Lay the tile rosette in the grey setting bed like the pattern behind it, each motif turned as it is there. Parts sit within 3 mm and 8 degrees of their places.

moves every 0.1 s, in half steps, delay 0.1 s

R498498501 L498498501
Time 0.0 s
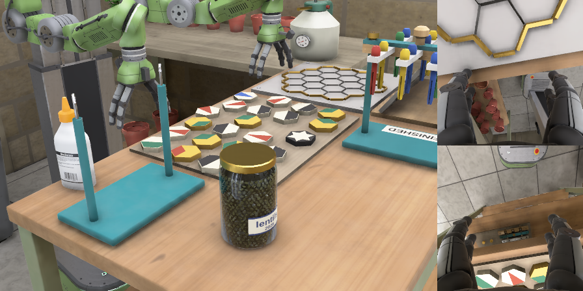C525 R443615559500600500574500567126t518426647i518574647m482574647r482426647e384569606 L538615656500600500426500433126t518574647i518426647m482426647r482574647e466570681

R496494501 L498494501
R496482501e502482499 L496480501e502482499
R498464501e501466498 L496462501e500466500
R498448501e503454497 L496448501e502454499
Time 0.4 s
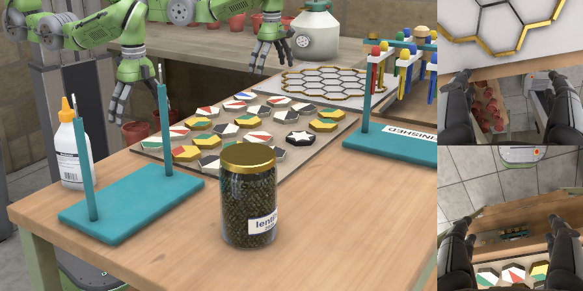C525 R444611559500600500574500567126t518426647i518574647m482574647r482426647e384565606 L538611656500600500426500433126t518574647i518426647m482426647r482574647e466566681

R496446501e501452498 L496446501e504450499
R496448501e501452498 L498446501e504450499
R498454501e501454498 L498452501e502454499
R498456501e501456498 L498456501e502456499
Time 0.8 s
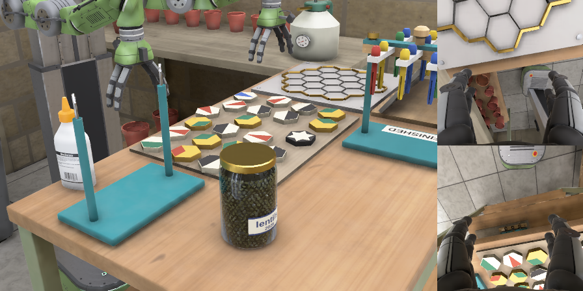C525 R443600559500600500574500567126t518426647i518574647m482574647r482426647e384555605 L538600657500600500426500433126t518574647i518426647m482426647r482574647e467556681

R498464501e500460500 L498464501e500460500
R496478501e500472500 L498476501e500474500
R496492501
hold
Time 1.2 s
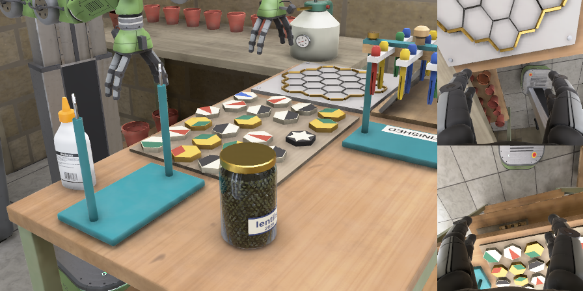C525 R443595559500600500574500567126t518426647i518574647m482574647r482426647e384550606 L538595657500600500426500433126t518574647i518426647m482426647r482574647e466550681

hold
hold
R495502503 L496498501500508500500t500499500i500501500m500501500r500499500
R481518513 L496498501500546500500t500494500i500506500m500506500r500494500
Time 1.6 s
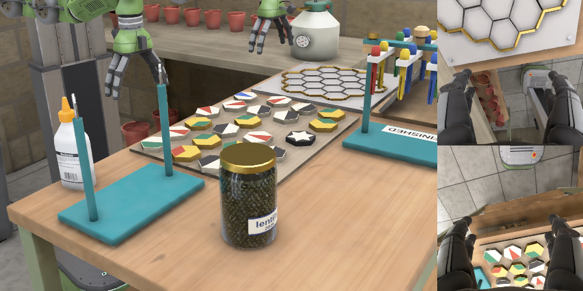C525 R443596559500600500574500567126t518426647i518574647m482574647r482426647e384550606 L538595656500600500424500435126t518574647i518426647m482426647r482574647e466550681

R465538526 L496498501500586500500t500488500i500512500m500512500r500488500
R448560538 L496498501500608500500t500489500i500512500m500511500r500488500
R438574547 L496498499500608500500t500491500i500511500m500511500r500489500
R433580551 L493504489500576500500t500494500i500511500m500511500r500489500
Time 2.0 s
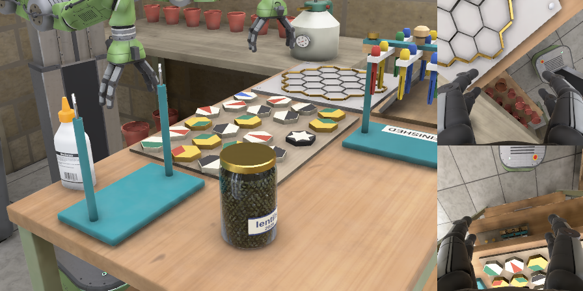C525 R434607566500600500574500567126t518426647i518574647m482574647r482426647e374558613 L538595656500600500400500497104t518561647i518440647m482440647r482560647e467553681

R433580551 L492510477502542499500t500495500i500511500m500511500r500489500
R435582550 L487516464504530499500t500495500i500511500m500511500r500489500
R435582550 L482518453506534498500t500493500i500511500m500511500r500489500
R435580550 L478518448508536498500t500492500i500511500m500511500r500489500
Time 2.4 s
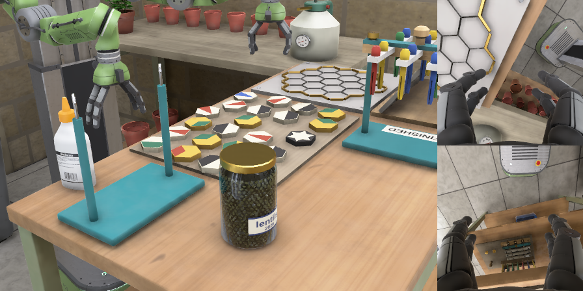C525 R421624577500600500574500567126t518426647i518574647m482574647r482426647e360566624 L535599650500600503403500526084t518553647i518454647m482453647r482546647e467556678

R433580551 L476514448507536496500t500491500i500511500m500512500r500489500
R433580551e438510549 L474512449505536497500t500491500i500505500m500505500r500495500
R433580553 L473508451505536497500t500491500i500505500m500505500r500495500
R435580552 L469506452505536497500t500492500
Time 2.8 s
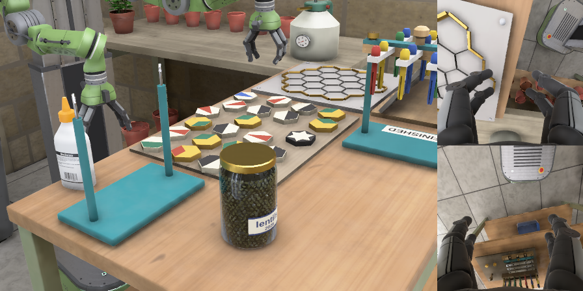C525 R409639586500600500574500567126t518426647i518574647m482574647r482426647e350569632 L531601640503600507412500548065t518543647i518462647m482462647r482538647e465558674

R435582552 L467504453505538497500t500496500
R435582550 L463502454505538495500i500502500m500502500r500498500
R433580551 L461498452505536495500t500495499i500508499m500508499r500492499
R433580553 L457498453505536495500t500497500i500500499m500500499r500500499
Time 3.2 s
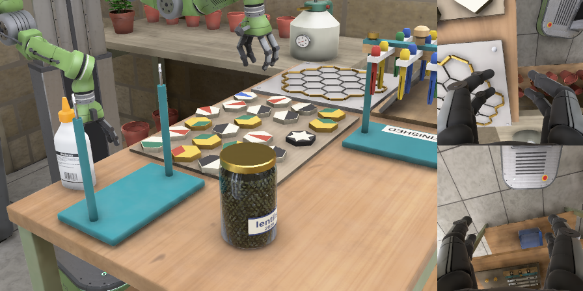C525 R394658598500600500574500567126t518426647i518574647m482574647r482426647e337571643 L524602629510599509430500572054t518537647i518467647m482466647r482533647e460561669

R433580553 L453498456503538495500i500498500m500498500r500502500
R435580552 L452498457503538495500
R436576550 L450498457503536495500
R445566543 L447498456502536493500
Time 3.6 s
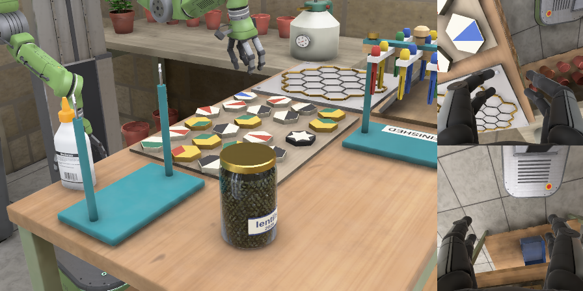C525 R380675608500600500574500567126t518426647i518574647m482574647r482426647e329572649 L514602619516598509452500588054t518535647i518465647m482465647r482535647e454564668

R457552534 L445498456502538493500
R476528519 L442498459502538493500
Re484518510 L441498457502536493500
R499500502 L439500458502536493500
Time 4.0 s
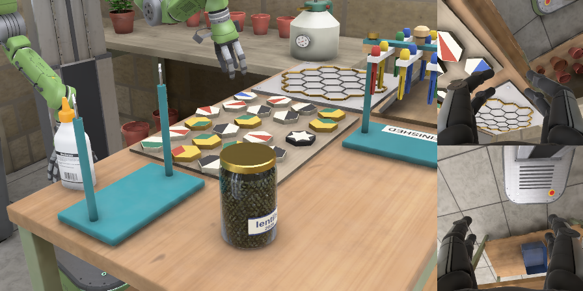C525 R375682613500600500574500567126t518426647i518574647m482574647r482426647e327573651 L503602610524597505477500597054t518535647i518465647m482465647r482535647e447566667

L440498460500536494500
Re496512507 L438498460500538494500e473520501
Re496514507 L438498460500538494500e475520498
L437500458498536494500
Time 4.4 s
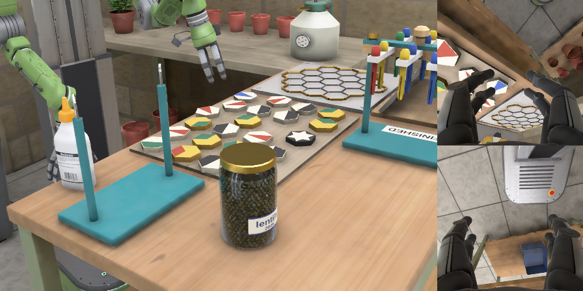C525 R375682613500600500574500567126t518426647i518574647m482574647r482426647e326574652 L490601601529596499504500600054t518535647i518465647m482465647r482535647e442570667

L437498458498536494500
L438498460498536492500
L438498460498538492500
L438500462497538495500
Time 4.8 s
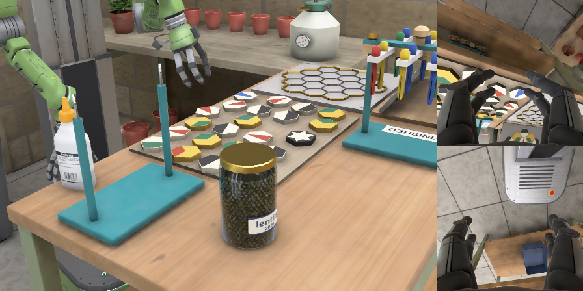C525 R375682613500600500574500567126t518426647i518574647m482574647r482426647e326574652 L477601592533594490530500595054t518535647i518465647m482465647r482535647e437572667

L441498464497536495500
L451500469497530495500
L463500479497522497500
L480500489
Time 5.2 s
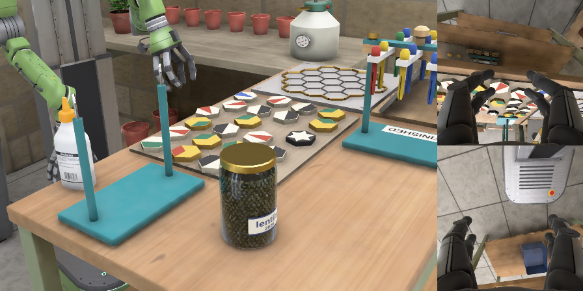C525 R374682613500600500574500567126t518426647i518574647m482574647r482426647e326574652 L468601585534592481549500587054t518535647i518465647m482465647r482535647e435573667

L495498497500504500500
hold
hold
hold
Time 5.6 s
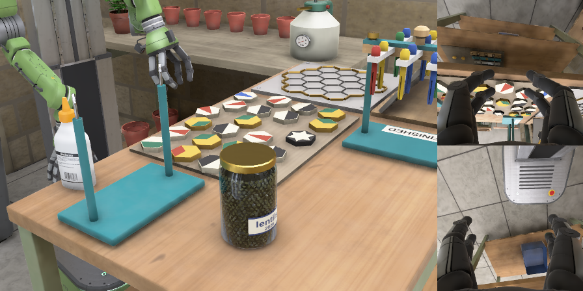C525 R375682613500600500574500567126t518426647i518574647m482574647r482426647e326574652 L466601584533592480552500586054t518535647i518465647m482465647r482535647e434574667

hold
L499500504
hold
hold
L501498502
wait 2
B502499502
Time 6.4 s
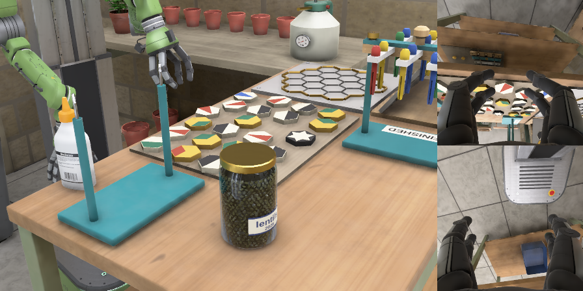C525 R375682613500600500574500567126t518426647i518574647m482574647r482426647e326574652 L466601585533592480552500586054t518535647i518465647m482465647r482535647e434574667

B509494507
B520488514
B531482522
B540478528
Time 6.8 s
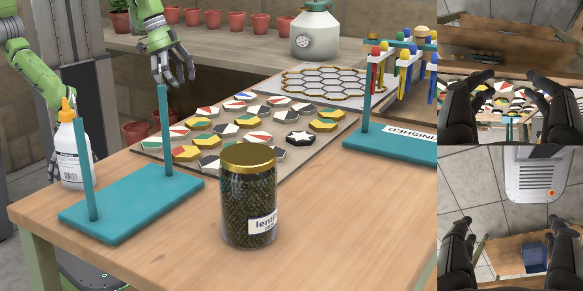C525 R377682608500600499572500569126t518426647i518574647m482574647r482426647e329574642 L469600583534592480549500587054t518535647i518465647m482465647r482535647e436574661

B548473534
B554470538
B558468541
B559467542
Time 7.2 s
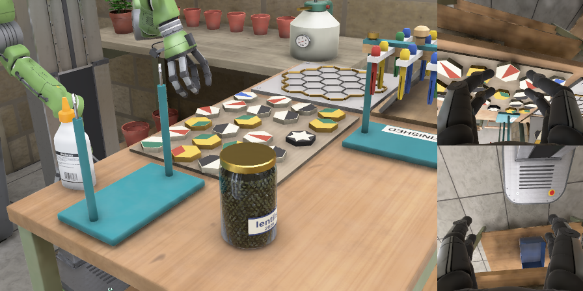C525 R388682587500600500566500575126t518426647i518574647m482574647r482426647e335574620 L482601570535592484542500591054t518535647i518465647m482465647r482535647e441574648

B559468542
B557469541
B553471538
B546474533
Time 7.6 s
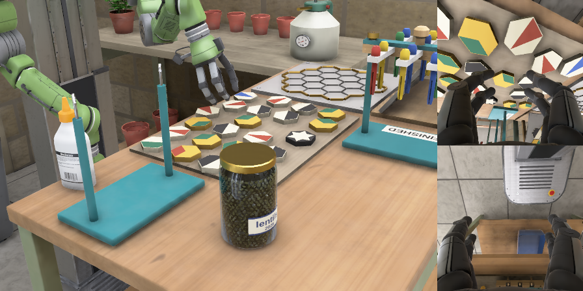C525 R408682559500600500555500583126t518426647i518574647m482574647r482426647e353574582 L503601554537592489529500596054t518535647i518465647m482465647r482535647e453574624

B538479527
B528484520
B518489513
hold
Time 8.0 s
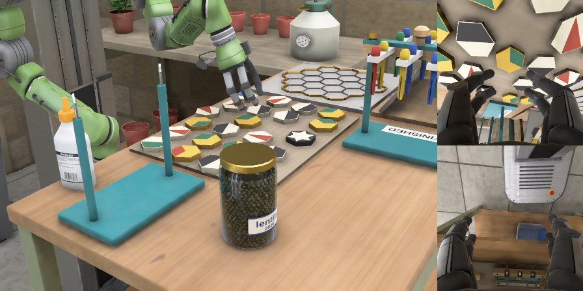C525 R420682545500600501549500587126t518426647i518574647m482574647r482426647e362574566 L517601546537592492522500598054t518535647i518465647m482465647r482535647e460574615

hold
R499498504
hold
hold
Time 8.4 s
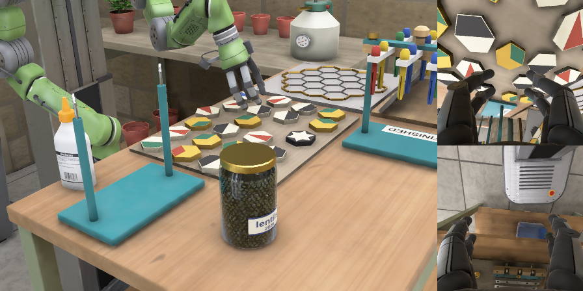C525 R420682545500600500549500587126t518426647i518574647m482574647r482426647e362574565 L516601547538592492522500598054t518535647i518465647m482465647r482535647e460574615

hold
hold
hold
hold
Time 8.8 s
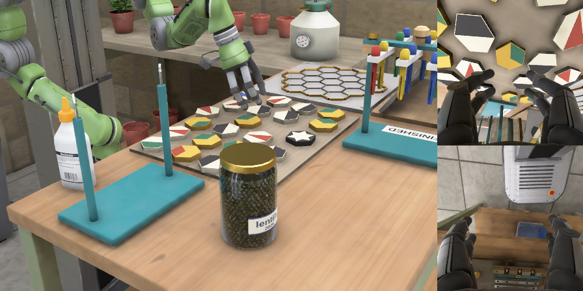C525 R421682544500600500549500587126t518426647i518574647m482574647r482426647e362574565 L517601547538592492522500598054t518535647i518465647m482465647r482535647e460574615

hold
hold
L498504501
L499508496
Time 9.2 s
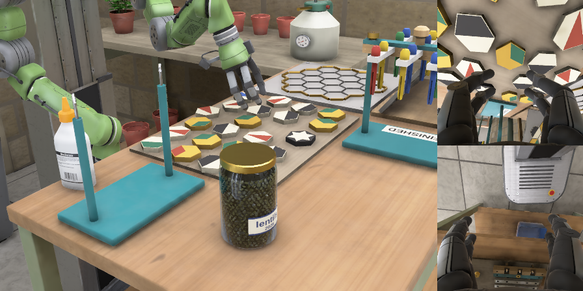C525 R421682544500600500549500587126t518426647i518574647m482574647r482426647e362574565 L517601547538592492522500598054t518535647i518465647m482465647r482535647e460574615

L499510496
L497508497
hold
hold
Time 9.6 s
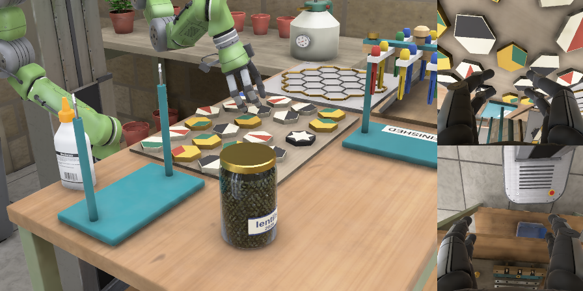C525 R421682544500600500549500587126t518426647i518574647m482574647r482426647e362574565 L516603546538592492522500598054t518535647i518465647m482465647r482535647e460574614

hold
L502508506498502499500
L504518507
L504528507
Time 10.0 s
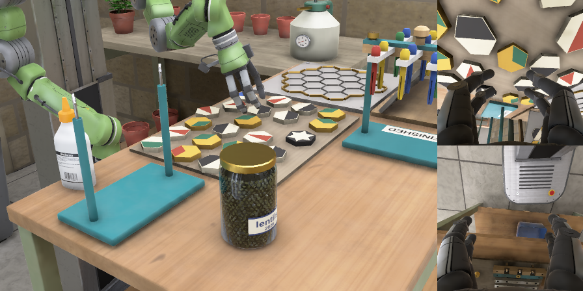C525 R421682544500600500549500587126t518426647i518574647m482574647r482426647e362574565 L516604546538592491522501597054t518535647i518465647m482465647r482535647e459575616

L501530504
L499530502
L499524502
hold
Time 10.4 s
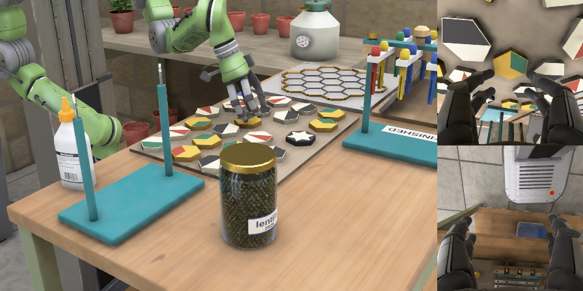C525 R421682544500600500549500587126t518426647i518574647m482574647r482426647e362574565 L517610547538592491522501597054t518535647i518465647m482465647r482535647e459577617

L501504502
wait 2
Lt500497500i500503500m500503500r500497500
Lt500491500i500509500m500509500r500491500
Lt500497500i500502500m500502500r500498500
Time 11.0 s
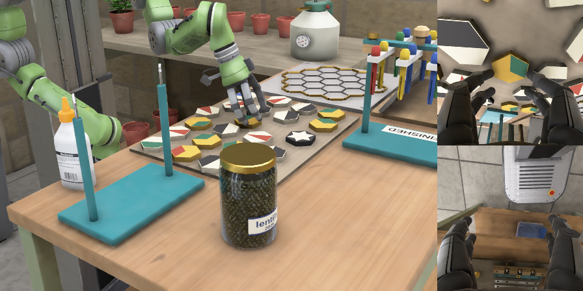C525 R421682544500600500549500587126t518426647i518574647m482574647r482426647e362574565 L517611547538592491522501597051t518533647i518466647m482466647r482534647e458577618

Lt500494499i500508499m500507499r500493499
L499496502t500492498i500512497m500511497r500489497
L499478502t500490498i500514497m500513497r500487497
L502456501
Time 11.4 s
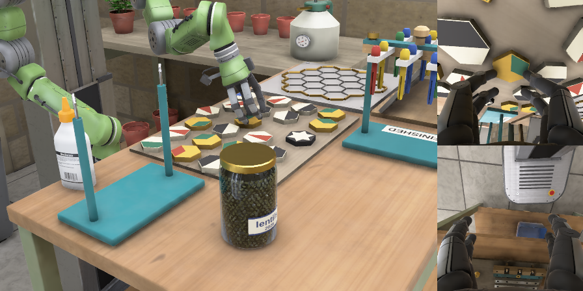C525 R421682544500600500549500587126t518426647i518574647m482574647r482426647e362574565 L517611547538592491522500597042t518529647i518470647m482476645r482523645e459577617

L520450511t500492498i500511498m500502500r500498500
L540456527t500494498i500510498m500498501r500502501
L565474545500498500500t500493498i500512497m500499500r500501500
L585490556500496500500t500492498i500513497m500501500r500499500
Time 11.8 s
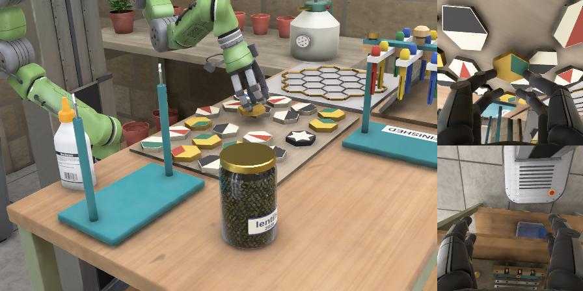C525 R421682544500600500549500587126t518426647i518574647m482574647r482426647e362574565 L522602550538592490522501597042t518528647i518470647m482481645r482519645e462574617

L595498562i500514497m500503499r500498499
L595500564501496498500
L593500563501494498500
L593500563t500491498
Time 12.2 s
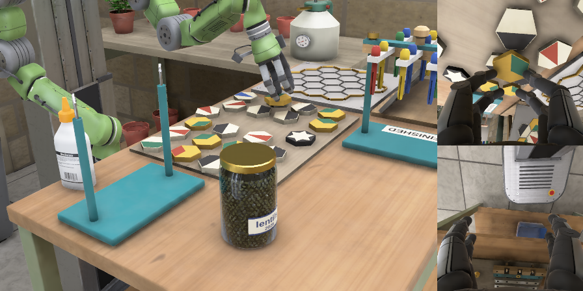C525 R421682544500600500549500587126t518426647i518574647m482574647r482426647e362574565 L542601563539592492520500598042t518528647i518470647m482483644r482518644e469574618

L593498563500496500500
L593498563500496500500
L595498562499496498500
L595498562499496498500
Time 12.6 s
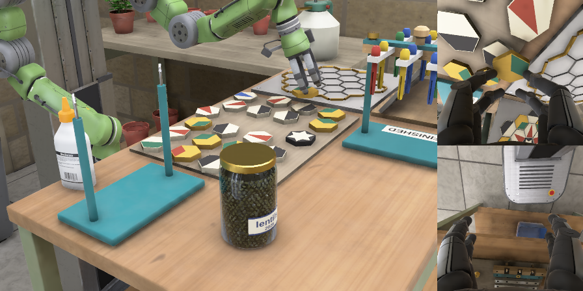C525 R421682544500600500549500587126t518426647i518574647m482574647r482426647e362574565 L559601574538592493517500599042t518528647i518470647m482483644r482518644e476572619

L593498563501494498500
L593498563
Re500498500 L593498563499496498500e564482508
L590498559499496498500
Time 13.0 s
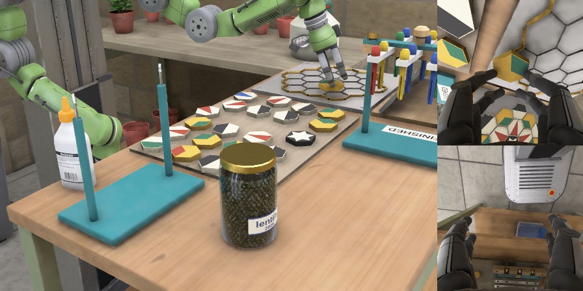C525 R421682544500600500549500587126t518426647i518574647m482574647r482426647e363574565 L582602589539592495514500599042t518528647i518470647m482483644r482518644e491567621

L575506549
L553514536501498498500
L526512520
hold
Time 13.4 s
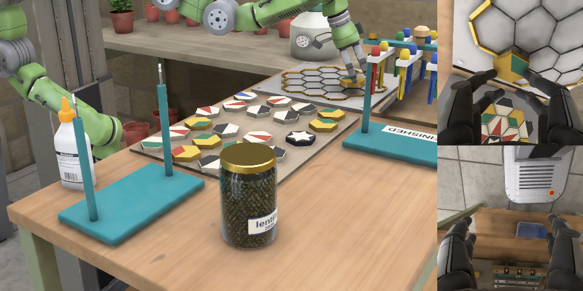C525 R421682544500600500549500587126t518426647i518574647m482574647r482426647e362574565 L596604599539592495512500599042t518529647i518470647m482483644r482518644e500564623

Lt500493498i500511497m500498501r500501501
Lt500495499i500508498m500494502r500505502
Lt500496499i500506499m500493502r500506502
hold
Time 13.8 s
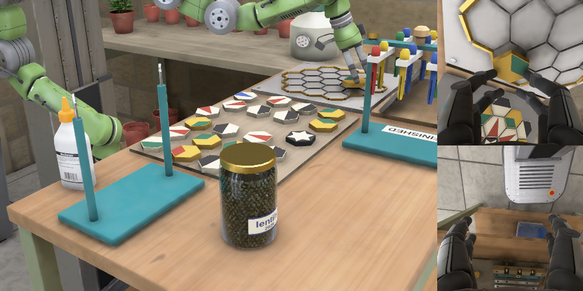C525 R421682544500600500549500587126t518426647i518574647m482574647r482426647e362574565 L596604599540592496512500599042t518529647i518470647m482480645r482520645e499564623

L498500499
L497498497
hold
hold
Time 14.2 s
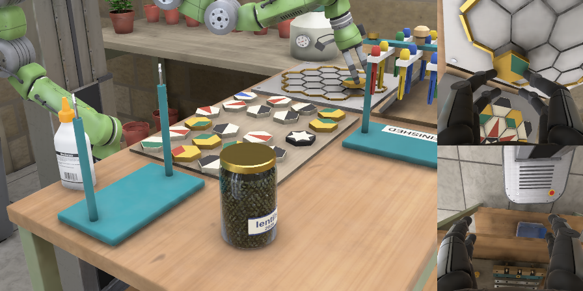C525 R421682544500600500549500587126t518426647i518574647m482574647r482426647e363574565 L596604598540592496512500599042t518529647i518470647m482476646r482523646e499564623

hold
L498510501
L498520501
L498524501499498502500
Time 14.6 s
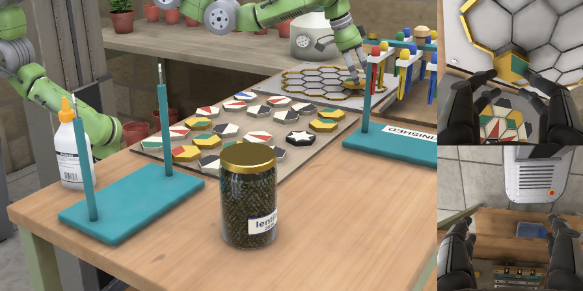C525 R421682544500600500549500587126t518426647i518574647m482574647r482426647e362574565 L596606598539592496512500599042t518529647i518470647m482476646r482524646e499565623

L498518501
L498512501500500500500i500507498m500501500
L496508501t500495499i500508498m500502499r500498499
Lt500494499i500510498m500503499r500497499
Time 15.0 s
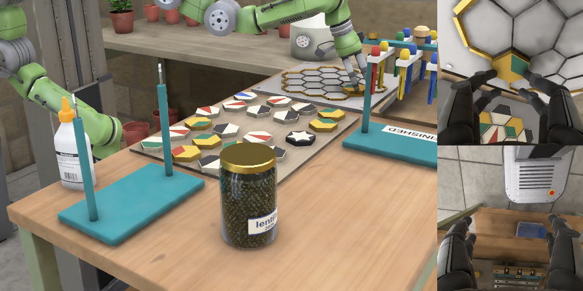C525 R421682544500600500549500587126t518426647i518574647m482574647r482426647e362574565 L596610598539592495511500599042t518529647i518470647m482477646r482523646e499566623

Lt500493498i500511497m500504499r500496499
Lt500492498i500512497m500504499r500496499
Lt500491498i500513497m500504499r500496499
hold
hold
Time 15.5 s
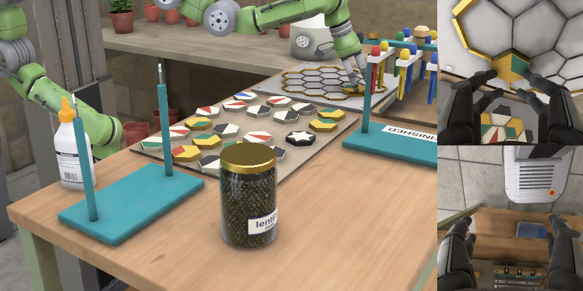C525 R421682544500600500549500587126t518426647i518574647m482574647r482426647e362574565 L596610598539592495511500599042t518529647i518470647m482482644r482518644e499566623

hold
L498496501
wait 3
Lt500492498i500512497m500499500r500501500
Lt500498499i500505499m500492502r500508502
Lt500504500i500497500m500485503r500515503
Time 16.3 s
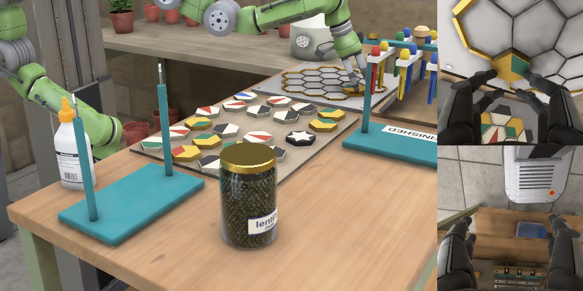C525 R421682544500600500549500587126t518426647i518574647m482574647r482426647e362574565 L596609598539592495511500599042t518529647i518470647m482482644r482518644e499566623

Lt500506500i500495500m500484502r500516502
Lt500507500i500493500
Lt500504500i500496500
Lt500501500
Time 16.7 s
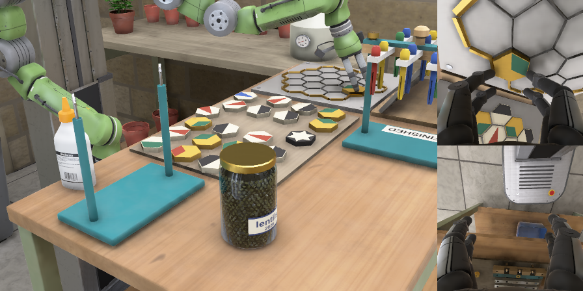C525 R421682544500600500549500587126t518426647i518574647m482574647r482426647e362574565 L596609598539592495511500599054t518536647i518465647m482465646r482535646e499566623

hold
L498492501
L498482501
L491474490
L480472472500498500500
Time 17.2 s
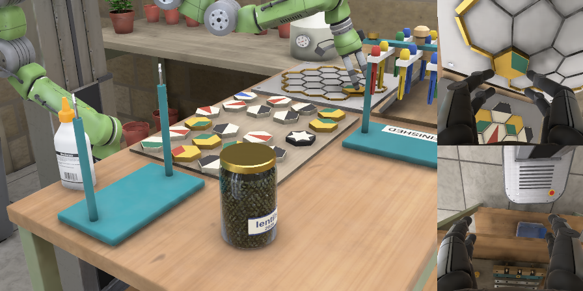C525 R421682544500600500549500587126t518426647i518574647m482574647r482426647e363574565 L596607598539592495511500599054t518535647i518465647m482465646r482535646e499565623

L464478448500496500500
L449488424500496500500
L441496410500494500500
L440498404500494500500
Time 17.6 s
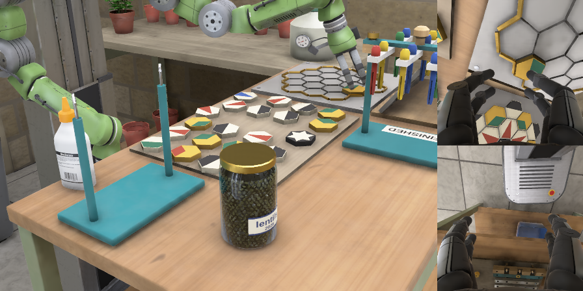C525 R421682544500600500549500587126t518426647i518574647m482574647r482426647e362574565 L588604586539592496509500600054t518535647i518465647m482465646r482535646e496565619

L438498405500494500500
L438500407500494500500
L438498407500494500500
L439498408500494500500
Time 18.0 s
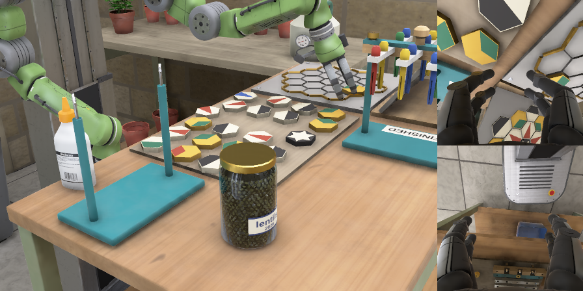C525 R421682544500600500549500587126t518426647i518574647m482574647r482426647e363574565 L574604563540592499503500600054t518535647i518465647m482465646r482535646e489565608

L439498408498496501500
L439500408498496501500
L438500407498494501500
Re500498500 L438500407500494500500e488484445
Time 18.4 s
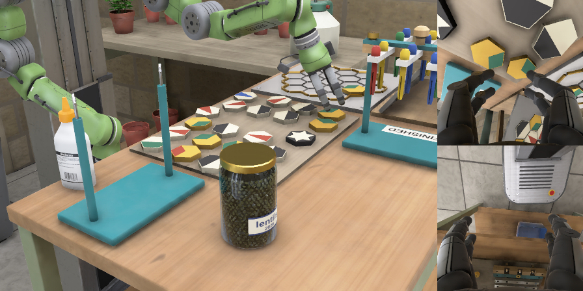C525 R421682544500600500549500587126t518426647i518574647m482574647r482426647e363574565 L562604544540592500499500600054t518535647i518465647m482465646r482535646e485562599

L440498406500494500500
L439498408500494500500
L446506419498496501500
L457522439498498501500
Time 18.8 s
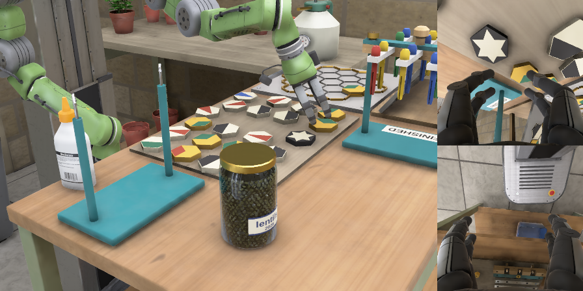C525 R421682544500600500549500587126t518426647i518574647m482574647r482426647e363574565 L551604527540592502495500600054t518535647i518465647m482465646r482535646e483558589

L473526461498498501500
L488514485
hold
hold
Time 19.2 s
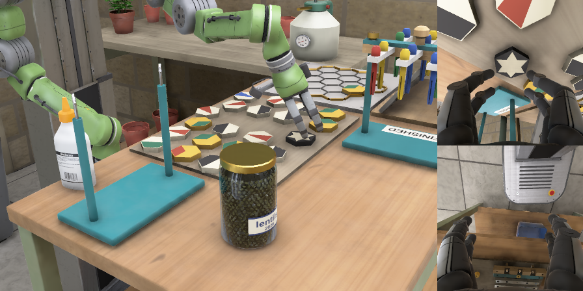C525 R421682544500600500549500587126t518426647i518574647m482574647r482426647e363574565 L546608519540592503494500600054t518535647i518465647m482465646r482535646e481555583

hold
hold
L501498504
hold
L501498504
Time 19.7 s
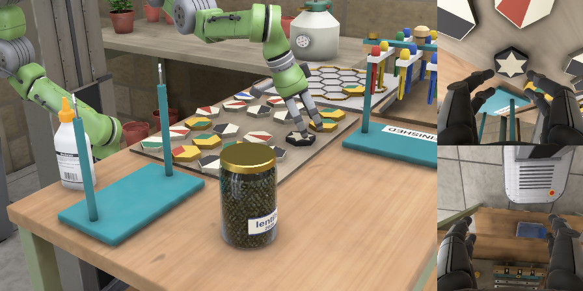C525 R421682544500600500549500587126t518426647i518574647m482574647r482426647e363574565 L547608519540592502494500600054t518535647i518465647m482465646r482535646e481556584

hold
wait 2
Re506494498 L499510502e500492500
L497522503
L497518505
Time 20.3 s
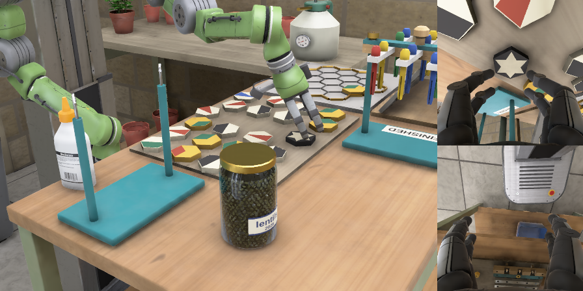C525 R421682544500600500549500587126t518426647i518574647m482574647r482426647e363573565 L547610520540592502494500600054t518535647i518465647m482465646r482535646e481555584

hold
hold
hold
Lt500494500i500506500m500505500r500495500
Lt500489500i500511500m500511500r500489500
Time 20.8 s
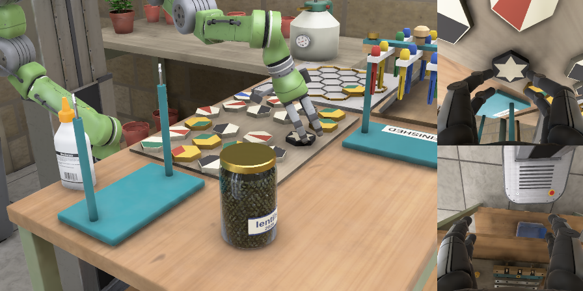C525 R421682544500600500549500587126t518426647i518574647m482574647r482426647e363573565 L546611520540592502494500600054t518535647i518465647m482465646r482535646e481555584

Lt500498500i500502500m500502500r500498500
L499500502501500502500t500495499i500508499m500507499r500493499
Lt500492498i500513497m500511498r500489498
Lt500490498i500514497m500513497r500487497
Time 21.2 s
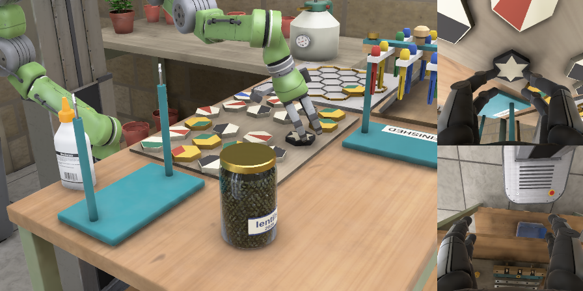C525 R421682544500600500549500587126t518426647i518574647m482574647r482426647e363573565 L546611520539592502494500600042t518529647i518471647m482475646r482525646e481555584

L501488502
L501466502
L504450515499502498500t500492498i500512497m500499500r500501500
L512450536t500495499i500509498m500495502r500505502
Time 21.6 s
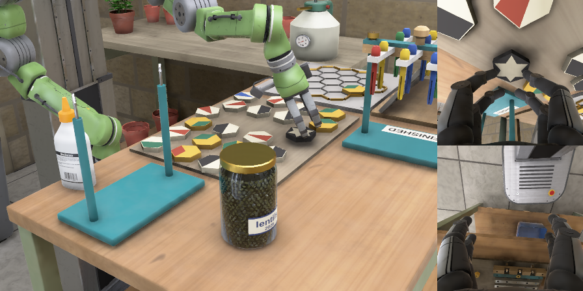C525 R421682544500600500549500587126t518426647i518574647m482574647r482426647e363573565 L547606520539592502495500600042t518529647i518470647m482483644r482517644e481554585

L522466567500502500500t500494499i500510498m500496502r500504502
L533482593500504500500t500493498i500511497m500499500r500501500
L539496610501504502500t500492498i500512497m500502499r500498499
L542500615501504502500t500491498i500514497m500503499r500497499
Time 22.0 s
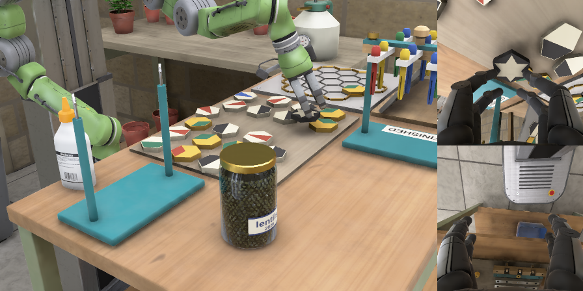C525 R421682544500600500549500587126t518426647i518574647m482574647r482426647e363573565 L553601537539592501497501600042t518529647i518470647m482481645r482519645e481560596

L542500613502504499500i500514496m500503499r500497499
L540500614502506499500
L540498612
Re500498500 L540498612500504500500e502526555
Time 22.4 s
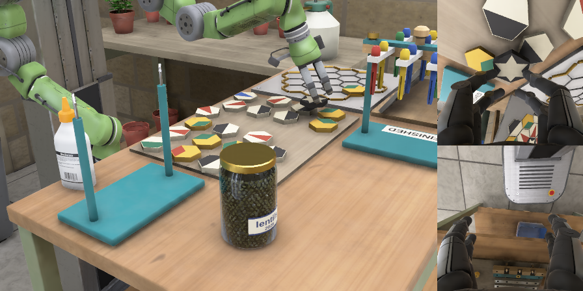C525 R421682544500600500549500587126t518426647i518574647m482574647r482426647e363573565 L562602561539592499501500600042t518529647i518471647m482483644r482517644e481566609

L540498612500504500500
L540500614502506499500
L540498614502506499500
L538500614
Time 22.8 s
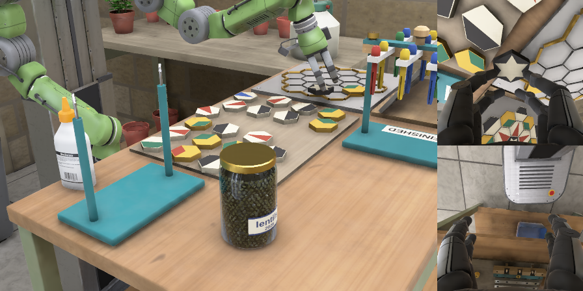C525 R421682544500600500549500587126t518426647i518574647m482574647r482426647e363573565 L570602584539592498505500600042t518529647i518471647m482483644r482516644e482570620

L540498612500504500500
L540498612500504500500
L540496612502504499500
L538498612502504499500
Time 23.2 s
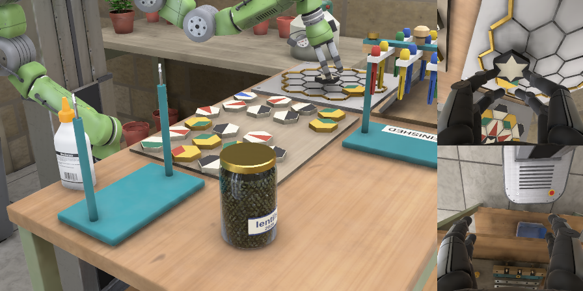C525 R421682544500600500549500587126t518426647i518574647m482574647r482426647e363573565 L579601607538592496508500600042t518529647i518471647m482483644r482516644e485570628

L534504599502504499500
L527514578500504500500
L517514549
hold
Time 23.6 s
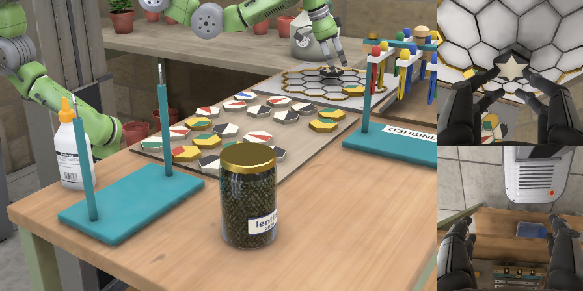C525 R421682544500600500549500587126t518426647i518574647m482574647r482426647e363573565 L585604623538592495511501599042t518529647i518471647m482483644r482516644e488569633

L499498502501500498500t500492498i500512497m500498501r500502501
Lt500494499i500508499m500495502r500505502
Lt500495499i500507499m500494502r500506502
L498502499
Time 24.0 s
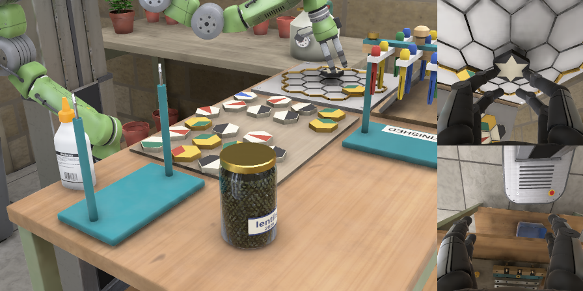C525 R421682544500600500549500587126t518426647i518574647m482574647r482426647e363573565 L585604624539592496511500599042t518529647i518470647m482481645r482519645e488570634

L498514499i500507498
L498520499
L498520499
L498516499
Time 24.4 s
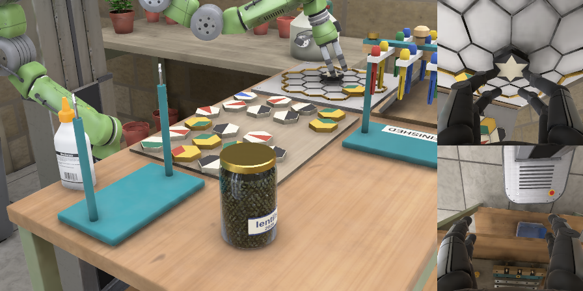C525 R421682544500600500549500587126t518426647i518574647m482574647r482426647e363573565 L585608624538592496511500599042t518529647i518470647m482478646r482522646e487571634

L498510499
L496504501t500494498i500509498m500501499r500499499
Li500510498m500502499r500498499
Lt500493498i500511497m500503499r500497499
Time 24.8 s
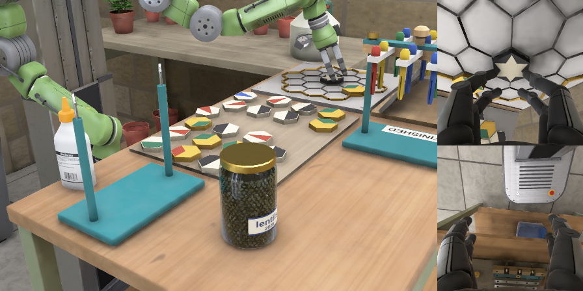C525 R421682544500600500549500587126t518426647i518574647m482574647r482426647e363573565 L585609624539592496511500599042t518529647i518470647m482479645r482521645e487572634

Lt500492498i500512497m500503499r500497499
Lt500491498i500514497m500504499r500496499
hold
L498498499
L497498497
hold
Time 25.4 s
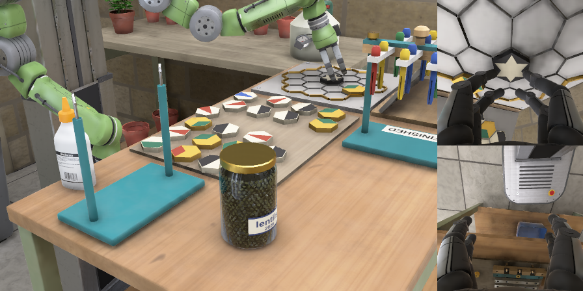C525 R421682544500600500549500587126t518426647i518574647m482574647r482426647e363573565 L585609624539592496511500599042t518529647i518470647m482483644r482517644e487572634

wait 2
Lt500492498i500512497m500499500r500501500
Lt500498499i500505498m500492501r500508501
Lt500504500i500497500m500485503r500515503
Lt500506500i500494500m500484503r500516503
Lt500506500i500493500
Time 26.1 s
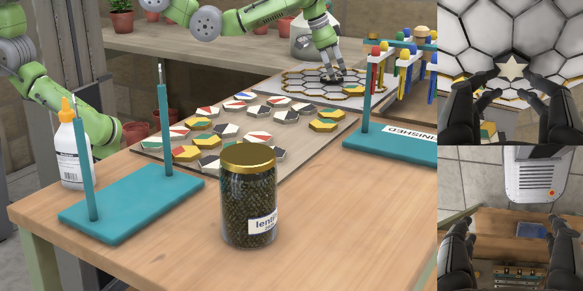C525 R421682544500600500549500587126t518426647i518574647m482574647r482426647e363573565 L585610624539592496511500599043t518530646i518471647m482476645r482524645e487572634

Lt500503500i500496500r500506500
hold
hold
L496492501
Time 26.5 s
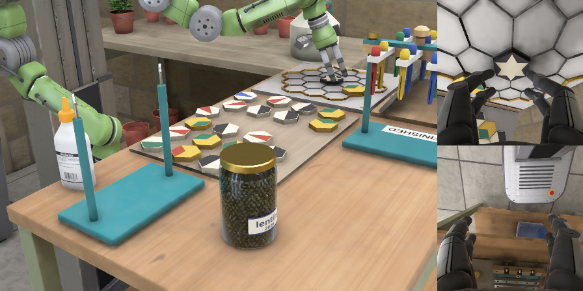C525 R421682544500600500549500587126t518426647i518574647m482574647r482426647e363573565 L585609624539592496511500599054t518535646i518465647m482465647r482535647e487572634

L496482501
L489474490500498500500
L474472474500496500500
L454480452500494500500
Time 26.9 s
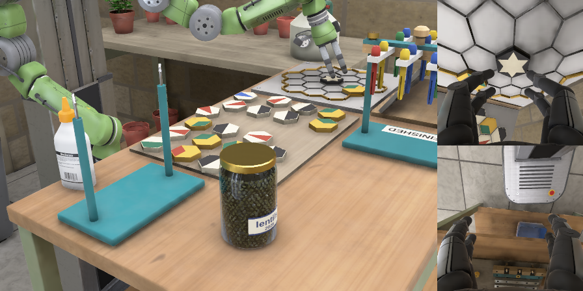C525 R421682544500600500549500587126t518426647i518574647m482574647r482426647e363573565 L583605621539592496510500600054t518535646i518465647m482465647r482535647e486571633

L434488430500492500500
Re500498500 L421496417500490500500e449520478
L418498416500490500500
L420500415500490500500
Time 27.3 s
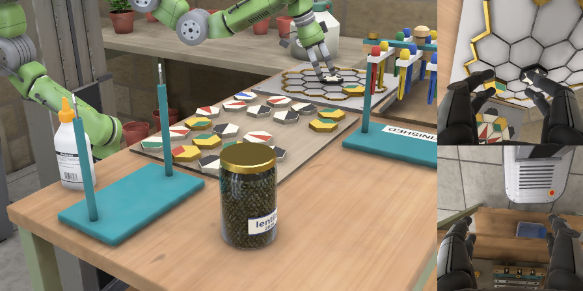C525 R421682544500600500549500587126t518426647i518574647m482574647r482426647e363573565 L570604608539592499504500600054t518535646i518465647m482465647r482535647e478573630

L420500415500490500500
L420500414499490502500
L420500415499490502500
L420500415501490502500
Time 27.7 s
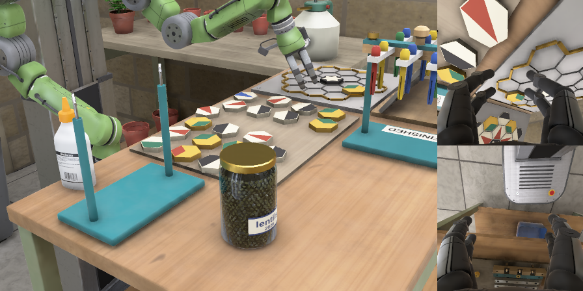C525 R421682544500600500549500587126t518426647i518574647m482574647r482426647e364573565 L552604588539592502496500600054t518535646i518465647m482465647r482535647e467574626

L420500415500490500500
L420500414498490501500
L420500415499492502500
Re500498500 L420500415499492502500e491492467
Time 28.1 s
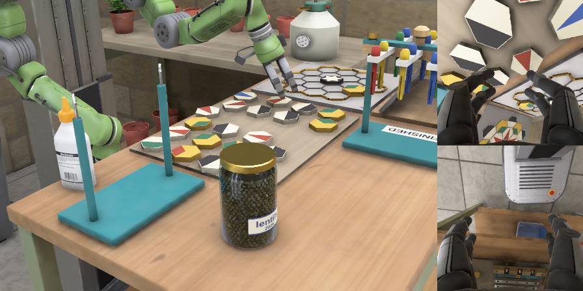C525 R421682544500600500549500587126t518426647i518574647m482574647r482426647e364573565 L537604572539592504489500599054t518535646i518465647m482465647r482535647e463573623

L422500415500490500500e490490463
L422500415500490500500e493484456
Re498502501 L420500415499490502500e492478454
L421500417499490502500e491478451
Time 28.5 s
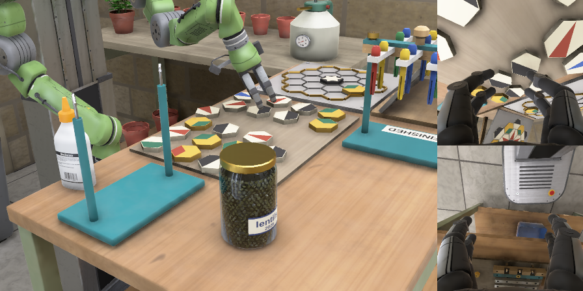C525 R421682544500600500549500587126t518426647i518574647m482574647r482426647e364572565 L519604552539592508481499598054t518535646i518465647m482465647r482535647e461570613

L421500417498490501500e490478445
L429508426498492501500e489482449
L444524442499494502500
L466524465499496502500
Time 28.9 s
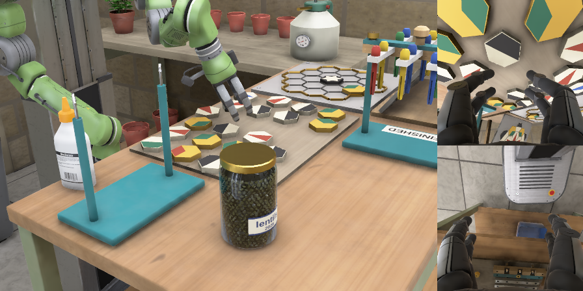C525 R421682544500600500549500587126t518426647i518574647m482574647r482426647e364572565 L505605538538592510476500597054t518535646i518465647m482465647r482535647e459567604

L486514487
L498504499498500501500
hold
hold
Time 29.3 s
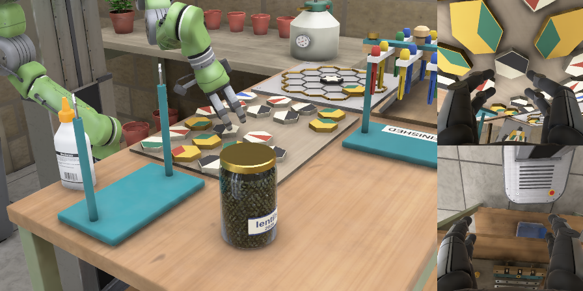C525 R421682544500600500549500587126t518426647i518574647m482574647r482426647e364572565 L502608535538592510474500597054t518535646i518465647m482465647r482535647e458566601

hold
hold
L501498504
hold
L501500504
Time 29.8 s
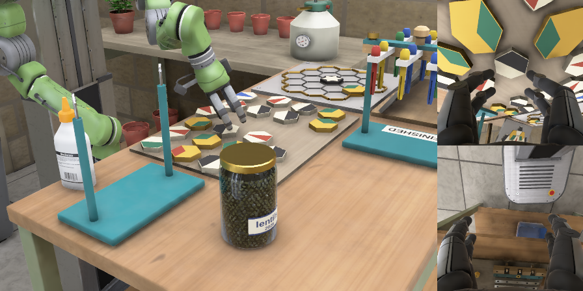C525 R421682544500600500549500587126t518426647i518574647m482574647r482426647e364572565 L503608535538592510474500597054t518535646i518465647m482465647r482535647e458566601

hold
hold
L499510502
L499520502
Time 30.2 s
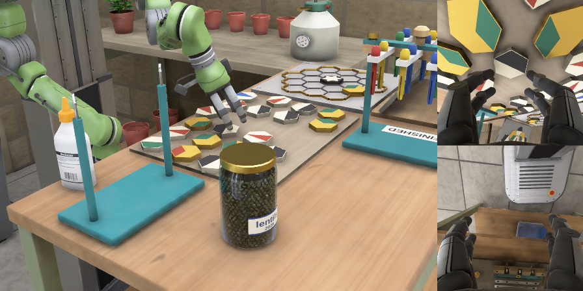C525 R421682544500600500549500587126t518426647i518574647m482574647r482426647e364572565 L503608535538592510474500597054t518535646i518465647m482465647r482535647e458566601

L499518502
hold
hold
hold
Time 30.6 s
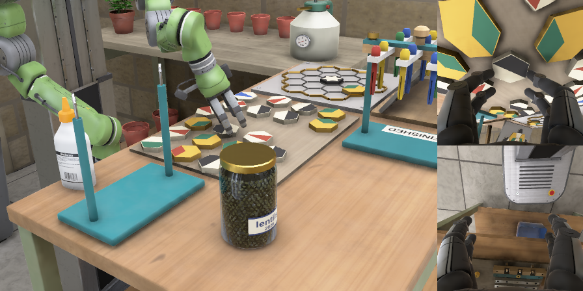C525 R421682544500600500549500587126t518426647i518574647m482574647r482426647e364572565 L503611535538592510474500597054t518535646i518465647m482465647r482535647e458567602

Lt500495500i500506500m500506500r500494500
Lt500489500i500511500m500512500r500489500
Lt500497500i500502500m500502499r500499500
Lt500495499i500508498m500508498r500493498
Lt500492498i500512497m500511497r500489497
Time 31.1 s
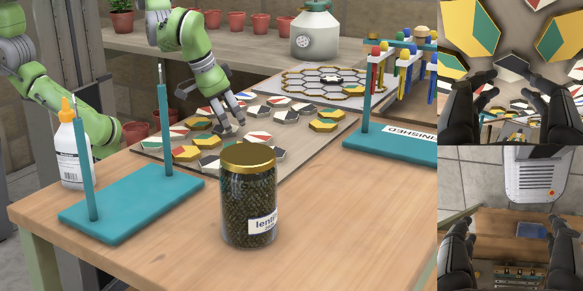C525 R421682544500600500549500587126t518426647i518574647m482574647r482426647e364572565 L503611535538592510474500597043t518529647i518470647m482473646r482529646e458567602

Lt500490498i500514497m500513497r500487497
L499488502
L501466502
L507450511500498500500t500492498i500513497m500499500r500500501
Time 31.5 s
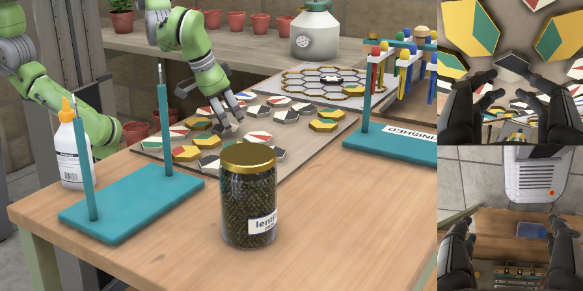C525 R421682544500600500549500587126t518426647i518574647m482574647r482426647e364572565 L502609535538592510475500597042t518529647i518470647m482485644r482517644e458566602

L518452530500492500500t500495499i500509498m500495502r500505502
L535466555500486500500t500494499i500510498m500496502r500504502
L551484578500482500500t500493498i500511497m500499500r500501500
L559496592500478500500t500492498i500513497m500502499r500498499
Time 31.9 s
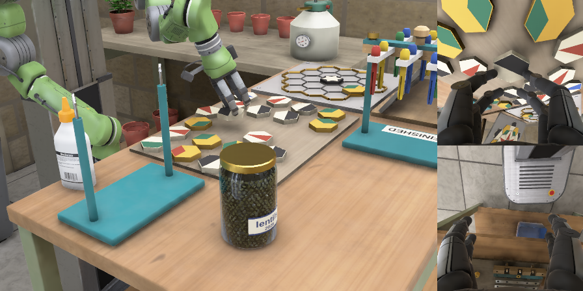C525 R421682544500600500549500587126t518426647i518574647m482574647r482426647e364572565 L509601545536592513467500594042t518529647i518470647m482481645r482520645e460565606

L563500597502476499500t500491498i500514497m500503499r500497499
L563498597502476499500m500503499r500497499e509512541
L562498595502476499500e510512537
L562500593499476498500i500514496e509510533
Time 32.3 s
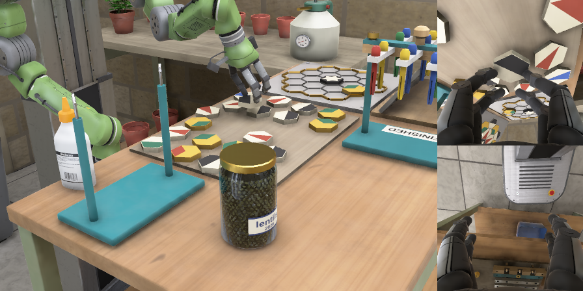C525 R421682544500600500549500587126t518426647i518574647m482574647r482426647e363573565 L522602565533592519451500587042t518529647i518471647m482484644r482517644e462567615

L562498593501476498500e510506530
Re500498500 L560500596502476499500e513508526
L562498593500476500500
L562500595500476500500
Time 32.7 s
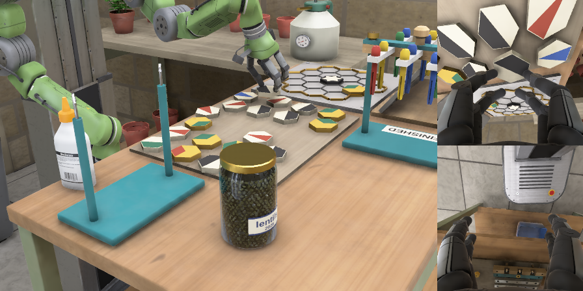C525 R421682544500600500549500587126t518426647i518574647m482574647r482426647e364573565 L535602585530592524437500577042t518529647i518471647m482485644r482517644e465568621

L562498593502478499500
L560498594501478498500
L560498594501476498500
L555502583501478498500
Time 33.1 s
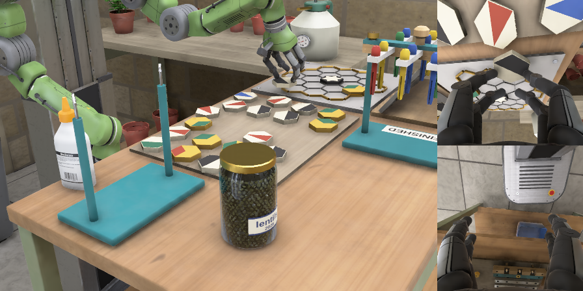C525 R421682544500600500549500587126t518426647i518574647m482574647r482426647e364573565 L548602605525592529425500566042t518529647i518471647m482485644r482517644e470568625

L542512566502484499500
L525514541500490500500
L511508518
Lt500492498i500512497m500498501r500501501
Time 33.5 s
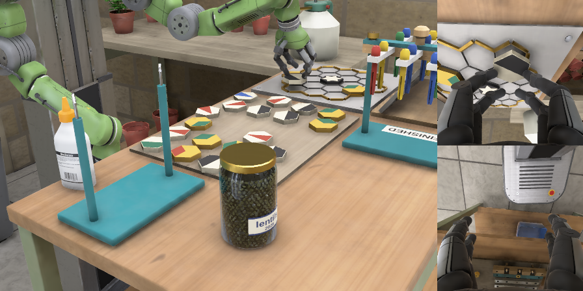C525 R421682544500600500549500587126t518426647i518574647m482574647r482426647e364573565 L554604615522592531419500559042t518529647i518471647m482485644r482517644e473569626

L498498499t500494498i500508498m500495501r500505501
Lt500495499i500507499m500494502r500506502
Lr500505501
Li500507498
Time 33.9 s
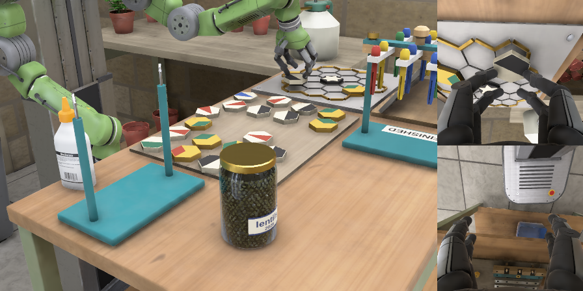C525 R421682544500600500549500587126t518426647i518574647m482574647r482426647e364573565 L554604614523592531419500559042t518529647i518471647m482480645r482522646e473569626

L498500499
hold
hold
hold
L498508501
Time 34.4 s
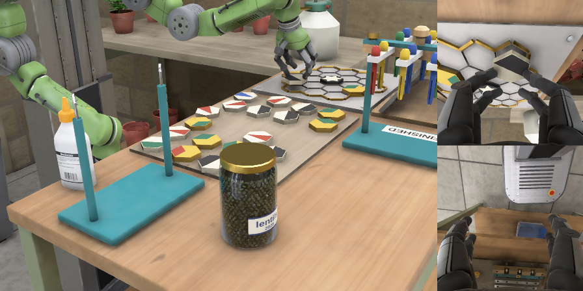C525 R421682544500600500549500587126t518426647i518574647m482574647r482426647e364573565 L554604614523592531419500559042t518529647i518471647m482479646r482523646e473569626

L498518501
L499522502
L501518502
L500514500i500508498m500501499r500499499
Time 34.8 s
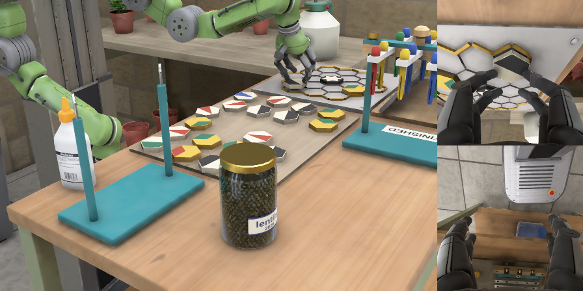C525 R421682544500600500549500587126t518426647i518574647m482574647r482426647e364573565 L554608614523592531419500559042t518529647i518471647m482479646r482523646e472570626

L498508501t500493498i500510498m500502499r500497499
Li500511497m500503499r500496499
L498500501t500492498i500512497m500504499r500496499
Lt500491498i500514497m500504499r500496499
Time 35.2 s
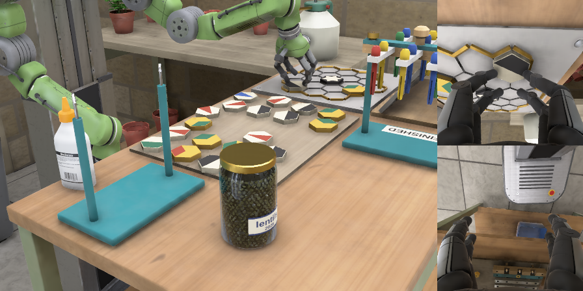C525 R421682544500600500549500587126t518426647i518574647m482574647r482426647e364573565 L554610614523592531419500559042t518529647i518471647m482482644r482520644e472571627

Lt500490498r500497499
Lt500491498
Lt500494499i500509498m500496501r500503501
Lt500501499i500501499m500487502r500512502
Lt500506500i500495500m500482503r500517503
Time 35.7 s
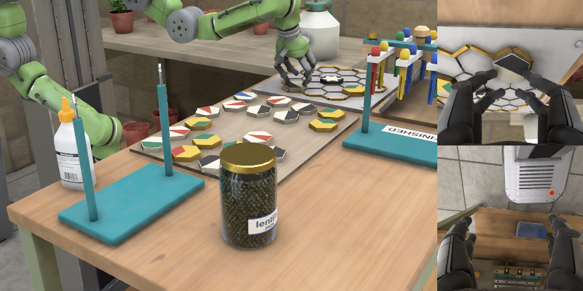C525 R421682544500600500549500587126t518426647i518574647m482574647r482426647e364573565 L554610614523592531419500559042t518529647i518471647m482482644r482519644e472571627

Lt500506500i500494500m500485502r500514502
Li500494500
hold
Li500499500
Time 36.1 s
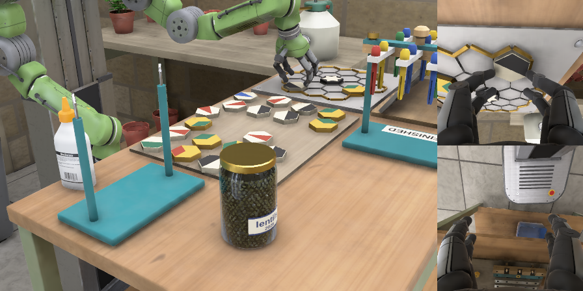C525 R421682544500600500549500587126t518426647i518574647m482574647r482426647e364573565 L554610614523592531419500559053t518535647i518466647m482466647r482534647e472571627

L498496501r500501500
L498486501
Re500498500 L499476496e505500497
L499474480500502500500
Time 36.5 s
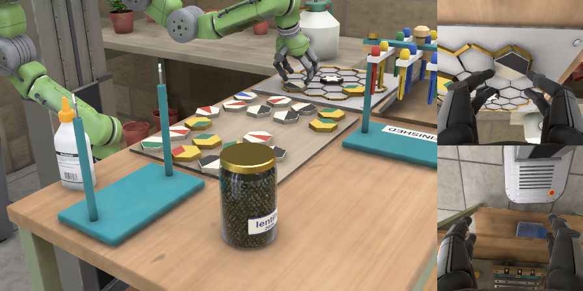C525 R421682544500600500549500587126t518426647i518574647m482574647r482426647e364572565 L554607614523592531420500559054t518535647i518465647m482465647r482535647e473570626

L499476455500504500500
L500484428500506500500
L498494405500508500500
L497498395500508500500
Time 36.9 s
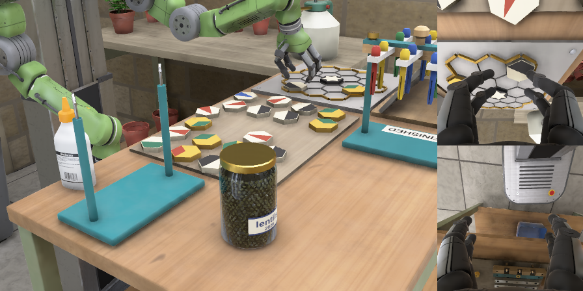C525 R421682544500600500549500587126t518426647i518574647m482574647r482426647e364572565 L554604600524592531422500563054t518535647i518465647m482465647r482535647e476567620

L497500393500510500500
L499500393499510498500
L498502397498510499500
L499514416498508501500
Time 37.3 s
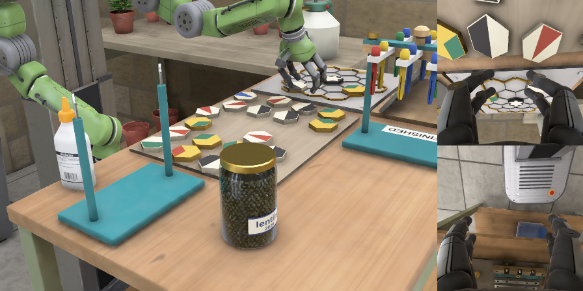C525 R421682544500600500549500587126t518426647i518574647m482574647r482426647e364572565 L554604580526592530426500567054t518535647i518465647m482465647r482535647e480564612

L497526441498506501500
L498520469
hold
hold
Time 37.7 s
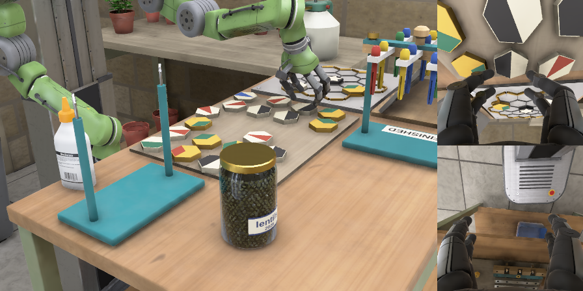C525 R421682544500600500549500587126t518426647i518574647m482574647r482426647e364572565 L554608569527592529428500569054t518535647i518465647m482465647r482535647e482562604

hold
hold
hold
L501500502
hold
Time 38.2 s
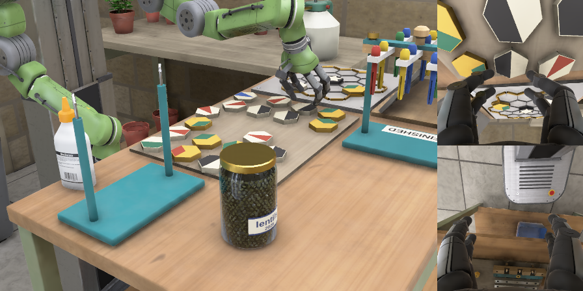C525 R421682544500600500549500587126t518426647i518574647m482574647r482426647e364572565 L554608569527592528428500569054t518535647i518465647m482465647r482535647e482562605

L499498504
hold
hold
L498510501
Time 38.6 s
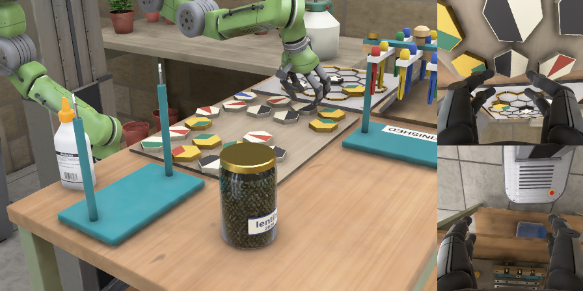C525 R421682544500600500549500587126t518426647i518574647m482574647r482426647e364572565 L554608570527592528428500569054t518535647i518465647m482465647r482535647e482562605

L496522501
L496518501
hold
hold
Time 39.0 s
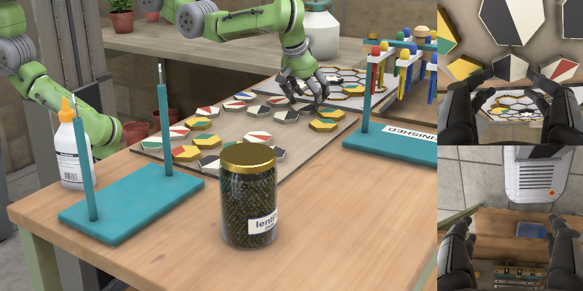C525 R421682544500600500549500587126t518426647i518574647m482574647r482426647e364572565 L554611569527592528428500569054t518535647i518465647m482465647r482535647e482563605

hold
Lt500494500i500506500m500506500r500494500
Lt500489500i500511500m500511500r500489500
Lt500497499i500505499m500505499r500495499
Lt500493499i500511498m500511498r500490498
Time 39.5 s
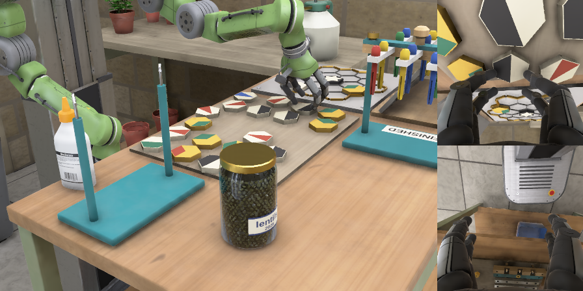C525 R421682544500600500549500587126t518426647i518574647m482574647r482426647e364572565 L554611569527592528428500569043t518529647i518470647m482473647r482527647e482563605

Lt500491498i500514497m500511497r500489497
Li500513497
L499488502t500492498i500511497m500504499r500496499
L499466502t500495499i500507498m500496501r500504501
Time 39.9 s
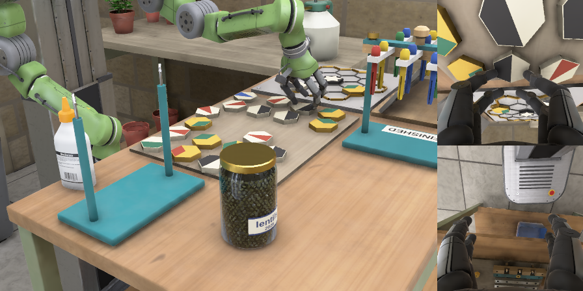C525 R421682544500600500549500587126t518426647i518574647m482574647r482426647e364572565 L554611570527592528428500569042t518529647i518471647m482483644r482518644e482563605

L503450503500504500500t500496499i500506499m500494502r500506502
L509450510500510500500m500495501
L520466520500520500500t500495498i500507498m500499500r500501500
L528484530500528500500t500494498i500509498m500502499r500498499
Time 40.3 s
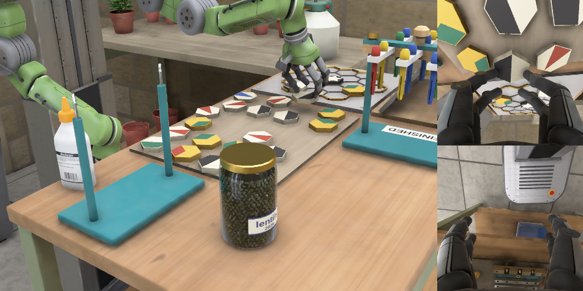C525 R421682544500600500549500587126t518426647i518574647m482574647r482426647e364572565 L556602571529592526433500575042t518529647i518470647m482477645r482523646e482561606

L536496534500534500500t500493498i500510497m500503499r500497499
L538498534500536500500i500511497m500504499r500496499
L536500534499536498500t500491498i500513497m500504499r500496499
L534498535499536498500m500504499r500496499
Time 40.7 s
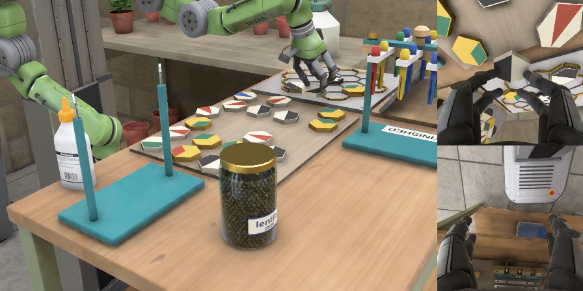C525 R421682544500600500549500587126t518426647i518574647m482574647r482426647e364572565 L564601578535592518454500589042t518529646i518471647m482481644r482519644e483564611

L534498535501536498500
L533498533502536499500m500501500
L535500532500536500500
L535498532500536500500
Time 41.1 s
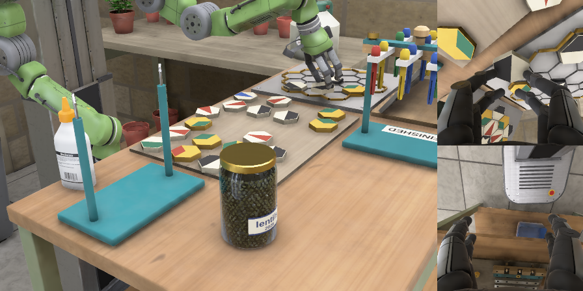C525 R421682544500600500549500587126t518426647i518574647m482574647r482426647e364572565 L572602584538592508478500598042t518529646i518470647m482483644r482517644e485566616

L534498535500536500500
L534498535500536500500
L530502529499532498500
L523512523499526498500
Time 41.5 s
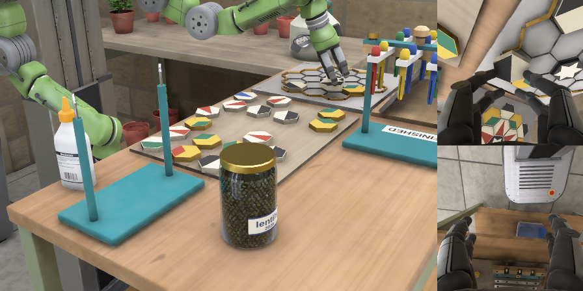C525 R421682544500600500549500587126t518426647i518574647m482574647r482426647e364572565 L579602590539592500501500600042t518529646i518470647m482483644r482517644e487567620

L512512515500516500500
L504506507
hold
hold
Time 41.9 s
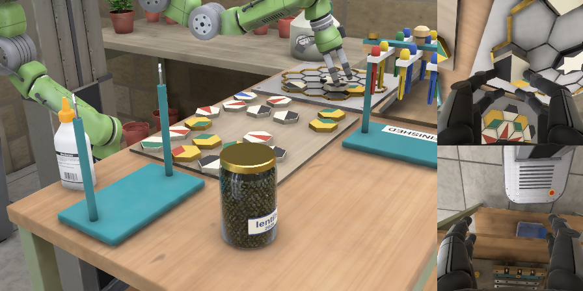C525 R421682544500600500549500587126t518426647i518574647m482574647r482426647e364572565 L581604592539592496511500599042t518529646i518470647m482483644r482517644e488568622

hold
hold
hold
L496498499
hold
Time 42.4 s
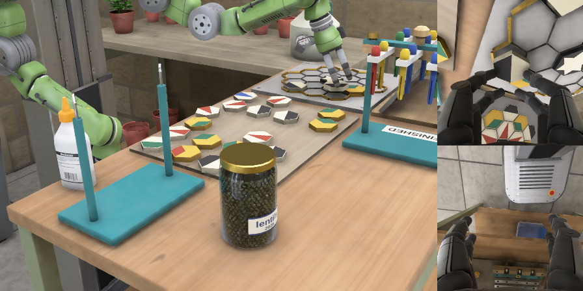C525 R421682544500600500549500587126t518426647i518574647m482574647r482426647e364572565 L581604592539592496510500599042t518529646i518470647m482483644r482517644e488568622

hold
hold
L498510501
L498520501
L498524501500502500500
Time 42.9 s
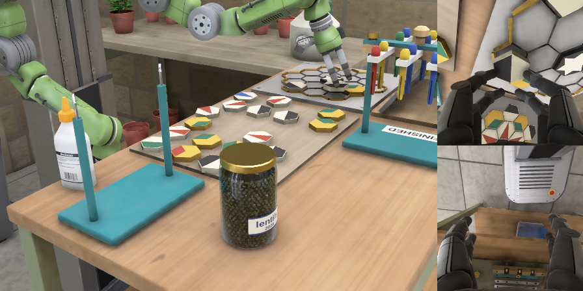C525 R421682544500600500549500587126t518426647i518574647m482574647r482426647e364572565 L581606592539592496511500599042t518529646i518470647m482483644r482517644e488569622

L498520501
L498514501
L498508501
hold
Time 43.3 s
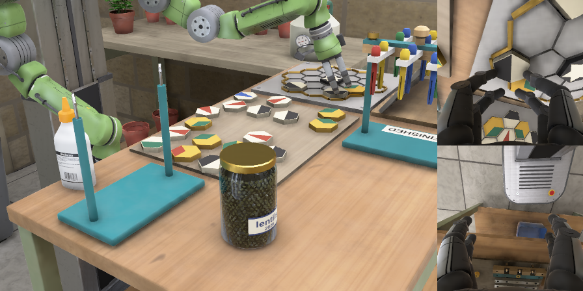C525 R421682544500600500549500587126t518426647i518574647m482574647r482426647e364572565 L581610592539592496511500599042t518529646i518470647m482483644r482517644e487570622

hold
hold
Lt500492498i500512497m500499500r500502500
Lt500498500i500505499m500492502r500508502
Lt500504500i500497500m500484503r500516503
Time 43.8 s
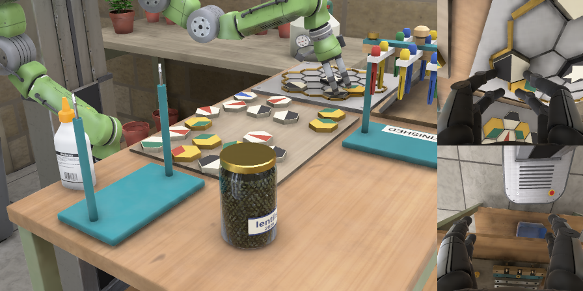C525 R421682544500600500549500587126t518426647i518574647m482574647r482426647e364572565 L581610592539592496511500599042t518529646i518470647m482483644r482517644e487570622

Lt500506500i500494500m500483502r500516502
Lt500506500i500493500
Li500496500
Lt500501500m500498500
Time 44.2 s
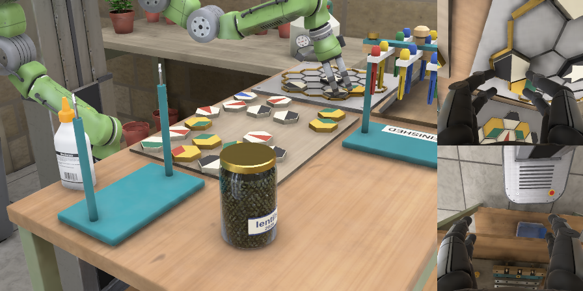C525 R421682544500600500549500587126t518426647i518574647m482574647r482426647e364572565 L581610592539592496511500599053t518535646i518465647m482466646r482534646e487570622

hold
L498492501
L498482501
L490474492
L475472476500498500500
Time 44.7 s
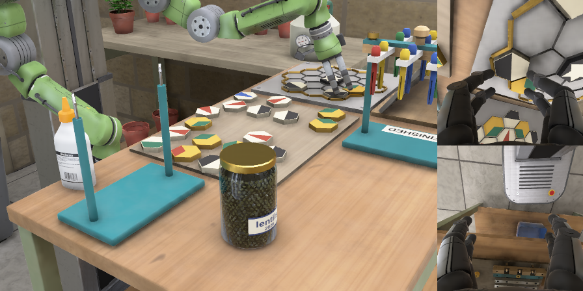C525 R421682544500600500549500587126t518426647i518574647m482574647r482426647e364572565 L581608592539592496511500599054t518535646i518465647m482465646r482535646e487569622

L457478453
L441488431499496498500
L429498419500496500500
L426498416500496500500
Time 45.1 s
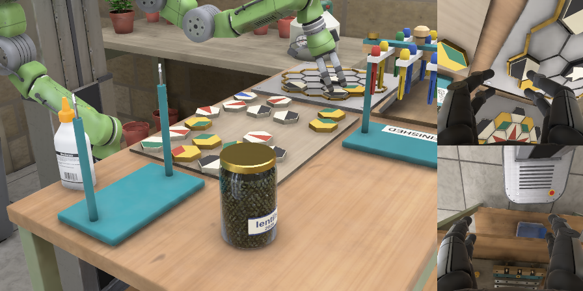C525 R421682544500600500549500587126t518426647i518574647m482574647r482426647e364572565 L572604580539592496509500600054t518535646i518465647m482465646r482535646e481569618

L428496415500496500500
L426500416500496500500
L428500415498496501500
L427500418499496502500
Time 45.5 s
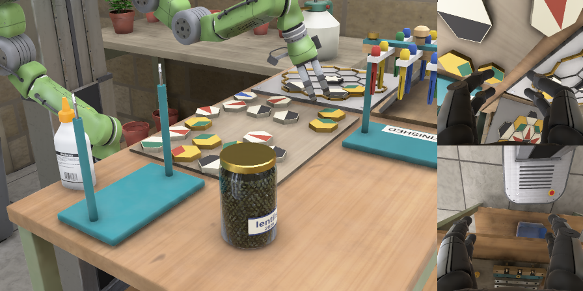C525 R421682544500600500549500587126t518426647i518574647m482574647r482426647e364572565 L557604562540592498506500600054t518535646i518465647m482465646r482535646e476569612

L427500418501496502500
L428498415
L428498415500496500500
L429498417498496501500
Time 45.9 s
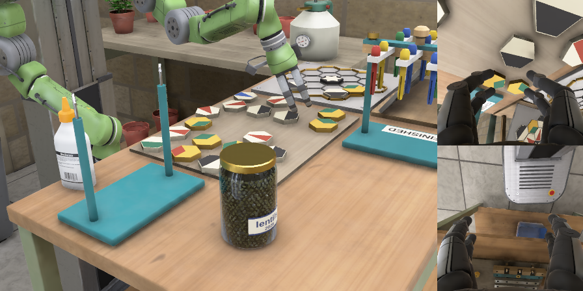C525 R421682544500600500549500587126t518426647i518574647m482574647r482426647e364572565 L542604545540592499503499600054t518535646i518465647m482465646r482535646e472566604

L427498418498496501500
L427500418
L435508426498498501500
L450520443498498501500
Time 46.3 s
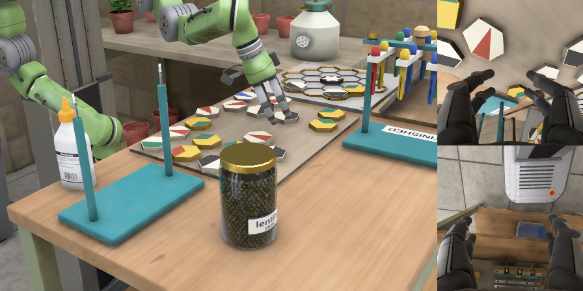C525 R421682544500600500549500587126t518426647i518574647m482574647r482426647e364572565 L527605527540592500500500600054t518535646i518465647m482465646r482535646e468562594

L468522465
L486512487
hold
L500500506
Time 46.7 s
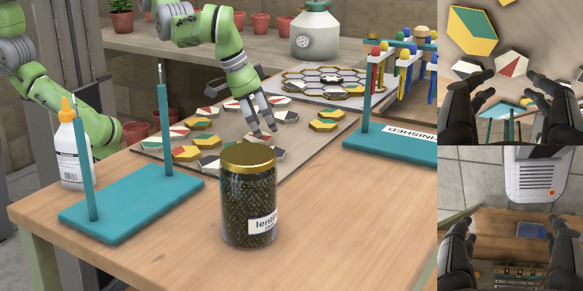C525 R421682544500600500549500587126t518426647i518574647m482574647r482426647e364572565 L521608520540592500499500600054t518535646i518465647m482465646r482535646e467561591

L499498504
hold
hold
L501498502
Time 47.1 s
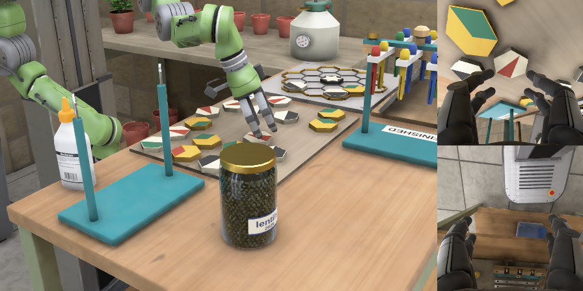C525 R421682544500600500549500587126t518426647i518574647m482574647r482426647e364572565 L521608521540592500500500600054t518535646i518465647m482465646r482535646e467561591

hold
L501498504
Le503514495
hold
L499500502
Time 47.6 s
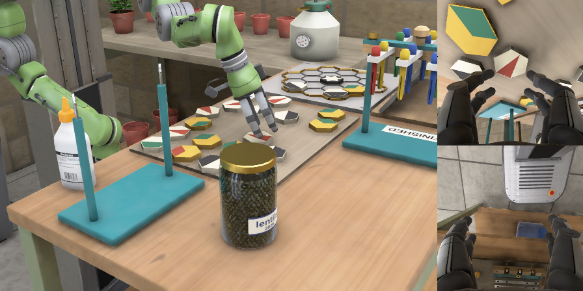C525 R421682544500600500549500587126t518426647i518574647m482574647r482426647e364572565 L522608521540592500500500600054t518535646i518465647m482465646r482535646e467562591

L499510502500498500500
L497520503
L499516502
hold
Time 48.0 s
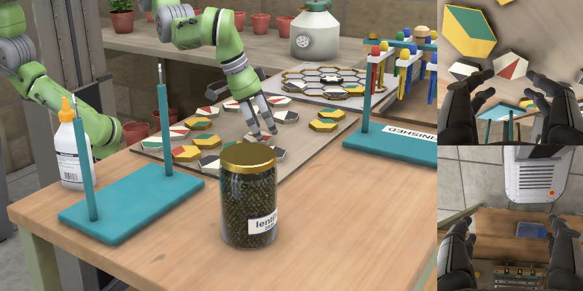C525 R421682544500600500549500587126t518426647i518574647m482574647r482426647e364572565 L521610521539592501499500600054t518535646i518465647m482465646r482535646e467563591

hold
hold
Lt500495500i500506500m500505500r500495500
Lt500489500i500511500m500511500r500489500
L499500502t500498500i500503500m500503500r500497500
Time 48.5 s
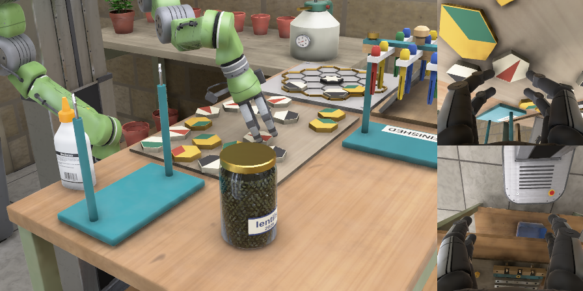C525 R421682544500600500549500587126t518426647i518574647m482574647r482426647e364572565 L522611521539592500499500600045t518530647i518469647m482469647r482530646e467563591

Lt500494499i500509498m500509499r500491499
Lt500492497i500513496m500511497r500489497
Lt500490498i500513497m500512497r500488497
L499486504
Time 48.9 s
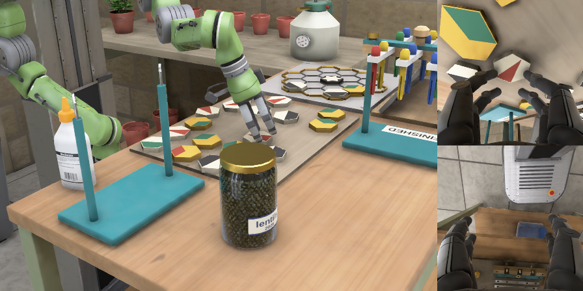C525 R421682544500600500549500587126t518426647i518574647m482574647r482426647e364572565 L521611521539592500499500600042t518530646i518471646m482479645r482521645e467563591

L499464504r500497500
L505450513500504500500m500501500
L517456533500508500500
L532472560500516500500
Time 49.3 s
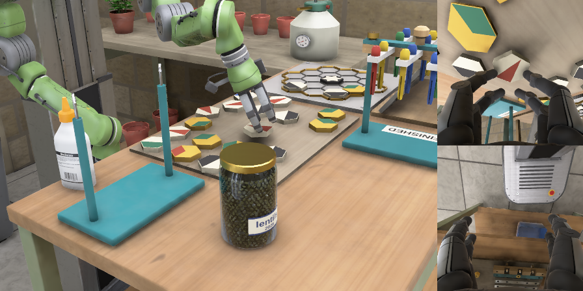C525 R421682544500600500549500587126t518426647i518574647m482574647r482426647e364572565 L523604523539592499502500600042t518529647i518471647m482484644r482516644e468562593

L545486585500524500500
L553496602500528500500
L556498605500528500500
L556498603500528500500
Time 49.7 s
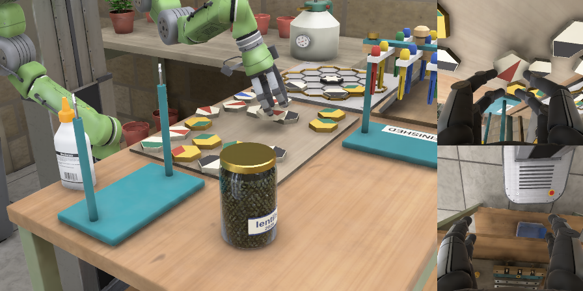C525 R421682544500600500549500587126t518426647i518574647m482574647r482426647e364572565 L532602539539592492518501598042t518529647i518470647m482484644r482516644e468567604

L554498604502528499500
L554500604502530499500
L555500601502530499500
L556500603502528499500
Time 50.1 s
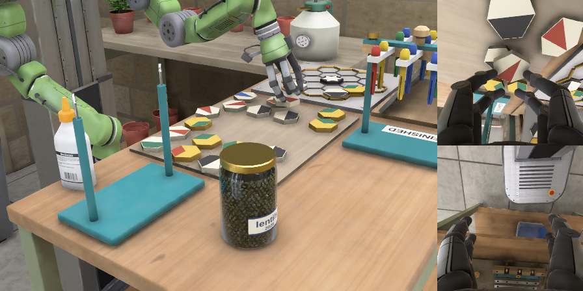C525 R421682544500600500549500587126t518426647i518574647m482574647r482426647e364572565 L545602563536592483541501591042t518529647i518470647m482484644r482516644e468572620

L554500604502528499500
L554498604500530500500
L554500604500530500500
L554498604502528499500
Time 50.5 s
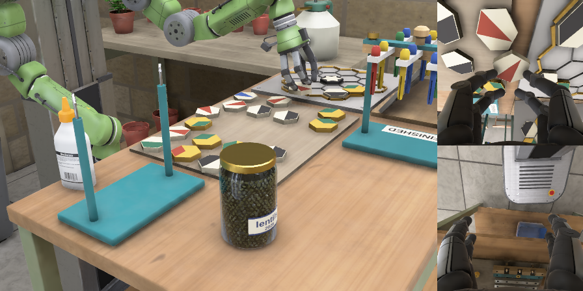C525 R421682544500600500549500587126t518426647i518574647m482574647r482426647e364572565 L556602585531592476559501581042t518529647i518470647m482484644r482516644e471573628

L553500602502528499500
L555498601502530499500
L553498602501530498500
L554498604501528498500
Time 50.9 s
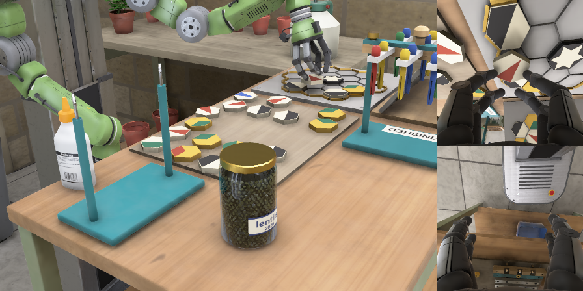C525 R421682544500600500549500587126t518426647i518574647m482574647r482426647e364572565 L568602606526592470575500566042t518529647i518470647m482484644r482516644e480571634

L554498604500528500500
L554498604500528500500
L552498602502528499500
L545502592502526499500
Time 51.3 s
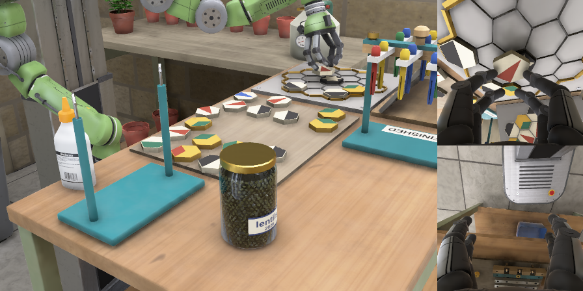C525 R421682544500600500549500587126t518426647i518574647m482574647r482426647e364572565 L579602627519592465587501549042t518529647i518470647m482484644r482516644e493565642

L535510571501520498500
L520514544501512498500
L507506519
L499498502
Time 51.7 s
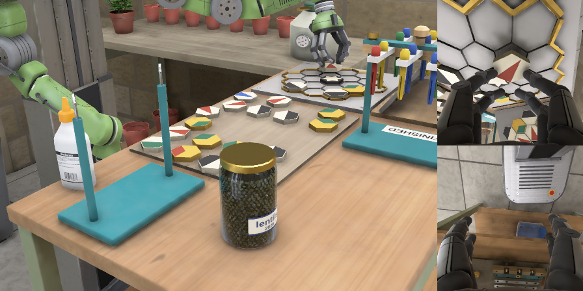C525 R421682545500600500549500587126t518426647i518574647m482574647r482426647e364572565 L585605638515592464592501540042t518529647i518470647m482484644r482516644e500561648

hold
hold
hold
hold
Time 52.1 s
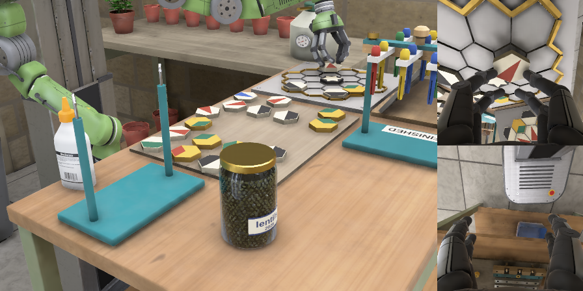C525 R421682544500600500549500587126t518426647i518574647m482574647r482426647e364572565 L585604638516592464592500540042t518529647i518470647m482484644r482516644e500562647

L497500497
hold
hold
L496496499
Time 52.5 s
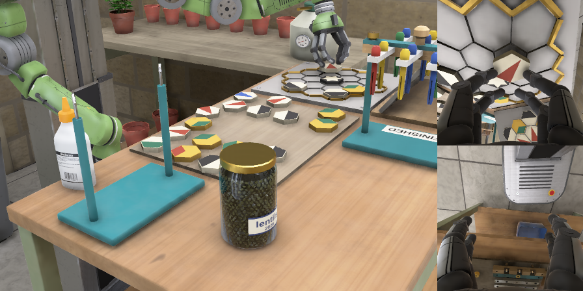C525 R421682544500600500549500587126t518426647i518574647m482574647r482426647e364572565 L584605637516592464591500540042t518529647i518470647m482484644r482516644e500562647

hold
L496498499
L498508499
L498518499
L496520499
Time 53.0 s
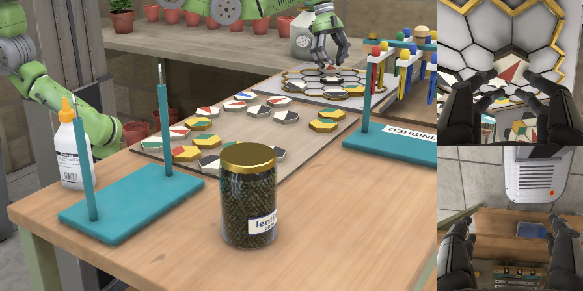C525 R421682544500600500549500587126t518426647i518574647m482574647r482426647e364572565 L584607637516592464591500540042t518529647i518470647m482484644r482516644e500563647

L496516499
L498510499
L498506499
hold
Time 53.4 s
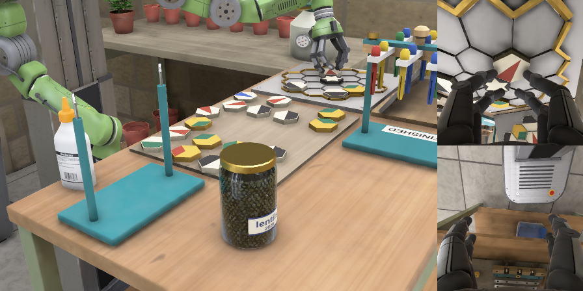C525 R421682544500600500549500587126t518426647i518574647m482574647r482426647e364572565 L584610637516592464591500540042t518529647i518470647m482484644r482516644e499564647

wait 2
Lt500492498i500512497m500498500r500502500
Lt500498499i500505499m500492502r500509502
Lt500504500i500497500m500484503r500516503
Lt500506500i500494500m500484503r500517502
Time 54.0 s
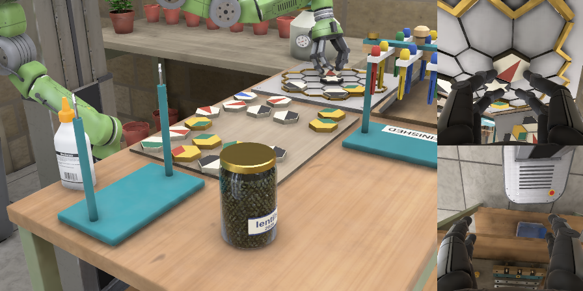C525 R421682544500600500549500587126t518426647i518574647m482574647r482426647e364572565 L584610637516592464591500540043t518529647i518471647m482479645r482521645e499564647

Lt500506500i500493500
Lt500503500i500496500
Lr500502500
hold
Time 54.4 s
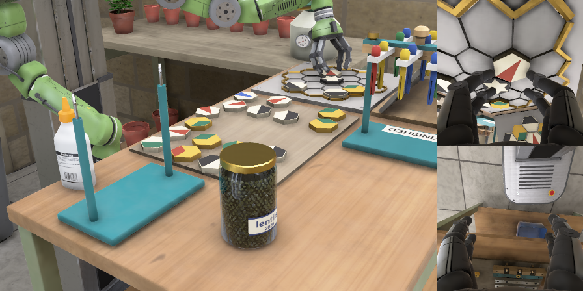C525 R421682544500600500549500587126t518426647i518574647m482574647r482426647e364572565 L584610637516592464591500540054t518535647i518465647m482466647r482535646e499564647

L498494501
L498482501
L491472490
L478472471500502500500
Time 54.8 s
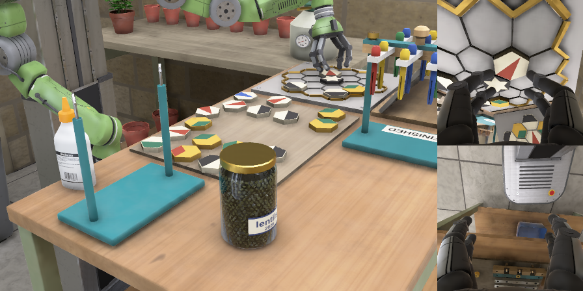C525 R421682544500600500549500587126t518426647i518574647m482574647r482426647e364572565 L584608637516592464591500540054t518535647i518465647m482466647r482535646e499563647

L463478446
L450488420500502500500
L442496406500502500500
L439498402500504500500
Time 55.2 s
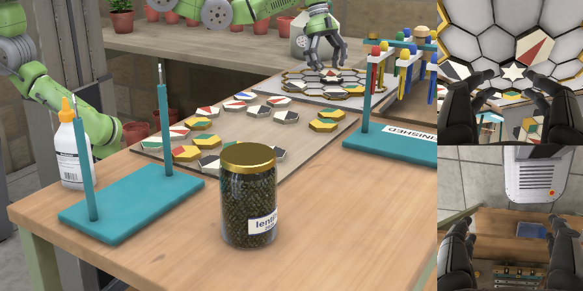C525 R421682544500600500549500587126t518426647i518574647m482574647r482426647e364572565 L575604622516592464592499539054t518535647i518465647m482466647r482535646e491567640

L440498404
L440498404499504502500
L440500404
L440500404498504501500
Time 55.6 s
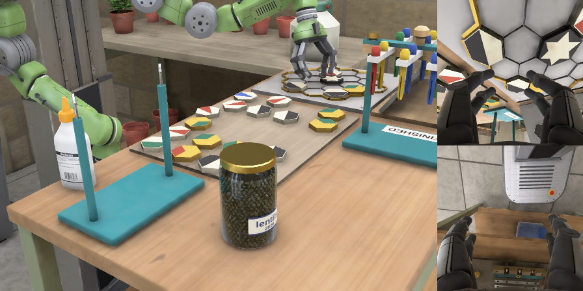C525 R421682544500600500549500587126t518426647i518574647m482574647r482426647e364572565 L564604604515592464593500537054t518535647i518465647m482466647r482535646e483569635

L440500404
L440498406
L440498404498504501500
L442500404
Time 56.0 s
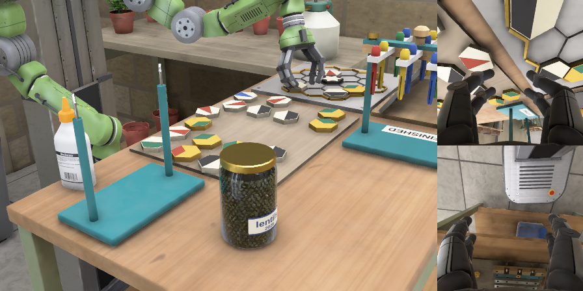C525 R421682544500600500549500587126t518426647i518574647m482574647r482426647e364572565 L552604584515592464593499536054t518535647i518465647m482466647r482535646e475571630

L442498404
L440500406501504502500
L442498406
L442498406498504501500
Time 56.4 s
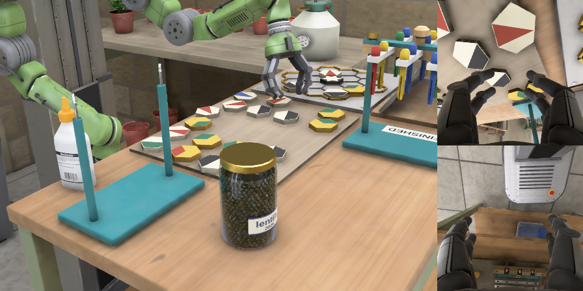C525 R421682544500600500549500587126t518426647i518574647m482574647r482426647e364572565 L539604561513592464594500534054t518535647i518465647m482466647r482535646e470572624

L440500404
L440500406498502501500e493502467
Re498502501 L440498406500504500500e498502461
L442498406
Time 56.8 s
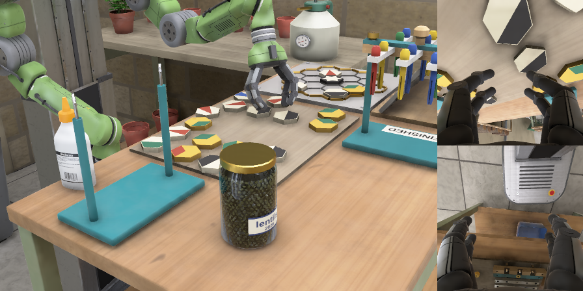C525 R421682544500600500549500587126t518426647i518574647m482574647r482426647e363573565 L526605541513592464595500532054t518535647i518465647m482466647r482535646e468572617

L442498406498504501500
L442498406
L440498406498502501500
L440498406498502501500
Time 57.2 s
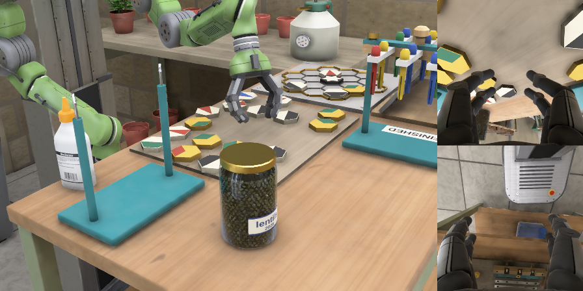C525 R421682544500600500549500587126t518426647i518574647m482574647r482426647e363573565 L516605524512592463595500530054t518535647i518465647m482466647r482535646e468570609

L441498408498504501500
L440498406
L440498406
L443498407500502500500
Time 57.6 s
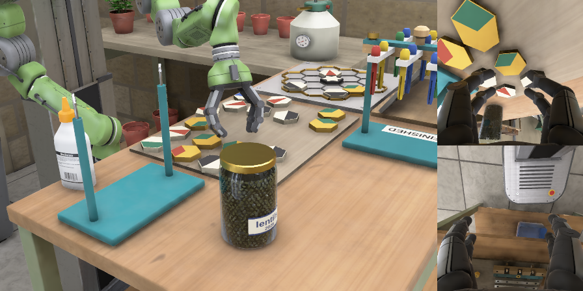C525 R421682544500600500549500587126t518426647i518574647m482574647r482426647e363573565 L503605503511592463596500529054t518535647i518465647m482466647r482535646e467566597

L450506418500504500500
L459520436
L473522461
L490512486
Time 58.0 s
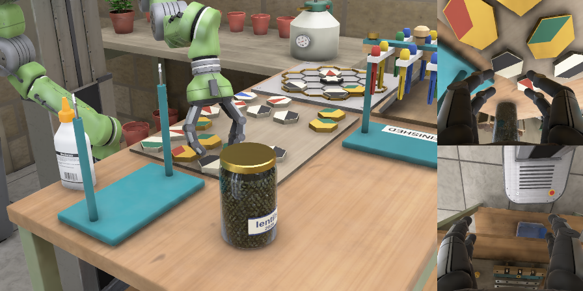C525 R421682544500600500549500587126t518426647i518574647m482574647r482426647e363573565 L493608486510593464596500527054t518535647i518465647m482466647r482535646e464559583

hold
hold
hold
hold
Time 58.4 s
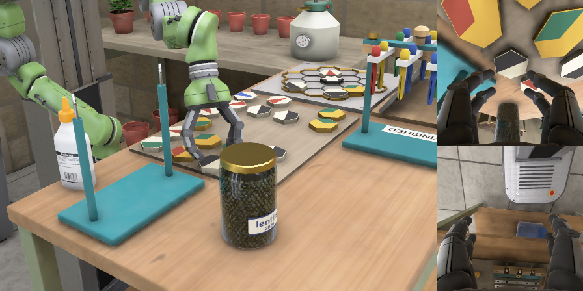C525 R421682544500600500549500587126t518426647i518574647m482574647r482426647e363573565 L493608486510592463596500527054t518535647i518465647m482466647r482535646e464559583

hold
L501498504
L502498506
hold
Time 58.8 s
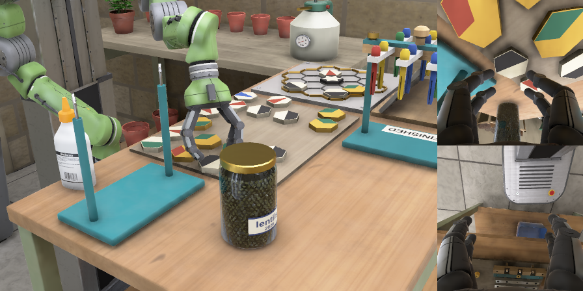C525 R421682544500600500549500587126t518426647i518574647m482574647r482426647e363573565 L493608486510592463596500527054t518535647i518465647m482466647r482535646e464559583

hold
hold
Re508490498 L499510502e499494504
L497520503498502499500
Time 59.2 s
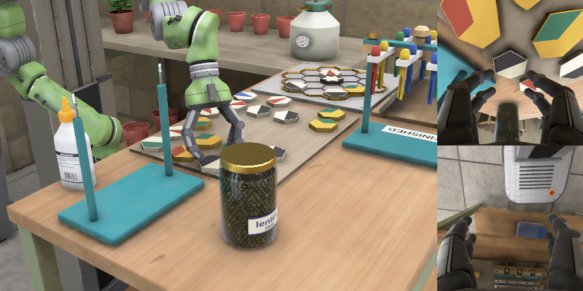C525 R421682544500600500549500587126t518426647i518574647m482574647r482426647e364572565 L493609486510592463596500527054t518535647i518465647m482466647r482535646e464559583

L499518502
L499510504500500500500
hold
L499498504
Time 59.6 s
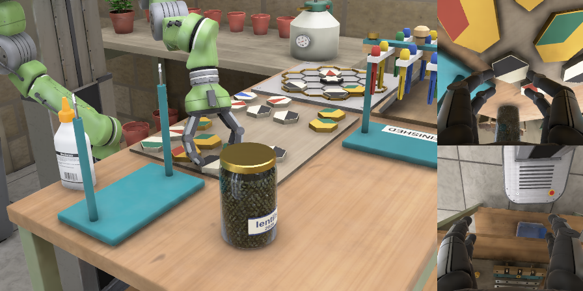C525 R421682544500600500549500587126t518426647i518574647m482574647r482426647e364571565 L493611486510592462596500526054t518535647i518465647m482466647r482535646e464559584

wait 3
L499496502
hold
hold
L499498504
hold
Lt500495500i500506500m500506500r500495500
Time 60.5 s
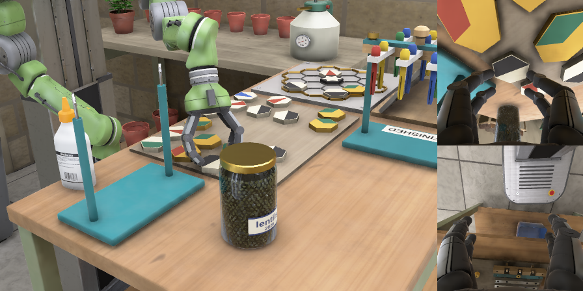C525 R421682544500600500549500587126t518426647i518574647m482574647r482426647e364571565 L493611486510592462596500526054t518535647i518465647m482466647r482535646e464559584

Lt500489500i500511500m500511500r500489500
Lt500497500i500504500m500505499r500496500
Lt500494499i500510498m500510498r500490498
Lt500492498i500513497m500512497r500489497
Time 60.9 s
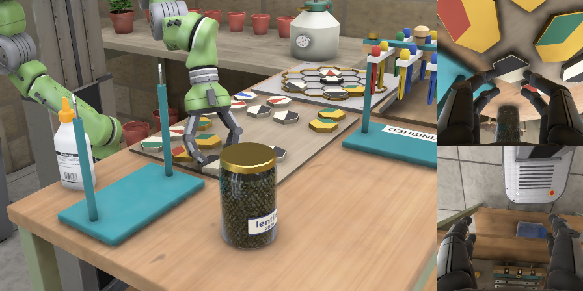C525 R421682544500600500549500587126t518426647i518574647m482574647r482426647e364571565 L493611486510592462596500526043t518529647i518471647m482473647r482528647e464559584

Lt500491498m500510497
L499488502t500493498i500511497m500504499r500496499
L499466502t500495499i500507498m500496501r500504501
L505450513t500496499i500505499m500494502r500506502
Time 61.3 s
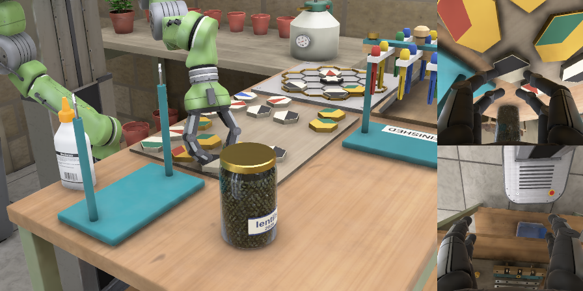C525 R421682544500600500549500587126t518426647i518574647m482574647r482426647e364571565 L493610486510592463596500527042t518529647i518471647m482483644r482518644e464559584

L515454535500504500500
L528468561500508500500t500495499i500507498m500499500r500501500
L541484586500512500500i500508498m500502499r500498499
L550494603500512500500t500494499i500509498m500503499r500497499
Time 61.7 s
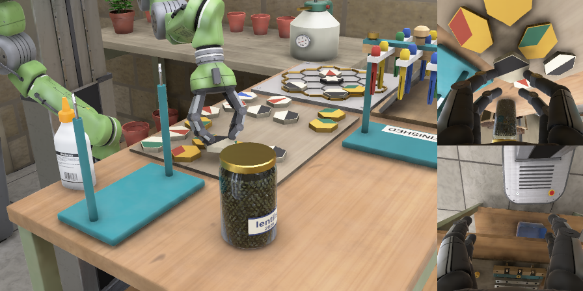C525 R421682544500600500549500587126t518426647i518574647m482574647r482426647e364571565 L498602497509592462598500522042t518529647i518471647m482479645r482523645e466561592

L553498606500514500500t500493498i500511497m500504499r500496499
L552498604500514500500t500492498i500512497m500504499r500496499
L550498605502512499500t500491498r500496499
L551500607502512499500m500502499
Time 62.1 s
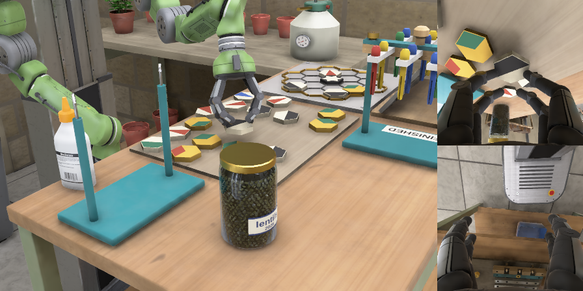C525 R421682544500600500549500587126t518426647i518574647m482574647r482426647e364571565 L509601519505592461599500513042t518529647i518471647m482483644r482518644e467566606

L551500607502512499500r500499500
L553500606501510502500
L552498604501508502500
L550498605502508499500
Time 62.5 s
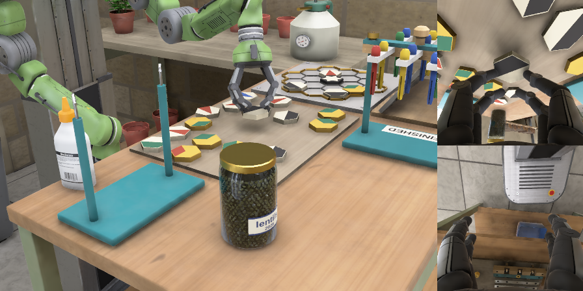C525 R421682544500600500549500587126t518426647i518574647m482574647r482426647e364571565 L518601538502592460600500506042t518529647i518471647m482484644r482517644e468568615

L550500605502506499500
L550500605502504499500
L548500605
L546500606500498500500
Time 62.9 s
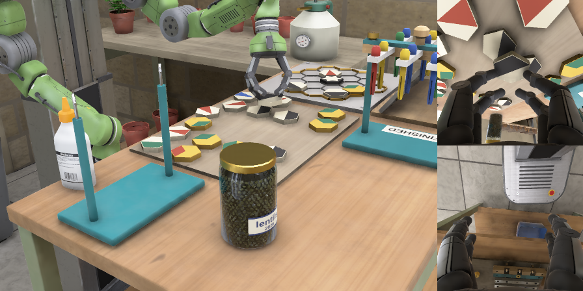C525 R421682544500600500549500587126t518426647i518574647m482574647r482426647e364571565 L530601562501592461600500502042t518529647i518471647m482484643r482518644e468569625

L546500606500496500500
L546500606502494499500e507502525
L544500606502492499500e509502525
L540500607502488499500e507500525
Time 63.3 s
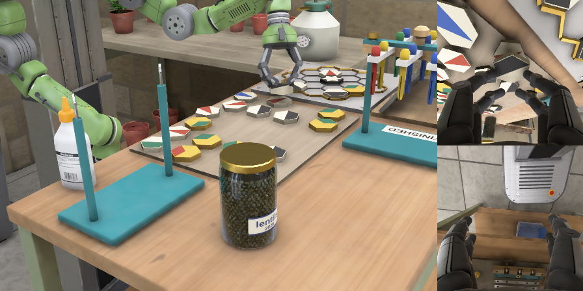C525 R421682544500600500549500587126t518426647i518574647m482574647r482426647e364572565 L540601584502592460600500506042t518529647i518471647m482484643r482518644e469569631

L538498608502486499500e507498525
L534500607502484499500e507498525
L532500607500482500500e509498525
L531500610500480500500e511496526
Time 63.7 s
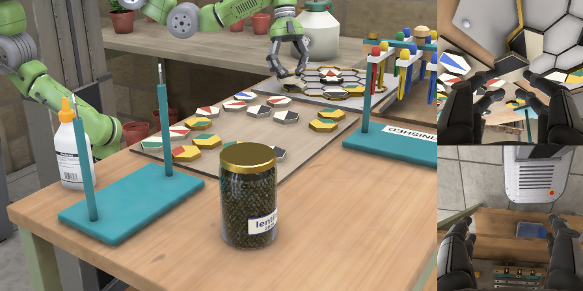C525 R421682544500600500549500587126t518426647i518574647m482574647r482426647e364571565 L547601606507592461598500517042t518529647i518471647m482484643r482518644e471569637

L529502610502480499500e513496526
L526502609502478499500e513496526
L526500609502478499500e515496527
L523504597502480499500e515498527
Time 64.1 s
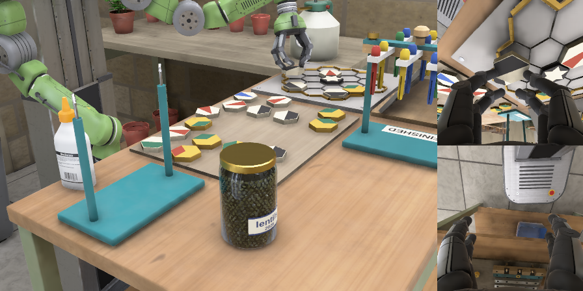C525 R421682544500600500549500587126t518426647i518574647m482574647r482426647e364571565 L554602630512592462595500532042t518529647i518471647m482484643r482518644e473568642

Re498500501 L518512576502484499500e514506521
L511514549502488499500
L504508522
Lt500493498i500511497m500498501r500502500
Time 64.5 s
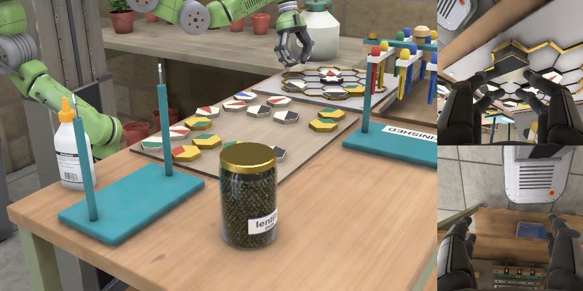C525 R421682545500600500549500587126t518426647i518574647m482574647r482426647e364571565 L557604641515592464592500540042t518529647i518471647m482484643r482518644e475569646

Lt500495499i500507499m500495502r500505502
Lt500496499i500506499m500494502r500506502
Lr500505501
L499498498
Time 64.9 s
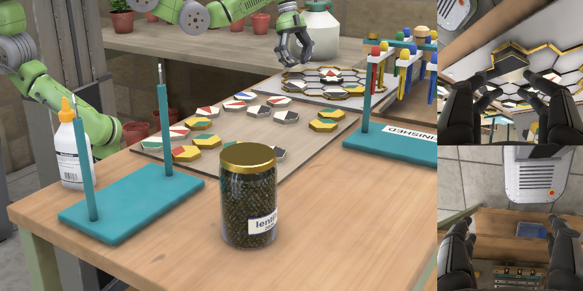C525 R421682544500600500549500587126t518426647i518574647m482574647r482426647e364571565 L556604641516592464592500540042t518529647i518471647m482479645r482523646e475569646

L499498496
hold
L497498497
hold
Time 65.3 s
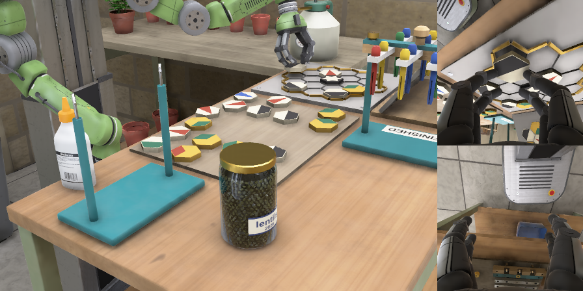C525 R421682544500600500549500587126t518426647i518574647m482574647r482426647e364571565 L557604641516592464592500540042t518529647i518471647m482478646r482524646e475569645

hold
L498510501
L496520499
L496524499
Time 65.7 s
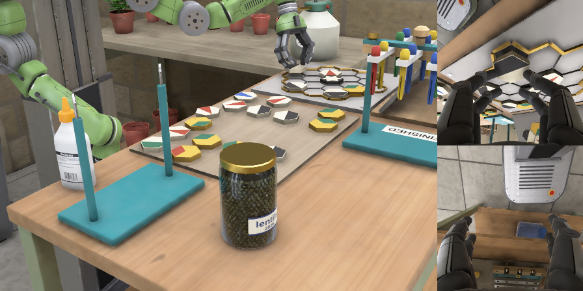C525 R421682544500600500549500587126t518426647i518574647m482574647r482426647e364571565 L556607640516592464592500540042t518529647i518471647m482478646r482524646e475570645

L498518499r500499500
L500512500t500495498i500508498m500501499r500498499
L500508500t500494499i500509498m500503499r500497499
Lt500493498i500510497m500504499r500496499
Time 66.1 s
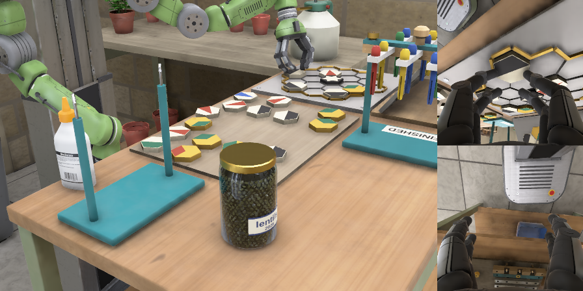C525 R421682544500600500549500587126t518426647i518574647m482574647r482426647e364571565 L556610640516592464592500540042t518529646i518471647m482479645r482523645e474571645

Lt500492498i500511497m500504499r500496499
Li500513497m500504499r500496499
hold
hold
Lt500495499i500508498m500496501r500503501
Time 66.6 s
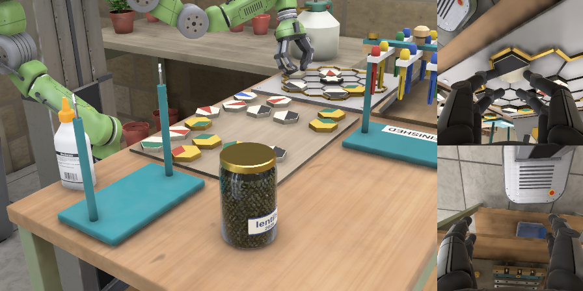C525 R421682544500600500549500587126t518426647i518574647m482574647r482426647e364571565 L556610640516592464592500540042t518529646i518471647m482484644r482518644e474571645

Lt500501500i500500499m500488502r500511502
Lt500505500i500495500m500482503r500516503
Lt500506500i500494500r500514502
hold
hold
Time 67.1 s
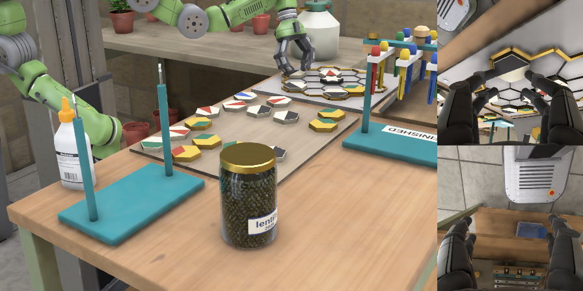C525 R421682544500600500549500587126t518426647i518574647m482574647r482426647e364571565 L556610640516592464592500540051t518534646i518466647m482467647r482533647e474571645

Lr500501500
L498498499
L498488499
L497476497
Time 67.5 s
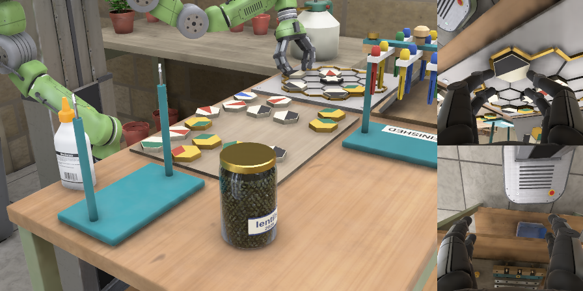C525 R421682544500600500549500587126t518426647i518574647m482574647r482426647e364571565 L556610640516592464592500540054t518535646i518465647m482465647r482535647e474571645

L496472478
L494474454
L492484423
L491490401
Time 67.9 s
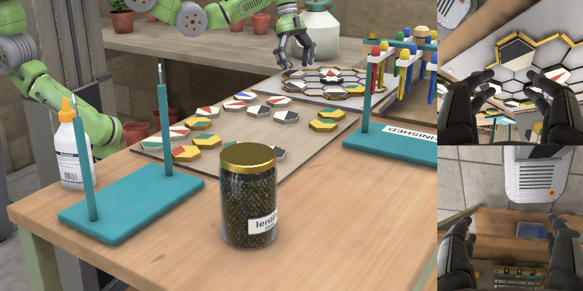C525 R421682545500600500549500587126t518426647i518574647m482574647r482426647e364571565 L556604632516592464592500540054t518535646i518465647m482465647r482535647e473570642

L490496389
L490494389500498500500
L488496391498494501500
L486496392498492501500
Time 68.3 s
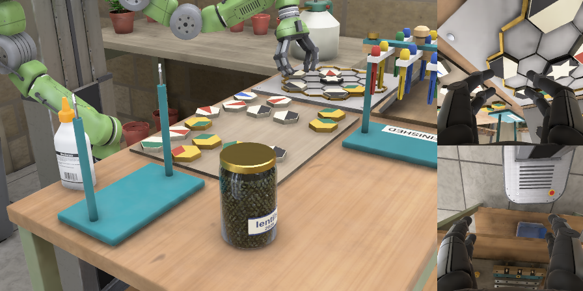C525 R421682544500600500549500587126t518426647i518574647m482574647r482426647e364571565 L554604609516592465591500542054t518535646i518465647m482465647r482535647e471571637

L484496392498490501500
L480496392499486498500
L472498392499482498500
L463498396498480501500
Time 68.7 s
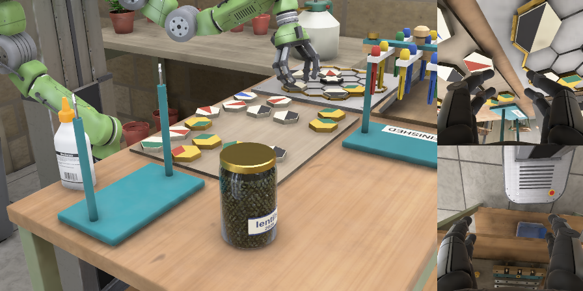C525 R421682544500600500549500587126t518426647i518574647m482574647r482426647e364571565 L550603586520592467586499551054t518535646i518465647m482465647r482535647e469571631

L449500406498478501500
L433500416498478501500
L416502433498476501500
L408506448500476500500
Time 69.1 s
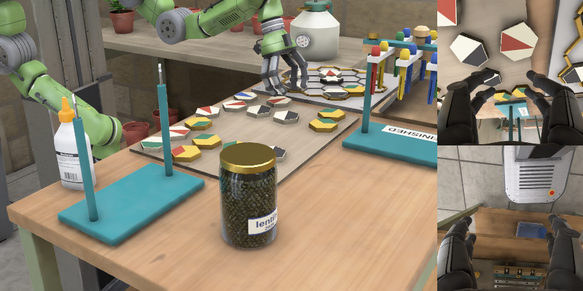C525 R421682544500600500549500587126t518426647i518574647m482574647r482426647e364571565 L537604568525592470576500564054t518535646i518465647m482465647r482535647e462572628

L419520465500480500500
L441528478498486501500
L469524492
hold
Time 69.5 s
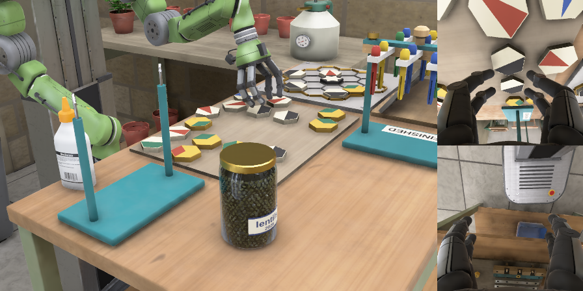C525 R421682544500600500549500587126t518426647i518574647m482574647r482426647e364571565 L524608563528592473569500572054t518535646i518465647m482465647r482535647e454573631

L500502500500500500500
L500500500
hold
L498500501
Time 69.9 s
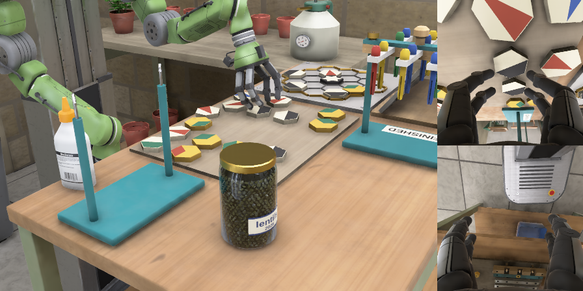C525 R421682544500600500549500587126t518426647i518574647m482574647r482426647e364571565 L524608563529592473569500573054t518535646i518465647m482465647r482535647e454574631

L499510502
L499520502
L499516502
L500506500
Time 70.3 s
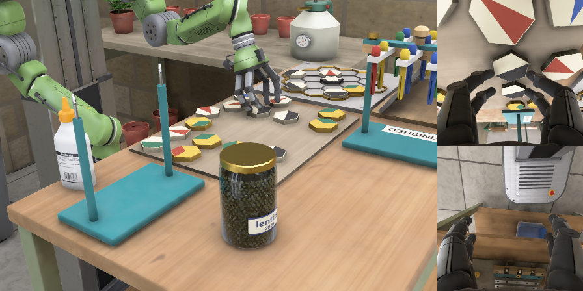C525 R421682544500600500549500587126t518426647i518574647m482574647r482426647e364571565 L524611563528592473569500573054t518535646i518465647m482465647r482535647e454574632

hold
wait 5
L501500502
hold
hold
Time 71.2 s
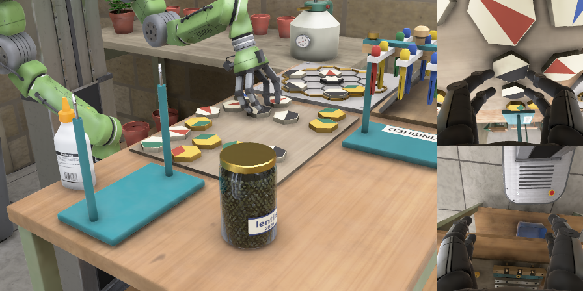C525 R421682544500600500549500587126t518426647i518574647m482574647r482426647e364571565 L524611563528592473569500572054t518535646i518465647m482465647r482535647e454574632

hold
Lt500495500i500506500m500506500r500494500
Lt500489500i500511500m500511500r500489500
Lt500497500i500502500m500502500r500498500
Lt500495499i500508498m500508498r500493498
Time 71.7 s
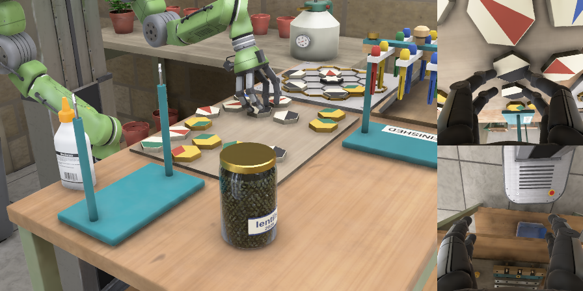C525 R421682544500600500549500587126t518426647i518574647m482574647r482426647e364571565 L524611563529592473569500572043t518529647i518470647m482472647r482528647e454574632

Lt500493498i500512497m500511497r500490497
Lt500490498i500514497m500513497r500487497
L498488501
L498466501
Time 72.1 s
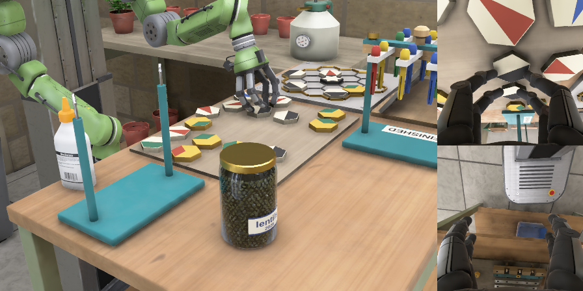C525 R421682544500600500549500587126t518426647i518574647m482574647r482426647e364571565 L524611563528592473569500572042t518529647i518470647m482484644r482517644e454574632

L510452506t500493499i500510498m500498501r500502501
L531454517500494500500t500496499i500507499m500494502r500506502
Re500498500 L557468529500488500500t500495499i500508498m500495501r500505501e529494484
Re500496500 L579484541500482500500t500494498i500510498m500499500r500502500e537498482
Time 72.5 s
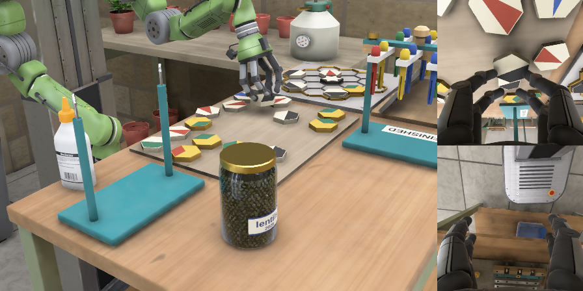C525 R421682544500600500549500587126t518426647i518574647m482574647r482426647e364571565 L528603565529592474567500574042t518529647i518470647m482481645r482520645e456572631

L594496552500478500500t500493498i500511497m500502499r500498499
L598498557500478500500t500492498i500512497m500503499r500497499
L593498563500480500500t500491498i500514497m500504499r500496499
L588498568500480500500
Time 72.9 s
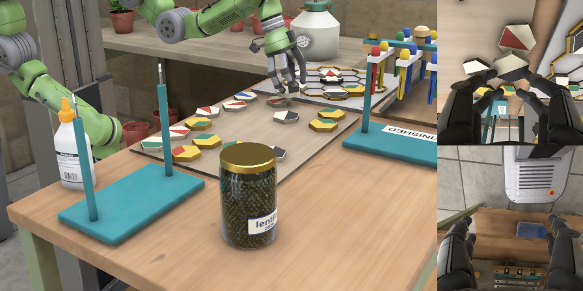C525 R421682544500600500549500587126t518426647i518574647m482574647r482426647e365571565 L550602577532592478554501584042t518529647i518470647m482483644r482518644e467571627

L585498573501482498500
L584498575501482498500
L582498578499482498500
L580500578499484498500
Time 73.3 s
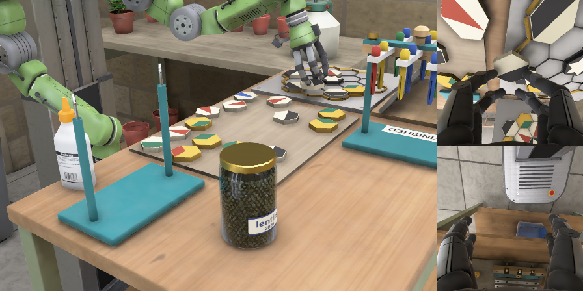C525 R421682544500600500549500587126t518426647i518574647m482574647r482426647e365571565 L567602593535592483543501590042t518529647i518471647m482484644r482517644e477568628

L580500578501484498500
L578500577502484499500
L580498576500482500500
L580498576499482498500
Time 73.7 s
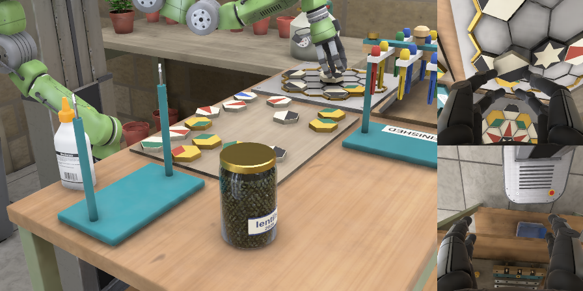C525 R421682544500600500549500587126t518426647i518574647m482574647r482426647e365571565 L585602609536592487533501595042t518529647i518471647m482484644r482517644e489564631

L580498576501482498500
L580498578501482498500
L580498576501482498500
L578498577501482498500
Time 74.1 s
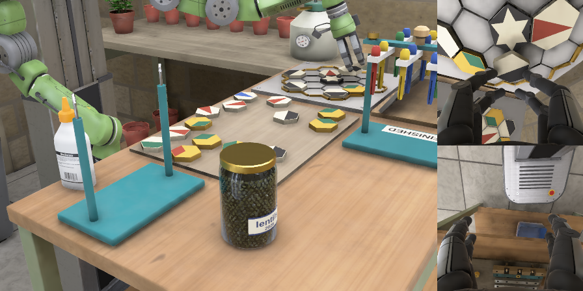C525 R421682544500600500549500587126t518426647i518574647m482574647r482426647e365571565 L602602625537592491520501598042t518529647i518471647m482484644r482517644e502558635

L570502569501484498500
L555512554499488498500
L533514533499492498500
L512506513
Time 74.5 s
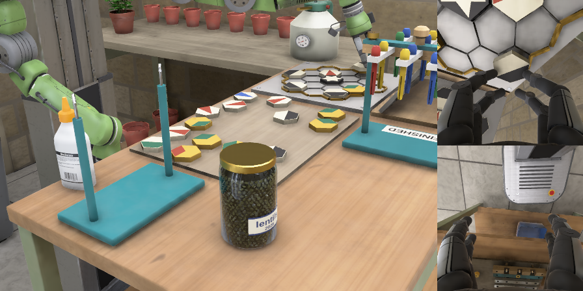C525 R421682544500600500549500587126t518426647i518574647m482574647r482426647e364571565 L613604636538592494512501599042t518529647i518471647m482484644r482517644e511552639

hold
Lt500493499i500510498m500497501r500503501
L498496499502500499500t500496499i500507498m500494501r500506502
hold
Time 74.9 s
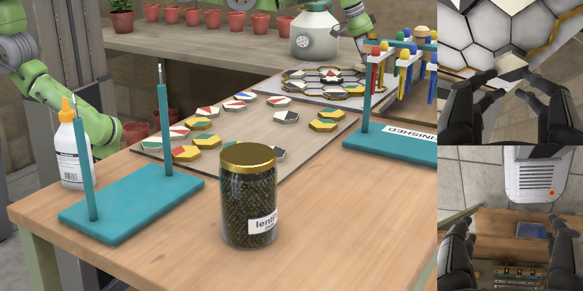C525 R421682544500600500549500587126t518426647i518574647m482574647r482426647e364571565 L614604637539592495511500599042t518529647i518471647m482482645r482519645e513551639

Lm500496501
L498506499
L497514497
L497520497500498500500
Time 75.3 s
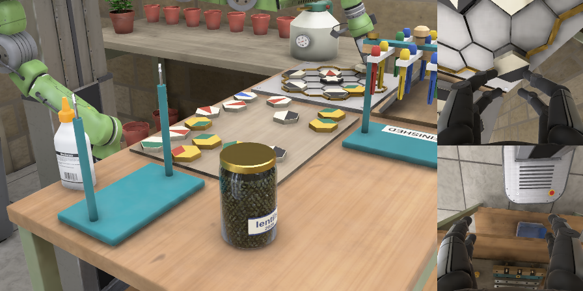C525 R421682544500600500549500587126t518426647i518574647m482574647r482426647e364571565 L614606637539592496511500599042t518530647i518471647m482478646r482522646e513551639

L497518497
L498514499
L496510499t500494499i500508499m500501500r500499500
Lt500493498i500509498m500503499r500498499
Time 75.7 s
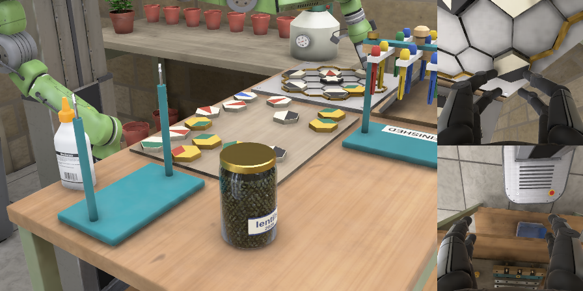C525 R421682544500600500549500587126t518426647i518574647m482574647r482426647e364571565 L614610637539592496510500599042t518529647i518470647m482478646r482522646e513552639

Li500511498m500504499r500496499
L498498501t500492498i500512497m500504499r500496499
Lt500491498i500514497m500504499r500496499
Li500514496r500496499
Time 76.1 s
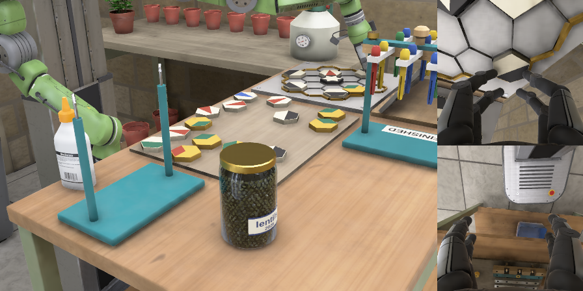C525 R421682544500600500549500587126t518426647i518574647m482574647r482426647e364571565 L614610637539592496510500599042t518529647i518470647m482483644r482518644e513552639

hold
Lr500499499
L496498499
hold
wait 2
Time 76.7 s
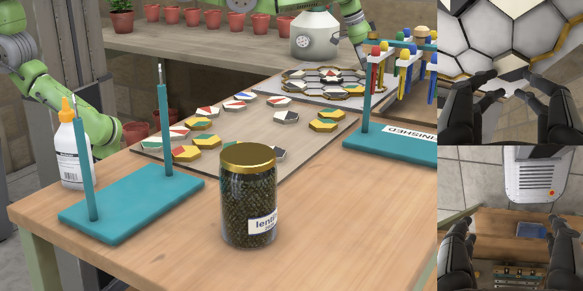C525 R421682544500600500549500587126t518426647i518574647m482574647r482426647e364571565 L614610637539592496510500599042t518529647i518470647m482484644r482516643e513552639

Lt500492498i500512497m500499500r500502501
Lt500498499i500505498m500492501r500509502
Lt500504500i500497500m500484503r500516503
Lt500506500i500494500m500483502r500517502
Lt500506500i500493500
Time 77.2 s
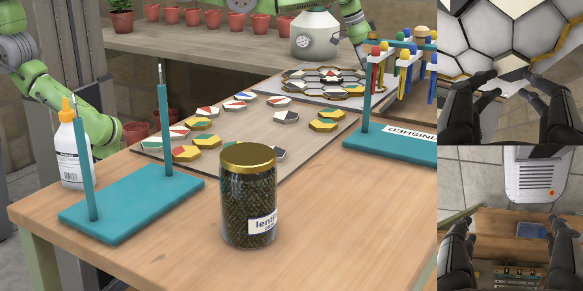C525 R421682544500600500549500587126t518426647i518574647m482574647r482426647e364571565 L614610637539592496510500599047t518532646i518469647m482471646r482529646e513552639

Li500495500m500494500
Lt500501500i500499500
hold
L498490499
L498480501
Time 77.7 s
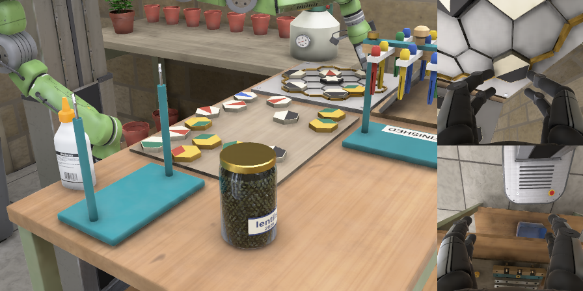C525 R421682544500600500549500587126t518426647i518574647m482574647r482426647e364571565 L614610637539592496510500599054t518535646i518465647m482466646r482535646e513552639

L488472493
L468472479500496500500
L444478461500494500500
L421488442500490500500
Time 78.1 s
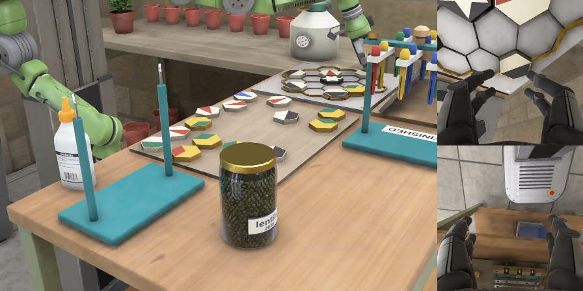C525 R421682545500600500549500587126t518426647i518574647m482574647r482426647e364571565 L609605633539592497508500600054t518535646i518465647m482466646r482535646e507555637

L408496433500488500500
L403498430500488500500
L403498430500490500500
L403500430501490502500
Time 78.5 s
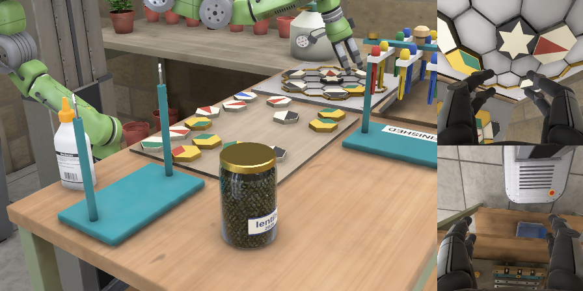C525 R421682544500600500549500587126t518426647i518574647m482574647r482426647e364571565 L590604619540592500500500600054t518535646i518465647m482466646r482535646e490564631

L403502430501490502500
L403500430499490502500
L404500432499490502500
L404500432501492502500
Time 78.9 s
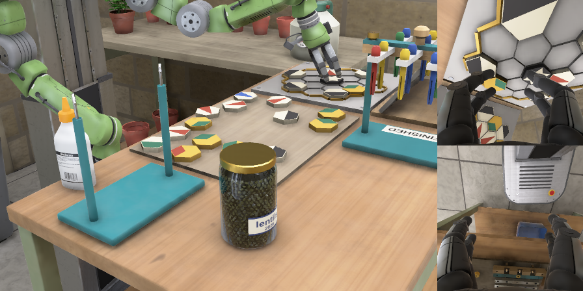C525 R421682544500600500549500587126t518426647i518574647m482574647r482426647e365571565 L570604605539592503493500600054t518535646i518465647m482466646r482535646e476567628

L404500432501494502500
L402500433500494500500
L402500433
L402502433
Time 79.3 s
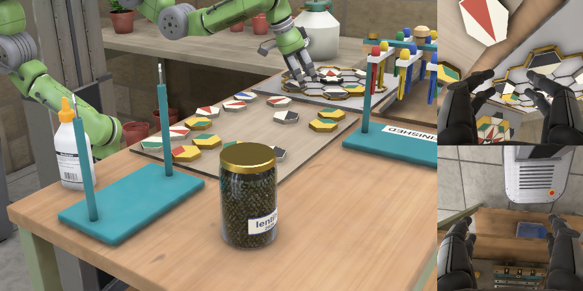C525 R421682544500600500549500587126t518426647i518574647m482574647r482426647e365571565 L553604592540592505489500599054t518535646i518465647m482466646r482535646e466568628

L402500435499500502500
L402502435499502502500
L402502435
L402502435501504502500
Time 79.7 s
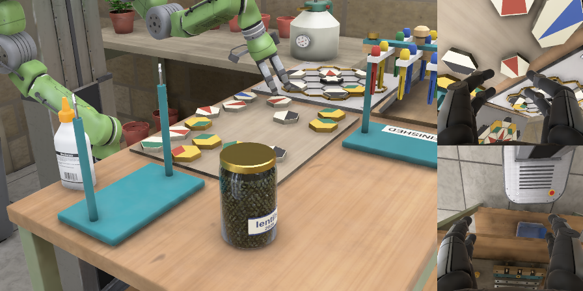C525 R421682544500600500549500587126t518426647i518574647m482574647r482426647e365571565 L530604577540592504489500599054t518535646i518465647m482466646r482535646e456568629

L403500437499506502500
L403500437499506502500
L403502437501506502500
L400502435501508502500
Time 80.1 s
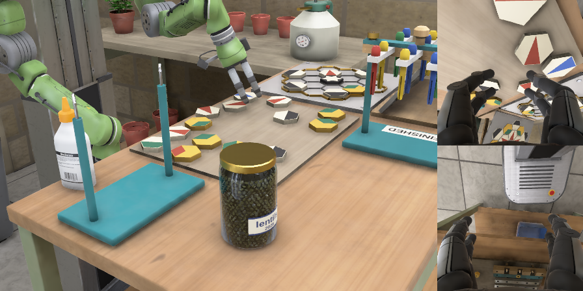C525 R421682544500600500549500587126t518426647i518574647m482574647r482426647e365571565 L510604564540592503493500600054t518535646i518465647m482466646r482535646e452566629

L402502435499508502500
L402502435499508502500
L413508442500508500500
L431522456500506500500
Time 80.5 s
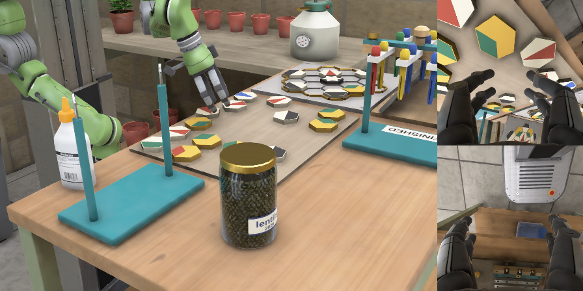C525 R421682544500600500549500587126t518426647i518574647m482574647r482426647e365571565 L491605551540592501499500600054t518535646i518465647m482466646r482535646e450564624

L456526472499504502500
L480514489
L496504499
hold
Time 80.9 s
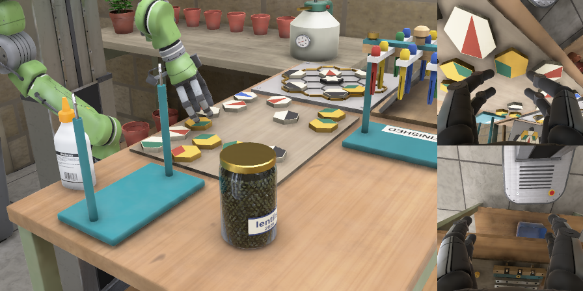C525 R421682544500600500549500587126t518426647i518574647m482574647r482426647e365571565 L485608547539592500500500600054t518535646i518465647m482466646r482535646e450564622

hold
hold
hold
L502500501
hold
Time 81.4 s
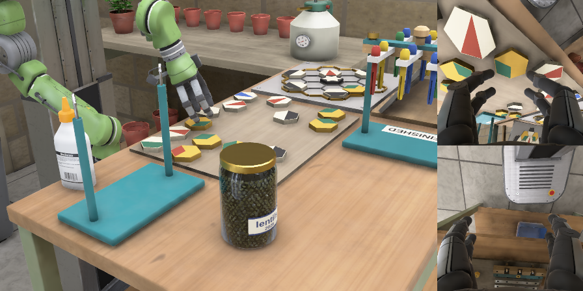C525 R421682544500600500549500587126t518426647i518574647m482574647r482426647e365571565 L485608547539592500500500600054t518535646i518465647m482466646r482535646e450564622

hold
L501500502
hold
L501502502
L501512502
L498520501
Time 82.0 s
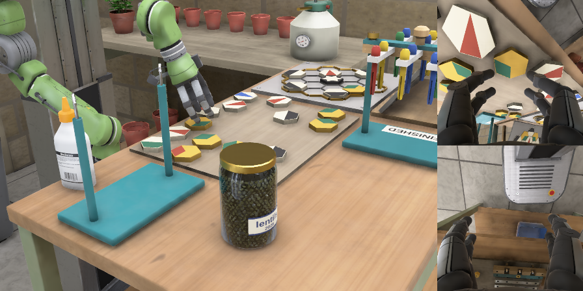C525 R421682544500600500549500587126t518426647i518574647m482574647r482426647e365571565 L485609547539592500500500600054t518535646i518465647m482466646r482535646e450565622

L498516501
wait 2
L501500502
Lt500497500i500503500m500502500r500498500
Lt500492500i500508500m500508500r500492500
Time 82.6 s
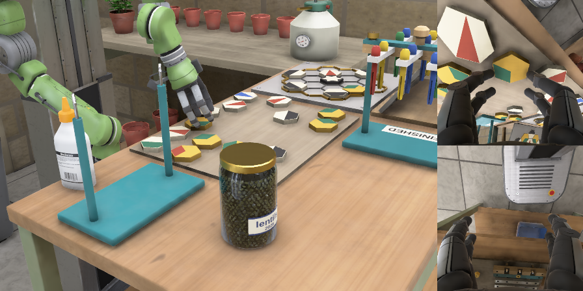C525 R421682544500600500549500587126t518426647i518574647m482574647r482426647e365571565 L485611547539592500500500600053t518535646i518465647m482466646r482535646e450566623

Lt500489500i500511500m500511500r500489500
Lt500497500i500505500m500504500r500496500
Lt500494498i500510497m500508498r500492498
Lt500492497i500513496m500509497r500491497
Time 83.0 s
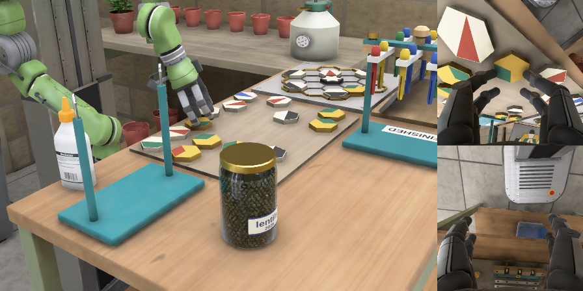C525 R421682544500600500549500587126t518426647i518574647m482574647r482426647e365571565 L485611547539592499500501600042t518529647i518471647m482474646r482526646e450565623

L501498502
L501478502r500495499
L503456503
L518452514500498500500
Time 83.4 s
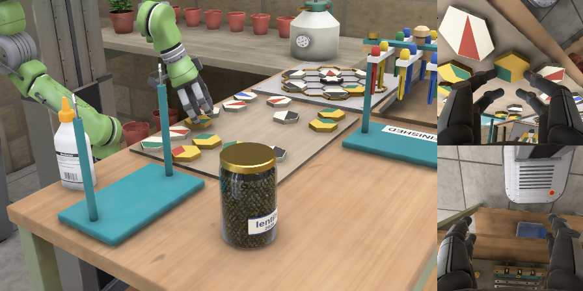C525 R421682544500600500549500587126t518426647i518574647m482574647r482426647e365571565 L485608547539592499500501600042t518529646i518471647m482482644r482518644e450565622

L539462529502492499500
L562478546502486499500
L580488560500482500500
L590496567500482500500
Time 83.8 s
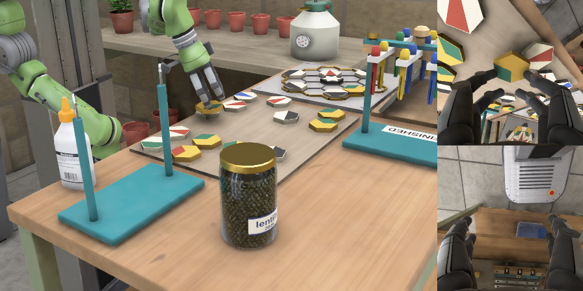C525 R421682544500600500549500587126t518426647i518574647m482574647r482426647e365571565 L497602556539592503492500600042t518529646i518471647m482482643r482518644e451562625

L592496569500482500500
L590498567501482498500
L589496566501482498500
L591496563499484498500
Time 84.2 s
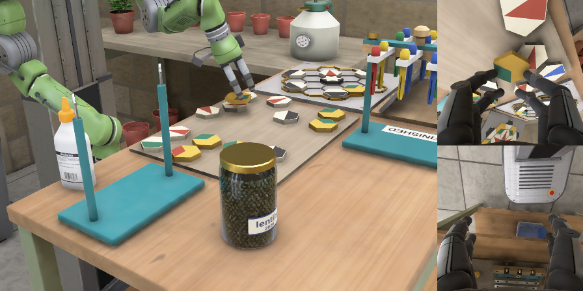C525 R421682544500600500549500587126t518426647i518574647m482574647r482426647e365571565 L516601570538592508479500598042t518529646i518471647m482482643r482518644e454563628

L591496565499486498500
L592496567502488499500
L590496567502490499500
Re500498500 L589496570499492498500e530512496
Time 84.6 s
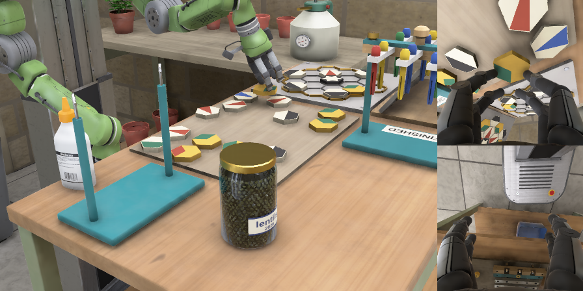C525 R421682544500600500549500587126t518426647i518574647m482574647r482426647e365571565 L533601582537592511471500596042t518529646i518471647m482482643r482518644e457564628

L585498573
L582496578501502498500
L577496581501508498500
L570498585501512498500
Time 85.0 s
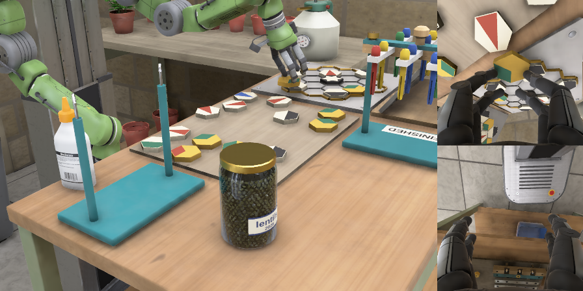C525 R421682544500600500549500587126t518426647i518574647m482574647r482426647e365571565 L552600600537592511471500596042t518529646i518471647m482482643r482518644e465566629

L563498591499516498500
L556500597500520500500
L550502603502524499500
L542504605501526498500
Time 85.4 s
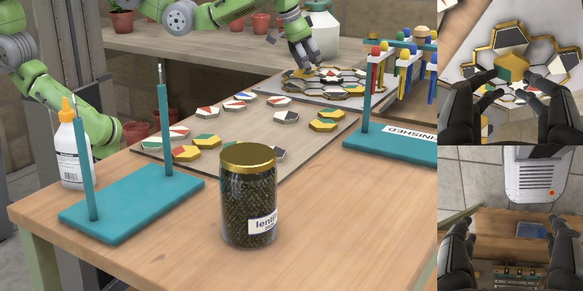C525 R421682544500600500549500587126t518426647i518574647m482574647r482426647e365571565 L564601619538592506484500599042t518529646i518471647m482482643r482518644e470567633

L534504607501526498500
L530502608501526498500
L527504604500526500500
L521512588500522500500
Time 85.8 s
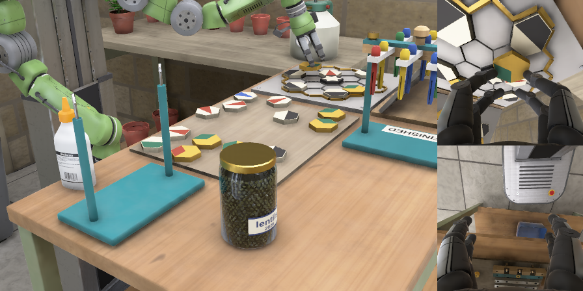C525 R421682544500600500549500587126t518426647i518574647m482574647r482426647e365571565 L571602641539592498504500600042t518529646i518471647m482482643r482518644e474567639

L515518564502516499500
L507512533
L501502510502502499500
hold
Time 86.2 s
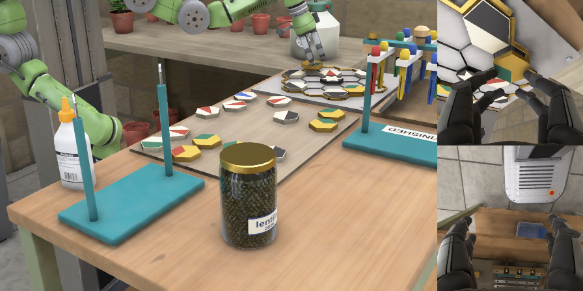C525 R421682545500600500549500587126t518426647i518574647m482574647r482426647e365571565 L574605650538592496511500599042t518529646i518471647m482483643r482518644e476568642

L497498497
hold
hold
L498498499
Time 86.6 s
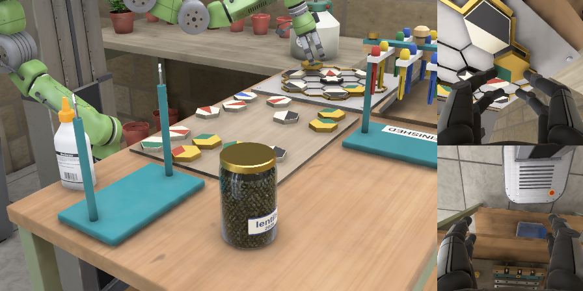C525 R421682544500600500549500587126t518426647i518574647m482574647r482426647e365571565 L574605650539592496511500599042t518529646i518471647m482483643r482518644e476568642

hold
hold
L498498499
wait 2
L498510499
L498520499
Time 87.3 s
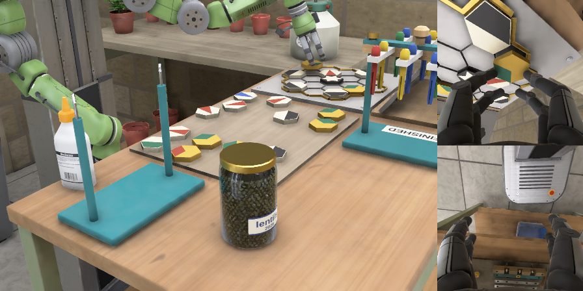C525 R421682544500600500549500587126t518426647i518574647m482574647r482426647e365571565 L573605650539592496511500599042t518529646i518471647m482483643r482518644e476568642

L498524499
L499518498
L499512498
L498508499
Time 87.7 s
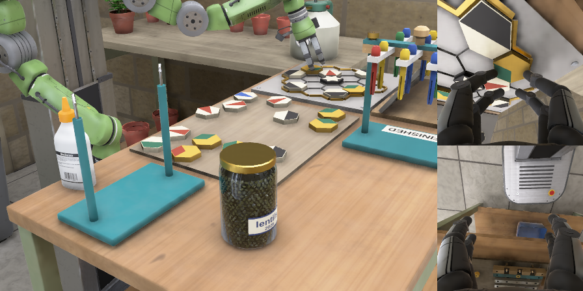C525 R421682544500600500549500587126t518426647i518574647m482574647r482426647e365571565 L573609649539592496511500599042t518529646i518471647m482483643r482518644e475569642

hold
hold
Lr500501500
Lt500495499i500508498m500496501r500505501
Lt500501500i500500499m500488503r500512503
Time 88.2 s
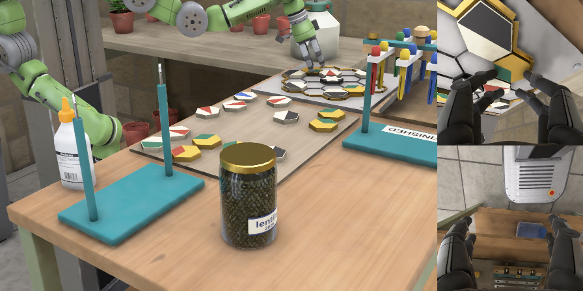C525 R421682544500600500549500587126t518426647i518574647m482574647r482426647e365571565 L573610649539592496511500599042t518529646i518471647m482482644r482519644e475570642

Lt500505500i500495500m500484503r500516503
Lt500506500i500494500m500486502
hold
Lt500502500r500503500
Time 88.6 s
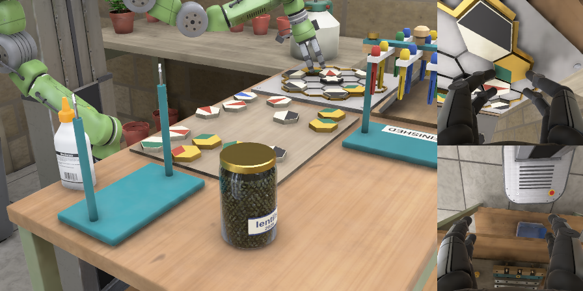C525 R421682544500600500549500587126t518426647i518574647m482574647r482426647e365571565 L573610649539592496511500599051t518534646i518467646m482467647r482533647e475570642

Lm500499500
hold
L498488501
L497476497
L492470477499496498500
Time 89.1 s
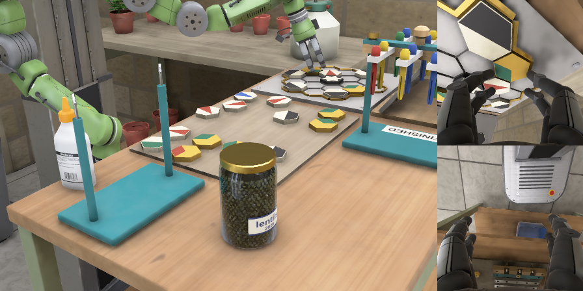C525 R421682544500600500549500587126t518426647i518574647m482574647r482426647e365571565 L573608649539592496511500599054t518535646i518465646m482465647r482535647e475569642

L485472452500490500500
L479480421500484500500
L474490399500480500500
L469496388500480500500
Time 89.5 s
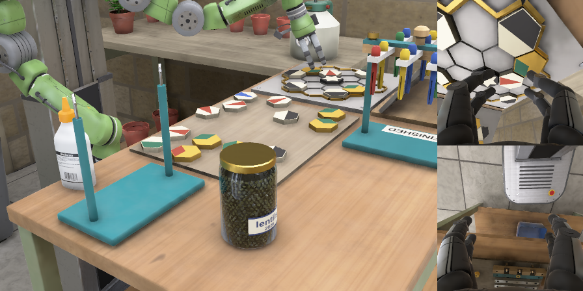C525 R421682544500600500549500587126t518426647i518574647m482574647r482426647e365571565 L570604635539592500500499600054t518535646i518465646m482465647r482535647e471568637

L466494387498480501500
L465496389498482501500
L462496392498486501500
L456496396500492500500
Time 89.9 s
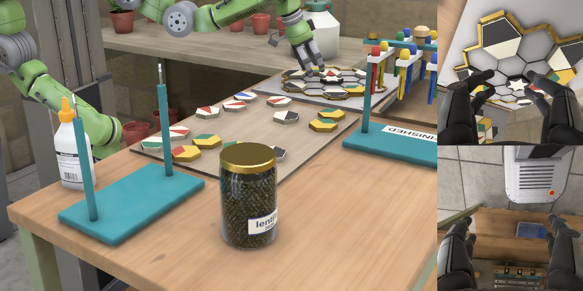C525 R421682544500600500549500587126t518426647i518574647m482574647r482426647e365571565 L563603611539592505488500599054t518535646i518465646m482465647r482535647e468567632

Re500498500 L447496398e486502479
L435500408498506501500
L424500416498514501500
L413500430498522501500
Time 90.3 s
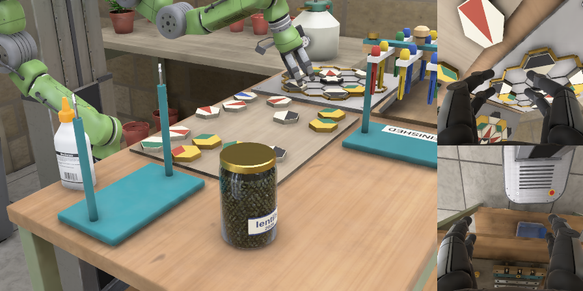C525 R421682544500600500549500587126t518426647i518574647m482574647r482426647e365571565 L550603592540592504490500600054t518535646i518465646m482465647r482535647e463568629

L404502440499526502500
L397504453499530502500
L392504460498532501500
L391506469500534500500
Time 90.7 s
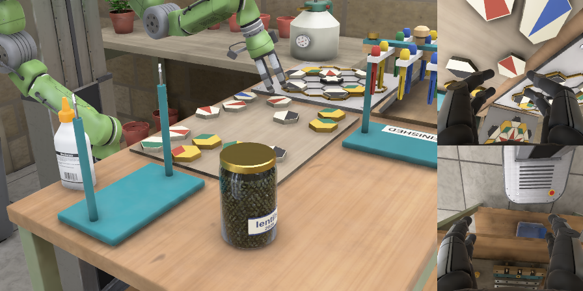C525 R421682544500600500549500587126t518426647i518574647m482574647r482426647e365571565 L529604580540592496510500599054t518535646i518465646m482465647r482535647e452569634

L393508476501532502500
L411518484499528502500
L433528491499520502500
L466522496501512502500
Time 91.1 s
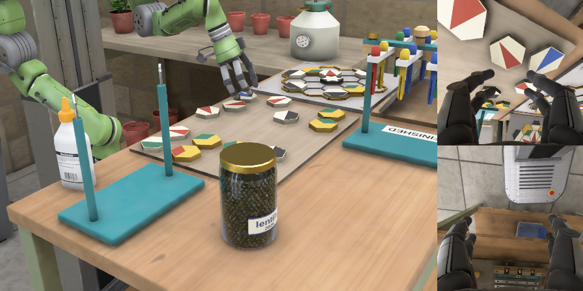C525 R421682544500600500549500587126t518426647i518574647m482574647r482426647e365571565 L510607576538592489529500596054t518535646i518465646m482465647r482535647e444569644

L489508499
hold
hold
hold
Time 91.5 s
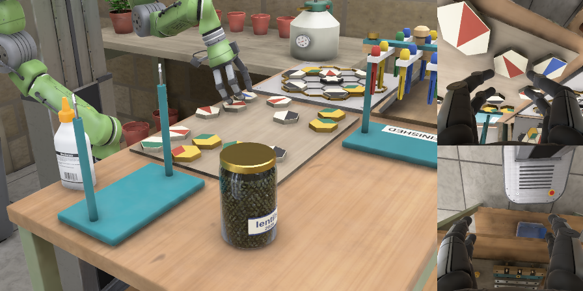C525 R421682544500600500549500587126t518426647i518574647m482574647r482426647e365571565 L509608576538592488531500595054t518535646i518465646m482465647r482535647e443569645

hold
hold
L501500502
hold
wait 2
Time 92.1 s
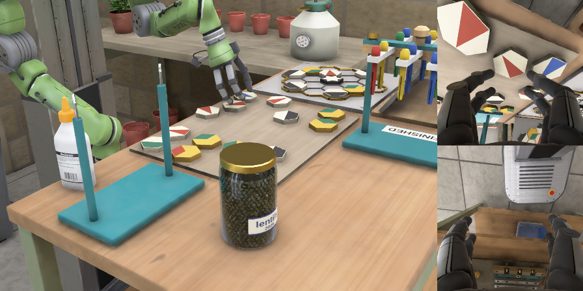C525 R421682544500600500549500587126t518426647i518574647m482574647r482426647e365571565 L509608576538592488531500595054t518535646i518465646m482465647r482535647e443569645

Re508492498 L500512500e497492505
L500522500e495494505
L498518501e497500505
L498508501
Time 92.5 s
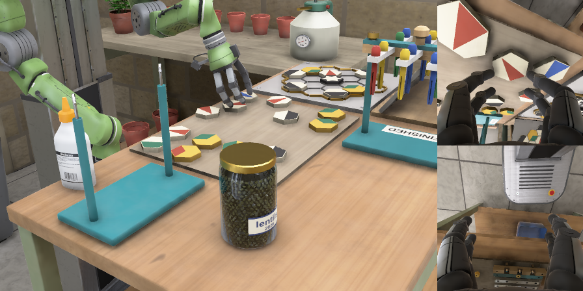C525 R421682544500600500549500587126t518426647i518574647m482574647r482426647e366570564 L509611576537592488531500595054t518535646i518465646m482465647r482535647e443568645

L500500500
hold
Lt500498500i500502500m500503500r500497500
Lt500492500i500508500m500508500r500491500
Lt500488500i500512500m500511500r500489500
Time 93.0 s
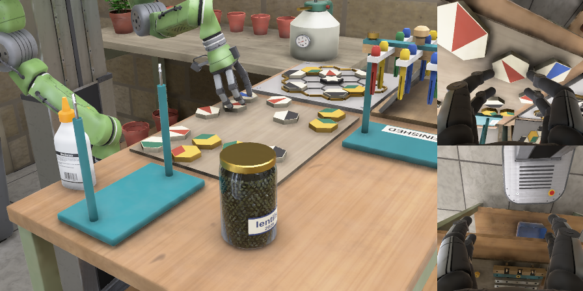C525 R421682544500600500549500587126t518426647i518574647m482574647r482426647e365570564 L509611576538592488531500595049t518533646i518467646m482468647r482532647e443569645

Lt500497500i500504500m500505499r500496499
Lt500495499i500509498m500509498r500492498
Lt500492498i500512497m500510497r500490497
L501498502t500492498m500508498r500491498
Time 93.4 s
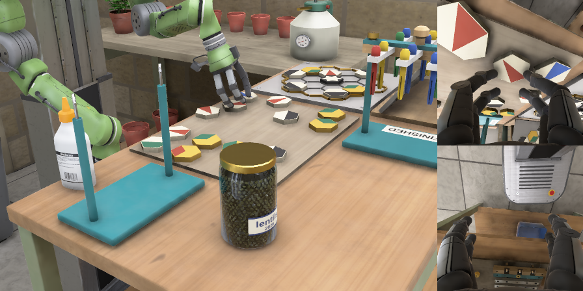C525 R421682544500600500549500587126t518426647i518574647m482574647r482426647e365570564 L509611576537592488531500595042t518530647i518471647m482479645r482522645e443569645

L500478500
L504456501t500495498i500508498m500498500r500502500
L521452501498494501500t500496499i500507499m500496501r500505501
L545462505498486501500i500505499m500495501r500506501
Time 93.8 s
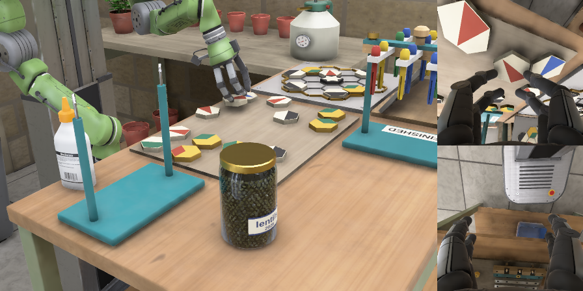C525 R421682544500600500549500587126t518426647i518574647m482574647r482426647e365570564 L510605576538592488530500595043t518530646i518471647m482481644r482519644e444567644

L573476512500480500500i500507499m500497501r500503501
L594490519502476499500t500494499i500508498m500501500r500499500
L604496525500472500500i500509498r500497500
L605498530500472500500t500493498i500510497m500504499r500496499
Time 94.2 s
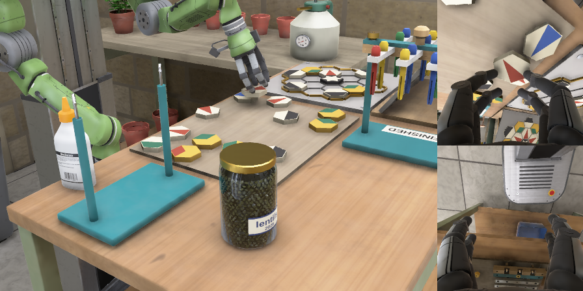C525 R421682544500600500549500587126t518426647i518574647m482574647r482426647e365570564 L528602580538592495513500599042t518530647i518471647m482479645r482521645e451566635

L603496537500474500500t500492498i500512497m500504499r500496499
L598496543499478498500
L590496553499484498500
L583500565501490498500
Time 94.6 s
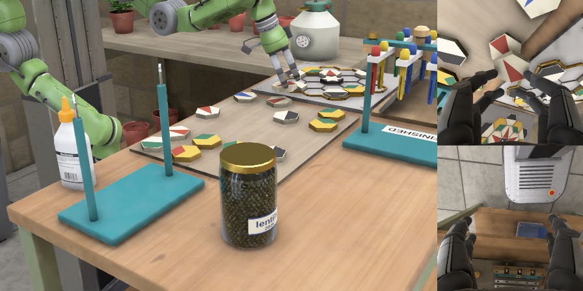C525 R421682544500600500549500587126t518426647i518574647m482574647r482426647e365570564 L548601589538592500498500600042t518530647i518471647m482483644r482517644e462565629

L576500577501498498500
L568502586499506498500
L559502592499514498500
L551504592499520498500
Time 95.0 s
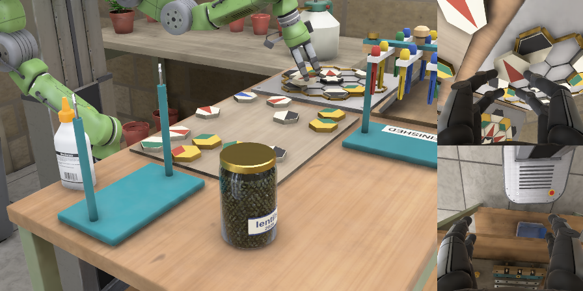C525 R421682544500600500549500587126t518426647i518574647m482574647r482426647e365570564 L563602605539592499501501600042t518530647i518471647m482483644r482517644e469565631

L541512576499518498500
L529518556502512499500
L514514529502506499500
hold
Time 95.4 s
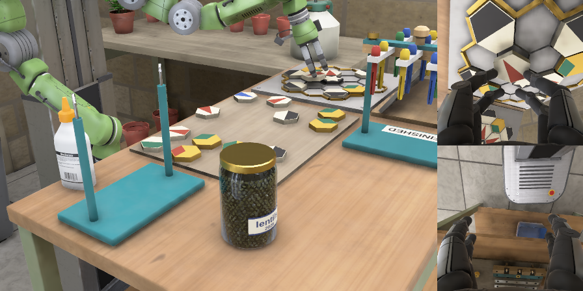C525 R421682544500600500549500587126t518426647i518574647m482574647r482426647e365570564 L570604617538592496511500599042t518530647i518471647m482483644r482517644e472566634

hold
hold
L498498501
L498500501
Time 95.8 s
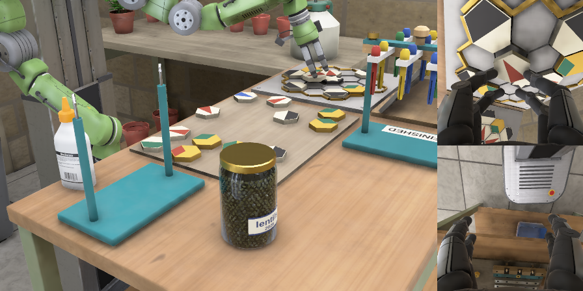C525 R421682544500600500549500587126t518426647i518574647m482574647r482426647e365570564 L570605618539592495511500599042t518530647i518471647m482483644r482517644e472566634

L498510499
L497518497
L498522499
L498518499
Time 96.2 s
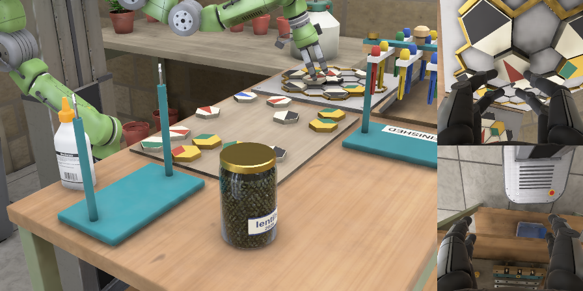C525 R421682544500600500549500587126t518426647i518574647m482574647r482426647e365570564 L570608617539592495511500599042t518530647i518471647m482483644r482517644e472567634

L498512501
L500508500
L498504501
L498500501500502500500
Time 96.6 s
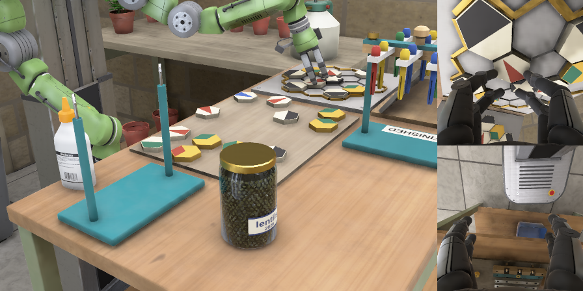C525 R421682544500600500549500587126t518426647i518574647m482574647r482426647e365570564 L570610617539592495511500599042t518530647i518471647m482483644r482517644e471568634

hold
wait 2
Lt500495499i500507498m500496501r500504501
Lt500501499i500500499m500488502r500512502
Lt500505500i500494500m500483502r500517502
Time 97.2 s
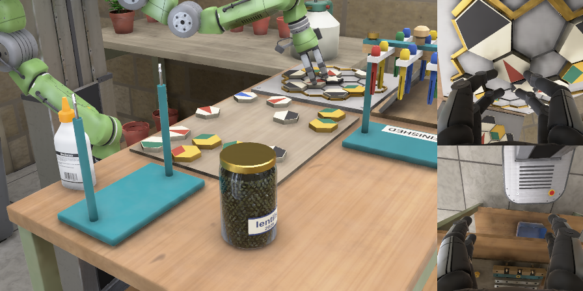C525 R421682544500600500549500587126t518426647i518574647m482574647r482426647e365570564 L570610617539592495512500599042t518530647i518471647m482482644r482518644e471568634

Lt500506500i500493500
Lm500492501
Lt500502500i500498500
hold
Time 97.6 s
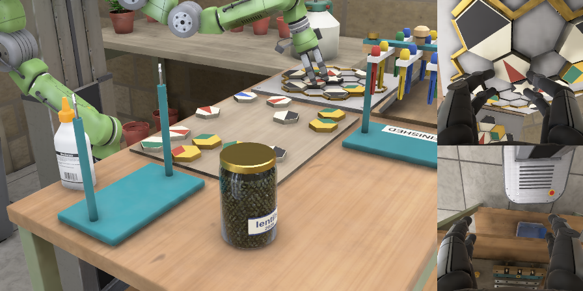C525 R421682544500600500549500587126t518426647i518574647m482574647r482426647e365570564 L570610617539592495512500599054t518535646i518465646m482465647r482534646e471568634

hold
L498488501
L497476497500498500500
L487470481500494500500
L475474459500490500500
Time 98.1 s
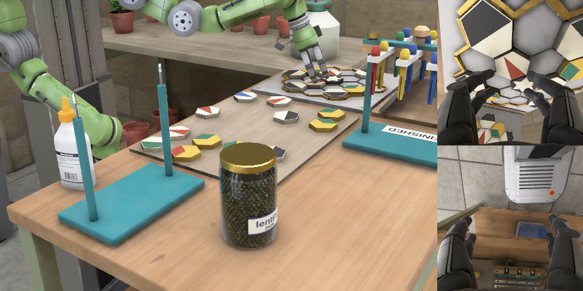C525 R421682544500600500549500587126t518426647i518574647m482574647r482426647e365570564 L569607616539592496510500600054t518535646i518465646m482465647r482534646e471567633

L460484432500484500500
L448492412500480500500
L440496406500480500500
Re500498500 L435498409500484500500e477504481
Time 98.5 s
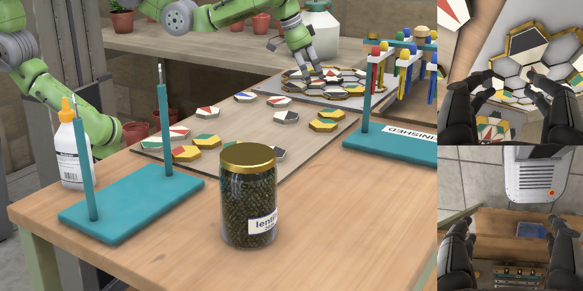C525 R421682544500600500549500587126t518426647i518574647m482574647r482426647e365570564 L559604599539592501497500600054t518535646i518465646m482465647r482534646e467566630

L425500420500494500500
L419504434500504500500
L427514451499510502500
L444526467499510502500
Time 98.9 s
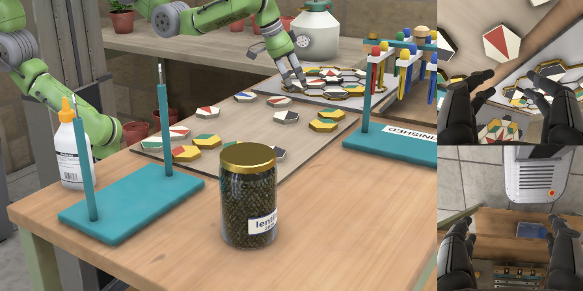C525 R421682544500600500549500587126t518426647i518574647m482574647r482426647e366570564 L544605585540592502497500600054t518535646i518465646m482465647r482534646e460567629

L471520485498508501500
L491508496
hold
hold
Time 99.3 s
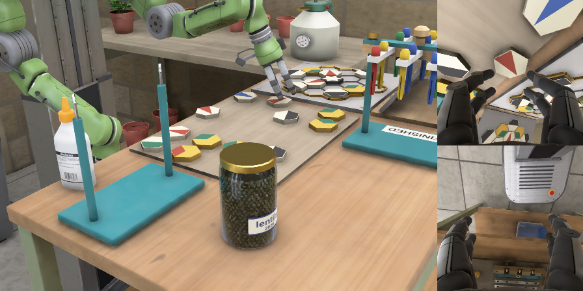C525 R421682544500600500549500587126t518426647i518574647m482574647r482426647e366570564 L540608583540592500500500600054t518535646i518465646m482465647r482534646e457568630

L498512501501500502500
L498522501
L498518501
hold
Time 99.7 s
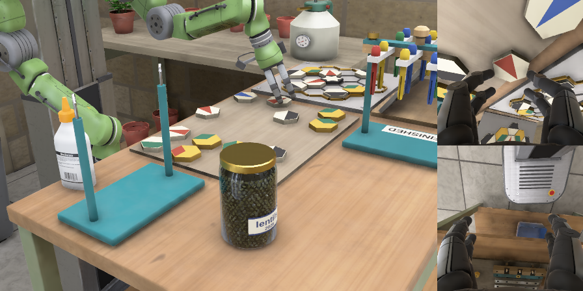C525 R421682544500600500549500587126t518426647i518574647m482574647r482426647e366570564 L540611583539592500500500600054t518535646i518465646m482465647r482534646e457569630

hold
Lt500498500i500503500m500503500r500498500
Lt500492500i500508500m500509500r500492500
Lt500488500i500511500m500511500r500489500
Lt500498500i500504500m500504499r500496500
Lt500495499i500509498m500508498r500492499
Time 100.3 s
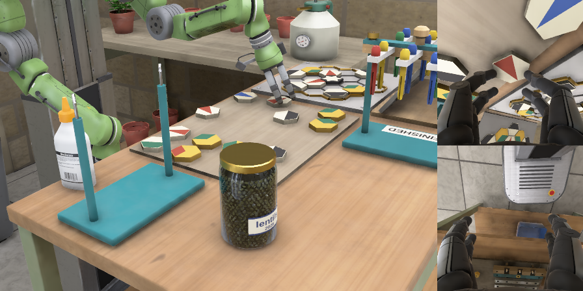C525 R421682544500600500549500587126t518426647i518574647m482574647r482426647e366570564 L540611583539592500500500600042t518529647i518470647m482474647r482527646e457569630

Lt500492498i500513497m500510497r500491498
L500498500
L500478500r500495498
L503456503
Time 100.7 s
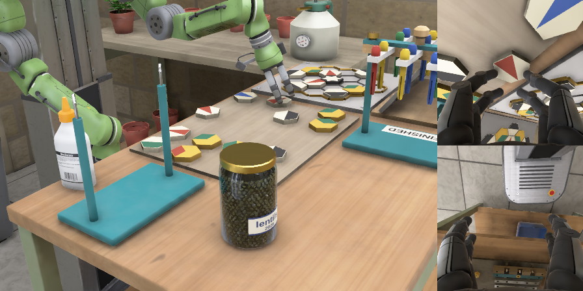C525 R421682544500600500549500587126t518426647i518574647m482574647r482426647e366570564 L540611583539592500500500600042t518529647i518471647m482482644r482519645e457569630

L518452512500496500500
L535464524500492500500
L560478540500488500500
L576490554500488500500
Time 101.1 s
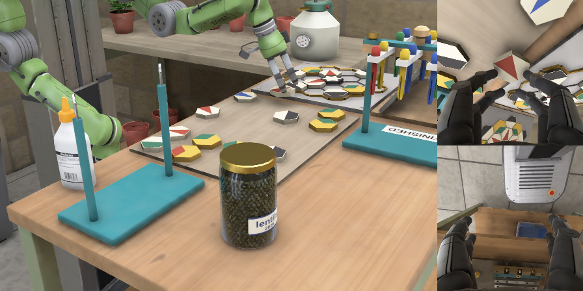C525 R421682544500600500549500587126t518426647i518574647m482574647r482426647e366570564 L545603586539592501497500600042t518529647i518471647m482484644r482517644e462566628

L584498561500492500500
L583500565
L580498568
L578498569501504498500
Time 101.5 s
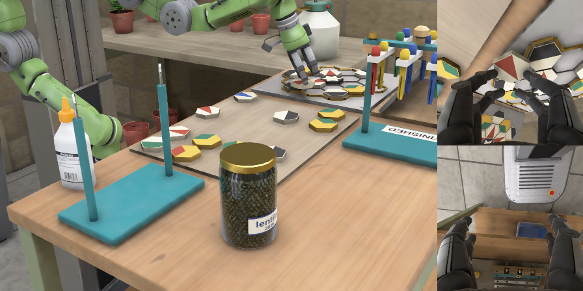C525 R421682544500600500549500587126t518426647i518574647m482574647r482426647e366570564 L560602597538592503492500600042t518529647i518471647m482484644r482517644e470565628

L578498569501508498500
L578498569499512498500
L578498570499514498500
L578498570499514498500
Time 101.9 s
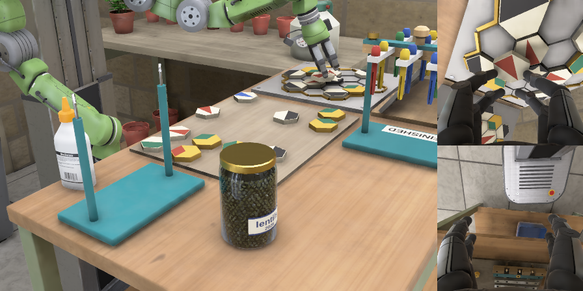C525 R421682544500600500549500587126t518426647i518574647m482574647r482426647e366570564 L579602613538592500498500600042t518529647i518471647m482484644r482517644e484562631

L578498569501514498500
L575500567501514498500
L562508556499512498500
L544514540499508498500
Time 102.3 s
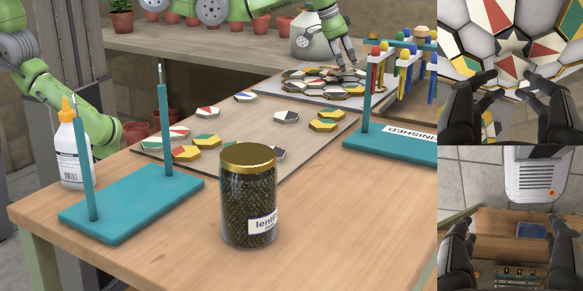C525 R421682544500600500549500587126t518426647i518574647m482574647r482426647e366570564 L593602625538592497507500600042t518529647i518471647m482484644r482517644e494559634

L522510521
L506502507501502498500
hold
L495498497
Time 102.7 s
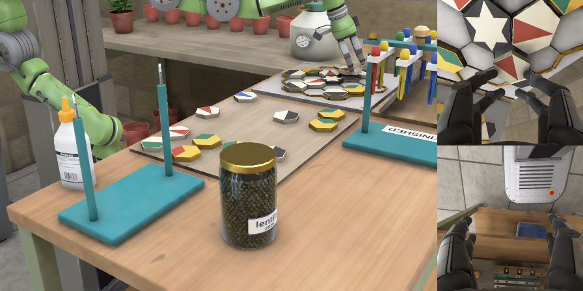C525 R421682544500600500549500587126t518426647i518574647m482574647r482426647e366570564 L600605631539592496511500599042t518529647i518471647m482484644r482517644e499557636

hold
hold
hold
L496498499
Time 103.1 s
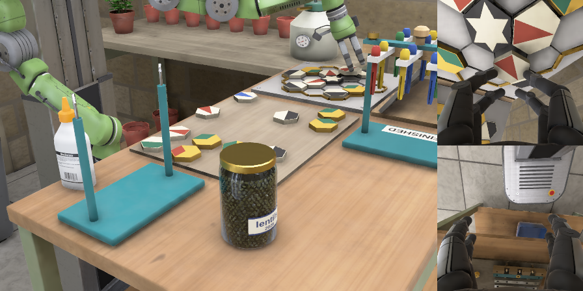C525 R421682544500600500549500587126t518426647i518574647m482574647r482426647e366570564 L600605631539592496511500599042t518529647i518471647m482484644r482517644e499557636

hold
hold
hold
L498508499
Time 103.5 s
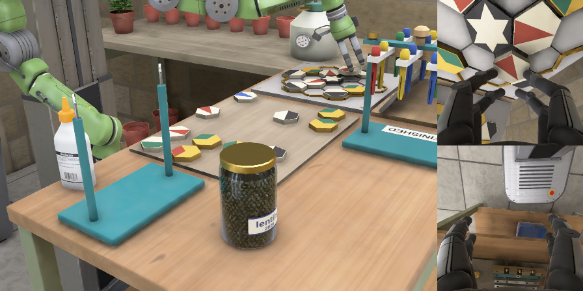C525 R421682544500600500549500587126t518426647i518574647m482574647r482426647e366570564 L599605630539592496511500599042t518529647i518471647m482484644r482517644e498558636

L498518499
L498522499
L498518499
L496512499
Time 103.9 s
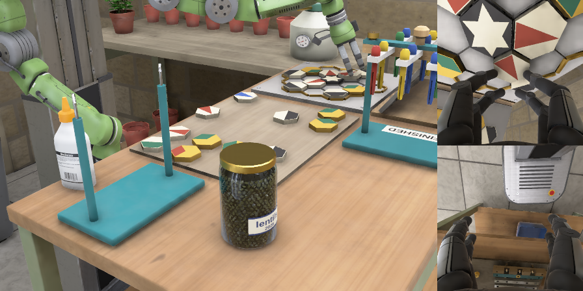C525 R421682544500600500549500587126t518426647i518574647m482574647r482426647e366570564 L600609630539592496511500599042t518529647i518471647m482484644r482517644e498559636

L496506499
hold
L498500501
hold
hold
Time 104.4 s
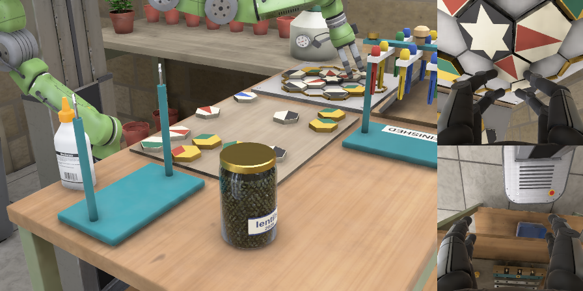C525 R421682544500600500549500587126t518426647i518574647m482574647r482426647e366570564 L599610630539592496511500599042t518529647i518471647m482484644r482517644e498559636

Lm500499500
Lt500495498i500508498m500495501r500505501
Lt500501499i500500499m500487502r500512502
Lt500505500i500495500m500483503r500517503
Lt500506500i500493500m500486502
Li500492501r500508501
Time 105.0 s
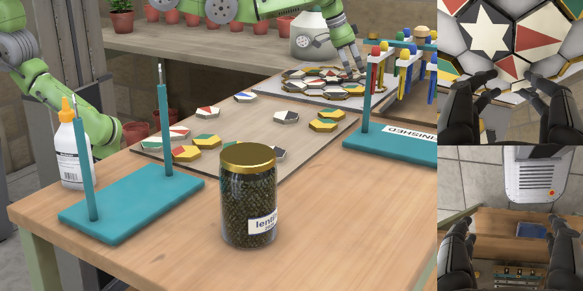C525 R421682544500600500549500587126t518426647i518574647m482574647r482426647e366570564 L599610630539592496511500599044t518531646i518471646m482473646r482527646e498559636

Li500496500
Lt500502500i500499500
L498494501t500500501i500501500
L498486501
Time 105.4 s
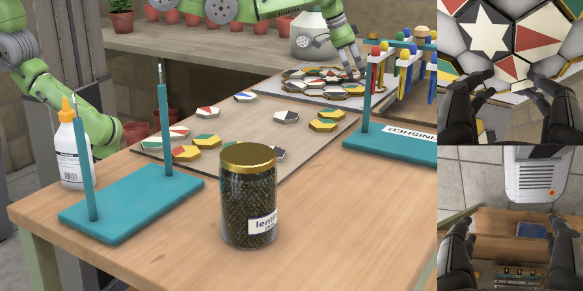C525 R421682544500600500549500587126t518426647i518574647m482574647r482426647e366570564 L599610630539592496511500599056t518536646i518464647m482465647r482535647e498559636

L495476497t500499500
L483472482500498500500
L467474461500496500500
L450482435500492500500
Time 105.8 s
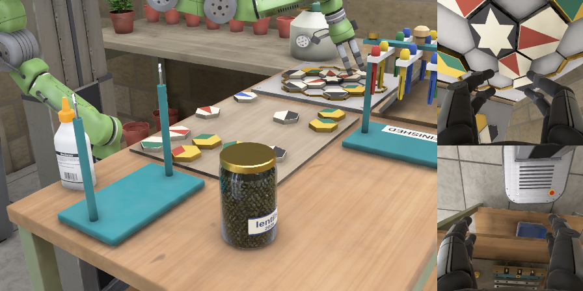C525 R421682544500600500549500587126t518426647i518574647m482574647r482426647e366570564 L598606628539592496510500600054t518535647i518465647m482465647r482535647e497559636

L435492418501490502500
L429498409501488502500
L428498407500488500500
L430498407498488501500
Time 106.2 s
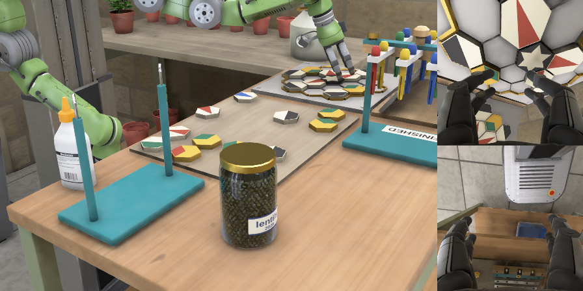C525 R421682544500600500549500587126t518426647i518574647m482574647r482426647e366570564 L583605608539592500501500600054t518535647i518465647m482465647r482535647e485562628

L431498409498488501500
Re500498500 L431500409500488500500e466510474
L429500409500488500500
L429500409499488502500
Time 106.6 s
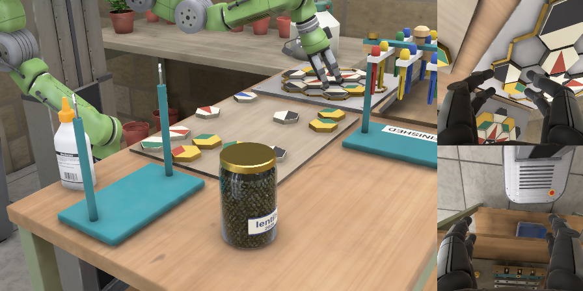C525 R421682544500600500549500587126t518426647i518574647m482574647r482426647e366570564 L569605589540592503492500600054t518535647i518465647m482465647r482535647e477564622

L429498409499488502500
L429500409500490500500
L431500410500490500500
L431500409499488502500
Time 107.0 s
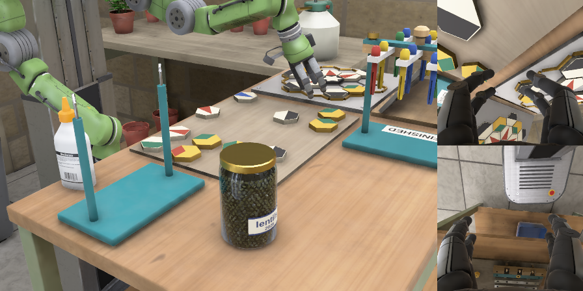C525 R421682544500600500549500587126t518426647i518574647m482574647r482426647e366570564 L554605570539592507484499599054t518535647i518465647m482465647r482535647e473562616

L434500412498488501500
L442512428498490501500
L458522449498494501500
L479518475
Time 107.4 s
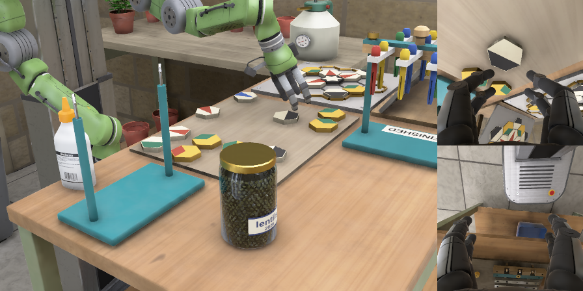C525 R421682544500600500549500587126t518426647i518574647m482574647r482426647e366570564 L543606556538592509477500597054t518535647i518465647m482465647r482535647e471560610

L492508494
hold
hold
hold
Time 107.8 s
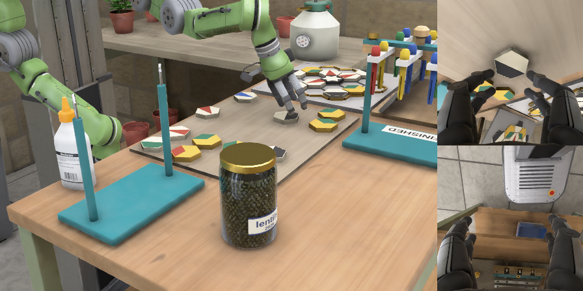C525 R421682544500600500549500587126t518426647i518574647m482574647r482426647e366570564 L541608554538592509477500597054t518535647i518465647m482465647r482535647e471561609

hold
hold
L501498504
hold
hold
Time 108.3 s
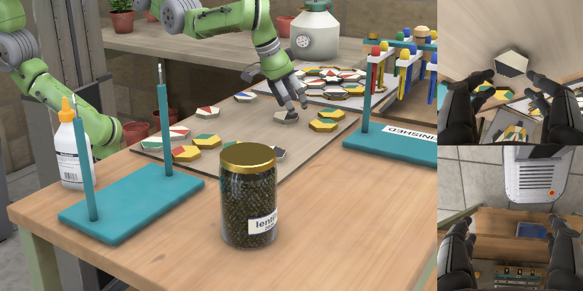C525 R421682544500600500549500587126t518426647i518574647m482574647r482426647e366570564 L542608554538592509477500597054t518535647i518465647m482465647r482535647e471561609

hold
L496512501500498500500
L496522501
hold
L498506501
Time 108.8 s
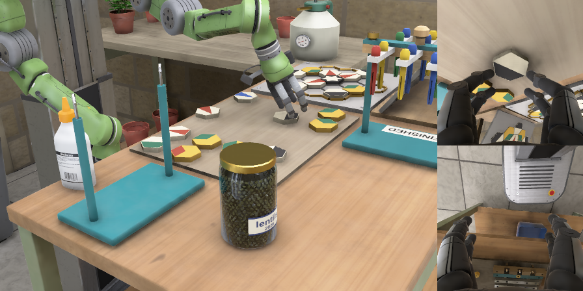C525 R421682544500600500549500587126t518426647i518574647m482574647r482426647e366570564 L541611554538592509476500597054t518535647i518465647m482465647r482535647e470561609

L498500501500500500500
hold
Lt500497500i500503500m500503500r500497500
Lt500492500i500509500m500508500r500492500
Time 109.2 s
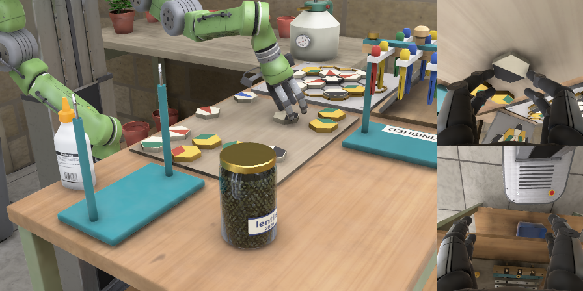C525 R421682544500600500549500587126t518426647i518574647m482574647r482426647e366570564 L541611554538592509476500597054t518535647i518465647m482465647r482535647e471561609

Lt500494500i500505500m500505500r500495500
Lt500496499i500507499m500507499r500493499
Lt500492498i500512497m500512497r500488497
Li500513497m500512497r500488497
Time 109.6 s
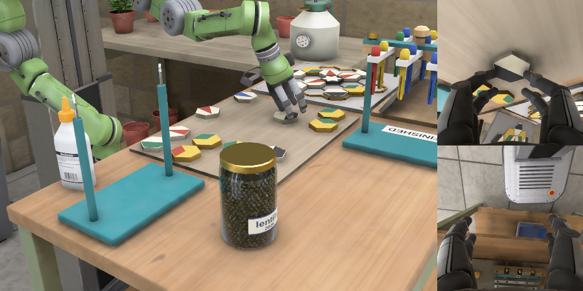C525 R421682544500600500549500587126t518426647i518574647m482574647r482426647e366570564 L541611554538592509476500597043t518530646i518471647m482473646r482527646e471561609

L499496502t500491498
L499476502
L503456503m500501500r500499500
L519452516500502500500
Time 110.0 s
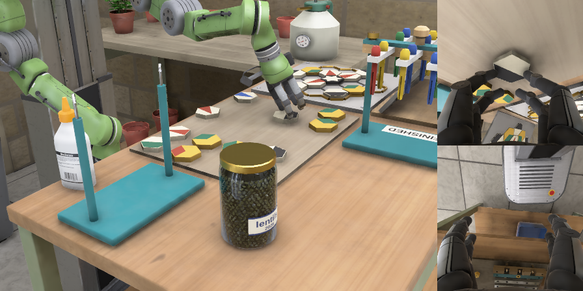C525 R421682544500600500549500587126t518426647i518574647m482574647r482426647e366570564 L541608554538592509476500597042t518529646i518471647m482483644r482517644e471560608

L540462533500506500500
L565478551500510500500
L585492565500512500500
L593500573500512500500
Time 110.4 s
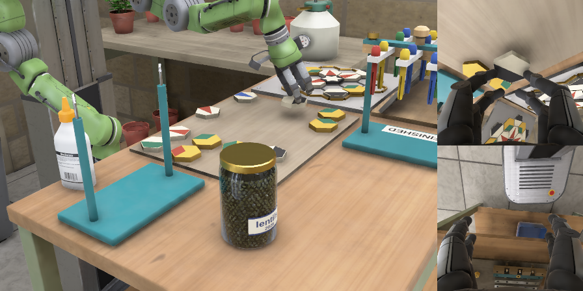C525 R421682544500600500549500587126t518426647i518574647m482574647r482426647e366570564 L551602561538592507481500598042t518529646i518471647m482483644r482517644e476559611

L595498572500514500500
L593498573502514499500
L593498571501514498500
L593498571499514498500
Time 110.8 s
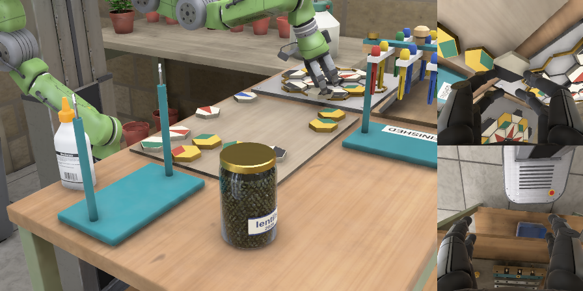C525 R421682544500600500549500587126t518426647i518574647m482574647r482426647e366570564 L571602576538592504491500600042t518529646i518471647m482483644r482517644e485558615

L593498571499514498500
L593498573499514498500
L593498573499514498500
L591496571499514498500
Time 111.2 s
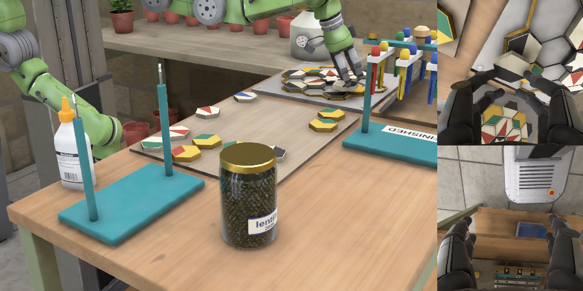C525 R421682544500600500549500587126t518426647i518574647m482574647r482426647e366570564 L591602591538592500501500600042t518529646i518471647m482483644r482517644e498554620

L588498568499514498500
L573506557499512498500
L554514542501508498500
L526512520
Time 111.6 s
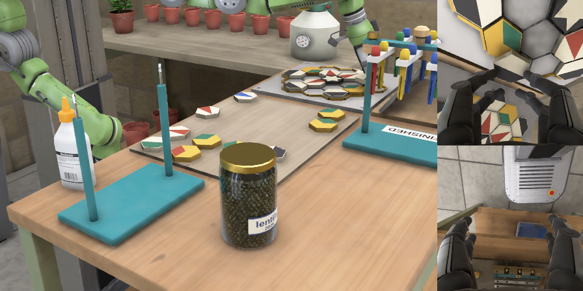C525 R421682544500600500549500587126t518426647i518574647m482574647r482426647e366570564 L608603604538592496510500599042t518529646i518471647m482483644r482517644e510548624

hold
L496498499500500500500
L495496497
hold
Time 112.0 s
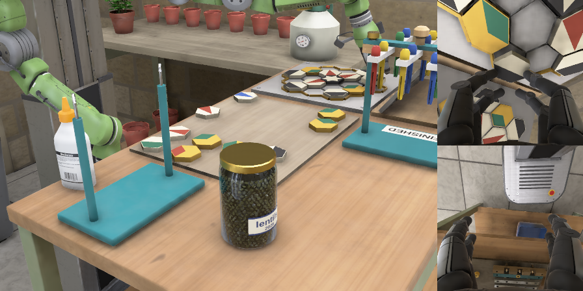C525 R421682544500600500549500587126t518426647i518574647m482574647r482426647e366570564 L611605605539592496511500599042t518529646i518471647m482483644r482517644e511548624

L498500499
L498510499
L498520499
L497522497
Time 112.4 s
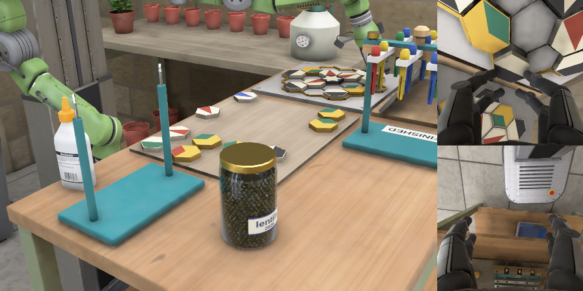C525 R421682544500600500549500587126t518426647i518574647m482574647r482426647e366570564 L611605605539592496511500599042t518529646i518471647m482483644r482517644e511548624

L498518499
L498510501
L496506501
L498502501
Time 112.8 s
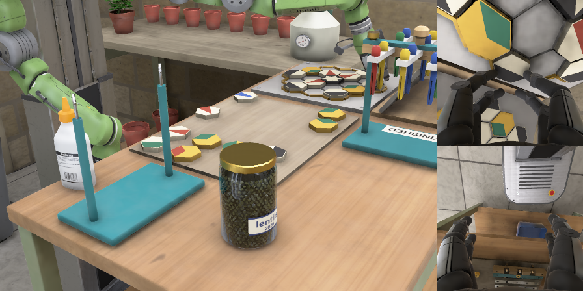C525 R421682544500600500549500587126t518426647i518574647m482574647r482426647e366570564 L611610605538592496511500599042t518529646i518471647m482483644r482517644e511549624

hold
L498500501
hold
Lt500492498
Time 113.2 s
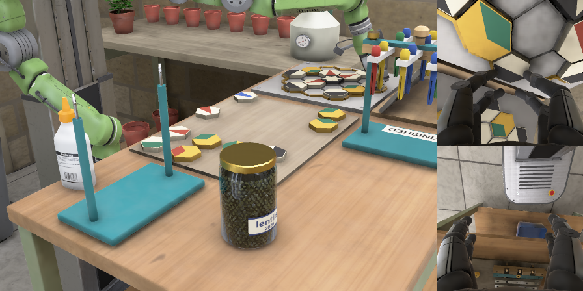C525 R421682544500600500549500587126t518426647i518574647m482574647r482426647e366570564 L611610605538592496511500599042t518529646i518471647m482483644r482517644e511549624

Lt500495499i500508498m500496501r500504501
Lt500501499i500500499m500488502r500512502
Lt500505500i500495500m500483503r500517503
Lt500506500i500494500m500486502r500514502
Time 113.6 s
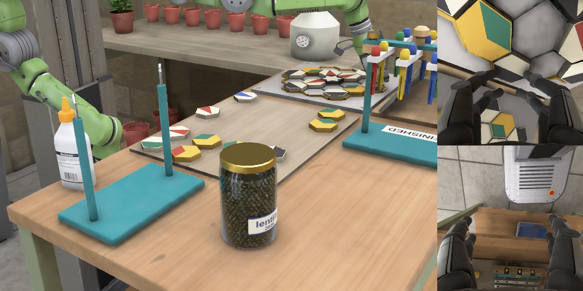C525 R421682544500600500549500587126t518426647i518574647m482574647r482426647e366570564 L611610605538592496511500599043t518529646i518470647m482479645r482521645e511549624

hold
hold
Li500499500
hold
L498486501
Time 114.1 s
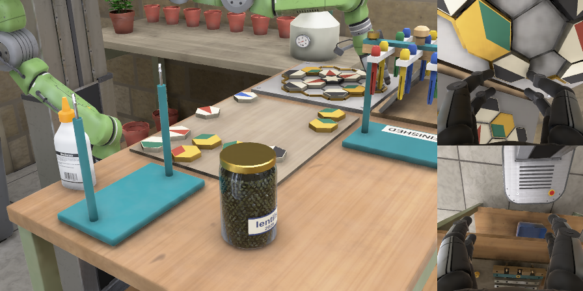C525 R421682544500600500549500587126t518426647i518574647m482574647r482426647e366570564 L611610605538592496511500599054t518535646i518465646m482465647r482535647e511549624

L495476497
L483470484499504498500
L468476465500508500500
L451484440500512500500
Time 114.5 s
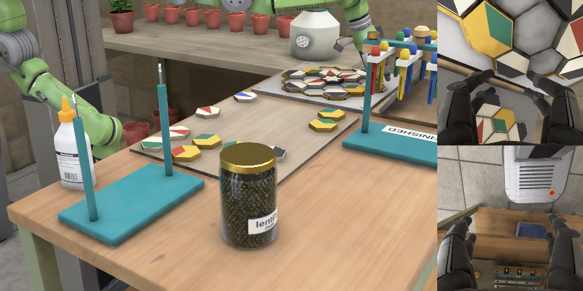C525 R421682544500600500549500587126t518426647i518574647m482574647r482426647e366570564 L609606603539592495513500599054t518535646i518465646m482465647r482535647e508550623

L438492421500516500500
L430498415500518500500
L430498413500518500500
L432500412500518500500
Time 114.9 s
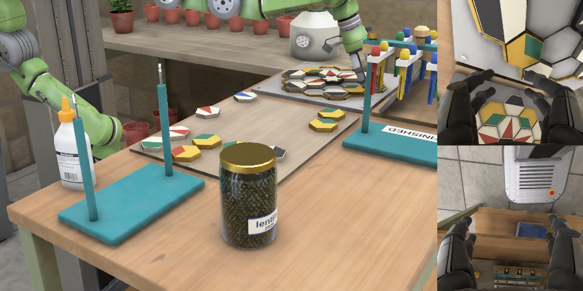C525 R421682544500600500549500587126t518426647i518574647m482574647r482426647e366570564 L598605589539592492522500598054t518535646i518465646m482465647r482535647e502553619

L432500414499518502500
L433498416499518502500
L430498415500518500500
L430498415500518500500
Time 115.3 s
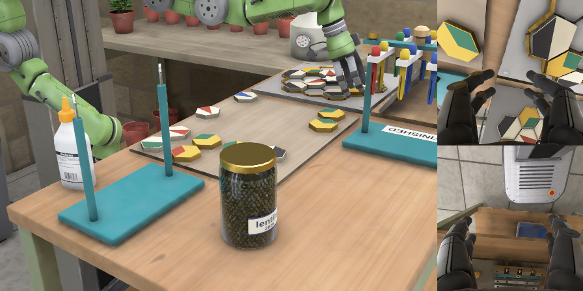C525 R421682544500600500549500587126t518426647i518574647m482574647r482426647e366570564 L583605568537592486536500593054t518535646i518465646m482465647r482535647e491557613

L430500415500518500500
L433498416498518501500
L432500414498518501500
L432498414499518502500
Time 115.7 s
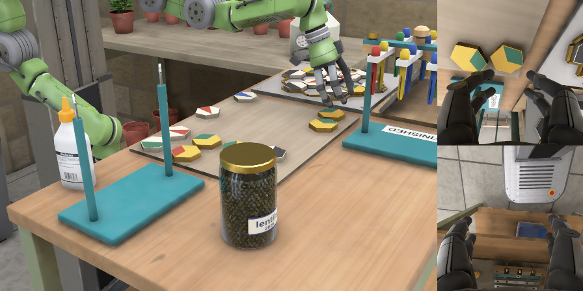C525 R421682544500600500549500587126t518426647i518574647m482574647r482426647e366570564 L568605550535592482548500588054t518535646i518465646m482465647r482535647e485557608

L431500417501518502500
L431498417500518500500
L431498417500518500500
L431498417498518501500
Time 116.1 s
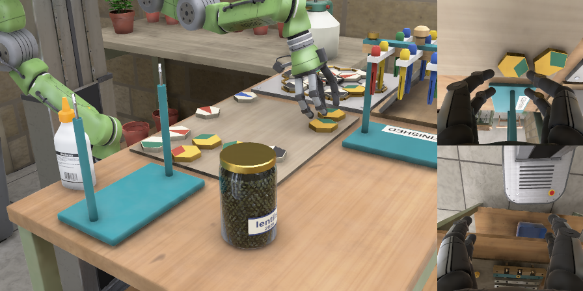C525 R421682544500600500549500587126t518426647i518574647m482574647r482426647e366570564 L554605532532592478558499581054t518535646i518465646m482465647r482535647e481556601

L431498417498518501500
L433498416498518501500
L433498416500518500500
L431498417500518500500
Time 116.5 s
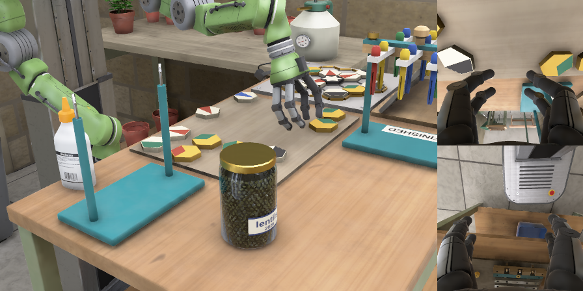C525 R421682544500600500549500587126t518426647i518574647m482574647r482426647e366570564 L540605514529592474568500573054t518535646i518465646m482465647r482535647e478554592

L431500419498518501500
L444512434498516501500
L461522452498510501500
L479518476498506501500
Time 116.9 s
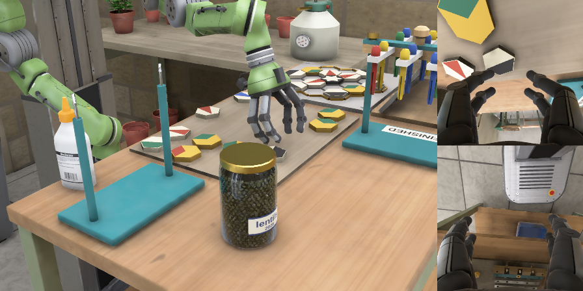C525 R421682544500600500549500587126t518426647i518574647m482574647r482426647e366570564 L527607498526592471576499565054t518535646i518465646m482465647r482535647e475551584

L493506496
hold
hold
hold
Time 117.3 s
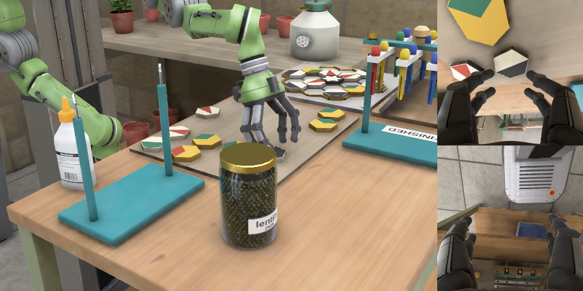C525 R421682544500600500549500587126t518426647i518574647m482574647r482426647e366570564 L526608496525592470577500563054t518535646i518465646m482465647r482535647e475551584

hold
L499510502
L499520502
L499518504
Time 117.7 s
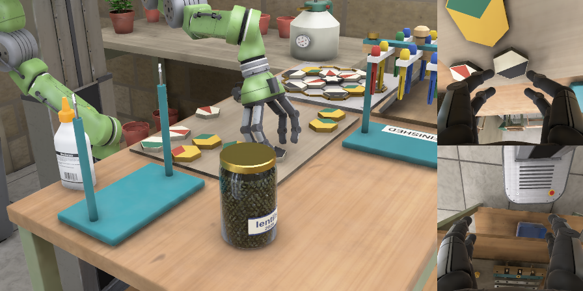C525 R421682544500600500549500587126t518426647i518574647m482574647r482426647e366570564 L526611496525592470577500563054t518535646i518465646m482465647r482535647e475552584

hold
hold
hold
Lt500498500i500503500m500503500r500497500
Lt500492500i500508500m500509500r500492500
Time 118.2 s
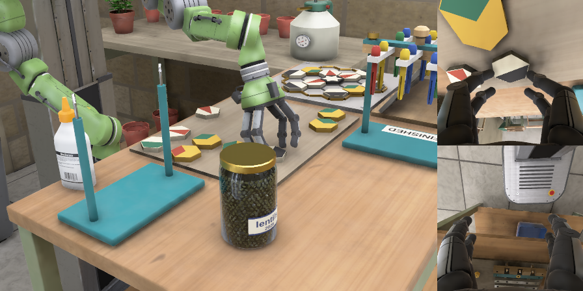C525 R421682544500600500549500587126t518426647i518574647m482574647r482426647e366570564 L526611496525592470577500563053t518535646i518465646m482465647r482535647e475552584

Lt500489500i500512500m500511500r500489500
Lt500497500i500505499m500505499r500495499
Lt500495499i500509498m500508498r500492498
Lt500492498i500512497m500509497r500491497
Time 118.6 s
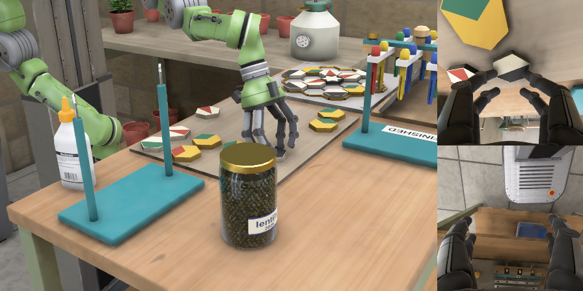C525 R421682544500600500549500587126t518426647i518574647m482574647r482426647e366570564 L526611496525592470577500563043t518530647i518471646m482475646r482525646e475552584

L499496502
L499476502
L502454506t500495499i500508499m500498501r500502501
L508450523500494500500t500496499i500507499m500496502r500504502
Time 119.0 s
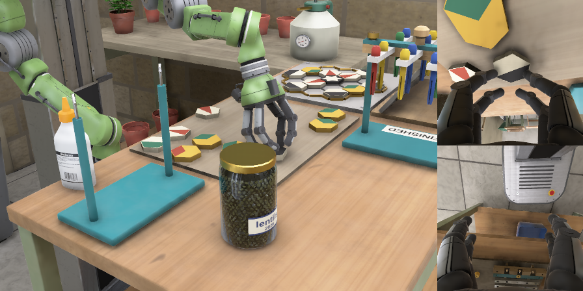C525 R421682544500600500549500587126t518426647i518574647m482574647r482426647e366570564 L526609496525592470577500563042t518529647i518471647m482482644r482518644e475552584

L516462545500486500500i500506499m500495502r500505502
L527478573500476500500i500507498m500498500r500502500
L537490596500470500500t500495499i500508498m500501499r500499499
L540498605500466500500t500494499i500510498m500503499r500497499
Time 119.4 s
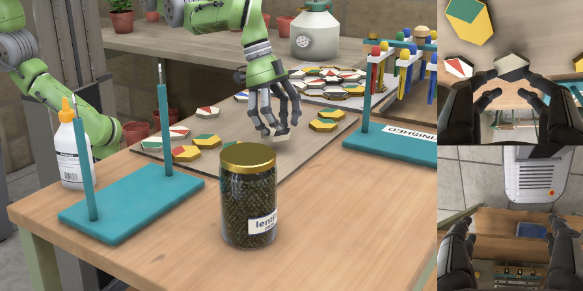C525 R421682544500600500549500587126t518426647i518574647m482574647r482426647e366570564 L531602509529592473567500574042t518530647i518471647m482479645r482522645e474554592

L542500607500466500500t500493498i500511497m500503499r500497499
L542498605502466499500t500492498i500512497m500504499r500496499
L540500605502466499500
L539498603502466499500
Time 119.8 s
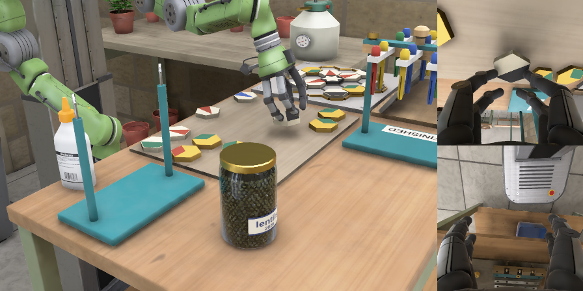C525 R421682544500600500549500587126t518426647i518574647m482574647r482426647e366570564 L540602531535592481547500588042t518530647i518471647m482482644r482518644e473558604

L540500605500466500500
L539498603500466500500
L538500606502466499500
L539498603502466499500
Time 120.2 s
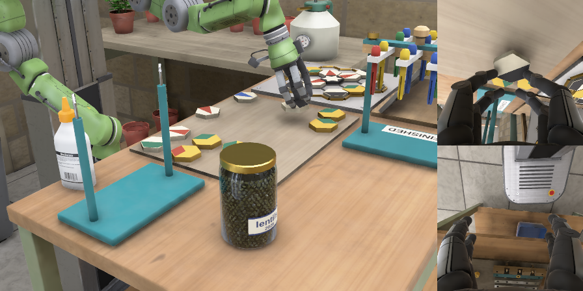C525 R421682544500600500549500587126t518426647i518574647m482574647r482426647e366570564 L548602553538592490525500597042t518530647i518471647m482483644r482517644e472560613

L540500605502466499500
L539498603500466500500
L537498604500466500500
L537498604502466499500
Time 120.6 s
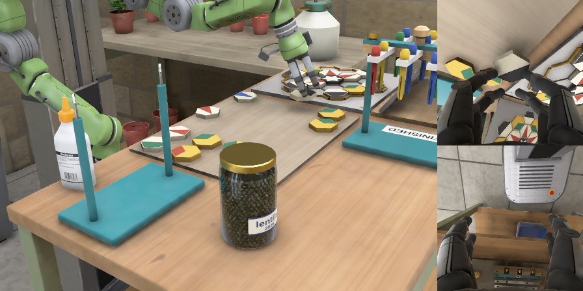C525 R421682544500600500549500587126t518426647i518574647m482574647r482426647e366570564 L557602575539592499501501600042t518530647i518471647m482483644r482517644e472560620

L536500604502466499500
L537498602500466500500
L537498602500466500500
L537500604502468499500
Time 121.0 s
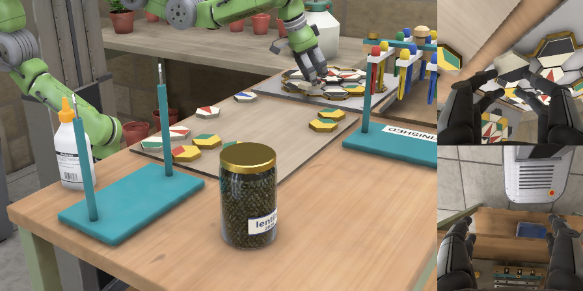C525 R421682544500600500549500587126t518426647i518574647m482574647r482426647e366570564 L564602594538592507479501598042t518530647i518471647m482483644r482517644e473560624

L536500604502468499500
L536498604502466499500
L537496604502466499500
L537498604502466499500
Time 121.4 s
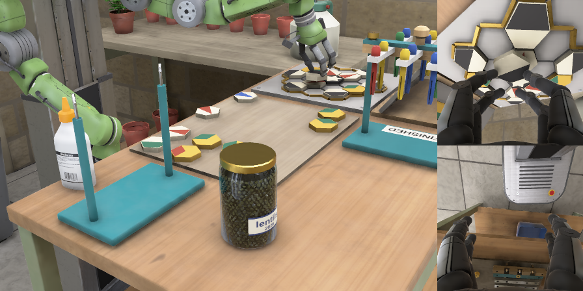C525 R421682544500600500549500587126t518426647i518574647m482574647r482426647e366570564 L572602616535592517457500590042t518530647i518471647m482483644r482517644e477559628

L537498604500466500500
L536498604500466500500
L535496602501466498500
L536498604501466498500
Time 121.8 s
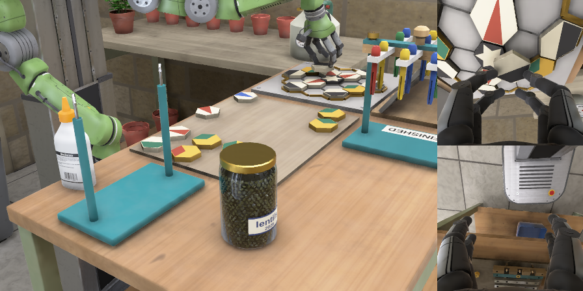C525 R421682544500600500549500587126t518426647i518574647m482574647r482426647e366570564 L580602641529592526434500575042t518530647i518471647m482483644r482517644e487557634

L535498601502468499500
L528506582500472500500
L520514559499480498500
L508512531501490498500
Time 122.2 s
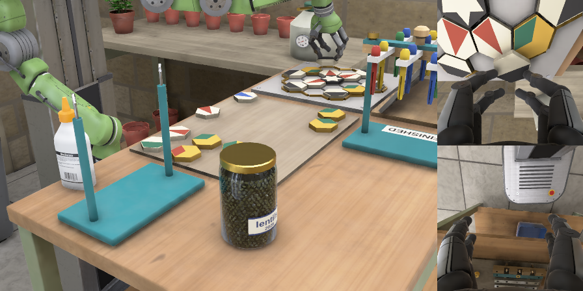C525 R421682544500600500549500587126t518426647i518574647m482574647r482426647e366570564 L587604659523592531420500560042t518530647i518471647m482483644r482517644e495554639

hold
L498496499t500493498i500510497m500498500r500502500
Lt500496499i500506498m500494501r500506501
L498496499500500500500t500497499i500505499m500493502r500507502
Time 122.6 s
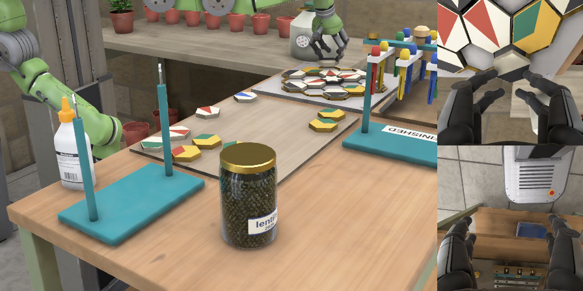C525 R421682544500600500549500587126t518426647i518574647m482574647r482426647e366570564 L587605660523592532420500559042t518530647i518471647m482481644r482519644e496554639

hold
L498500499t500496499i500506498m500499500r500501500
L499510498t500495499i500507498m500502499r500498499
L499518496500498500500t500494499i500509498m500503499r500497499
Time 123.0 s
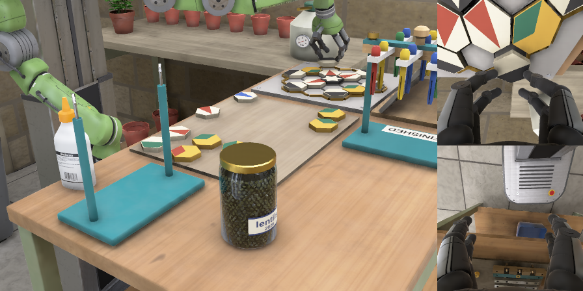C525 R421682544500600500549500587126t518426647i518574647m482574647r482426647e366570564 L587605660523592532419500559043t518530646i518471646m482478645r482523645e496554639

L499520496t500493498i500510498m500504499r500496499
L498518499t500492498i500511497m500504499r500496499
L498512501i500512497m500504499r500496499
L496506501
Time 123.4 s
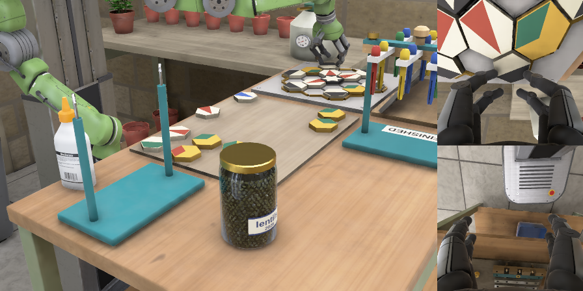C525 R421682544500600500549500587126t518426647i518574647m482574647r482426647e366570564 L587610659523592532419500559042t518530646i518471646m482482644r482519644e496555639

Lt500495499i500508498m500498501r500502501
L498500499t500497499i500505499m500494502r500506502
hold
hold
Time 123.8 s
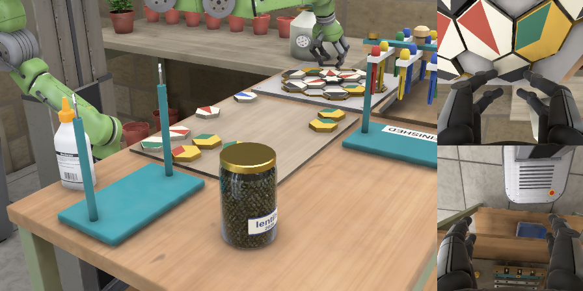C525 R421682544500600500549500587126t518426647i518574647m482574647r482426647e366570564 L587610659523592532419500559043t518530646i518471646m482478645r482522645e496555639

Lt500496499m500499500r500501500
Lt500495499i500507498m500501499r500499499
Lt500494499i500508498m500502499r500498499
L496498499t500493499i500509498m500503499r500497499
Li500510497m500504499r500496499
Lt500492498i500512497m500504499r500496499
hold
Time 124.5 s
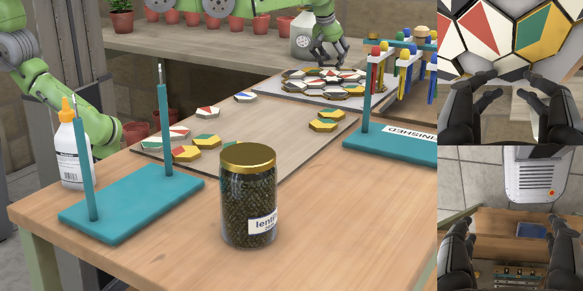C525 R421682544500600500549500587126t518426647i518574647m482574647r482426647e366570564 L587610659523592532419500559043t518530647i518471646m482481644r482519644e496555639

Lt500494499i500508499m500498501r500502501
Lt500495499i500507499m500496501r500504501
Lt500499500i500502500m500491502r500509502
Lt500504500i500496500m500487502r500513502
Lt500505500i500494500m500487502r500513502
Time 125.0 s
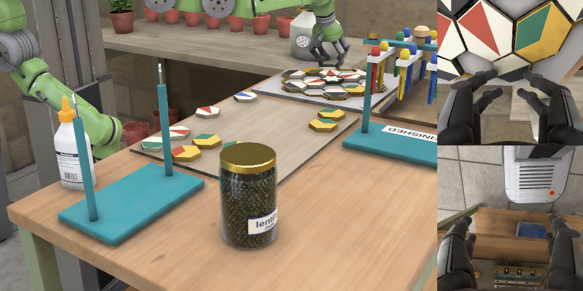C525 R421682544500600500549500587126t518426647i518574647m482574647r482426647e366570564 L587610659523592532419500559043t518530647i518471647m482478645r482522645e496555639

Lt500505500i500493500m500491501r500509501
Li500496500
hold
hold
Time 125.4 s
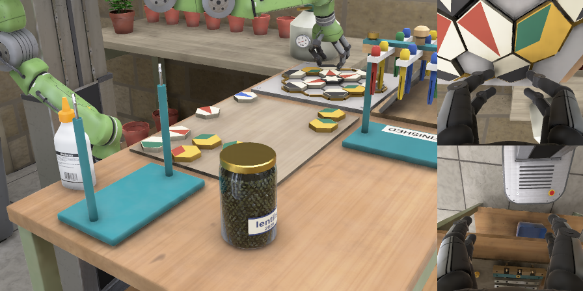C525 R421682544500600500549500587126t518426647i518574647m482574647r482426647e366570564 L587610659523592532419500559054t518535647i518465647m482465647r482535647e496555639

L498490501
L498480501
L491472488500502500500
L477472469500506500500
L461478444500512500500
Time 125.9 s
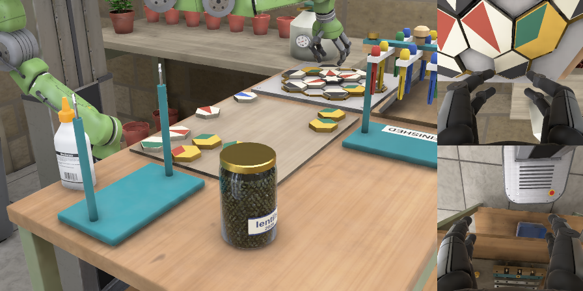C525 R421682544500600500549500587126t518426647i518574647m482574647r482426647e366570564 L586606657523592532420500560054t518535647i518465647m482465647r482535647e494555638

L447488423500516500500
L436496407500520500500
L433498402500522500500
L435498401500522500500
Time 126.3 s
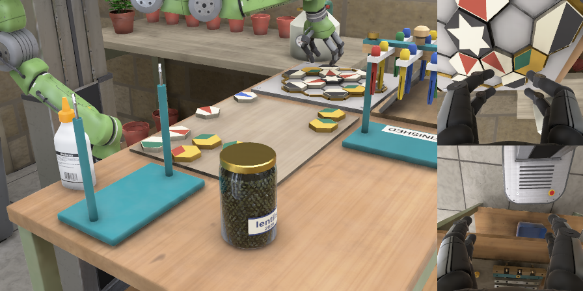C525 R421682544500600500549500587126t518426647i518574647m482574647r482426647e366570564 L576604641527592529428500569054t518535647i518465647m482465647r482535647e481558633

L435500401498520501500
L435500401499520502500
L435500403499522502500
L435500403500522500500
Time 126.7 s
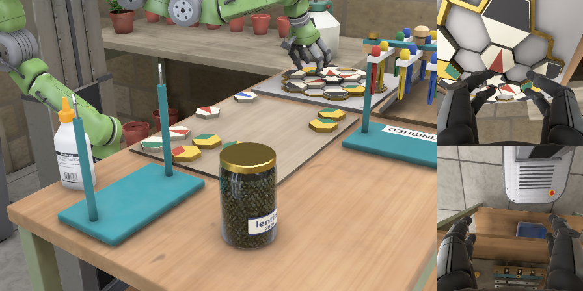C525 R421682544500600500549500587126t518426647i518574647m482574647r482426647e366570564 L563604620531592524439500579054t518535647i518465647m482465647r482535647e470559630

L433502402500522500500
L431500402499522502500
Re500498500 L432500404499522502500e475516490
L433500404499522502500e479516489
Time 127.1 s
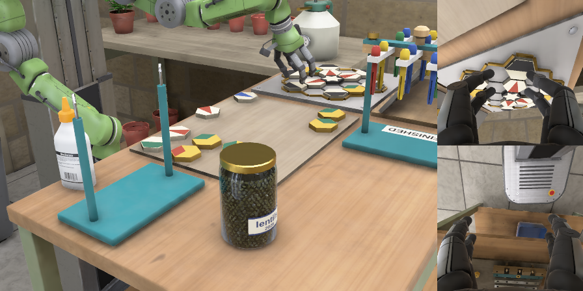C525 R421682544500600500549500587126t518426647i518574647m482574647r482426647e366570564 L549604600535592519452500588054t518535647i518465647m482465647r482535647e463561628

L433502404498522501500e482508488
L432500404498522501500e484498488
L430502407501522502500e488498485
L430502407501522502500
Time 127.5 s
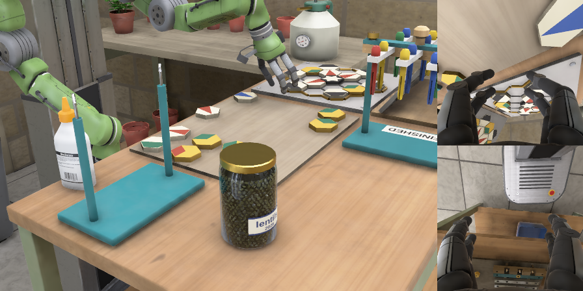C525 R421682544500600500549500587126t518426647i518574647m482574647r482426647e366569564 L535604580537592513466500594054t518535647i518465647m482465647r482535647e459561625

L432502404498522501500
L432502404498522501500
L432500406499524502500
L431500409499524502500
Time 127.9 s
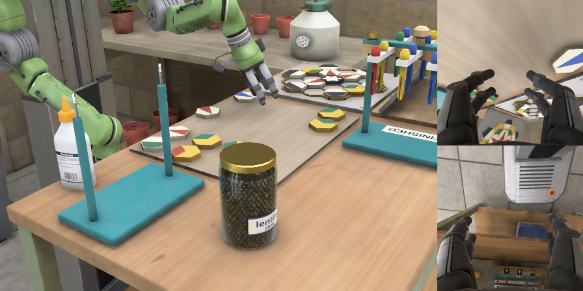C525 R421682544500600500549500587126t518426647i518574647m482574647r482426647e366569564 L521604560539592508481500598054t518535647i518465647m482465647r482535647e458560620

L430500407498522501500
L430500407498522501500
L433500408501522502500
L433498408499522502500
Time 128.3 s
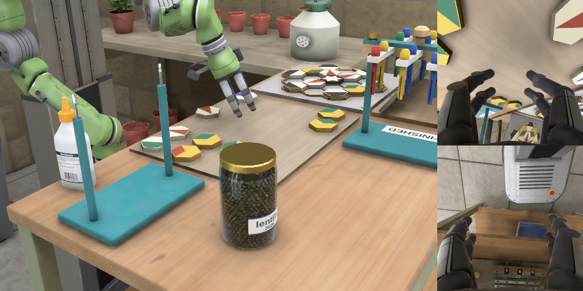C525 R421682544500600500549500587126t518426647i518574647m482574647r482426647e366569564 L507604540539592501498500600054t518535647i518465647m482465647r482535647e457558610

L433498408498522501500
L439506417498520501500
L452520436498516501500
L469522461498512501500
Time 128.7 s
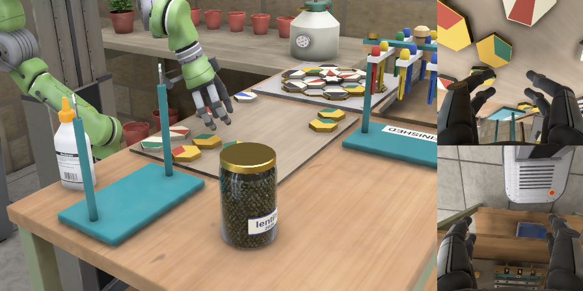C525 R421682544500600500549500587126t518426647i518574647m482574647r482426647e366569564 L494605522539592496512499599054t518535647i518465647m482465647r482535647e455556599

L488512487
L498502501
hold
hold
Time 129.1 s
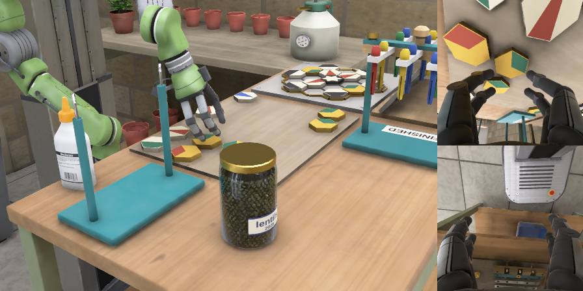C525 R421682544500600500549500587126t518426647i518574647m482574647r482426647e366569564 L491608518539592494516500599054t518535647i518465647m482465647r482535647e454557598

hold
L501500502
L503500503
hold
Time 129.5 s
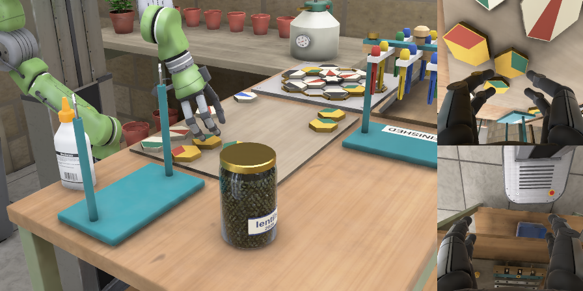C525 R421682544500600500549500587126t518426647i518574647m482574647r482426647e366569564 L491608518539592494516500599054t518535647i518465647m482465647r482535647e454557598

hold
hold
L499512504
L499522502
L499518502
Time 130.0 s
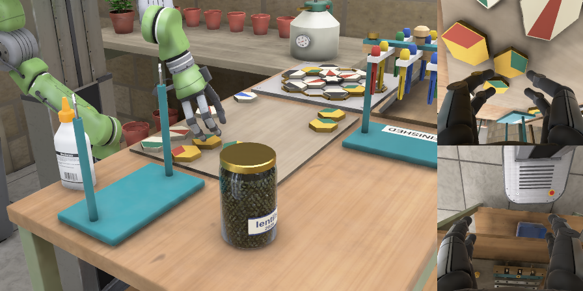C525 R421682544500600500549500587126t518426647i518574647m482574647r482426647e366569564 L491610519539592494516500599054t518535647i518465647m482465647r482535647e454558598

hold
hold
hold
Lt500494500i500506500m500506500r500494500
Lt500489500i500511500m500512500r500489500
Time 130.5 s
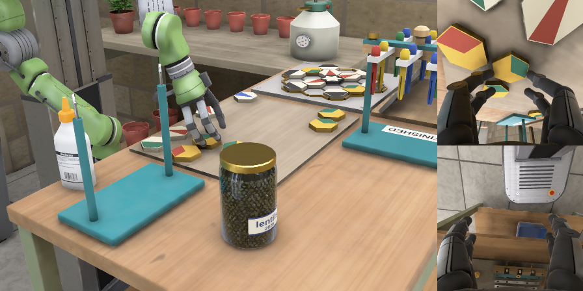C525 R421682544500600500549500587126t518426647i518574647m482574647r482426647e366569564 L491611518539592494516500599054t518535647i518465647m482465647r482535647e454558598

Lt500497499i500504499m500505499r500496499
Lt500494499i500510498m500510498r500490498
Lt500493498i500511497m500509497r500491497
Lt500492499i500512498m500509498r500490498
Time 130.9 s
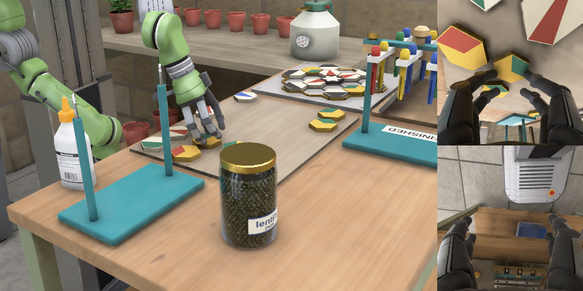C525 R421682544500600500549500587126t518426647i518574647m482574647r482426647e366569564 L491611518539592494516500599043t518529646i518471646m482478645r482523645e454558598

L501488502t500491498
L501466504t500493498i500511498m500501500r500499500
L509452512500504500500t500496499i500507498m500496501r500504501
L524456527500510500500i500506498m500494501r500506501
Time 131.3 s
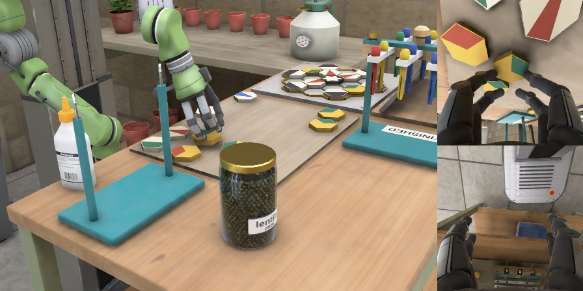C525 R421682544500600500549500587126t518426647i518574647m482574647r482426647e366569564 L491607519539592494516500599042t518529647i518471647m482482644r482518644e454557598

L546470550500516500500i500507498m500496501r500504501
L568486571500524500500t500494499i500508498m500500499r500501500
Re500498500 L582496584500528500500i500509498m500503499r500498499e515532573
L584498585500530500500t500493498i500511498m500504499r500496499
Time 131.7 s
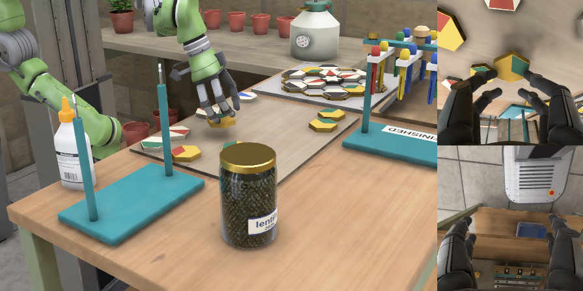C525 R421682544500600500549500587126t518426647i518574647m482574647r482426647e366569564 L502602529537592488530500595043t518529647i518471646m482479645r482522645e456558607

L584498584500530500500t500492498i500512497m500504499r500495499
L584498584502530499500t500491498
L582498584502530499500
L582498584499530498500
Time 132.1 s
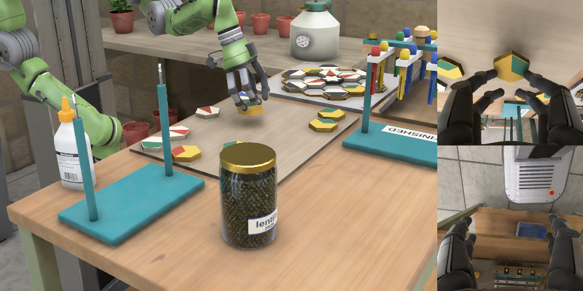C525 R421682544500600500549500587126t518426647i518574647m482574647r482426647e366569564 L522602549533592479552501585042t518529647i518471647m482483644r482518644e459564623

L582500584499530498500
L582500584502532499500
L584498585502532499500
L583498588502530499500
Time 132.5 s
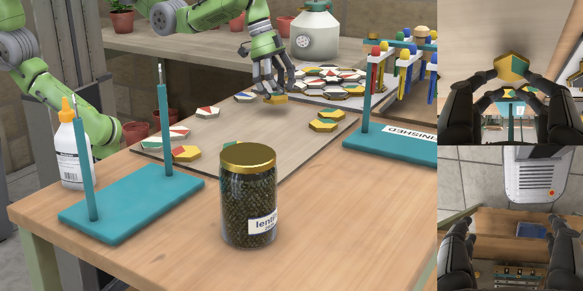C525 R421682544500600500549500587126t518426647i518574647m482574647r482426647e366569564 L537602564528592473568501573042t518529647i518471647m482483644r482517644e461565627

L579500587501530498500
L575500590501530498500
L574500592500530500500
L572498595500530500500
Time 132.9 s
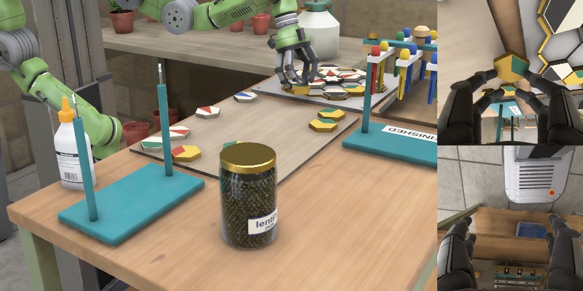C525 R421682544500600500549500587126t518426647i518574647m482574647r482426647e366569564 L555602585520592467584501554042t518529647i518471647m482483644r482517644e472564630

L563504585501528498500
L548514566501522498500
L529516540502512499500
L511508518
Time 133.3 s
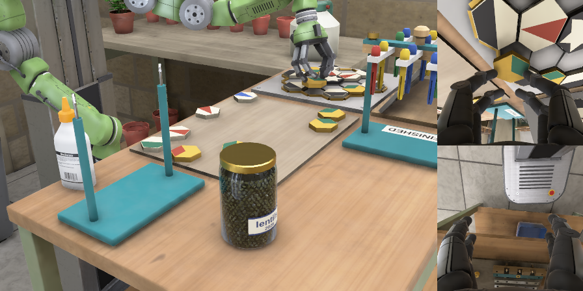C525 R421682544500600500549500587126t518426647i518574647m482574647r482426647e366569564 L566604599515592464591501540042t518529647i518471647m482483644r482517644e482562633

hold
Lt500494498i500509498m500497501r500503501
Lt500496499i500505499m500494502r500507502
hold
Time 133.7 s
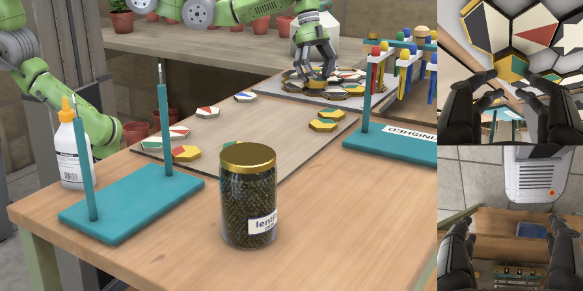C525 R421682544500600500549500587126t518426647i518574647m482574647r482426647e366569564 L566605599515592464591500540042t518529646i518471647m482480644r482520645e482562633

Lr500504501
L498498499
Li500506499
Lt500495499i500507498m500501499r500498499
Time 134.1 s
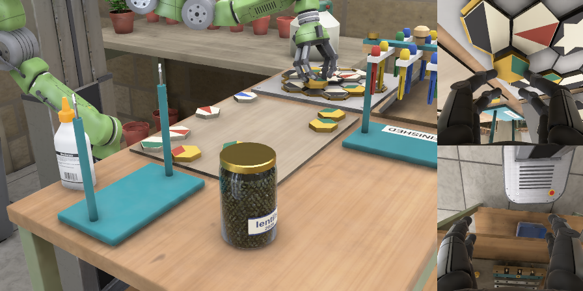C525 R421682544500600500549500587126t518426647i518574647m482574647r482426647e366569564 L566605599515592465591500541043t518529646i518471647m482477645r482523646e482562633

Lt500494499i500509498m500503499r500497499
Lt500493499i500510498m500504499r500496499
Re508490498 L498500501t500492498i500512497m500505499r500495499e498490501
L496508499t500493498i500511497m500502499r500498499
L496518499499502498500t500496499i500507499m500497501r500503501
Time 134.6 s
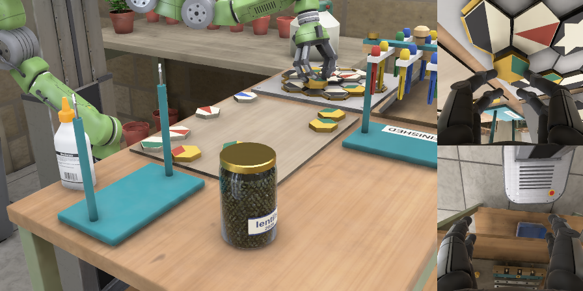C525 R421682544500600500549500587126t518426647i518574647m482574647r482426647e367568564 L566605599515592465591500541042t518529647i518471647m482482644r482519644e481561633

L496524499i500505499m500495501r500505501
L498518499
L498512501i500507498m500499500r500501500
L498508501t500495499i500508498m500501500r500498500
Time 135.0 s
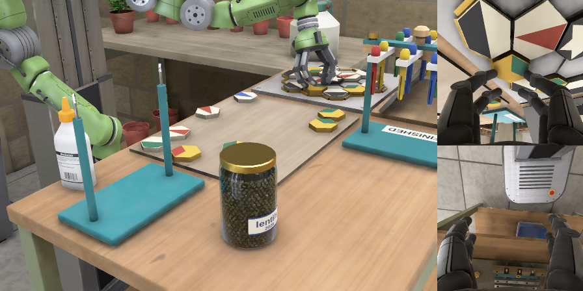C525 R421682544500600500549500587126t518426647i518574647m482574647r482426647e367568564 L566609599516592464592500540042t518529647i518471647m482478645r482523645e481563633

L498502501t500494499i500509498m500503500
Lt500493498i500511497m500504499r500496499
Lt500492498i500512497m500504499r500496499
Lt500491498m500504499r500496499
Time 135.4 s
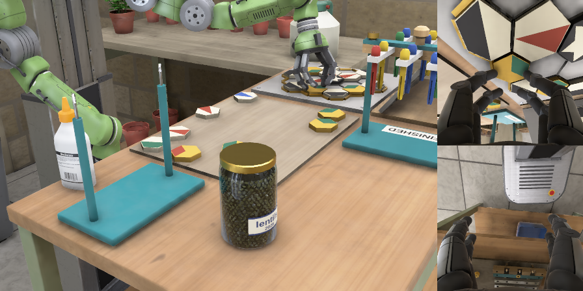C525 R421682544500600500549500587126t518426647i518574647m482574647r482426647e367568564 L566610599516592464592500540042t518529647i518471647m482481644r482519645e481563633

Lm500502499r500498499
Lt500495499i500508498m500497501r500503501
Lt500501499i500500499m500488502r500512502
Lt500505500i500495500m500483503r500517503
Lt500506500i500494500m500486502
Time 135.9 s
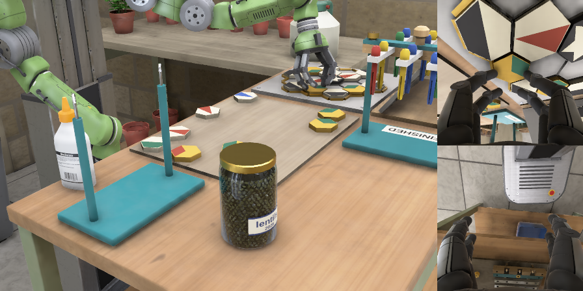C525 R421682544500600500549500587126t518426647i518574647m482574647r482426647e367568564 L566610599516592464592500540043t518530646i518471646m482476645r482524646e481563633

hold
L498500501r500503500
hold
L498498501
L498486501
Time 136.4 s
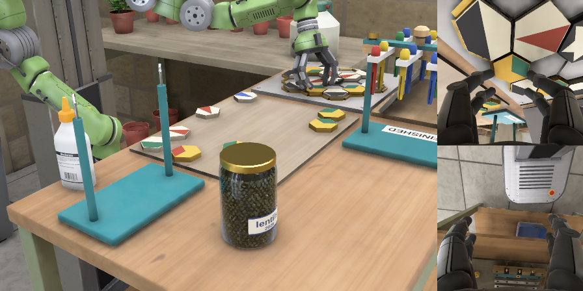C525 R421682544500600500549500587126t518426647i518574647m482574647r482426647e367568564 L566610599516592464592500540054t518535647i518465646m482465647r482535647e481563633

L495476497
L488472478
L478476454
L466484426
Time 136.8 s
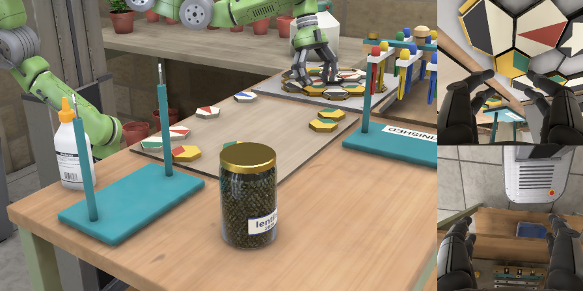C525 R421682544500600500549500587126t518426647i518574647m482574647r482426647e367568564 L564606596516592464592500540054t518535647i518465646m482465647r482535647e480562632

L456492404
L452498395
L451498393
L452498395
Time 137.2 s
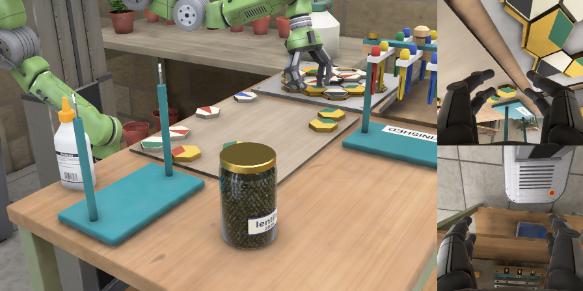C525 R421682544500600500549500587126t518426647i518574647m482574647r482426647e367568564 L556605576516592465592499540054t518535647i518465646m482465647r482535647e476562626

L451498393498500501500
L452500395
L452500395
L451498393
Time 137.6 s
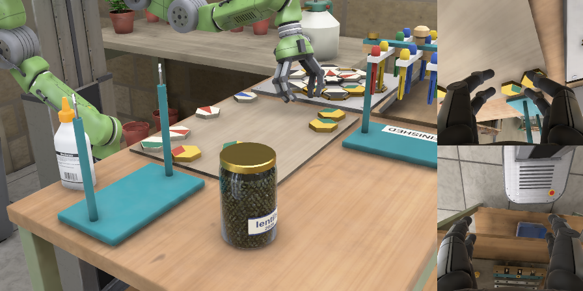C525 R421682544500600500549500587126t518426647i518574647m482574647r482426647e367568564 L546605554516592465592500540054t518535647i518465646m482465647r482535647e474562618

L451498393
L450498395
L452498395
L452498395
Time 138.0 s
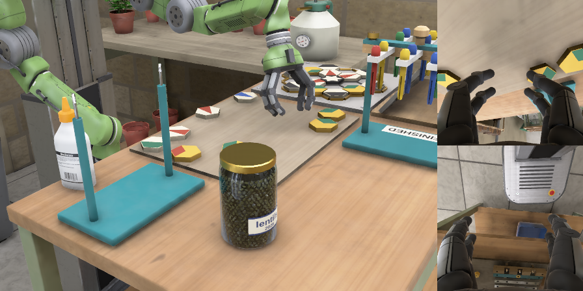C525 R421682544500600500549500587126t518426647i518574647m482574647r482426647e367568564 L536605531516592465592500540054t518535647i518465646m482465647r482535647e475559607

L452498395
L452498395
L452498397
L452496397
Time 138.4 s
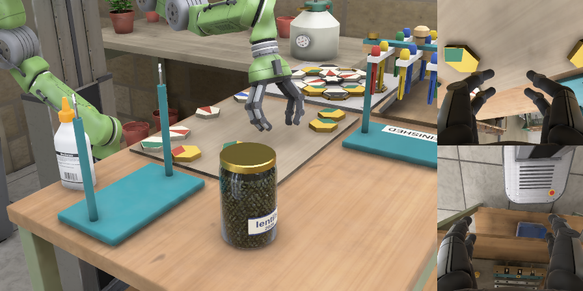C525 R421682544500600500549500587126t518426647i518574647m482574647r482426647e367568564 L526605508515592465592500540054t518535647i518465646m482465647r482535647e475554593

L452496397
L452498395
L453500399
L462510419
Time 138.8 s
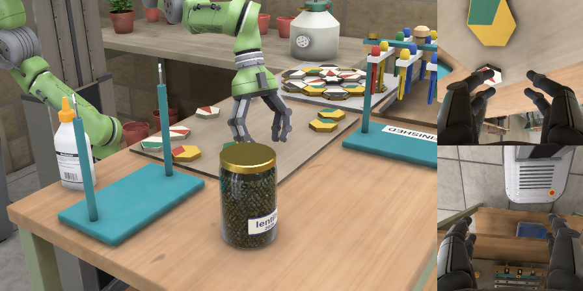C525 R421682544500600500549500587126t518426647i518574647m482574647r482426647e367568564 L516605486515592465592500540054t518535647i518465646m482465647r482535647e475544576

L474520441
L487518472
L496506493
hold
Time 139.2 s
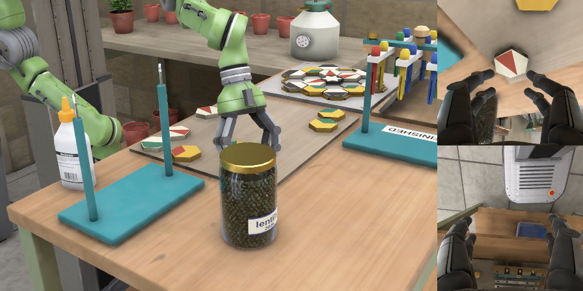C525 R421682544500600500549500587126t518426647i518574647m482574647r482426647e367568564 L511608475515592465592500540054t518535647i518465646m482465647r482535647e474538569

hold
hold
hold
L501498504
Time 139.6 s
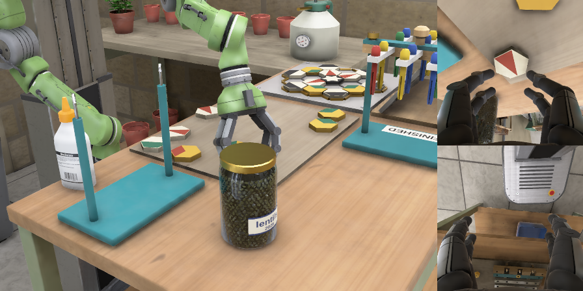C525 R421682544500600500549500587126t518426647i518574647m482574647r482426647e367568564 L512608475515592464592500540054t518535647i518465646m482465647r482535647e474538569

L502498506
hold
hold
hold
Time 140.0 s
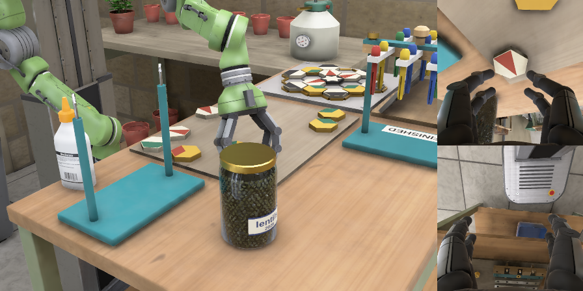C525 R421682544500600500549500587126t518426647i518574647m482574647r482426647e367568564 L512608475515592464592500540054t518535647i518465646m482465647r482535647e474539569

hold
L497510505500498500500
L497520505
L497516505
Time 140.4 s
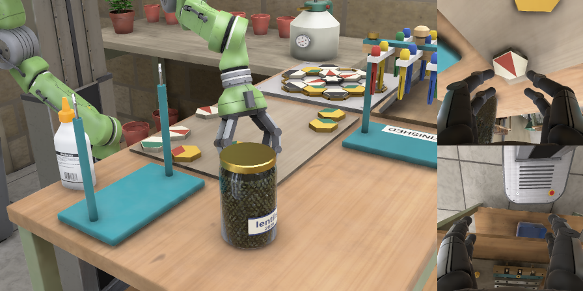C525 R421682544500600500549500587126t518426647i518574647m482574647r482426647e367568564 L512611476516592465591500541054t518535647i518465646m482465647r482535647e474539569

L499504502
hold
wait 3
Lt500494500i500505500m500506500r500494500
Lt500489500i500511500m500511500r500488500
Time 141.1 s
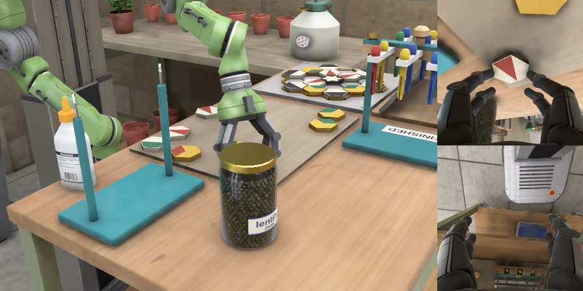C525 R421682544500600500549500587126t518426647i518574647m482574647r482426647e367568564 L512611476516592464591500541052t518534647i518466646m482466647r482534647e474540569

Lt500499500i500502500m500503499r500497499
Lt500495499i500509499m500508498r500492498
Lt500491498i500513497m500512497r500489497
Li500514497r500488497
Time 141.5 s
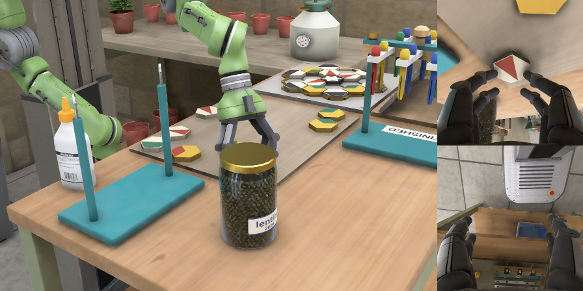C525 R421682544500600500549500587126t518426647i518574647m482574647r482426647e367568564 L512611476516592464591500541043t518530647i518471646m482477645r482523645e474540569

L501486504
L499464502t500492498i500512498m500501500r500498500
L505450513t500494498i500508498m500496501r500504501
L517454533t500495499i500507499m500494502r500506502
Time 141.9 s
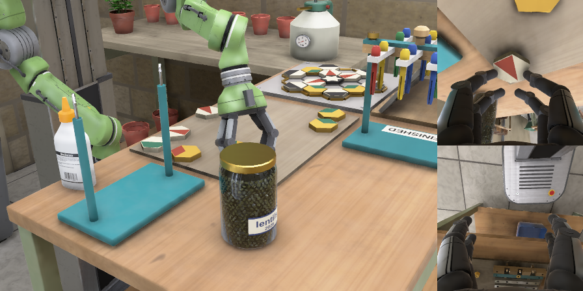C525 R421682544500600500549500587126t518426647i518574647m482574647r482426647e367568564 L512607476516592464591500541042t518529647i518471647m482483644r482517644e474539569

L535470561i500508498m500497501r500504501
L549486584t500494499i500509498m500500499r500501500
L559498600t500493498i500511497m500503499r500498499
L565500605t500492498i500512497m500503499r500496499
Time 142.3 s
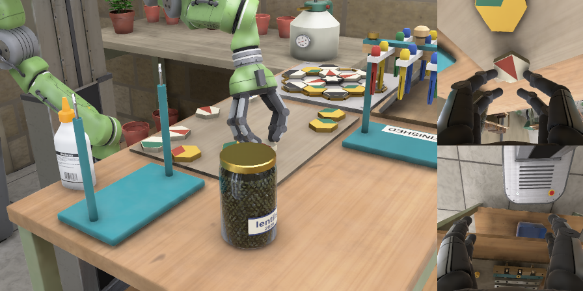C525 R421682544500600500549500587126t518426647i518574647m482574647r482426647e367568564 L520602489516592464591500541042t518529647i518471647m482480645r482521645e475544579

L564500603t500491498i500513497m500504499r500496499
L562498602r500496499
L560498602e514528560
L562500604r500499500e513526557
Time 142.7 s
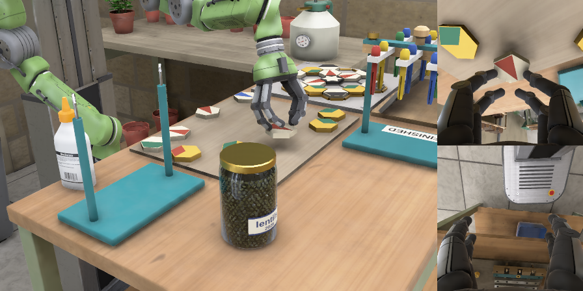C525 R421682544500600500549500587126t518426647i518574647m482574647r482426647e367568564 L533602510516592464591500541042t518529647i518471647m482484644r482516644e478551593

L562500604e514520552
L562500604
L562500602
L562500602
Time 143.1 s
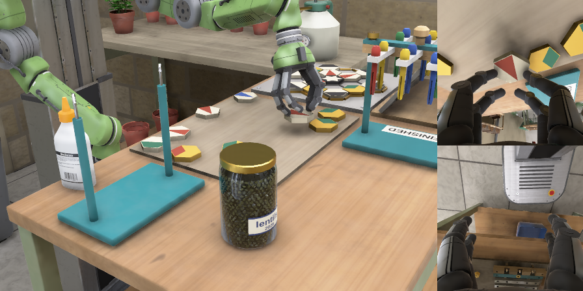C525 R421682544500600500549500587126t518426647i518574647m482574647r482426647e367568564 L547602534516592464591500541042t518529647i518471647m482484644r482516644e481556608

L560498602
L560498602
L559498600
L559500600
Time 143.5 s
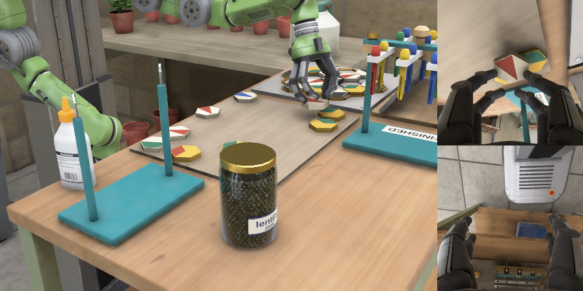C525 R421682544500600500549500587126t518426647i518574647m482574647r482426647e367568564 L560602554516592464591500541042t518529647i518471647m482484644r482516644e485557616

L562500602
L562498602
L560496602
L559498600
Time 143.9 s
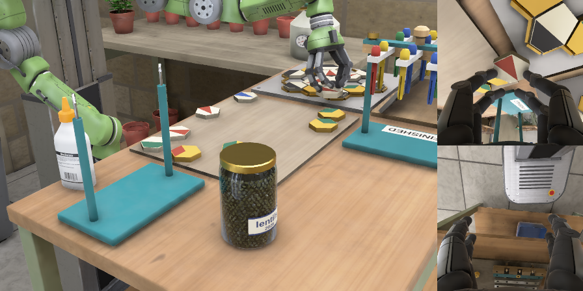C525 R421682544500600500549500587126t518426647i518574647m482574647r482426647e367568564 L572602573515592464591501540042t518529647i518471647m482484644r482516644e490556621

L559500600
L559496600
L559496600
L559498600
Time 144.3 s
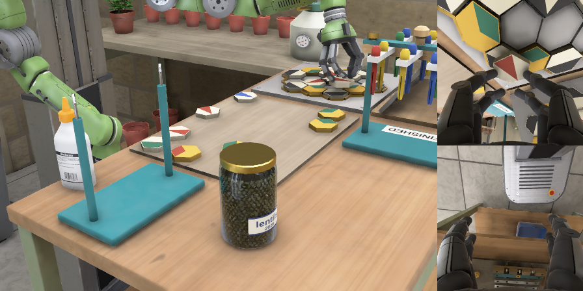C525 R421682544500600500549500587126t518426647i518574647m482574647r482426647e367568564 L586602597515592464591501540042t518529647i518471647m482484644r482516644e501552631

L552504590
L541512570
L524512543
L509506518501500498500
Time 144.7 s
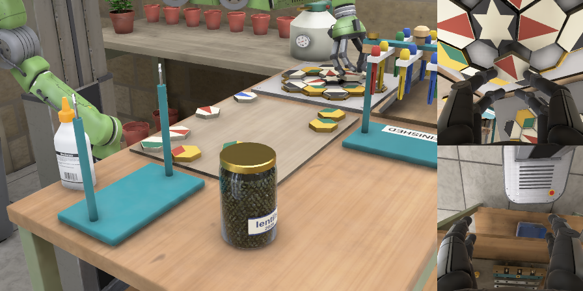C525 R421682544500600500549500587126t518426647i518574647m482574647r482426647e367568564 L595604611515592464591501540042t518529647i518471647m482484644r482516644e508549636

Lt500492498i500512497m500499500r500502500
Lt500495499i500508498m500495502r500505502
L495496497i500507499m500494502r500506502
L496502499
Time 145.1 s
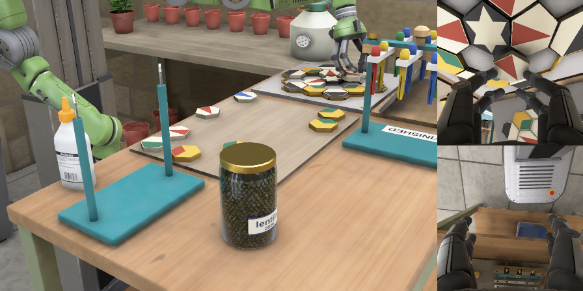C525 R421682544500600500549500587126t518426647i518574647m482574647r482426647e367568564 L596605612516592464592500540042t518529647i518471647m482480645r482520645e509549637

L495514497
L495522497i500507498
L498520499
L498514499
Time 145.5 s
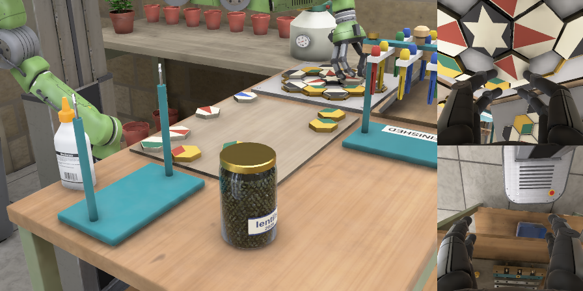C525 R421682544500600500549500587126t518426647i518574647m482574647r482426647e367568564 L595609612516592464592500540042t518529647i518470647m482478645r482522646e508551637

L498508499t500494499i500509498m500501500r500498500
L496504499i500510498m500503499r500497499
Lt500493498i500511497m500504498r500496498
Lt500492498i500513497m500504499r500496499
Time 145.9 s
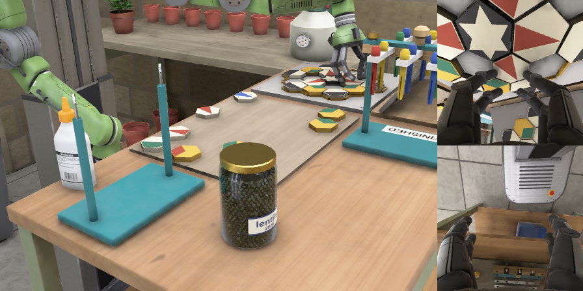C525 R421682544500600500549500587126t518426647i518574647m482574647r482426647e367568564 L595610612516592464591500540042t518529647i518471647m482481645r482519645e508551637

L498498501t500491498i500514497m500504499r500496499
hold
Li500514496
hold
L496498499
hold
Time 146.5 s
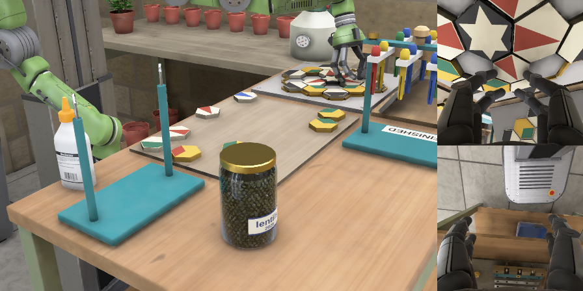C525 R421682544500600500549500587126t518426647i518574647m482574647r482426647e367568564 L595610612516592464591500540042t518529647i518471647m482484644r482516644e508551637

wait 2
Lt500492498i500512497m500498500r500502500
Lt500497499i500505499m500491502r500509502
Lt500504500i500497500m500484503r500516503
Lt500506500i500494500m500483503r500517503
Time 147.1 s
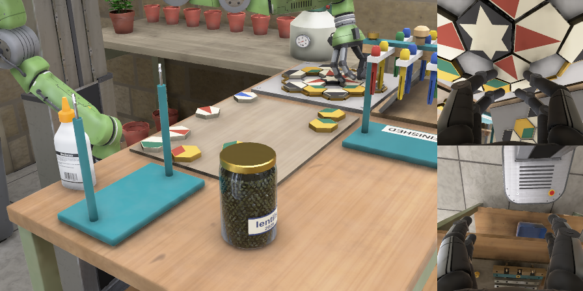C525 R421682544500600500549500587126t518426647i518574647m482574647r482426647e367568564 L595610612516592464592500540042t518529647i518471647m482480645r482520645e508551637

Lt501506500i500493500m500488501r500512501
Li500496500
Lt500501500
hold
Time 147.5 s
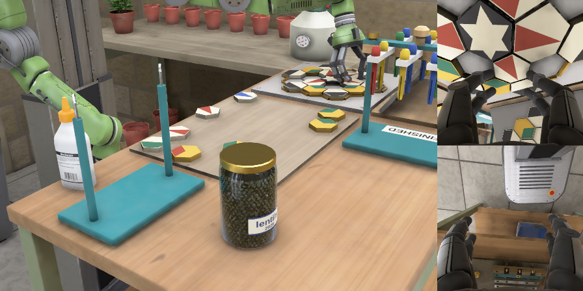C525 R421682544500600500549500587126t518426647i518574647m482574647r482426647e367568564 L595610612516592464592500540054t519535647i518465647m482465647r482535647e508551637

L498492499
L498482499
L493474489
L484472471500502500500
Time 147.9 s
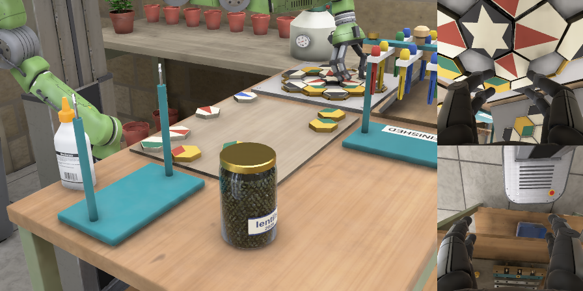C525 R421682544500600500549500587126t518426647i518574647m482574647r482426647e367568564 L595607611516592464591500540054t518535647i518465647m482465647r482535647e508551636

L471478445500504500500
L463486421500506500500
L455496406500506500500
L456498404500506500500
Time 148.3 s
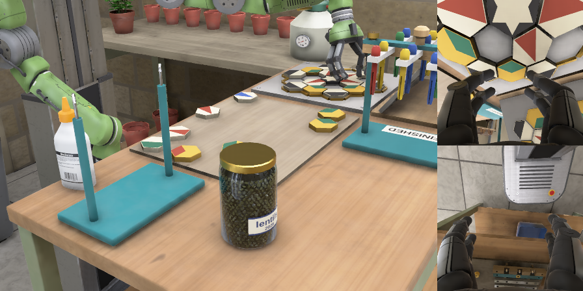C525 R421682544500600500549500587126t518426647i518574647m482574647r482426647e367568564 L589604599515592464593499538054t518535647i518465647m482465647r482535647e504552632

L454498404498506501500
L456498404498506501500
L455500406498508501500
L457498406500508500500
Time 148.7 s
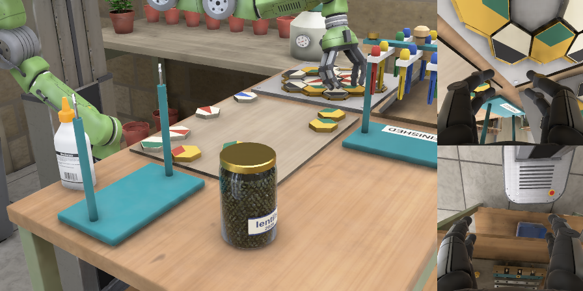C525 R421682544500600500549500587126t518426647i518574647m482574647r482426647e367568564 L580605579514592463594500534054t518535647i518465647m482465647r482535647e499554624

L455498406500506500500
L454498404500506500500
L459506414498506501500
L468518434498504501500
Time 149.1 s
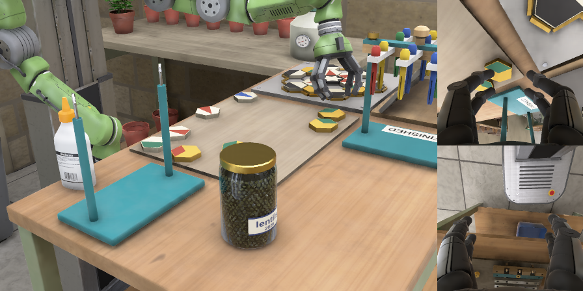C525 R421682544500600500549500587126t518426647i518574647m482574647r482426647e367568564 L571605557512592463596500529054t518535647i518465647m482465647r482535647e495554615

L479522460
L490512484500502500500
hold
hold
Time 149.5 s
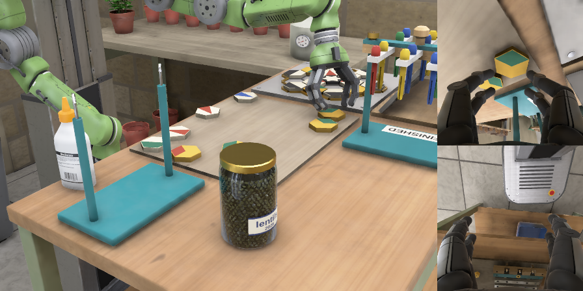C525 R421682544500600500549500587126t518426647i518574647m482574647r482426647e367568564 L568608551511592463596500527054t518535647i518465647m482465647r482535647e494555612

hold
hold
L501510502
L501522502
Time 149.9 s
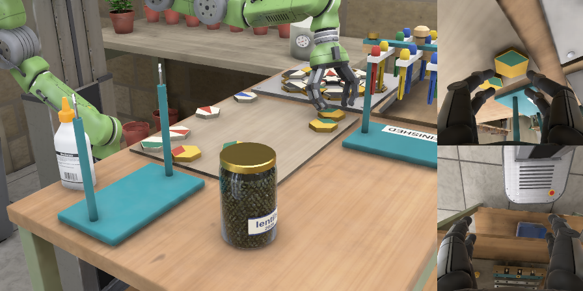C525 R421682544500600500549500587126t518426647i518574647m482574647r482426647e367568564 L568609551511592463596500527054t518535647i518465647m482465647r482535647e494555612

L499518502
hold
hold
Lt500497500i500503500m500503500r500497500
Lt500491500i500509500m500508500r500491500
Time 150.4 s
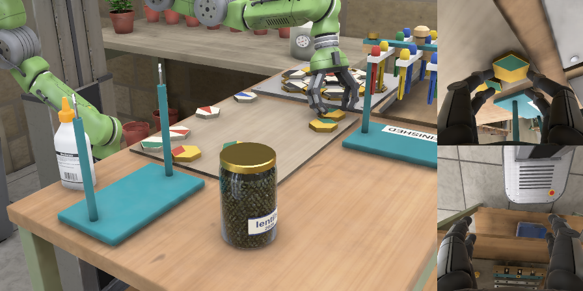C525 R421682544500600500549500587126t518426647i518574647m482574647r482426647e367568564 L568611552511592463596500527054t518535647i518465647m482465647r482535647e494556613

Lt500494500i500505500m500505500r500495500
Lt500495499i500507499m500507499r500493499
Lt500492498i500512497m500512497r500488497
Lt500491498i500513497m500512497r500488497
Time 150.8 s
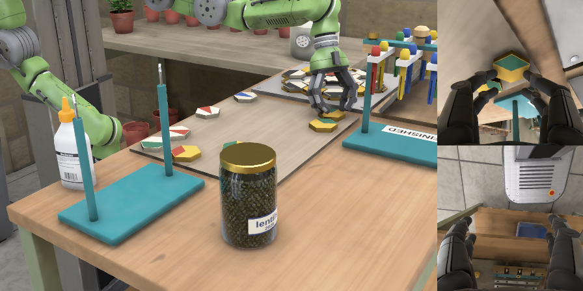C525 R421682544500600500549500587126t518426647i518574647m482574647r482426647e367568564 L568611552511592463596500527042t518529647i518471647m482474646r482525646e494556613

L499496502
L499476502t500493498i500511497m500501500r500499500
L501456502500498500500t500495498i500507498m500495501r500505501
L508452514500492500500t500496499m500494502
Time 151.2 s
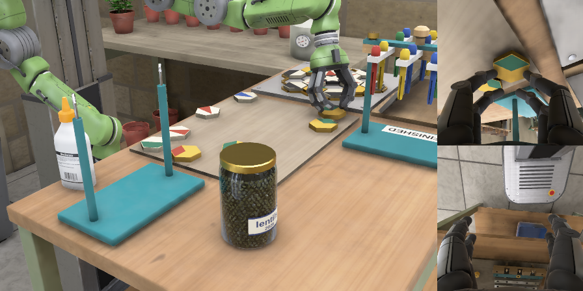C525 R421682544500600500549500587126t518426647i518574647m482574647r482426647e367568564 L569607552511592463596500528042t518529647i518471647m482480644r482519644e494554613

L516462531500484500500m500496501r500504501
L530478552500476500500t500495499i500508498m500499500r500501500
L542492566500468500500t500494499i500509498m500502500r500498500
L546498573500464500500t500493498i500510497m500503499r500497499
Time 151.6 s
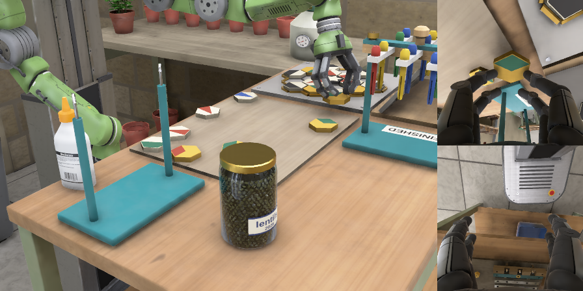C525 R421682544500600500549500587126t518426647i518574647m482574647r482426647e367568564 L573602559516592464592500540043t518530647i518471646m482477645r482523645e494553615

L546498573500464500500t500492498i500511497m500504499r500496499
L546498573500464500500t500491498i500513497m500504499r500496499
L544500573500464500500
L544498573499464498500
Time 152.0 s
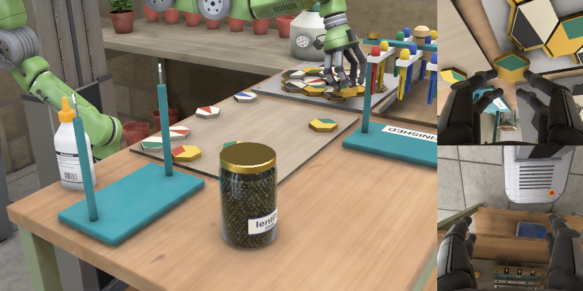C525 R421682544500600500549500587126t518426647i518574647m482574647r482426647e367568564 L584602574524592469578501562042t518530647i518471646m482481644r482518644e496553620

L544498573501464498500
L544496573502462499500
L544498573500462500500
L544500573500464500500
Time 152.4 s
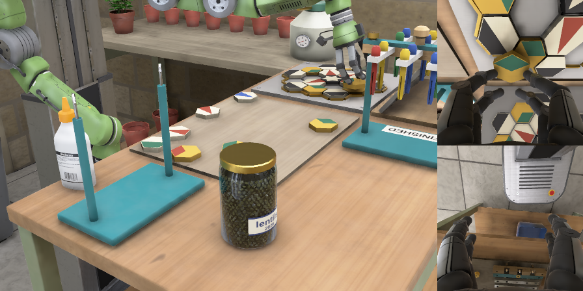C525 R421682544500600500549500587126t518426647i518574647m482574647r482426647e367568564 L595602592532592478556501583042t518529647i518471647m482482644r482518644e500552625

L544498573501464498500
L544496573501464498500
L542498574500464500500
L542496574500464500500
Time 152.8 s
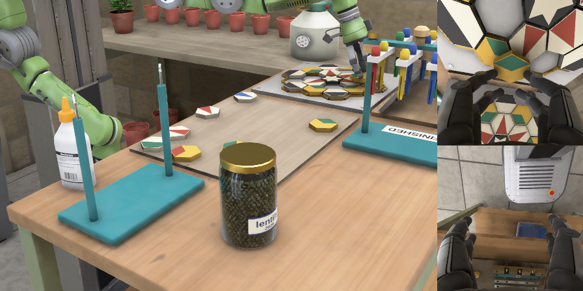C525 R421682544500600500549500587126t518426647i518574647m482574647r482426647e367568564 L604602607537592487533501594042t518529647i518471647m482482644r482518644e505549629

L539498570502464499500
L532506558502470499500
L523514541501480498500
L512512522499490498500
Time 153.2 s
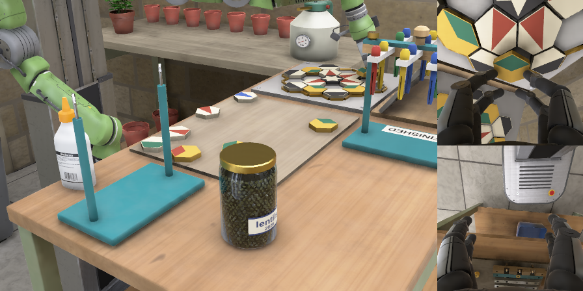C525 R421682544500600500549500587126t518426647i518574647m482574647r482426647e367568564 L611603619538592494514500599042t518529647i518471647m482482644r482518644e510547631

hold
Lt500492498i500511497m500499500r500502500
Lt500495499i500507498m500495501r500505501
Lt500496499i500506499m500494502r500506502
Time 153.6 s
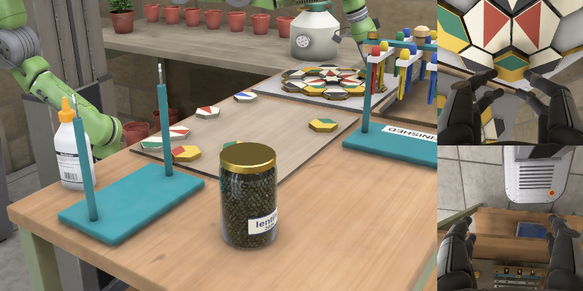C525 R421682544500600500549500587126t518426647i518574647m482574647r482426647e367568564 L613605621539592495511500599042t518529647i518471647m482481644r482519644e511547632

hold
L498502499
L498512499t500495499i500508499m500501500r500499500
L498518499t500494499i500509498m500503499r500498499
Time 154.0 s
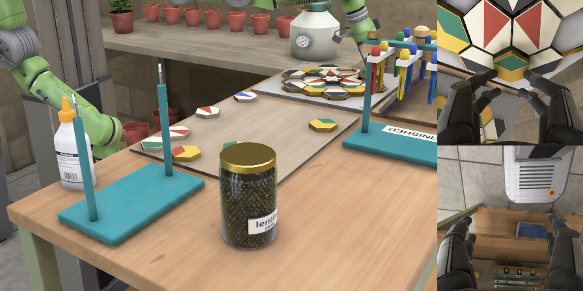C525 R421682544500600500549500587126t518426647i518574647m482574647r482426647e367568564 L613606621539592495511500599042t518529647i518471647m482476646r482523646e511547632

L498516499t500493499i500510498m500504499r500496499
L498512499t500496499i500506498m500499500r500501500
L496508499m500497500
Lt500495499i500507498m500498500r500502500
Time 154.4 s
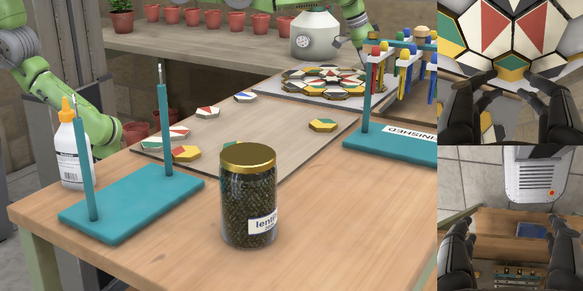C525 R421682544500600500549500587126t518426647i518574647m482574647r482426647e367568564 L613609621539592495511500599042t518529647i518471647m482478645r482522645e511548632

Lt500494499i500508499m500501500r500499500
L498498501t500493498i500509498m500503499r500497499
Lt500492498i500511497m500504499r500496499
Lt500492498i500512497m500504499r500496499
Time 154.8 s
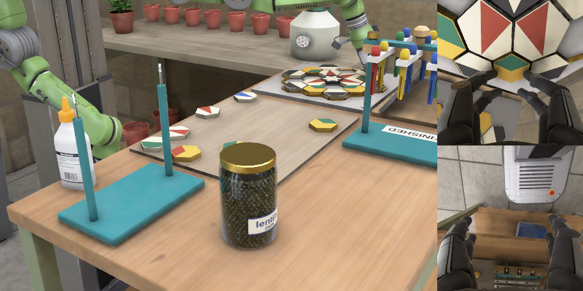C525 R421682544500600500549500587126t518426647i518574647m482574647r482426647e367568564 L613610621539592495511500599042t518529647i518471647m482479645r482520645e511548632

Lt500493498i500511497m500501499r500499499
Lt500498499i500504499m500494501r500506501
Lt500504500i500497500m500487502r500514502
Lt500506500i500494500m500485502r500515502
Li500493500
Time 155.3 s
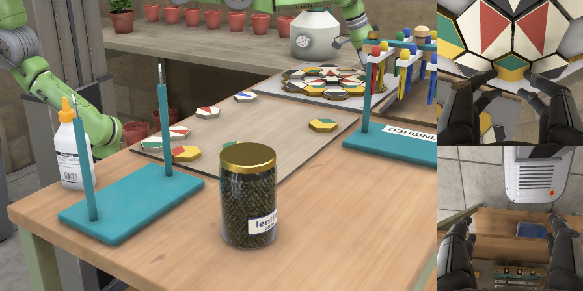C525 R421682544500600500549500587126t518426647i518574647m482574647r482426647e367568564 L613610621539592495511500599043t518530646i518471647m482475645r482524645e511548632

Li500496500
hold
hold
L498494501
L498484501
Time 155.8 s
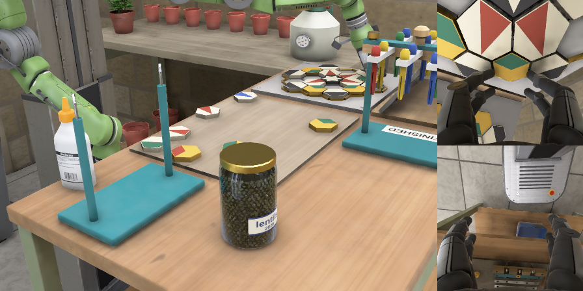C525 R421682544500600500549500587126t518426647i518574647m482574647r482426647e367568564 L613609621539592495511500599054t518535646i518465647m482465646r482535646e511548632

L491476490
L479474468
L463480444
L448488419
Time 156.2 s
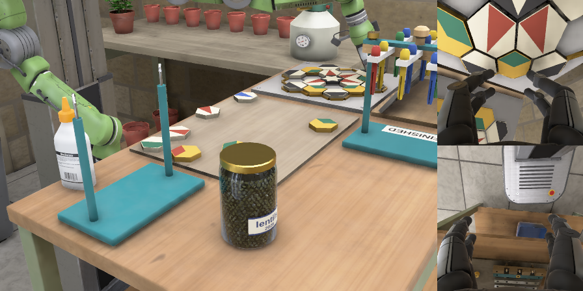C525 R421682544500600500549500587126t518426647i518574647m482574647r482426647e367568564 L610605617539592495511500599054t518535646i518465647m482465646r482535646e508548629

L440496404
L438498398500502500500
L438498398
L439500400501502502500
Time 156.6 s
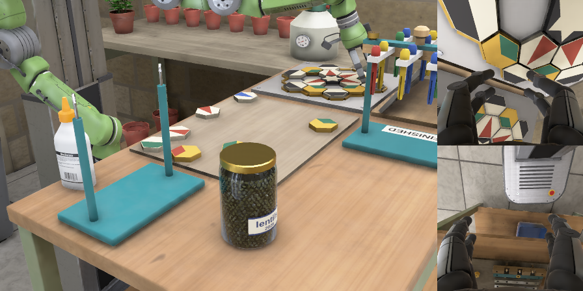C525 R421682544500600500549500587126t518426647i518574647m482574647r482426647e367568564 L600604600540592495512500599054t518535646i518465647m482465646r482535646e501551623

L439498402
L439498402500502500500
L437498403
L437498401
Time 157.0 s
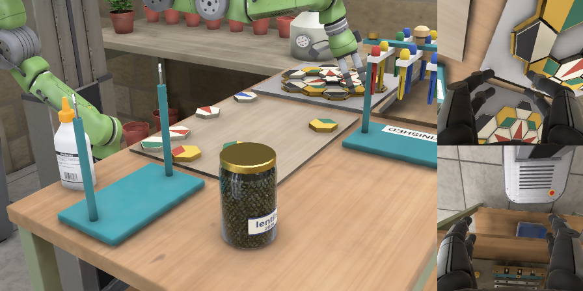C525 R421682544500600500549500587126t518426647i518574647m482574647r482426647e367568564 L586605576539592495513499599054t518535646i518465647m482465646r482535646e492553614

L439500400498502501500
L439500400
L439498402501502502500
L439498402501502502500
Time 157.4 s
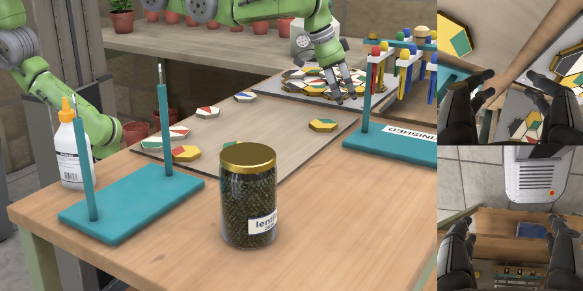C525 R421682544500600500549500587126t518426647i518574647m482574647r482426647e367568564 L573605555539592495514500599054t518535646i518465647m482465646r482535646e488552605

L444506413
L456520433498502501500
L473522460
L488512485
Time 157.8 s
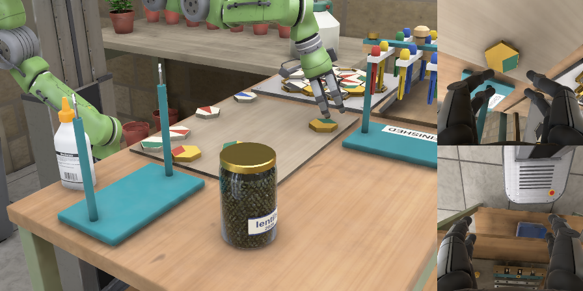C525 R421682544500600500549500587126t518426647i518574647m482574647r482426647e367568564 L563607538539592495515499599054t518535646i518465647m482465646r482535646e486550597

hold
hold
hold
hold
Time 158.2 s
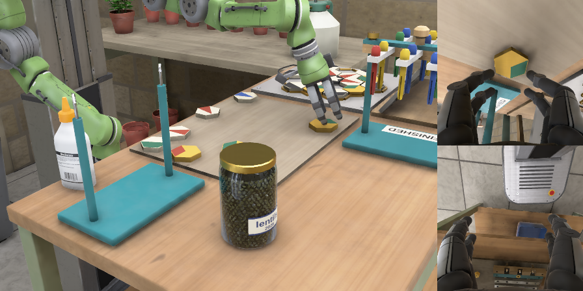C525 R421682544500600500549500587126t518426647i518574647m482574647r482426647e367568564 L563608537539592494515500599054t518535646i518465647m482465646r482535646e486551597

hold
L501498502
hold
hold
hold
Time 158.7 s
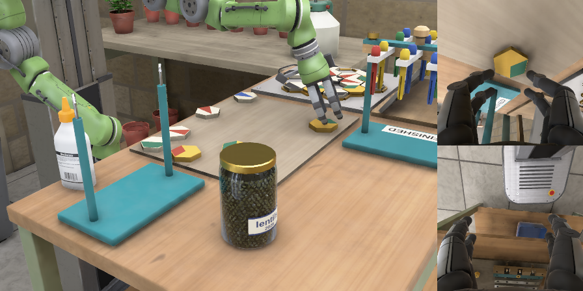C525 R421682544500600500549500587126t518426647i518574647m482574647r482426647e367568564 L563608537538592494515500599054t518535646i518465647m482465646r482535646e486550597

L499512502
L497522503
L497518503
hold
hold
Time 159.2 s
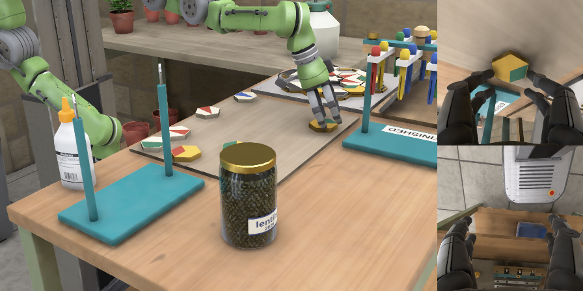C525 R421682544500600500549500587126t518426647i518574647m482574647r482426647e367568564 L563611537538592494515500599054t518535646i518465647m482465646r482535646e486552597

hold
Lt500495500i500506500m500505500r500495500
Lt500489500i500511500m500511500r500489500
Lt500492500i500508500m500508500r500493500
Lt500496499i500506499m500506499r500494499
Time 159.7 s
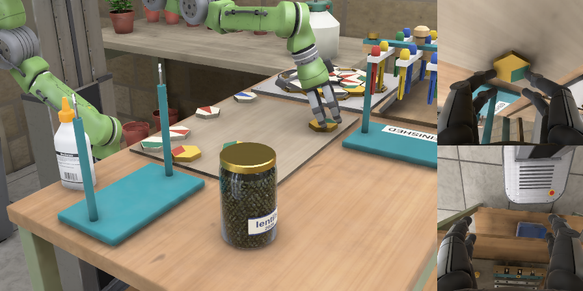C525 R421682544500600500549500587126t518426647i518574647m482574647r482426647e367568564 L563611537538592494515500599042t518529647i518471647m482473646r482527646e486552597

Lt500493498i500511497m500508498r500492498
Lt500492498i500513497m500509498r500491498
L499488502
L499464502m500503499
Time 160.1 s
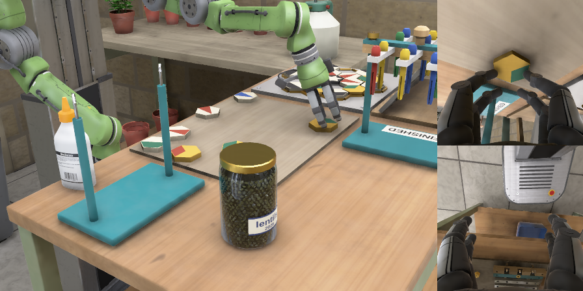C525 R421682544500600500549500587126t518426647i518574647m482574647r482426647e367568564 L562611537538592494515500599042t518529647i518471647m482480645r482520644e486552597

L499450513499504498500t500495499i500509498m500497501r500503501
L496454532500512500500t500497499i500505498m500493501r500506501
L493472562500520500500t500496499i500507498m500495501r500505501
Re500498500 L494484588500528500500t500495499i500508498m500499500r500501500e474536567
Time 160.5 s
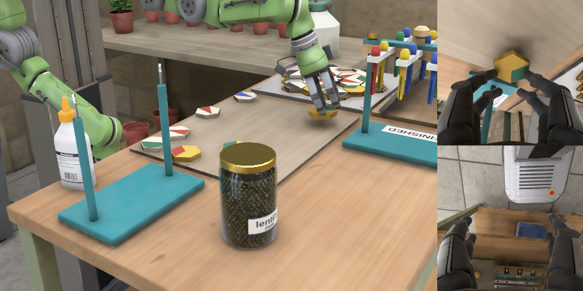C525 R421682544500600500549500587126t518426647i518574647m482574647r482426647e367568564 L562602543538592491523500597043t518530647i518471646m482477645r482522645e483552603

L492498605500532500500t500494499i500509498m500502500r500498500
L493500609500534500500t500493498i500510497m500503499r500497499
L493500609500534500500t500492498i500511497m500504499r500496499
L493498607500536500500t500491498i500512497m500504499
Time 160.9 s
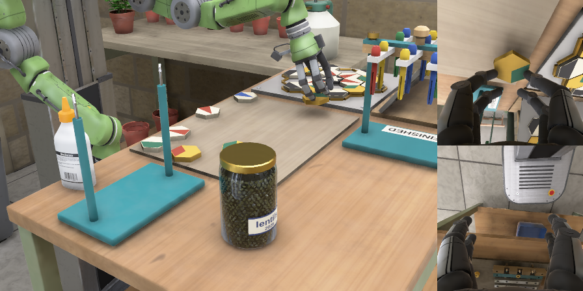C525 R421682544500600500549500587126t518426647i518574647m482574647r482426647e367568564 L561602562536592483543500590042t518530647i518471646m482479645r482521645e478558615

L490498606502534499500
L490500606502534501500
L490500606501534502500
L490500606500534500500
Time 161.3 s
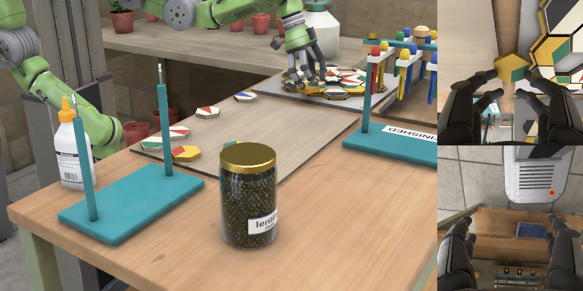C525 R421682544500600500549500587126t518426647i518574647m482574647r482426647e367568564 L559602587529592474566500575042t518530647i518471646m482482644r482518644e470562630

L490500606500534500500
L490500606502534501500
L490500606502534501500
L490498604502534499500
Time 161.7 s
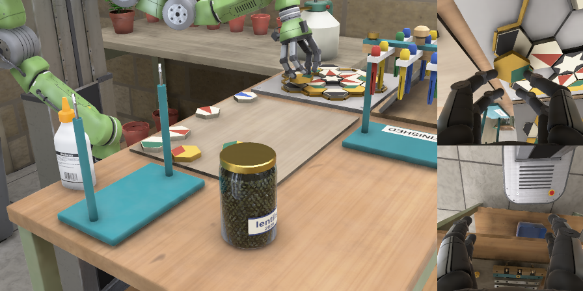C525 R421682544500600500549500587126t518426647i518574647m482574647r482426647e367568564 L556602609522592467583500556042t518530647i518471646m482482644r482518644e468562636

L491504593500530500500
L494514572500524500500
L496516547502516499500
L497508519
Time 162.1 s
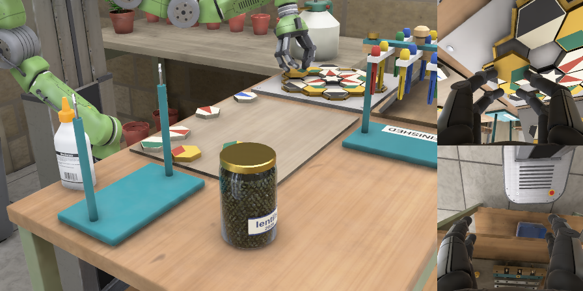C525 R421682544500600500549500587126t518426647i518574647m482574647r482426647e367568564 L555604624516592463591500541042t518530647i518471646m482482644r482518644e470562640

Lt500493498i500510497m500498500r500501500
Lt500496499i500506499m500494501r500505501
Li500505499m500493501r500506501
Lm500495501
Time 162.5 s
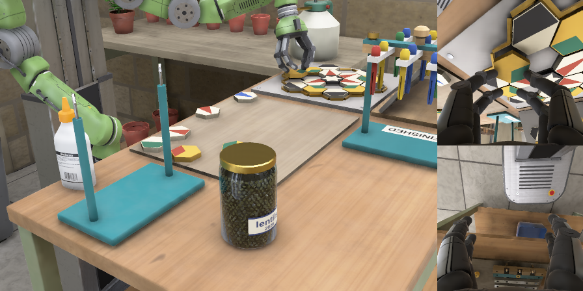C525 R421682544500600500549500587126t518426647i518574647m482574647r482426647e367568564 L555605625516592464592500540043t518530647i518471646m482477645r482522645e470562640

Li500506499m500499501r500501501
Lt500495499i500508498m500502500r500499500
L499500498t500494498i500509498m500503499r500497499
Lt500493498i500510498m500504499r500496499
L498498499t500492498i500512497m500504499r500496499
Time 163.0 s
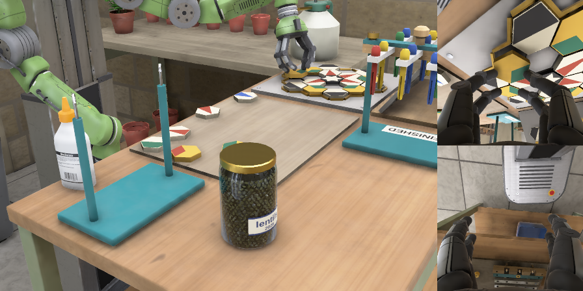C525 R421682544500600500549500587126t518426647i518574647m482574647r482426647e367568564 L555605624516592464591500540042t518530646i518471647m482478645r482521645e470562640

Lm500504499r500496499
L498500501
L496510499m500501500
L496518499t500494499i500508498m500497501r500503501
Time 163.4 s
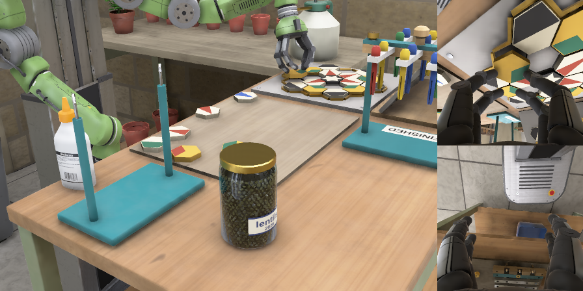C525 R421682544500600500549500587126t518426647i518574647m482574647r482426647e367568564 L555605624516592464591500540042t518530646i518471647m482482644r482518644e469563640

L496522499t500497500i500505499m500493502r500507502
L498518501500500500500
L498514501
L498508501t500496499i500506499m500499500r500501500
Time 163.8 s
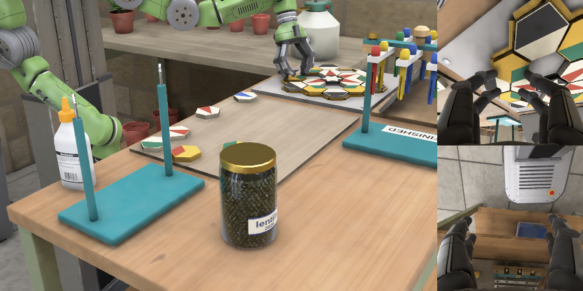C525 R421682544500600500549500587126t518426647i518574647m482574647r482426647e367568564 L554610624516592464592500540043t518530647i518471647m482476646r482524646e469564640

Lt500495499i500507499m500502500r500498500
Lt500494498i500508498m500503499r500497499
Lt500493498i500510498m500504499r500496499
Li500511497m500504499r500496499
Lt500492498
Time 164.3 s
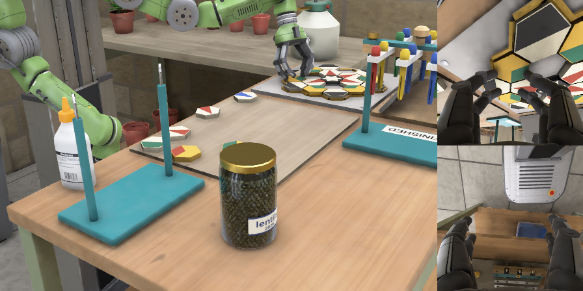C525 R421682544500600500549500587126t518426647i518574647m482574647r482426647e367568564 L554610624516592464592500540042t518530647i518471647m482479645r482520645e468565640

Lt500495499i500507498m500498500r500502500
Lt500501500i500500499m500490502r500510502
Lt500505500i500494500m500486502r500515502
Lt500506500i500493500m500488501
hold
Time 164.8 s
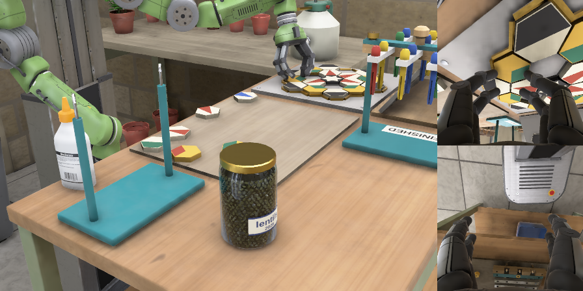C525 R421682544500600500549500587126t518426647i518574647m482574647r482426647e367568564 L554610624516592464592500540048t518532647i518469646m482470646r482530646e468565640

Lt500502500i500498500m500497500
hold
L499498498
L500488500
L499476496
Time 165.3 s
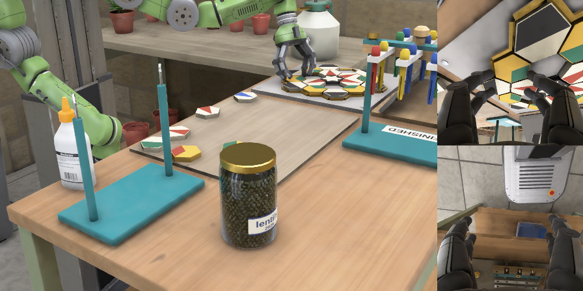C525 R421682544500600500549500587126t518426647i518574647m482574647r482426647e367568564 L554610624516592464592500540054t518535647i518465646m482465646r482534647e469564640

L494470477500506500500
L487474452500512500500
L480482423501516502500
L474490399501520502500
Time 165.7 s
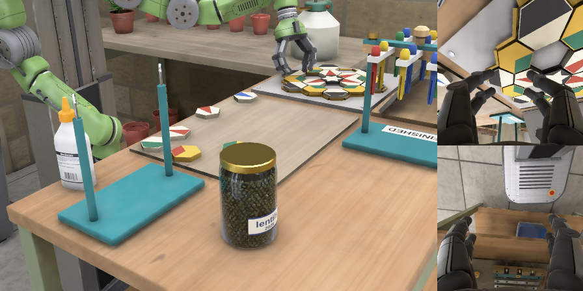C525 R421682544500600500549500587126t518426647i518574647m482574647r482426647e367568564 L553605618514592464594500535054t518535647i518465646m482465646r482535647e468562638

L471494388500522500500
L468496386498522499500
L463496390498518501500
L458496393498512501500
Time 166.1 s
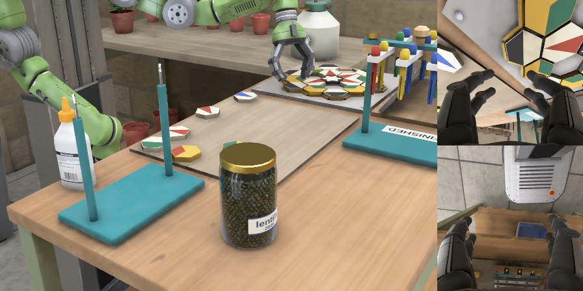C525 R421682544500600500549500587126t518426647i518574647m482574647r482426647e367568564 L547604595508592462598500521054t518535647i518465646m482465646r482535647e468562633

L452496395498506501500
L445496399
L436498405498496501500
L427498410498490501500
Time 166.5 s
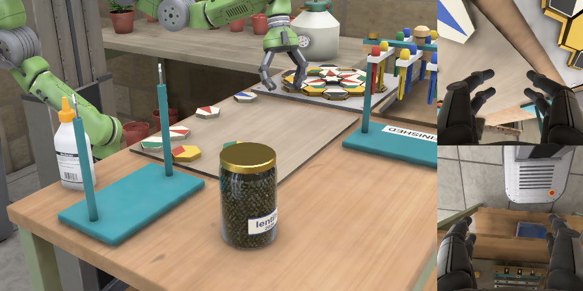C525 R421682544500600500549500587126t518426647i518574647m482574647r482426647e367568564 L538603575507592462599500517054t518535647i518465646m482465646r482535647e465562630

L417500418500484500500
L409500427500482500500
L403502437498478501500
L400500441498476501500
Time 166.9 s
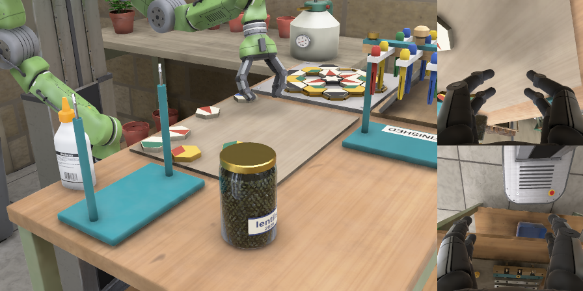C525 R421682544500600500549500587126t518426647i518574647m482574647r482426647e367568564 L519603556512592463596500529054t518535647i518465646m482465646r482535647e456564630

L397502446498474501500
L395502447498474501500
L397504446498474501500
L399502444499474502500
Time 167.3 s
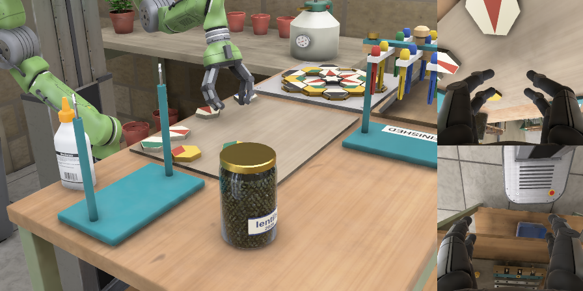C525 R421682544500600500549500587126t518426647i518574647m482574647r482426647e367568564 L500604546518592465590499545054t518535647i518465646m482465646r482535647e451564632

L399502444499474502500
L401504445501474502500
L418516455501480502500
L440524468499486502500
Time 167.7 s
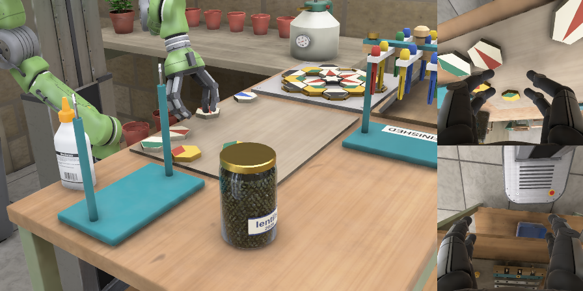C525 R421682544500600500549500587126t518426647i518574647m482574647r482426647e367568564 L477605533525592470578499562054t518535647i518465646m482465646r482535647e449562625

L469520485498492501500
L491508496
hold
hold
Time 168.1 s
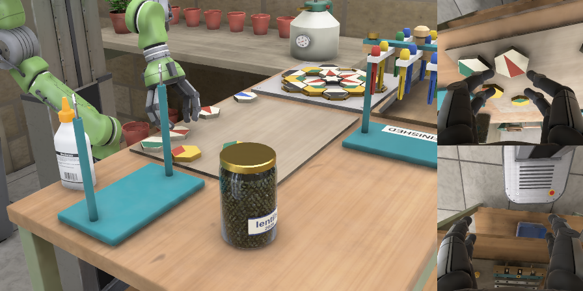C525 R421682544500600500549500587126t518426647i518574647m482574647r482426647e367568564 L471608529527592471575499566054t518535647i518465646m482465646r482535647e449562624

hold
hold
hold
L501500502
hold
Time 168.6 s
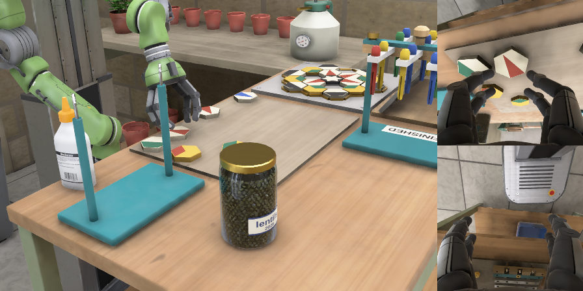C525 R421682544500600500549500587126t518426647i518574647m482574647r482426647e367568564 L471608530526592470575500566054t518535647i518465646m482465646r482535647e449563624

hold
L501512504
L501522504
L501518502
hold
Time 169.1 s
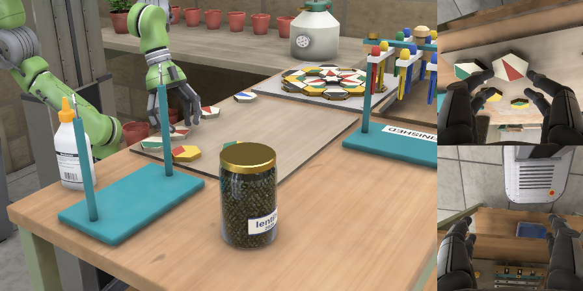C525 R421682544500600500549500587126t518426647i518574647m482574647r482426647e367568564 L472611530526592471575500566054t518535647i518465646m482465646r482535647e449564625

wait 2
Lt500494500i500505500m500505500r500494500
Lt500489500i500511500m500511500r500489500
Lt500497500i500502500m500502500r500498500
Lt500496499i500508499m500507499r500493499
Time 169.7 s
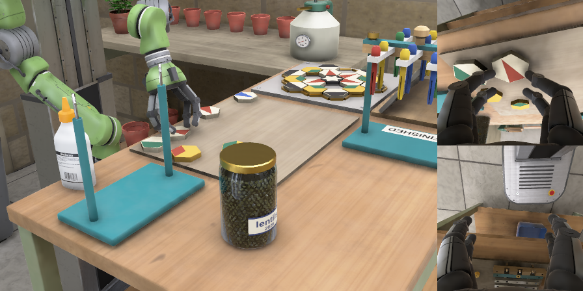C525 R421682544500600500549500587126t518426647i518574647m482574647r482426647e367568564 L471611530526592470575500566045t518530647i518469646m482469646r482530647e449564625

Lt500492498i500513497m500511497r500489497
Lt500490498i500514497m500513497r500487497
L501488502
L501466502t500492498i500512498m500502500r500498500
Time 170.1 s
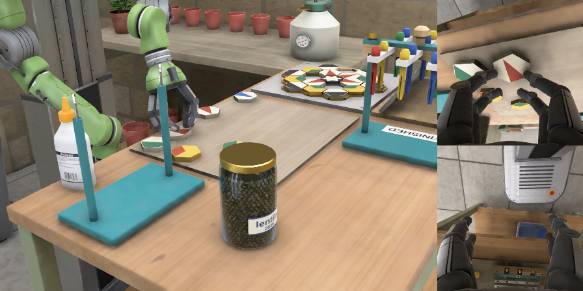C525 R421682544500600500549500587126t518426647i518574647m482574647r482426647e367568564 L471611530526592471575500566042t518529647i518471647m482482644r482518644e449563625

L510452508500502500500t500495499i500508499m500495502r500504502
L530456519501508502500t500496499i500507499m500494502r500506502
L558470532501514502500t500495499i500508498m500496501r500504501
L584484546500520500500t500494499i500510498m500500499r500500499
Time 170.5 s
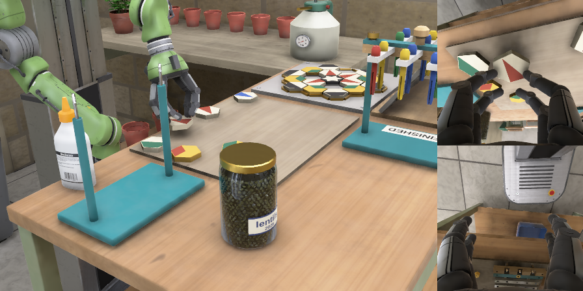C525 R421682544500600500549500587126t518426647i518574647m482574647r482426647e367568564 L475603532524592469578501563042t518529647i518470647m482479645r482520646e449561627

L599494555500522500500t500493498i500511497m500503499r500498499
L603494560500524500500t500492498i500512497m500504499r500497499
L602494558499524498500t500491498i500513497m500504499r500496499
L601496556501524498500i500514496m500503499
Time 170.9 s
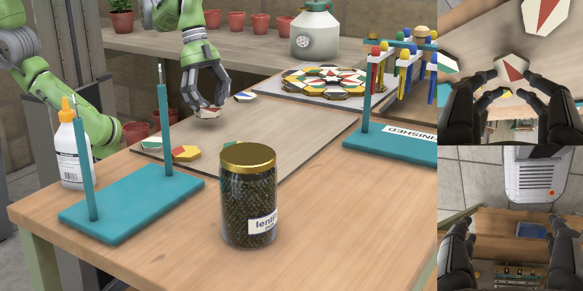C525 R421682544500600500549500587126t518426647i518574647m482574647r482426647e367568564 L493601542519592466586501551042t518529647i518471647m482481644r482519645e451562631

L603496556501524498500
L604496558502524499500
L601496561500522500500
L598496565499518498500
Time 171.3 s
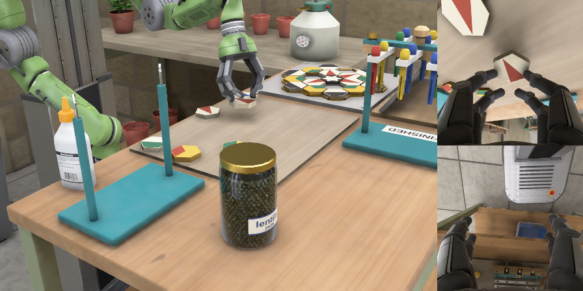C525 R421682544500600500549500587126t518426647i518574647m482574647r482426647e367568564 L514601554513592463594501535042t518529647i518471647m482483644r482516644e455562631

L591498573501516498500
L585498579501512498500
L576498586501508498500
L570500593502504499500
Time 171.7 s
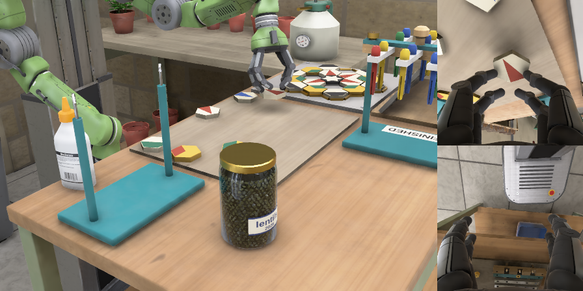C525 R421682544500600500549500587126t518426647i518574647m482574647r482426647e367568564 L536600571509592462597501523042t518529647i518471647m482483644r482516644e465561630

L565502597
L559502598500498500500
L555502601499494498500
L553502602501492498500t500492498i500512497m500499501r500501500
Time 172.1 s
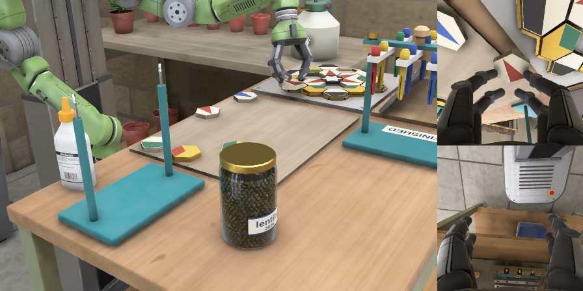C525 R421682544500600500549500587126t518426647i518574647m482574647r482426647e367568564 L549601591508592461597501522042t518529647i518471647m482483644r482516644e472560633

L553502602502488499500t500491498i500513497m500500501r500501500
L552502602502486499500m500501500r500499500
L552502602502484499500
L552504602502484499500
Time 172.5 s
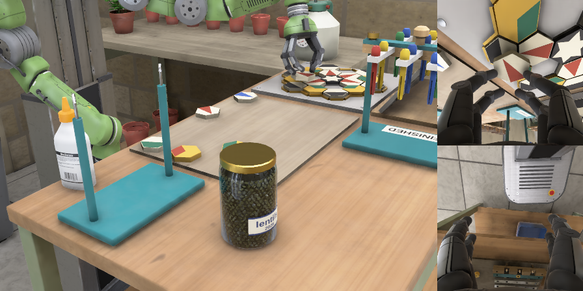C525 R421682544500600500549500587126t518426647i518574647m482574647r482426647e367568564 L559601610511592462596501529042t518529647i518471647m482483644r482517644e477559637

L545508592502484499500
L535514571501488498500
L520514544501492498500
L507508519
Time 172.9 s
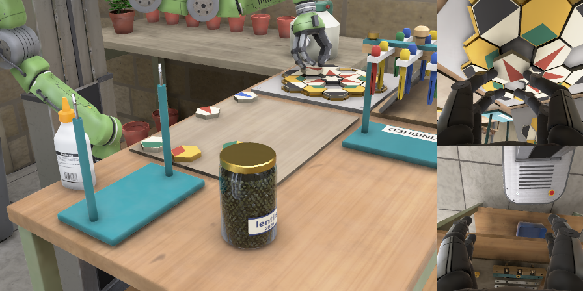C525 R421682544500600500549500587126t518426647i518574647m482574647r482426647e367568564 L569604628514592463592501538042t518529647i518471647m482484644r482515644e484558643

Lt500492498i500512497m500498500r500502500
Lt500495498i500508498m500494501r500506501
Lt500495499i500507499m500493502r500507502
hold
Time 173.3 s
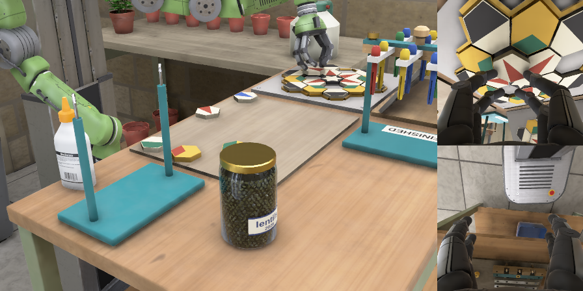C525 R421682544500600500549500587126t518426647i518574647m482574647r482426647e367568564 L570605631515592464592500540042t518529647i518471647m482481644r482519644e485559643

L498498501m500498501
L496498499i500507498
hold
hold
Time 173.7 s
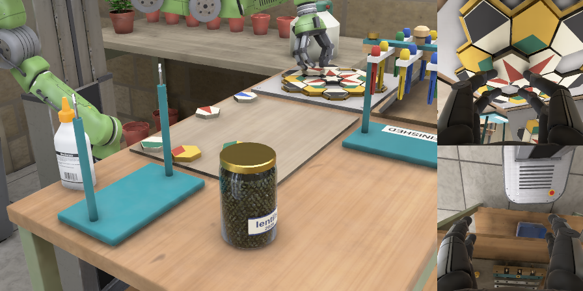C525 R421682544500600500549500587126t518426647i518574647m482574647r482426647e367568564 L570605631515592464592500540042t518529647i518471647m482477646r482522646e484559643

hold
L498506499
L498516499
L496520499
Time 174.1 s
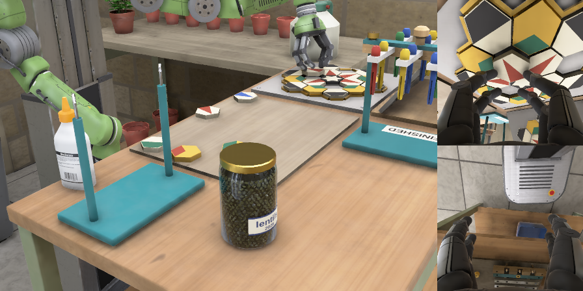C525 R421682544500600500549500587126t518426647i518574647m482574647r482426647e367568564 L569606631515592464592500540042t518529647i518471647m482477646r482522646e484559643

L498516499
L498510499
L498504499
Lr500499500
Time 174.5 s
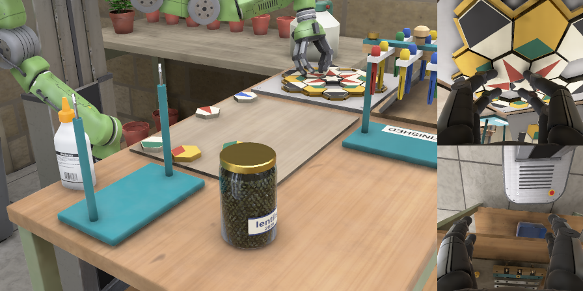C525 R421682544500600500549500587126t518426647i518574647m482574647r482426647e367568564 L569609631515592464592500540042t518529647i518471647m482477646r482522646e484561643

L498500501t500494498i500509498m500502499r500498499
Li500510498m500503499r500497499
L498498501t500492498i500511497m500504499r500496499
Li500512497r500497499
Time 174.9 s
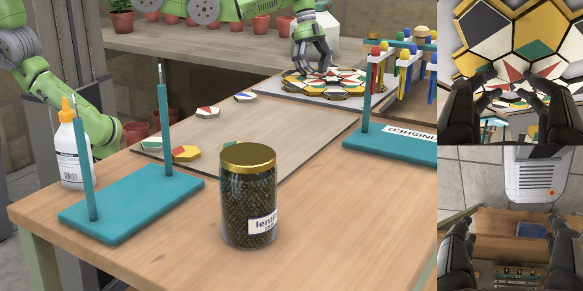C525 R421682544500600500549500587126t518426647i518574647m482574647r482426647e367568564 L569610631515592464592500540042t518529646i518471647m482479645r482520645e484561643

Lt500495499i500508498m500498500r500502500
Lt500501499i500500499m500490501r500511501
Lt500505500i500495500m500485502r500516502
Lt500506500i500494500m500487502
Lr500508501
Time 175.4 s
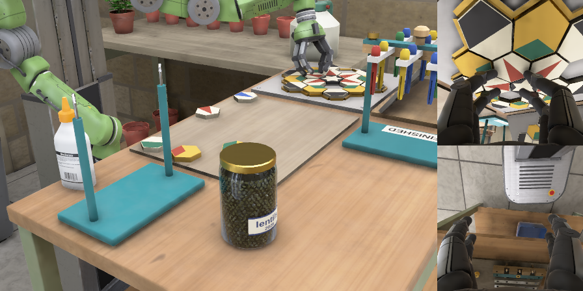C525 R421682544500600500549500587126t518426647i518574647m482574647r482426647e367568564 L569609631515592464592500540044t518531646i518470646m482473646r482527646e484561643

Lm500497500
hold
hold
L498490499
L497480497
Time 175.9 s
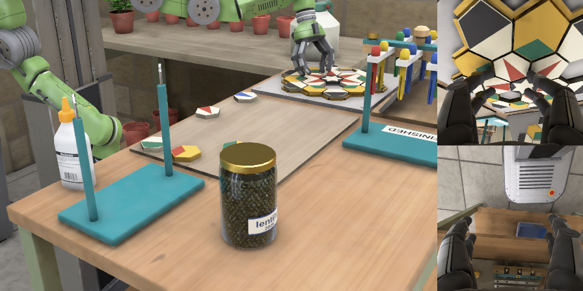C525 R421682544500600500549500587126t518426647i518574647m482574647r482426647e367568564 L569609631515592464592500540054t518535646i518465647m482465647r482535647e484560643

L490474478500496500500
L480474456500494500500
L468482426500492500500
L460490403500490500500
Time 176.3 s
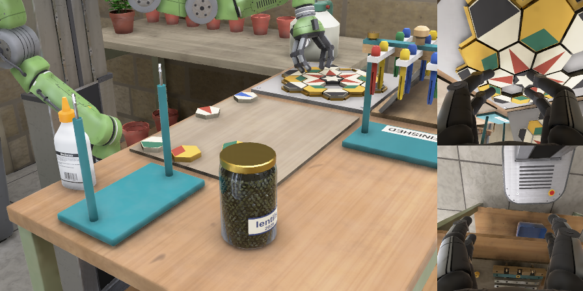C525 R421682544500600500549500587126t518426647i518574647m482574647r482426647e367568564 L567605625517592465590500543054t518535646i518465647m482465647r482535647e480560640

L458494393500488500500
L458494393500486500500
L460494393498486501500
L458496393498488501500
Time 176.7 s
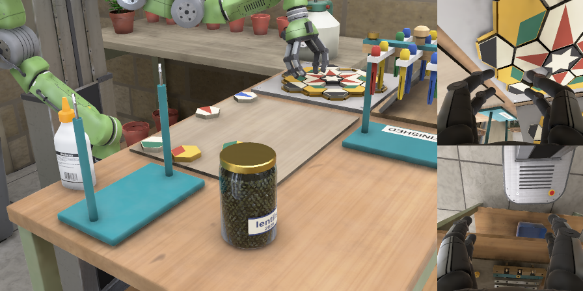C525 R421682544500600500549500587126t518426647i518574647m482574647r482426647e367568564 L559603603520592467586500551054t518535646i518465647m482465647r482535647e471562634

L456496396498488501500
L451496399498486501500
L440496406498484501500
L426498414500484500500
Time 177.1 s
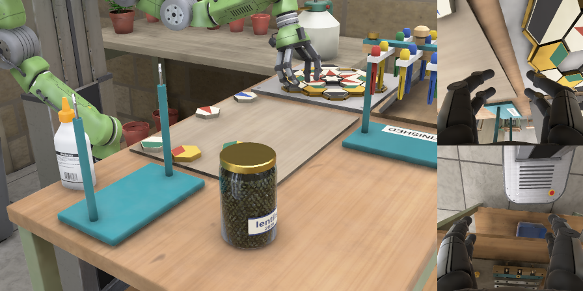C525 R421682544500600500549500587126t518426647i518574647m482574647r482426647e367568564 L550603581523592469580500560054t518535646i518465647m482465647r482535647e465562630

Re500498500 L411500430500484500500e453510502
L401500447498484501500
L391502464498484501500
L388504475498486501500
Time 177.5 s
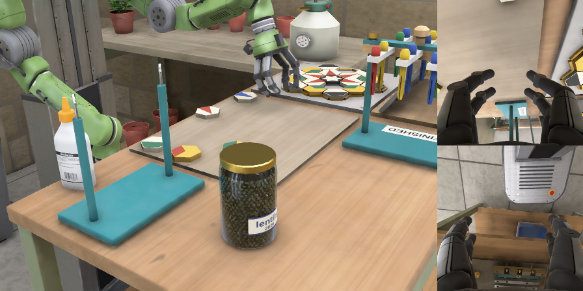C525 R421682544500600500549500587126t518426647i518574647m482574647r482426647e367568564 L531603567527592472572500569054t518535646i518465647m482465647r482535647e454564633

L387504486499488502500
L387506494501488502500
L388506498501490502500
L392508497501490502500
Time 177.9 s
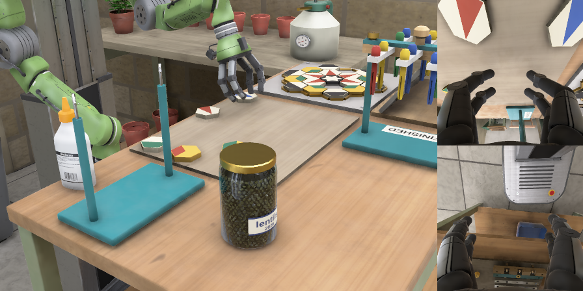C525 R421682544500600500549500587126t518426647i518574647m482574647r482426647e367568564 L507603564530592475565499576054t518535646i518465647m482465647r482535647e444563643

L409518499501492502500
L434528501501494502500
L465524501
hold
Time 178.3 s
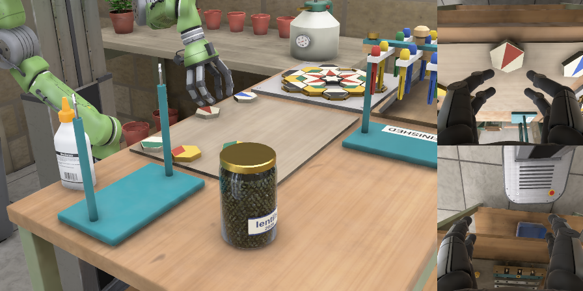C525 R421682544500600500549500587126t518426647i518574647m482574647r482426647e367568564 L490607564531592476561499579054t518535646i518465647m482465647r482535647e443562650

hold
hold
L500500500
hold
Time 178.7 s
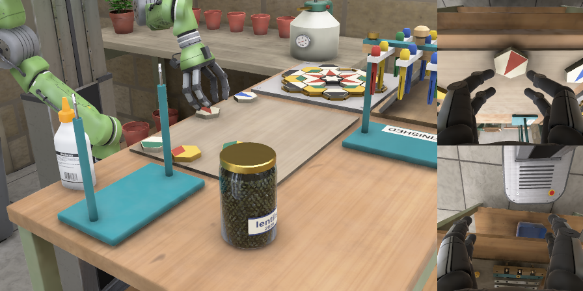C525 R421682544500600500549500587126t518426647i518574647m482574647r482426647e367568564 L490608564531592476561500579054t518535646i518465647m482465647r482535647e443562650

hold
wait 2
Re500498500 L501514502e499512502
Re500496500 L501524502500498500500e499522502
L501520502
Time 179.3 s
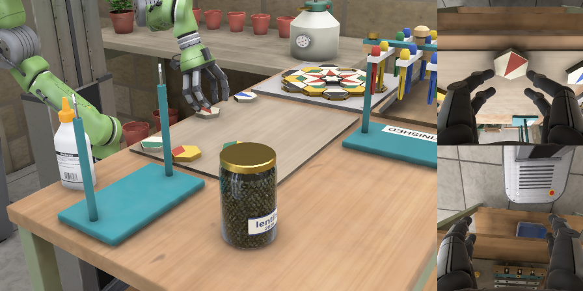C525 R421682544500600500549500587126t518426647i518574647m482574647r482426647e367568564 L490610564531592476561500579054t518535646i518465647m482465647r482535647e443563650

hold
hold
Lt500498500i500503500m500503500r500497500
Lt500492500i500508500m500508500r500492500
Lt500488500i500511500m500511500r500488500
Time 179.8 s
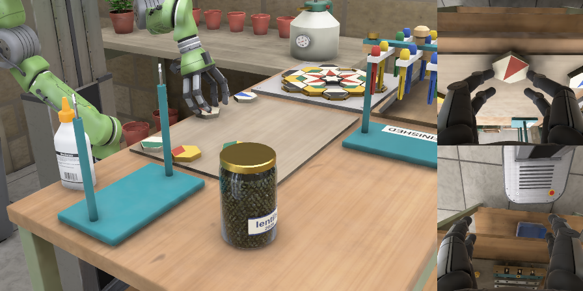C525 R421682544500600500549500587126t518426647i518574647m482574647r482426647e367568564 L490611564531592477561500580052t518534646i518466647m482466647r482534647e443565650

Lt500497500i500505499m500504499r500495499
Lt500495499i500509498m500508498r500492498
Lt500493498i500513497m500510497r500491497
L500496500m500509498
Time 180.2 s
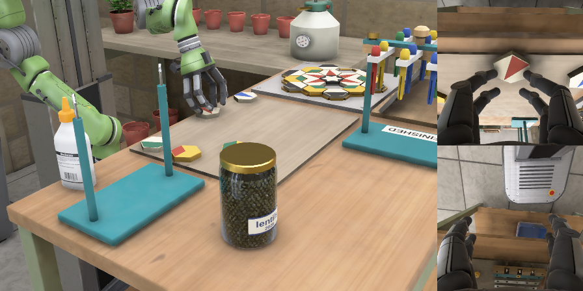C525 R421682544500600500549500587126t518426647i518574647m482574647r482426647e367568564 L490611564531592477561500580042t518529647i518471647m482478645r482522645e443565650

L500478500m500505499
L504456501t500493498i500510497m500499500r500501500
L523452502t500496499i500506499m500495502r500505502
L546462502m500494502r500506502
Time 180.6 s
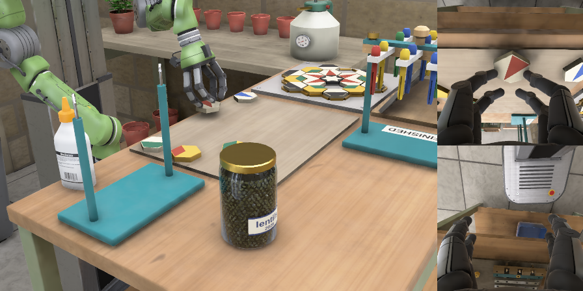C525 R421682544500600500549500587126t518426647i518574647m482574647r482426647e367568564 L492604565531592476561500580042t518530647i518471647m482481644r482519644e443563648

L576478505i500507498m500497501r500503501
L599490507500502500500t500495499i500508498m500501500r500499500
L612496508500504500500t500494499i500510498m500503499r500497499
L614496509499506498500t500493498i500511497m500504498r500496498
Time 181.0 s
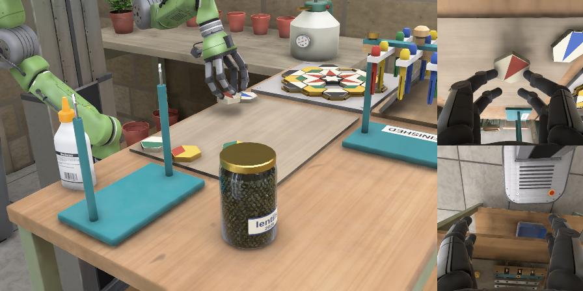C525 R421682544500600500549500587126t518426647i518574647m482574647r482426647e367568564 L507602566530592476561500579042t518530647i518471647m482478646r482522645e445563642

L613496512499508498500t500492498i500512497m500504499r500496499
L610496517499510498500m500503499
L609496523499512498500
L608498532499516498500
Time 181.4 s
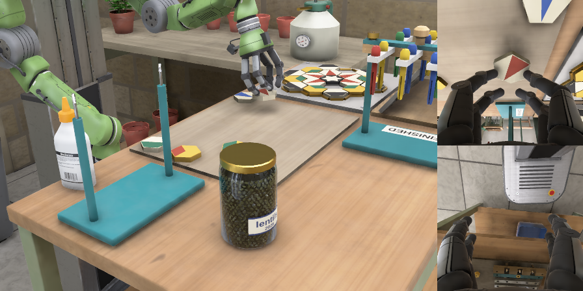C525 R421682544500600500549500587126t518426647i518574647m482574647r482426647e367568564 L533601569528592474567501574042t518530647i518471647m482483644r482518644e457564631

L602500544499518498500
L595500556499520498500
L589500566499522498500
L585502573500524500500
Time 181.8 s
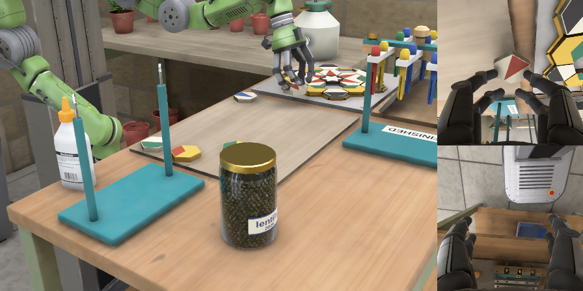C525 R421682544500600500549500587126t518426647i518574647m482574647r482426647e367568564 L551601578525592470576501565042t518530647i518471647m482483644r482517644e467563629

L582502578502522499500
L580500578501522498500
L580500578499522498500
L577502575499522498500
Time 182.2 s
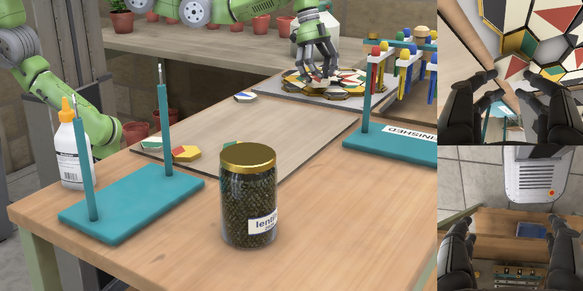C525 R421682544500600500549500587126t518426647i518574647m482574647r482426647e367568564 L571602595518592465587501549042t518530647i518471647m482483644r482517644e485559631

L564510562501518498500
L543518545501512498500
L521512524502506499500
hold
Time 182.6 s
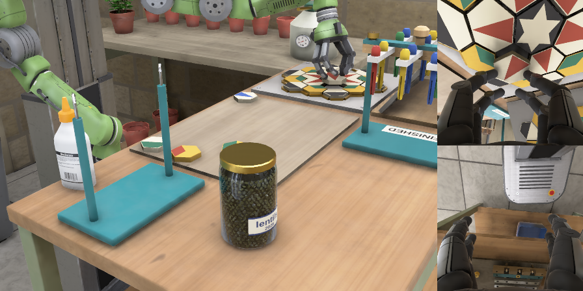C525 R421682544500600500549500587126t518426647i518574647m482574647r482426647e367568564 L581605606515592464592501540042t518530647i518471647m482483644r482517644e495557634

hold
L495498497t500494499i500508498m500496501r500504501
Lt500497499i500505499m500493502r500507501
hold
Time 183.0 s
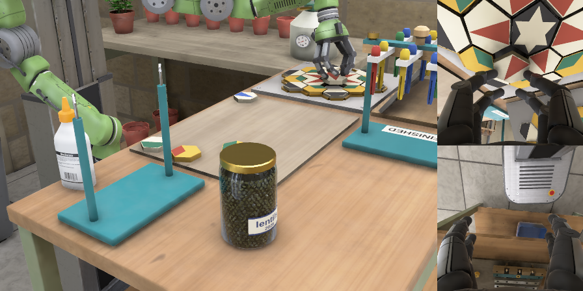C525 R421682544500600500549500587126t518426647i518574647m482574647r482426647e367568564 L581605605515592464592500540042t518530647i518471647m482480645r482520645e495557634

Re510492497 L498504501e496492501
L496512499t500496499m500499500r500501500e494496500
L494518500499500498500t500495499i500507498m500501499r500499500e494504500
L493520498t500494499i500508498m500503499r500497500e494512502
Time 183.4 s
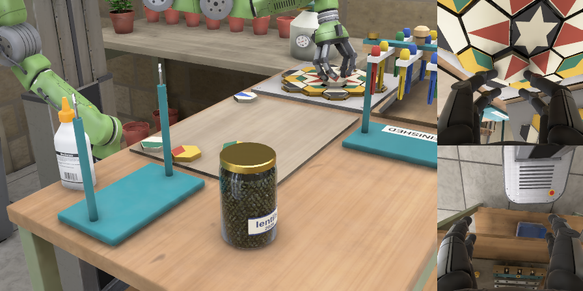C525 R421682544500600500549500587126t518426647i518574647m482574647r482426647e368566563 L581607605515592464592500540042t518530646i518471647m482477645r482524645e494556634

L496510499i500509497m500504499r500496499e498506501
Re500498500 L498506501t500493498i500511497m500504499r500496499e502506499
L498504501t500492498i500512497m500504499r500496499
hold
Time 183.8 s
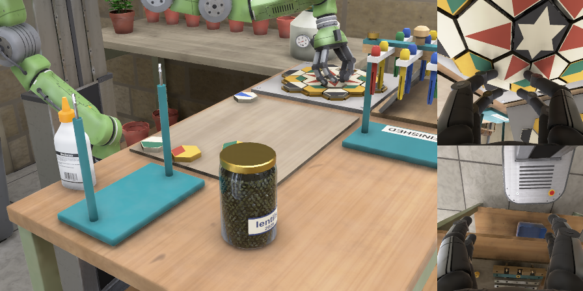C525 R421682544500600500549500587126t518426647i518574647m482574647r482426647e368566563 L581610605516592464591500540042t518530646i518471646m482481644r482519644e494558634

hold
hold
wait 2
L496496501
hold
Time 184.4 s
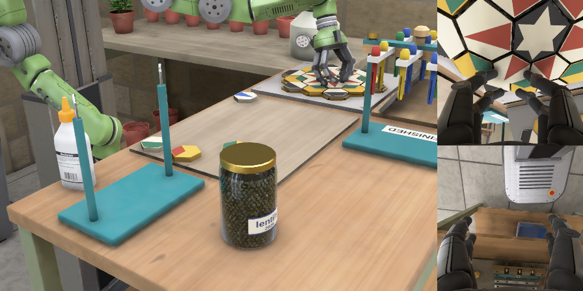C525 R421682544500600500549500587126t518426647i518574647m482574647r482426647e368566563 L581610605516592464591500540042t518530646i518471646m482482644r482518644e494558634

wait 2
Lt500493498i500510497m500499500r500501500
Lt500498500i500504499m500492502r500508502
Lt500503500i500496500m500485502r500515502
Lt500505500i500494500m500484502r500515502
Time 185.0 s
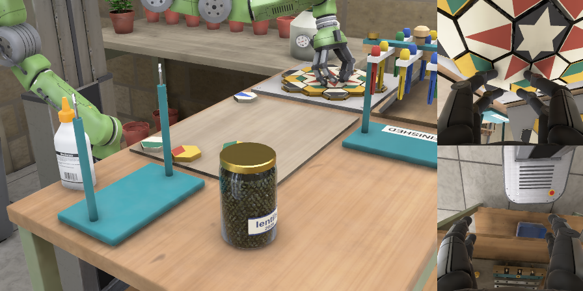C525 R421682544500600500549500587126t518426647i518574647m482574647r482426647e368566563 L580610605516592464591500540043t518530647i518471646m482476645r482525646e494558634

Lt500505500i500492500
Li500496500
Lr500502500
hold
L498494501r500501500
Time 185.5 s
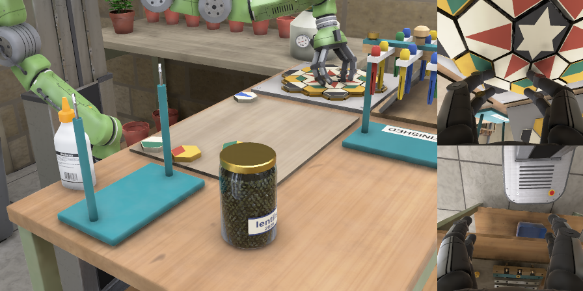C525 R421682544500600500549500587126t518426647i518574647m482574647r482426647e368566563 L580609605516592464591500540054t518535647i518465646m482465646r482534646e494558634

L498484501
L489476490500502500500
L476474473500504500500
L460480450500508500500
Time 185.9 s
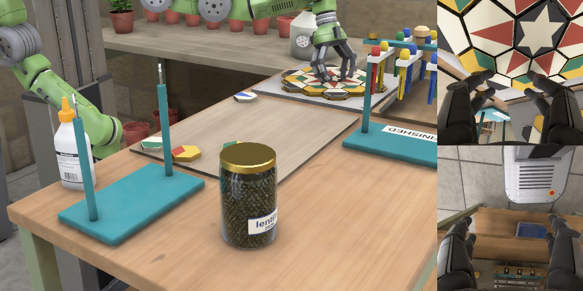C525 R421682544500600500549500587126t518426647i518574647m482574647r482426647e368566563 L579606603515592464592500539054t518535647i518465646m482465646r482535646e493557633

L446488429500510500500
L435496416500512500500
L431498410500514500500
L431498410499514502500
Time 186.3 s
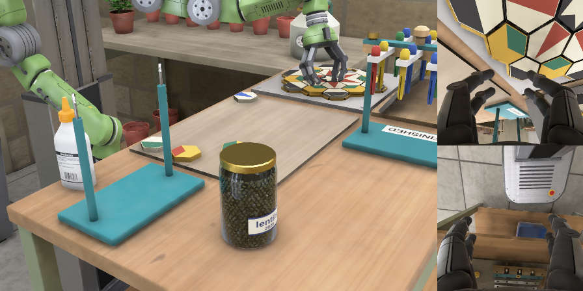C525 R421682544500600500549500587126t518426647i518574647m482574647r482426647e368566563 L566604586513592463595499532054t518535647i518465646m482465646r482535646e485559629

L432500412499514502500
L434500414498514501500
L432500414498512501500
L432496412498512501500
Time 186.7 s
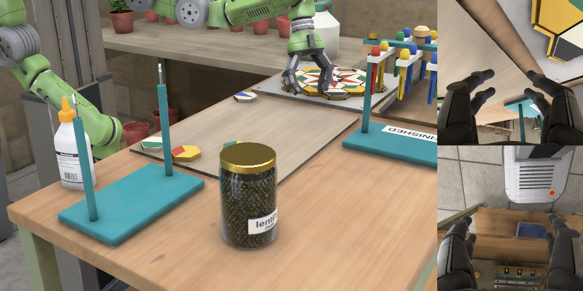C525 R421682544500600500549500587126t518426647i518574647m482574647r482426647e368566563 L553605568509592462597500523054t518535647i518465646m482465646r482535646e478560624

L432498412500514500500
L434498412500514500500
L434500412498514501500
L434500412498514501500
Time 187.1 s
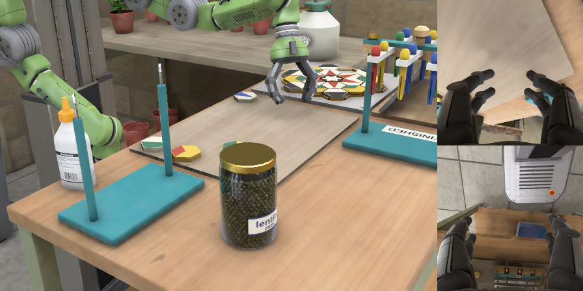C525 R421682544500600500549500587126t518426647i518574647m482574647r482426647e368566563 L539604549506592461599500513054t518535647i518465646m482465646r482535646e474560619

L432500414499512502500
L434498414498512501500
L432498414500514500500
L434498414500514500500
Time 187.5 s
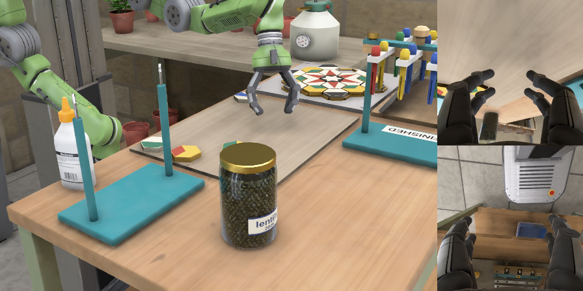C525 R421682544500600500549500587126t518426647i518574647m482574647r482426647e368566563 L525605531502592461600500504054t518535647i518465646m482465646r482535646e472560611

L432498414498512501500
L434498414498512501500
L432498414498514501500
L440504423498512501500
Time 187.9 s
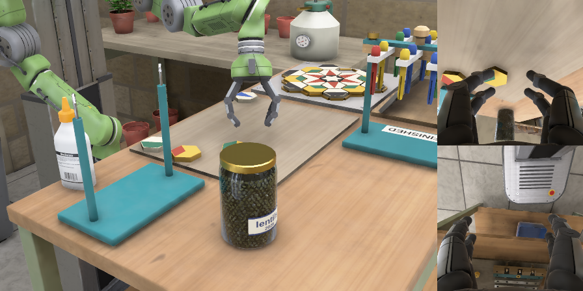C525 R421682544500600500549500587126t518426647i518574647m482574647r482426647e368566563 L511605512498592461600500495054t518535647i518465646m482465646r482535646e471557601

L451518440500508500500
L470522464500506500500
L486512487
hold
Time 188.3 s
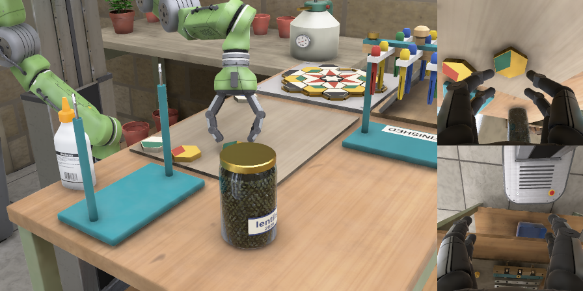C525 R421682544500600500549500587126t518426647i518574647m482574647r482426647e368566563 L504608503496592462599500490054t518535647i518465646m482465646r482535646e470556595

hold
hold
hold
hold
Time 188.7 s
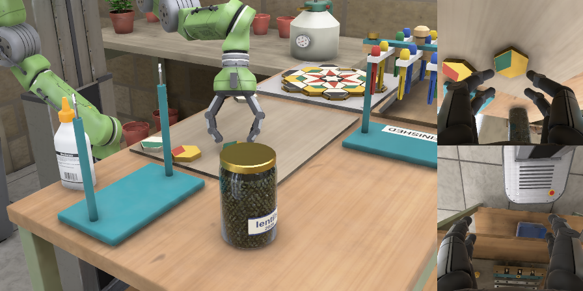C525 R421682544500600500549500587126t518426647i518574647m482574647r482426647e368566563 L504608503496592461599500490054t518535647i518465646m482465646r482535646e470556595

L501500504
hold
L501498504
hold
hold
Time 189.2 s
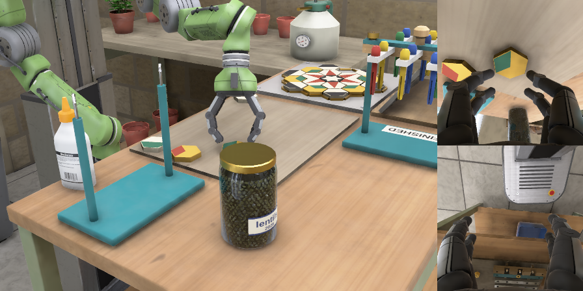C525 R421682544500600500549500587126t518426647i518574647m482574647r482426647e368566563 L504608503496592461600500490054t518535647i518465646m482465646r482535646e470557595

L499510502
L499520502
L499518502
hold
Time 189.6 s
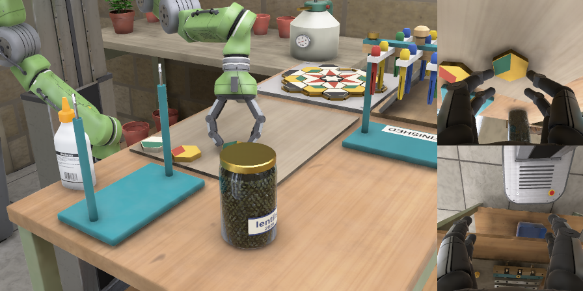C525 R421682544500600500549500587126t518426647i518574647m482574647r482426647e368566563 L504611503496592461599500490054t518535647i518465646m482465646r482535646e470557596

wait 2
Lt500494500i500505500m500505500r500495500
Lt500489500i500511500m500511500r500489500
Lt500495500i500504500m500505500r500496500
Lt500496499i500507499m500506499r500494499
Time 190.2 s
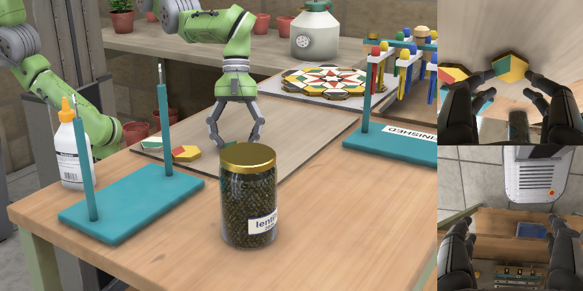C525 R421682544500600500549500587126t518426647i518574647m482574647r482426647e368566563 L504611503496592461600500490045t518530647i518469646m482469646r482531647e470558596

Lt500492497i500512497m500510497r500490497
Lt500491498i500513497m500511497r500489497
L499486504
L499464504m500503500
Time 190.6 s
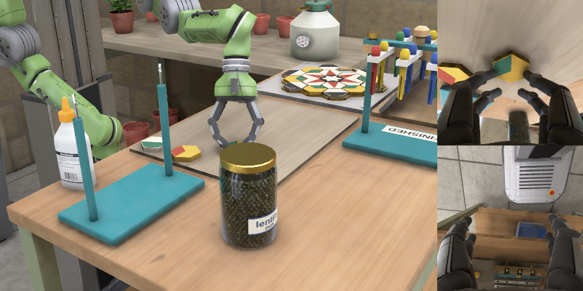C525 R421682544500600500549500587126t518426647i518574647m482574647r482426647e368566563 L504611504496592462599500490042t518529647i518470647m482481644r482519644e470557596

L507452511498496501500r500499500
L518456528498492501500
L533472554500484500500
L549486576500478500500
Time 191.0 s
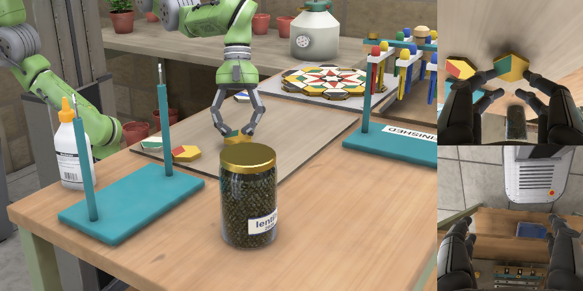C525 R421682544500600500549500587126t518426647i518574647m482574647r482426647e368566563 L507603507497592461600500494042t518529647i518470647m482482644r482517644e470556600

L561494590500472500500
L564498593500470500500
L562500593502472499500
L561500592502472499500
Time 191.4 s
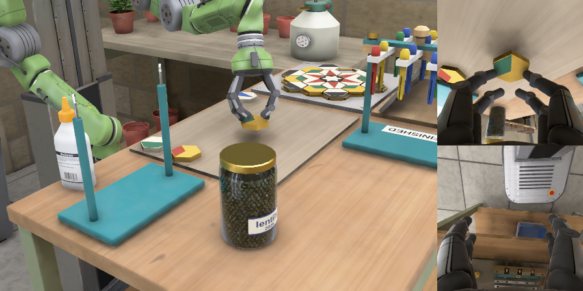C525 R421682544500600500549500587126t518426647i518574647m482574647r482426647e368566563 L520602525505592461599500514042t518529647i518470647m482483644r482517644e470559611

L561498590500472500500
L561498592500470500500
L559500592502470499500
L561500592502472499500
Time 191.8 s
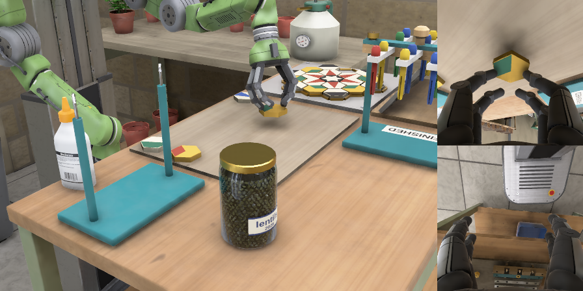C525 R421682544500600500549500587126t518426647i518574647m482574647r482426647e368566563 L531602542512592462595501531042t518529647i518470647m482483644r482517644e469560618

L561500592502472499500
L561500592502470499500
L561500592502470499500
L559498590499472498500
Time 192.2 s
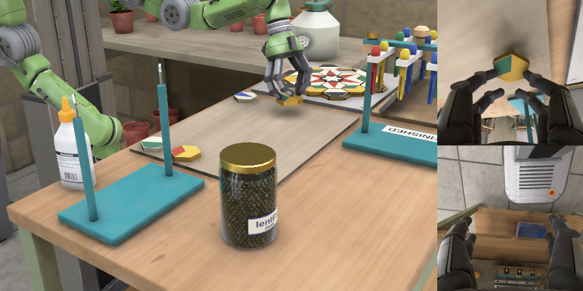C525 R421682544500600500549500587126t518426647i518574647m482574647r482426647e368566563 L544602561519592466586501551042t518529647i518470647m482483644r482517644e469561624

L559498592499472498500
L559498592502470499500
L561498590502470499500
L561498590502472499500
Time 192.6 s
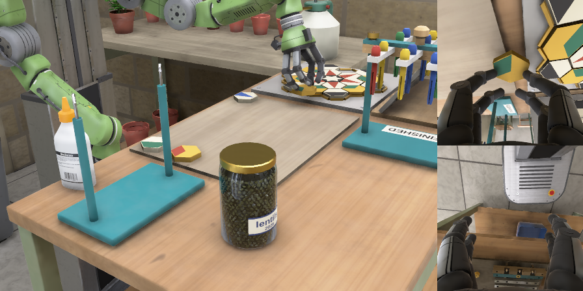C525 R421682544500600500549500587126t518426647i518574647m482574647r482426647e368566563 L559602582527592471572501569042t518529647i518470647m482483644r482517644e473561629

L559498590500472500500
L559500592499470498500
L559498592501470498500
L559498590502472499500
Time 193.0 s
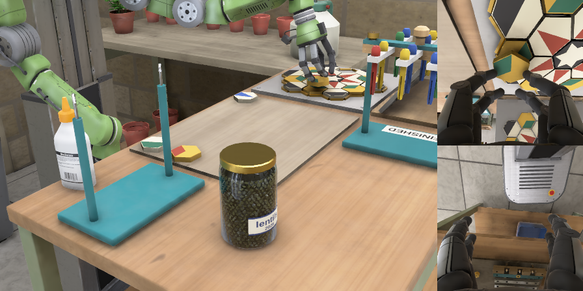C525 R421682544500600500549500587126t518426647i518574647m482574647r482426647e368566563 L572602601532592477557501583042t518529647i518470647m482483644r482517644e479560632

L559498590502472499500
L559498590501470498500
L557496593501470498500
L557498591500472500500
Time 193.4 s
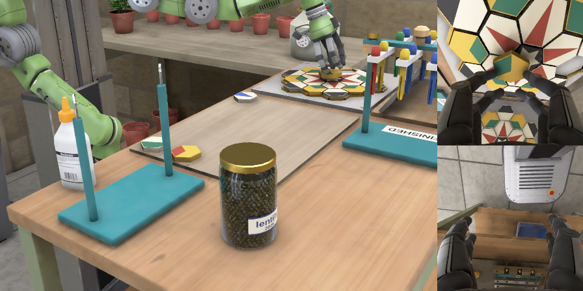C525 R421682544500600500549500587126t518426647i518574647m482574647r482426647e368566563 L583602618536592484541500591042t518529647i518470647m482483644r482517644e485558635

L557498591502472499500
L557498591502470499500
L552502579501474498500
L541510562501480498500
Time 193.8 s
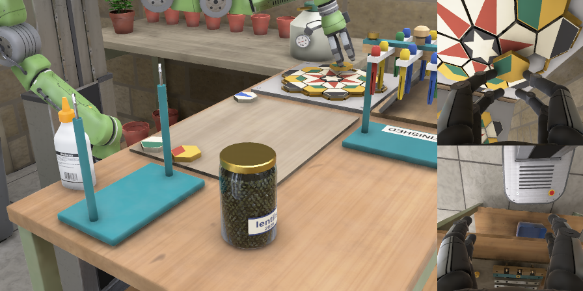C525 R421682544500600500549500587126t518426647i518574647m482574647r482426647e368566563 L597602640538592492519501598042t518529647i518470647m482483644r482517644e498553641

L523512540501488498500
L508506516
L499500502500498500500
hold
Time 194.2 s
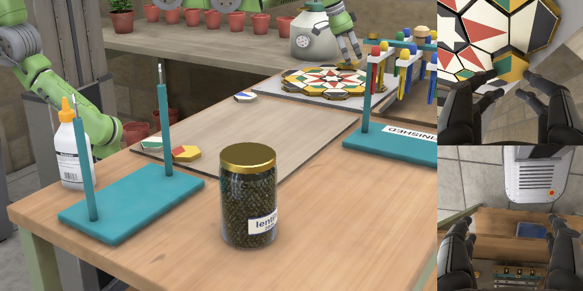C525 R421682545500600500549500587126t518426647i518574647m482574647r482426647e368566563 L602605647539592495511500599042t518529647i518470647m482483644r482517644e500553643

hold
L497506497
L497516495
L497518497
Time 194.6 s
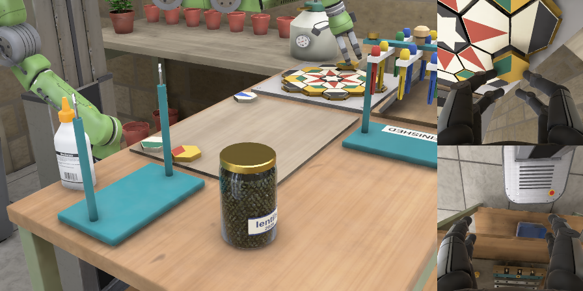C525 R421682544500600500549500587126t518426647i518574647m482574647r482426647e368566563 L602606647539592495511500599042t518529647i518470647m482483644r482517644e500553643

L496516499
L496510501
L496506499
hold
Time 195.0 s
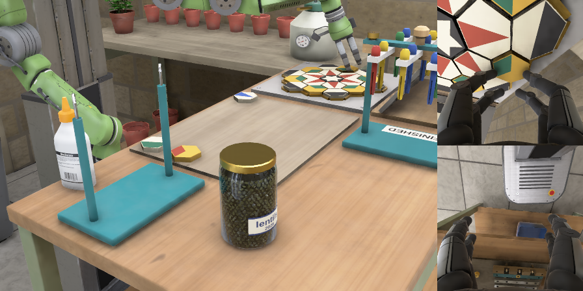C525 R421682544500600500549500587126t518426647i518574647m482574647r482426647e368566563 L602609647539592495511500599042t518529647i518470647m482483644r482517644e500554643

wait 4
L496496499
hold
hold
hold
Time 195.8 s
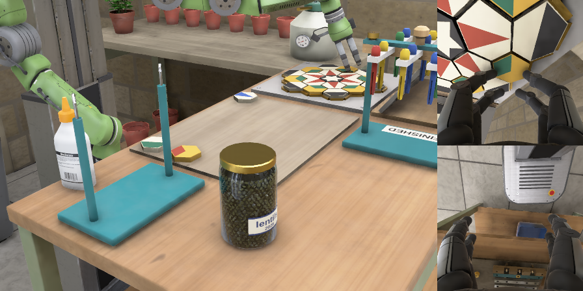C525 R421682544500600500549500587126t518426647i518574647m482574647r482426647e368566563 L601609646539592495511500599042t518529647i518470647m482483644r482517644e500555643

Lt500493498i500512497m500498500r500501500
Lt500499499i500504499m500491502r500509502
Lt500506500i500496500m500484503r500516503
Lt500508500i500493500m500483502r500517502
Li500492500r500512501
L496498499i500495500
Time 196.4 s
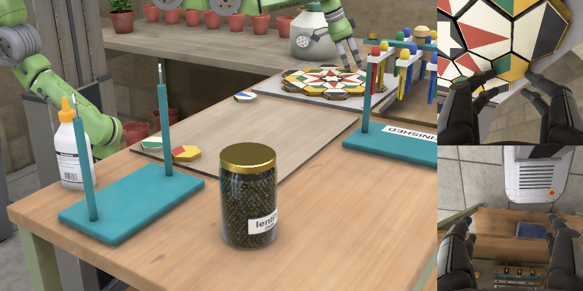C525 R421682544500600500549500587126t518426647i518574647m482574647r482426647e368566563 L601609646539592495511500599050t518533647i518468646m482469647r482531646e500554643

Li500498500
hold
L498488499
L498472501
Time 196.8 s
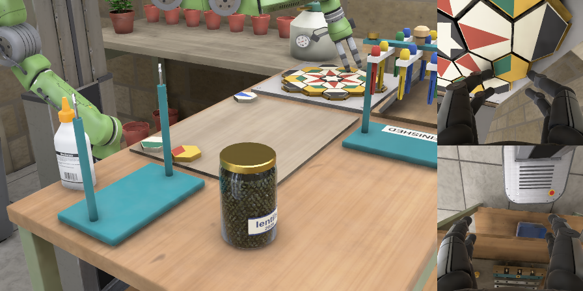C525 R421682544500600500549500587126t518426647i518574647m482574647r482426647e368566563 L601609646539592495511500599057t518537647i518463646m482463647r482536646e500554643

L489460505502498499500
L469462516500494500500
L445460529500488500500
L422454543500484500500
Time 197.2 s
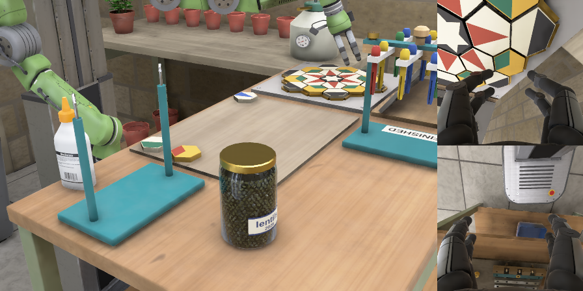C525 R421682544500600500549500587126t518426647i518574647m482574647r482426647e368566563 L599603648539592497509500600057t518537647i518463646m482463647r482536646e498553643

L410446550500482500500
L405444554500482500500
L406444553500482500500
L408446553501480502500e437498506
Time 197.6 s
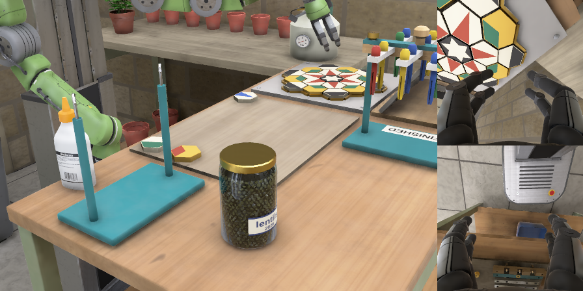C525 R421682544500600500549500587126t518426647i518574647m482574647r482426647e368566563 L582593658540592501497500600057t518537647i518463646m482463647r482536646e483555644

L418452548501482502500
L435462538501486502500
L459476525
L482490511501496502500
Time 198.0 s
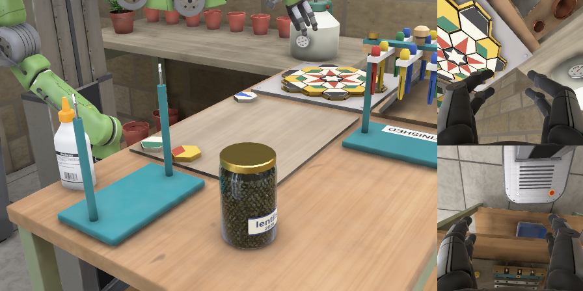C525 R421682544500600500549500587126t518426647i518574647m482574647r482426647e368566563 L564582668540591507484500599057t518537647i518463646m482463647r482537646e470554645

L495498503
hold
hold
hold
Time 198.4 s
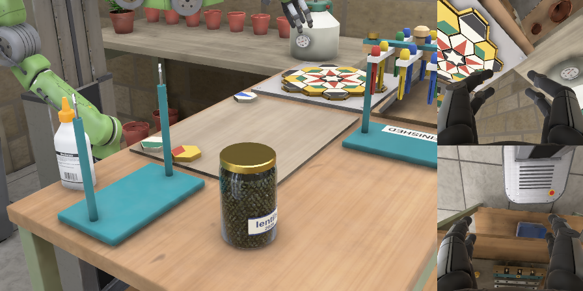C525 R421682544500600500549500587126t518426647i518574647m482574647r482426647e368566563 L563582669539592507483500599057t518537647i518463646m482463647r482537646e470554645

hold
L499500498
hold
hold
hold
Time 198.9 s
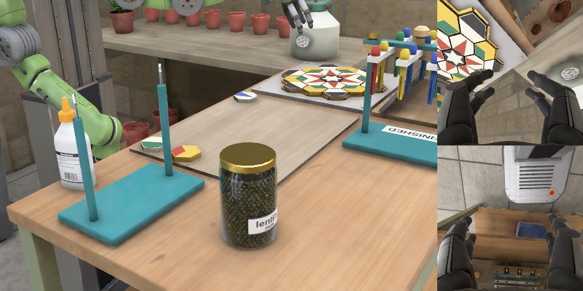C525 R421682544500600500549500587126t518426647i518574647m482574647r482426647e368566563 L563582669539592507483499599057t518537647i518463646m482463647r482537646e470554645

hold
hold
hold
hold
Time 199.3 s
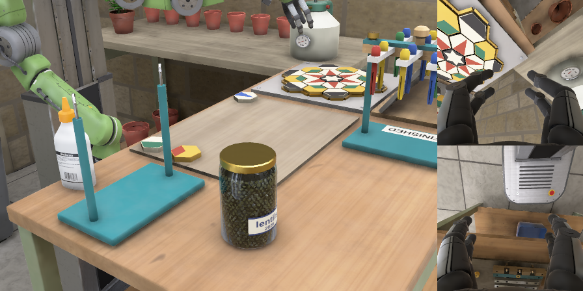C525 R421682544500600500549500587126t518426647i518574647m482574647r482426647e368566563 L563582669539592507483499599057t518537647i518463646m482463647r482537646e470554645

hold
hold
hold
hold
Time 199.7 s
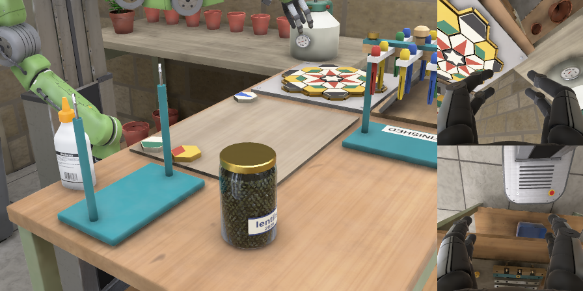C525 R421682544500600500549500587126t518426647i518574647m482574647r482426647e368566563 L563582669539592507483499599057t518537647i518463646m482463647r482537646e470554645

done
